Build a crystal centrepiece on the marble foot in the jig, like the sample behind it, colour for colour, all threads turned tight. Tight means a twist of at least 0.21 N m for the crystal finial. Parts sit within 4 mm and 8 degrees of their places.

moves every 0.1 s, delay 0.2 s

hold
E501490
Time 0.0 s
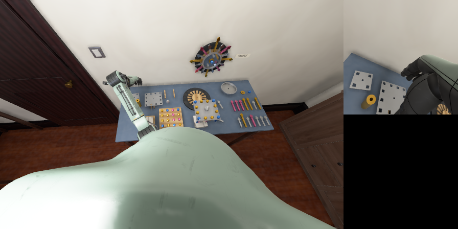C561 R428664396500600500520500598115t519487648i527625649m505626650r484626645e469642300 E511562

E503468
E506444
E507434
E506446
hold
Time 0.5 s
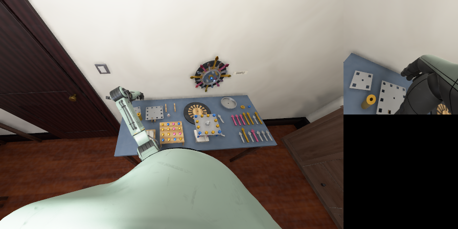C553 R431666394500600500521500598115t519487648i527625649m505626650r484626645e470644297 E512553

hold
hold
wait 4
Rm500498500
Ri497500500m500477498r500488501
Ri495500500m501448482r500451492
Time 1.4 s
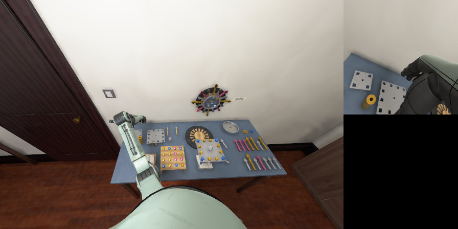C544 R433668393500600500523500597115t519487648i527625649m505626650r484626645e471646295 E513545

Ri493500499m502436455r502430465
Rm502454450r503440438
Rm502480464r504472445
Rm501495486
Rm500498492r500500491
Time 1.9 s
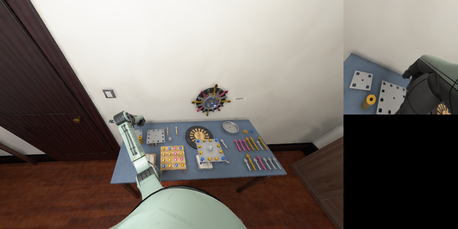C544 R433668393500600500523500597082t519487647i520621650m507555602r487549598e471646295 E513545

Ri500501500m500500494
R492507500500498503500t500503501i500497500
R480518499501496507500t500507501i500494500
R471526498501494510500t500510501i500491500
R466530498501493511500t500511500i500490500
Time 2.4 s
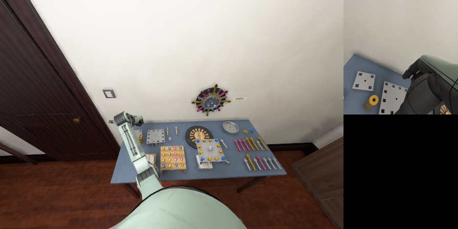C544 R431670393497600500521501598078t520488648i520619650m508553590r487548580e471646295 E513545

R464532499502493512500t500510500i500490500
R464533499502492513500t500510500i500489500
R466535498501492514500t500511500i500489500
R469537499501493514500t500511500i500489500
R476537499502494512500t500511500i500495500
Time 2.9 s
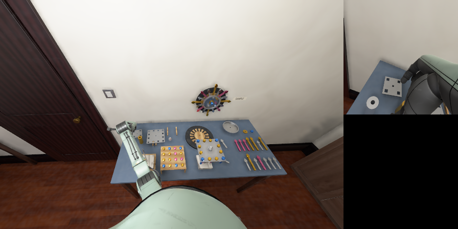C544 R411687393476597500507502600053t520505649i520602650m508553589r487548580e472649291 E513545

R485535499502495510500t500509500i500495500
R493524500501496507500t500502500i500496500r500500499
R498510500i500499500
Rt500501500i499500500
Ri500498500
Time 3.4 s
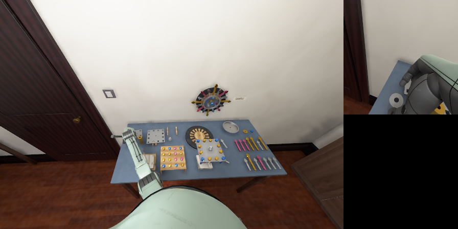C544 R401704392460592498497500600036t520517649i520592650m508553589r487548580e474650290 E513545

Rt499500500i499500500
R500504500t500502500
R501509500500500501500i500501500
R501513500
R500515499i500499500
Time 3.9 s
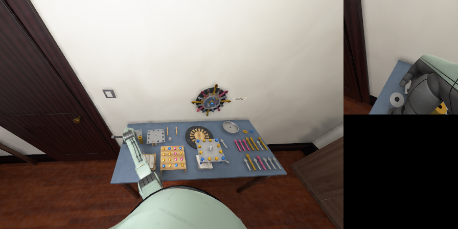C544 R401705392459591498497500600035t519518649i519592650m508553589r487548579e474650290 E513545

R500514500t500503500i500496500
R500512500t500505500i500495500
R500507500i500495500
Rt500504500i500495500
Rt500504500i500495500
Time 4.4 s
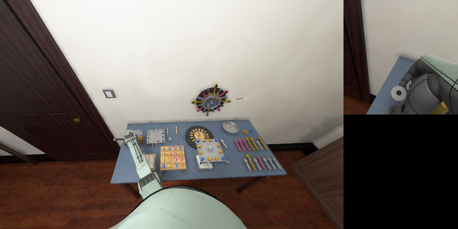C544 R401713392459591498497500600029t520523649i520589650m508553589r487548579e474650290 E513545

Rt500504500i500494500
Rt500504500i501494500
Rt500504500i501494500
Rt500505500i501494500
Rt500505500i500494500
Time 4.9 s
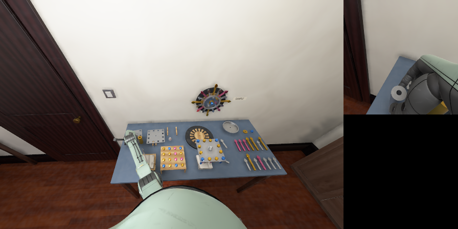C544 R401713392459591499497500600019t520528649i521581650m508553589r487548579e474650290 E513545

Rt500503499i500496499
R500490500t500507498i501492497m500500497r500501498
R500475500t501512497i502488496m500500496r500500496
R507465498501499500500
R517464493500497500500m500500496r500500497
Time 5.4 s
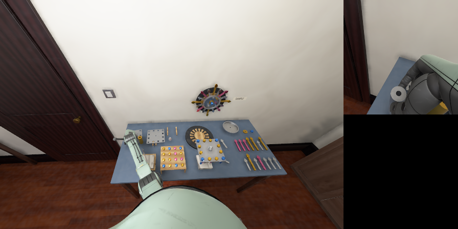C544 R401709392459591499497500600016t520530649i521578650m508553588r487549578e474650290 E513545

R527465490500496500500t501512497m500500496r500500497
R534466488500496500500m500500496r500500497
R537467486499496500500m500500496r500500497
R538468484499495500500m500500496r500501497
R539470483499495500500
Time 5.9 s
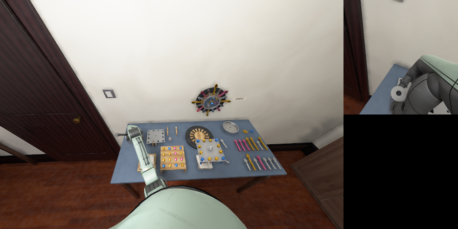C544 R413690387459591498491499600016t520531648i521578650m508553582r487548573e481655284 E513545

R539471482499495499500m500500497r500501497
R539471480500495499500
R539471479500495500500m500501498r500501498
R538472478499495500500
R537472476499494500500r499502499
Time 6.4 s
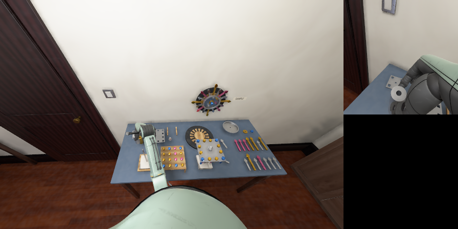C544 R435673376460591495483498599016t520531648i521578650m508553577r487550569e490659277 E513545

R535472474499494500500
R532472471499495499500
R526475471499496499500
R518479473499496500500
R510487481
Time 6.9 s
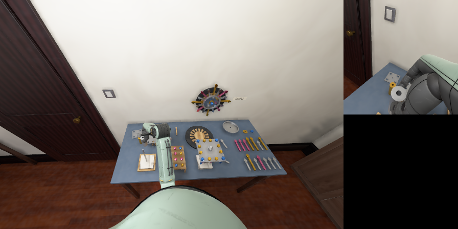C544 R454657362461591491475498597016t520531648i521578650m508554576r486552567e497661272 E513545

R503495492
hold
hold
R499500500499499499500
R490501498
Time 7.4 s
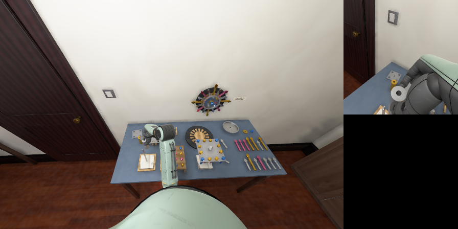C544 R457653355461591490472499596016t520531648i521578650m508554576r486552567e499661270 E513545

R480502496498500500500
R481504496
R488506498
R495509499
R499510500
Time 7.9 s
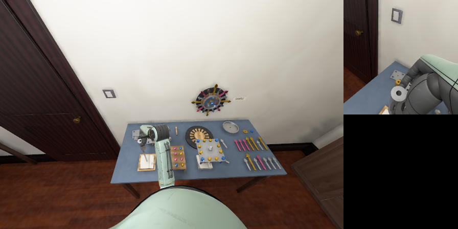C544 R451654354461591487471501596016t520531648i521578650m508554576r486552567e497661271 E513545

R501511500
R501511500
R500507500
hold
hold
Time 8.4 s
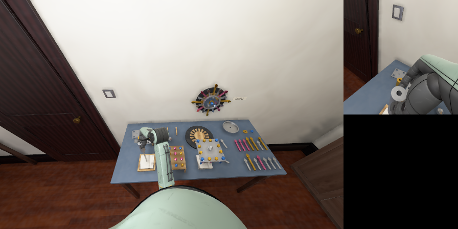C544 R450660354461591487471501596016t520531648i521578650m508554576r486552567e497662267 E513545

hold
R500515500
R500532500
R500542499
R500545499
R500546500
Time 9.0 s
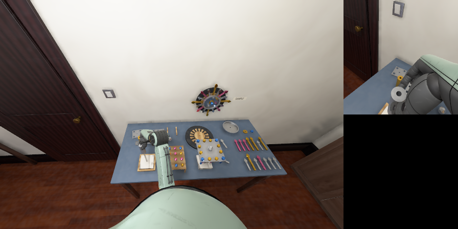C544 R450667354461591487471501596016t520531648i521578650m508554576r486552567e498663262 E513545

R500547500501501500500
R500547499
R500546499
R500539499501500499500
R500529500
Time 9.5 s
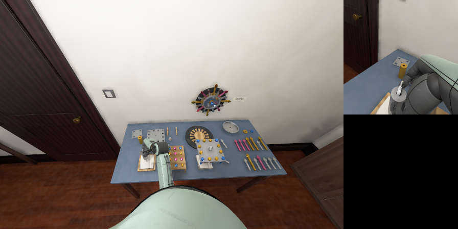C544 R449692353461591487471501596016t520531648i521578650m508554576r486552567e500664251 E513545

R500516500501500500500
R501506500
R501501500
hold
hold
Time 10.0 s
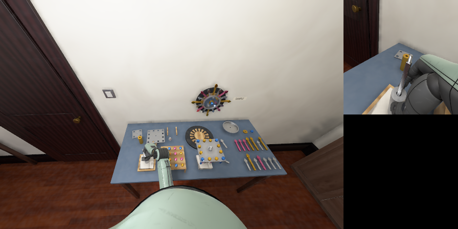C544 R450706353462592488471500596016t520531648i521578650m508554576r486552567e500664248 E513545

Rt502510498i500492498
Rt501499502i499505502m500499502
Rt500480503i498522503m500498504r501498503
Rt499465501i498539500m500499509r501497508
Rt500466499i499532499m500499506r500499508
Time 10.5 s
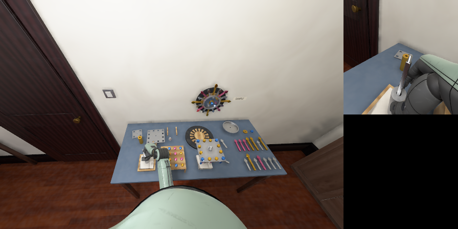C544 R450706353462592488471500596018t520530649i520581651m508553577r486552568e500664248 E513545

Rt500479497i501525495m500500508r500499507
Rt500487497m500500506r500499506
Rr500499504
Ri500506498
hold
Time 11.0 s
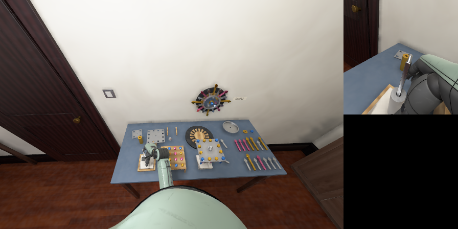C544 R450706353462592488471500596077t520490648i520619650m508552589r487548579e500664248 E513545

R500499500t500501500i499500500
R500488500t500504501i500496500
R501475501t500508501i500493500
R509469505t500510501i500491500
R517470510t500511500i500491500
R525472515t500510500i500490500
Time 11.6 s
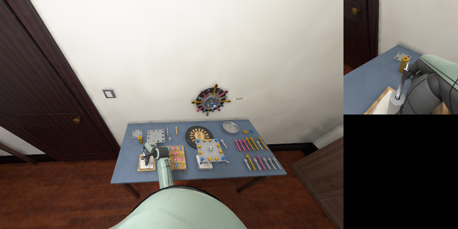C544 R450700354462592489471500596073t520491648i519616650m508552590r486549580e500664249 E513545

R531475519t500510500i500489496
R534478521t500509499i500489490
R535480521t500510493i501490485
R535482521t501511486i503491484
R535483521t501510484i502491490
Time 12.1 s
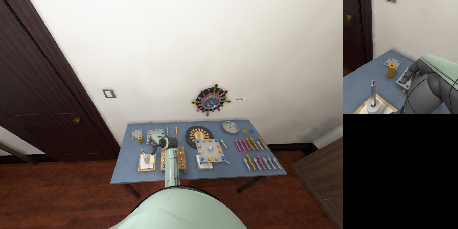C544 R464685362461592489471500596048t520508649i520598646m508552590r486549580e501663260 E513545

R531484519t502507487i502491496
R526486515t501507493i501490500
R515492508t501509497i501490500
R504497503t500510499i500495500
Ri501495500
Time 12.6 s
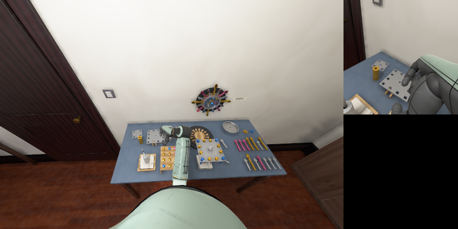C544 R482676372461591488471500596025t522523630i523582631m508552590r486549580e505660273 E513545

Rt500506499
R500500500t500507500
Rt500498499i500498499 B501500501
Rt500500499i500495498m500500498r500500498 B504500507
Rt500499500i500499500m500501500r501500500 B510500518
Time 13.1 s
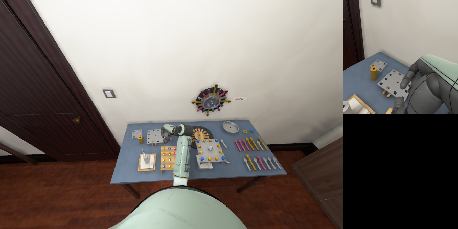C544 R483675373462592488471500596009t522535629i524575631m508552590r486549580e506660275 E513545

Rt500503501m500500501r501500500 B517500530
R499501502t500504501m500500501r500500501 B523501541
Rt500501499i500499499r499500500 B528501550
R498501501t501503498i501496498m500500497r499500497 B531502554
Rt500499500i500501500m499500500r500500501 B533502558
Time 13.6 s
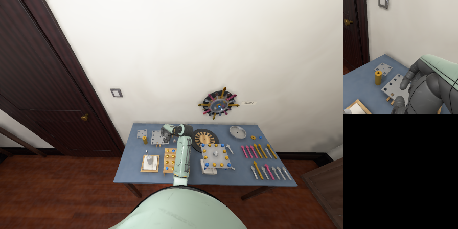C544 R483675373461592489471500596007t522537629i524573631m508552590r487549580e506660275 E513545

Rt500502500i500499500m499500500r501500500 B533502558
Rt500501501i499503501m500500502r500500502 B532502556
B530502553
B527501546
B522501537
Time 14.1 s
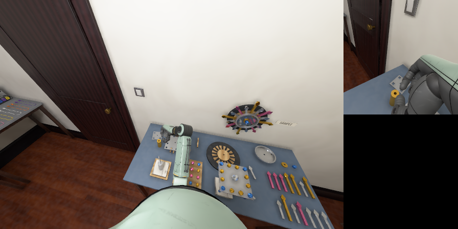C544 R483675373462592488471500596004t522539628i524572630m507552589r487548579e506660274 E513545

R501499499 B516501528
B510500517
R502499498
hold
R500499499
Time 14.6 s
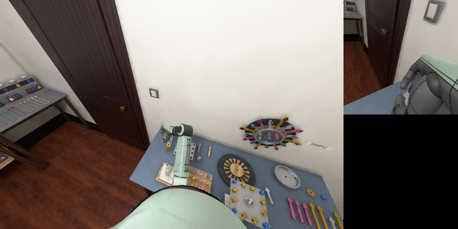C544 R483675373462592488471500596005t522539629i524574630m508552590r486549580e506660274 E513545

hold
hold
hold
hold
hold
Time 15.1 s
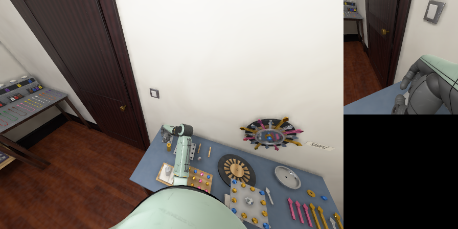C544 R483675373462592488471500596005t522539629i524574630m508552590r486549580e506660275 E513545

hold
R500505500e500505500
R500512500e500512500
R500519500e500518500
R500523500e500521499
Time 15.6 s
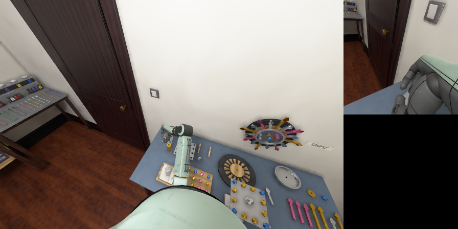C544 R483675373462592489471500596005t522539629i524574630m508552590r486549580e506660275 E513545

R500526500e500522498
R500523500e500521499
R500520500e500520500
R500519500e500520500
R500520500e500520500
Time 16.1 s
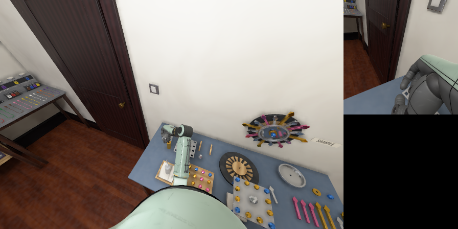C544 R483677373461592488471500596005t522539629i524574630m508552590r486549580e506660274 E513545

R500519500e500520500
R500520500e500520500
R500519500e500520500
R500518500e500520500
R500515500e500519502
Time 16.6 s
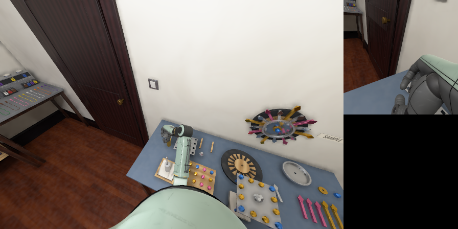C544 R483677373462592488471500596005t522539629i524574630m508552590r486549580e506660274 E513545

R500509500e500514502
R500502500
hold
hold
hold
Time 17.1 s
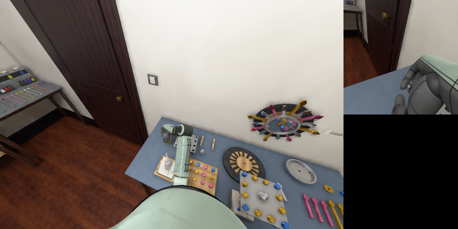C544 R483675373462592488471500596005t522539629i524574630m508552590r486549580e506660275 E513545

R504498507502495499500
R508495514505489497500
R511498518506487497500
R512503520506486496500
R512506521506485496500
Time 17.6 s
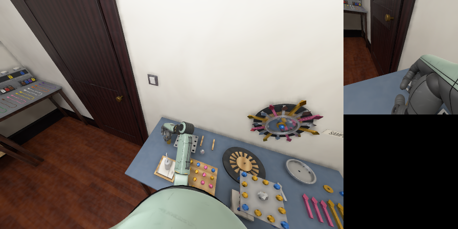C544 R485674376464593489463497593005t522539629i524574630m508552590r486549580e507659279 E513545

R512508521507485496500
R512510520507486496500
R511511519507486496500
R511514518507485496500
R510516517507485497500
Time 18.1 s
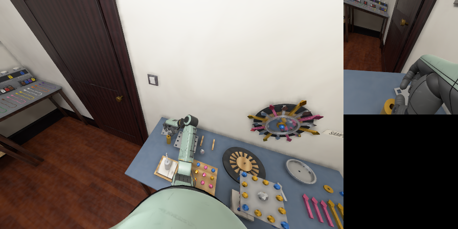C544 R492678388474596491438490578005t522539629i524574630m508552590r486549580e512652292 E513545

R509517515507486496500
R508519513507486496500
R507521511507486496500
R506523509507486496500
R504524506506487496500
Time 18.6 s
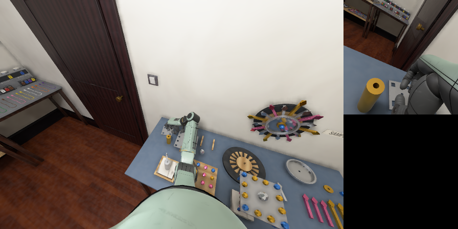C544 R498687397483598498418487556005t522539629i524574630m508552590r486549580e515646303 E513545

R502522503505489497500
R500513500503493498500
R500504500
R500500500
hold
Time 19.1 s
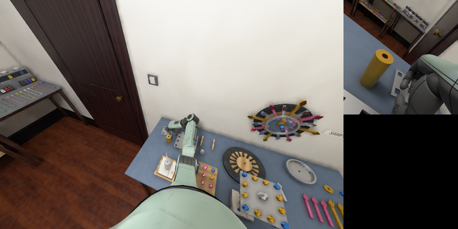C544 R500699400488599504407487535005t522539629i524574630m508552590r486549580e517641308 E513545

R500501500
R500507500
R500512501501501500500
R500512500
R500510500
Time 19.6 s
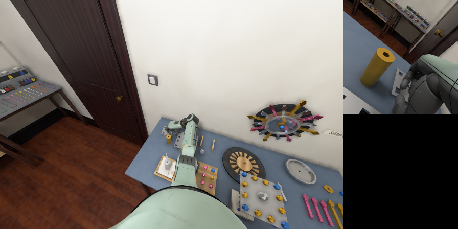C544 R500700400488599504407488535005t522539629i524574630m508552590r486549580e517641309 E513545

hold
hold
R500501500t500501500i500499500
Rt500505500i501496500
hold
Ri501495500
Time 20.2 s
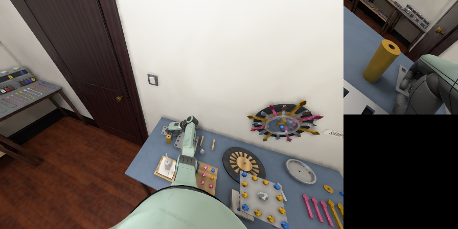C544 R500704400488599505407487535003t523540628i524573630m508552590r486549580e517641309 E513545

Rt500503500i500501500
Ri499502500
Rt500503500
Rt500503500
Rt500504500
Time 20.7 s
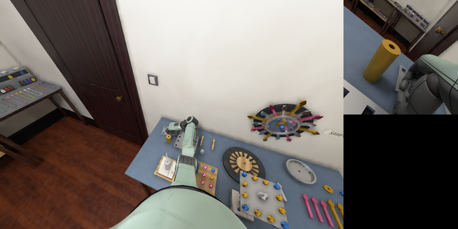C544 R500704400488599505407487535000t523546629i524571630m508552590r486549580e517641309 E513545

Rt500499500
Rt500501498i500497499m500500498r500500498
Rt500503497i501494498m500499496r500500496
Rt501505497i501493497
Rm500500496r500500496
Rt501506497m500500496r500500497
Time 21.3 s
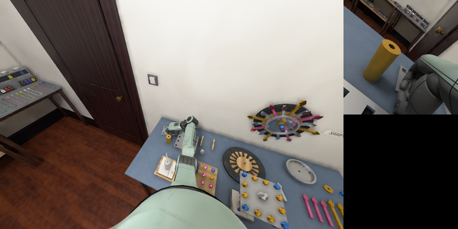C544 R500704400488599505407487535000t523548628i524571630m508552588r486549578e517641309 E513545

Rm500500496r500500497
Rm500500496r500501497
Rm500500496r500501497
R500498500
R500494500m500500497r500501497
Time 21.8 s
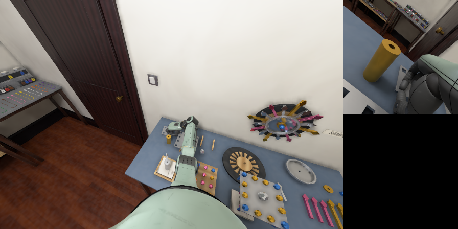C544 R500704400488599505407487535000t523548628i524570630m508552582r486549573e517641309 E513545

R500489500
R501485500m500501498r500501497
R503482498500503500500
R506481497500507500500
R511485495500512500500m500501499r500501500
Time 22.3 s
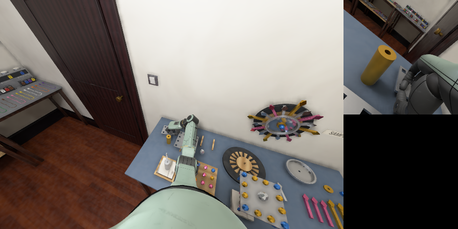C544 R500700400488599505407487535000t523548628i524571630m508552577r486551569e517641308 E513545

R516489494500516500500
R519491492500517500500
R519493492500517500500
R519494492500518500500
R519494492499518500500
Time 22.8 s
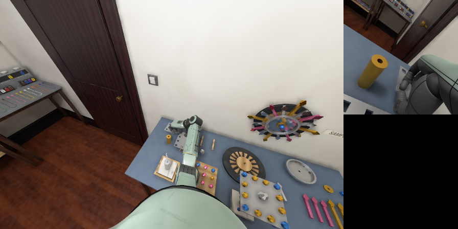C544 R507692397490599508418488557000t523548628i524571630m508554576r486552568e516648298 E513545

R520495492500517500500
R520495492500517500500
R520496492500518500500
R520496492500518500500
R519496492500517500500
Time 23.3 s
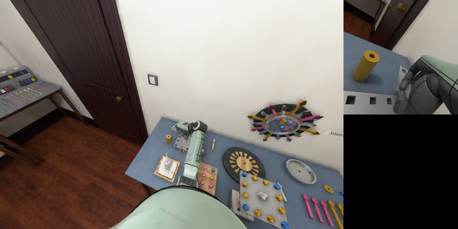C544 R518689393493599510443488581000t523548628i524571630m508554576r486552568e516655287 E513545

R519496492500517499500
R520497492500518499500
R520498492500518500500
R520498492500517500500
R520498492500517499500
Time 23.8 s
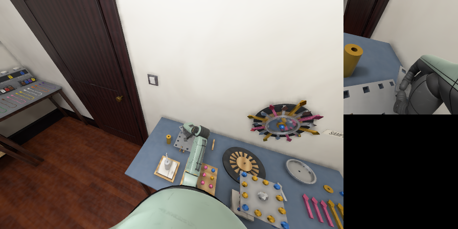C544 R530687388497599512474488596000t523548628i524571630m508554576r486552568e514658277 E513545

R520498492500518499500
R519499492500518500500
R519500493500518500500
R520501492499517499500
R520502492499517499500
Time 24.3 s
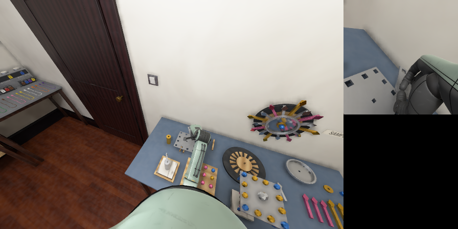C544 R541685384501599513508487599000t523548628i524571630m508554576r486552568e512660271 E513545

R520502493500518499500
R520504493500518499500
R519506492500517499500
R517509492500517500500
R516511494500518500500
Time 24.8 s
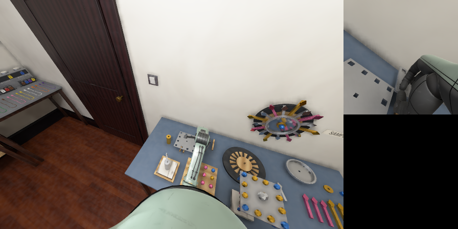C544 R553687379505599511541488591000t523548628i524571630m508554576r486552568e511661269 E513545

R513515496500518499500
R509519497499517499500
R504521498499511499500
R501521500500505499500
R500515500500502500500
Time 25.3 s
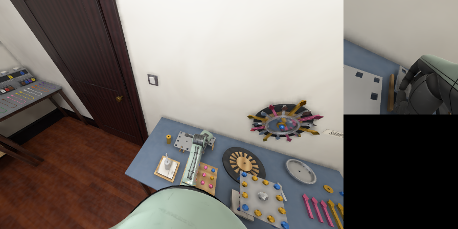C544 R561694376508599509569488572000t523548628i524571630m508554576r486552568e509662268 E513545

R500506500
hold
hold
Rt500504498i501495497
R500499499500500499500t500501499i500498499
R499496499t500499500i500501500
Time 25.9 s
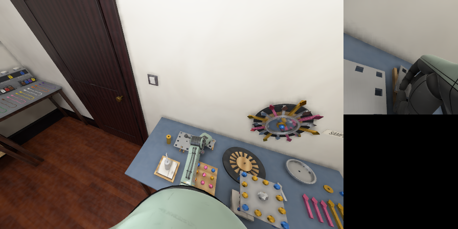C544 R561700376509599508572488568000t523548628i524570630m508554576r486552568e509662267 E513545

R500491500501500500500
R502484500502499503500t500499500i500502500
R504479500503497507500t500494500i500504500m500499504r500498504
R511482502504495510500t500493500m500500507r500497507
R518488504505495513500t500494501i500501501m500500507r500497508
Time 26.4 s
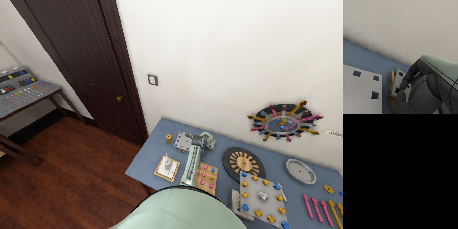C544 R562695376506599510571488569000t522547628i524572630m508554576r486552568e509662267 E513545

R521494505506494514500m500500507r500499507
R522498506506494514500i500499500m500499506r500500505
R523500505506494513500t500499500m500499505
R522500505506494512500m500500503
R513500503504497507500r500500501
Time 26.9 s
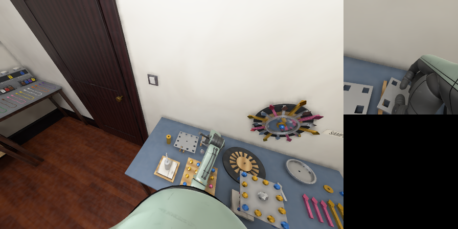C544 R571691379480596520565498576004t522540629i524574631m508552587r486548579e518659272 E513545

hold
R499500500500500500500
hold
hold
Rt500496505i498505507
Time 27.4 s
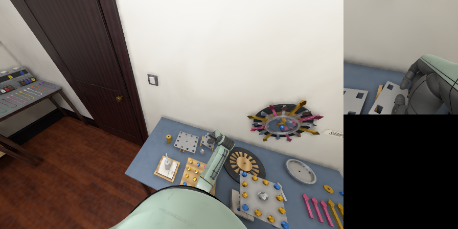C544 R575690380471593523562500579005t522539629i524574630m508553589r486549580e524657274 E513545

Rt500482516i496521517
Rt501467520i496539518
Rt501459514i498539510
Rt498467504i500529501
Rt496480498
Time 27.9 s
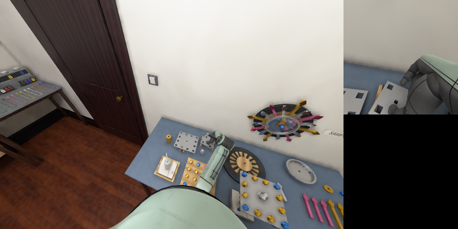C544 R575691380471593523562500579045t523514648i520605650m508553589r486549580e524657274 E513545

Ri500505499
hold
hold
R500501500t500503501
R500507499500501500500t500506501i500497501
R499513498500502501500i500495501
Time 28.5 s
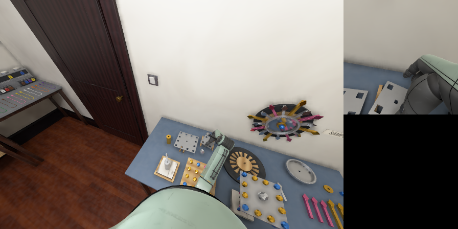C544 R575691380471593523562500579082t519487647i520625648m508553589r486549580e524657274 E513545

R499515498500502501500
R499513498500502500500t500503501
R499509499t499500500i500499500
Rt500499500
hold
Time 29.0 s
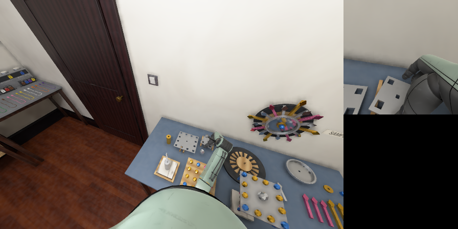C544 R574697379471593524564500577073t519493649i520620650m508553589r486549580e523658273 E513545

Rt500501500i499497500
Rt500505500i499494500
Ri499494500
Rt500504500i500495500
Rt500504500i500495500
Rt500504500i500495500
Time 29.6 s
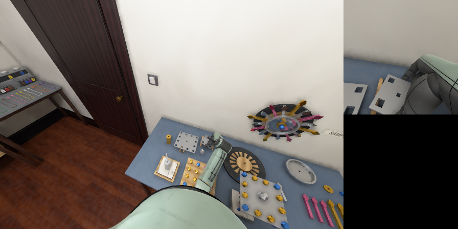C544 R574698379471593524564500577066t519498649i519612650m508553589r486549580e522658272 E513545

Rt500501500i500499500
Rt500506501i501493501m500500499r500500499
Rt500513501i501486501m500500496r500500496
Rt501519501i502481501
Ri501482500m500500496r500500496
Rt501519501i501481500m500500496r500500497
Rm500500496r500500497
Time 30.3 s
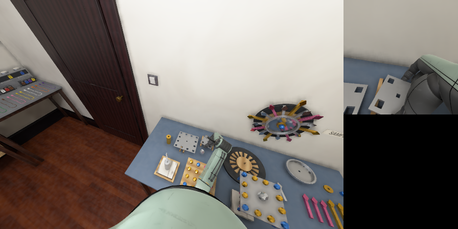C544 R574698379471593524564500577061t519500649i520608650m508553586r486549577e522658272 E513545

Rm500500496r500501497
Rm500500496r500501497
hold
Rm500500497r500501497
R500497500
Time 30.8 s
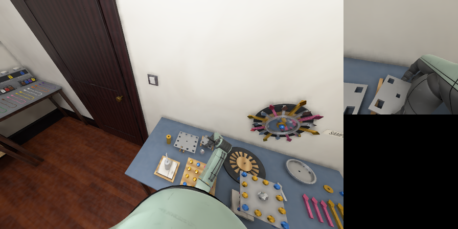C544 R574698379471593524564500577061t519501649i519608650m508553580r486549572e522658272 E513545

R500486500m500501498r500501497
R497473500
R489467502
R479466504500500500500
R471468506
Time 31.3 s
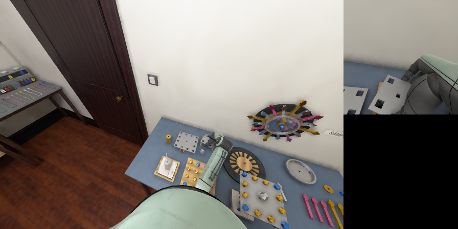C544 R574691379471593524564500576061t519501649i519608650m508554576r486551568e522658273 E513545

R465472507
R462475508
R463477507
R468480506
R474483505
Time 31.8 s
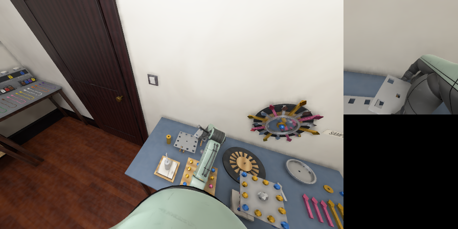C544 R558675383472593524565500576061t519501649i519608650m508554576r486551567e518659275 E513545

R485490503
hold
hold
hold
B497500500
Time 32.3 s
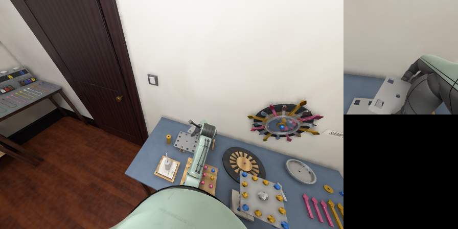C544 R546667385472593524565500576061t519501649i519608650m508554576r486551567e515658277 E513545

B490500502
B480500503
B469500504
B460500504
B453500506
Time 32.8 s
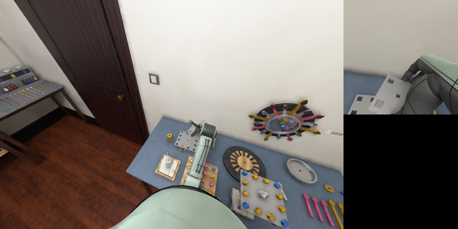C544 R546668384471593524564501576061t519501649i519608650m508554576r486551567e515658276 E513545

B448500508
B444500510
R500499500 B443500510
B445500510
B448500510
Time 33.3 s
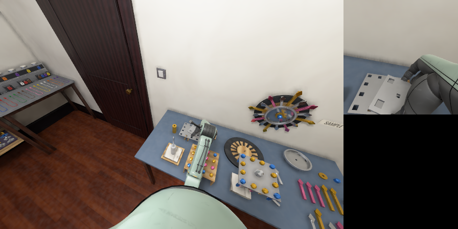C544 R546668385471593524564500576061t519501649i519608650m508554576r486551567e515658277 E513545

B453500510
R500501501 B460500508
B469500506
B479500505
B489500503
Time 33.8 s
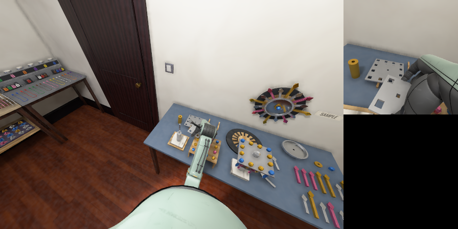C544 R547667385471593524565500576061t519501649i519608650m508554576r486551567e516658278 E513545

hold
hold
hold
hold
R499497499
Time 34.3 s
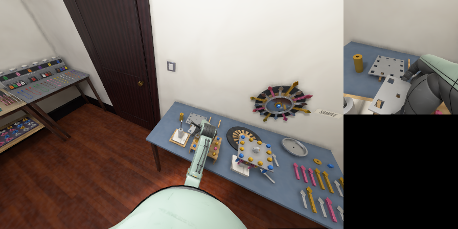C544 R546668385471593524565500576061t519501649i519608650m508554576r486551567e515658277 E513545

R493486499500497500500
R487473500500494500500
R483464500500492500500
R481461499500491500500
R481461499499491500500
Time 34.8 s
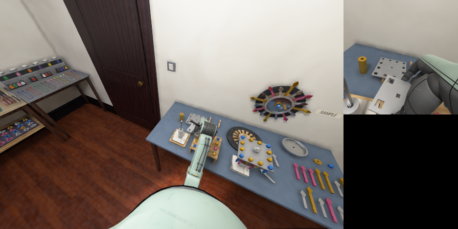C544 R543661385470593523561500579061t519501649i519608650m508554576r486551567e516657279 E513545

R481464499499492500500
R485475499500494501500
R489486500500495501500
R494494500
hold
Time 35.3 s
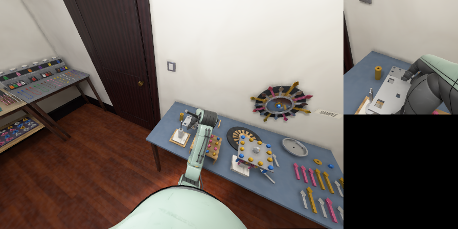C544 R533642384467593519549500587061t519501649i519608650m508554576r486551567e519653289 E513545

R500500500
hold
R498500501
R488500507
R477500513
R471501515
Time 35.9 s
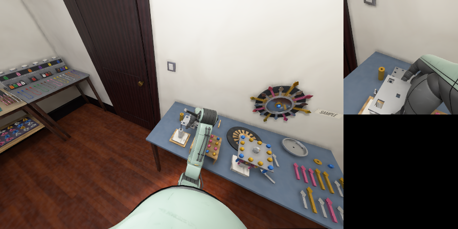C544 R531641384467593517547500588061t519501649i519608650m508554576r486551567e519652291 E513545

R472503514
R483505509
R494507503
R500510500
R501511500
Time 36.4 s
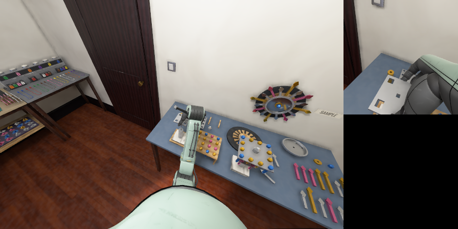C544 R519642391467593517547500588061t519501649i519608650m508554576r486551567e513652293 E513545

R500508500
R500504500
R500502500
R500501500
hold
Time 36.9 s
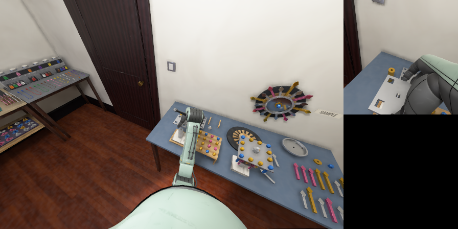C544 R519647391467593517547500588061t519501649i519608650m508554576r486551567e512653291 E513545

hold
R500501499
hold
R501500500
R501500501
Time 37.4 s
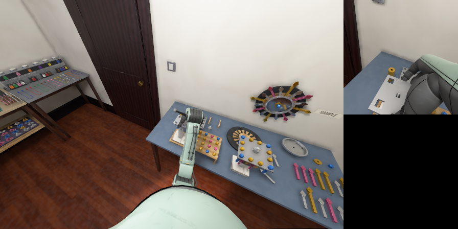C544 R519647391467593517547500588061t519501649i519608650m508554576r486551567e512653290 E513545

R500502501
R499502500
hold
R500501500
hold
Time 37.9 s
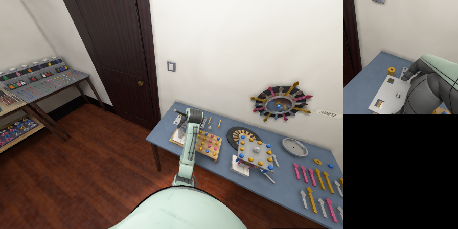C544 R519648391467593518547500588061t519500649i519608650m508554576r486551567e512653290 E513545

hold
R500509499
R500519499
R500525500
R500528500
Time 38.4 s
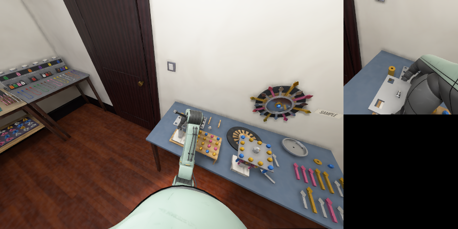C544 R519651391467593517547500588061t519500649i519608650m508554576r486551567e512654289 E513545

R500529500
R500529500
R500524500501501500500
R500519500t501515501i501487501r500501500
R500511500t500505500i500495500
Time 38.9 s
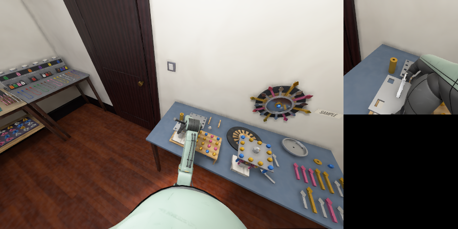C544 R519667391466593517547500588061t519500649i519608650m508554576r486551567e510658281 E513545

R500505500t500499500i500501500r500499500
Rr500499500
Rt500499500
Ri500501500
Rt500497500i500503500
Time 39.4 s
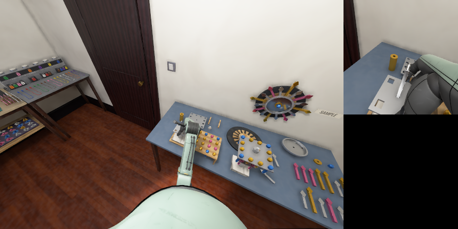C544 R519671391467592518547500588065t519498649i519610650m508554576r486551567e509659278 E513545

Rt500493500i500509500m500499504r500499503
Rt500490499i500511500m500499508r500499506
Rt500494499m500498509r500499506
R501498499t500502500i500498500m500500510r500499509
R505487497t500508501i500492501m500500506r500499507
R510475495t500510501i500491500
R518475494497502496500t500511500
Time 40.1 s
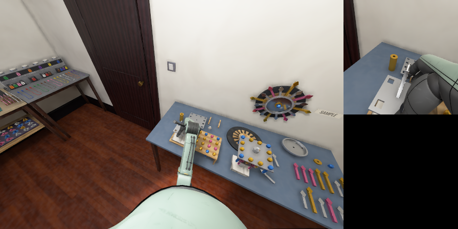C544 R519671391467592518547500588076t519490648i519619650m508552586r486549575e509659278 E513545

R525482494493505492500t500510500
R531489494492507489500t500509500i500497499
R536495494491507488500t500509500i500493500
R539501493491507488500t500510500i500490500
R540503494491508487500t500509500i500490500
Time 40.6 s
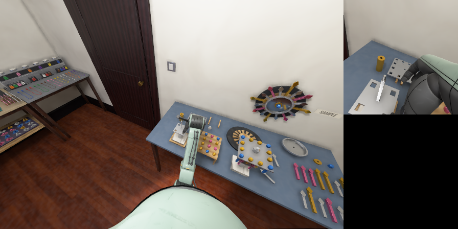C544 R531660388478597513553501585056t519506649i519609650m508552589r486548580e512656285 E513545

R540506494491508487500t500509500i500490500
R539507495491507487500t500509500i500490500
R538509495491507487500t500509500i500490500
R538510495491508487500t500509500i501489500
R538513495491508487500t500508500i500493500
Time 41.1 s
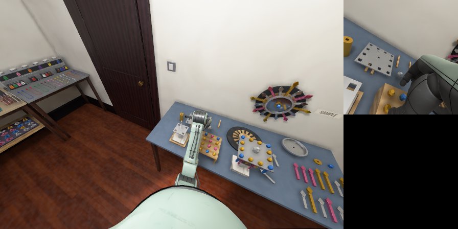C544 R554662383501600498565501576034t519520649i519593650m508552589r486548580e515653291 E513545

R537515496491507487500t500504500i500494500
R529516497493506489500t500500499i500497499
R519516498495504491500t501504499i501493499m500500499r500500499
R509510499497502495500t500502500i500499500m500500501r501500500
R502504499499501498500m500500501r500500501
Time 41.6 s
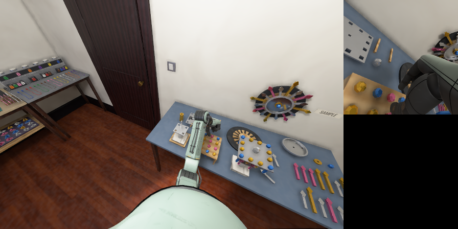C544 R574669380521596480575498566019t519529649i520582650m508552589r486548580e517650294 E513545

Rr500500501
hold
R500501501
R500507502
R500513502t500503500i500498500
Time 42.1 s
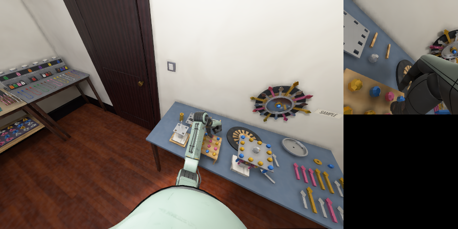C544 R577672379525594477576496565016t519531649i520581650m508552590r487548580e517650294 E513545

R499514501t500506500i501494500
R499510500500499499500t500506500
R500505500t500505500i501494500
Rt500505500i500494500
Rt500506500i500494500
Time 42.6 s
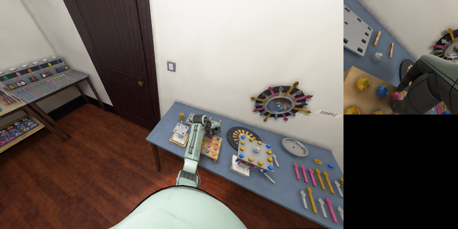C544 R577677380526594477576496565009t519536649i521576650m508552590r487548580e516651293 E513545

Rt501503499i500497499m500500499
Rt502507498i501494498m500500497r500500498
Rt502510497i501491497m500499496r500500496
R501500499m500500496
R501486500t502511497i501490497m500500496r500500496
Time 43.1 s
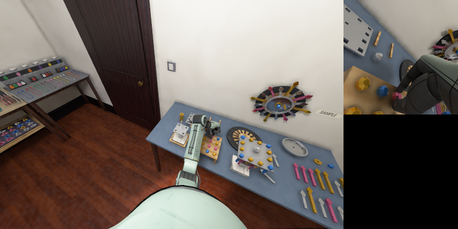C544 R577677380526594477575495565006t518537649i521573650m508552589r487548580e517651293 E513545

R500468500t502510498i501492498m500500496r500500497
R500455500t502509498m500500496r500500497
R499450500t501507498i501493498m500500496r500501497
R496450503t501508498i501492498m500500496r500501497
R490454506t501509497i501491497m500500497r500501497
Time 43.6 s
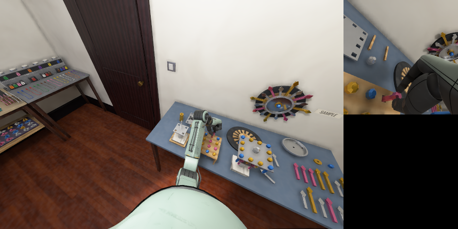C544 R577665380526594477575495566005t519538649i521573651m508552582r487548574e518649296 E513545

R480461512t502510497i502490497m500501497r500501497
R469468517t502511497
R461478521t501509498i501492498m500501498r500501498
R457488523500501500500t501508498i501493498r500501499
R456495523t501509498i501492498
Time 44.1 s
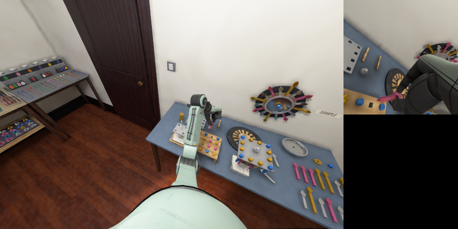C544 R568642385526594477575495565006t519538649i522573650m508553577r487550569e516640309 E513545

R455499522500500501500t501510497i501490497
R454503521t501511497r500501499
R454506520
R454510517t502510498
R454512515
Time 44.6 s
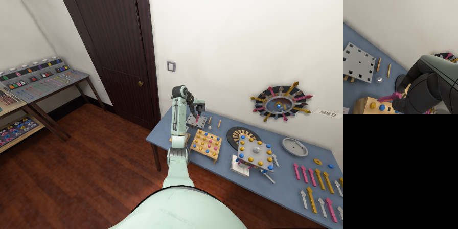C544 R543639398525594477576495565006t519538649i521573650m508554576r487551568e505634318 E513545

R456514509
R459516503
R471515497
R484513492
R494508493t501509498i501491498
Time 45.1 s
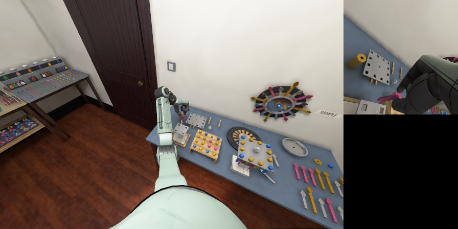C544 R518646404525594477576495565006t519538649i521573650m508554576r487552567e492632319 E513545

Rt501506498i501494498r500499501
Rt501505499i501495499m500500502r500499503
Rm500500504r500499504
Rt501506499m500499504r500499503
R501506500500501500500r500499502
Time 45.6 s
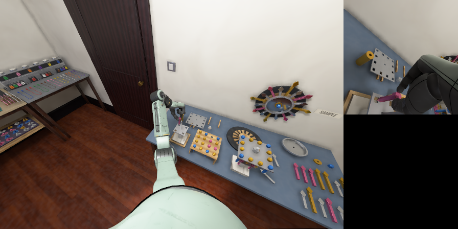C544 R514650402525594477576495565007t519537649i521573650m508554577r487551568e490635317 E513545

R501514500
R501525500
R499532501
R499530501
R499524501t500504499i500495499m500500501r500500501
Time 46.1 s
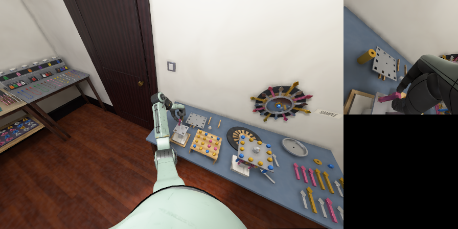C544 R514656402525594477577496564006t519538649i521573651m509553580r487550572e491636315 E513545

R499514500t500502500i500498500
R500505500t500499500i500501500m500500499r500500499
Rm500500499r500500499
Rt500499500
Rt500499500i500501500
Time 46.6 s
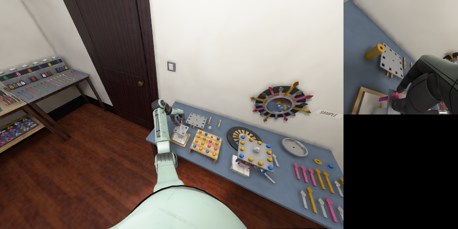C544 R514667403525594477576495564007t519537649i521574651m509552581r487550572e491639312 E513545

Rt501497500i500503500
Rt500495499i499507499m500500502r500499502
Rt501492499i499508499m500498504r500499505
Rt500495500m500498505r500499506
Rm500499504r500500505
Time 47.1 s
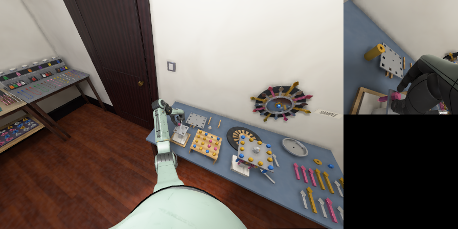C544 R514667403525594477576495564012t519534649i521578651m509552581r487550572e491639312 E513545

R500495500t500502500i500499500r500500503
R500484500m499500502r500500502
R504476502m499501502
R512475506499500500500
R522480504498500499500m500501502
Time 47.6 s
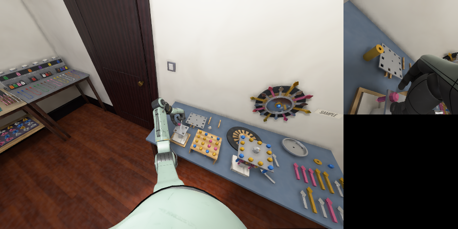C544 R514664403525594477577495564017t519530649i520582650m508551586r487549579e491638313 E513545

R532486496m500501502
R539492488499500499500
R542498480499500498500
R541504476498500498500
R540509475
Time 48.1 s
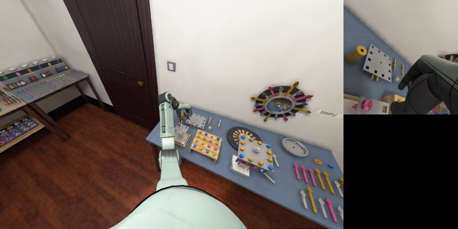C544 R528654401526593475576496564017t520531649i520582650m508552589r487549579e497637315 E513545

R539511474498500498500
R538513473
R536514472498500498500
R535516472
R535517473498500499500
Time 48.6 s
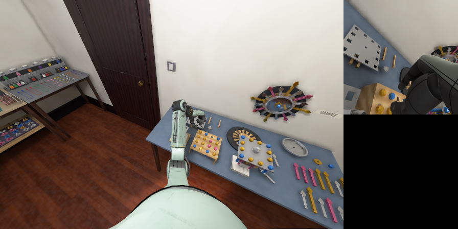C544 R550659387528592473576496565017t520531649i520582650m508552589r487549579e506646304 E513545

R533519473498500498500
R528519477
R519517484499500499500
R510513491
R503507497
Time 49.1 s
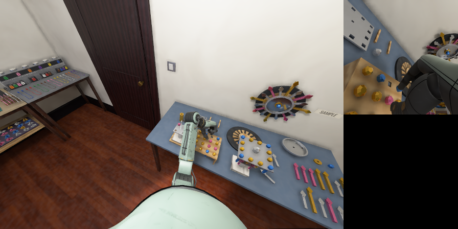C544 R568668372531590470576496565017t520531649i520582650m508552589r487549579e512653291 E513545

hold
hold
R500500500
R500503500
R500510500500500499500
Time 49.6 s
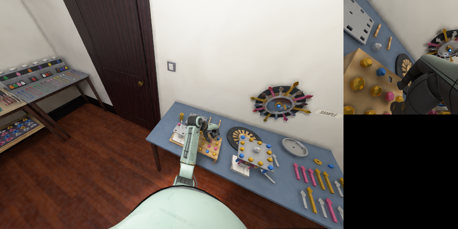C544 R571672370531590469576496565017t520531649i520582650m508552589r487549579e513654288 E513545

R500514501t500503500i500497500
R500512501t500504500i500495500
R500508500t500504500i500495500
Rt500504500i500495500
Rt500504500i500495500
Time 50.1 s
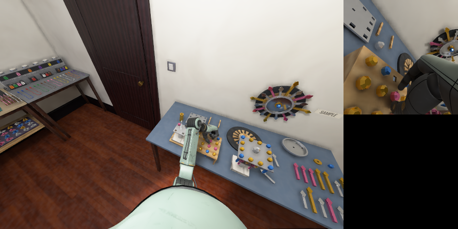C544 R571677370532590469576496565014t520533649i521580650m508552589r487549579e512655287 E513545

Rt501504500i501495500
Rt501505500i501494500
Rt501501500i500499500
Rt501505499i500496499m500500499
R501493499t502509497i501493497m500500496r500500497
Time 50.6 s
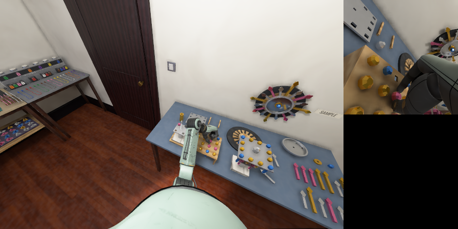C544 R571677370532590469576496565008t518536649i521573651m508552589r487549579e512655287 E513545

R501475499t502510497i502491497
R501459500t501510497i501490497m500500496r500500496
R500451500m500500496r500500497
R496452500500497500500m500500496r500500497
R487459499499493500500m500500496r500500497
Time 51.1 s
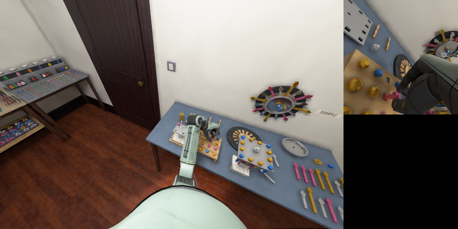C544 R571667370532590469576495565006t519537648i521572650m508552585r487549576e513653290 E513545

R477468497499490500500m500500496r500501497
R468475496500489500500
R461481497500488500500m500500497r500501497
R457486498499488500500
R456491498499489501500m500501497r500501497
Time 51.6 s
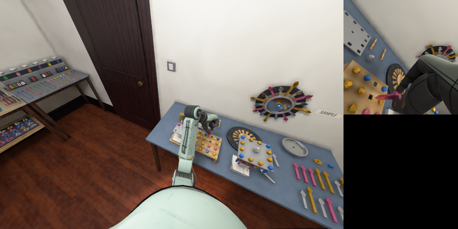C544 R562646369536590474566495575006t519537648i521572650m508553579r487550572e511651295 E513545

R456494499499489501500
R456496500499488501500
R455497502500488501500
R455499504500488501500r500501499
R456502506500488500500
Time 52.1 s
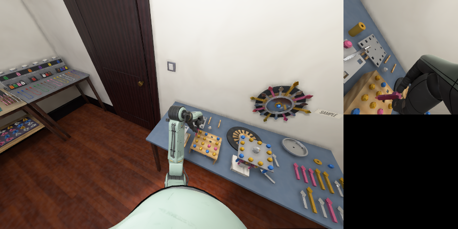C544 R538641369541590483547496588006t519537648i521572650m508554576r487551568e502653293 E513545

R458504510500488500500
R459506514499488501500
R465509520500488501500
R473514528500488501500
R484516529500490501500
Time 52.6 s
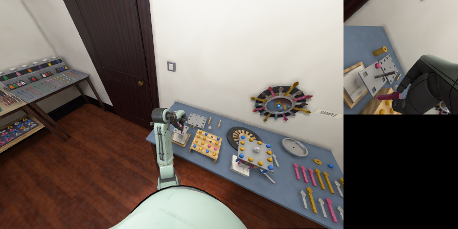C544 R514642374544589492525496597006t519537648i521572650m508554576r487552567e494653291 E513545

R495515525501492501500
R501511517501494501500
R502505507
hold
hold
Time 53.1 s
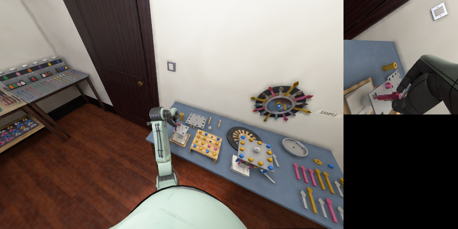C544 R506649387544590500508497600006t519537648i521572650m508554576r487552567e493653292 E513545

hold
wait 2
R501500500
hold
hold
R500507501
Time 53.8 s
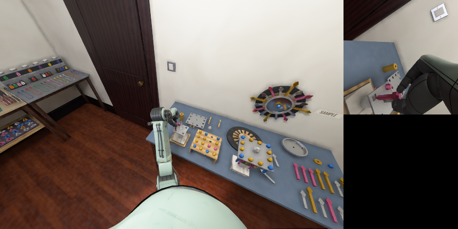C544 R507650388544590500507496600006t519537648i521572650m508554576r487552567e494653292 E513545

R499516501
R499526500
R499532500
R500530500
R500523500t500507499i501493498
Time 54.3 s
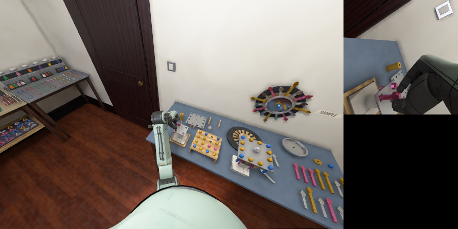C544 R506658388544590500508496600006t519537648i521572650m508554576r487552567e494654289 E513545

R500513499t500502500i500498500
R500505500t500499500i500501500
R500501500
Ri500501499
Rt501499500i500501500
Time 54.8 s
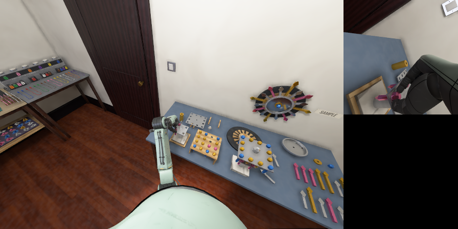C544 R506667388544590500507496600008t519536649i521573650m508554576r487552567e495657283 E513545

Rt500497500i499503500
Rt501493500i499508500m500499503r500499503
Ri499508500m500500505r500499506
Rt500497500m500497507r500499506
Rt500499500m500499508r500499507
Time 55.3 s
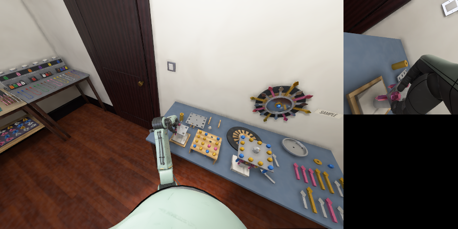C544 R506667388544590500507496600016t519531649i520579650m508553577r487551569e495657283 E513545

R500496500t500502500i500499500m500500505r500499506
R500486499m500501505r500498505
R500479495500500501500
R502480486500500503500m500500503
R510485477500500505500m500501502r500500501
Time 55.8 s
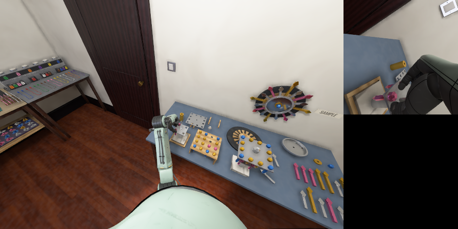C544 R506663388544590501507496600017t520531649i520582650m508552587r487549579e495656284 E513545

R523489470500500506500
R534493467500501508500
R540497469500501508500
R543501473500500508500
R544504476500500508500
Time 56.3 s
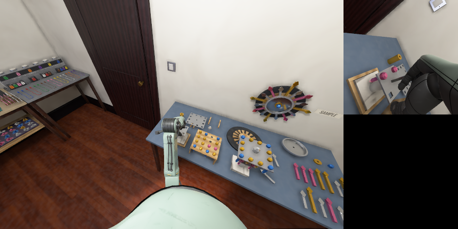C544 R517656373533594502508495600017t520531649i520582650m508553589r487548580e500659279 E513545

R545506478500500508500
R546508480500500508500
R547509482501501508500
R547512485501501508500
R547514490500500508500
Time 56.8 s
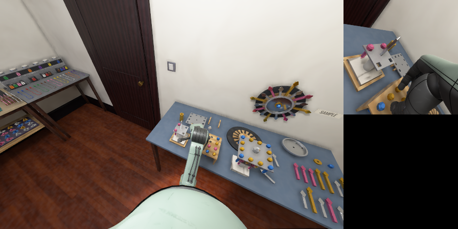C544 R541660360517598503508495600017t520531649i520582650m508553589r487548580e509661269 E513545

R545517496500500507500
R539519501500501506500
R527519506500501505500
R514514508501500503500
R505506505
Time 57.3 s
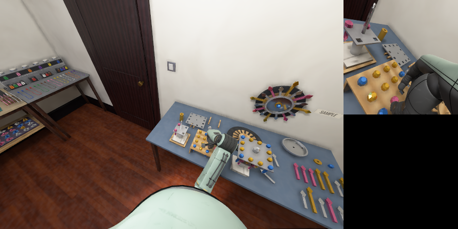C544 R564669357502600504510496599017t520531649i520582650m508553589r487548580e519660268 E513545

hold
R499500500
hold
hold
hold
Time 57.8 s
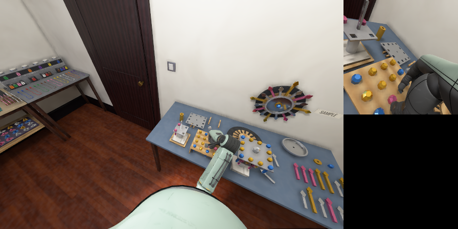C544 R566672359500600505509495599017t520531649i520582650m508553589r487548580e521660269 E513545

R499500500
hold
hold
R501507500
R501514500t500501500i500498500
R501514500t500505500i501494500
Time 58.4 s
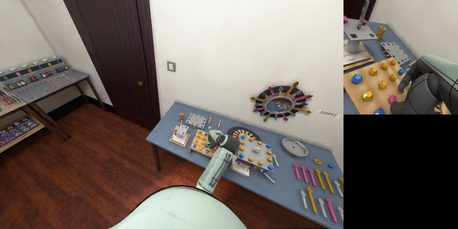C544 R566672359501600505509495599017t520531649i520582650m508553589r487548580e521660269 E513545

R500510499
R500505499t500504500i501494500
Rt500504500i500495500
Rt500504500i500495500
Rt499504500i500494500
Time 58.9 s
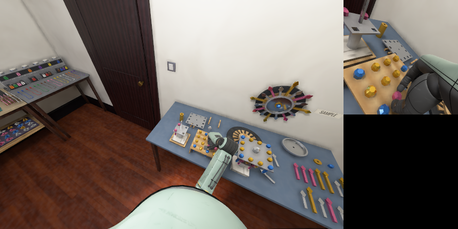C544 R567677359501600505509495599009t520536649i521575650m508553589r487548580e519660267 E513545

R500501501t500503499i501496499
Rt500507498i501493497m500500497r500500497
R500498500t501509497i502492497m500499496r500500496
R500483500m500500496
R500464500t501510498i501491498m500500496r500500496
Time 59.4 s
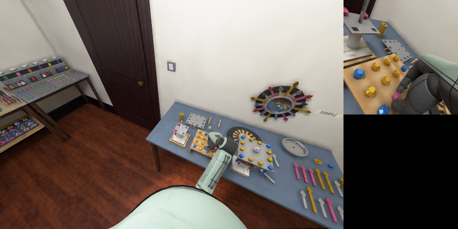C544 R567677359501600505509495599007t519537649i521572650m508553588r487549578e519660267 E513545

R500453500m500500496
R499450501m500500496r500500497
R494455506499500501500m500500496r500501497
R487462512
R477471522m500500496r500501497
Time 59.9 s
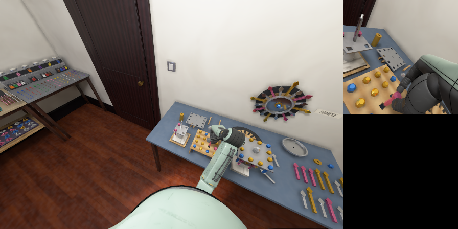C544 R566656359501600505510495599006t520537649i521572650m508553581r487549573e525657275 E513545

R468479529
R463486533m500501497r500501497
R461493535
R461498535
R462502535r500501499
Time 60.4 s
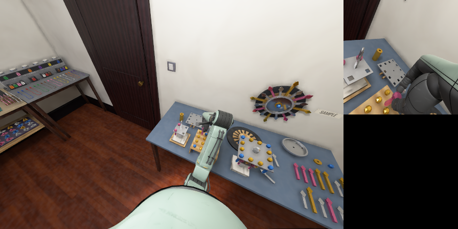C544 R551643374500600504510496599006t520537649i521572651m508553576r487550569e526651289 E513545

R463506534
R466509531
R475513522
R486514513
R495509505
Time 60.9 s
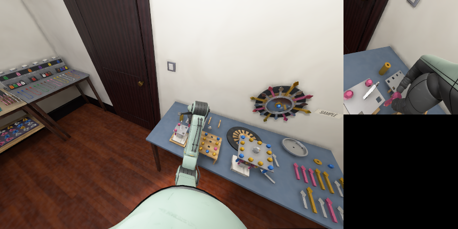C544 R531646392500600503510497599006t520537649i521572651m508554576r487551567e517648298 E513545

R499503501
hold
hold
R501508500
R502517500
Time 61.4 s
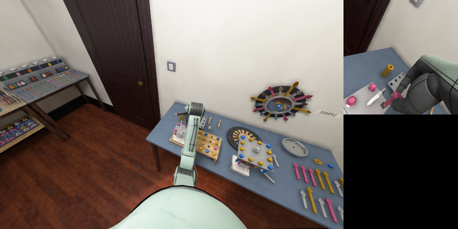C544 R528649395500600504510496599006t520537649i521572651m508554576r487551567e514649298 E513545

R501526500
R500531500
R499530499
R499524499t501507498i501493498
R500514500t500502499i500498499
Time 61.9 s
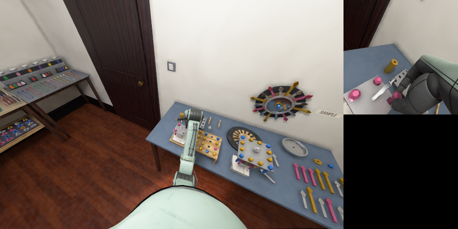C544 R528662395500600504510496599006t520537649i521572651m508554576r487551567e513652293 E513545

R500505500t500499500i500501500
hold
Rt500499500i500501500
Ri500501500
Rt500497500i499503500
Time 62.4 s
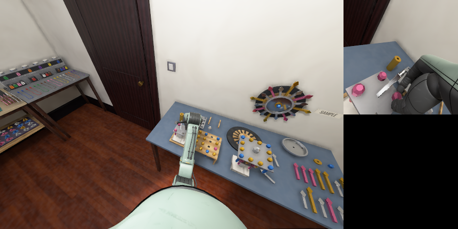C544 R528667394500600504510496599009t519536649i521574651m508554576r487551567e512654289 E513545

Rt500494500i499507500m500499503r500499504
Rt500493500i499509500m500497505r500499506
Rt500496500m500499509r500499506
R500497500t500502500i500499500m500500506r500499507
R500487499t500502500i500498500m500500504r500499506
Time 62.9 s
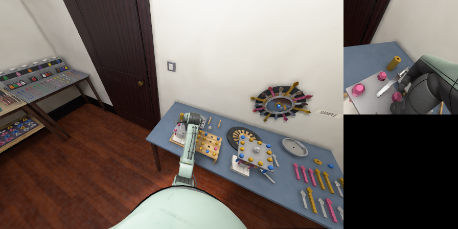C544 R528667394500600504510496599018t519529649i520582651m508552580r487550572e512654289 E513545

R503479497500502501500m499500503r500499505
R512483490501506502500
R522491482501510502500m500500503r500499501
R531496475501513503500m500500503
R536498471502515504500m500501502
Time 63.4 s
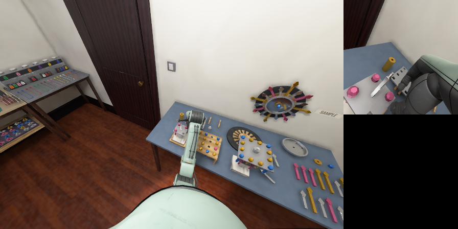C544 R532660391499600505516495599016t519531649i520581651m508552587r487549579e513653290 E513545

R537501468502516504500
R538503468502516503500m500501501
R538505469501516503500
R537506469501516504500
R537507469502516504500
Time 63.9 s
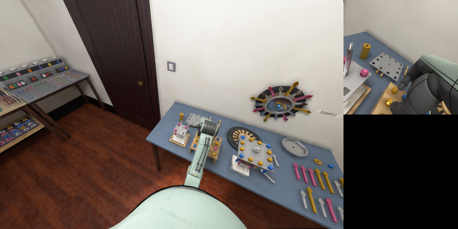C544 R551660375494599511544493589017t519531649i520581651m508552589r487548579e516657279 E513545

R537510469502517503500
R536513470501517503500
R532516473501515503500
R523520480501512503500
R514520488501509502500
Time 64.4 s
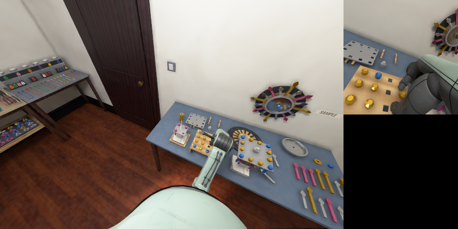C544 R571665358490598517570495571017t519531649i520581651m508553590r487548579e517661268 E513545

R506512495
hold
hold
R500501500
R500508500499501499500
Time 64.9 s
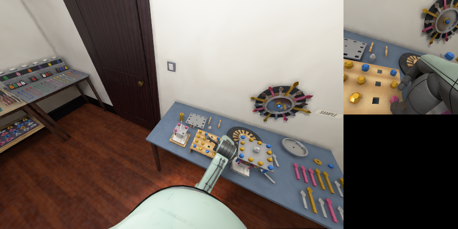C544 R577672353490598520577496563017t519531649i520581651m508553590r487548579e515662262 E513545

R500514500t500503500i500496500
R499513501t500506500i501493500
R500509501i501492500
R500505500t500505500i501492500
Rt500505500i501493500
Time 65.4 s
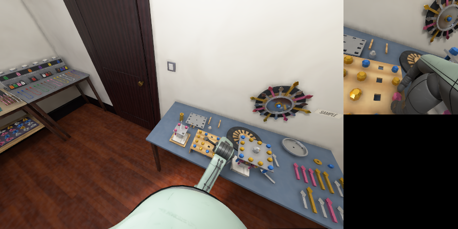C544 R577677353491598519578496562011t519535649i521576651m508553590r487548579e514662261 E513545

Rt500502499i500496499
R500502500t500505498i501493497m500500498r500500499
Rt501509497i502490496m500499496r500500496
hold
R500499500m500500496r500500496
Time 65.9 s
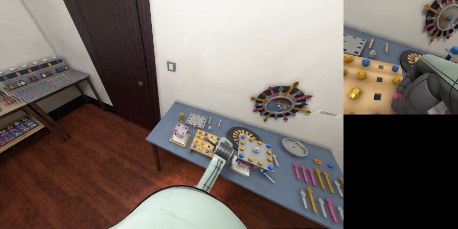C544 R577677353491598519578495562007t520536649i521571650m508553589r487548579e513663260 E513545

R500483500m500500496r500500497
R500465500i500493498m500500496r500500497
R500454500t501510498i501492498m500500496r500501497
R499451500m500500496r500501497
R493455503m500500496r500501497
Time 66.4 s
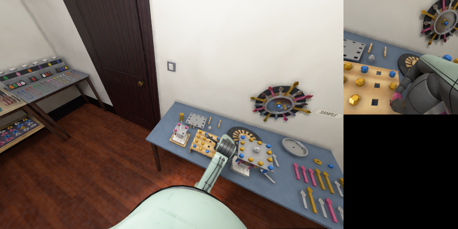C544 R577667353491598519578495562006t520536649i521571650m508552582r487548573e516662263 E513545

R485461508499499500500i501491497m500500497r500501497
R472468514
R462475518500499501500m500501498r500501498
R457483521
R455488522
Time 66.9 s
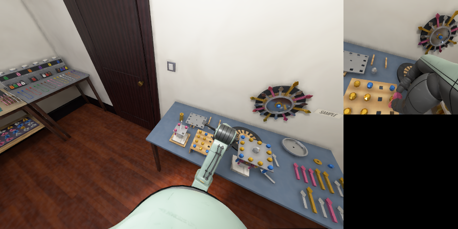C544 R568646358491598519578495563006t520537649i521572650m508552577r487550569e522657276 E513545

R454492522500499500500
R454496522
R454500522500499501500
R454503522
R456508521
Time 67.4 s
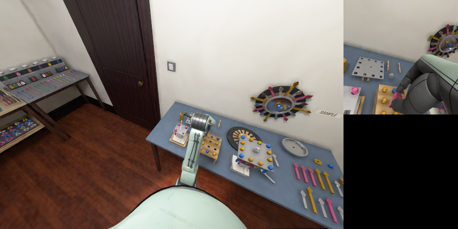C544 R542641370491598519577495564006t520537649i521572650m508553576r487551568e514655286 E513545

R459513519500499500500
R471518513
R484520507
R494513503501499501500
Rt501507498i501494498m500501500r500501500
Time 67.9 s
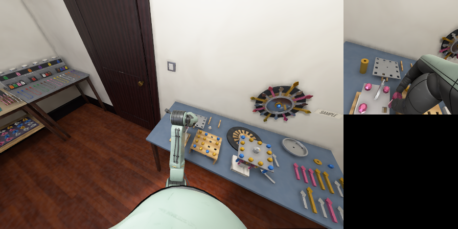C544 R522648380491598518576495564006t520537649i521572650m508553576r487551568e504655287 E513545

Rt501506499i501495499m500500501r500501501
Rt501504499i501496499m500500503r500500502
R500501500i500495499m500499504r500499503
R501507500r500499503
R501515500m500500502r500499503
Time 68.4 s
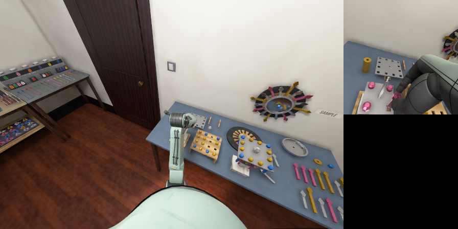C544 R521650380490598519576495565007t520537649i522572651m508553578r487551569e503656285 E513545

R500525500
R500532500
R500530499t501506499m500500501
R500523499t500504499i500497499
R500513500t500501500i500499500
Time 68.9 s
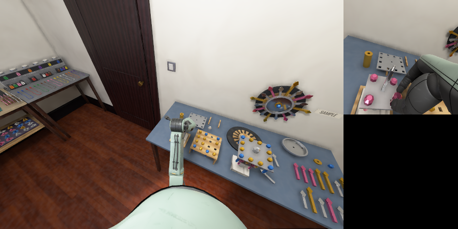C544 R521662380490598518576496565007t520536649i521572651m508553581r487550572e503659279 E513545

R500505500t500499500i500501500m500500499
hold
Rt500499500
Rt500499500i500501500
Rt500496500i499503500
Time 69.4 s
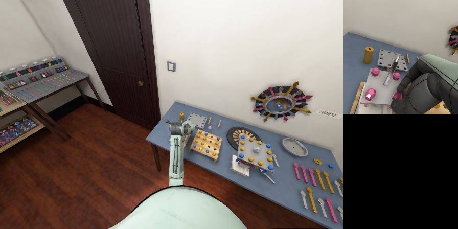C544 R521667380490598519576495565009t520535649i521573651m508553580r487550572e503660274 E513545

Rt500494500i499508500m500500503r500499502
Rt500493500i499509500m500499506r500499505
Rt500496500m500499506r500499505
Rt500500499i499503499m500499504r500500504
Rt500504500i500498500m499500503r500500503
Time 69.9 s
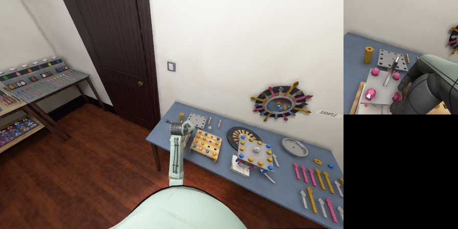C544 R521667380490598519576495565019t519528649i520582651m508552585r487549576e503660274 E513545

R500493500t500500499i500501500m499500503
R500483500t500495500i500505500
R508480502500499501500t500491500i499509499
R520484505500497502500t500492500i499508499
R527489513501495502500
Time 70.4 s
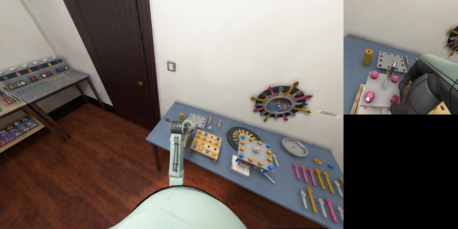C544 R522662380490598519576495565023t519527648i520585650m508552589r487549579e503660276 E513545

R527492524502494503500i500502500
R520495535502494503500
R511499544502494503500
R503503548502494503500
R498506549502493503500
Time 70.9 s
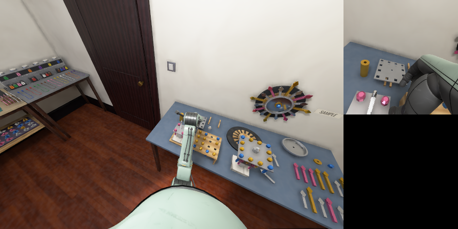C544 R534657393482597519569498572032t519521648i520592650m508552590r487549580e510655287 E513545

R494508548503493504500
R491510547503494504500
R489512547503494503500
R487514546503493503500
R486516543503493503500
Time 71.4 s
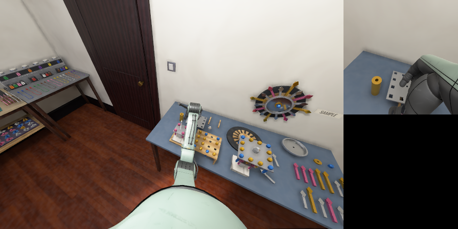C544 R532662420473594519559501581032t519521648i520592650m508552590r487549580e515645304 E513545

R487518539503494503500
R489520532503495503500
R492522522503496502500
R494520513502498501500
R496511505
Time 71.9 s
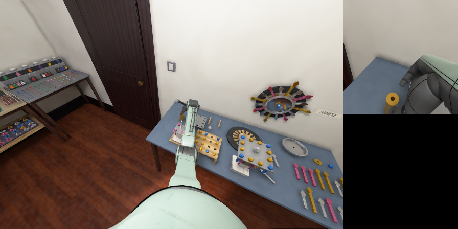C544 R526671441465592518548501587032t519521648i520592650m508552590r487549580e517633318 E513545

R498503501501500500500
hold
hold
R500505500
R499511500501500501500
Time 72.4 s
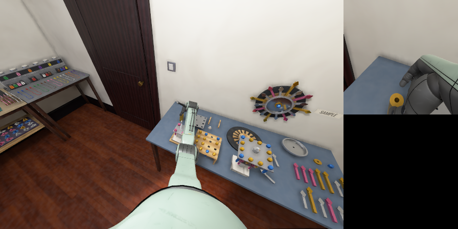C544 R524675443464591519547500588032t519521648i520592650m508552590r487549580e517631320 E513545

R499515500
R500517500t500502500i500499500
R500514500t500505500i500496500
R500510500
Rt500504500i500496500
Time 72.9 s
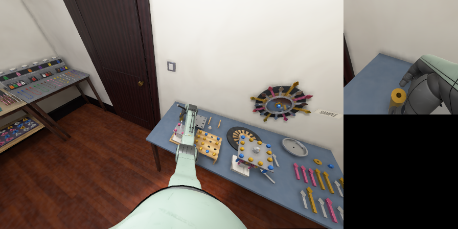C544 R524682443464591519547500588031t519521648i520592650m508552590r487549580e517631319 E513545

R500501500t500503500i500496500
Rt500503500i500496500
Rt500503500i500496500
Rt500503500i500496500
Rt500503500i500496500
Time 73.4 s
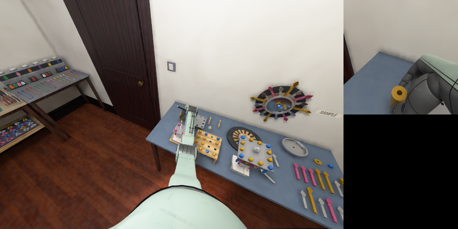C544 R524684443464591520547500588022t520527648i520586650m508552589r487549580e517631319 E513545

Rt500503500i500496500
Rt500503500i500495500
R500497500t500499500i500498500
R500483499t500503499i500496499m500501499
R501468498t501508498i501493498m500500497r500500497
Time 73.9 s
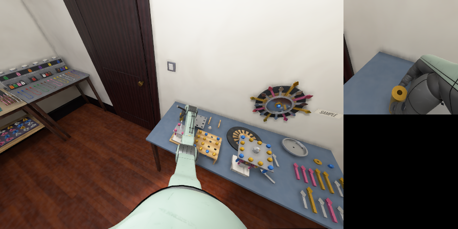C544 R524684443464591520547500588017t520530649i520582650m508552589r487549580e517631319 E513545

R503462489t501512498i501490498m501500496r500500496
R506463479i501491498m500500496
R508464472i501490498m500500496r500500497
R509464467t501510498i501489497m500500496r500500497
R509465463499499500500m500500496r500500497
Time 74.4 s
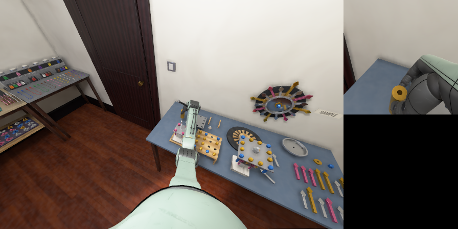C544 R526666437464591520548499588015t519532648i520581650m508552585r487549576e517635316 E513545

R509466461m500500496r500500497
R507467459t501511498m500500496r500501497
R505467459
R504467459m500501497r500501497
R502467458
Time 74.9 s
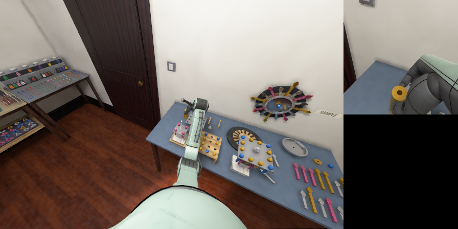C544 R530647416464591521548499588015t519532648i520580650m508552578r487549571e519642306 E513545

R498468458498499500500
R494468459m500501499r500502499
R489472465
R486478473
R489488484
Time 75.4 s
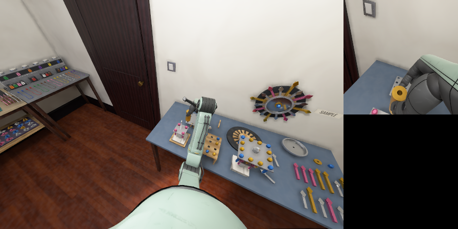C544 R529629393465591520548499588016t519532649i520580650m508554576r487551568e521645302 E513545

hold
hold
hold
R490500505
R480501510
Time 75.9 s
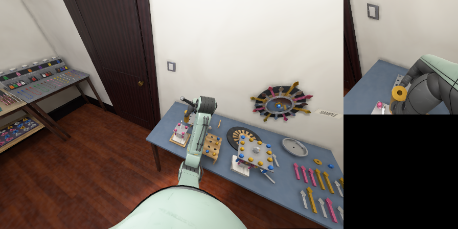C544 R525624387464591519547500588016t519532649i520580650m508554576r487552568e520645302 E513545

R482503510
R489506506
R495509502
R499511500
R500511500
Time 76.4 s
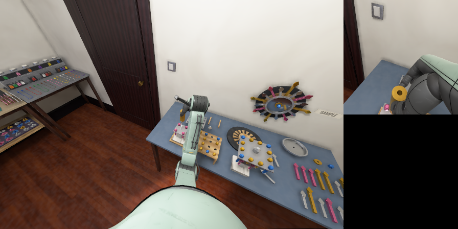C544 R518626391464591519547500588016t519532649i520580650m508554576r487552568e516645303 E513545

R500511500
R500507500
hold
hold
hold
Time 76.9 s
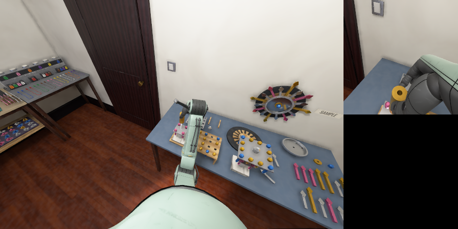C544 R518631391464591519547500588016t519532649i520580650m508554576r487552568e515648299 E513545

hold
R500513500
R500527500
R500536500500500501500
R500537500t502511497i501490498
R500532500
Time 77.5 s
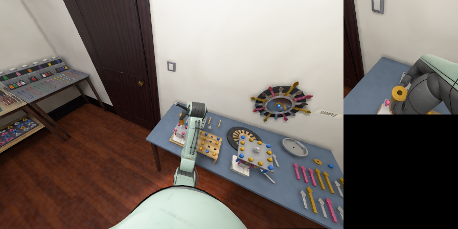C544 R518637391464591519547500588016t519532649i520580650m508554576r487552568e514650296 E513545

R500524500
R500513500
R500505500499501500500
hold
R500500500500500500500
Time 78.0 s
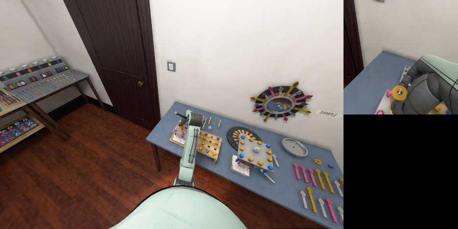C544 R518652391463591519547501588016t519532648i520580650m508554576r487552568e512655287 E513545

R500500500
hold
Rt502510498r499500499
Rt502505500i501497500m500500501
Rt501491503i499515503m500499504r500499501
Rt500473503i499529502m500498509r500498506
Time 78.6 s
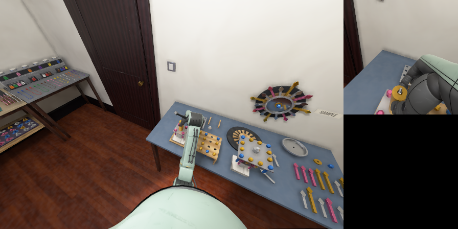C544 R518653391463591518547501588016t519532648i520580650m508554576r486552567e512655287 E513545

Rt498458499i499540498m500500509r501497509
Rt500466497i501529496m500500507r500500508
Ri501516496m500500506r500499507
Rt501493498
hold
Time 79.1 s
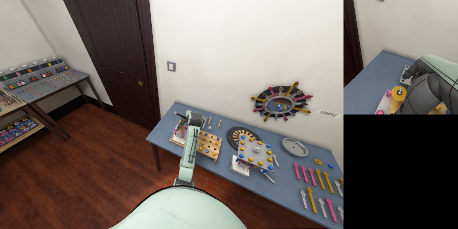C544 R518653391463591518547501588077t519491649i520622649m508553586r487550576e512655287 E513545

hold
Rt500499500
hold
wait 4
R500488500t500501501i500498501
R499478500t500505501i500494501
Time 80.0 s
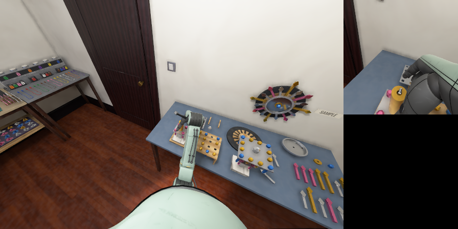C544 R518653391463591518547501588082t520487648i520623649m508553590r486549580e512655287 E513545

R494482500t500508501i500491501
R488492499t500511501i500490500
R482500498t500510501i500490500
R479505497t500507500i500490499
R486504498t500504499i500490497
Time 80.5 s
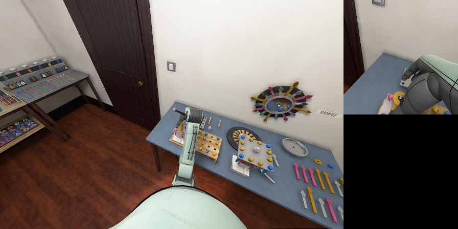C544 R515646391463591518547501588070t520494648i520613650m508553590r486549580e511653290 E513545

R495501500t500503498i500490491
Rt500506499i501490486
Rt500508499i502491484
Rt500509495i502491489
R500498500t500510489i501491495
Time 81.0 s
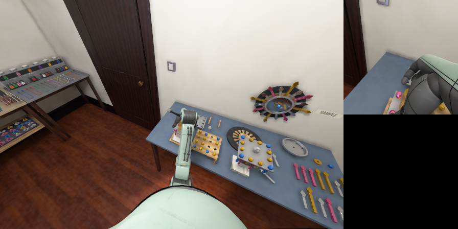C544 R510647390463591518547501588050t520505649i520595641m508553590r486549580e509654289 E513545

R500493500t501511482i501490499e500493500
R500485500t502511485i501490500e500484499
R500478500t502510491i501495500e500479500
R500474499t501510497i501495500e501478503
R500476499i500496500e501479503
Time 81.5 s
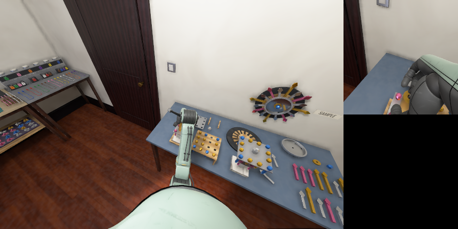C544 R510647390463591518547501588025t521522632i523580630m508553590r486549580e509654289 E513545

R500480500t500506499e500480501
R500482501t500507500i500498500e500480500
R500486500t500498500e499482496
Rt500500499i501496499m500500499r500500499e499490496
Rt500501500i500499500m499500500r501500500
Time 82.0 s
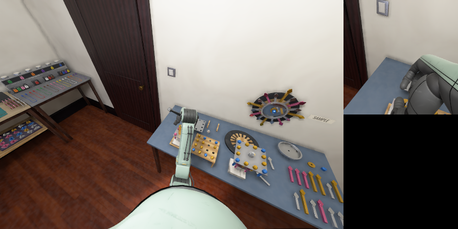C544 R510645390463591518547501588010t522534629i524574631m508553590r486549580e509654290 E513545

Rt500504500i500501500m500500501r500500501
Rt500504500m500500501r500500501
Rt500500499i500499500
R500499500t500502499i500496499m500500497r500500498 B501500499
Rt500502500i499500500m500500499r500500499 B506500494
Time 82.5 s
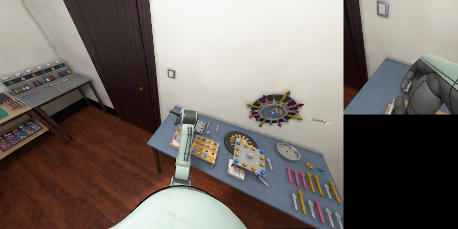C544 R510647390463591518547501588007t522537629i524574630m508552590r487549580e509654289 E513545

Rt500502500i500500499 B515500484
Rt500501501i500502501m500500502r500500501 B526499472
R503502503m500500501 B537499461
B545498454
B551498447
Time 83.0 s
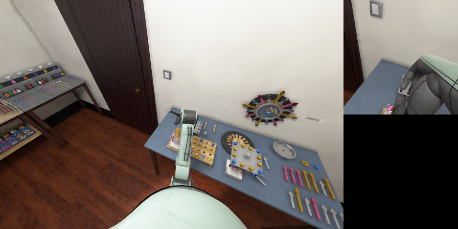C544 R510646391464591519547501588004t522539628i524572630m508552589r487549579e509654290 E513545

B554497443
B556497441
B556497443
B553497446
B547497451
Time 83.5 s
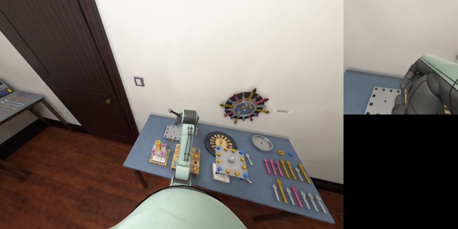C544 R510647390463591518547501588005t523539629i524573631m508552590r487549580e509654289 E513545

B540498459
B532499469
B522499478
B511499488
R498498498
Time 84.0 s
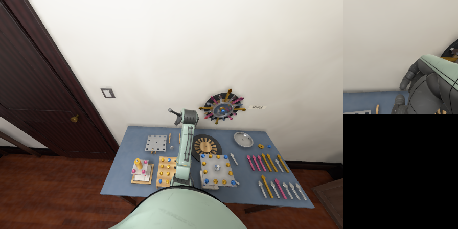C544 R510647390463591518547502588005t523539629i524573631m508552590r487549580e509654288 E513545

hold
hold
hold
hold
R500501501
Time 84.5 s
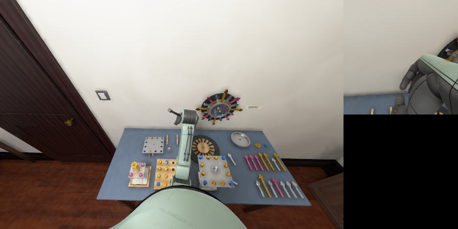C544 R510646391463591518547501588005t523539629i524573631m508552590r487549580e509654290 E513545

hold
hold
hold
R500502500500499500500 B500500500
R496509499502493499500
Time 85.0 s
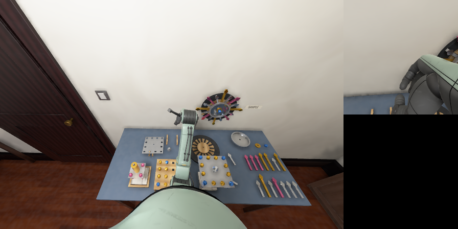C544 R510647390463591518547501588005t523539629i524573631m508552590r487549580e509654289 E513545

R493516498503486498500
R491519497504484498500
R491519497504484499500
R491519497504483499500
R491519497504483498500
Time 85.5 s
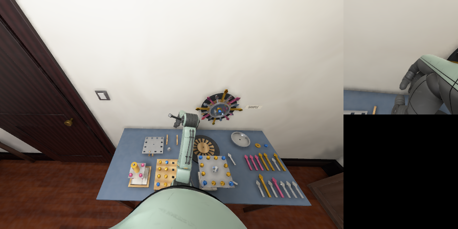C544 R507653390463592515531497595005t523539629i524573631m508552590r487549580e509656285 E513545

R491519497504483498500
R490519497504483499500
R490519497504484499500
R491520497504484498500
R491519497504484498500
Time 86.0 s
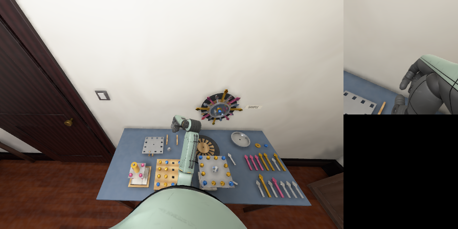C544 R501664388462592509498489599005t523539629i524573631m508552590r487549580e510658280 E513545

R490519497503483498500
R490519497503483498500
R491519497504484499500
R491519497504484499500
R491519497504483498500
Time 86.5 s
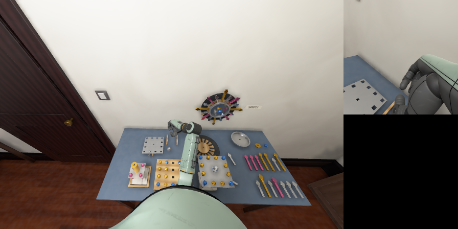C544 R496675386463593504466483593005t523539629i524573631m508552590r487549580e510658280 E513545

R490518497504483498500
R490519497503484498500
R491519497503484498500
R491519498504483498500
R491519497504483498500
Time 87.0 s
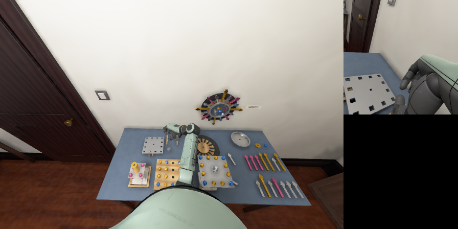C544 R491686384466594499438479575005t523539629i524573631m508552590r487549580e511657283 E513545

R491519497503484498500
R491519498503484498500
R491520497504483498500
R492520497504483498500
R493520498503484498500
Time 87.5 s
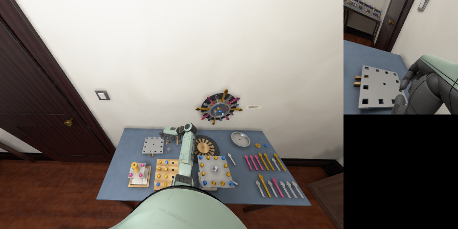C544 R486697382471595495416477550005t523539629i524573631m508552590r487549580e511653291 E513545

R493520498504484498500
R493520498504484498500
R495520499503485498500
R497519499503487498500
R499512499502492499500
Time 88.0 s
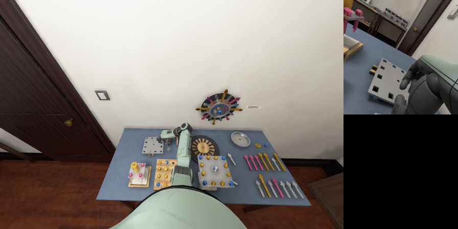C544 R482708381476597494404477519005t523539629i524573631m508552590r487549580e511648300 E513545

hold
R500499500
hold
R500501500
R499506499503498498500
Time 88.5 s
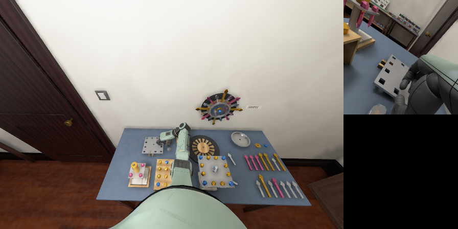C544 R481714380478597494402479506005t523539629i524573631m508552590r487549580e511644305 E513545

R499510498507496495500
R499512497506497496500
R499511498
R499508500
R500507501
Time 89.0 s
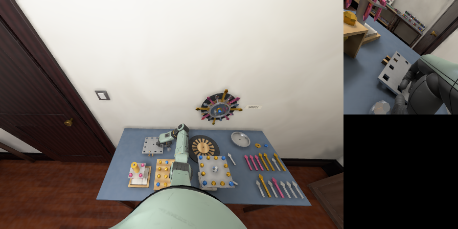C544 R481717380483599499401483501005t523539629i524573631m508552590r487549580e509646303 E513545

R500507500
R500506500
Ri499501500
R500504499500500499500i499502501
hold
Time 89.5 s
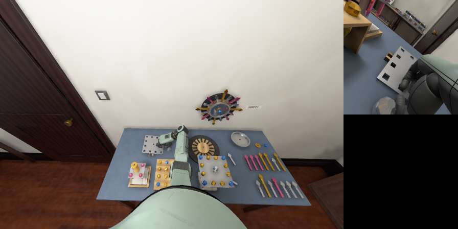C544 R481721380483598500402483500004t523539629i524572630m508552590r487549580e509646304 E513545

Rt500504500i500498501
Rt500505500i500497501
Rt500505500i500497501
Rt500504500i500497501
R500503500t500503500i500500501
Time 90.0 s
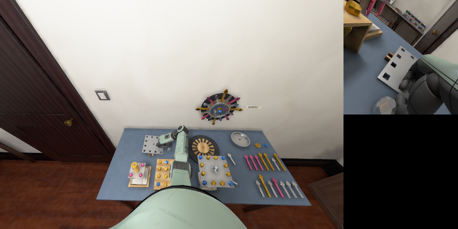C544 R481721380483599500401483500001t523542629i524571629m508552590r487549580e509646304 E513545

Rt500503500i500502501
Rt500504500
Rt500504500
Rt500500499i500500501
Rt500501498i500498500m500500499r500500499
Rt500504497i500495499m500499496r500500496
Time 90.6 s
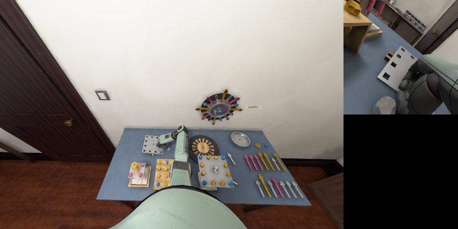C544 R481721380483599500401483500000t523548629i525571630m508552590r487549580e509646304 E513545

Rt501506497i501494498
Rm500500496r500500496
Rm500500496r500500497
Rm500500496r500500497
Rm500500496r500500497
Rm500500496r500501497
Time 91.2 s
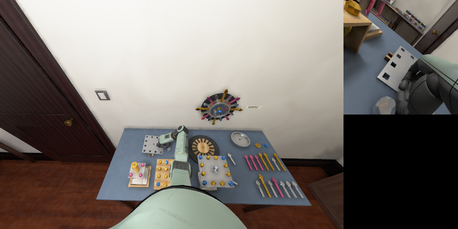C544 R481721380483599500401483500000t523547629i525570630m508552583r487549574e509646304 E513545

R500500499
R500495499m500500497r500501497
R500487500
R502481500t501507496i501494497m500501498r500501497
R504477499500502499500
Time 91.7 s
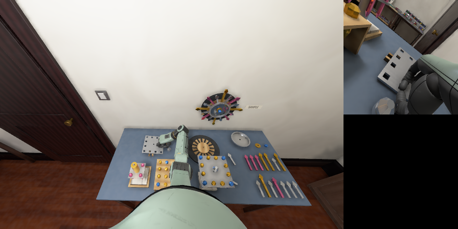C544 R481719380483599500401483500000t523548629i525570630m508552578r487550570e509646303 E513545

R505472499500506498500
R503470500500507501500t501506497i501493496m500501499r500501500
R501473499499507507500i500496499
R500477500499507511500t499497502i499501502m500499513r500498512
R498481500499505514500t499499502i500498502r500497512
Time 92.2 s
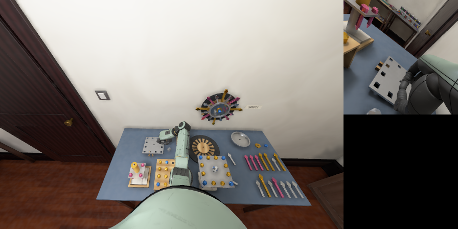C544 R482705380483598502402483508000t523551626i525567629m508553576r487551568e509650297 E513545

R495483500499502515500i500497502
R491484500499501516500t500501501i501495500
R485483501500500512500t500503499i500497498m500501500
R488489500m500500497r500501497
R494496500i500498498m500500496r500500496
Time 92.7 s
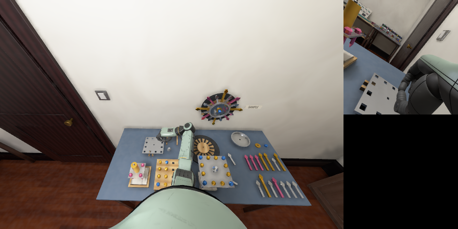C544 R478694380458591502410458515000t522549629i525565632m508552589r487548579e512651295 E513545

Rm500500496
Rm500500497r500500497
Rm500500497
Rt501501501i500500502m500500499r500501498
Rt501492509i498515514m499498512r500498506
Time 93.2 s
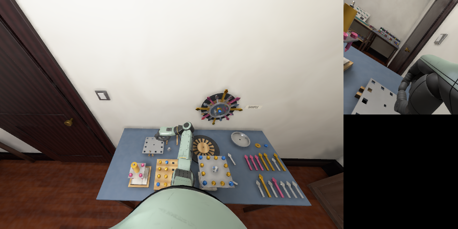C544 R475692380456590502411456515000t522550629i525565631m508552584r487549575e511651295 E513545

Rt498466520i496536520m498511542r499499533
Rt498448519i501548516m497545562r498527564
Rt495451509i503540504m498571550r497569562
Rt500472500i502525497m499553523r498569536
Rt500486496i503511497
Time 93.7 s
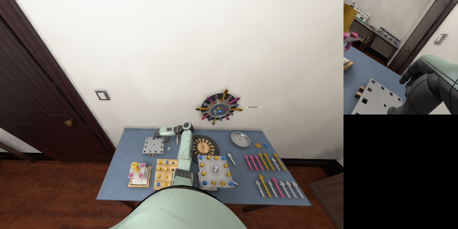C544 R475692380456590502411456515064t520509651i523609652m506576639r485558626e511651295 E513545

Rt501493498m500513499r500517499
Rr500511499
Rm500508500r500509499
R504501500500499497500
R512502500500498490500
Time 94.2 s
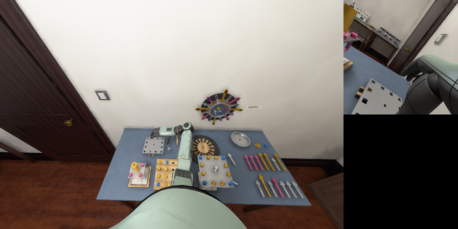C544 R475692380456590502411456515115t520487647i527625649m505624650r484623646e511651295 E513545

R519502500500497485500i500499501
R521502500500497484500
R522502500500497483500i501500500
R521503500500497483500i500501500
R521504500500497484500
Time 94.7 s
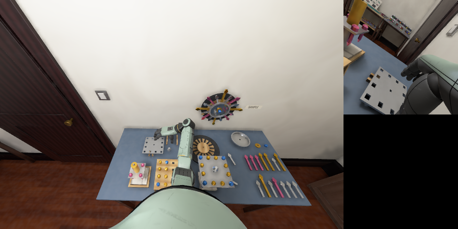C544 R485693380477597501403477510115t520487647i527624649m505626650r484626645e511650297 E513545

R521505500499496484500
R520507500499496483500
R517512500500497483500
R513516500500497484500
R508519500500497485500
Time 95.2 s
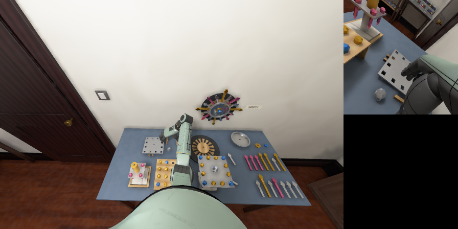C544 R498697380509600499400509504115t520487647i527626649m505626650r484626645e510648300 E513545

R504517500500497489500
R501509500500499495500
hold
hold
hold
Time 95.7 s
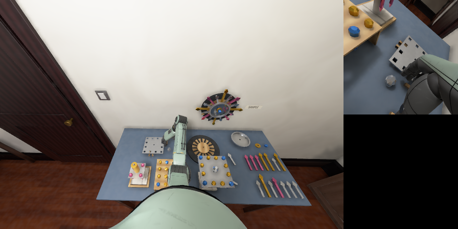C544 R502704380528596499404528500115t520487647i527626649m505626650r484626645e507648300 E513545

hold
hold
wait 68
R499507499500501500500
R498513499500503501500
R498514499500503501500
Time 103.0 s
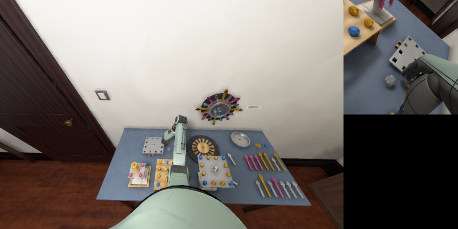C544 R502704380528596500404528500115t520487647i527626649m505626650r484626645e507648300 E513545

R499513499501502501500
R499511499501501501500
R498507500
R495503501
R492501501
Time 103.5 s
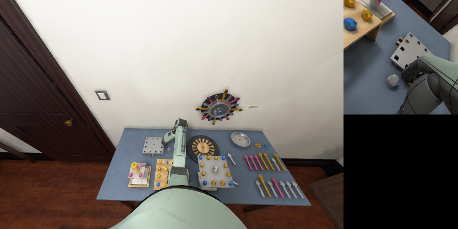C544 R501711379526597499404526504115t520487647i527626649m505625650r484626645e507649298 E513545

R489500502m500501500
R486501502
R484500502
R483500501
R483501502500499500500m500502499
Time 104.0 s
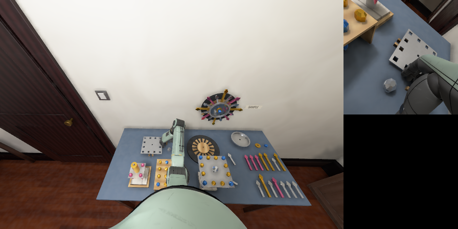C544 R496712380526597499404526504115t520487647i527625649m505624650r484626645e505649299 E513545

R481501501i501503499m501504499
R482500502500499501500
R483500502m500503500
R484501502m500501500
R484501502
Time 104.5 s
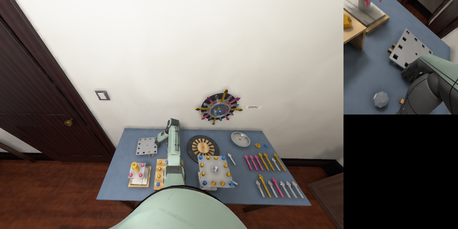C544 R487712381525597500403525503115t520487647i527625649m506626650r484626645e501649300 E513545

R483500502500499500500m499500500
R483500502
R483501502
R484501502
R484500502500499501500m500501500
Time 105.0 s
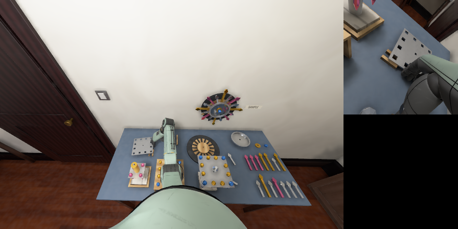C544 R477712382525597500403525502115t520487647i527626649m505626650r484626645e498648301 E513545

R483500502
R483501502m501501500
R485500502
R493494501
R501487500i500499500
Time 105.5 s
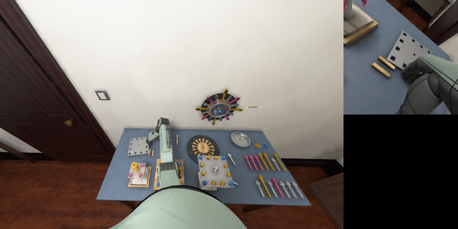C544 R468713384524597500403524501115t520487647i527625649m505625650r484626645e494646303 E513545

R503479500i500500501
R502474500
R501482500
hold
hold
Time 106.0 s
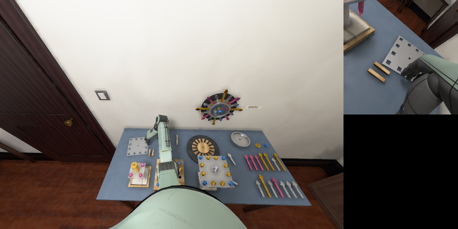C544 R467704384524597500403524501115t520487647i527626649m506626650r484626645e493646303 E513545

hold
hold
Rm500498500
Ri498502499m499482500r500490501
Ri495501499m500445482r500456495
Ri494502499m501436458r502427464
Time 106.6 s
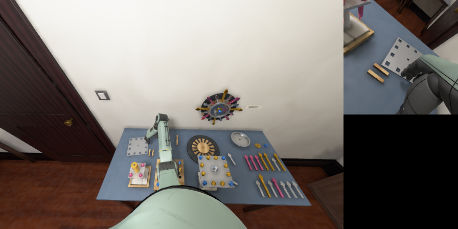C544 R467703384524597500403524501115t520487647i527624650m506626650r484626645e493646304 E513545

Ri495503498m503451444r503438441
Ri497503499m502480459r503469447
Rr501494472
Rm500499494
Rr500501494
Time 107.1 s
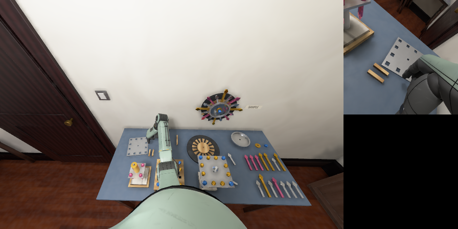C544 R467703384524597500403524501082t520487647i520622649m507554595r486548592e493646304 E513545

Rm500500499
hold
Rr500500499
hold
hold
hold
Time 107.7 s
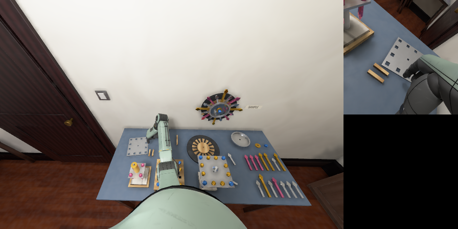C544 R467703384524597500403524501083t520487647i520625648m508553590r486549580e494646304 E513545

R496501499500500502500t500508501i500492501
R491502498500500504500t500512501i500489501
R489503497500500505500t500513501i500487501
R490503498500500505500t500511500i500490500
R490503498500500505500t500511500i500490500
R489503497500501505500t500510499i500489496
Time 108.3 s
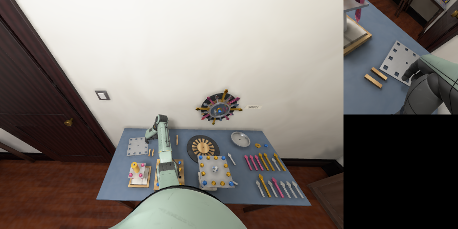C544 R463704383519598500402519501063t520500649i520612650m508553590r486549580e493646303 E513545

R489504497500501506500t500510494i500489491
R489504498500500506500t501511486i501490486
R489503498500500506500t501510483i502491485
R489503497500501506500i502491490
R490505497500501505500t501506493i502491495
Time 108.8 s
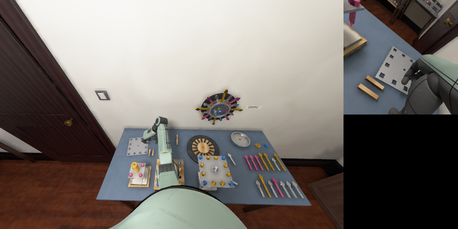C544 R456706382508600500400508502036t521518639i521593638m508553590r486549580e493647302 E513545

R491507498500500505500t501507497i501490499
R492508498500500506500t501510498i501490500
R493508499500501506500t500508499i500495500
R494508499501501505500t500506500i501495500
R495509498501500504500t500506500i500496500
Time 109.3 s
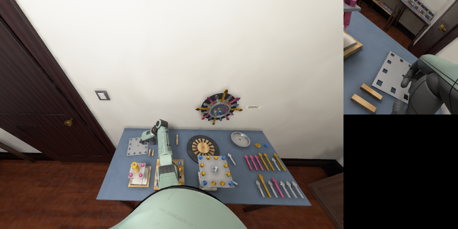C544 R450709381498600500400498503017t522529629i523578631m508553589r486549580e494648300 E513545

R497510498500500504500t500502500i500499499
R498509500500501504500t500499499i500496499m500500499r500500499
R499509500500501503500t500498500i500499500m500500501r500499500
R499509499500500503500t500502500m500500501r500500501
R500506499t500504500m500500501r500500501
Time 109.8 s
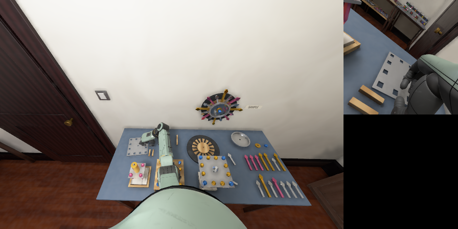C544 R448714380490600500401490504010t522534628i524574630m508553589r486549579e494649299 E513545

R500501500t500505500
Rt500501499i500497499m500500499r500500499
Rt500499500i500499500
Rt500499500
Rt501503499i501498499m500500499r500500499
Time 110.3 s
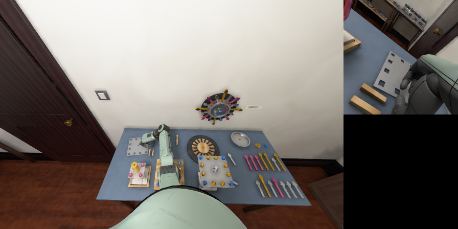C544 R448716380488599500401488504005t522538628i524573630m508552589r486548580e495648300 E513545

Rt500502500i500501500m500500501r500500501
Rm500500501r500500501
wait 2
R500508500
R500515500
R500514501
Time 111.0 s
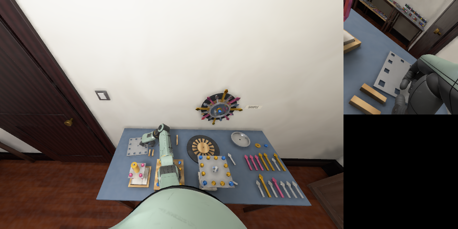C544 R448716380488599500401488504005t522539628i524573630m508552590r486548580e495648300 E513545

R500510501
R500505500
hold
Rt500500501
R500503499500500500500t500501501i500499501
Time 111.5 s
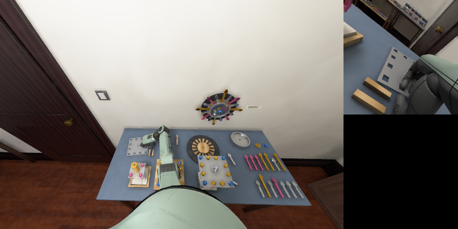C544 R447722381488599500401488504004t522539628i524573630m508552590r486548580e494647302 E513545

Rt500504501i500496501
hold
Rt500504500i500495500
Rt500503500i500501500
Rt500503500i500501500
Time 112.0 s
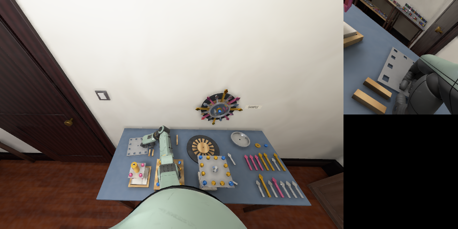C544 R447722381487599501401487504000t522543629i524571631m508552590r486548580e495647302 E513545

Rt500503500
R500502499t500503500
Rt500504500
Rt500501500
Rt500500499i500498500m500500499r500500499
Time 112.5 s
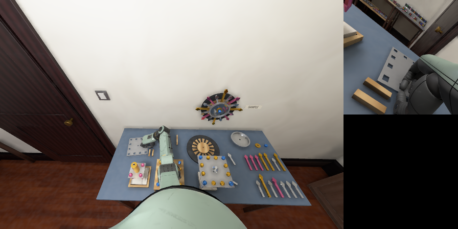C544 R447722381487599501401487504000t522547629i524571630m508552590r486548580e495647302 E513545

Rt501503497i501495498m500500496r500500496
Rt501505496i501493497
Rt501505497m500500496r500500496
Rt501506497m500500496r500500497
Rm500500496r500500497
Rm500500496r500501497
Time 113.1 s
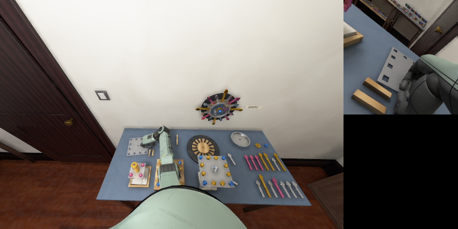C544 R447722380487599501401487504000t522548628i524570630m508553585r486548575e495647302 E513545

Rm500500496r500501497
R500497499
R500490499m500500497r500501497
R502483500m500501497r500501497
R504478501
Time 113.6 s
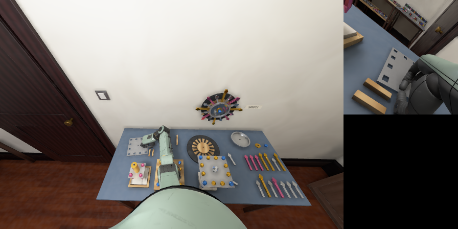C544 R447721380488599500401488504000t522548628i524570630m508553579r486549571e495648301 E513545

R504473500i501493496m500501498r500501498
R503470500500500501500
R502472500499500505500
R500475500498500510500
R498479500498500514500t502504499i502492495r500501500
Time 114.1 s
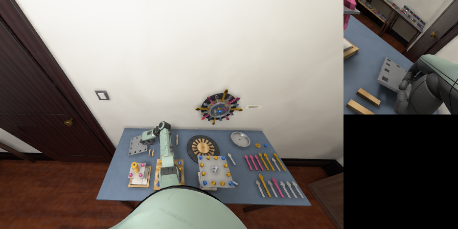C544 R449707380486599501401486504000t522549627i524571631m508554576r486551567e496649298 E513545

R497482500498500516500
R493483500498500516500t501502501
R488483499498500514500
R482482498499500508500t501502501i501493495
R477481497500500500500t500498503i500495497m500500501r500499501
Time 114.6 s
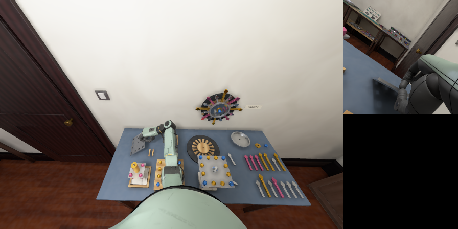C544 R445695380460592498408461505000t522552625i525571632m508554576r486552567e499649299 E513545

R475482497501500493500t500498503m500499503r500499503
R475484497501500488500
R474486497502500485500t501499502i502494495r500499502
R474489497502500484500
R474491497502500483500t501501502i502492495r500500499
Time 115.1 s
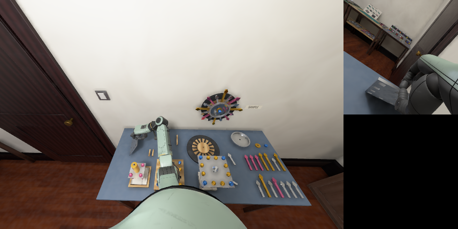C544 R433686379469595498405470505000t522553624i524571633m508553578r486551570e494649299 E513545

R473492497502500483500
R472494497502500483500t500502501i501491494m500501498r500501498
R472496497502500483500
R472500497502500482500
R473502497502500483500
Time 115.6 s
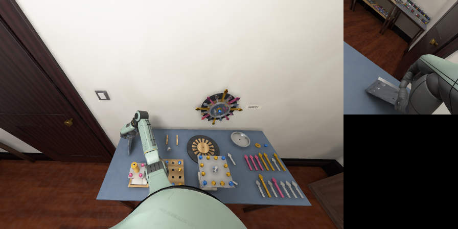C544 R419682378502600502400502504000t522553624i524571632m508553578r486551569e480645302 E513545

R476504497502500485500
R480505498502500487500
R487505498
R493506499501500498500m500500499r500500499
R495505499500500499500t500497503i501495496m500499502r500499502
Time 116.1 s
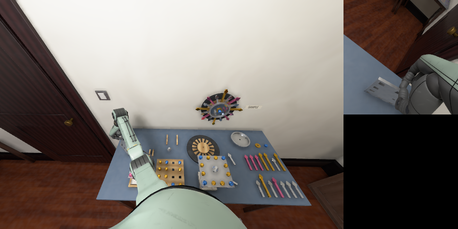C544 R407681377530595505405530505000t522554623i524570632m508554577r486551568e464636306 E513545

R494505499t500490505i500499498m500499508r500498507
R493504499500500498500t500486506i500502499m500500509r500497509
R494502499501500496500t500486507i500503499m500501508r500499507
R496501499501500494500t500488506m500500506r500499505
R497500499501500493500t501491504r500500503
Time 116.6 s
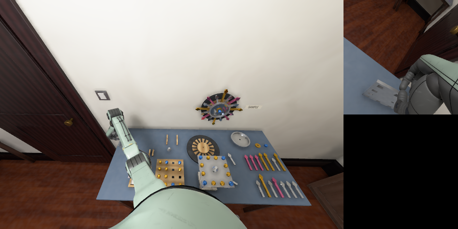C544 R403681376533594505406533505000t522546625i524571631m508553584r486549576e460633307 E513545

R498500499500500495500
R499500500500500497500m500500501
hold
Rt500503499
Rt500504499
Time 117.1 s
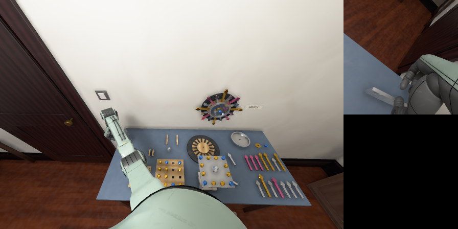C544 R402681376542590506409542506009t522535630i524573631m508553589r486548580e455629307 E513545

hold
Rt500502499
hold
hold
R506499503498497505500
R511499507496493509500
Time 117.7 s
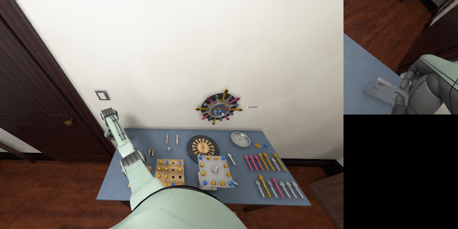C544 R402681376542591506409542506005t523539629i524573631m508553589r486548580e455629307 E513545

R514500510495493511500
R514501510495493512500
R512504509496495513500
R510506507497497514500
R509508506498498515500
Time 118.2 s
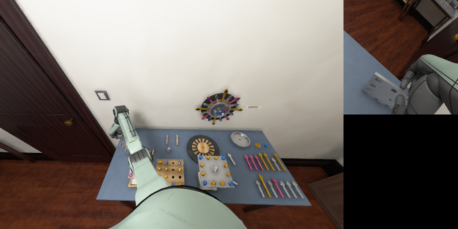C544 R407681380524597503403524492005t523539629i524573631m508553589r486548580e462630311 E513545

R509508506499500514500
R512506504499500511500
R515502503499500507500
R517501502499500505500
R516501502499500504500
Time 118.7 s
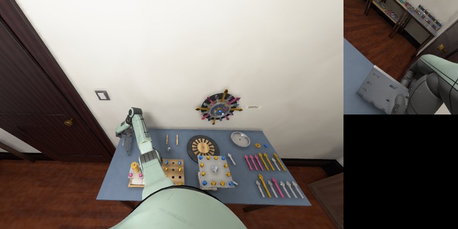C544 R411685383500600500401500490005t523539629i524573631m508553589r486548580e473635312 E513545

R510500501
R503500500500500501500
R500500500
Rt500498500i500502500
R499500500t500494500i499506500
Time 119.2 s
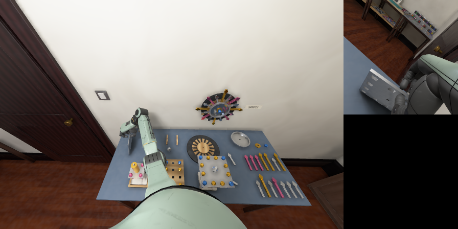C544 R417685383494600500401494490005t523539629i524573631m508553589r486548580e478637311 E513545

R498500500t500491502i499509500
R497500500t500489502i499511500
R496499499t499489501i498511499
R496499499t498489504i498511505
R496499500t496491507i497508508
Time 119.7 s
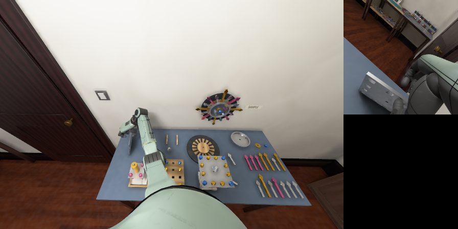C544 R416685383495600500401495490021t522528630i523584631m508553589r486548580e477637311 E513545

R496500500t498494506i498505507
R496500499t497498504
R496499499i500501501
R496499499t499500501
R496499500t502500500
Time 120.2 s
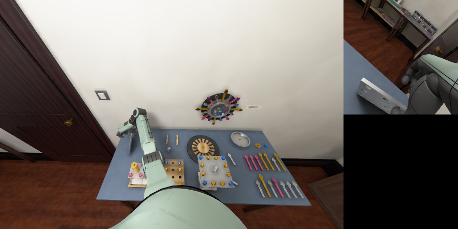C544 R413685383495600500401495490037t518517637i520595638m508553589r486548580e476636311 E513545

R496499500
R495499499
R495500499
R496500500
R497499500
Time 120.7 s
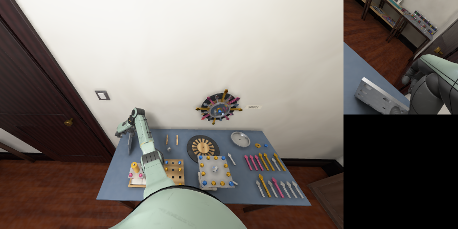C544 R411684382495600500401495490037t520518638i520595639m508553589r486548580e475636311 E513545

R496499500
R496499499
R498500499
hold
R500500500
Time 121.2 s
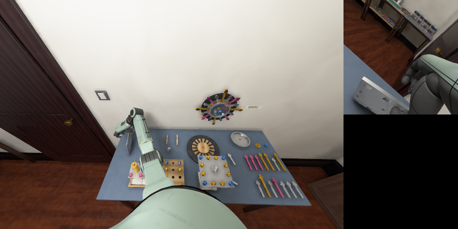C544 R409684382495600500401495490037t520518638i520595639m508553589r486548580e474635312 E513545

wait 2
Rt501497503i500504504m500500505r500500501
Rt501488508i502514509m498506526r500498516
Rt500479510i504523510m497533551r498513546
Rt500476507i506523506m498563552r497547562
Rt498482502i504509502m500559532r497576546
Rt501492500i503505500m499534509r500556520
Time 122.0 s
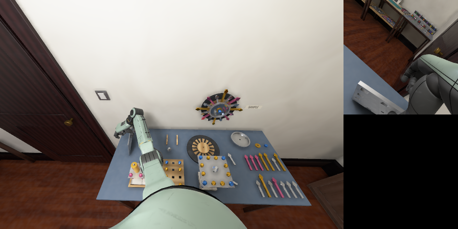C544 R409684382495600500401495490061t521505646i522612648m506559618r486547600e474635312 E513545

Rt500497499m500519500r501528501
Rr500513498
hold
hold
hold
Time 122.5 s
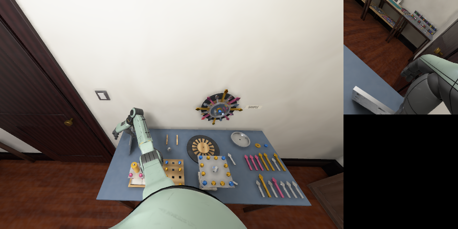C544 R409684382495600500401495490115t520488648i527625649m506624650r484620646e474635312 E513545

R502499500500500499500t499506501i500496501m500498500r500498500
R503497500500500498500t499510501i500493501m500495500r500495500
R503496500500500498500r500495500
R503496500500500498500t500506500i500496500m500495500r500495500
Rt500506500i500496500m500495500r500495500
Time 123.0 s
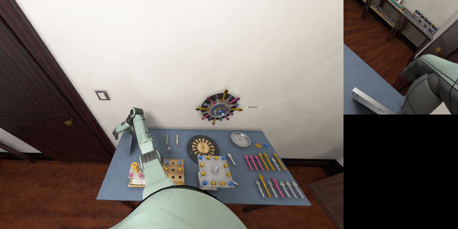C544 R409683382496600500401496490110t519493648i527621650m506624650r484624645e474635312 E513545

R501499500t500506500i500496500m500495500r500495500
Rt500507500i500496500m500495500r500495500
Rt500507500i500496500m500495500r500495500
Rt500507500i500496500m500495500r500495500
Rt500506500i500496500m500495500r500495500
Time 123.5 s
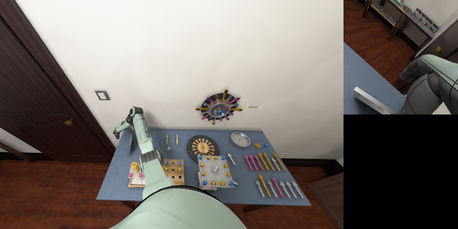C544 R410682382498600500401498490093t519503648i527613650m506616650r484616645e474635312 E513545

Rt500505500i500496500m499495500r500495500
Rt500505500i500496500m499495500r500494500
Ri500496500m500495500r500495500
Rt500504500i500496500m500495500r500495500
Rt500504500i500496500m500495500r500495500
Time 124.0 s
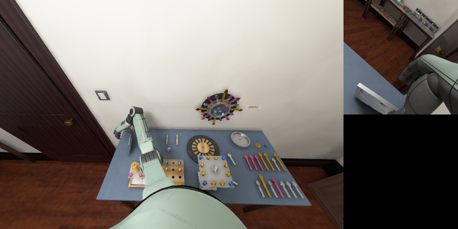C544 R410682382498600500401498490077t519512648i527607650m505608650r484607645e474635312 E513545

Rt500504500i500496500m500495500r500495500
Ri500496500m500495500r500495500
Rt500503500i500496500m500495500r500495500
Rt500503500i500496500m500495500r500495500
Rt500503500i500496500m500495500r500495500
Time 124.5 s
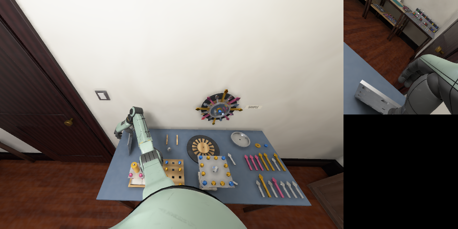C544 R410682382498600500401498490064t519517648i527601650m505600650r484600645e474635312 E513545

Rt500503500i500495500m500495500r500495500
Rt500503500i501495500m500495500r500495500
Rt500503500i501495500m500495500r500495500
Rt500503500i500494500m500495500r500495500
Rt500503500i500494500m500495500r500495500
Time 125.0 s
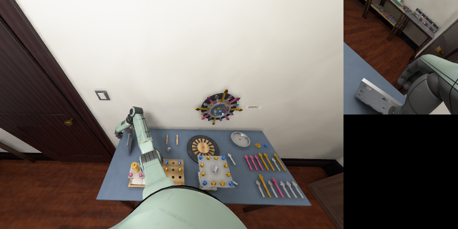C544 R410682382498600500401498490053t519521648i527594650m505592650r484592645e474635312 E513545

Rt500503500i500494500m500495500r500495500
Rt500503500i500494500m500495500r500495500
Rt500504500i500494500m500495500r500495500
Rt500504500i500494500m500495500r500495500
Rt500504500i500494500m500495500r500495500
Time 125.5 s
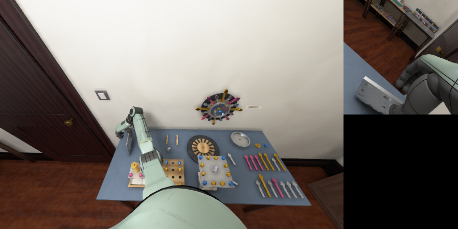C544 R410682382498600500401498490040t519525648i527585650m505585650r484584645e474635312 E513545

Rt500504500i500494500m500495500r500495500
Rt500504500i500494500m500495500r500495500
Rt500504500i500494500m500495500r500495500
Rt500504500i500494500m500495500r500495500
Rt500505500i500494500m500495500r500495500
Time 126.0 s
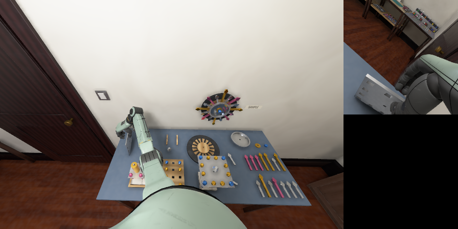C544 R410682382498600500401498490026t520531649i527575650m505577650r484576645e474635312 E513545

Rt500505500i500493500m500495500r500495500
Rt500505500i500493500m500495500r500495500
Rt500505500i500494499m500495500r500495500
Rt500505500m500495500r500495500
Rt500505500m500495500r500496500
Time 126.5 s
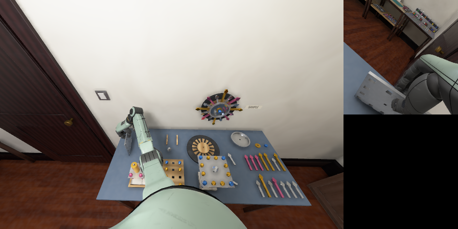C544 R410682382498600500401498490011t520537649i527566651m505569650r484568645e474635312 E513545

Rt500507498i500495498m500498499r500495500
Rt502522492i499486495m500495497r500495500
Rt504536483i498478489m501492494r501494497
Rt505539481i498475488m501491495r501493497
Rt505539481i497473487m501490495
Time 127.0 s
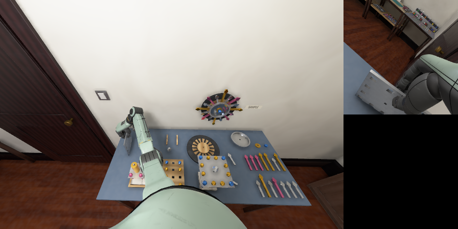C544 R410682382498600500401498490002t520542648i528563650m505563649r484562646e474635312 E513545

Rt504538481r501495498
R500498499i498472487
R500488499r501495498
R502478500
R510477500
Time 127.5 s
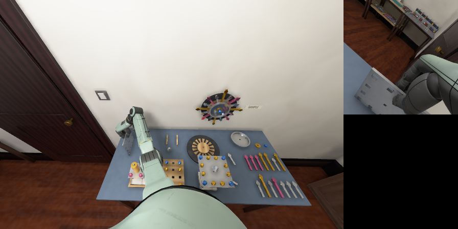C544 R410682382498600500401498490000t521544648i528563651m506562648r484560645e474635312 E513545

R520482500i498471485m500492496r500496498
R534488501
R543491501
R542493500
R535495500
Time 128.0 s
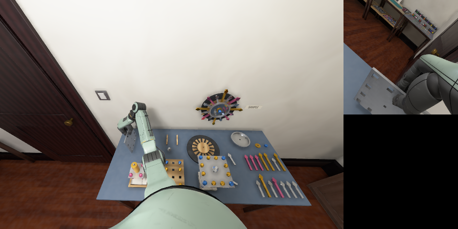C544 R419672382498600500401498490000t521544648i528562651m505561648r484559645e478636312 E513545

R520497501
hold
hold
hold
R500500499
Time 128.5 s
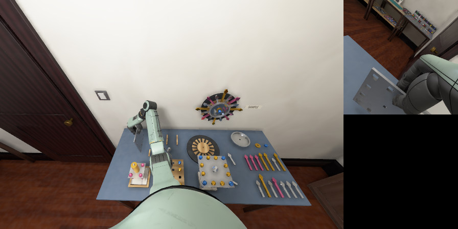C544 R434670383497600500401497490000t521544648i528562651m505561648r484559645e485639311 E513545

Rt503538481m501493496r501495498 B494500504
B483500512
B471499520
B461499527
R497497496 B453499531
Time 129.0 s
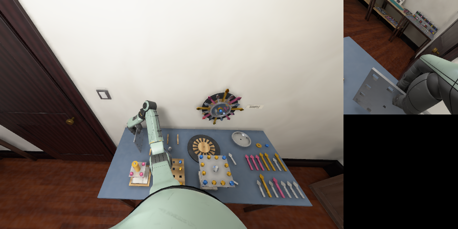C544 R433671382498600499401497490000t521544648i528562651m505561649r484559645e484638309 E513545

B448498534
B446498537
Rm501494497r501494497 B446498536
B449498534
B455499530
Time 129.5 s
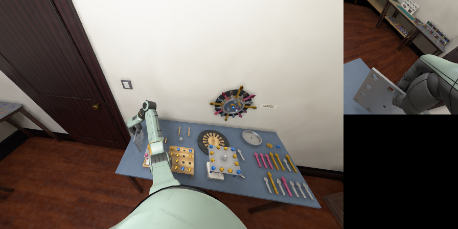C544 R433670382498600500401498490000t521544648i528562651m505561649r484559645e485639311 E513545

B462499524
B472499519
R502501502 B483500512
hold
R502501503
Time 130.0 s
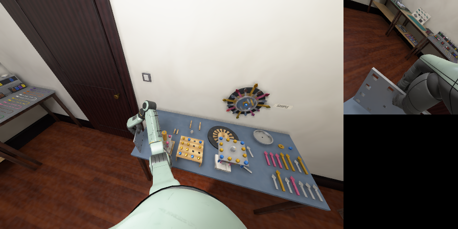C544 R434670383498600500401498490000t521544648i528562651m506562649r484559645e485639312 E513545

hold
hold
hold
hold
hold
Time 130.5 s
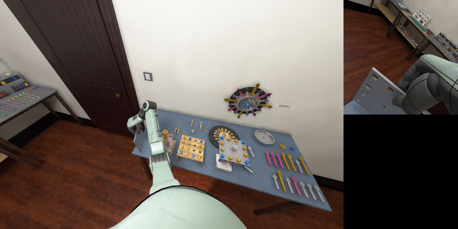C544 R434670382498600500401498490000t521544648i528562651m506562649r484559645e484639311 E513545

Rt502538482i497470485m500495498
hold
hold
R500499499500507502500
R501498499500514504500
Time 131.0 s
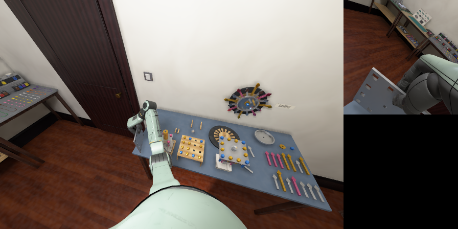C544 R434670382498600500401498490000t520544648i528562651m506562649r484559645e485639311 E513545

R502498498501516506500
R503498498502516508500
R503498497502515509500
R503497497503515509500
R502496497503515508500
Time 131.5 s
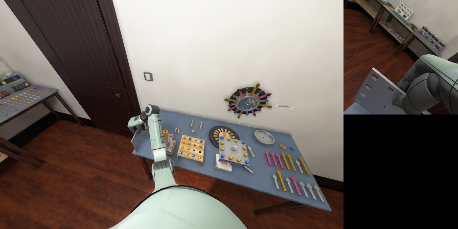C544 R434669382489599502401489513000t520544648i527562651m506562649r484559645e488645303 E513545

R502496496503515508500
R503495496504515508500
R504494496505515508500
R504494497506515508500
R504494497506515507500
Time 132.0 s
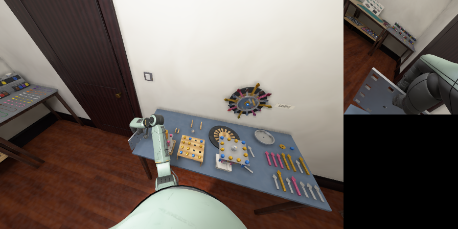C544 R435667381476596514412472539000t520544648i527562651m506562649r484559645e493655288 E513545

R503493497506515507500
R503493497506515507500
R504493497507515506500
R505492498507516505500
R505492498507516505500
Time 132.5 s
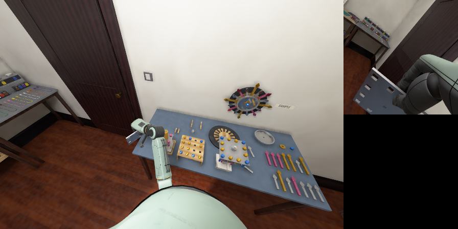C544 R437663380469590532432456558000t520544648i527562651m506562649r484559645e495661271 E513545

R505492498508515505500
R506492498508515504500i498469484m500496498
R506492498508515504500
R506493498509514503500
R506493498509514502500
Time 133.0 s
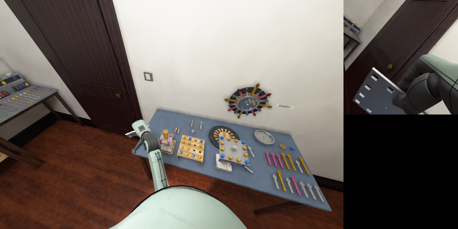C544 R440658380474581553456441568000t520544648i527562651m506562649r484559645e497664257 E513545

R506494498507513502500
R506494499507512502500
R506494500507511501500
R506495499507511501500
R507496499507512501500
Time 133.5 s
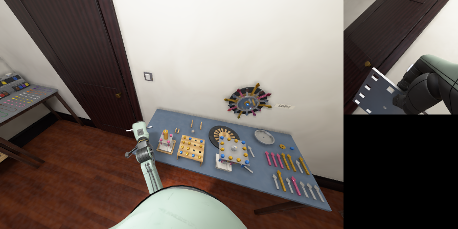C544 R444654380486571570477429567000t520544648i527562651m505562649r484559645e499664249 E513545

R508496499507512500500
R508495498507512499500
R508495498507513499500
R510495499508514499500
R512496498509515499500
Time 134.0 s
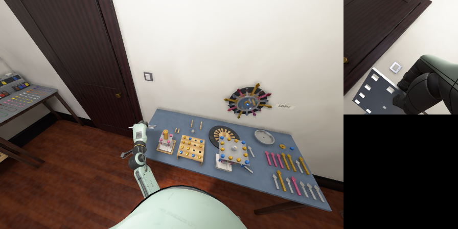C544 R448651379502561579491421561000t520544648i527562651m505562649r484559645e500664247 E513545

R517496496512513498500
R521496494514509497500
R526498492515505496500t501537482i498468483m500497499
R530500491515502496500
R530503490515500496500
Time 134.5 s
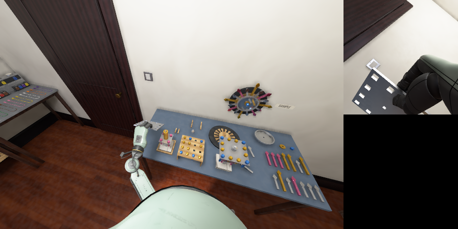C544 R457648377523543587502410544000t520544648i527562651m505562649r484559645e500664246 E513545

R528505489515500495500
R526506488515501495500
R525508488515501496500
R524510488516500496500
R521511489517500496500
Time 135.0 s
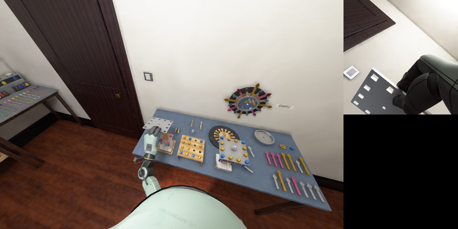C544 R473648372527515595494402518000t520543648i527562651m505562649r484560645e506664236 E513545

R517512490516500496500
R511513494513501496500
R505513498510501497500
R502507500506500499500
hold
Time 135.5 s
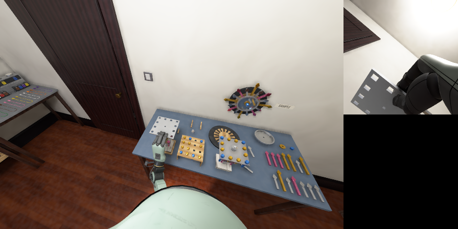C544 R483654366527486595486402489000t520543648i527562651m505562650r484560646e504664237 E513545

hold
hold
R500506500498500501500
R500511500497499502500
R500511500498499502500
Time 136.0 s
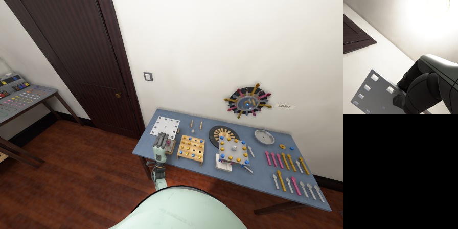C544 R484656366526481594485402484000t520543648i527562651m505562650r484560646e503664240 E513545

R501509500r501493496
R500509501499500500500
R500508501
R500508500
R500507500
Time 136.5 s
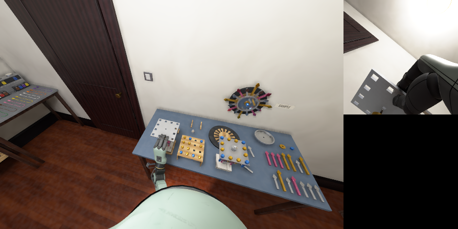C544 R484662366526485595487402488000t520543648i527562651m505562649r484560645e503664240 E513545

R500505500
hold
hold
hold
R499500499
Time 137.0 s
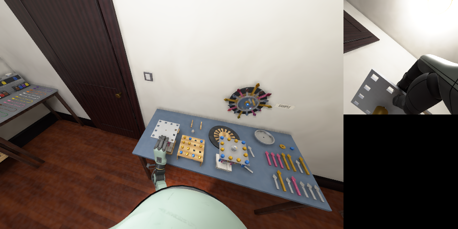C544 R484665366526485595487402488000t520543648i527562651m505562650r484560645e502664241 E513545

R499501498500499500500
R500502499
hold
R499501500
hold
hold
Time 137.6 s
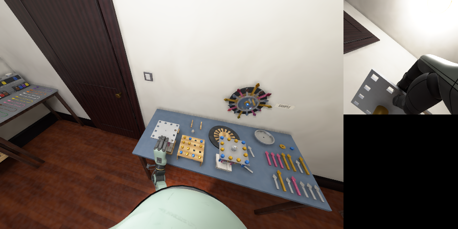C544 R484665366525485596487402488000t520543648i527562651m505562649r484560645e502664241 E513545

R501500500
R501501500
hold
R500501500
R500502500
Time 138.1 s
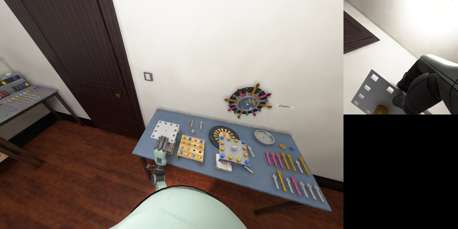C544 R483666366525485596487402488000t520543648i527562651m505562649r484560645e502664241 E513545

R500502500
R500502500t501537483i497467482
hold
hold
hold
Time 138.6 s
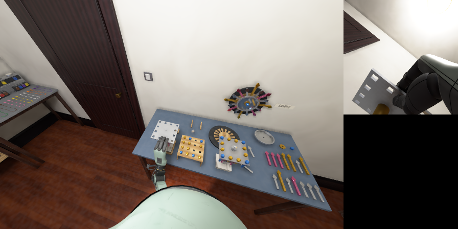C544 R483667366525485596487402488000t520543648i527562651m505562649r484560645e502664242 E513545

R502500499500497500500
R504500498500494500500t500528489i498475488m501498500r501495497
Rt500510497i499491497m500499500r500498499
Rt500499500i500501500m500501500r500501500
hold
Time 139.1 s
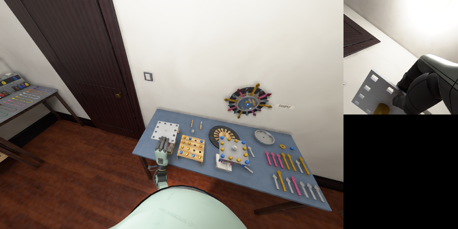C544 R484667365520485597488401488000t520543648i527562651m505562650r484560645e502664241 E513545

R500500500i501503501r500501500
Rt500501500i501507502m500502500r500501500
Rt500500499i500505500m500504500r500503500
Rt500495499i500511499m500509500r500509500
Rt500492500i500512499m500511500r500513500
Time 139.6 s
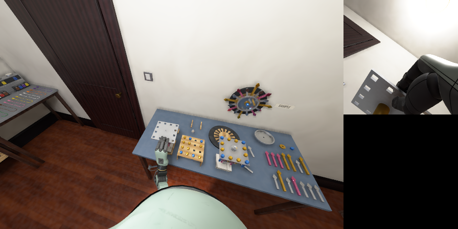C544 R484667365520485597488402487006t520540649i528566652m505564650r484562645e502664241 E513545

Rt500492500i500512498m500511500r500513500
Rt500496501r500509500
Rt500499500
Rm500502500r500503500
R500500498t500499500i500503500m500504500r500504500
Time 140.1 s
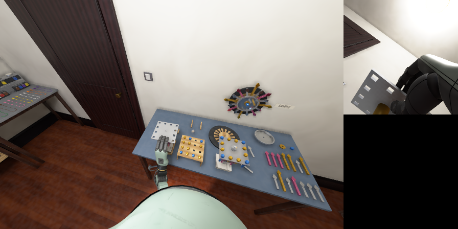C544 R484667365520485597488402487027t520532649i528578650m505577650r484578645e502664241 E513545

R499500495
R498500489
R497500483
R496500478
R496499477
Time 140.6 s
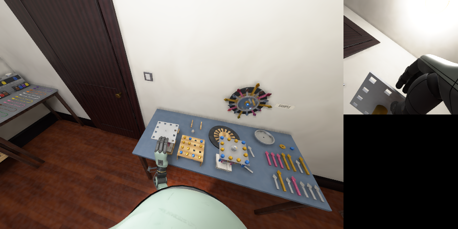C544 R484667362520485597488401488031t520531649i528581650m505581650r484582645e503664238 E513545

R497500485
hold
hold
hold
hold
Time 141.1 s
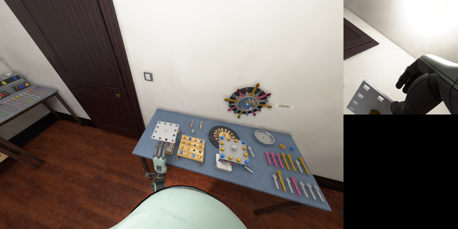C544 R482667354520485597488401488031t520531649i528581650m505582650r484582645e506663232 E513545

Rt500495501i500506502m500502501r500499500
Rt499482502i501521503m501513502r501487494
Rt500468501i502530501m502529502r502470472
Rt500465498i503535497m503537500r503467446
Rt501473497m502530498r502482447
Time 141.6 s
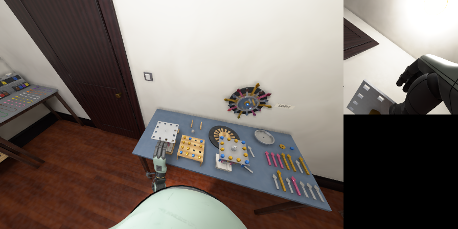C544 R482667354520485597488402487053t519520650i528595653m505589651r484573641e506663232 E513545

Rr501498469
Ri500504499r500500489
Rr500501495
Rm500501500r500500496
hold
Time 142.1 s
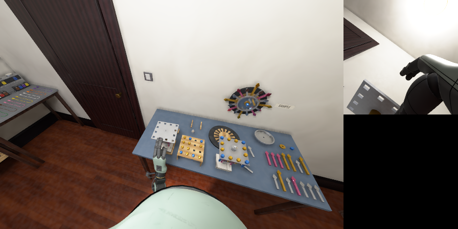C544 R482667354520485597488402487115t520488648i531625649m508625650r487548583e506663232 E513545

hold
hold
R486489505499500501500t500507501i500494501m500497500
R473478510496500501500t500510501i500491501m500494500
R474477511490500502500t500512501i500489501m500491500
R481480508485500503500t499511500i500490500m500489500
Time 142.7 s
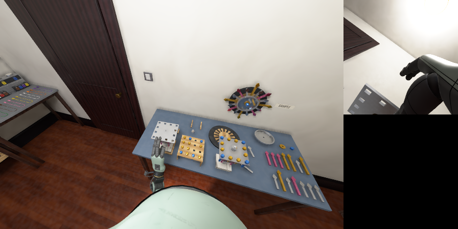C544 R478664356520487597489401489112t520491648i530621650m508624650r487548580e506664233 E513545

R486481507483500503500t499511500i500490500m500489500
R490482508483499503500t500511500i500490500m500489500
R494485508483499504500t500511500i500490500m500489500
R497487508484500503500t500511500i500490500m500489500
R500489508485500503500t500510500i500490500m500489500
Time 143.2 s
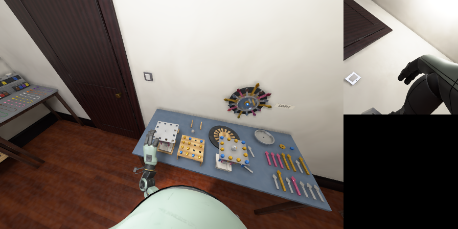C544 R469654362520516597495402518078t520509649i530605650m508607650r487548580e511663230 E513545

R503491508486499503500t500509500i500489500m500489500
R505492508487499502500t500501500i500495500m500495500
R508493508488500502500t500502500i500496500m500495500
R510495508488500503500t500499500m500499500
R511496508488500503500t500505499i500496499m500497499r500500498
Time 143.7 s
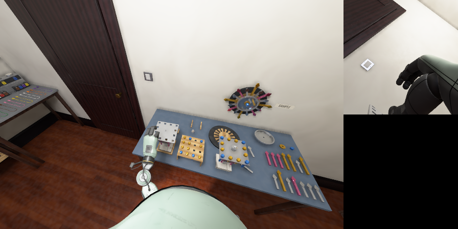C544 R470650366518543588500410544052t519520649i530591650m508593650r487548580e511663230 E513545

R513497508488499502500t500502500i501499500m501498500r500500499
R515499508489499502500t500503500i500498500
R516500508489499502500t500500501i500501500r500500501
R517501509489498502500t500499500
R519502509489498502500t500499500
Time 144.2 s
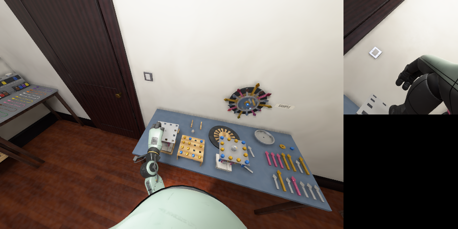C544 R478650370515563576504422563046t520524649i531588650m509589650r487548579e508663232 E513545

R521503509488498502500
R525504511487498502500
R529507512486498502500
R532509513484498502500
R536511515483497502500
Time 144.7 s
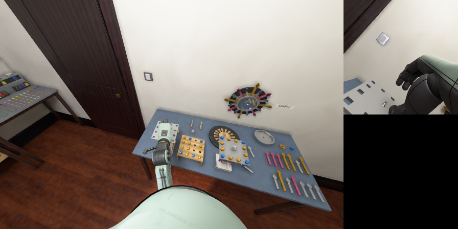C544 R490652375509579560504439579047t519523649i530589650m509589650r487548580e502664239 E513545

R540513516483497502500
R542516517482498501500
R542518518482498501500
R541519519482497501500
R540520519482497501500
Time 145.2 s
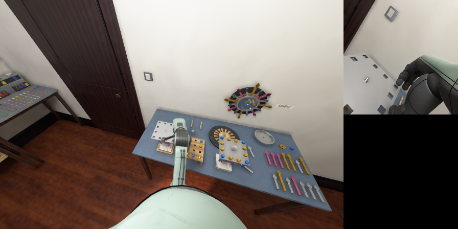C544 R511661382503595531501469595047t519523649i530589650m509589650r487548580e503663261 E513545

R540521519483498501500
R540523521487498500500
R540526522492497499500
R538528523497497500500
R536530524500497500500
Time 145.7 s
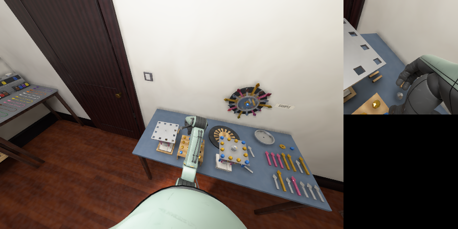C544 R534674391500600502495498600047t519523649i530589650m509589650r487548580e514655286 E513545

R531531526501497499500
R524531527501497499500
R518529527502496499500
R509525526502496499500
R502523525502496499500
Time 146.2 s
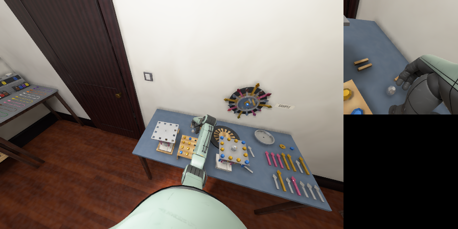C544 R551690405499600499488501599047t519523649i530589650m509589650r487548580e524647298 E513545

R498522525502496499500
R494522521501496499500
R491519517501495499500
R493512509
hold
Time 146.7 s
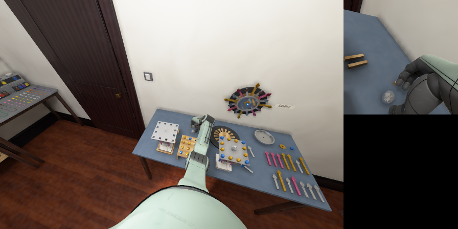C544 R552703417499600499480501598047t519523649i530589650m509589650r487548580e529636310 E513545

R499500500
hold
R499501501
R499506501
R499511501501499500500
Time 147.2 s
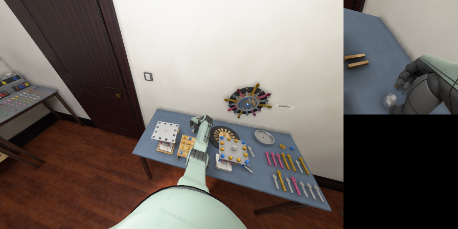C544 R550705419500600500478500598047t519523649i530589650m509589650r487548580e529634313 E513545

R499514500
R500515500
R500513500
R500510500
hold
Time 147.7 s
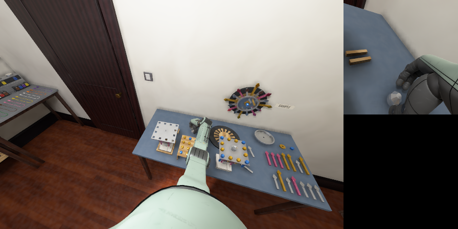C544 R550712420500600501477499597047t519523649i530589650m509589650r487548580e530632314 E513545

hold
hold
Rt500503500i500499500m500498500
Rt500506500i500495500m500495500
Rm500495500
Rt500505500i500495500m500495500
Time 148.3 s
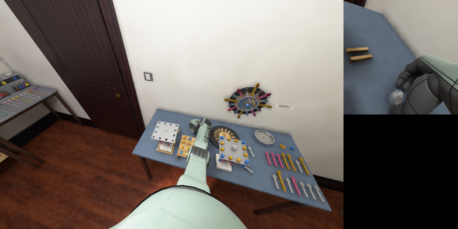C544 R550713420500600501477499597046t520523649i530589650m509589650r487548580e530631315 E513545

Rt500505500i500495500m500495500
Rm500495500
Rt500505500i500495500m500495500
Rt500505500i500495500m500495500
Rt500505500i500495500m500494500
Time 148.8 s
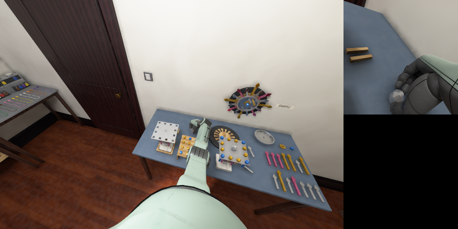C544 R550713420500600501477499597030t520531649i530581650m509580650r487548580e530631315 E513545

Rt500501500i501500500m500499500
Rt500506498i500499499m499498498r500500499
Rt501512497i499497499m499496498r500500497
Rt501514496i499494498m499493497r500500496
R500500500
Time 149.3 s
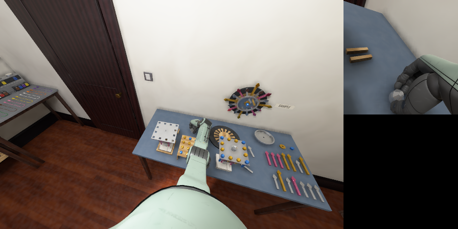C544 R550713420500600501477499597025t520533649i531578650m508578650r487548580e530631315 E513545

Ri499493499r500500496
hold
Rr500500497
R500498500i499493498r500501497
R500487500
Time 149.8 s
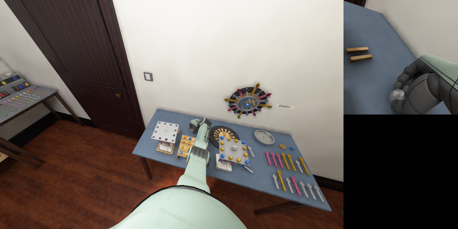C544 R550713420500600501477499597023t520535649i531577650m508577650r487548574e530631315 E513545

R499476499m500493498r500501497
R493479495
R486490491t500513497i499494498r500501498
R479501488
R477507487r500502498
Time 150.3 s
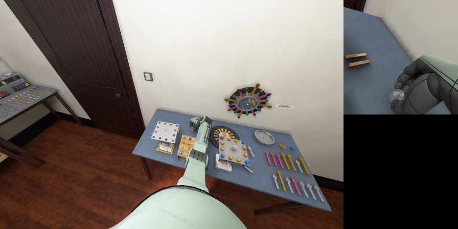C544 R549706419500600501477499597023t520535649i531577650m508577650r487550570e528635311 E513545

R486506492
R496502497
R500500500
hold
R500499500
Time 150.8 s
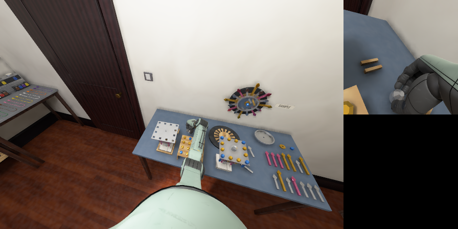C544 R541707414500600501477499597023t519535649i530577650m508577650r487552567e523642305 E513545

R500495500e500496500
R500489500e500489500
R500483500e500482500
R500477500e500479500
R500473500e500479500
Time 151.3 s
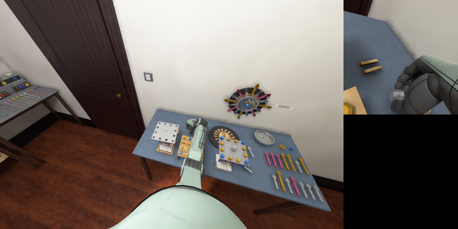C544 R541707414500600501477499597023t519535649i530577650m508577650r487552567e523642305 E513545

R500476500e500480500
R500480500e500480500
R500480500e500480500
R500480500e500480500
R500480500e500480500
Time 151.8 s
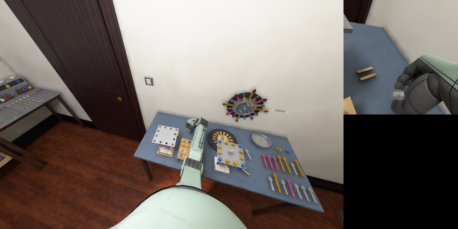C544 R541705414500600501477499597023t519535649i530577650m508577650r487552567e523642305 E513545

R500481500e500480500
R500480500e500480500
R500482500e500480500
R500486500e500480500
R500493500e500487500
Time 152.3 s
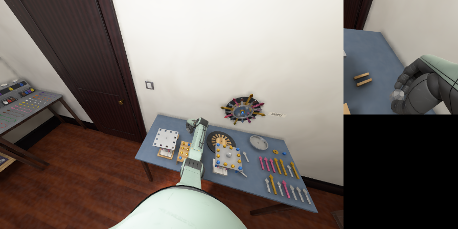C544 R541705414500600501477499597023t519535649i530577650m508577650r487552567e523642305 E513545

hold
hold
hold
hold
R496486498500493500500
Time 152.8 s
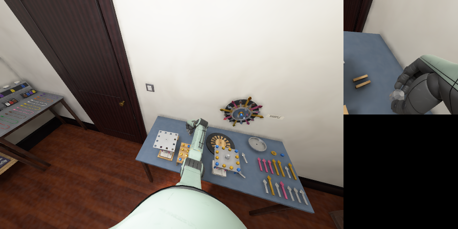C544 R541707414500600501477499597023t519535649i530577650m508577650r487552567e523642305 E513545

R491473495500485500500
R486470493500482500500
R482474491500482500500
R478477490499482500500
R475480489499482500500
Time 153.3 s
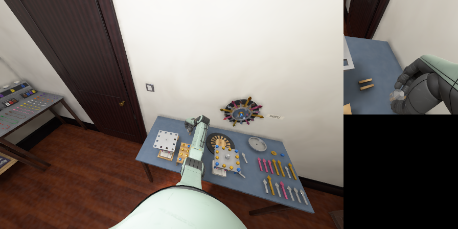C544 R537698412500600501460499592023t519535649i530577650m508577650r487552567e524642305 E513545

R474482488499482501500
R474484487499482501500
R473485487500482500500
R472486487500482500500
R471488487499482501500
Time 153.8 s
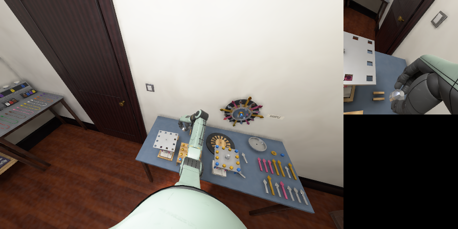C544 R524688406500600501432500573023t519535649i530577650m508577650r487552567e522642306 E513545

R471489486499482501500
R471491486499482500500
R471492486499482500500
R470493486499482501500
R470495486499482501500
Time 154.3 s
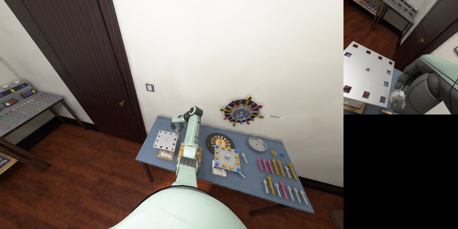C544 R508681399500600501411500546023t519535649i530577650m508577650r487552567e517642307 E513545

R470499486499483500500
R471503487499483500500
R479510490499485500500
R488514494500489500500
R494510497
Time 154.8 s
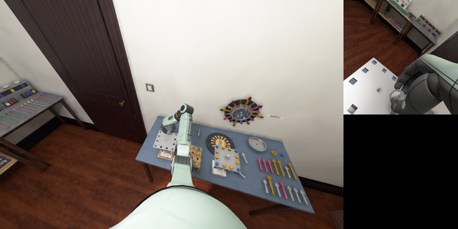C544 R492680391500600500401500513023t519535649i530577650m508577650r487552567e510641309 E513545

R499503499500499501500
hold
hold
R500500492
R500501485
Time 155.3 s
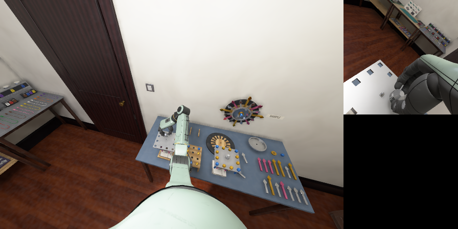C544 R488684390500600500400500503023t519535649i530577650m508577650r487552567e509641310 E513545

R500503484499500500500
R500504487
R500505493
R500506498
R500507501
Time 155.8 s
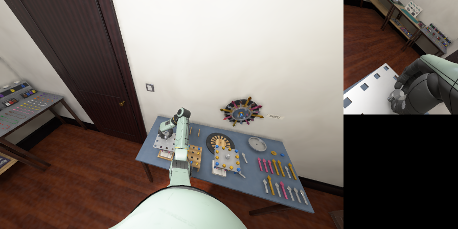C544 R488685384500600500400500503023t519535649i530577650m508577650r487552567e509645305 E513545

R500506500
R500503500
hold
hold
R500500501500518499500
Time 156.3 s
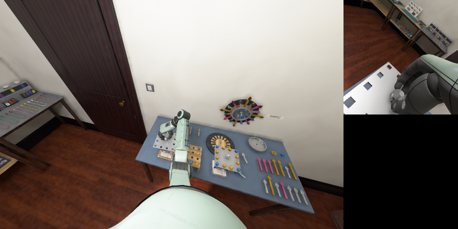C544 R488688383500600499400500503023t519534649i530577650m508577650r487552567e508646303 E513545

R499500501500537499500
R499500499500543500500
R499500499501542500500t502513497
R500500501501540500500
R500500501501538500500
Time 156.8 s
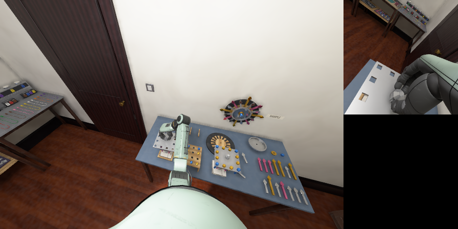C544 R488688383500600499411501546023t519534649i530576650m508577650r487552567e507653292 E513545

R500500501501537500500
R500500500500535500500
R500500500500534500500
R500500500500534500500
R500500501501533500500
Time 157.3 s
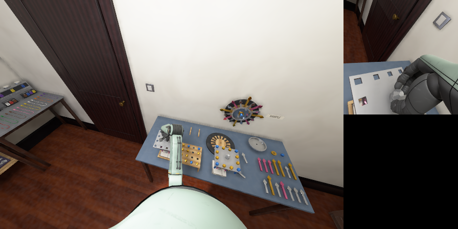C544 R488688383500600499464501593023t520534649i530576650m508576650r487552567e502660276 E513545

R500500501501533499500
R500500500500533499500
R500500500500534500500
R500500501500535500500
R500500501499536500500
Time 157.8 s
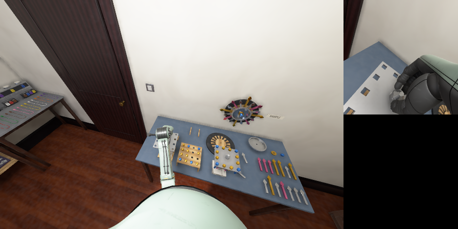C544 R488688383500600500528500596023t520534649i530576650m508576650r487552567e497661273 E513545

R500500501499537500500
R500501501499539500500t500510498i499496499m500496499
R500501500499541500500t500503500i500499500m500499500
R500500500499541500500t501500500i500501500m500501500
R500500500499525500500t501499500
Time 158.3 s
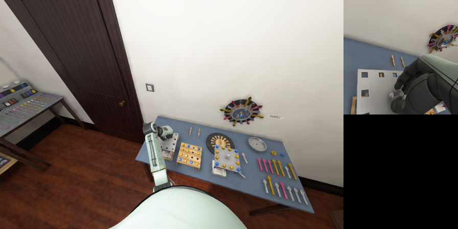C544 R488688383499600501584500555023t519534649i530576650m508576650r487552567e489656284 E513545

R501501500499505500500i500501500
R501501499499483500500t500499500i500502500m500501500
R500500499499465500500t500497500i500504500m500503500
R501500498500459500500t500493499i500507500m500509499r500498504
R501500499501460500500t500492499i500508500m500509499r500497507
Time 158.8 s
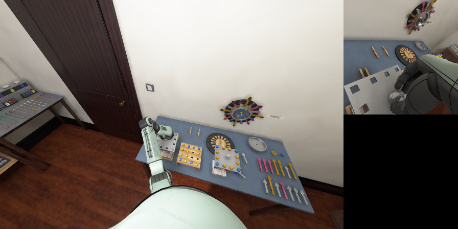C544 R488688383500600500595500530027t520532649i530578650m508578650r487552567e486653290 E513545

R500500500501461500500t500495500m500506500r500497508
R500500500500463500500r500499507
R500500500500464500500r500500505
R500500500501465501500r500500504
R501500500501466501500
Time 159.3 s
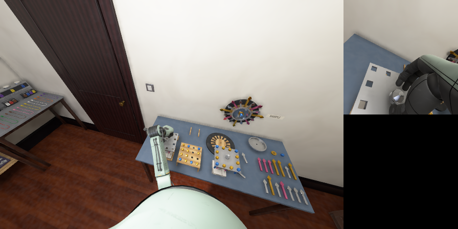C544 R488688383500600499549500587044t520524649i530587650m508588650r487548576e494660275 E513545

R501500499500467501500
R500500500500467501500
R500500501500466500500
R501500501500466500500
R501500500500466501500
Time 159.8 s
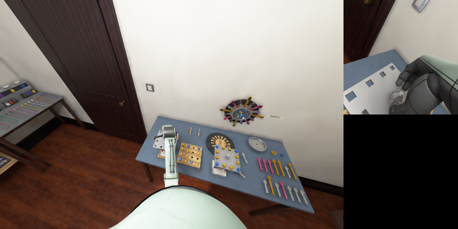C544 R488688383500600500486500599044t520524649i530587650m508588650r487548580e500661273 E513545

R500500500500465501500
R500500500499463501500
R500500500499461500500
R501500501499459500500
R501500501499457500500
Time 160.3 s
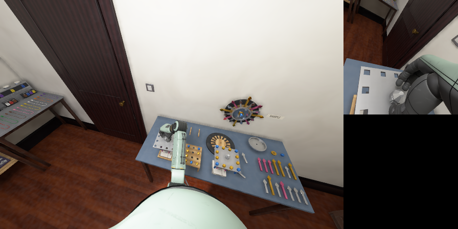C544 R488688383500600500426500568044t520524649i530587650m508588650r487548580e505656285 E513545

R500499500499459501500
R500499500499475501500
hold
hold
R500499499
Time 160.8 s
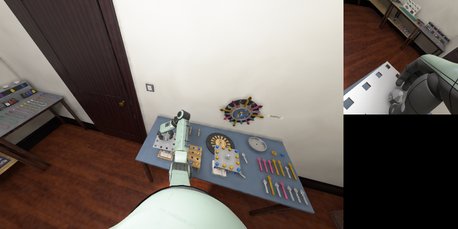C544 R488688383500600500400500504044t520524649i530587650m508588650r487548580e508646303 E513545

Rt500503500i500499500m500498500
Rt500506500i500496500m500495500
Rt500506500m500495500
Rt500506500i500496500m500495500
Rt500505500i500496500m500495500
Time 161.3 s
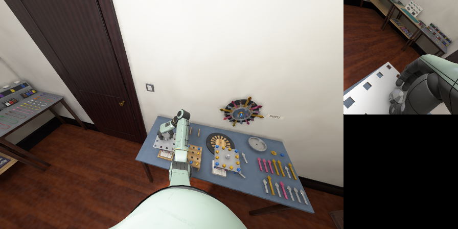C544 R488688383500600499400500504040t520527649i530586650m508586650r487548580e508646303 E513545

Rt500505500i500496500m500495500
Rt500505500i500496500m500495500
Rt500500499i500496500m500495500
Ri500496500m500500499
Ri500499500m500500499
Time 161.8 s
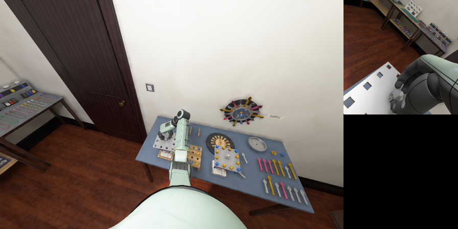C544 R488688383500600499400500504026t520534649i530579650m508578650r487548580e508646304 E513545

Rt500508499m500497499r500500499
Rt500512498i500498499m500494499r500500496
R500500500500503500500t500508499i500499499m500496499
R500500499500518499500t500508498i500498499m500495498r500500496
R499501499501534499500t500509498i499497499r500500497
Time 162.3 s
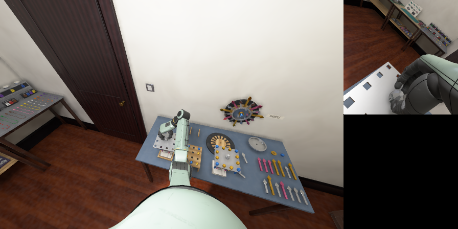C544 R488688383500600499400500504024t520534649i531578650m508577650r487548578e508646303 E513545

R499500498501541500500t501510498i499496499m500494498r500500497
R500500499500542500500t502512497i499495499r500500497
R499501500500540500500t503513497m500493498r500501497
R499500499501538500500r500501497
R499500499501537500500r500501497
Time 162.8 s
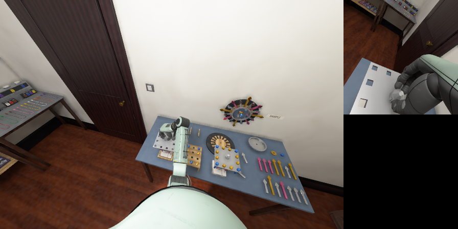C544 R488688383501600499419501559023t519535649i531578649m508577650r487548573e506655288 E513545

R499500500500535500500
R499500500500534500500r500501498
R499501500501533500500
R499501500501533499500
R499500500500527499500m499493497r499502499
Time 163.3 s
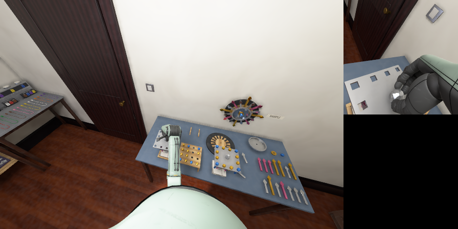C544 R488688383500600499476501597022t519536649i531577650m508577650r487550569e501660274 E513545

R499500500500514500500
hold
hold
R499500500500511499500t503511498i499496499m500494498
R499501500499523499500t503509498i499497499m501495498
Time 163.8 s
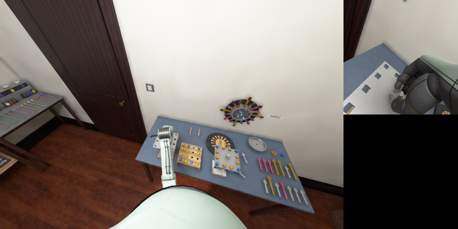C544 R488688383499600500514500599022t519536649i531577650m507576650r486552567e498661272 E513545

R499501501500527500500t502510498i499496499
R499500501500525500500t502511497i499495499m500494497
R500500500500516500500t502513497m500493497
Rt503513497i499494499
hold
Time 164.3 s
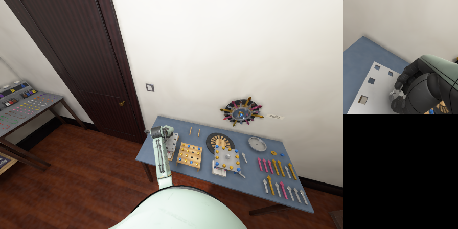C544 R488688383500600500549500587022t520535649i531578650m508577650r486552567e495660275 E513545

Rt503511497i499496499m500494498
R499500501500502500500t502509498i499497499m500495498
R499501501500511500500
R499501500500522500500i499496499m500494498
R499501500499527500500t503511497
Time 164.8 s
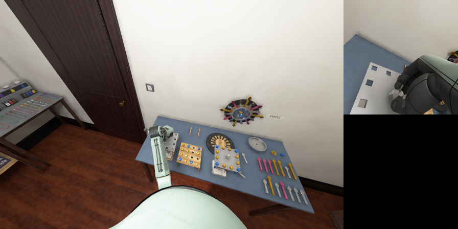C544 R488688383500600500554500584022t520535649i531578650m508577650r486552567e494660276 E513545

R500501501499525500500t503512497i499495499m500493498
R500500501500515499500i499494498m500493497
R500500500500506499500
hold
Rt502511497i499496499m499494498
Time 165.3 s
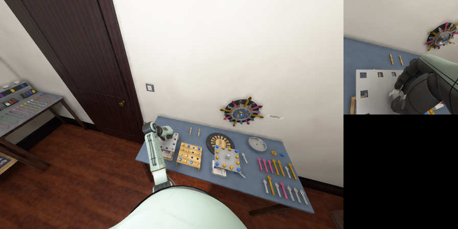C544 R488688383500600500582500557022t520535649i530577650m508576650r486552567e490657283 E513545

R499500501500501500500t501509498i499497499m500495498
R499501501500511500500
R500501500500522500500m500495498
R500501501499527500500t502511497i499495499m500494498
R500501501499526500500t502512497m500493498
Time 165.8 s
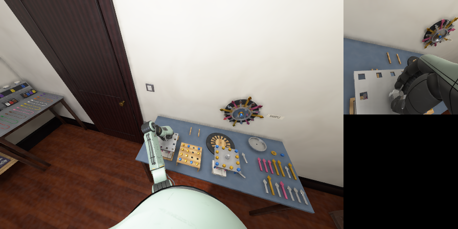C544 R488688383500600500587500550023t520535649i530578649m508576650r486552567e488656285 E513545

R500500500500515500500t503513497
R500500500500505500500m500493497
hold
Ri499494499
hold
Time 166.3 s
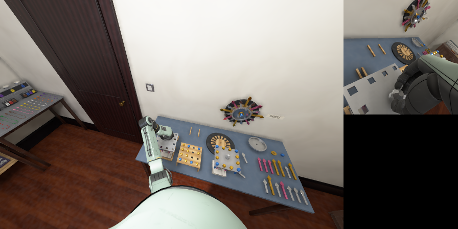C544 R488688383500600500598500518022t520536649i530578650m508576650r486552567e485651293 E513545

Rt501508498i500496499m500495498
Rt501504499i500498499m500497499
Rt500501500i499500500m500499500
R500501501t500499500i499501500m500501500
hold
Ri500501500m500501500
Rt500499500i500502500m500502500
Rt500495500i500506500m500506500r500500501
Rt500490500i500509500m500510500r500498505
Rt500492500m500510500r501497508
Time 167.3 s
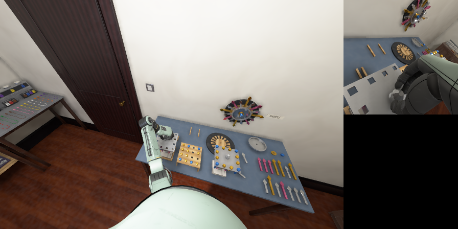C544 R488689383500600500598500517026t520533649i530580650m508578650r486552567e485651294 E513545

Ri500503500m500505500r501497508
Rt499499500m500501500r500499506
Rm500499500r500499505
R500500500500499500500
R500500500500498500500
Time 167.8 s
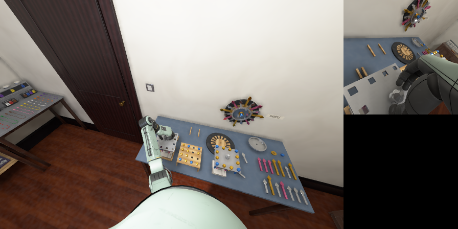C544 R488689383500600500598500517045t520524649i530588650m508589650r487549576e485651294 E513545

R500500499500488500500
R500500499500471500500
R501500499500461500500
R501499499500459500500
R501499499501460500500
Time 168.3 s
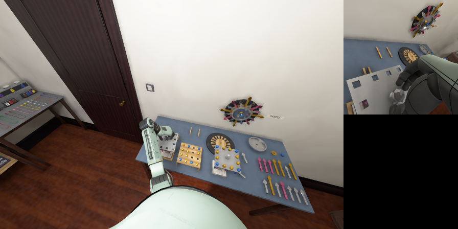C544 R488689383500600499592501539044t519524649i530588650m508588650r487548579e487654288 E513545

R501500500501463500500
R500501500501465500500
R499500500501465501500
R500500500500466501500
R501500500500466501500
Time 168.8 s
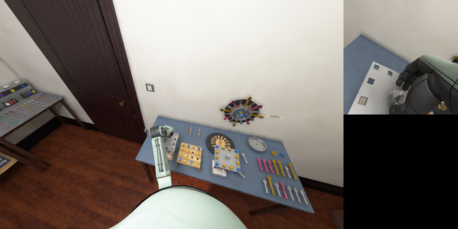C544 R488689383501600499542500591044t519524649i530588650m508588650r487548579e495660274 E513545

R501500500501466501500
R500500500501467500500
R500500501500467500500
R500500501499466501500
R501500500499465501500
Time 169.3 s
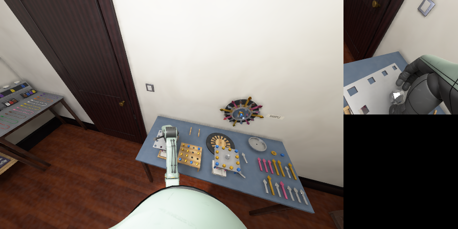C544 R488689383501600500477500597044t519524649i530588650m508588650r487548579e500660273 E513545

R501500500500464500500
R501500500500462500500
R500500500499461500500
R500499501499459500500
R500500501499457500500
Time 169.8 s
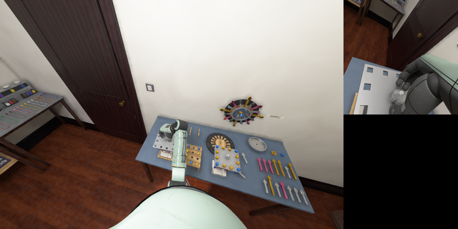C544 R488689383501600501420500560044t519524649i530588650m508588650r487548579e506656286 E513545

R500500500499467501500
R500499500499485501500
hold
hold
hold
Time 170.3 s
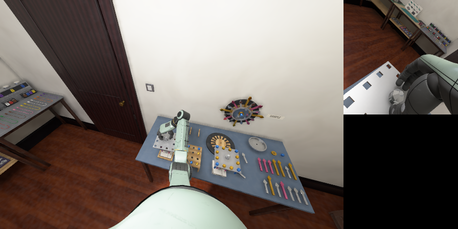C544 R488689383500600500400500503044t519524649i530588650m508588650r487548579e508646302 E513545

R501500500500501499500
R501501499t500503500i500499500m500499500
R500501499t500506500i500495500m500495500
hold
Rt500505500i501495500m500495500
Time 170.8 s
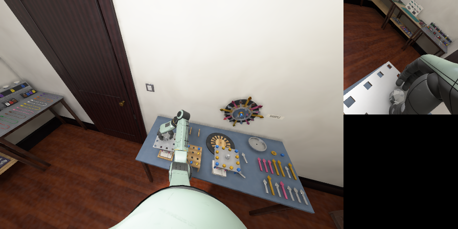C544 R488689382501600500400501504044t519525649i530588650m508588650r487548579e508646302 E513545

Rt500505500i501495500m500495500
Rt500505500i500495500m500495500
Rt500505500i500495500m500495500
Rt500500499i500495500m500495500
Rt500502499i500499500m500499500
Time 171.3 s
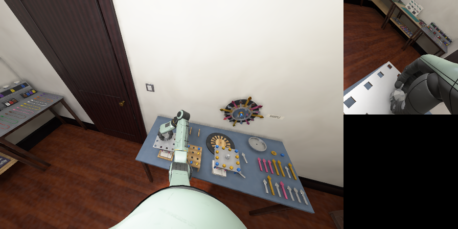C544 R488689383501600500400501504027t520533649i531579650m508579650r487548579e508646303 E513545

Rt500507498i499498499m500498499r500500499
Rt501513497i499497498m500497498r500500496
Rt501514497i499495499m500495498
R500499500499503500500i499494499r500500496
R499499500499519500500r500500497
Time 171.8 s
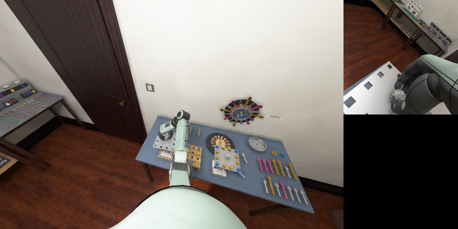C544 R488689382501600500400501504023t519535648i531578650m508578650r487548577e508646303 E513545

R499500500500535500500i499494498m500494498r500500497
R500499499501541500500r500501497
R500500499501542500500r500501497
R500500500500541500500
R500499500500538500500r500501497
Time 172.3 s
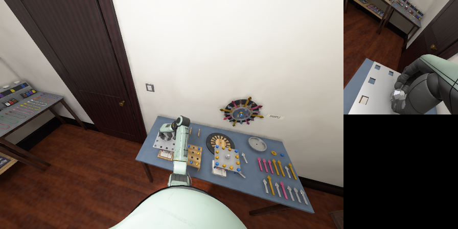C544 R488689383500600499415501553023t519536648i531577650m508578650r487549572e507653291 E513545

R500499500501536500500
R500499500501535499500
R500499499500535499500t502512497r500502499
R500500500500534500500
R500500500500533500500
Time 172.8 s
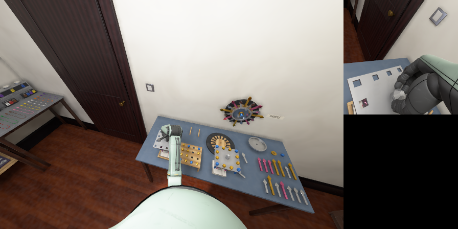C544 R488689382500600499471501596023t519536648i531578650m508578650r487550569e502660275 E513545

R501499499500533500500
R501500499500533500500
R500500500500533499500
R500500500500534499500
R500500500500536500500
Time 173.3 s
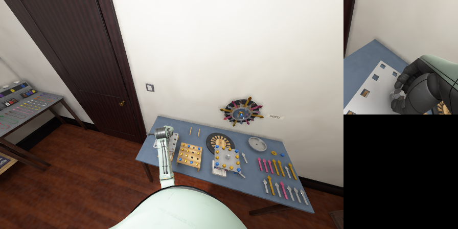C544 R488689382499600500535501594023t520536649i531578650m508578650r486552568e497661272 E513545

R500500500499538500500
R501500500499540500500t500508498i499495499m500496498
R501500499499541500500t500502500i500499500m500499500
R500499499499540500500t500499500i500501500m500501500
R500499499500525499500
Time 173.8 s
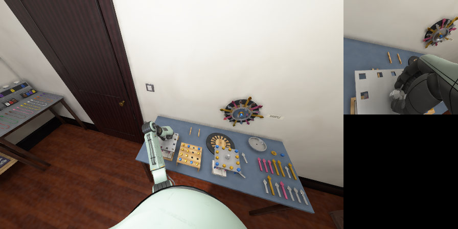C544 R488689383499600500589501546023t520535649i531578650m508578650r486552568e489656284 E513545

R501500500500504499500i500501500m500502500
R501500500500482500500t501500500i500501500
R501500500500465501500t500497500i500504500m500504500
R501499499500459500500t500492500i500507500m500507500r500498504
R500499500500459500500t499492500i500507500m500507500r500497507
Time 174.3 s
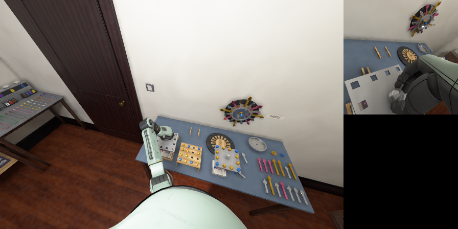C544 R488689382499600500593501537027t520533649i531580650m508580650r486552568e487653290 E513545

R500500500501461500500m500505500r500497508
R500500500501463500500r500499507
R500500500501464500500
R500499500501465501500r500500503
R500499500501466501500
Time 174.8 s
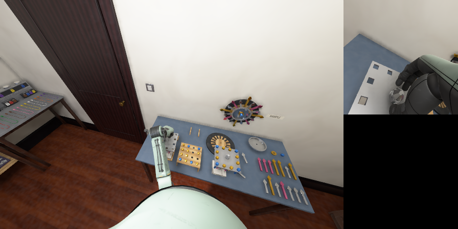C544 R488689382500600499544501590043t519525649i531587650m508587650r487548577e494660275 E513545

R500499500501466501500
R500499501500466501500
R501499501500466500500
R501500500501466500500
R500500500500466501500
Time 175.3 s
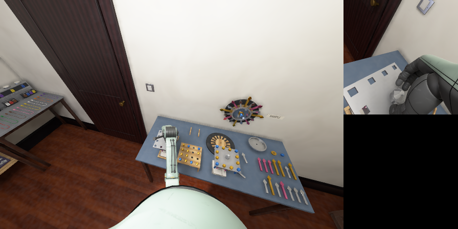C544 R488689382500600499479501598043t519525649i531588650m508587650r487548579e500661273 E513545

R500499501500465501500
R500499501500463501500
R500500500499461500500
R501500500499460500500
R500500501500458501500
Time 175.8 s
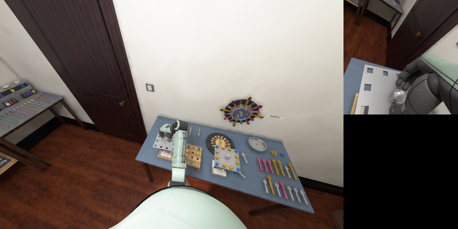C544 R488689382501600500422501562043t519525649i531588650m508587650r487548579e505657284 E513545

R500499501500459501500
R500499500499475500500
R500499500499492500500
hold
R500499499500500500500
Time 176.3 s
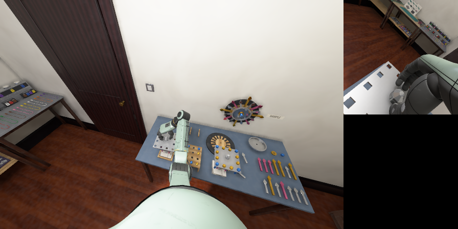C544 R488689382500600500400500504043t519525649i531588650m508588650r487548579e508647302 E513545

hold
hold
R500501501
R499501501t500503500i500498500m500498500
R500500501500499500500t500506500i500495500m500495500
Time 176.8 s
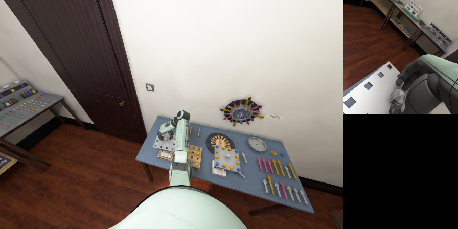C544 R488689382500600500400500504043t519525649i531588650m508588650r487548579e508646303 E513545

Ri500495500
R500500500t500505500i500495500m500495500
Rt500505500i500495500m500495500
Ri500495500m500495500
Rt500500499i500495500m500495500
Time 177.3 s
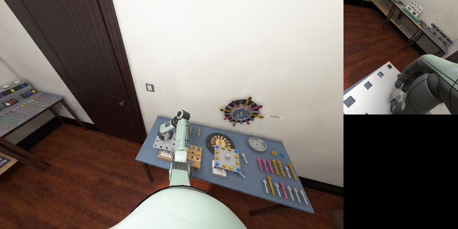C544 R488689383500600500400500503031t520531649i531582650m508582650r487548579e508646303 E513545

Rt500499500i500494500m500495500
Ri500494500m499500500
Rt500501500i500499500m500499500
Rt500507499i499499499m500497499r500500499
Rt501511497i499497498m500495498r500500496
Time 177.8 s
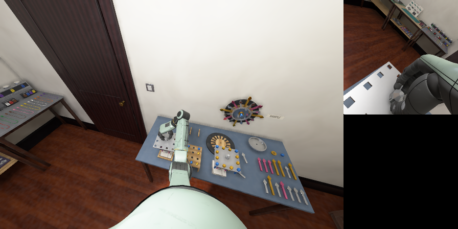C544 R488689383500600500400500503026t520531649i531575651m508577650r487548579e508646303 E513545

R501500500500503500500t501508498m500496498
R500500500500519500500t500508498i499496499r500500496
R500499500500535500500m500495498r500500497
R500499499500541500500r500500497
R500500499501542500500t501509498i499495499r500501497
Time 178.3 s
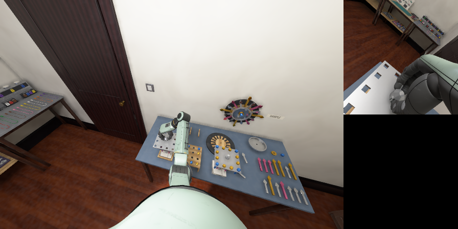C544 R488689383500600499403500523023t520533648i531575650m508577650r487548575e508648299 E513545

R500500500501540500500t502511497i499494498m499494498r500501497
R500499500500538500500m499493498r500501497
R500499499500537500500r500501497
R500499499501535500500
R500499499500533499500r500501498
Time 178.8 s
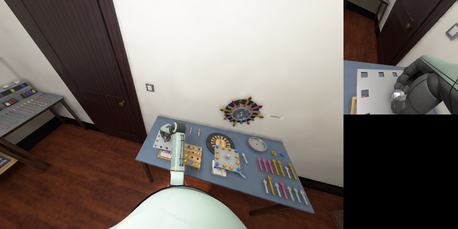C544 R488689383500600499446501584023t520534648i531575650m508577650r487550570e504658280 E513545

R500499499500532499500
R500500499500532500500
R500499500500533500500
R500499499500533499500
R500499499499533499500
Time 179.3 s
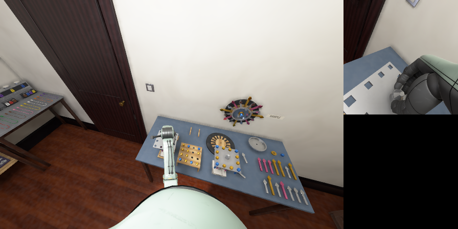C544 R488689383499600500508500600023t520534648i531575650m508577650r487551568e499661272 E513545

R500499500499534500500
R500500500500536500500
R499499499500538499500
R499499499499539500500t500508498i500496499m500495498r500501500
R500500500499541500500t500503500i500499500m500498500
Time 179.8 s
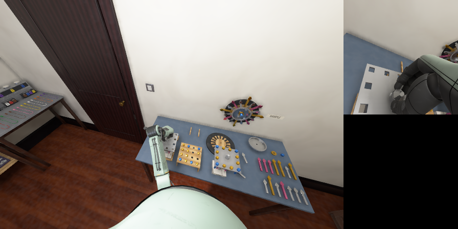C544 R488689383499600501568500573023t520534648i531575650m508576650r487551568e493659277 E513545

R500500500499541500500t500499500i500501500m500501500r500499500
R499499499499526500500r500499500
R500499499499506500500t500499500i500501500m500501500
R500500499500485500500t500499500
R500500499500467500500t500497500i499503500m500502500
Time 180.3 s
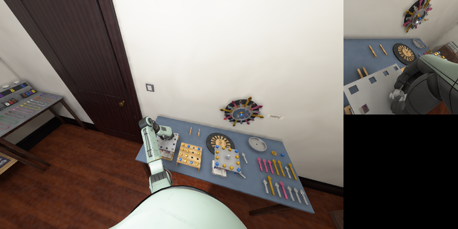C544 R488689382500600500598500520026t520533648i531577650m508579650r487550568e485651292 E513545

R501500499500459500500t500493500i499509500m500508499r500499503
R500500500500459500500t500492500i499511499m500510499r500499506
R500500500501461500500t500495501i500508500m500507500r500500508
R500500500501463501500t500498500i501503500r500499507
R500499500501464501500r500499506
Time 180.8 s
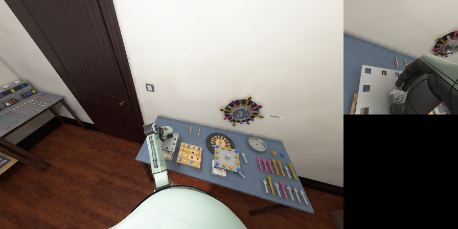C544 R488689383500600499567501574042t520525648i530587650m508587650r487549572e491658280 E513545

R501499500501465501500i500499500
R501499500501466500500
R500500500501466500500r500500501
R500500501500467501500
R501500501500467501500
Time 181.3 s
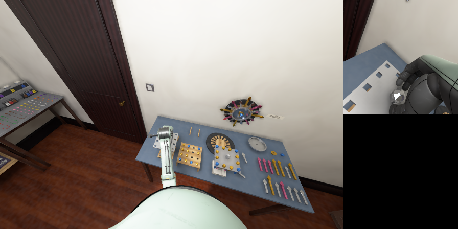C544 R488689383501600500506500600044t520525648i531588650m508588650r487548579e498661272 E513545

R501499501500466501500
R501500500500465501500
R500499500500465501500
R500500500500464500500
R500500501500462500500
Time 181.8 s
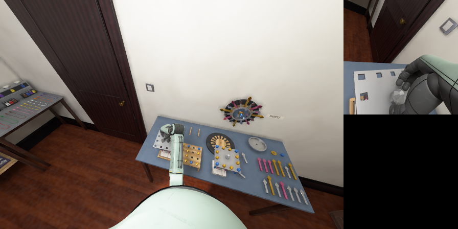C544 R488689383500600500443500582044t520525648i530588650m508588650r487548580e503659278 E513545

R500500501499460500500
R501499500499457500500
R501499500499458500500
R500499501499473501500
hold
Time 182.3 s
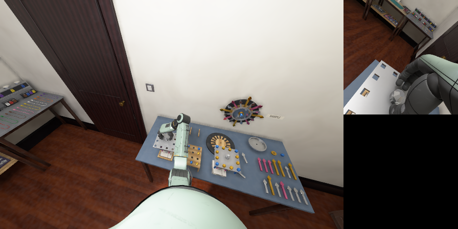C544 R488689383501600501402501519044t520525648i530588650m508588650r487548580e508651296 E513545

hold
R500499499500500499500
hold
R500500500500500500500t500502500i500497500m500496500
Rt500504500i500495500m500494500
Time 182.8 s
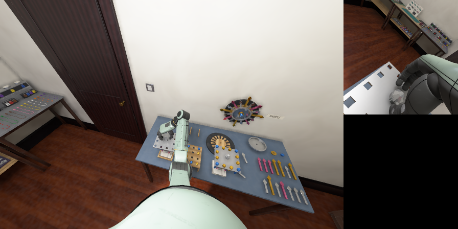C544 R488689383500600500400500503044t520525648i530588650m508588650r487548580e508646303 E513545

hold
Rt500504500i500495500m500494500
Rt500503500i500495500m500494500
Rt500503500i500495500m500494500
Rt500503500i500495500m500494499
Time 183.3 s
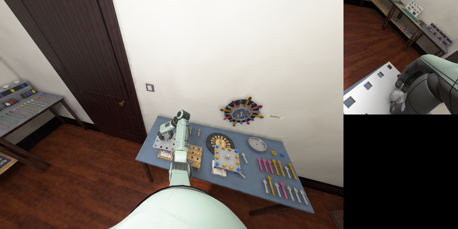C544 R488689383500600500400500503033t520529648i530581650m508581650r487548580e508646303 E513545

Rt499504500i500495500m500499499
Ri500495500
R501500500t500501500i500499500m500498500
Rt501505499i500498499m500495499r500500498
Rt501508498i499497498m500494498r500500496
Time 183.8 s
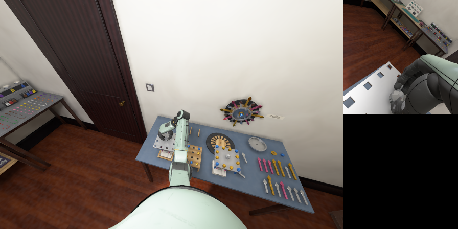C544 R488689383500600500400500503025t519532649i531576650m508577650r487548580e508646303 E513545

R501501500500509500500i499496498
R501501499500527500500t500508498i499495499m500494498r500500496
R501500499500540500500t500508498i499494499m500494498r500500497
R501500499500543500500t501509498i499493499m500493498r500500497
R500501499500541500500t501510498i499493498m500492498r500501497
R500501499500539500500t502511497r500501497
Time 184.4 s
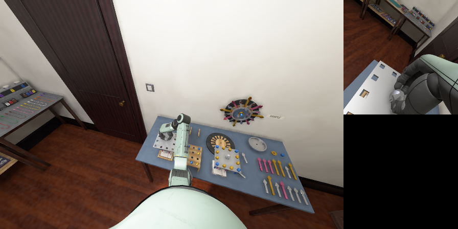C544 R488689383500600499407501538023t520534648i531576650m508576650r487549574e508652294 E513545

R500501499500538500500r500501497
R500501498501536500500r500501497
R500500498501534499500
R500500498500533499500
R500501499500533500500t501511498m499492497r500502499
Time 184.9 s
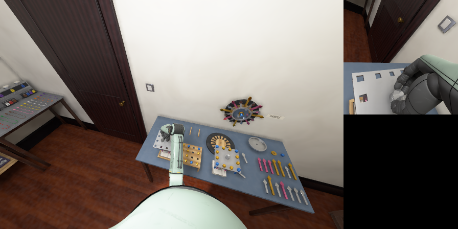C544 R488689383500600500458500591022t520534648i531575650m508576650r487550570e503660276 E513545

R500501499500533500500
R500500498500533499500
R500501498499534499500
R500501499499535500500
R500501499500535500500
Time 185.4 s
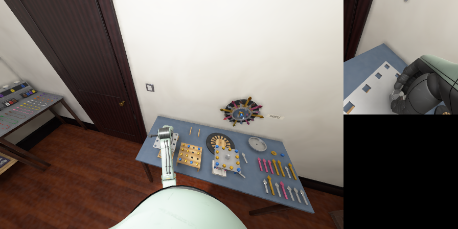C544 R488689383500600500520500598022t520534648i531576650m507576650r487552568e498661272 E513545

R500501499499537499500
R500501499499539500500
R500501499499540500500t500505499i499496499m500496499
R500501499499541500500t499500500i500501500m500501500
R499501499499535499500t500499500
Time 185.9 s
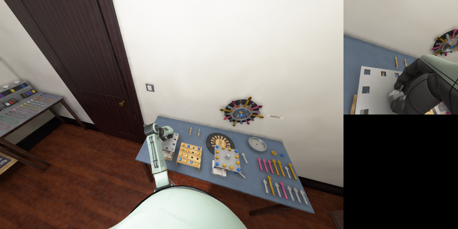C544 R488689383499600500579501562022t521534648i531576650m507575650r487552568e491657281 E513545

Ri500501500m500501500
R500500500500495500500t500499500m500501500
R500500499500475501500t500499500i500501500m500501500
R500499499500462500500t500495500i500505500m500506500r500500501
R500499500500459500500t499492500i499509499m500512499r500498505
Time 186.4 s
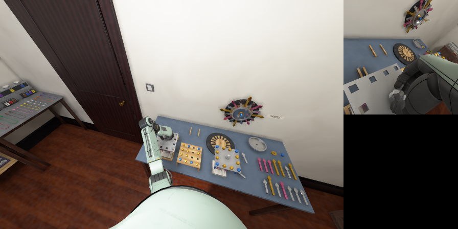C544 R488689382500600500597500524025t521533649i531578650m507577650r487552568e486652291 E513545

R500500500501460500500t499492500i499510499m501511499r500499506
R500500501501462500500t499496500i500505500m501506500r500499506
R500499500501464501500t500499500m501501500r500499506
R501499500501465501500m500499500r500498505
R501499500501466501500r500498504
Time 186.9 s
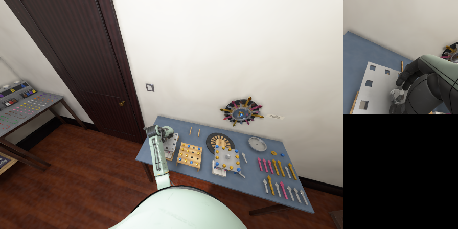C544 R488689382501600499556501583045t519525649i531588649m508589650r487551574e494659276 E513545

R500500500500466501500
R500499501501466500500
R501499501501467500500
R501500501500467501500
R500500501500466501500
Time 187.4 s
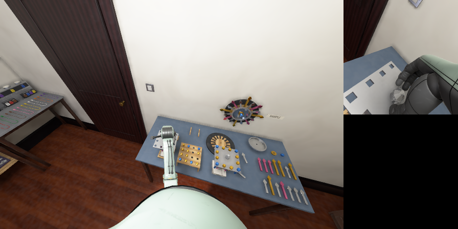C544 R488689382501600499492501600044t520525649i531588650m508588650r487548579e499661272 E513545

R500500500500465501500
R501499500499465500500
R501499501499463500500
R500500501500461501500
R500500501500459501500
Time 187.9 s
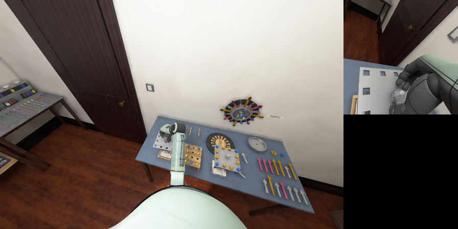C544 R488689382501600500432501574044t520525649i531588650m508588650r487548579e504658282 E513545

R501500501499457500500
R501499501499464500500
R500499500499482500500
hold
hold
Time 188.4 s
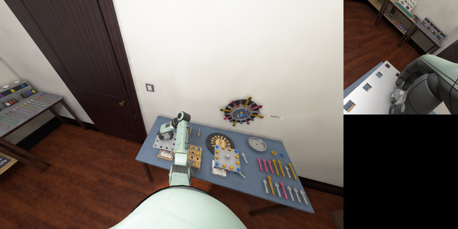C544 R488689383500600501400500507044t520525649i531588650m508588650r487548579e508647301 E513545

R500499499500500500500
hold
R500500501
hold
Rt500501500i500498500m500499500
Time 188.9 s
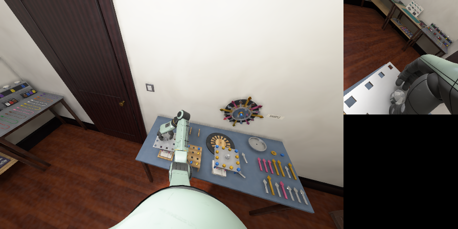C544 R488689383500600500400500503044t520525649i531588650m508588650r487548579e508646303 E513545

Rt500505500i500495500m500495500
Ri500495500
Rt500504500i500495500m500495500
Rt500504500i500495500m500495500
Rt500504500i500495500m500495500
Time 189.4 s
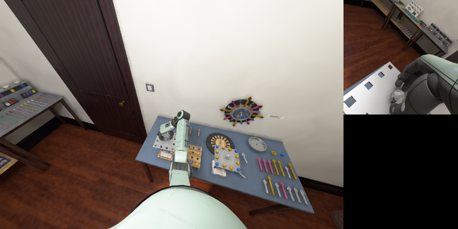C544 R488689383500600500400500503036t520528649i531584650m508584650r487548579e508646303 E513545

Rt500504500i500495500m500495500
Rt500504500i500495500m500495500
Rt500499500i500495500m500495500
Rt500503499i499499499m500499499
Rt500508498i499497499m500498499r500500498
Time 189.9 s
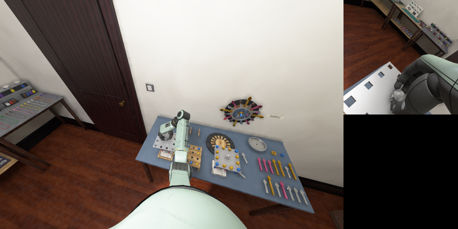C544 R488689383500600500400500503026t520532649i531577650m508578650r487548579e508646303 E513545

Rt501514497i499496498m500496498r500500496
R500500500500502500500t501514497i499494499m500495498
R500500501500517500500i499493498m500494498r500500496
R499500501500534500500r500500497
R499500500500541500500r500500497
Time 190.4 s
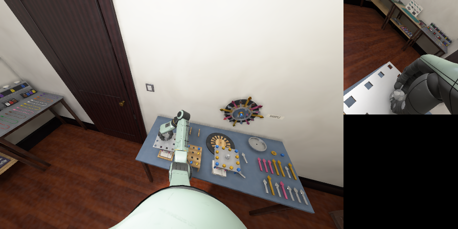C544 R488689382500600500400500504024t520534649i531576650m508577650r487548576e508647302 E513545

R500501500500542500500r500501497
R500500501501541500500
R500500500501539500500r500501497
R500500500500537500500
R500500500500535500500r500501497
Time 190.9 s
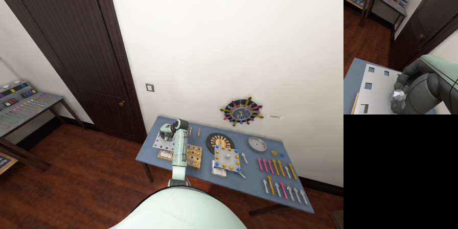C544 R488689383500600499429501570023t519534649i531576650m509577650r487549571e505657284 E513545

R500500500500533500500
R500500500500532500500
R501500500500532500500t502513497r500501499
R501500500500532499500
R500500500500533499500
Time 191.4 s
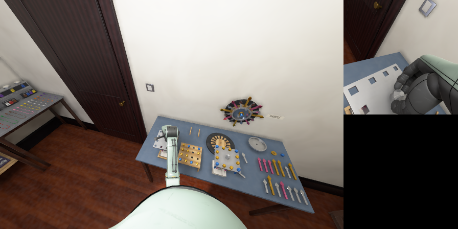C544 R488689383499600499488501599023t519534649i531576650m509577650r487550568e500661273 E513545

R500500500500534500500
R501500500500535500500
R501501499500536499500
R500500499500537499500
R500500500499539500500t501510498i499495499m499495498
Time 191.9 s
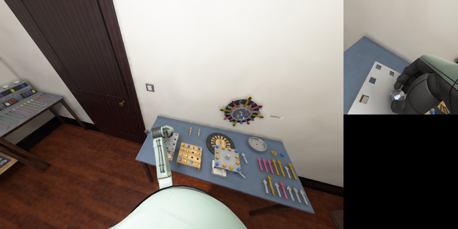C544 R488689383499600500550500586023t520534649i531576650m509577650r487551567e495660275 E513545

R500501500499541500500t500504499i500498499m500498499
R500501499499541500500t500499500i500500499m500501500
R500500499499528500500i500501500
R501500500500509500500t500499500m500501500
R500500499500487500500t500499500i500501500m500501500
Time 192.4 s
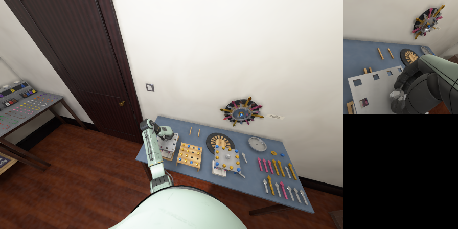C544 R488689383500600500596500528025t520534649i532577650m508578650r487551567e486653290 E513545

R500499499500468500500t500497500i500502500m500503500
R501499499500460500500t500494500i500507500m500506500r500499503
R500500500500459500500t500492500i499510500m500508500r500499506
R500500501501460500500t500495500i499508500r500499506
R500499501501462500500i499503500r500499507
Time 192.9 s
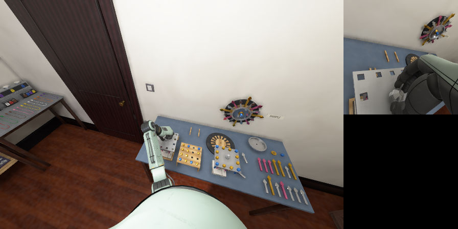C544 R488689383500600499583501555032t520530649i532581650m508582650r487551568e489656284 E513545

R500499500501464501500r500499506
R500499500501465501500i500499500r500499505
R501499500501466501500r500499503
R501500500501466501500
R500499501501467501500
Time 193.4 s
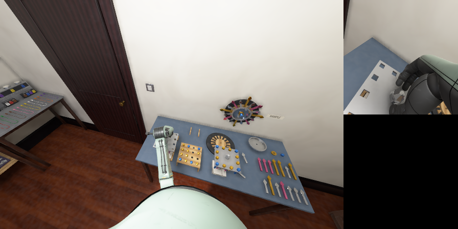C544 R488689383500600499527501596044t519525649i530588650m508588650r487549578e497661273 E513545

R500499501500467500500
R500499501500466500500
R500500500500466501500
R500499501500465501500
R501500501500463501500
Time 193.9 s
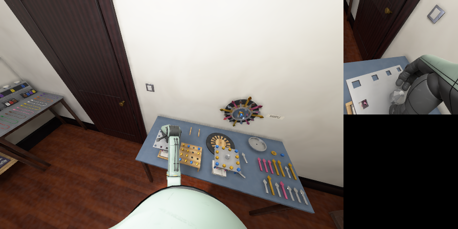C544 R488689383501600499463501593044t519525649i531588650m508588650r487548579e502660276 E513545

R501500501500462501500
R500500500499460500500
R500499500499458500500
R500499501499458500500
R500499501500471500500
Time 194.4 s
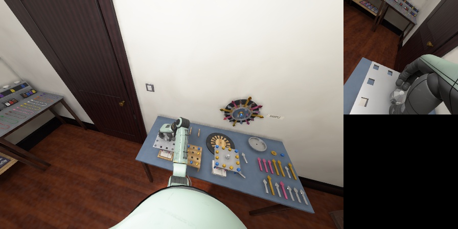C544 R488689383501600500410501544044t520525649i531588650m508588650r487548579e507653291 E513545

R500499500500489501500
R500499499
R500499499499500500500
hold
Rt500501500i500499500m500499500
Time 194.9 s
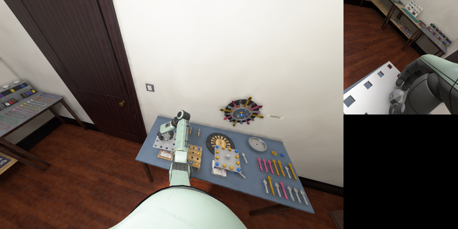C544 R488689383500600500400500503044t520525649i531588650m508588650r487548579e509646303 E513545

Rt500505500i500495500m500495500
Ri500495500
Rt500505500i500495500m500495500
Rt500504500i500495500m500495500
Rt500504500i500495500m500495500
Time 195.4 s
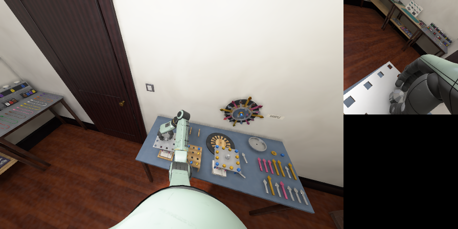C544 R488689383500600500400500503036t520528649i531584650m508584650r487548579e508646303 E513545

Rt500504500i500495500m500495500
Rt500504500i500495500m500495500
Rt500499500i500495500m500499500
Ri500494500
Rt500506499i500498499m500497499
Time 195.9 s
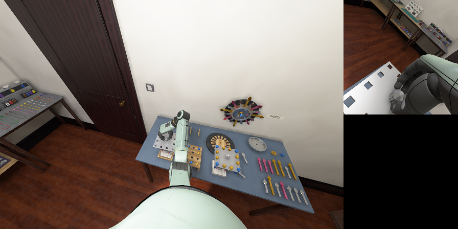C544 R488689383500600500400500503025t520533649i531577650m509578650r487548579e508646303 E513545

Rt500511497i499498498m499495498r500500497
R501500500500501500500t500511498r500500496
R501500500500515500500i499497499m500495498
R500500500500533499500t501509498i500496499r500500497
R500500499500541499500r500500497
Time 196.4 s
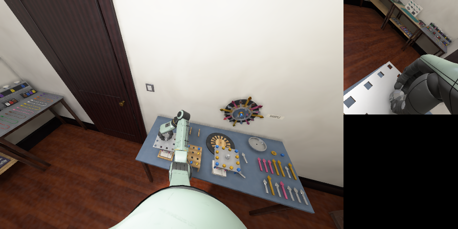C544 R488689383500600500400500507023t520534649i531576650m508577650r487548576e508646303 E513545

R500500500500542500500t501510498i499494499m499493498r500500497
R500501500501541501500t501512497m499492497r500501497
R500500500501539500500i499494498r500501497
R500500499500537500500r500501497
R500500500500535500500r500501497
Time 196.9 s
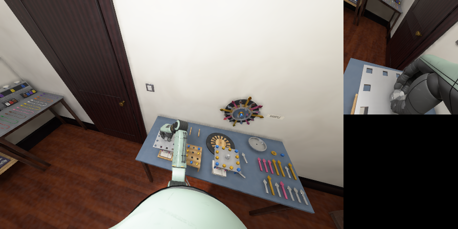C544 R488689383500600499433500574022t520535649i531575650m508577650r487549572e505657284 E513545

R500500499500533499500
R500500499501533499500
R500500499501533499500r500502499
R500500499500532500500
R500500500500532500500
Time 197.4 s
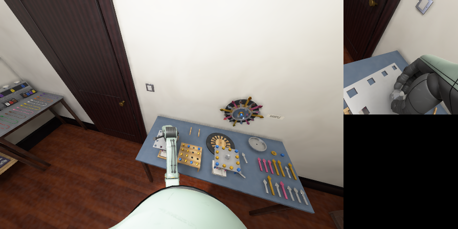C544 R488689383499600500493500600022t520535649i531575650m508577650r487550568e500661273 E513545

R500500500499534500500
R500500499499535500500
R500500499500535499500
R500500499500537499500
R500500499499539500500t501510498i499495499m500494498
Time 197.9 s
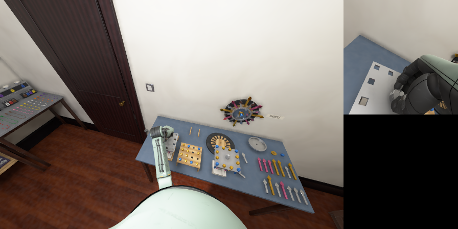C544 R488689383499600500555501583022t520535649i531575650m508577650r487552567e495660275 E513545

R500500500499540500500t500504499i499498499m500497499
R500500500499542500500t499500500i500501500m500501500
R500500500499530500500t500499500
Ri500501500m500501500
R500500499500489500500t500499500i500501500
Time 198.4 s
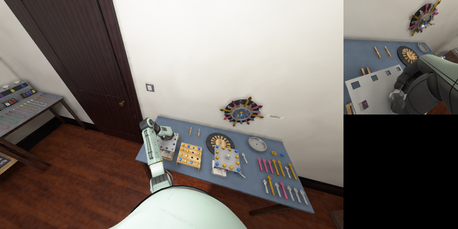C544 R488689383499600500597500523025t520534649i531576650m508579650r487552567e486653290 E513545

R500500499500469500500t500498500i500502500m500502500
R501499499500460500500t500494500i500507500m500506500r500499502
R500499500501459500500t500491500i500510500m500509500r500497507
R500500500501460500500t500494500m500507500r500497508
R500500500501463500500m500503500r500498508
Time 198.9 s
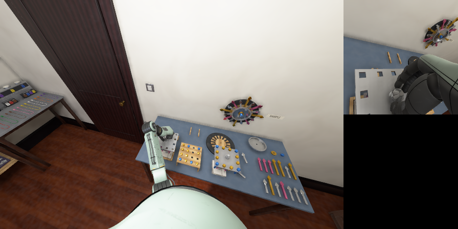C544 R488689383500600499580501561034t520529649i531581650m508583650r487551569e489656284 E513545

R500499500501464501500i499501500r500499505
R500499500501465501500r500500504
R500499500501466501500
R500500501500466501500
R501499501501466501500
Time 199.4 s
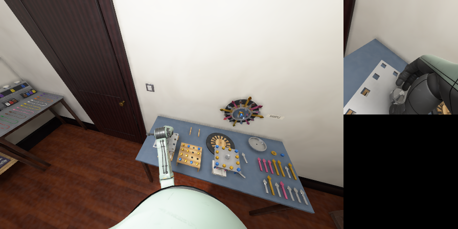C544 R488689383500600499522501598044t519525649i531588650m508588650r487548579e497661273 E513545

R501499501501466501500
R500499501501466500500
R500499501500466500500
R500499501500465501500
R500499501500464501500
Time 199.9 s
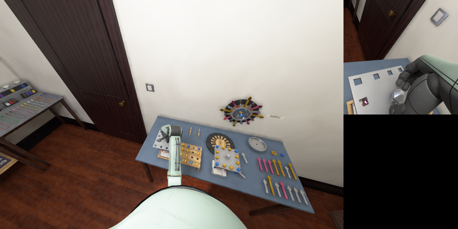C544 R488690383501600500458501591044t519525649i530588650m508588650r487549580e502660275 E513545

R501500501500462500500
R501500500499460500500
R500499500499458501500
R500499501499457501500
R500499501500469500500
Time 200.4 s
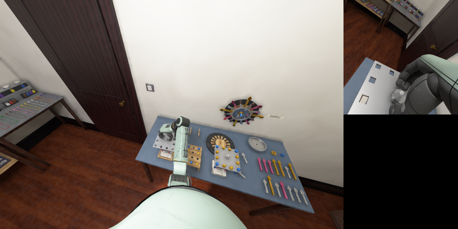C544 R488690383501600500408501539044t519525649i530588650m508588650r487549580e507654291 E513545

R500499501500487500500
R500499499
hold
hold
hold
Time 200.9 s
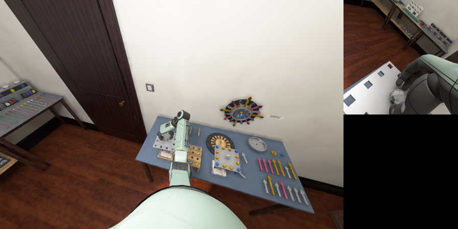C544 R489689383500600500400500503044t519525649i530588650m508588650r487549580e508646303 E513545

R500501501
R500501501
hold
hold
R500499499
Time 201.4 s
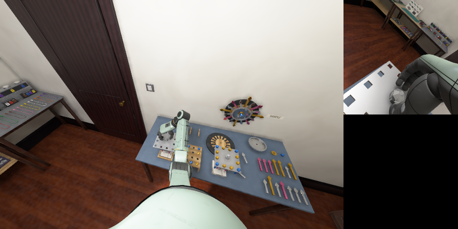C544 R489689383500600500400500503044t519525649i530588650m508588650r487549580e508646303 E513545

R500499499t500502500i500499500m500498500
Rt500505500i500496500m500494500
Rt500505500i500496500
Rt500505500i500496500m500494500
Rt500504500i500496500m500494500
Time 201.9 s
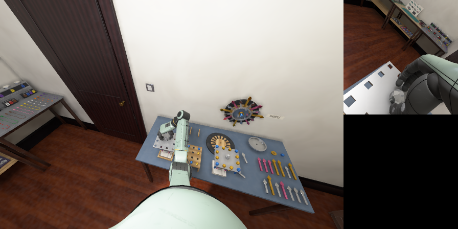C544 R489689383500600500400500503038t520528649i530585650m508584650r487549580e508646303 E513545

Rt500504500i500496500m500494500
Rt500504500i500496500m500494500
Rt500505500i500496500m500499499
Rt500499500i500496500
Ri500496500m500500499
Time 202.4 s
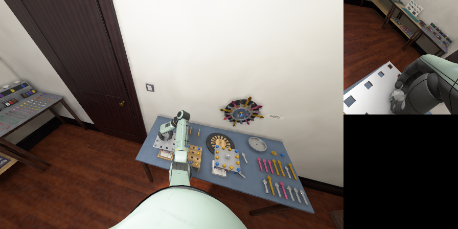C544 R488689383500600500400500503026t520533649i530579650m508577651r487549580e508646303 E513545

Rt500504499i500499500m500497499
Rt500510498i500498499m500495499r500500498
R500500499500503500500i500498499r500500496
R500500499500518500500t501510498i499496499
R500500499500535500500t501510498m500495498r500500496
R500500499500541501500t502511498r500500497
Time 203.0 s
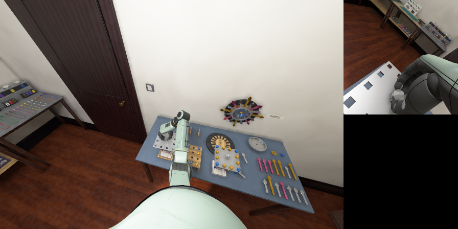C544 R488689383500600500400500509024t519534649i531577650m508577650r487549577e508647302 E513545

R500500499500542501500t502512497i499495498m499494497r500500497
R500500499500541500500t502513497i499494498m499493497r500501497
R499500499501539500500r500501497
R499499499501537499500r500501497
R500499499500535499500r500501497
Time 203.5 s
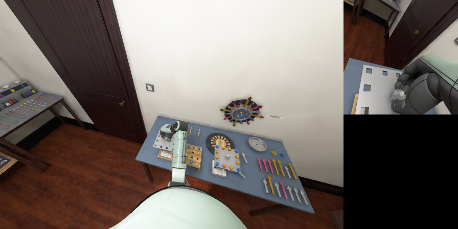C544 R489689382499600499435500576023t519535649i530578650m508577650r487549572e505657283 E513545

R500500500500533500500
R500500500501533500500
R500499499501533499500r500501499
R500499500500533499500
R500500500500533500500
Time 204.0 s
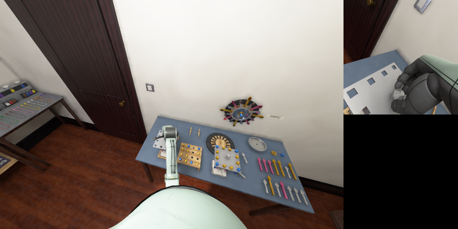C544 R488689383499600500495500600023t519536649i530578650m508577650r487551568e500661272 E513545

R500500500500533500500
R500499499500534500500
R500500499500536499500
R500500500499538499500
R500500500499539500500t501509498i500495499m500495498
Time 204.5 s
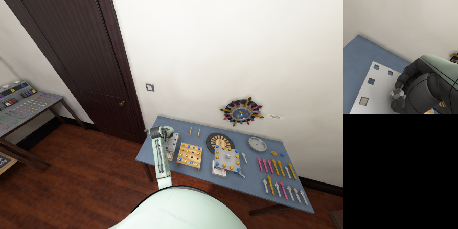C544 R488689382499600501557500582023t520536649i530578650m508577650r487551568e495660274 E513545

R500500500500541500500t500503499i500498499m500498499
R500500499499541500500t499500500i500501500m500501500
R500499499499527500500t500499500
R500499500500507500500i499501500m500501500
R500500500500484500500t501499500m500501500
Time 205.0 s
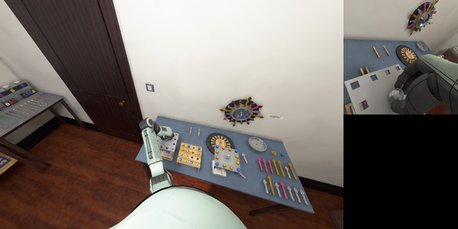C544 R488689382500600500598500522025t519534649i531579650m508578650r487551568e486653290 E513545

R501500500500466500500t501497500i500503500m500504500
R501499499500460500500t500493500i500507500m500508500r500499503
R500499499500460500500t500492500i500509500m500509500r500498507
R500500500501460500500i500506500m500506500r500497508
R500500501501462500500i500501500r500498507
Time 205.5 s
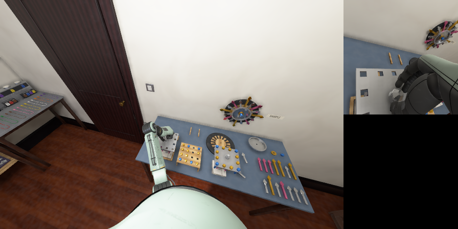C544 R488689383500600499578500563036t520529649i530584650m508584650r487551569e489656283 E513545

R500500500501465501500r500499505
R500500500501466501500
R500499500501466501500r500500502
R501499500500466501500
R501500501500466500500
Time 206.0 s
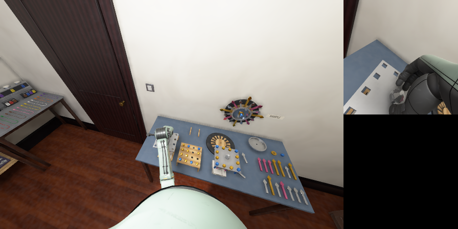C544 R488689382500600500519500598044t520525649i530587650m508588650r487548579e497661272 E513545

R500500501501467500500
R500499500501467501500
R500500500500466501500
R500500501499465501500
R500500501499463501500
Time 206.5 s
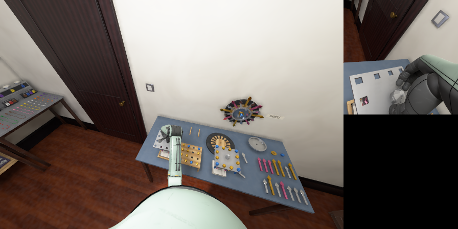C544 R488689382501600500455500590044t520525649i530587650m508588650r487548579e502660275 E513545

R500499501500461500500
R501499500500460500500
R501500500499458500500
R500500501499458500500
R500499501499473501500
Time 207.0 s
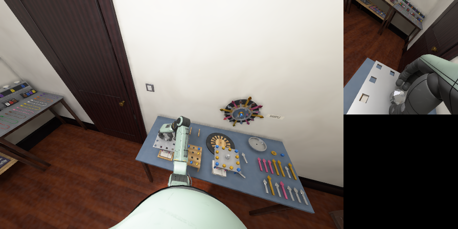C544 R489689382501600501407500536044t520525649i530587650m508588650r487548579e507653291 E513545

R499499500499490501500
R500499499
hold
hold
hold
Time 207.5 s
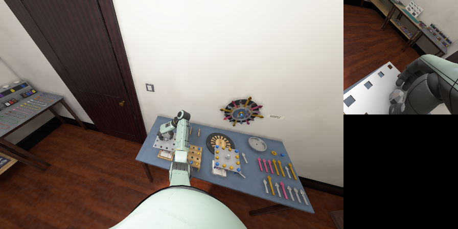C544 R488689383499600500400499503044t520525649i530587650m508588650r487548579e509646303 E513545

R500501501
R500502500500501499500t500503500i500499500m500499500
Rt500506500i500496500m500495500
hold
Rt499505500i501496500m500495500
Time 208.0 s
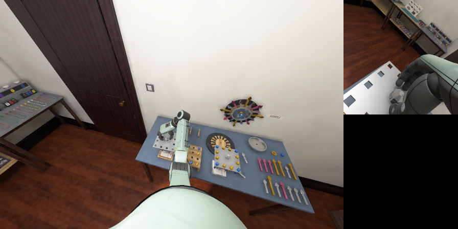C544 R489690383500600500400500504042t520526649i530587650m508587650r487548579e508646303 E513545

Rt499505500i501496500m500495500
Rt500505500i500496500m500495500
Rt500505500i500496500m500495500
Rt500500499i500496500m500495500
Ri500496500m501500500
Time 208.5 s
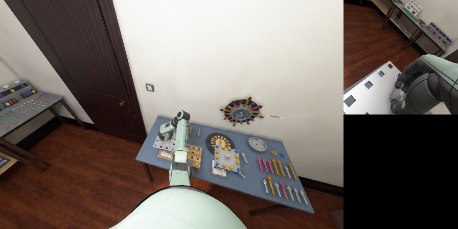C544 R489690383500600500400500504027t519533649i531580650m508579650r487548579e508646303 E513545

Ri500496500
Ri500495500
Ri499500500m500499500
Rt501513497i499495498m499493498r500500498
Rt502522494i498491497m499489496r500500496
R500500500500503500500t502525492i498488496m499488495
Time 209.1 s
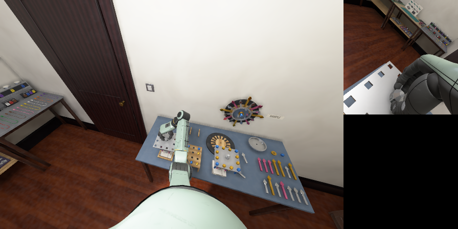C544 R488690383500600500400500504025t519532648i531576650m509578650r487548579e508646303 E513545

R500500500500518500500t503528490i498487495m499486494r500500496
R500499500500534500500t503527491r500500497
R500499500500541500500t503530490i498485495m499485494r500500497
R500499500500542500500t503533488i498483495m500483493r500501497
R500499500500540500500t504537485i497481494m500481492r500501497
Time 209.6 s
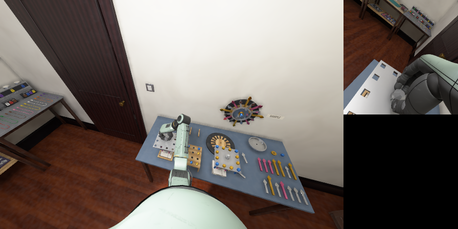C544 R489690383500600499408501538021t520536648i530574649m507577649r487548574e508651295 E513545

R500500500500538500500t504538484i497480493m499480491r500501497
R500500500501537500500r500501497
R501499500501535499500i497481492
R501499500500533499500
R500500500500532500500r500502499
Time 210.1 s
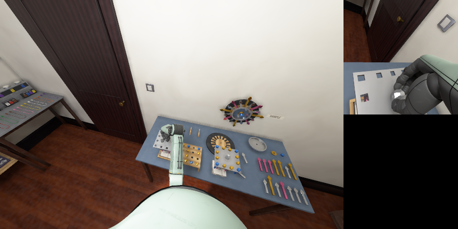C544 R489690383500600499459500591020t519536648i531574650m507577650r487550569e503659277 E513545

R500500500500533500500
R500500500500533500500
R500500500500533500500
R501500499500533500500
R501500499499534500500
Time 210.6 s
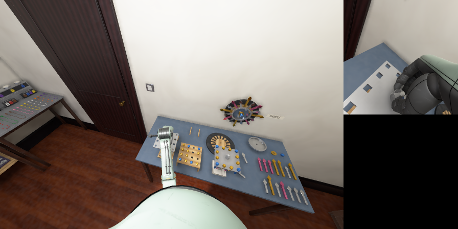C544 R488690383499600500521500598020t519536648i531573649m507577650r487552568e498661272 E513545

R500500499499536500500
R500500499499538499500
R500500499499539499500t503530489i497486495m500484493
R500500500500541500500t501510497i499495498m500494498
R500500500500541500500t500499500i500501500m499500500
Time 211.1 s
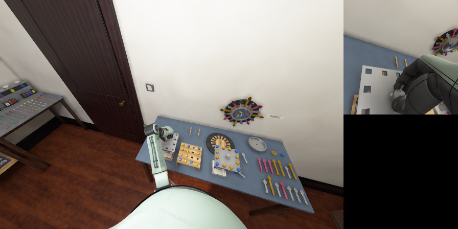C544 R488690383499600500579501562020t519536648i531573649m507577650r487552568e491658280 E513545

R501500499499526500500m500501500
R501500499499506500500i500501500m500501500
R500499499499485500500t500500499
R500499498500467500500t500498500i500502500m500503500
R501500499501459500500t500494500i500507500m500507500r500499503
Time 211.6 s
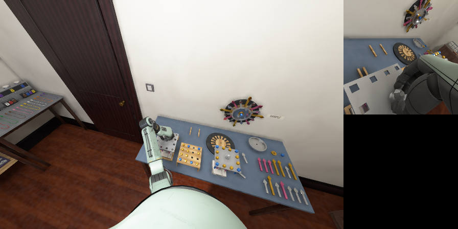C544 R488690383500600500597500523025t519533648i532576650m507579650r487552568e486652292 E513545

R501500500501459500500t500490501i499512500m501510500r500499506
R500499500500460501500t500492501i499511500m501507500r500499506
R499499501501462501500t500496500i499505500m501503500r500499507
R500499501501464500500r500498505
R500499500501465500500t500501500i500498500r500498505
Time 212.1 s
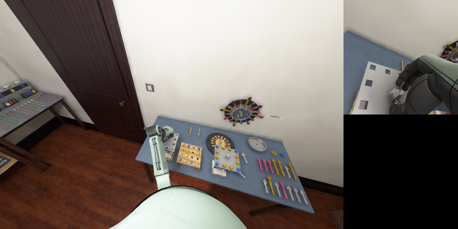C544 R488690383499600498556502583045t519524649i531589650m508588650r487551574e493659277 E513545

R500499500501466501500
R501499500501466501500
R501498501501466501500
R500499501501466501500
R500499501501466501500
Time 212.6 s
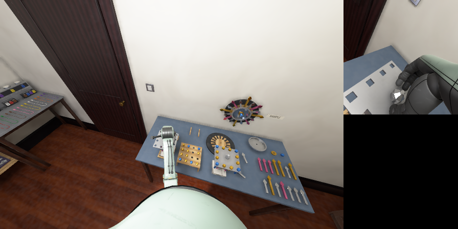C544 R488690382500600498494502600044t519525649i531587650m508588650r487548579e499661272 E513545

R500499500501465500500
R501499501500464500500
R501500501500464501500
R500499501500462501500
R500499501500460500500
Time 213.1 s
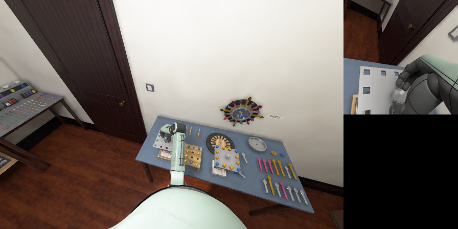C544 R489690383501600499433501574044t519525649i531587650m508588650r487548579e504658281 E513545

R500499501500457500500
R500499501499458500500
R500499501499473501500
R500499501499490501500
R500499499
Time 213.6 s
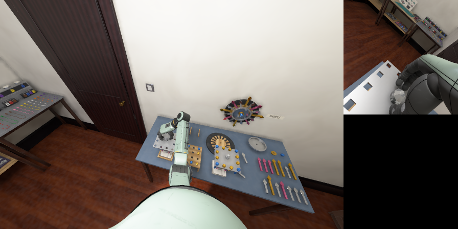C544 R489690383501600500400501507044t519525649i531587650m508588650r487548579e508648300 E513545

hold
hold
hold
Rt500503500i500497500m500496500
Rt500505500i500495500m500494500
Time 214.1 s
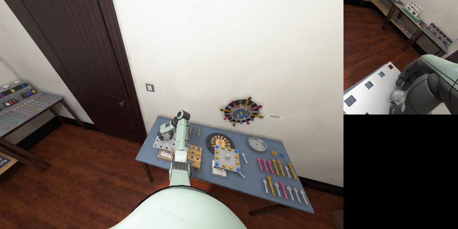C544 R488689383500600499400500503044t519525649i531587650m508588650r487548579e508646303 E513545

Rt500505500i500495500
Rt500505500i500495500m500494500
Rt500504500i500495500m500494500
Rt500504500i500495500m500494500
Rt500505500i500495500m500494500
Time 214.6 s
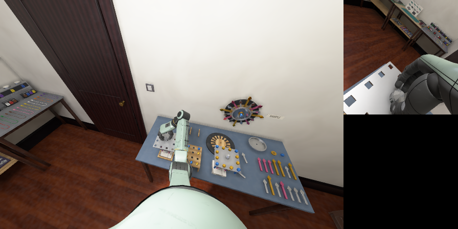C544 R488689383500600499400500504031t519531649i531581650m508581650r487548579e508646303 E513545

Rt500500499i500495500m500499500
Rt500505498i500497499m500496498
Rt502522494i498491497m499489495r500500498
Rt504536487i497484494m499483492r500500496
Rt503531490i498487496m499486494
R500500500501508500500t503531489i498485495m500485494r500500496
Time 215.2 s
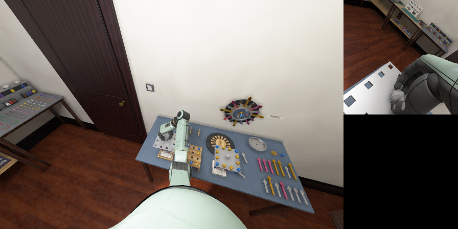C544 R488690383500600499400500504023t519534648i531576650m508576650r487548579e509646303 E513545

R500500500501523500500t504534487i498483494m499482492r500500497
R500500500501534500500t504538484i497481493m499480491r500500497
R500500500501538500500t504532488i497484495m499483493r500501497
R500500500500539500500t503528490i497487495m500486494r500501497
R500500501500539500500r500501497
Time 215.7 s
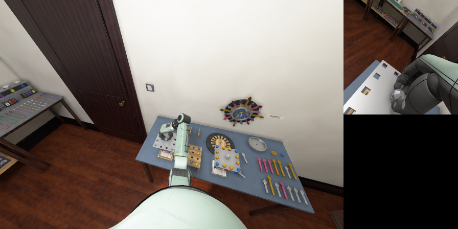C544 R489690383500600500406500534020t519536648i532575650m507575650r487548573e508652295 E513545

R500500501500537500500i497486495m500485494r500501497
R500500500500536499500t504530489i497485495m500484493
R501500500501531499500t505528490i497486496m500485494r500501498
R501500500501517500500t505529489i497485495m499484493r499502499
Rt506531488m499483492
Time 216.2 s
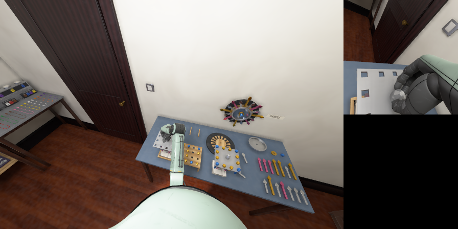C544 R489690383500600499452501588021t518536648i531575649m508576650r487550568e503659278 E513545

Rt507535486i497482493m499481491
Rt508539483i497480492m499479490
R501500500500504500500t509540483
R501500500499514500500
R501500500499523500500
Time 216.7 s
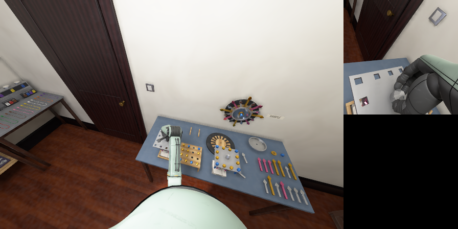C544 R488690383500600500466500594020t517536648i531575649m509576650r486552567e502660275 E513545

R501500500500527500500
R500500500500524500500
R501500500500514499500
Rt513540483m498478490
R501500500500501500500
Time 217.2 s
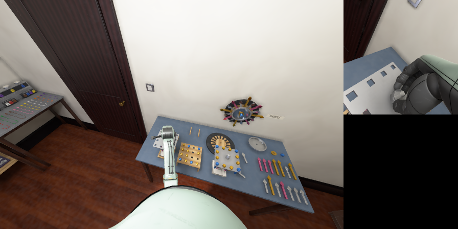C544 R489690383500600500503500600020t515536648i532574649m509576650r486552567e499661272 E513545

hold
R501500500500504500500
R501500500499514500500
R501500500499524500500t514540483
R500500500500527500500
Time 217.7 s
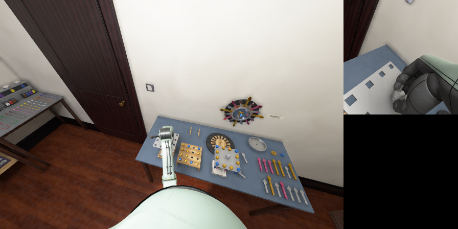C544 R488690383500600500509500600020t516536648i532574649m507576650r486552567e498661271 E513545

R500500500500524500500
R501500500500514500500
R501500500500505500500
Rt515540482i495480492
hold
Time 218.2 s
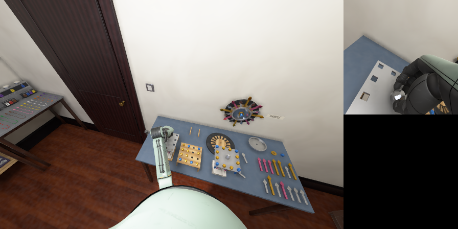C544 R489690383500600500546500589020t515536648i532574649m507576650r486552567e495660274 E513545

R501500499499505500500
R501500499499515500500t516541482
R501500500500524500500
R500500499500528500500
R500500499499525500500t518541482
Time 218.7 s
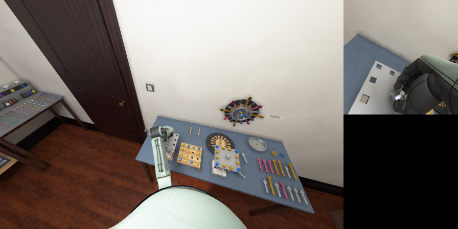C544 R488690383500600500554500584020t515536648i531574649m507576650r486552567e494660276 E513545

R501500500499514500500
hold
R501499499500502500500
Rt520541481
hold
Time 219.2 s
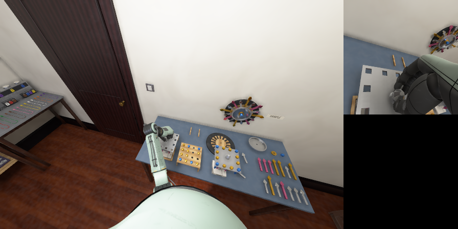C544 R488690383500600500578500563020t515536648i531574649m508576650r486552567e491657281 E513545

R501500499500500500500t514528491i497486496m500485494
R501500499500495500500t503507499i499497499m500496499
R501500499499492500500t499500500i500501500m499500500
R501500499499495500500t499500500m499501500
R500500499500498500500t500500499
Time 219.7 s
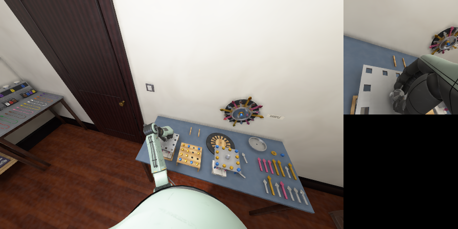C544 R488690383500600500575500566021t515535648i531575650m508576650r486552567e491658280 E513545

R500500500t500500499i500500499m500502500
Rt500497500i500503500m500504500
Rt502492500i499508500m500507500r500498504
Rt503490500i499513500m501509499r501497508
Rt504491500m501509499r501497508
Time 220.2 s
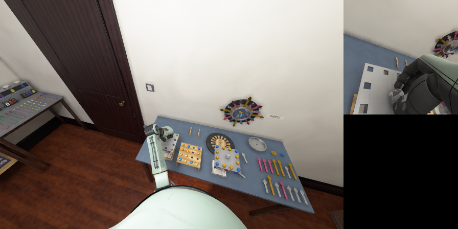C544 R489690383500600500572500570026t515533648i532578649m507579650r486552567e492658279 E513545

Rt503496501i500505501m501505500r500499507
Ri500500501r500500505
Rr500500503
hold
R499499499
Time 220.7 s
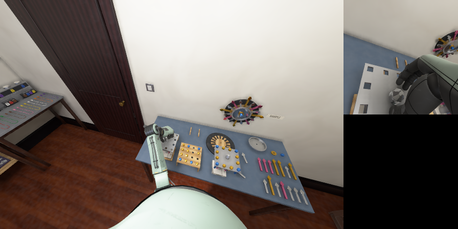C544 R489690383500600500572500569048t519523649i531590650m508589650r486549578e491658280 E513545

hold
R500500500
hold
hold
R500495500
R501488500
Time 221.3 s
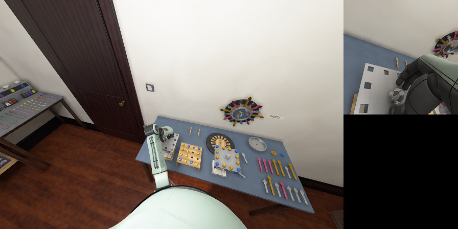C544 R488690383500600500572500570047t519523649i531589650m508589650r487549579e491658280 E513545

R501483500
R501481499
R500486500
R500495500
hold
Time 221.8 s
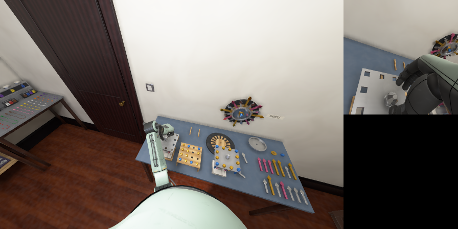C544 R489682383500600500572500569047t519523649i531589650m508589650r487549579e491657281 E513545

hold
Ri500501500
Rt500495501i499507501m499493496
Rt500483502i495520502m498478481
Rt500472500i494525500m499466460
Rt500471498i493527497m500472453
Rt500480496i493517496m501487462
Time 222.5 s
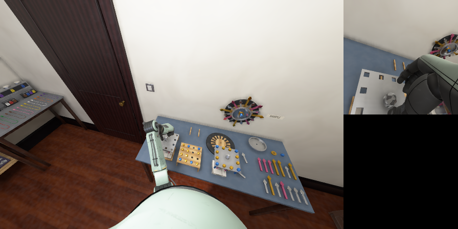C544 R489681383500600500572500569057t519512651i528603652m507572637r487549579e491657282 E513545

Rt500490498m501497484
Rm501499493
Rm500500496
Ri500499500m500501496
R504498496500498500500t500503501i500496501
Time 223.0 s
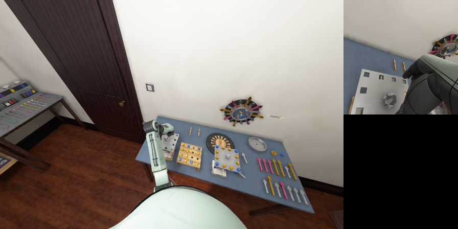C544 R489681383500600500572500569081t519487647i520622649m508552593r487549579e491657282 E513545

R510496491500494500500t500507501i500493500
R518500484501489500500t500510501i499493499
R524505479501486500500t500511501i500494499
R526511476501485500500t500510500i500493499
R525515477501484500500t500511500i500492500
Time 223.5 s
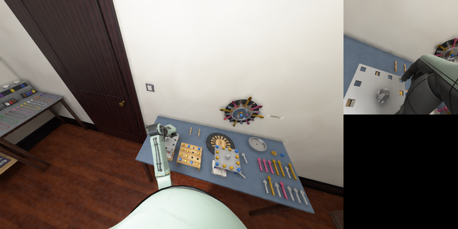C544 R494681377500600500563500578067t519496649i519611650m508553590r487549579e494659276 E513545

R524518478501484499500t500510500i500490500
R522521480501485499500t500510500i500490500
R521524481501485500500t500510500i500489500
R520526483501485500500t500509500i500489500
R517528484501485500500t500509500i500489500
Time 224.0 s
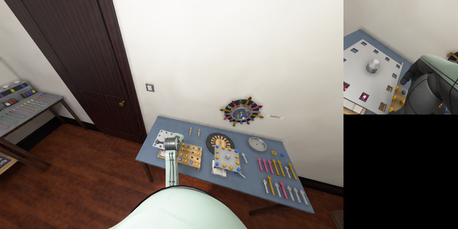C544 R507691365500600502536498593044t519511649i519598650m508553590r487549579e501664256 E513545

R515531486501484500500t500509500i500489500
R512533489501484499500t500510500i500495500
R509535492501485499500t500510500i500495500
R506534495501486500500t501502499i501495499m500500499
R504532497501487500500t500500499i500498500m500499500
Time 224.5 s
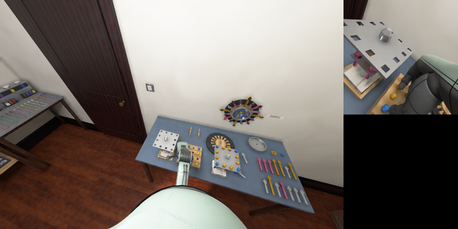C544 R516708358500600503506497600023t519526649i520584650m508553590r487549579e500664243 E513545

R502522498501491499500t500502500m500500501
R501509499t500503500i500499500m500500501
Rt501507499i501494499m500500497r500500498
Rt500501500i500499500m500501500r500500501
Ri500502500m500500501
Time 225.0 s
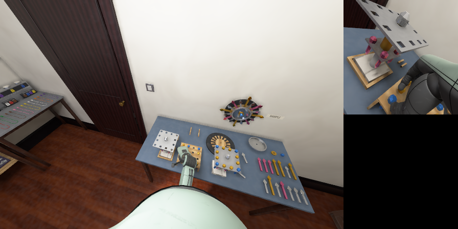C544 R517720356500600505490495599017t520530649i520581650m508552590r487549579e500664242 E513545

R499505500
R499512500500499501500i500501500
R500514500t500503500i500496500
R500511500t500505500i500496500
R500507500i500496500
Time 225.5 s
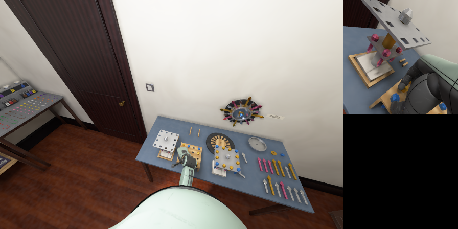C544 R517723356499600505489495599016t520531649i521581650m508552590r487549580e500664242 E513545

Rt499504500i500496500
Rt499504500i500496500
Rt499505500i500496500
Rt500505500i501496500
Rt500506499i501496500
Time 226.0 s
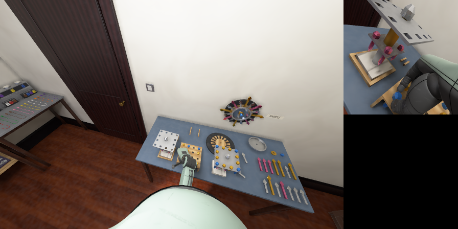C544 R517725357499600505489495599009t520535649i521574650m508552590r487549580e500664243 E513545

Rt500504498i500498499m500500499r500500499
R500491501t500508498i500494498m500500497r500500497
R500472501t501510497i501492497m500499496r500500496
R500455500t501509498m500500496
R500448499m500500496r500500497
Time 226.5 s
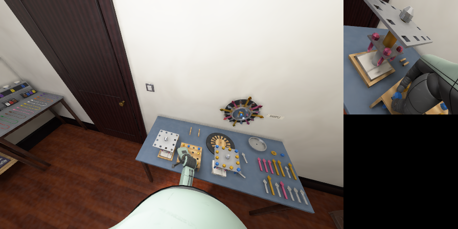C544 R517722357499600505489495599006t519537649i521573650m508552588r487549578e500664242 E513545

R499446499m500500496r500500497
R497445500499500500500i501492498m500500496r500500497
R493446501t501509498m500500496r500500497
R487448502m500500496r500501497
R480450502499501500500
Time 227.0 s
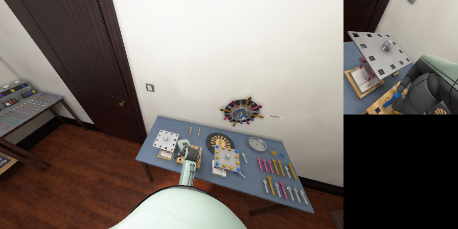C544 R516692357499600505490495599006t520538649i521573650m508552582r487549573e501664245 E513545

R474452502m500500497r500501497
R467458503
R461464504t501508498m500501498r500501497
R455471506500501500500
R451479508
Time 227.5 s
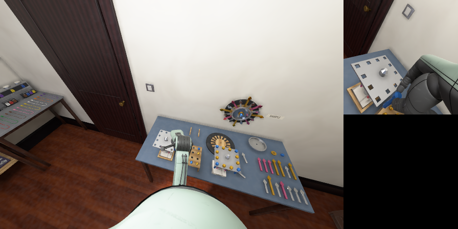C544 R502667358500600505491495599005t520538649i521573650m508552577r487550569e502664257 E513545

R449488510
R449498513500501501500
R454510517
R464521520
R478526520
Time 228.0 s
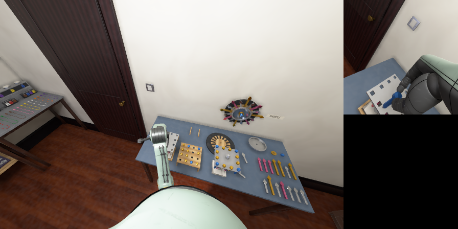C544 R475660364500600504493496600006t520538649i521573650m508553576r487551567e497662268 E513545

R491527517
R499520511
hold
hold
hold
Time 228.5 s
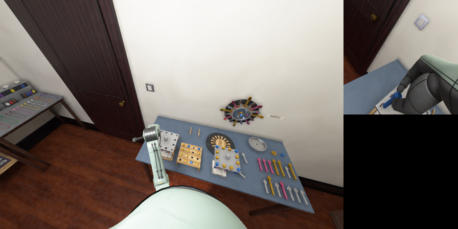C544 R466672372500600504493496600006t520538649i521573650m508553576r487551567e494661270 E513545

hold
hold
hold
R501500500
R501500500
hold
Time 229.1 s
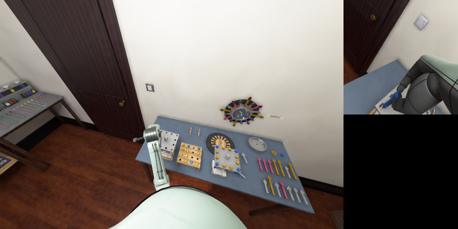C544 R466672372500600505493495600006t520538649i521573650m508553576r487551567e494661269 E513545

hold
R500505501
R500511501
R500518501
R500524500500501500500
R500529499
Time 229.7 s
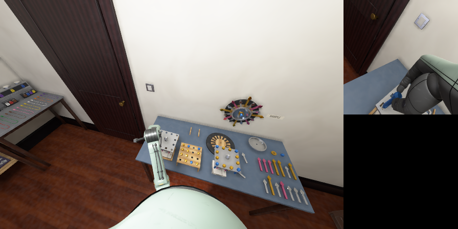C544 R467675372500600505493495600006t520538649i521573650m508553576r487551567e494662268 E513545

R501531498
R501525499
R500517499t501506499i501493498m500501499r500501500
R500509499t500502499i500498499m500500499
R500503500t500499500i500501500m500499500r500499500
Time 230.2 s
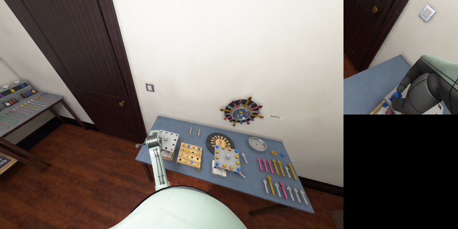C544 R467689372500600504494496600006t520538649i521573650m508553576r487551567e496663262 E513545

Rm500499501r500499500
Rt500499500i500501500
Rt500499500i500501500
Rt500497500i499503500
Rt500494500i499506500m500500502r500499503
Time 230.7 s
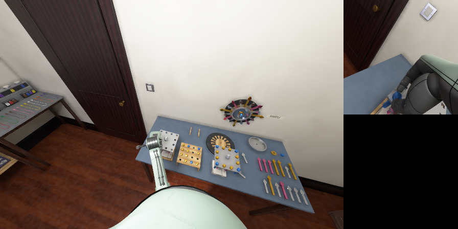C544 R467692372500600505494495600008t519536649i521575650m508553577r487550567e496663261 E513545

Rt500494500i499507500m500499506r500499506
Rm500500504r500499506
Rm500500508r500499507
R501498500t500501500i500499500r500499506
R501485500m500500506r500499505
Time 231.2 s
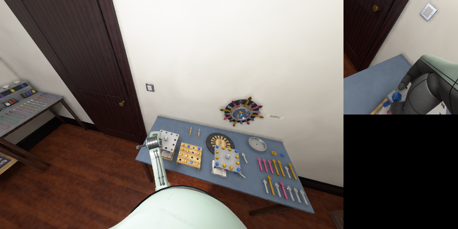C544 R467692372500600505494495600018t519530649i520582650m508552581r487549573e496663261 E513545

R503473500r500500503
R512471503500499500500m499500503
R523477505
R536486507
R545494510
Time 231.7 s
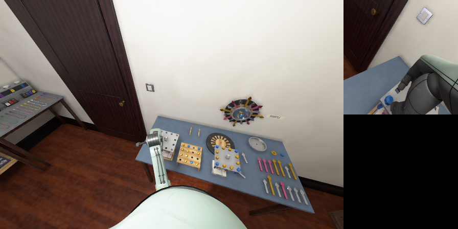C544 R469683373500600505493495600017t519531649i520582650m508552588r487548580e496663264 E513545

R548501510
R548507510500499500500
R547512510
R546515510
R545518509500500499500
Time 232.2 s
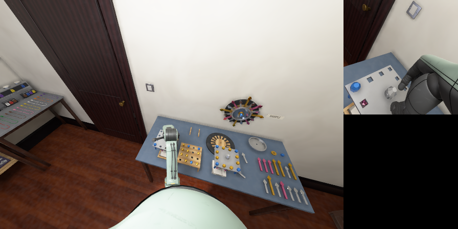C544 R493680377499600504492495600017t519531649i520582650m508552590r487548580e501662268 E513545

R544520509
R542523509
R540526508
R538530507500499499500
R535533507
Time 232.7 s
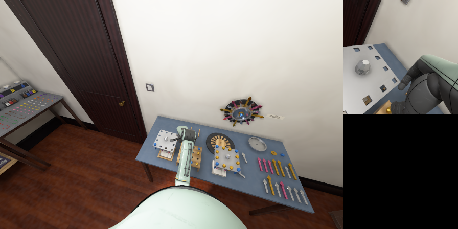C544 R518691382499600504491496600017t519531649i520582650m508552590r487548580e507661271 E513545

R530538507
R523541505501500500500
R515539503
R507533501
R501519500
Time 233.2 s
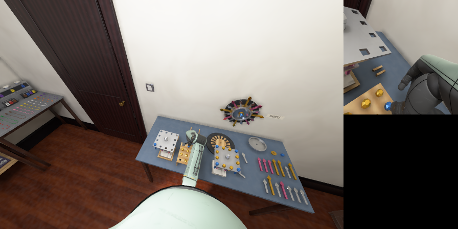C544 R536711386499600504490496599017t519531649i520582650m508552590r487548580e513659274 E513545

R499506500
hold
hold
R500500500
hold
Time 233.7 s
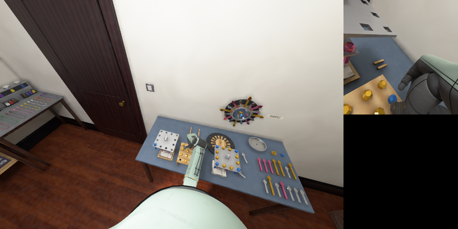C544 R538720386499600505490495599017t519531649i520582650m508552590r487548580e513659275 E513545

R500504500
R499511500500499500500
R499514500t500504500i500496500
R500511501t500505500i500495500
R500507500t500505500i501494500
Rt500504500i501494500
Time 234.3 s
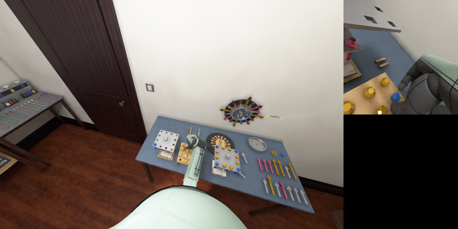C544 R538724386499600504489495599016t519532649i520581650m508552590r487548580e514659275 E513545

Rt500505500i501494500
Rt500505500i500494500
Rt500502499i500498499
Rt500505498i500496498m500500499r500500499
Rt501510497i501492497m501500496r500500496
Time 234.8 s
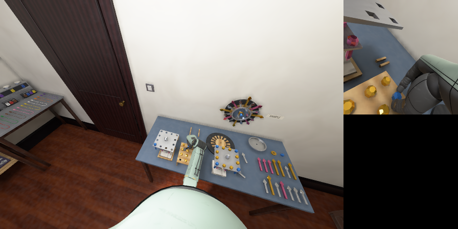C544 R538725387499600504489495599008t519536649i521573651m508552590r487548580e514659276 E513545

R500492501
R500474501m500500496r500500496
R500457500i501492498m500500496r500500497
R500449499m500500496r500500497
R499446499m500500496r500500497
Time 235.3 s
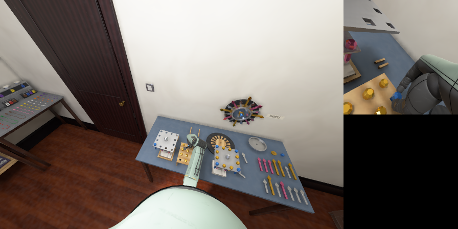C544 R538720386499600505489495599006t519537648i521572650m508552586r487548576e513659275 E513545

R497446501m500500496r500501497
R492447503
R486448505499500500500m500500496r500501497
R477452507
R469458509499501500500
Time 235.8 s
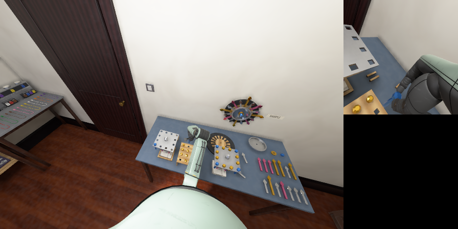C544 R536691387500600505489495599006t519537648i521572650m508553580r487549571e514658277 E513545

R462465511m500501498r500501498
R457472513
R453480514500501500500
R451487515
R449494515
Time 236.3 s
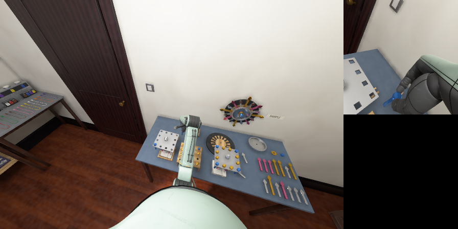C544 R518669392500600504490496599007t519537648i521572650m508554576r487551568e510655287 E513545

R449498515500500501500
R450503514
R452509514
R460513512501501500500
R474515507
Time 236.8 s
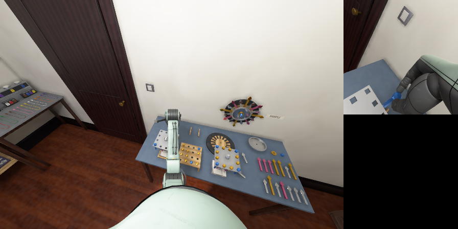C544 R490666401500600504492496600007t519537648i521572650m508554576r487551567e500652294 E513545

R487512503
hold
R501501500
hold
hold
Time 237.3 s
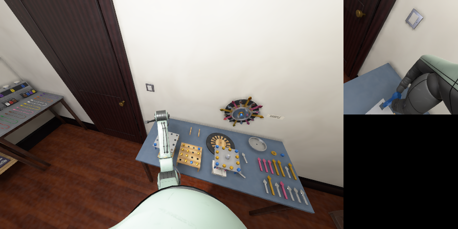C544 R477672405500600504493496600007t519537648i521572650m508554576r487551567e495652294 E513545

R500505500
R500511500
R501518499
R501524499
R500529500
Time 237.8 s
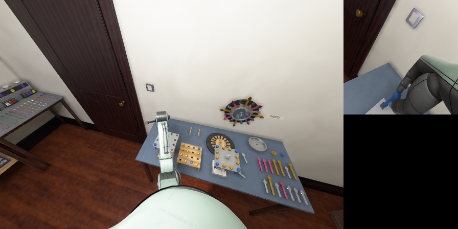C544 R478675405500600505493495600007t519537648i521572650m508554576r487551567e495652294 E513545

R499531500
R500525499
R500516500t501507498i501494498r500501500
R500508500t500502500i500498500
R500503500t500499500i500501500r500499500
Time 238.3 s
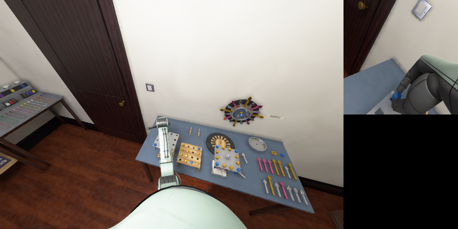C544 R478690404500600505492496600007t519537648i521572650m508554576r487551567e495654289 E513545

Rr500499500
Rt500499500i500501500
Rt500499500i500501500
Rt500497500i499503500
Rt500494500i499508500m500499503r500499504
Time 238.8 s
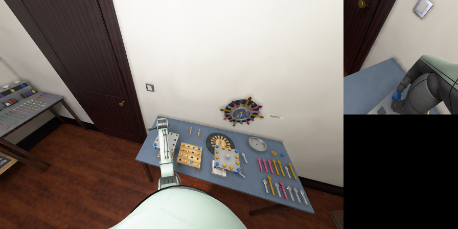C544 R478692405500600505493495600009t519535649i521574650m508554576r487550567e495654289 E513545

Rt500494500i499508500m500499505r500499506
R500500499t500497500m500497507r500500508
Rm500500508r500499507
Rr500499506
Rm500500504
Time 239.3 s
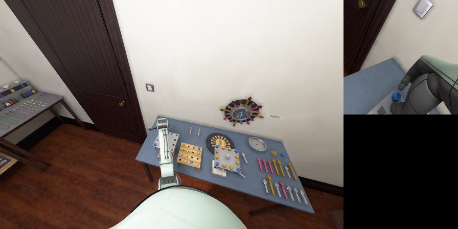C544 R478692405500600505493495600019t519529649i520582650m508552580r487549573e495655289 E513545

Rm499500503
Rm499500503r500500501
R500493500t501502500i500498500
R500480499m500501502
R506473494
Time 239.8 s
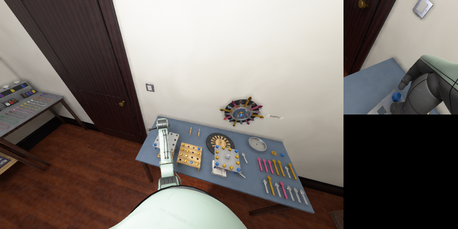C544 R478692404500600505493495600019t519529649i520583650m508552588r487548579e495655289 E513545

R516475487
R526481479
R533488472
R537495469499499500500
R538502468
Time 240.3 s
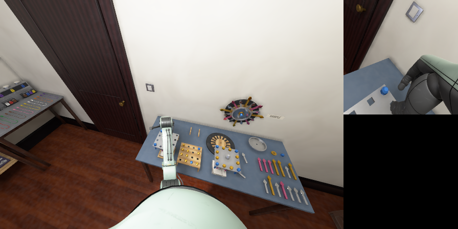C544 R486679397500600505493495600016t520531649i520581650m508553590r487548580e498656286 E513545

R537509468
R536516469
R534522471
R531528474
R527534478500499500500
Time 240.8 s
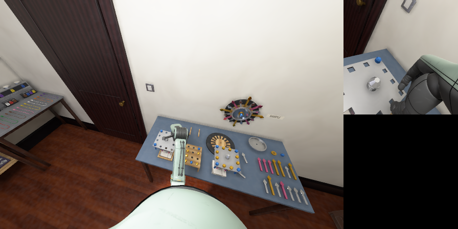C544 R506684380500600505492495600016t520531649i520581650m508553590r487548580e504661270 E513545

R523540482
R517544486
R512546489
R508545493
R504539497
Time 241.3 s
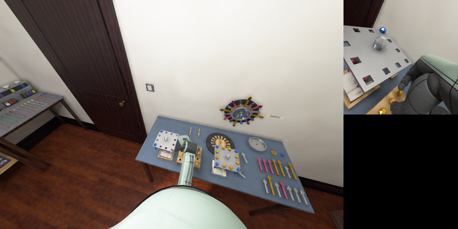C544 R519705369499600505491495599016t520531649i520581650m508553590r487548580e504664256 E513545

R501527498
R500512499
hold
hold
hold
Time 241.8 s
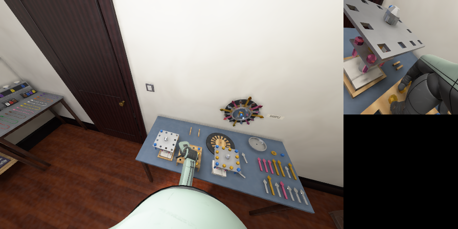C544 R520720367499600505491495599016t520531649i520581650m508553590r487548580e503664253 E513545

hold
R500507501499499500500
R500513501499498500500t500501500i500497500
R501513501t500505500i501494500
R501510500i501494500
R500505500t500505500i501493500
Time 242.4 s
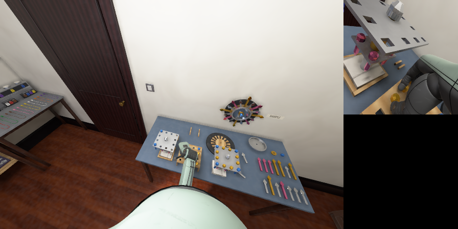C544 R520723368499600504489496599015t520532649i520580650m508553590r487548580e504664254 E513545

Rt499504500i500494500
Rt499505500i500494500
Rt500502499i500497499
R500502500t500506498i501494498m500500498r500500499
Rt501510497i502491497m500499496r500500496
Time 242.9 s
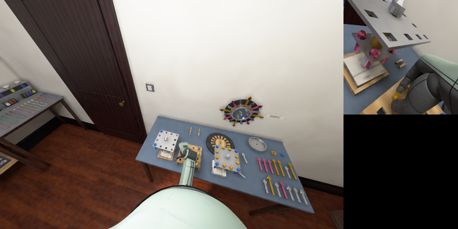C544 R520725368499600504489496599008t519535649i521572651m508553590r487548580e504664254 E513545

R500499500
R500482500m500500496r500500496
R500463500t501510498i501491497m500500496r500500497
R500452500500498500500m500500496r500500497
R499449500500495500500m500500496r500500497
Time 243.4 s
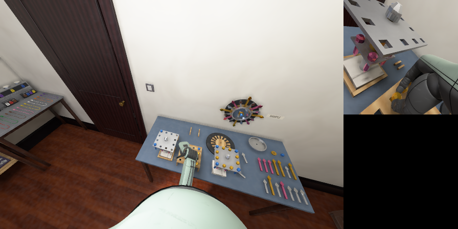C544 R520719368499600504489496599006t519536649i522571650m508552585r487549575e504664254 E513545

R498448500500492500500m500500496r500501497
R497449501500489500500
R494449503499487500500m500500497r500501497
R490451504499487501500
R484452505499487501500m500501497r500501498
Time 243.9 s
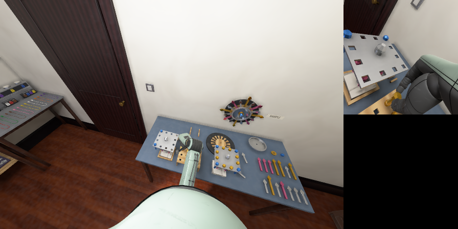C544 R519691368499600505475495597006t519536649i522571650m508552579r487549571e505663259 E513545

R478455506499488500500
R470461509500488500500m500501498r500502499
R463469511500487501500
R457481513499487501500
R454493514499488500500
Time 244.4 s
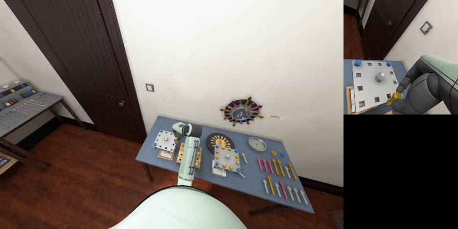C544 R507668372498600505453495588007t519536649i522571650m508554576r487551568e509660274 E513545

R453504514500488500500
R453513513501487501500
R456520513501487501500
R461524512500489501500
R471525508500491501500
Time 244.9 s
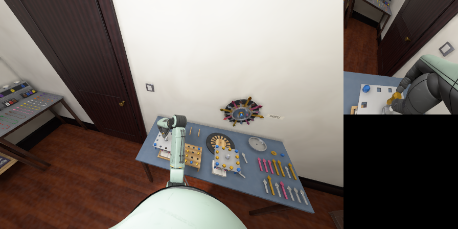C544 R481668379498600503433496574007t519536649i522571650m508554575r487552568e504657284 E513545

R483523505501494501500
R493514502501497501500
hold
hold
hold
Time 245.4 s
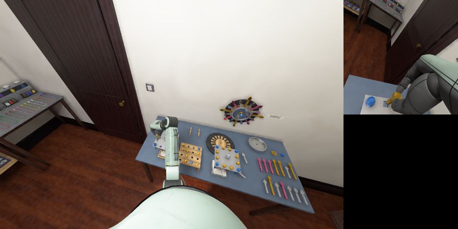C544 R470678383497600503424496565007t519536649i522571650m508554575r487552568e500656286 E513545

R501506501
R501513501
R500520501
R500525500
R499523499
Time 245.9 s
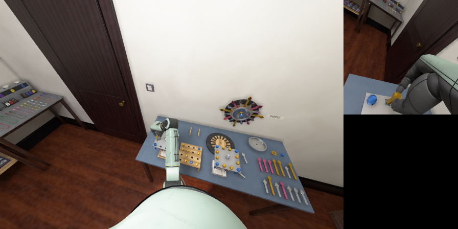C544 R471682383496600503424495565007t519536649i522571650m508554575r487552568e500656285 E513545

R499518500t502507498i501494498
R500510500t500502499i500498499
R500504500t500499500i500501500
R500500500
Rt500499500
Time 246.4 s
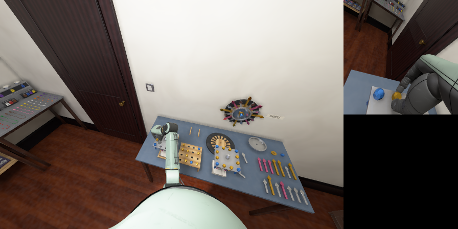C544 R470692383496600503424495565008t520536649i521572650m508554575r487552568e500658282 E513545

Rt500499500i500501500
Rt500497500i499503500
Rt500494500i499509500m500499503r500499503
Rt500494500i499509500m500499505r500499506
Rt500497500m500499510r500499506
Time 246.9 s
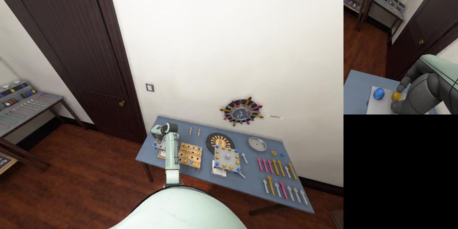C544 R470692383496600503425495565012t519533649i521575650m508554575r487552568e500658282 E513545

Ri499503500m500501506r500499506
R501492500t500502500i499499500m500500503r500498505
R501477500i500498500m500500503r500498505
R508469498t500502500m500500503
R519473494
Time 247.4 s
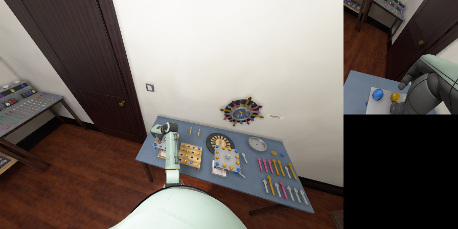C544 R470689383496600503425495565019t519529649i520583650m508553584r487549577e500657282 E513545

R531482490m500500503
R542493487500499500500
R548502486
R549510486m500500501
R547515487
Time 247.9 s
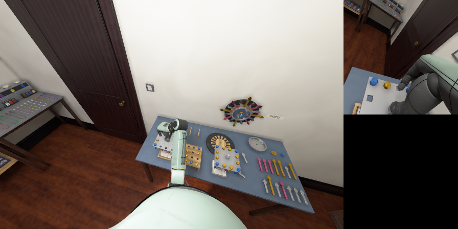C544 R486679378496600504424494565017t519531649i520581650m508552589r487548579e505657282 E513545

R545519487499499500500
R544523487
R542527487
R539530488
R537533489
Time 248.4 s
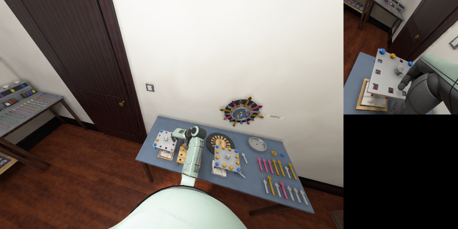C544 R512689370495600504424494564017t519531649i520581650m508552589r487548579e512659276 E513545

R532538491500499498500
R526543492
R519543494
R511539497
R505527499
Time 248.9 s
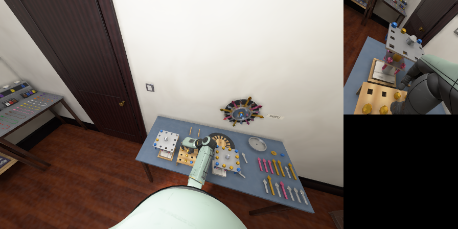C544 R529710365496600503423495563017t519531649i520581650m508552589r487548579e516659273 E513545

R501511499
R500501500500500500500
hold
R500500500
R500504500
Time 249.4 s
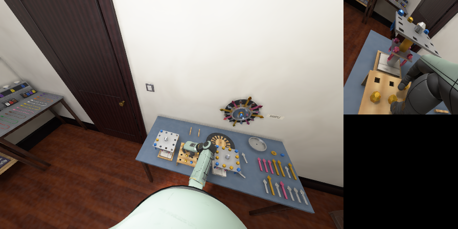C544 R531720364496600503423495563017t519531649i520581650m508552589r487548579e517659273 E513545

R499511501500500499500
R499514501t500504500i500495500
R500511500t500505500i500494500
R500507500t500505500i501494500
Rt500505500i501493500
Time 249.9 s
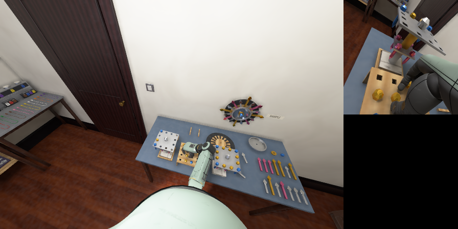C544 R531724364497600503423496563014t519533649i520579651m508552589r487548579e517659273 E513545

Ri501494500
Rt500506500i501494500
Rt500504499i500497499
Rt500508498i501493498m500500498r500500498
Rt500511497i501491497m500500496r500500496
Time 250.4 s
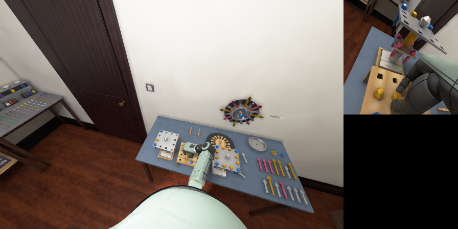C544 R531725365497600503423496563008t520535650i522572651m508552589r487548579e517659274 E513545

R500493500
R499475500t501512497i502490497m500500496r500500496
R499458500m500500496r500500497
R499450499m500500496r500500497
R498448501m500500496r500501497
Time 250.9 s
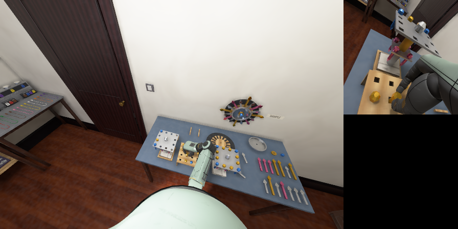C544 R531717364497600503423496563006t519537649i522571651m508552584r487549574e517659273 E513545

R494448505
R488450510499500501500m500500496r500501497
R482453515
R475459519m500501497r500501497
R469465523
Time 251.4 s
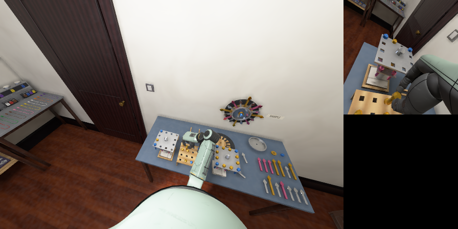C544 R527689367497600503423495564006t519537649i522571651m508553578r487550570e517658276 E513545

R464472525
R461479527500501501500m500501499r499501499
R459486528
R457492528
R455498526
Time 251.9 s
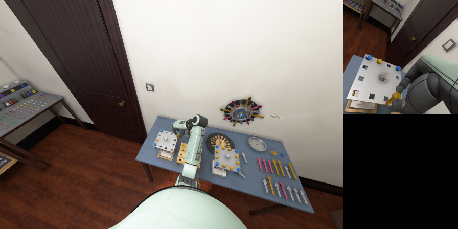C544 R508673381497600503423496564007t519537649i522571651m508554576r486551567e515654288 E513545

R454502525500501501500
R454506520
R455511514501501500500t503511498
R463513505
R476513496
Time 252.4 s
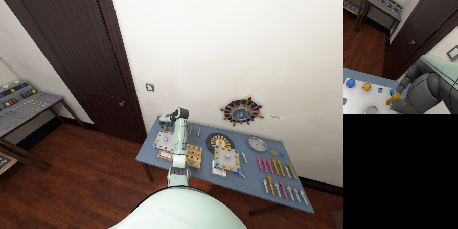C544 R483673394496600501424496565007t519537649i522571651m508554576r486551567e506649298 E513545

R488511493
hold
hold
hold
hold
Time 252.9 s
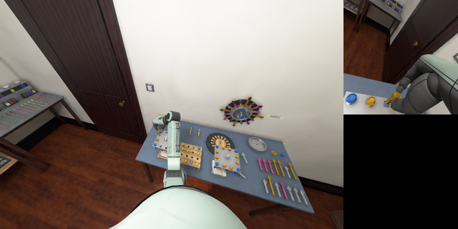C544 R474678394496600503424496565007t520537649i522571651m508554576r486551567e501651296 E513545

hold
R500506499
R501513499
R501520500
R500525500
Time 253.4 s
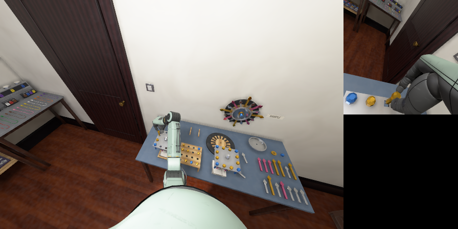C544 R474680394496600503424495565007t520537649i522571651m508554576r486551567e502651295 E513545

R499523499
R499517499t501508498i500492498
R500510499t500503499i500497499
Rt500499500i501500500
Ri501500500
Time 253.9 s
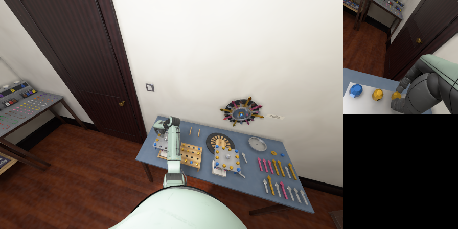C544 R474691394496600502424496565007t520537649i521572651m508554576r486551567e502653292 E513545

R500500500t500499500i500501500
Rt501499500
Rt501497500i500503500
Rt500495499i499507499m500498503r500499504
Rt499493499i498509499m500499505r500499506
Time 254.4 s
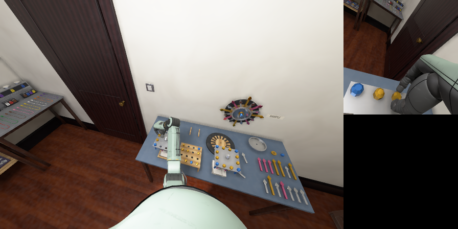C544 R474692394496600503424495565010t520535650i522574651m508554576r486551567e502653292 E513545

Rt499495499m500499510r500499507
Rt500498500m500499509r501499507
Rt500502500i500499500r501498507
R501490500500501500500t500504500i500497500m499500504
R501475499500502500500t500508499i501493499m499501500r500499500
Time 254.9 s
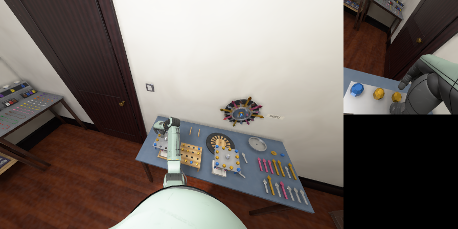C544 R474692394496600503424495565020t520528649i520583650m508552586r486549576e502653292 E513545

R508469494500505500500t500502500i500498500m500501502r500500501
R518473486500508500500t500499500i500501500
R529484478500510500500m500500502
R539494472500511500500
R542503469499512500500
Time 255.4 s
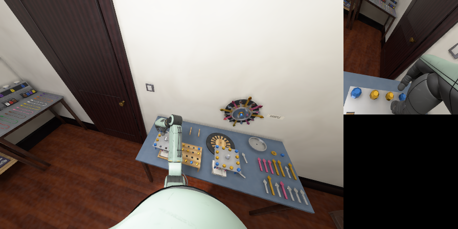C544 R480679389496600504431495572015t520532648i520580650m508553589r487548580e503654290 E513545

R542510469499513500500
R541516470499513500500
R540520470499513500500
R539524471500513499500
R538527473500513499500
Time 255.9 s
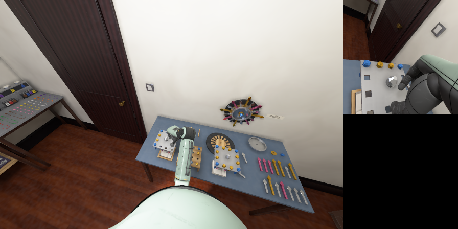C544 R502683373496600504450494587016t520531648i521581650m508553589r487548580e506661271 E513545

R535531474499513499500
R532535476499513499500
R529540479500513499500
R524544483500512499500
R517544487500511499500
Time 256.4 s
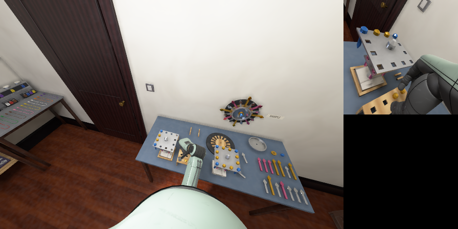C544 R521700358498600505473495596016t520531648i521581650m508553589r487548580e504664252 E513545

R510541492500510499500
R504529497500507499500
R501512500
R500502500
hold
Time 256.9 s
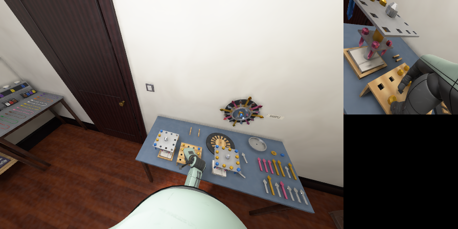C544 R528719353499600505490495599016t520531648i521581650m508553589r487548580e500664243 E513545

hold
R500505500
R500512500
R499514500499499500500t500504500i500497500
R500512500t500505500i500496500
R500507500500500500500i500496500
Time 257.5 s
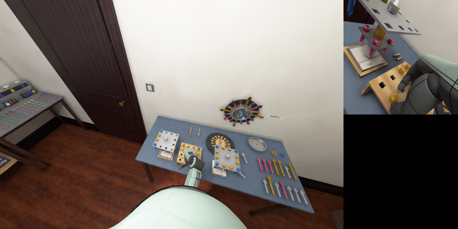C544 R528722353499600505490495599016t520531648i521581650m508553589r487548580e500664243 E513545

Rt500504500i500495500
Ri500495500
Rt500504500i501495500
Rt500505500i501495500
Rt500502500i500499500
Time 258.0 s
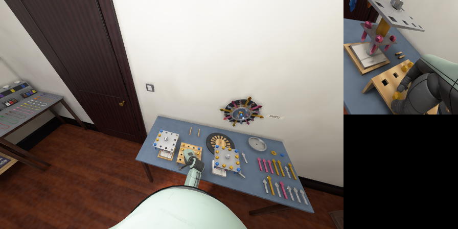C544 R528725353499600504489496599009t520535649i521575650m508553589r487548580e500664244 E513545

Rt500505498i500496498m500500499r500500498
R500491500t501509497i501492497m500500496r500500496
R500473500t501510497
R500457501i501492498m500500496r500500496
R499450500m500500496r500500497
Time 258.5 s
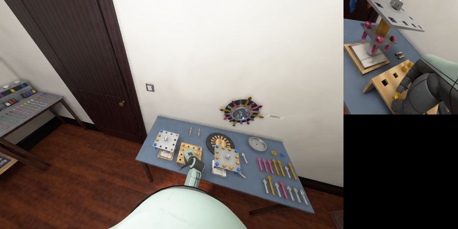C544 R528723353499600504489496599007t520537648i521572650m508553588r487548578e500664243 E513545

R495449501m500500496r500500497
R489450504500501500500m500500496r500500497
R481452506
R474456508m500500496r500501497
R468460509
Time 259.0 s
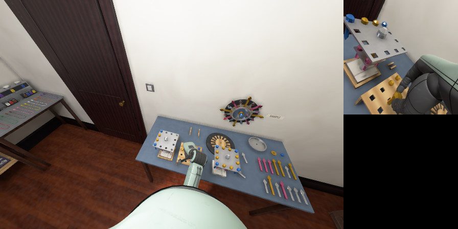C544 R526697354500600505490495599006t520537648i521572650m508553582r487548573e501664245 E513545

R463464511500501501500m500500497r500501497
R459469512t501508498m500501497r500501498
R457474513
R455480514r500502499
R453486514499501501500
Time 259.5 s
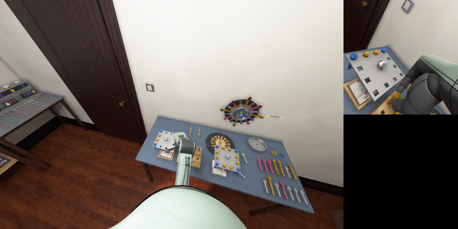C544 R507676359500600505492495600006t520537648i521572650m508553577r487550569e502664254 E513545

R454496513
R458506512
R469516509501500500500
R483524504
R494521501
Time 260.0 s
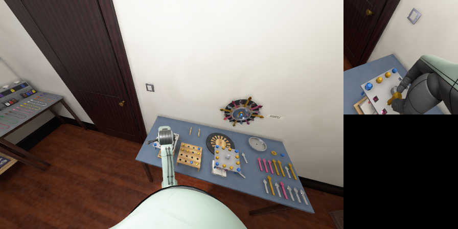C544 R482671367500600504493496600007t520537648i521572650m508554576r487552568e499663264 E513545

R499510500
hold
hold
R501501500
R501505500
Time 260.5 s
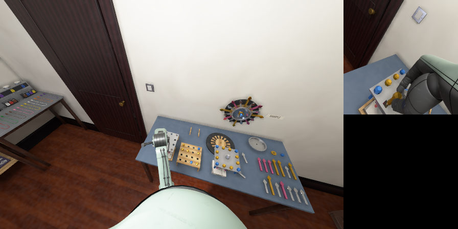C544 R477679368500600505493495600007t520537648i521572650m508554576r487552568e498663261 E513545

R501512499
R501520499
R500525500
R499523500
R500518500t501506499i501494498
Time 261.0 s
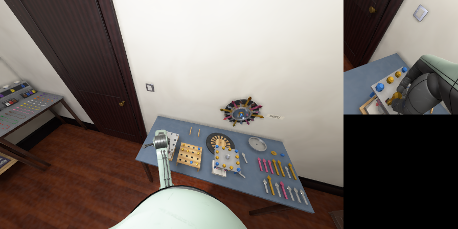C544 R478684368500600505493495600007t520537648i521572650m508554576r487552568e499664259 E513545

R500509500t500502500i500498500
R500503500t500499500i500501500
hold
Rt500499500i500501500
Ri500501500
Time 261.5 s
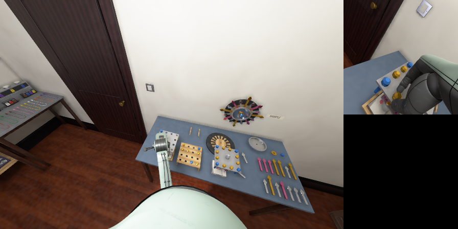C544 R478692368500600505493495600008t520536649i521573650m508554576r487552568e499664256 E513545

Rt500497500i499503500
Rt500494500i499508500m500498503r500499503
Rt500494500i499508500m500499505r500499506
Rm500499509r500499506
Rt500499500m500500508r500499507
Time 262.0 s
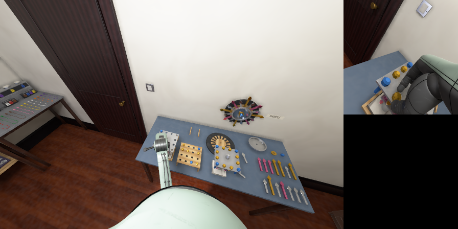C544 R478692368500600505493495600013t519533649i520577650m508553576r487551568e499664256 E513545

R500494500t500502500i500499500m500500504r500499506
R501481500m500500503r500498505
R508475501m500500503
R521480503
R535490504m500500503
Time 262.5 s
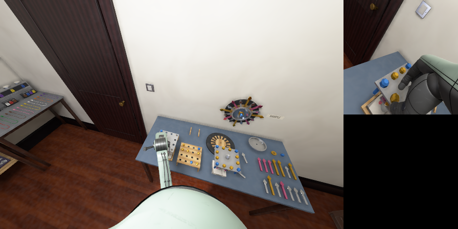C544 R478688368500600505493495600017t519531649i520582650m508552585r487549579e499664257 E513545

R546499506
R551507507
R552513507500499500500
R550517507
R547521506
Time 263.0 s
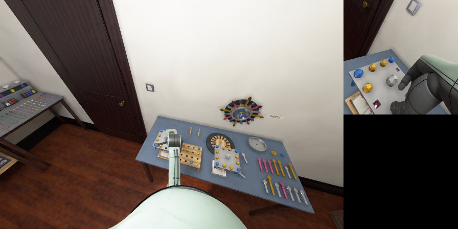C544 R498684371499600505493495600017t519531649i520582650m508552589r487548580e502663260 E513545

R545527506
R542532505
R537536504500500499500
R530541504500499499500
R522544503
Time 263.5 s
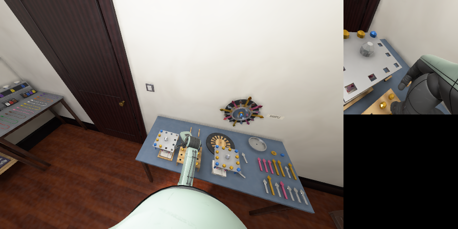C544 R524697374499600505492495600017t519531649i520582650m508552589r487548580e506663262 E513545

R512542502
R505531501
R501515500
hold
hold
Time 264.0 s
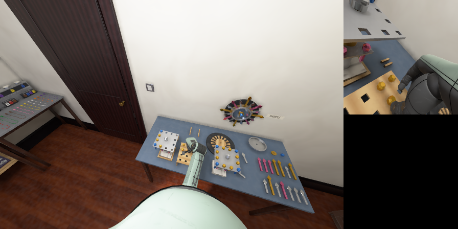C544 R535719375499600504491496599017t519531649i520582650m508552589r487548580e509662264 E513545

R499500500500500500500
R499503500
R499510500500499500500
R499514500t500503500i500496500
R500511501t500505500i501494500
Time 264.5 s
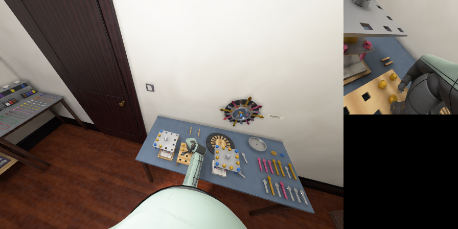C544 R535720375499600505491495599017t519531649i520582650m508552589r487548580e509662264 E513545

R500507500i501494500
R500503500t500504500i501494500
Rt500504500i500494500
Rt500505500i500494500
Rt500501500i500498500
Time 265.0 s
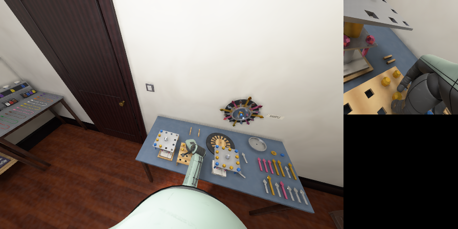C544 R535725375499600504490495599009t520535649i521575650m508552589r487548580e509662265 E513545

Rt500505498i501495498m500500499r500500499
Rt500509497i501492497m500500496r500500496
R500494500t501511497i502491497
R500476500t501510498i501492498m500500496r500500496
R500459500t501510498m500500496r500500497
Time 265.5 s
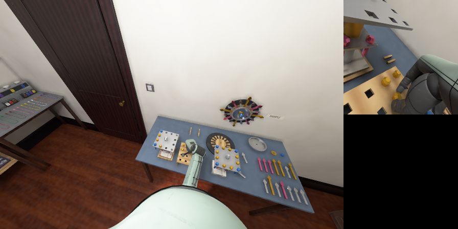C544 R535725375499600504490496599007t519536649i521571650m508552588r487548578e509662265 E513545

R499451500m500500496r500500497
R496449502m500500496r500500497
R491449505m500500496r500501497
R484451509
R477455513m500500496r500501497
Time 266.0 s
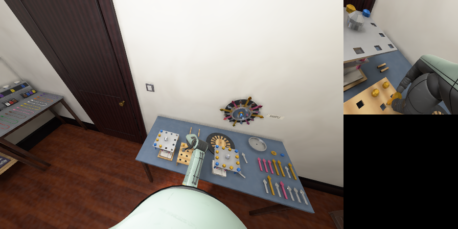C544 R534704376500600505490495599006t519537649i521572650m508552582r487548573e509662265 E513545

R471459516
R467464517500501500500
R464468520m500502499r500502499
R461473522
R459478522
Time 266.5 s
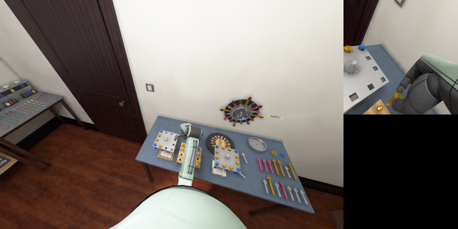C544 R521680383500600505491495599006t519537649i521572650m509552577r487550569e509660275 E513545

R457485523
R457493523500501501500
R461503521
R470514516
R482523510
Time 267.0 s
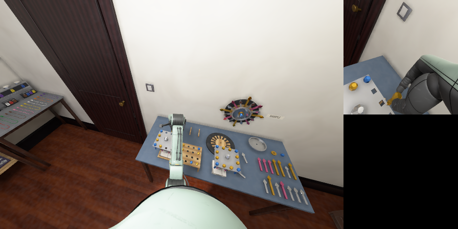C544 R498670396500600504492496600007t519537649i521572650m509554576r487551568e502655288 E513545

R492522505
R499512501
R501503499
hold
hold
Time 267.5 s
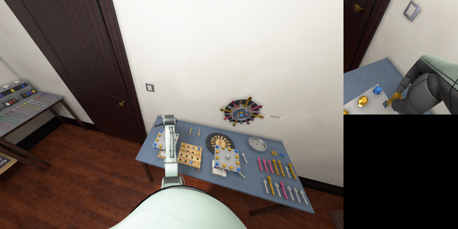C544 R488678401499600505492495600007t519537649i521572650m509554576r487551568e499654289 E513545

R500506500
R500513500
R500521500
R500525500
R500523500
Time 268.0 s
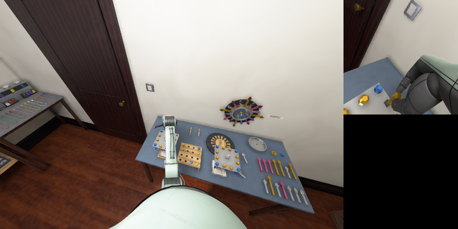C544 R488681401499600505492495600007t519537649i521572650m509554576r487551568e499655288 E513545

R500518500t501506499i501493498r500500499
R500510500t500502499i500498499r500500499
R500504500t500499500i500501500r500500501
Rr500500501
Ri500501500
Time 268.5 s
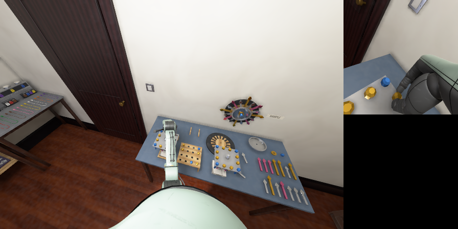C544 R488692401499600505492495600007t519537649i521572650m509554576r487551567e499656285 E513545

Rt500499500i500501500
Rt500497500i499503500
Rt500493500i499508500m500499503r500499503
Rt501493500i499509500m500499504r500499506
Rm499498509r500499506
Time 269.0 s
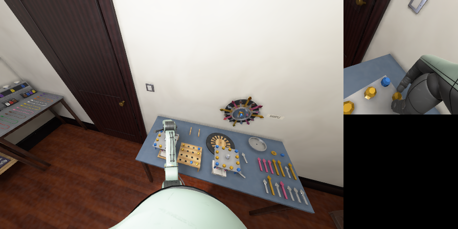C544 R488692401499600505492495600011t519535649i521575651m509554576r487551568e499656285 E513545

Rt500499500m499499505r500499506
Rt500501500r500498505
Ri500499499m500500503r500498504
hold
Rr500500501
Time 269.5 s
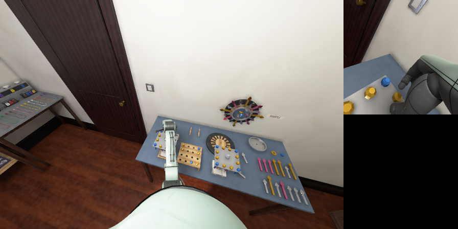C544 R488692401499600505492495600020t519528649i520584651m508552584r487549577e499656285 E513545

Rm500500503
hold
Rm500501503
hold
R500497499t500502500
R500487499
R502479498t500506499i500495499m500500498r500500499
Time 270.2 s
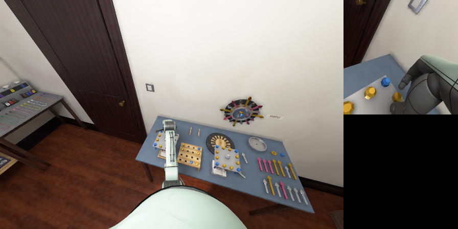C544 R488692401499600505492495600019t520529649i520583650m508552589r487548579e499656285 E513545

R511479494t500501500i500498500m500499500r500500501
R521484487t500503499m500499500r499500500
R531489480t500505499i500496500m500500498r500500498
R538495476t500499500i500501500m500501501r500500501
R540504475t500496501i500501501r500500501
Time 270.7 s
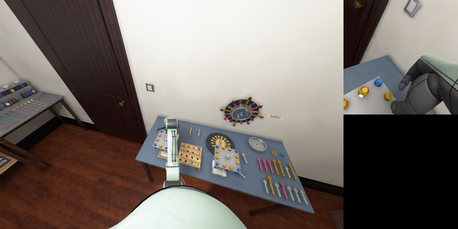C544 R493683398499600505492495600014t520533648i520581650m508552589r487548580e501657284 E513545

R539512476
R535522479499499499500
R530531481
R525538485i500499499
R519543489
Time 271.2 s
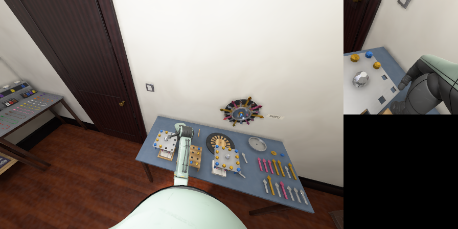C544 R514687385499600505491495599017t520531649i520582651m508553590r486548580e506660273 E513545

R513546492
R508546495
R504541497
R501532498
R500517499
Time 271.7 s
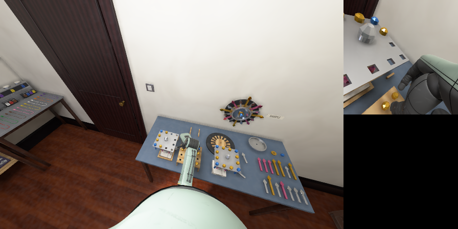C544 R523711379499600504491496599017t520531649i521581650m508553590r486548580e507662265 E513545

hold
hold
R500500500500499500500
hold
hold
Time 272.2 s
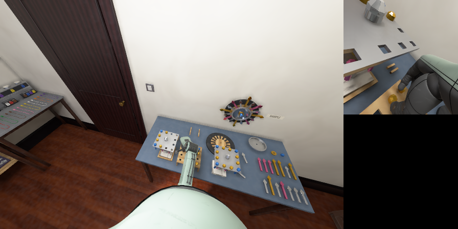C544 R524720378500600504491496599017t520531649i521581650m508553590r486548580e507663264 E513545

R500506501
R499513501t500502500
R499514501500499500500t500506500i500497501
R500510501
Rt500505500i500495500
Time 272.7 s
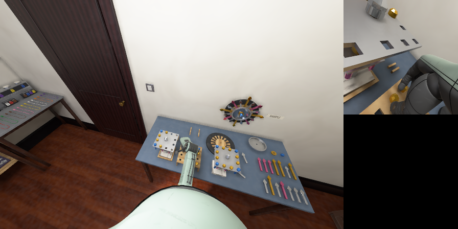C544 R524723379500600504490496599017t520531649i521581650m508553590r486548580e507662264 E513545

Rt500505500i501494500
R500502500t500505500i501493500
Rt500506500i501494500
Rt500503499i500497499
Rt500507498i500494498m500500498r500500498
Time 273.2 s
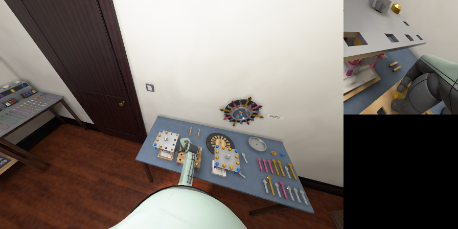C544 R524725379500600504489496599008t520537649i521574651m508553590r486548580e507662265 E513545

R500499500t500511497i501491497m500499496r500500496
R500484500
R500466500t501511497i502490497m500500496r500500496
R500454500m500500496r500500497
R499450499m500500496r500500497
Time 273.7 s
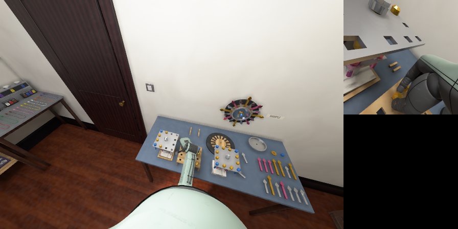C544 R523722379500600504489496599005t519538649i521573650m508552587r486548576e507662264 E513545

R497448499500501500500m500500496r500501497
R495449499
R490450497m500500496r500501497
R484451494
R477457490499501501500i501490497m500500497r500501497
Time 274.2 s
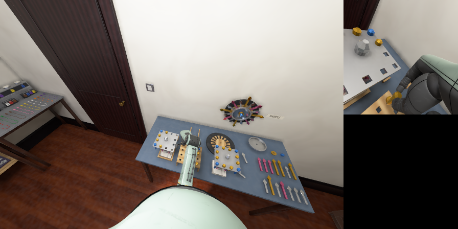C544 R522695378500600505490495599005t519538649i522573650m508553581r486549572e507662266 E513545

R469463487m500501497
R461473484500501500500
R456485482r500502499
R454498481
R458508483499500501500
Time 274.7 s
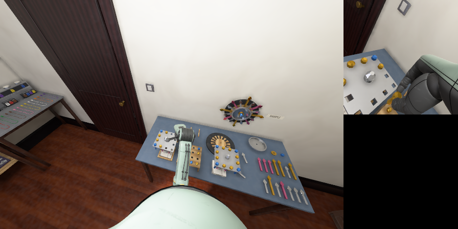C544 R508673373500600506492494600006t519538649i521573650m508553576r486550568e504662267 E513545

R470515487499501501500
R484517493
R494511497
R498504499
hold
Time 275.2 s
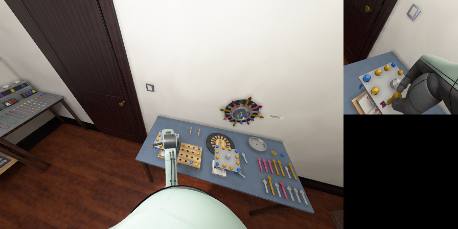C544 R489677365500600505493495600006t519538649i521573650m508554576r486552567e500664258 E513545

hold
R501505501
R501512501
R501520500
R500525500
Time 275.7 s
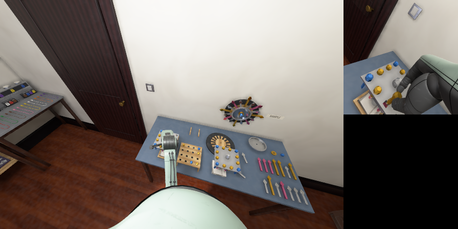C544 R489679365500600505493495600006t519538649i521573650m508554576r486552567e500664256 E513545

R500523500
R500517500t502508498i501492498
R500510499t500503499i500497499
Rt500499500i500501500
R500501500
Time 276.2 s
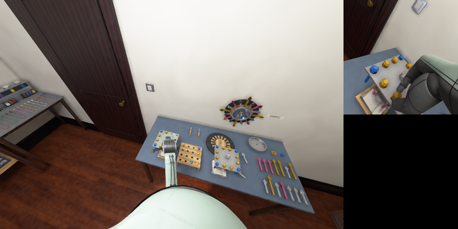C544 R489691365500600505493495600006t519538649i521573650m508554576r486552567e501664252 E513545

Rt500499500i500501500
Ri500501500
Rt500497500i500503500
Rt500494500i499506500m500499503r500498503
Rt500493500i499508500m500500505r500497507
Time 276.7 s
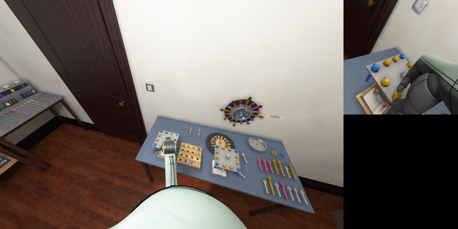C544 R489692365500600505493495600009t519536649i521575651m508554576r486552567e501664251 E513545

Rm500497507r500497508
Rm500499508r500498508
Rm500500505
Rm500502504r500500503
R500494500t500502500i500497500m500500503r500500502
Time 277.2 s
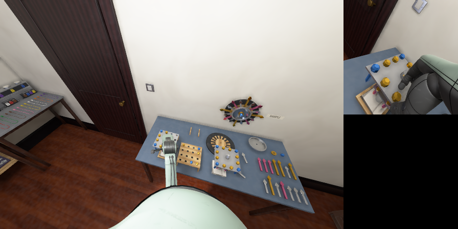C544 R489692365500600505493495600019t519529649i520584651m508551583r486549576e501664251 E513545

R500483500m500500503
R506480501m499500503
R515487505
R526495509500499500500
R537502513
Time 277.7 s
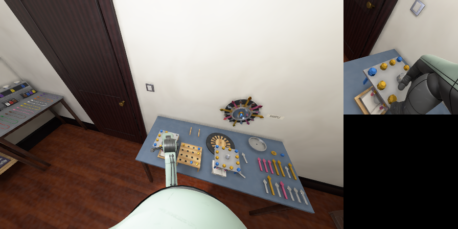C544 R490686365500600505493495600017t519531649i520581651m508552589r486548580e501664253 E513545

R542508516
R542513518
R539518518
R537521519500499499500
R533526520
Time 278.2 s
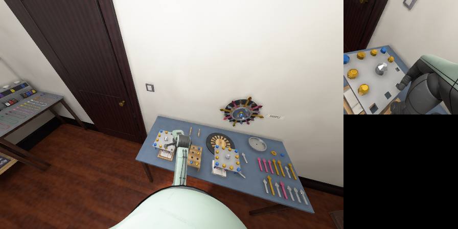C544 R509688372499600505492495600017t519531649i520581651m508552590r486548580e503663261 E513545

R527532521
R520537520
R512540520
R505539517501499499500
R499534513
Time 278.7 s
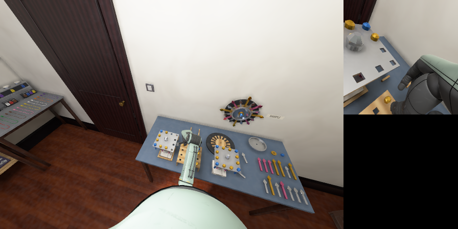C544 R526704383499600504491496599017t519531649i520581651m508552590r486548580e509661270 E513545

R496525508
R497511503
hold
hold
R499500500
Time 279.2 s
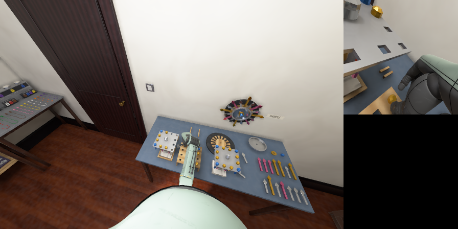C544 R527720389500600504490496599017t519531649i520581651m508552590r486548580e510659275 E513545

hold
R499500501
R499500501
hold
hold
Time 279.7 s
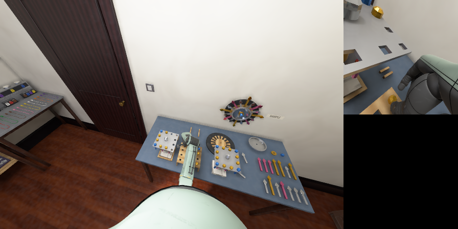C544 R527720390500600505490495599017t519531649i520581651m508552590r486548580e510660275 E513545

R500507499
R500514499500499501500t500502500i500496500
R500514500t500506500i501492500
R500510500
Rt500505500i501492500
R500503499t500506500i501493500
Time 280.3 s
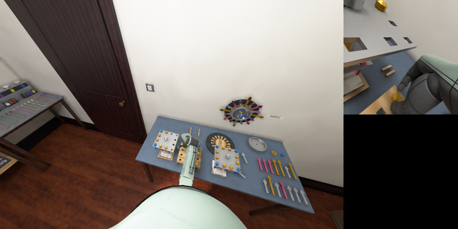C544 R527724390499600505489495599013t519533649i521578651m508552590r486548580e510659276 E513545

Rt500502499i500496499
Rt501505498i501494497m500500498r500500499
Rt501510497i501490496m501500496r500500496
hold
R500499500i501492498m500500496r500500496
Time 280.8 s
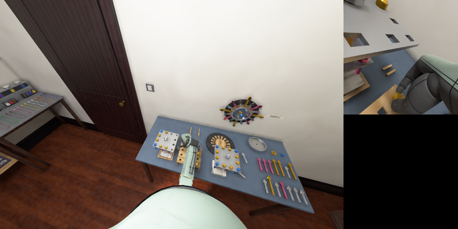C544 R527725390499600505489495599007t519536649i521572651m507552590r486548580e510659276 E513545

R500485500m500500496r500500497
R500469501m500500496r500500497
R500458500m500500496r500501497
R499453499m500500496r500501497
R499452500
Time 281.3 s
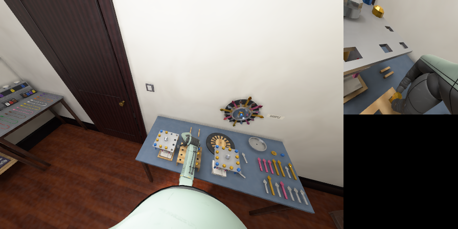C544 R527718389499600505489495599006t519537649i521572650m508553583r486548574e510660275 E513545

R497452502499501500500m500500497r500501497
R494453503m500501497r500501497
R490454503
R484455504500501500500m500501498r500502498
R478459506
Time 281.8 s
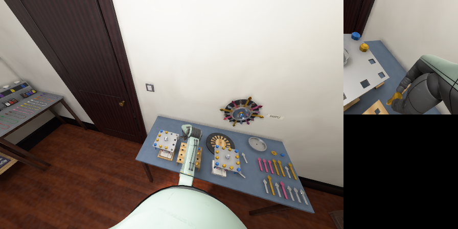C544 R525692390499600505490495599006t519537649i521572650m508553578r486550569e510659278 E513545

R471468509
R465479510499500500500
R462494511499501500500
R462507511
R473514508
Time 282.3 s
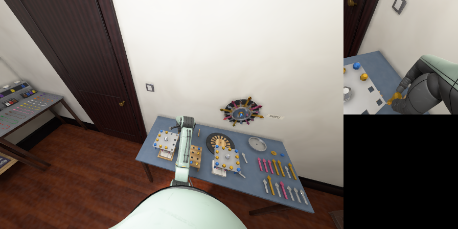C544 R512672394500600505491495600007t519537649i521572650m508554576r486552567e507656286 E513545

R486516504
R495511501
R499504500
hold
hold
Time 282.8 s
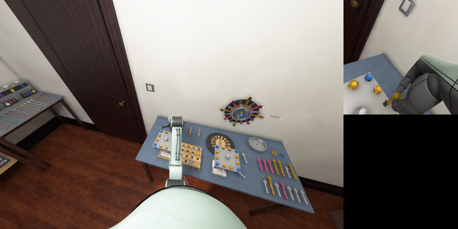C544 R499678398500600504492496600007t519537649i521572650m508554576r486552567e503656286 E513545

hold
hold
R501500499
hold
R501499500
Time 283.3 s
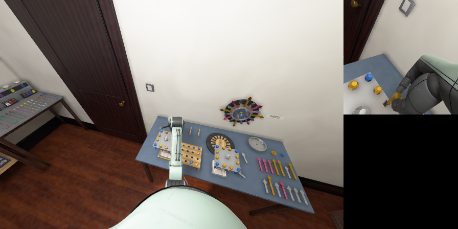C544 R499678397500600504492496600007t519537649i521572650m508554576r486552567e503656286 E513545

hold
R500500500
hold
R500503500
R499509500
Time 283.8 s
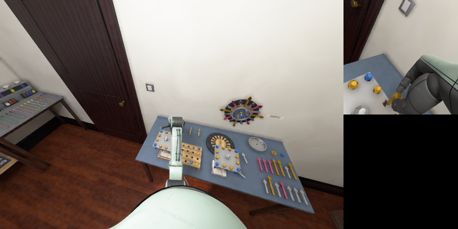C544 R500678397500600504492496600007t519537649i521572650m508554576r486552567e503656286 E513545

R499517500
R500523500
R500525500
R500521500
R500514499t501505499i501495499
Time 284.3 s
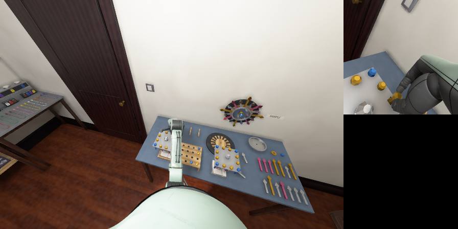C544 R499687397500600504492496600007t519537649i521572650m508554576r486552567e503657284 E513545

R500507499t500499500i500499500
Ri500501500
Rt500499500
Rt500499500i500501500
Rt500499500i500501500
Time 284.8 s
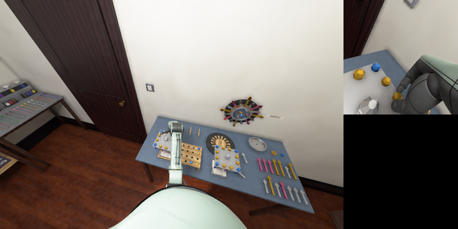C544 R499692397500600504492496600009t519535649i521573651m508554576r486552567e503658282 E513545

Rt500495500i499505499m500500501r500500501
Rt500493500i498510499m500501504r500498505
Rm500498508r500499506
Ri499505500m500499505r500499506
Rt501500500i500501500m500499507r500499506
R500495500t501503500m500500507r500498507
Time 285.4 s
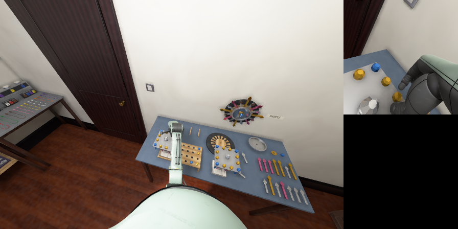C544 R499692397500600504492496600020t519528649i520583650m508553582r486551572e503658282 E513545

R500484500t501507499i501496499m500500505r500498504
R503478496t500501500i500499500m499500503r500499503
R511485487t500501500i500499500r500500501
R520497477t500503499i500497499m500500499r500500499
R527507468t500499500i499500500m500500501r501500500
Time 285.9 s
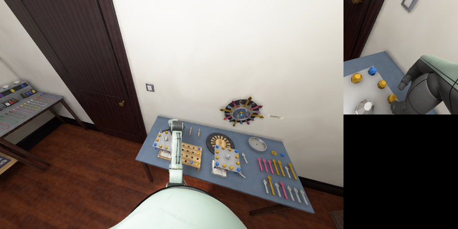C544 R500685396500600505492495600016t520532648i520582650m508552589r486548580e503657282 E513545

R531515463t500501500i499500500m500500501r501500500
R532520463500499500500t500503500i500497500m500500499r500500499
R531522464t500508499i501492499m500500496r499500496
R530524465t500498500i500500501m500500501r499500500
R530526465r500500502
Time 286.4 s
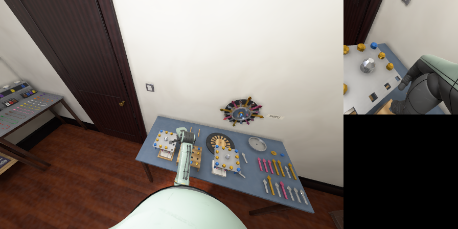C544 R516692377499600505491495599012t520535648i520580650m508552588r487548579e505662267 E513545

R529528465i499504501
R528529467
R527531468
R524533472500499500500
R518532480
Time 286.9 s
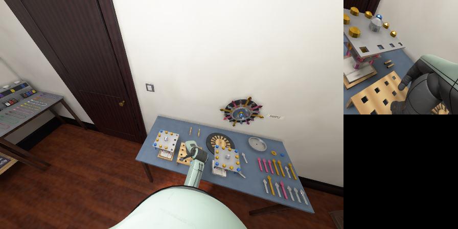C544 R532707358499600505491495599016t520532648i520581651m508552590r487548580e503664250 E513545

R511526488
R504513495499500499500
hold
R499500500
hold
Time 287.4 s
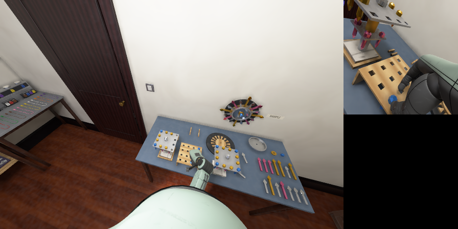C544 R539720350499600505490495599016t520532648i520581651m508552590r487548580e501664245 E513545

R500503500
R501509500
R501514500500499500500t500502501i501495500
R500513500t500504501i501493500
R500508500t500505500i501493499
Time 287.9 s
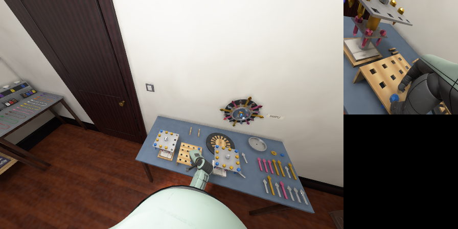C544 R539722350499600505490495599016t520532648i520581651m508552590r487548580e501664245 E513545

R500503500t500506500i501493500
Rt499507500i500494500
Ri499500500
Rt500508499i500501499
Rt499506498i500498499
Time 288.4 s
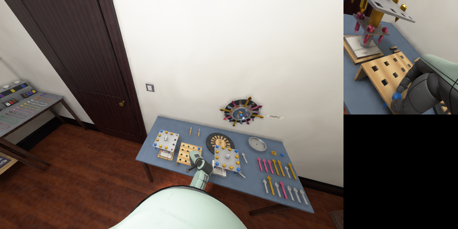C544 R539725350499600505489495599008t520535650i521573651m508552590r487548580e501664246 E513545

Rt500509498i501492499m500500499r500500499
R500497502t500512497i502488498m500500496r500500496
R500481501t501512497i502487497
R500464501m500500496r500500496
R499455500m500500496r500500497
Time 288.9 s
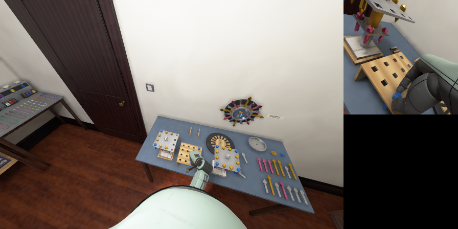C544 R539723350499600504489496599006t519537649i521572651m508552587r487548577e501664246 E513545

R499452499m500500496r500500497
R499451500m500500496r500500497
R496452502m500500496r500501497
R490454504499501500500
R483456505m500500496r500501497
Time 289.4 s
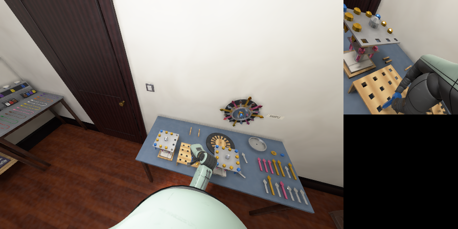C544 R538698350500600505489495599006t519537649i521572651m508553582r487549572e502664247 E513545

R476459507
R470463508
R465468510500501501500m500501498r500501498
R462473511
R459479512
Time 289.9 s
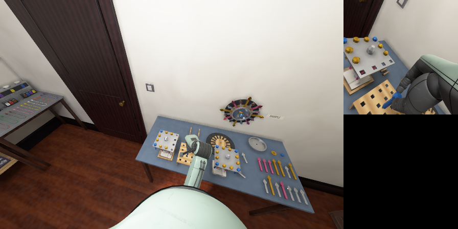C544 R526675354500600505491495599006t519537649i521572651m508553577r487550569e505664253 E513545

R458486512
R459496511
R465504509500501501500
R478513506
R491516503501500500500
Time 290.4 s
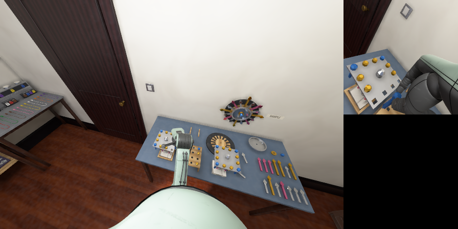C544 R504668360500600504492496600006t519538649i521572651m508554576r487551567e503663259 E513545

R498509500
hold
R500500500
hold
hold
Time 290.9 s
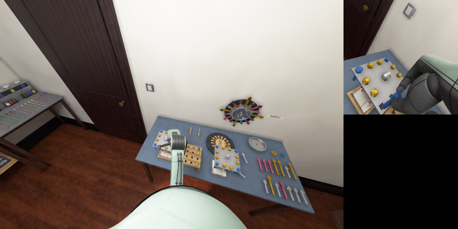C544 R499672361500600505493495600006t519538649i521572651m508554576r487551567e502664257 E513545

R501505499
R501510498t503512497r500501500
R500517499
R500524500
R500530500
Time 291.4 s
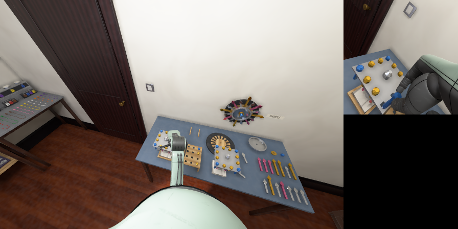C544 R500675361500600505493495600006t520537649i521572651m508554576r487551567e502664255 E513545

R500531500
R500525499
R500517499t500509498i501491497
R500509500t500503499i500497499
R500503500t500499500i500501500
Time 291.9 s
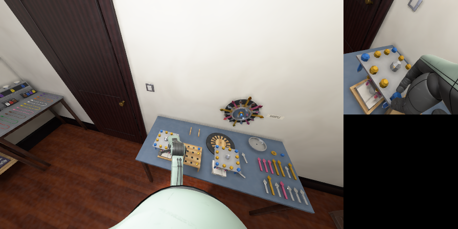C544 R500690361500600505492495600006t521537650i521572651m508554576r487552567e501664248 E513545

hold
Rt500499500i500501500
R500500500
Rt501497500i500503500
Rt500495499i499507499m500499503r500499503
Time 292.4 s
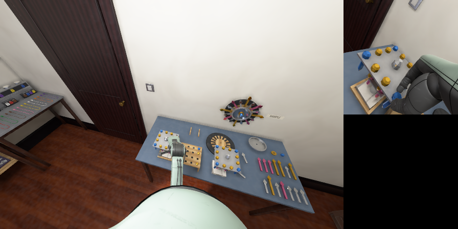C544 R500692361500600505492495600009t520535650i521574651m508554576r487552567e501664247 E513545

Rt500493499i499509499m500500505r500499506
Rt499494499m500497507r500499506
R501495500t499501500i500499500m500499508r500499507
R501484500t499502500i500499500m500500505r500499506
R506481502m500501505r500498505
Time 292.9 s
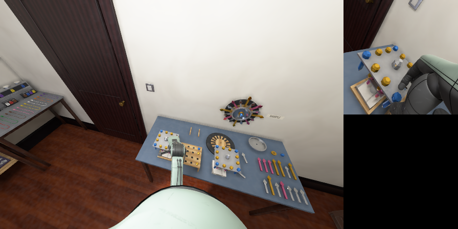C544 R500692361500600505492495600020t520528649i520583650m508552582r487550573e501664247 E513545

R518492506r500499503
R531504510
R541513513m500500502
R546517515500499500500
R547519515500499500500
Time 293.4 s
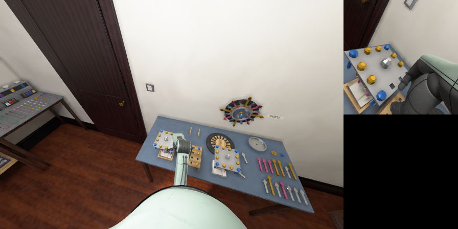C544 R510688364500600505492495600017t519531649i520582650m508552588r487548580e502664252 E513545

R546521514
R545522514
R545522514
R544524514500500499500
R543526514
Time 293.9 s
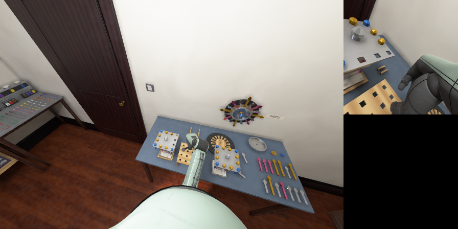C544 R536700372499600505491495599017t519531649i520582650m508552589r487549580e508663262 E513545

R542528514500499500500
R536530512
R525530508
R514523504
R504511501
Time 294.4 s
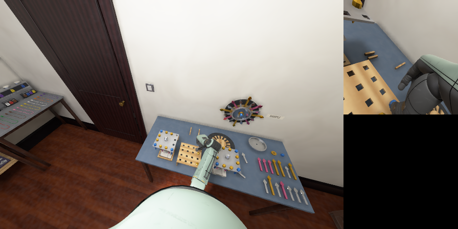C544 R557715379498600504490496599017t519531649i520582650m508552589r487549580e519659274 E513545

hold
R499500500
hold
R500504501
R499511501500499499500
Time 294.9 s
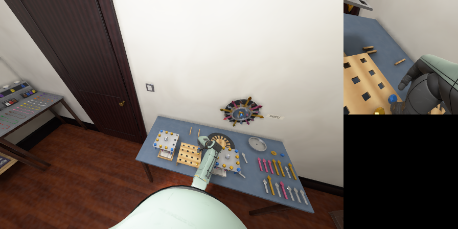C544 R560719380499600504490496599017t519531649i520582650m508552589r487549580e522658276 E513545

R498514501t500503500i500496500
R499512500t500505500i500495500
R500508500t500505500i500494500
Rt500505500i501494500
Rt500505500i501494500
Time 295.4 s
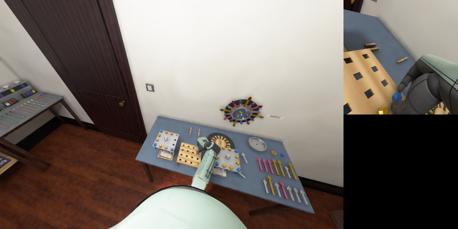C544 R560725380500600504489496599012t519533649i520578650m508552589r487549580e522657277 E513545

Rt500505500i501494500
Rt499503500i500497500
Rt500505499i500496499
Rt500509497i501493497m500500497r500500497
R500495500501500500500t501511497i502492497m500499496r500500496
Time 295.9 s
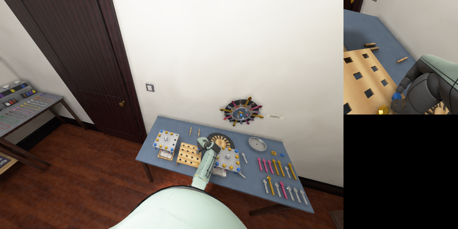C544 R560725380500600504489496599008t520535650i521572651m508552589r487549580e522657277 E513545

R500477500t501512497i502491497
R500459500m500500496r500500497
R499450500m500500496r500500497
R498447500m500500496r500500497
R496447501m500500496r500500497
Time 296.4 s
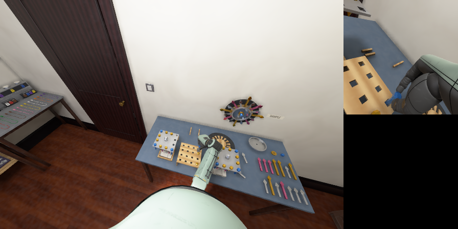C544 R560713380500600505489495599006t520537649i522572650m508552584r487549575e521658275 E513545

R490449504m500500496r500501497
R482452506
R474456507500501500500m500501497r500501497
R466461509
R461467511
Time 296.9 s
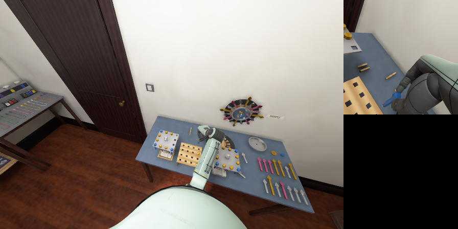C544 R554685382500600505490495599005t519537649i522572650m508552578r487550570e521657278 E513545

R457472512m500502499r500502499
R454478513
R453484513500501501500
R452489513
R452496513
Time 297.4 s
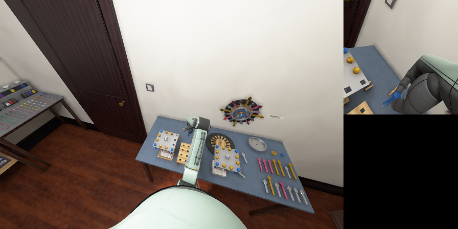C544 R531669388500600505491495599007t520537649i522572650m508554576r487552568e515656284 E513545

R460505511500500500500
R475515507
R489516503
R497508500
hold
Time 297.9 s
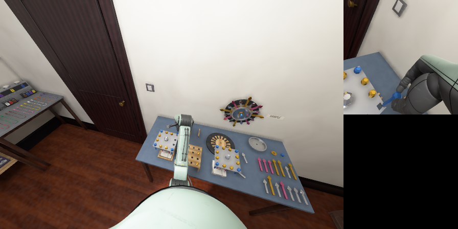C544 R511671394501600505492495600007t520537649i522572650m508554576r487552568e508655286 E513545

Rt503511497r499500499
hold
R500503500
R502507499
R502513499
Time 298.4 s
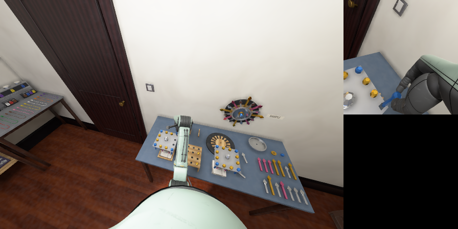C544 R510672394500600506492495599007t521537649i522572650m508554576r486552567e507656286 E513545

R501520500
R500526500
R499531500
R499530501
R499522501
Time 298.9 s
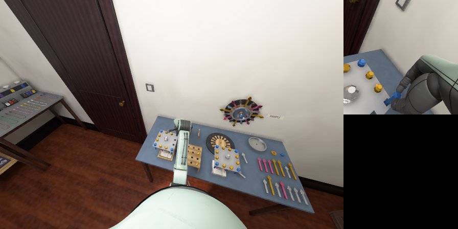C544 R511683394500600505492495600007t521537649i522572650m508554576r486552567e506657282 E513545

R500513500t500506499i500495499
R500506499t500501500i500499500
R500502499t500499500i500501500
hold
Rt500499500
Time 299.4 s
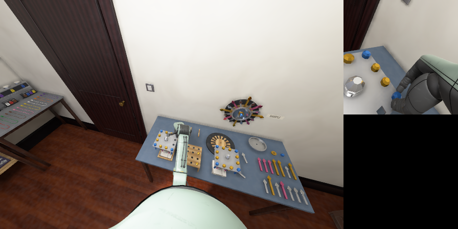C544 R510692394500600505492495600008t521536649i522573651m508554576r486552567e506659279 E513545

Rt500499500i500501500
Rt501495500i500504500
Rt500492499i499509499m500498504r500498505
Rt499494500m500499504r501497508
Rt499498500i499505500m500498509r501497508
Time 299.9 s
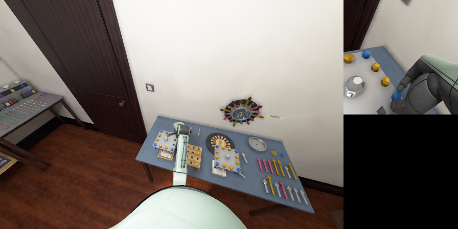C544 R510692394500600505492495599013t521533649i522576650m508554576r486552567e506659279 E513545

R500498500t499502500i499500500m499499509r500499507
R501488500m499500507r500500505
R503480498m500500503
R513489492m500501502
R526503486r500500501
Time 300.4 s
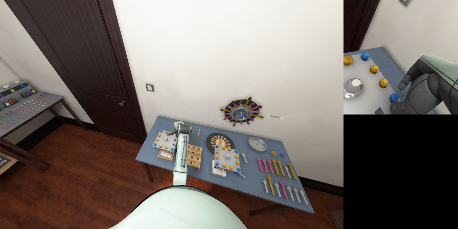C544 R511688394500600506492494599017t520530649i520582650m508552587r486548579e506658279 E513545

R536514481
R542520479m500500501
R543524477
R542525478499500500500
R541527478
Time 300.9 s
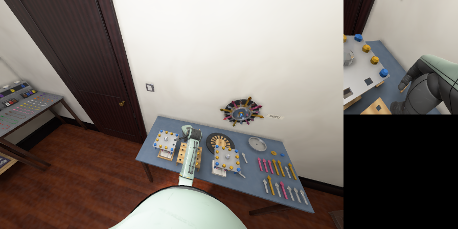C544 R528693385500600506491494599017t520531649i520582650m508552589r486549580e509660274 E513545

R540529479
R538531480500500500500
R535533481
R527533485
R518530490
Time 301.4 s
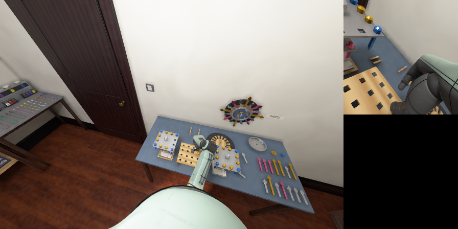C544 R550709373499600505491495599017t520531649i520582650m508552589r486549580e513661267 E513545

R508518495
R502505499
hold
R499500500500499500500
R499500500
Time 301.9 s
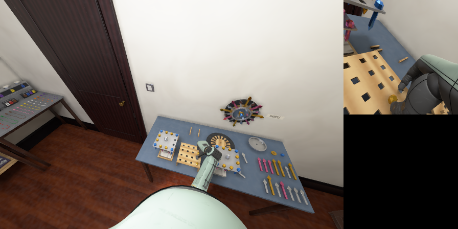C544 R557720369499600505491495599017t520531649i520582650m508552589r486549580e515661266 E513545

hold
R500501500
R500507500499500499500
R501513501t500501500
R501513501t500505500i500496500
R500510500
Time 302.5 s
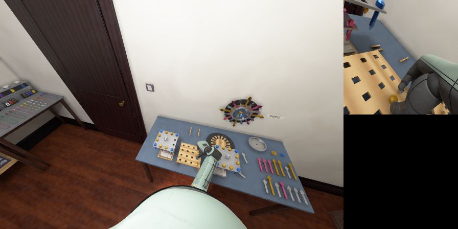C544 R557721369500600504490496599017t520531649i520582650m508552589r486549580e516661266 E513545

Ri500496500
Rt500504500i501496500
Rt500504500i501496500
Rt500504500i501496500
Rt500505500i500496500
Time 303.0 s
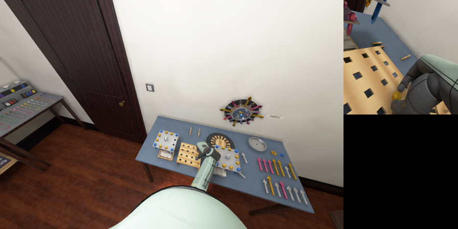C544 R557725369500600504490496599011t520535649i521577650m508552589r486549580e516661267 E513545

Rt500506500i500496500
R500499500t500504499i500498499r500500499
R500484500t501507498i501494498m500500497r500500497
R500467501t501509497i501492497m500500496r500500496
R500460500500499500500
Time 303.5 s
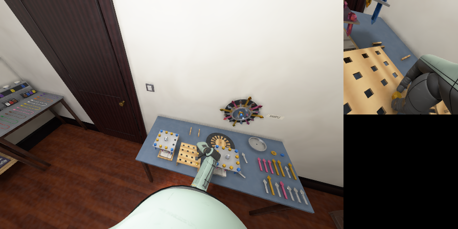C544 R557725369500600504490496599006t520538649i521574651m508552589r486549580e516661267 E513545

R497462499t500509498i501491498m500500496r500500497
R491469500500495500500m500500496r500500497
R483475502500491500500m500500496r500500497
R477478502500489501500m500500496r500501497
R474478502499488501500t501509497m500500496r500501497
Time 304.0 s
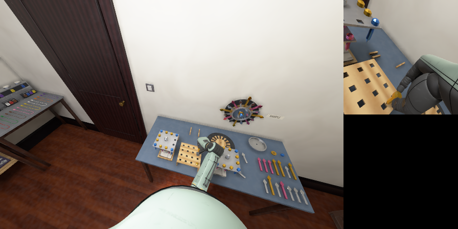C544 R555706369500600505487495599005t519539649i521574650m508553583r487549574e516661267 E513545

R472478502499488500500
R472479502500488501500m500500497r500501497
R471480502500488501500
R471480502500488501500m500501498r500501498
R471481502500488501500
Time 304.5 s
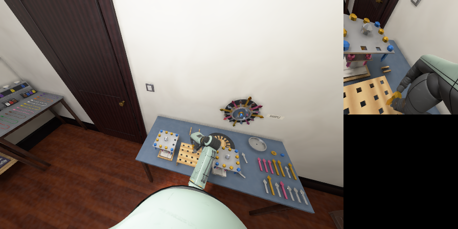C544 R540694370499600504465496594005t519539648i521574650m508553578r486550570e515661269 E513545

R471481502500488501500
R471482502500489501500
R470482502500489501500
R469483502500488500500
R469485502499488500500
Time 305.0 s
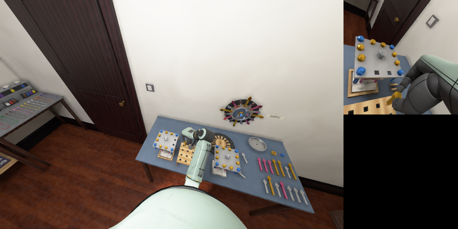C544 R524683371498600504445495583006t519539648i521574650m508554576r486551568e514660274 E513545

R468488502499488501500
R469492502500489501500
R478502501500492501500
R488509500500494501500
R495508500
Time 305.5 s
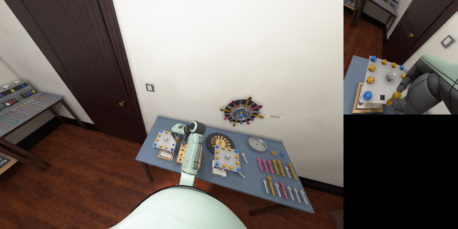C544 R507676372497600503428496569006t519539648i521574650m508554576r486551568e511658279 E513545

hold
hold
R500500500
R500501500
R500506500
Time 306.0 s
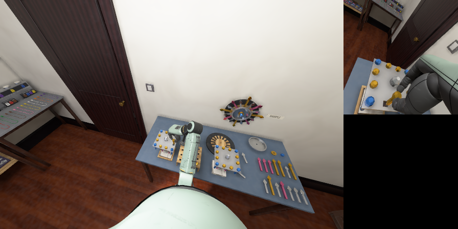C544 R503678372496600503424495565006t519539648i521574650m508554576r486551568e511658279 E513545

R500512501
R500520501
R500525499
R500523499
R500517500t501506499i501493498r500501499
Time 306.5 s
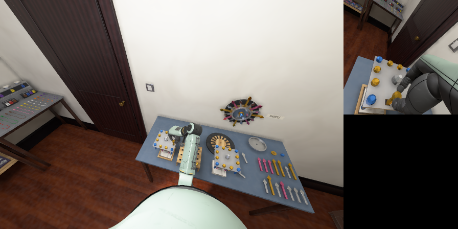C544 R503684373496600503424495565006t519539648i521574650m508554576r486551568e510659278 E513545

R500510499t500502499i500498499r500501500
R500504499t500499500i500501500r500499500
Rr500499501
Rt500499500i500501500
Ri500501500
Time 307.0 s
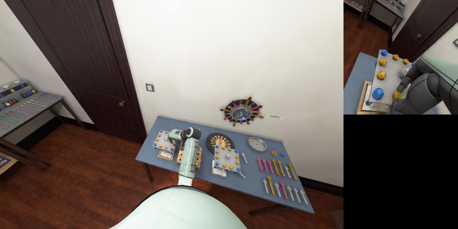C544 R503692372496600503424495565007t519538648i521574650m508554576r486551568e509660275 E513545

Rt500497500i499503500
Rt500494500i499506500m500499503r500499503
Rt501493500i499507500m500497505r500499506
Rm500499509r500499507
R500499500t501500500i500499500m500501506r500499507
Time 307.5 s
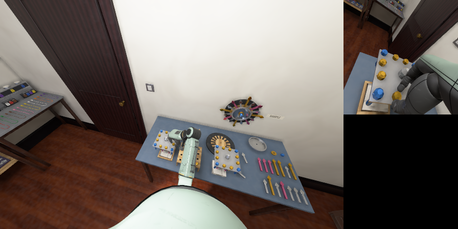C544 R503692372496600503424495565012t519534649i520578650m508553577r486550569e509660275 E513545

R500489500t500501500i500499500m500500504r500499505
R501478500500501500500m500500503
R508480496500504500500r500500502
R516491491500507500500m500500503
R527503485500511500500
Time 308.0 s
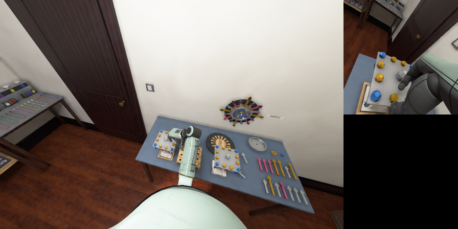C544 R503687372496600503425495566017t520531649i520582650m508552586r487548579e510659276 E513545

R535512481500514500500m499501502
R538518480500515500500
R538521480500515500500
R537524480500516499500
R536526481499516499500
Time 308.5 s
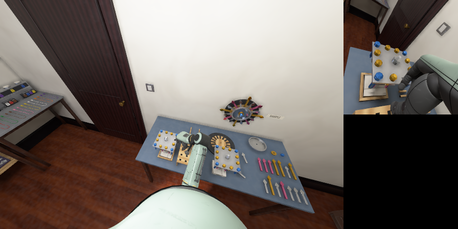C544 R519689364496600504441495580017t519531649i520582650m508552589r487549580e510662266 E513545

R535528481499516499500
R534529481500516499500
R533531482500516499500
R531533484500515499500
R523533488500513499500
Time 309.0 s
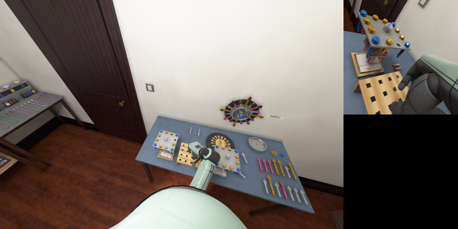C544 R539704353498600505468495595017t519531649i520582650m508553589r487549580e507664254 E513545

R515530492500511499500
R507519496500506499500
R502506499500502499500
hold
hold
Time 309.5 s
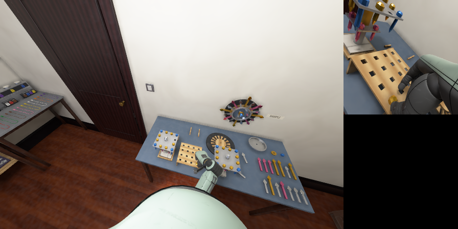C544 R550719347499600505489495599017t519531649i520582650m508553589r487549580e504664248 E513545

R500508500499500499500
R500515500t500501500i500497500
R500514501t500504500i501493500
R500510501
R500505500t500504500i501493499
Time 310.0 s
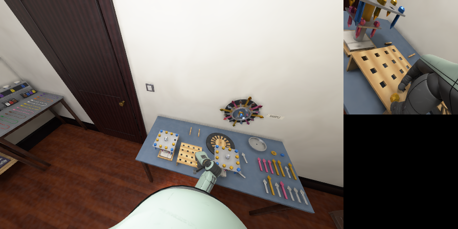C544 R550723347500600504490496599017t519531649i520582650m508553589r487549580e504664249 E513545

Rt500504500i501493500
Rt500504500
Rt500504500i499500500
Rt500506500
Rt500504499i501494499
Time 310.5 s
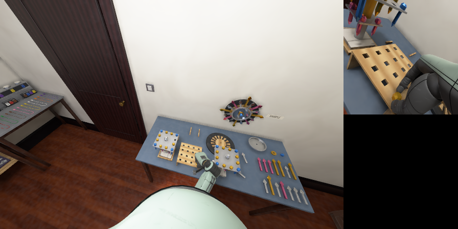C544 R550725347500600504490496599009t520534649i522572651m507553589r487549580e504664249 E513545

R500500500t500508498i501489498m500500497r500500497
R500485501t500509497i502487496m501500496r500500496
R500467501
R500460500t501511497m500500496r500500497
R498463500500498500500i502490497m500500496r500500497
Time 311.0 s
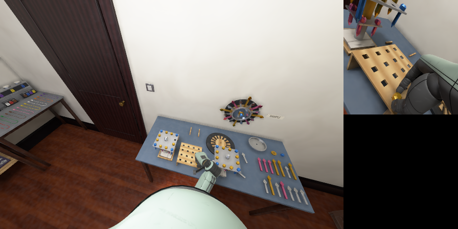C544 R550722347500600504490496599007t519535649i521570651m508553587r487549577e504664248 E513545

R492469506500495500500m500500496r500500497
R486475512500491500500m500500496r500501497
R481478516500489501500m500500496r500501497
R479478518500488501500
R477478519500488500500i501490497m500500497r500501497
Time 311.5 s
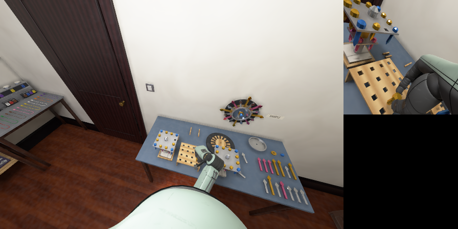C544 R547703350500600505482496598007t519535649i522570650m508553581r487549573e505664251 E513545

R477479519500488500500
R477480519500488501500t502511497m500501498r500501498
R477480520500489501500
R476480520500489501500t502511498r500501499
R476481520500488501500
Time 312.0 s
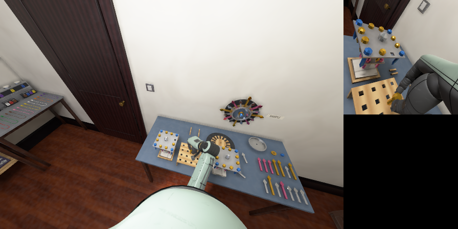C544 R534692360499600504460496592007t519535649i522570650m508554577r486551569e510663261 E513545

R476482520500488501500
R475482520500488501500
R475483520501488501500
R475485521501489501500
R474488521500489501500
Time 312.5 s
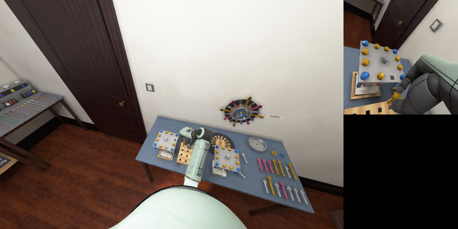C544 R520681371498600503441496580007t519535649i522570650m508554576r486552568e514659275 E513545

R475492520500489500500
R482502515500491500500
R490509509501494501500
R497508503
R500502500
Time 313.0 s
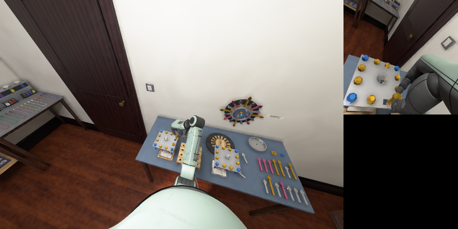C544 R508677382497600503425496566007t519536649i522570650m508554576r486552568e514654288 E513545

hold
hold
R501506500
R501513499
R500520499
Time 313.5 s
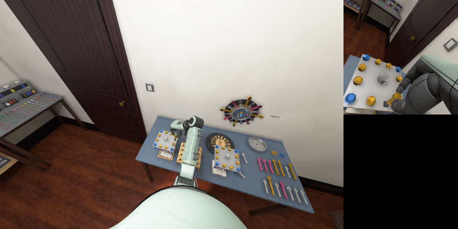C544 R507679383496600504424494565007t519535649i522570650m508554576r486552568e513654288 E513545

R500525500
R500523500
R500517500t502509498i501492498
R500510500t500503499i500497499
R500504499t500499500i500500499
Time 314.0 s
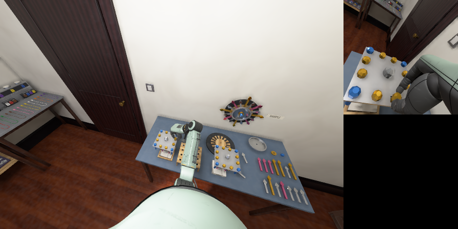C544 R507689383496600504424494565007t519536649i522570650m508554576r486552568e513656285 E513545

Ri500500499
R500500500t500499500i500501500
Rt500499500
Rt500497500i500503500
Rt500494500i499508500m500499503r500499503
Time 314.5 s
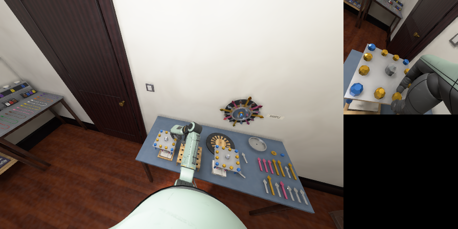C544 R507692383496600504424494565010t519534649i521572650m508554576r486552568e512656284 E513545

Rt500493500i498511500m500499504r500498507
Rt500496500i499508500m500499509r500497508
Rt500499500m500500506r500498507
Rt500503500i500499500m500501505r500499505
R500490500t500500499i499502500m500500503
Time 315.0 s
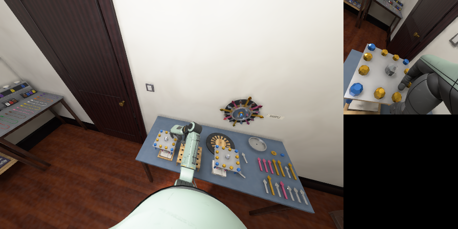C544 R507692383496600504424494565021t519527649i520583650m508553581r487549574e512656284 E513545

R501477499t500496500i499505500m500500503r500500502
R506472494t500491500i499509500
R512474488t500489500i500510499m499500502
R520479480499500500500t500489500i500511500
R527485472t500490500i500510500m500499502
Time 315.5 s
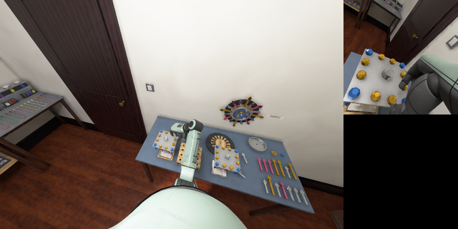C544 R508684382496600504424494565027t519525649i519588650m508553587r487548579e513655285 E513545

R531490468
R532494467
R530495471
R525496475
R516497484
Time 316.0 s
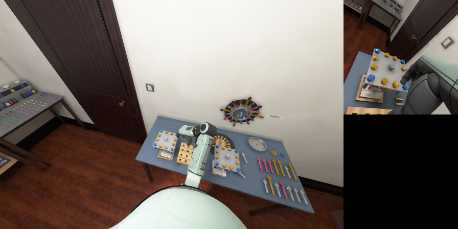C544 R522676367496600504424494565046t519511649i519601650m508552590r487548579e517657279 E513545

hold
hold
hold
hold
hold
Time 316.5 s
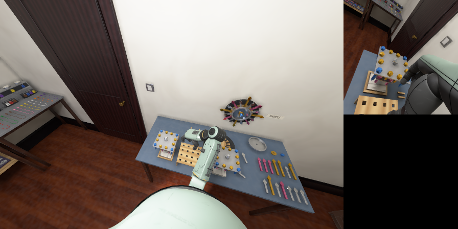C544 R529674360496600504424494565046t519511649i519601650m508552590r487548579e519658276 E513545

hold
hold
R500500500
hold
hold
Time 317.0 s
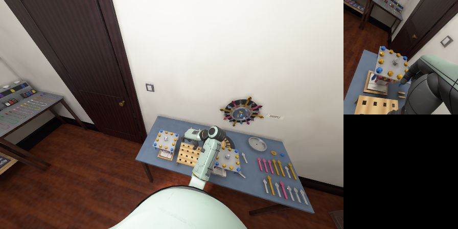C544 R529675360496600503424495565046t519511649i519601650m508552590r487548579e519658276 E513545

hold
hold
hold
hold
hold
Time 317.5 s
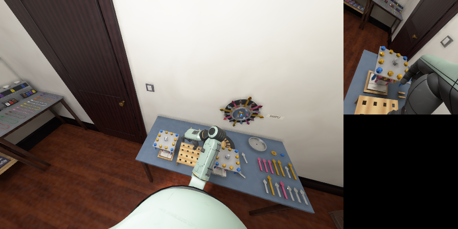C544 R529674360496600503424495565046t519511649i519601650m508552590r487548579e519658276 E513545

done
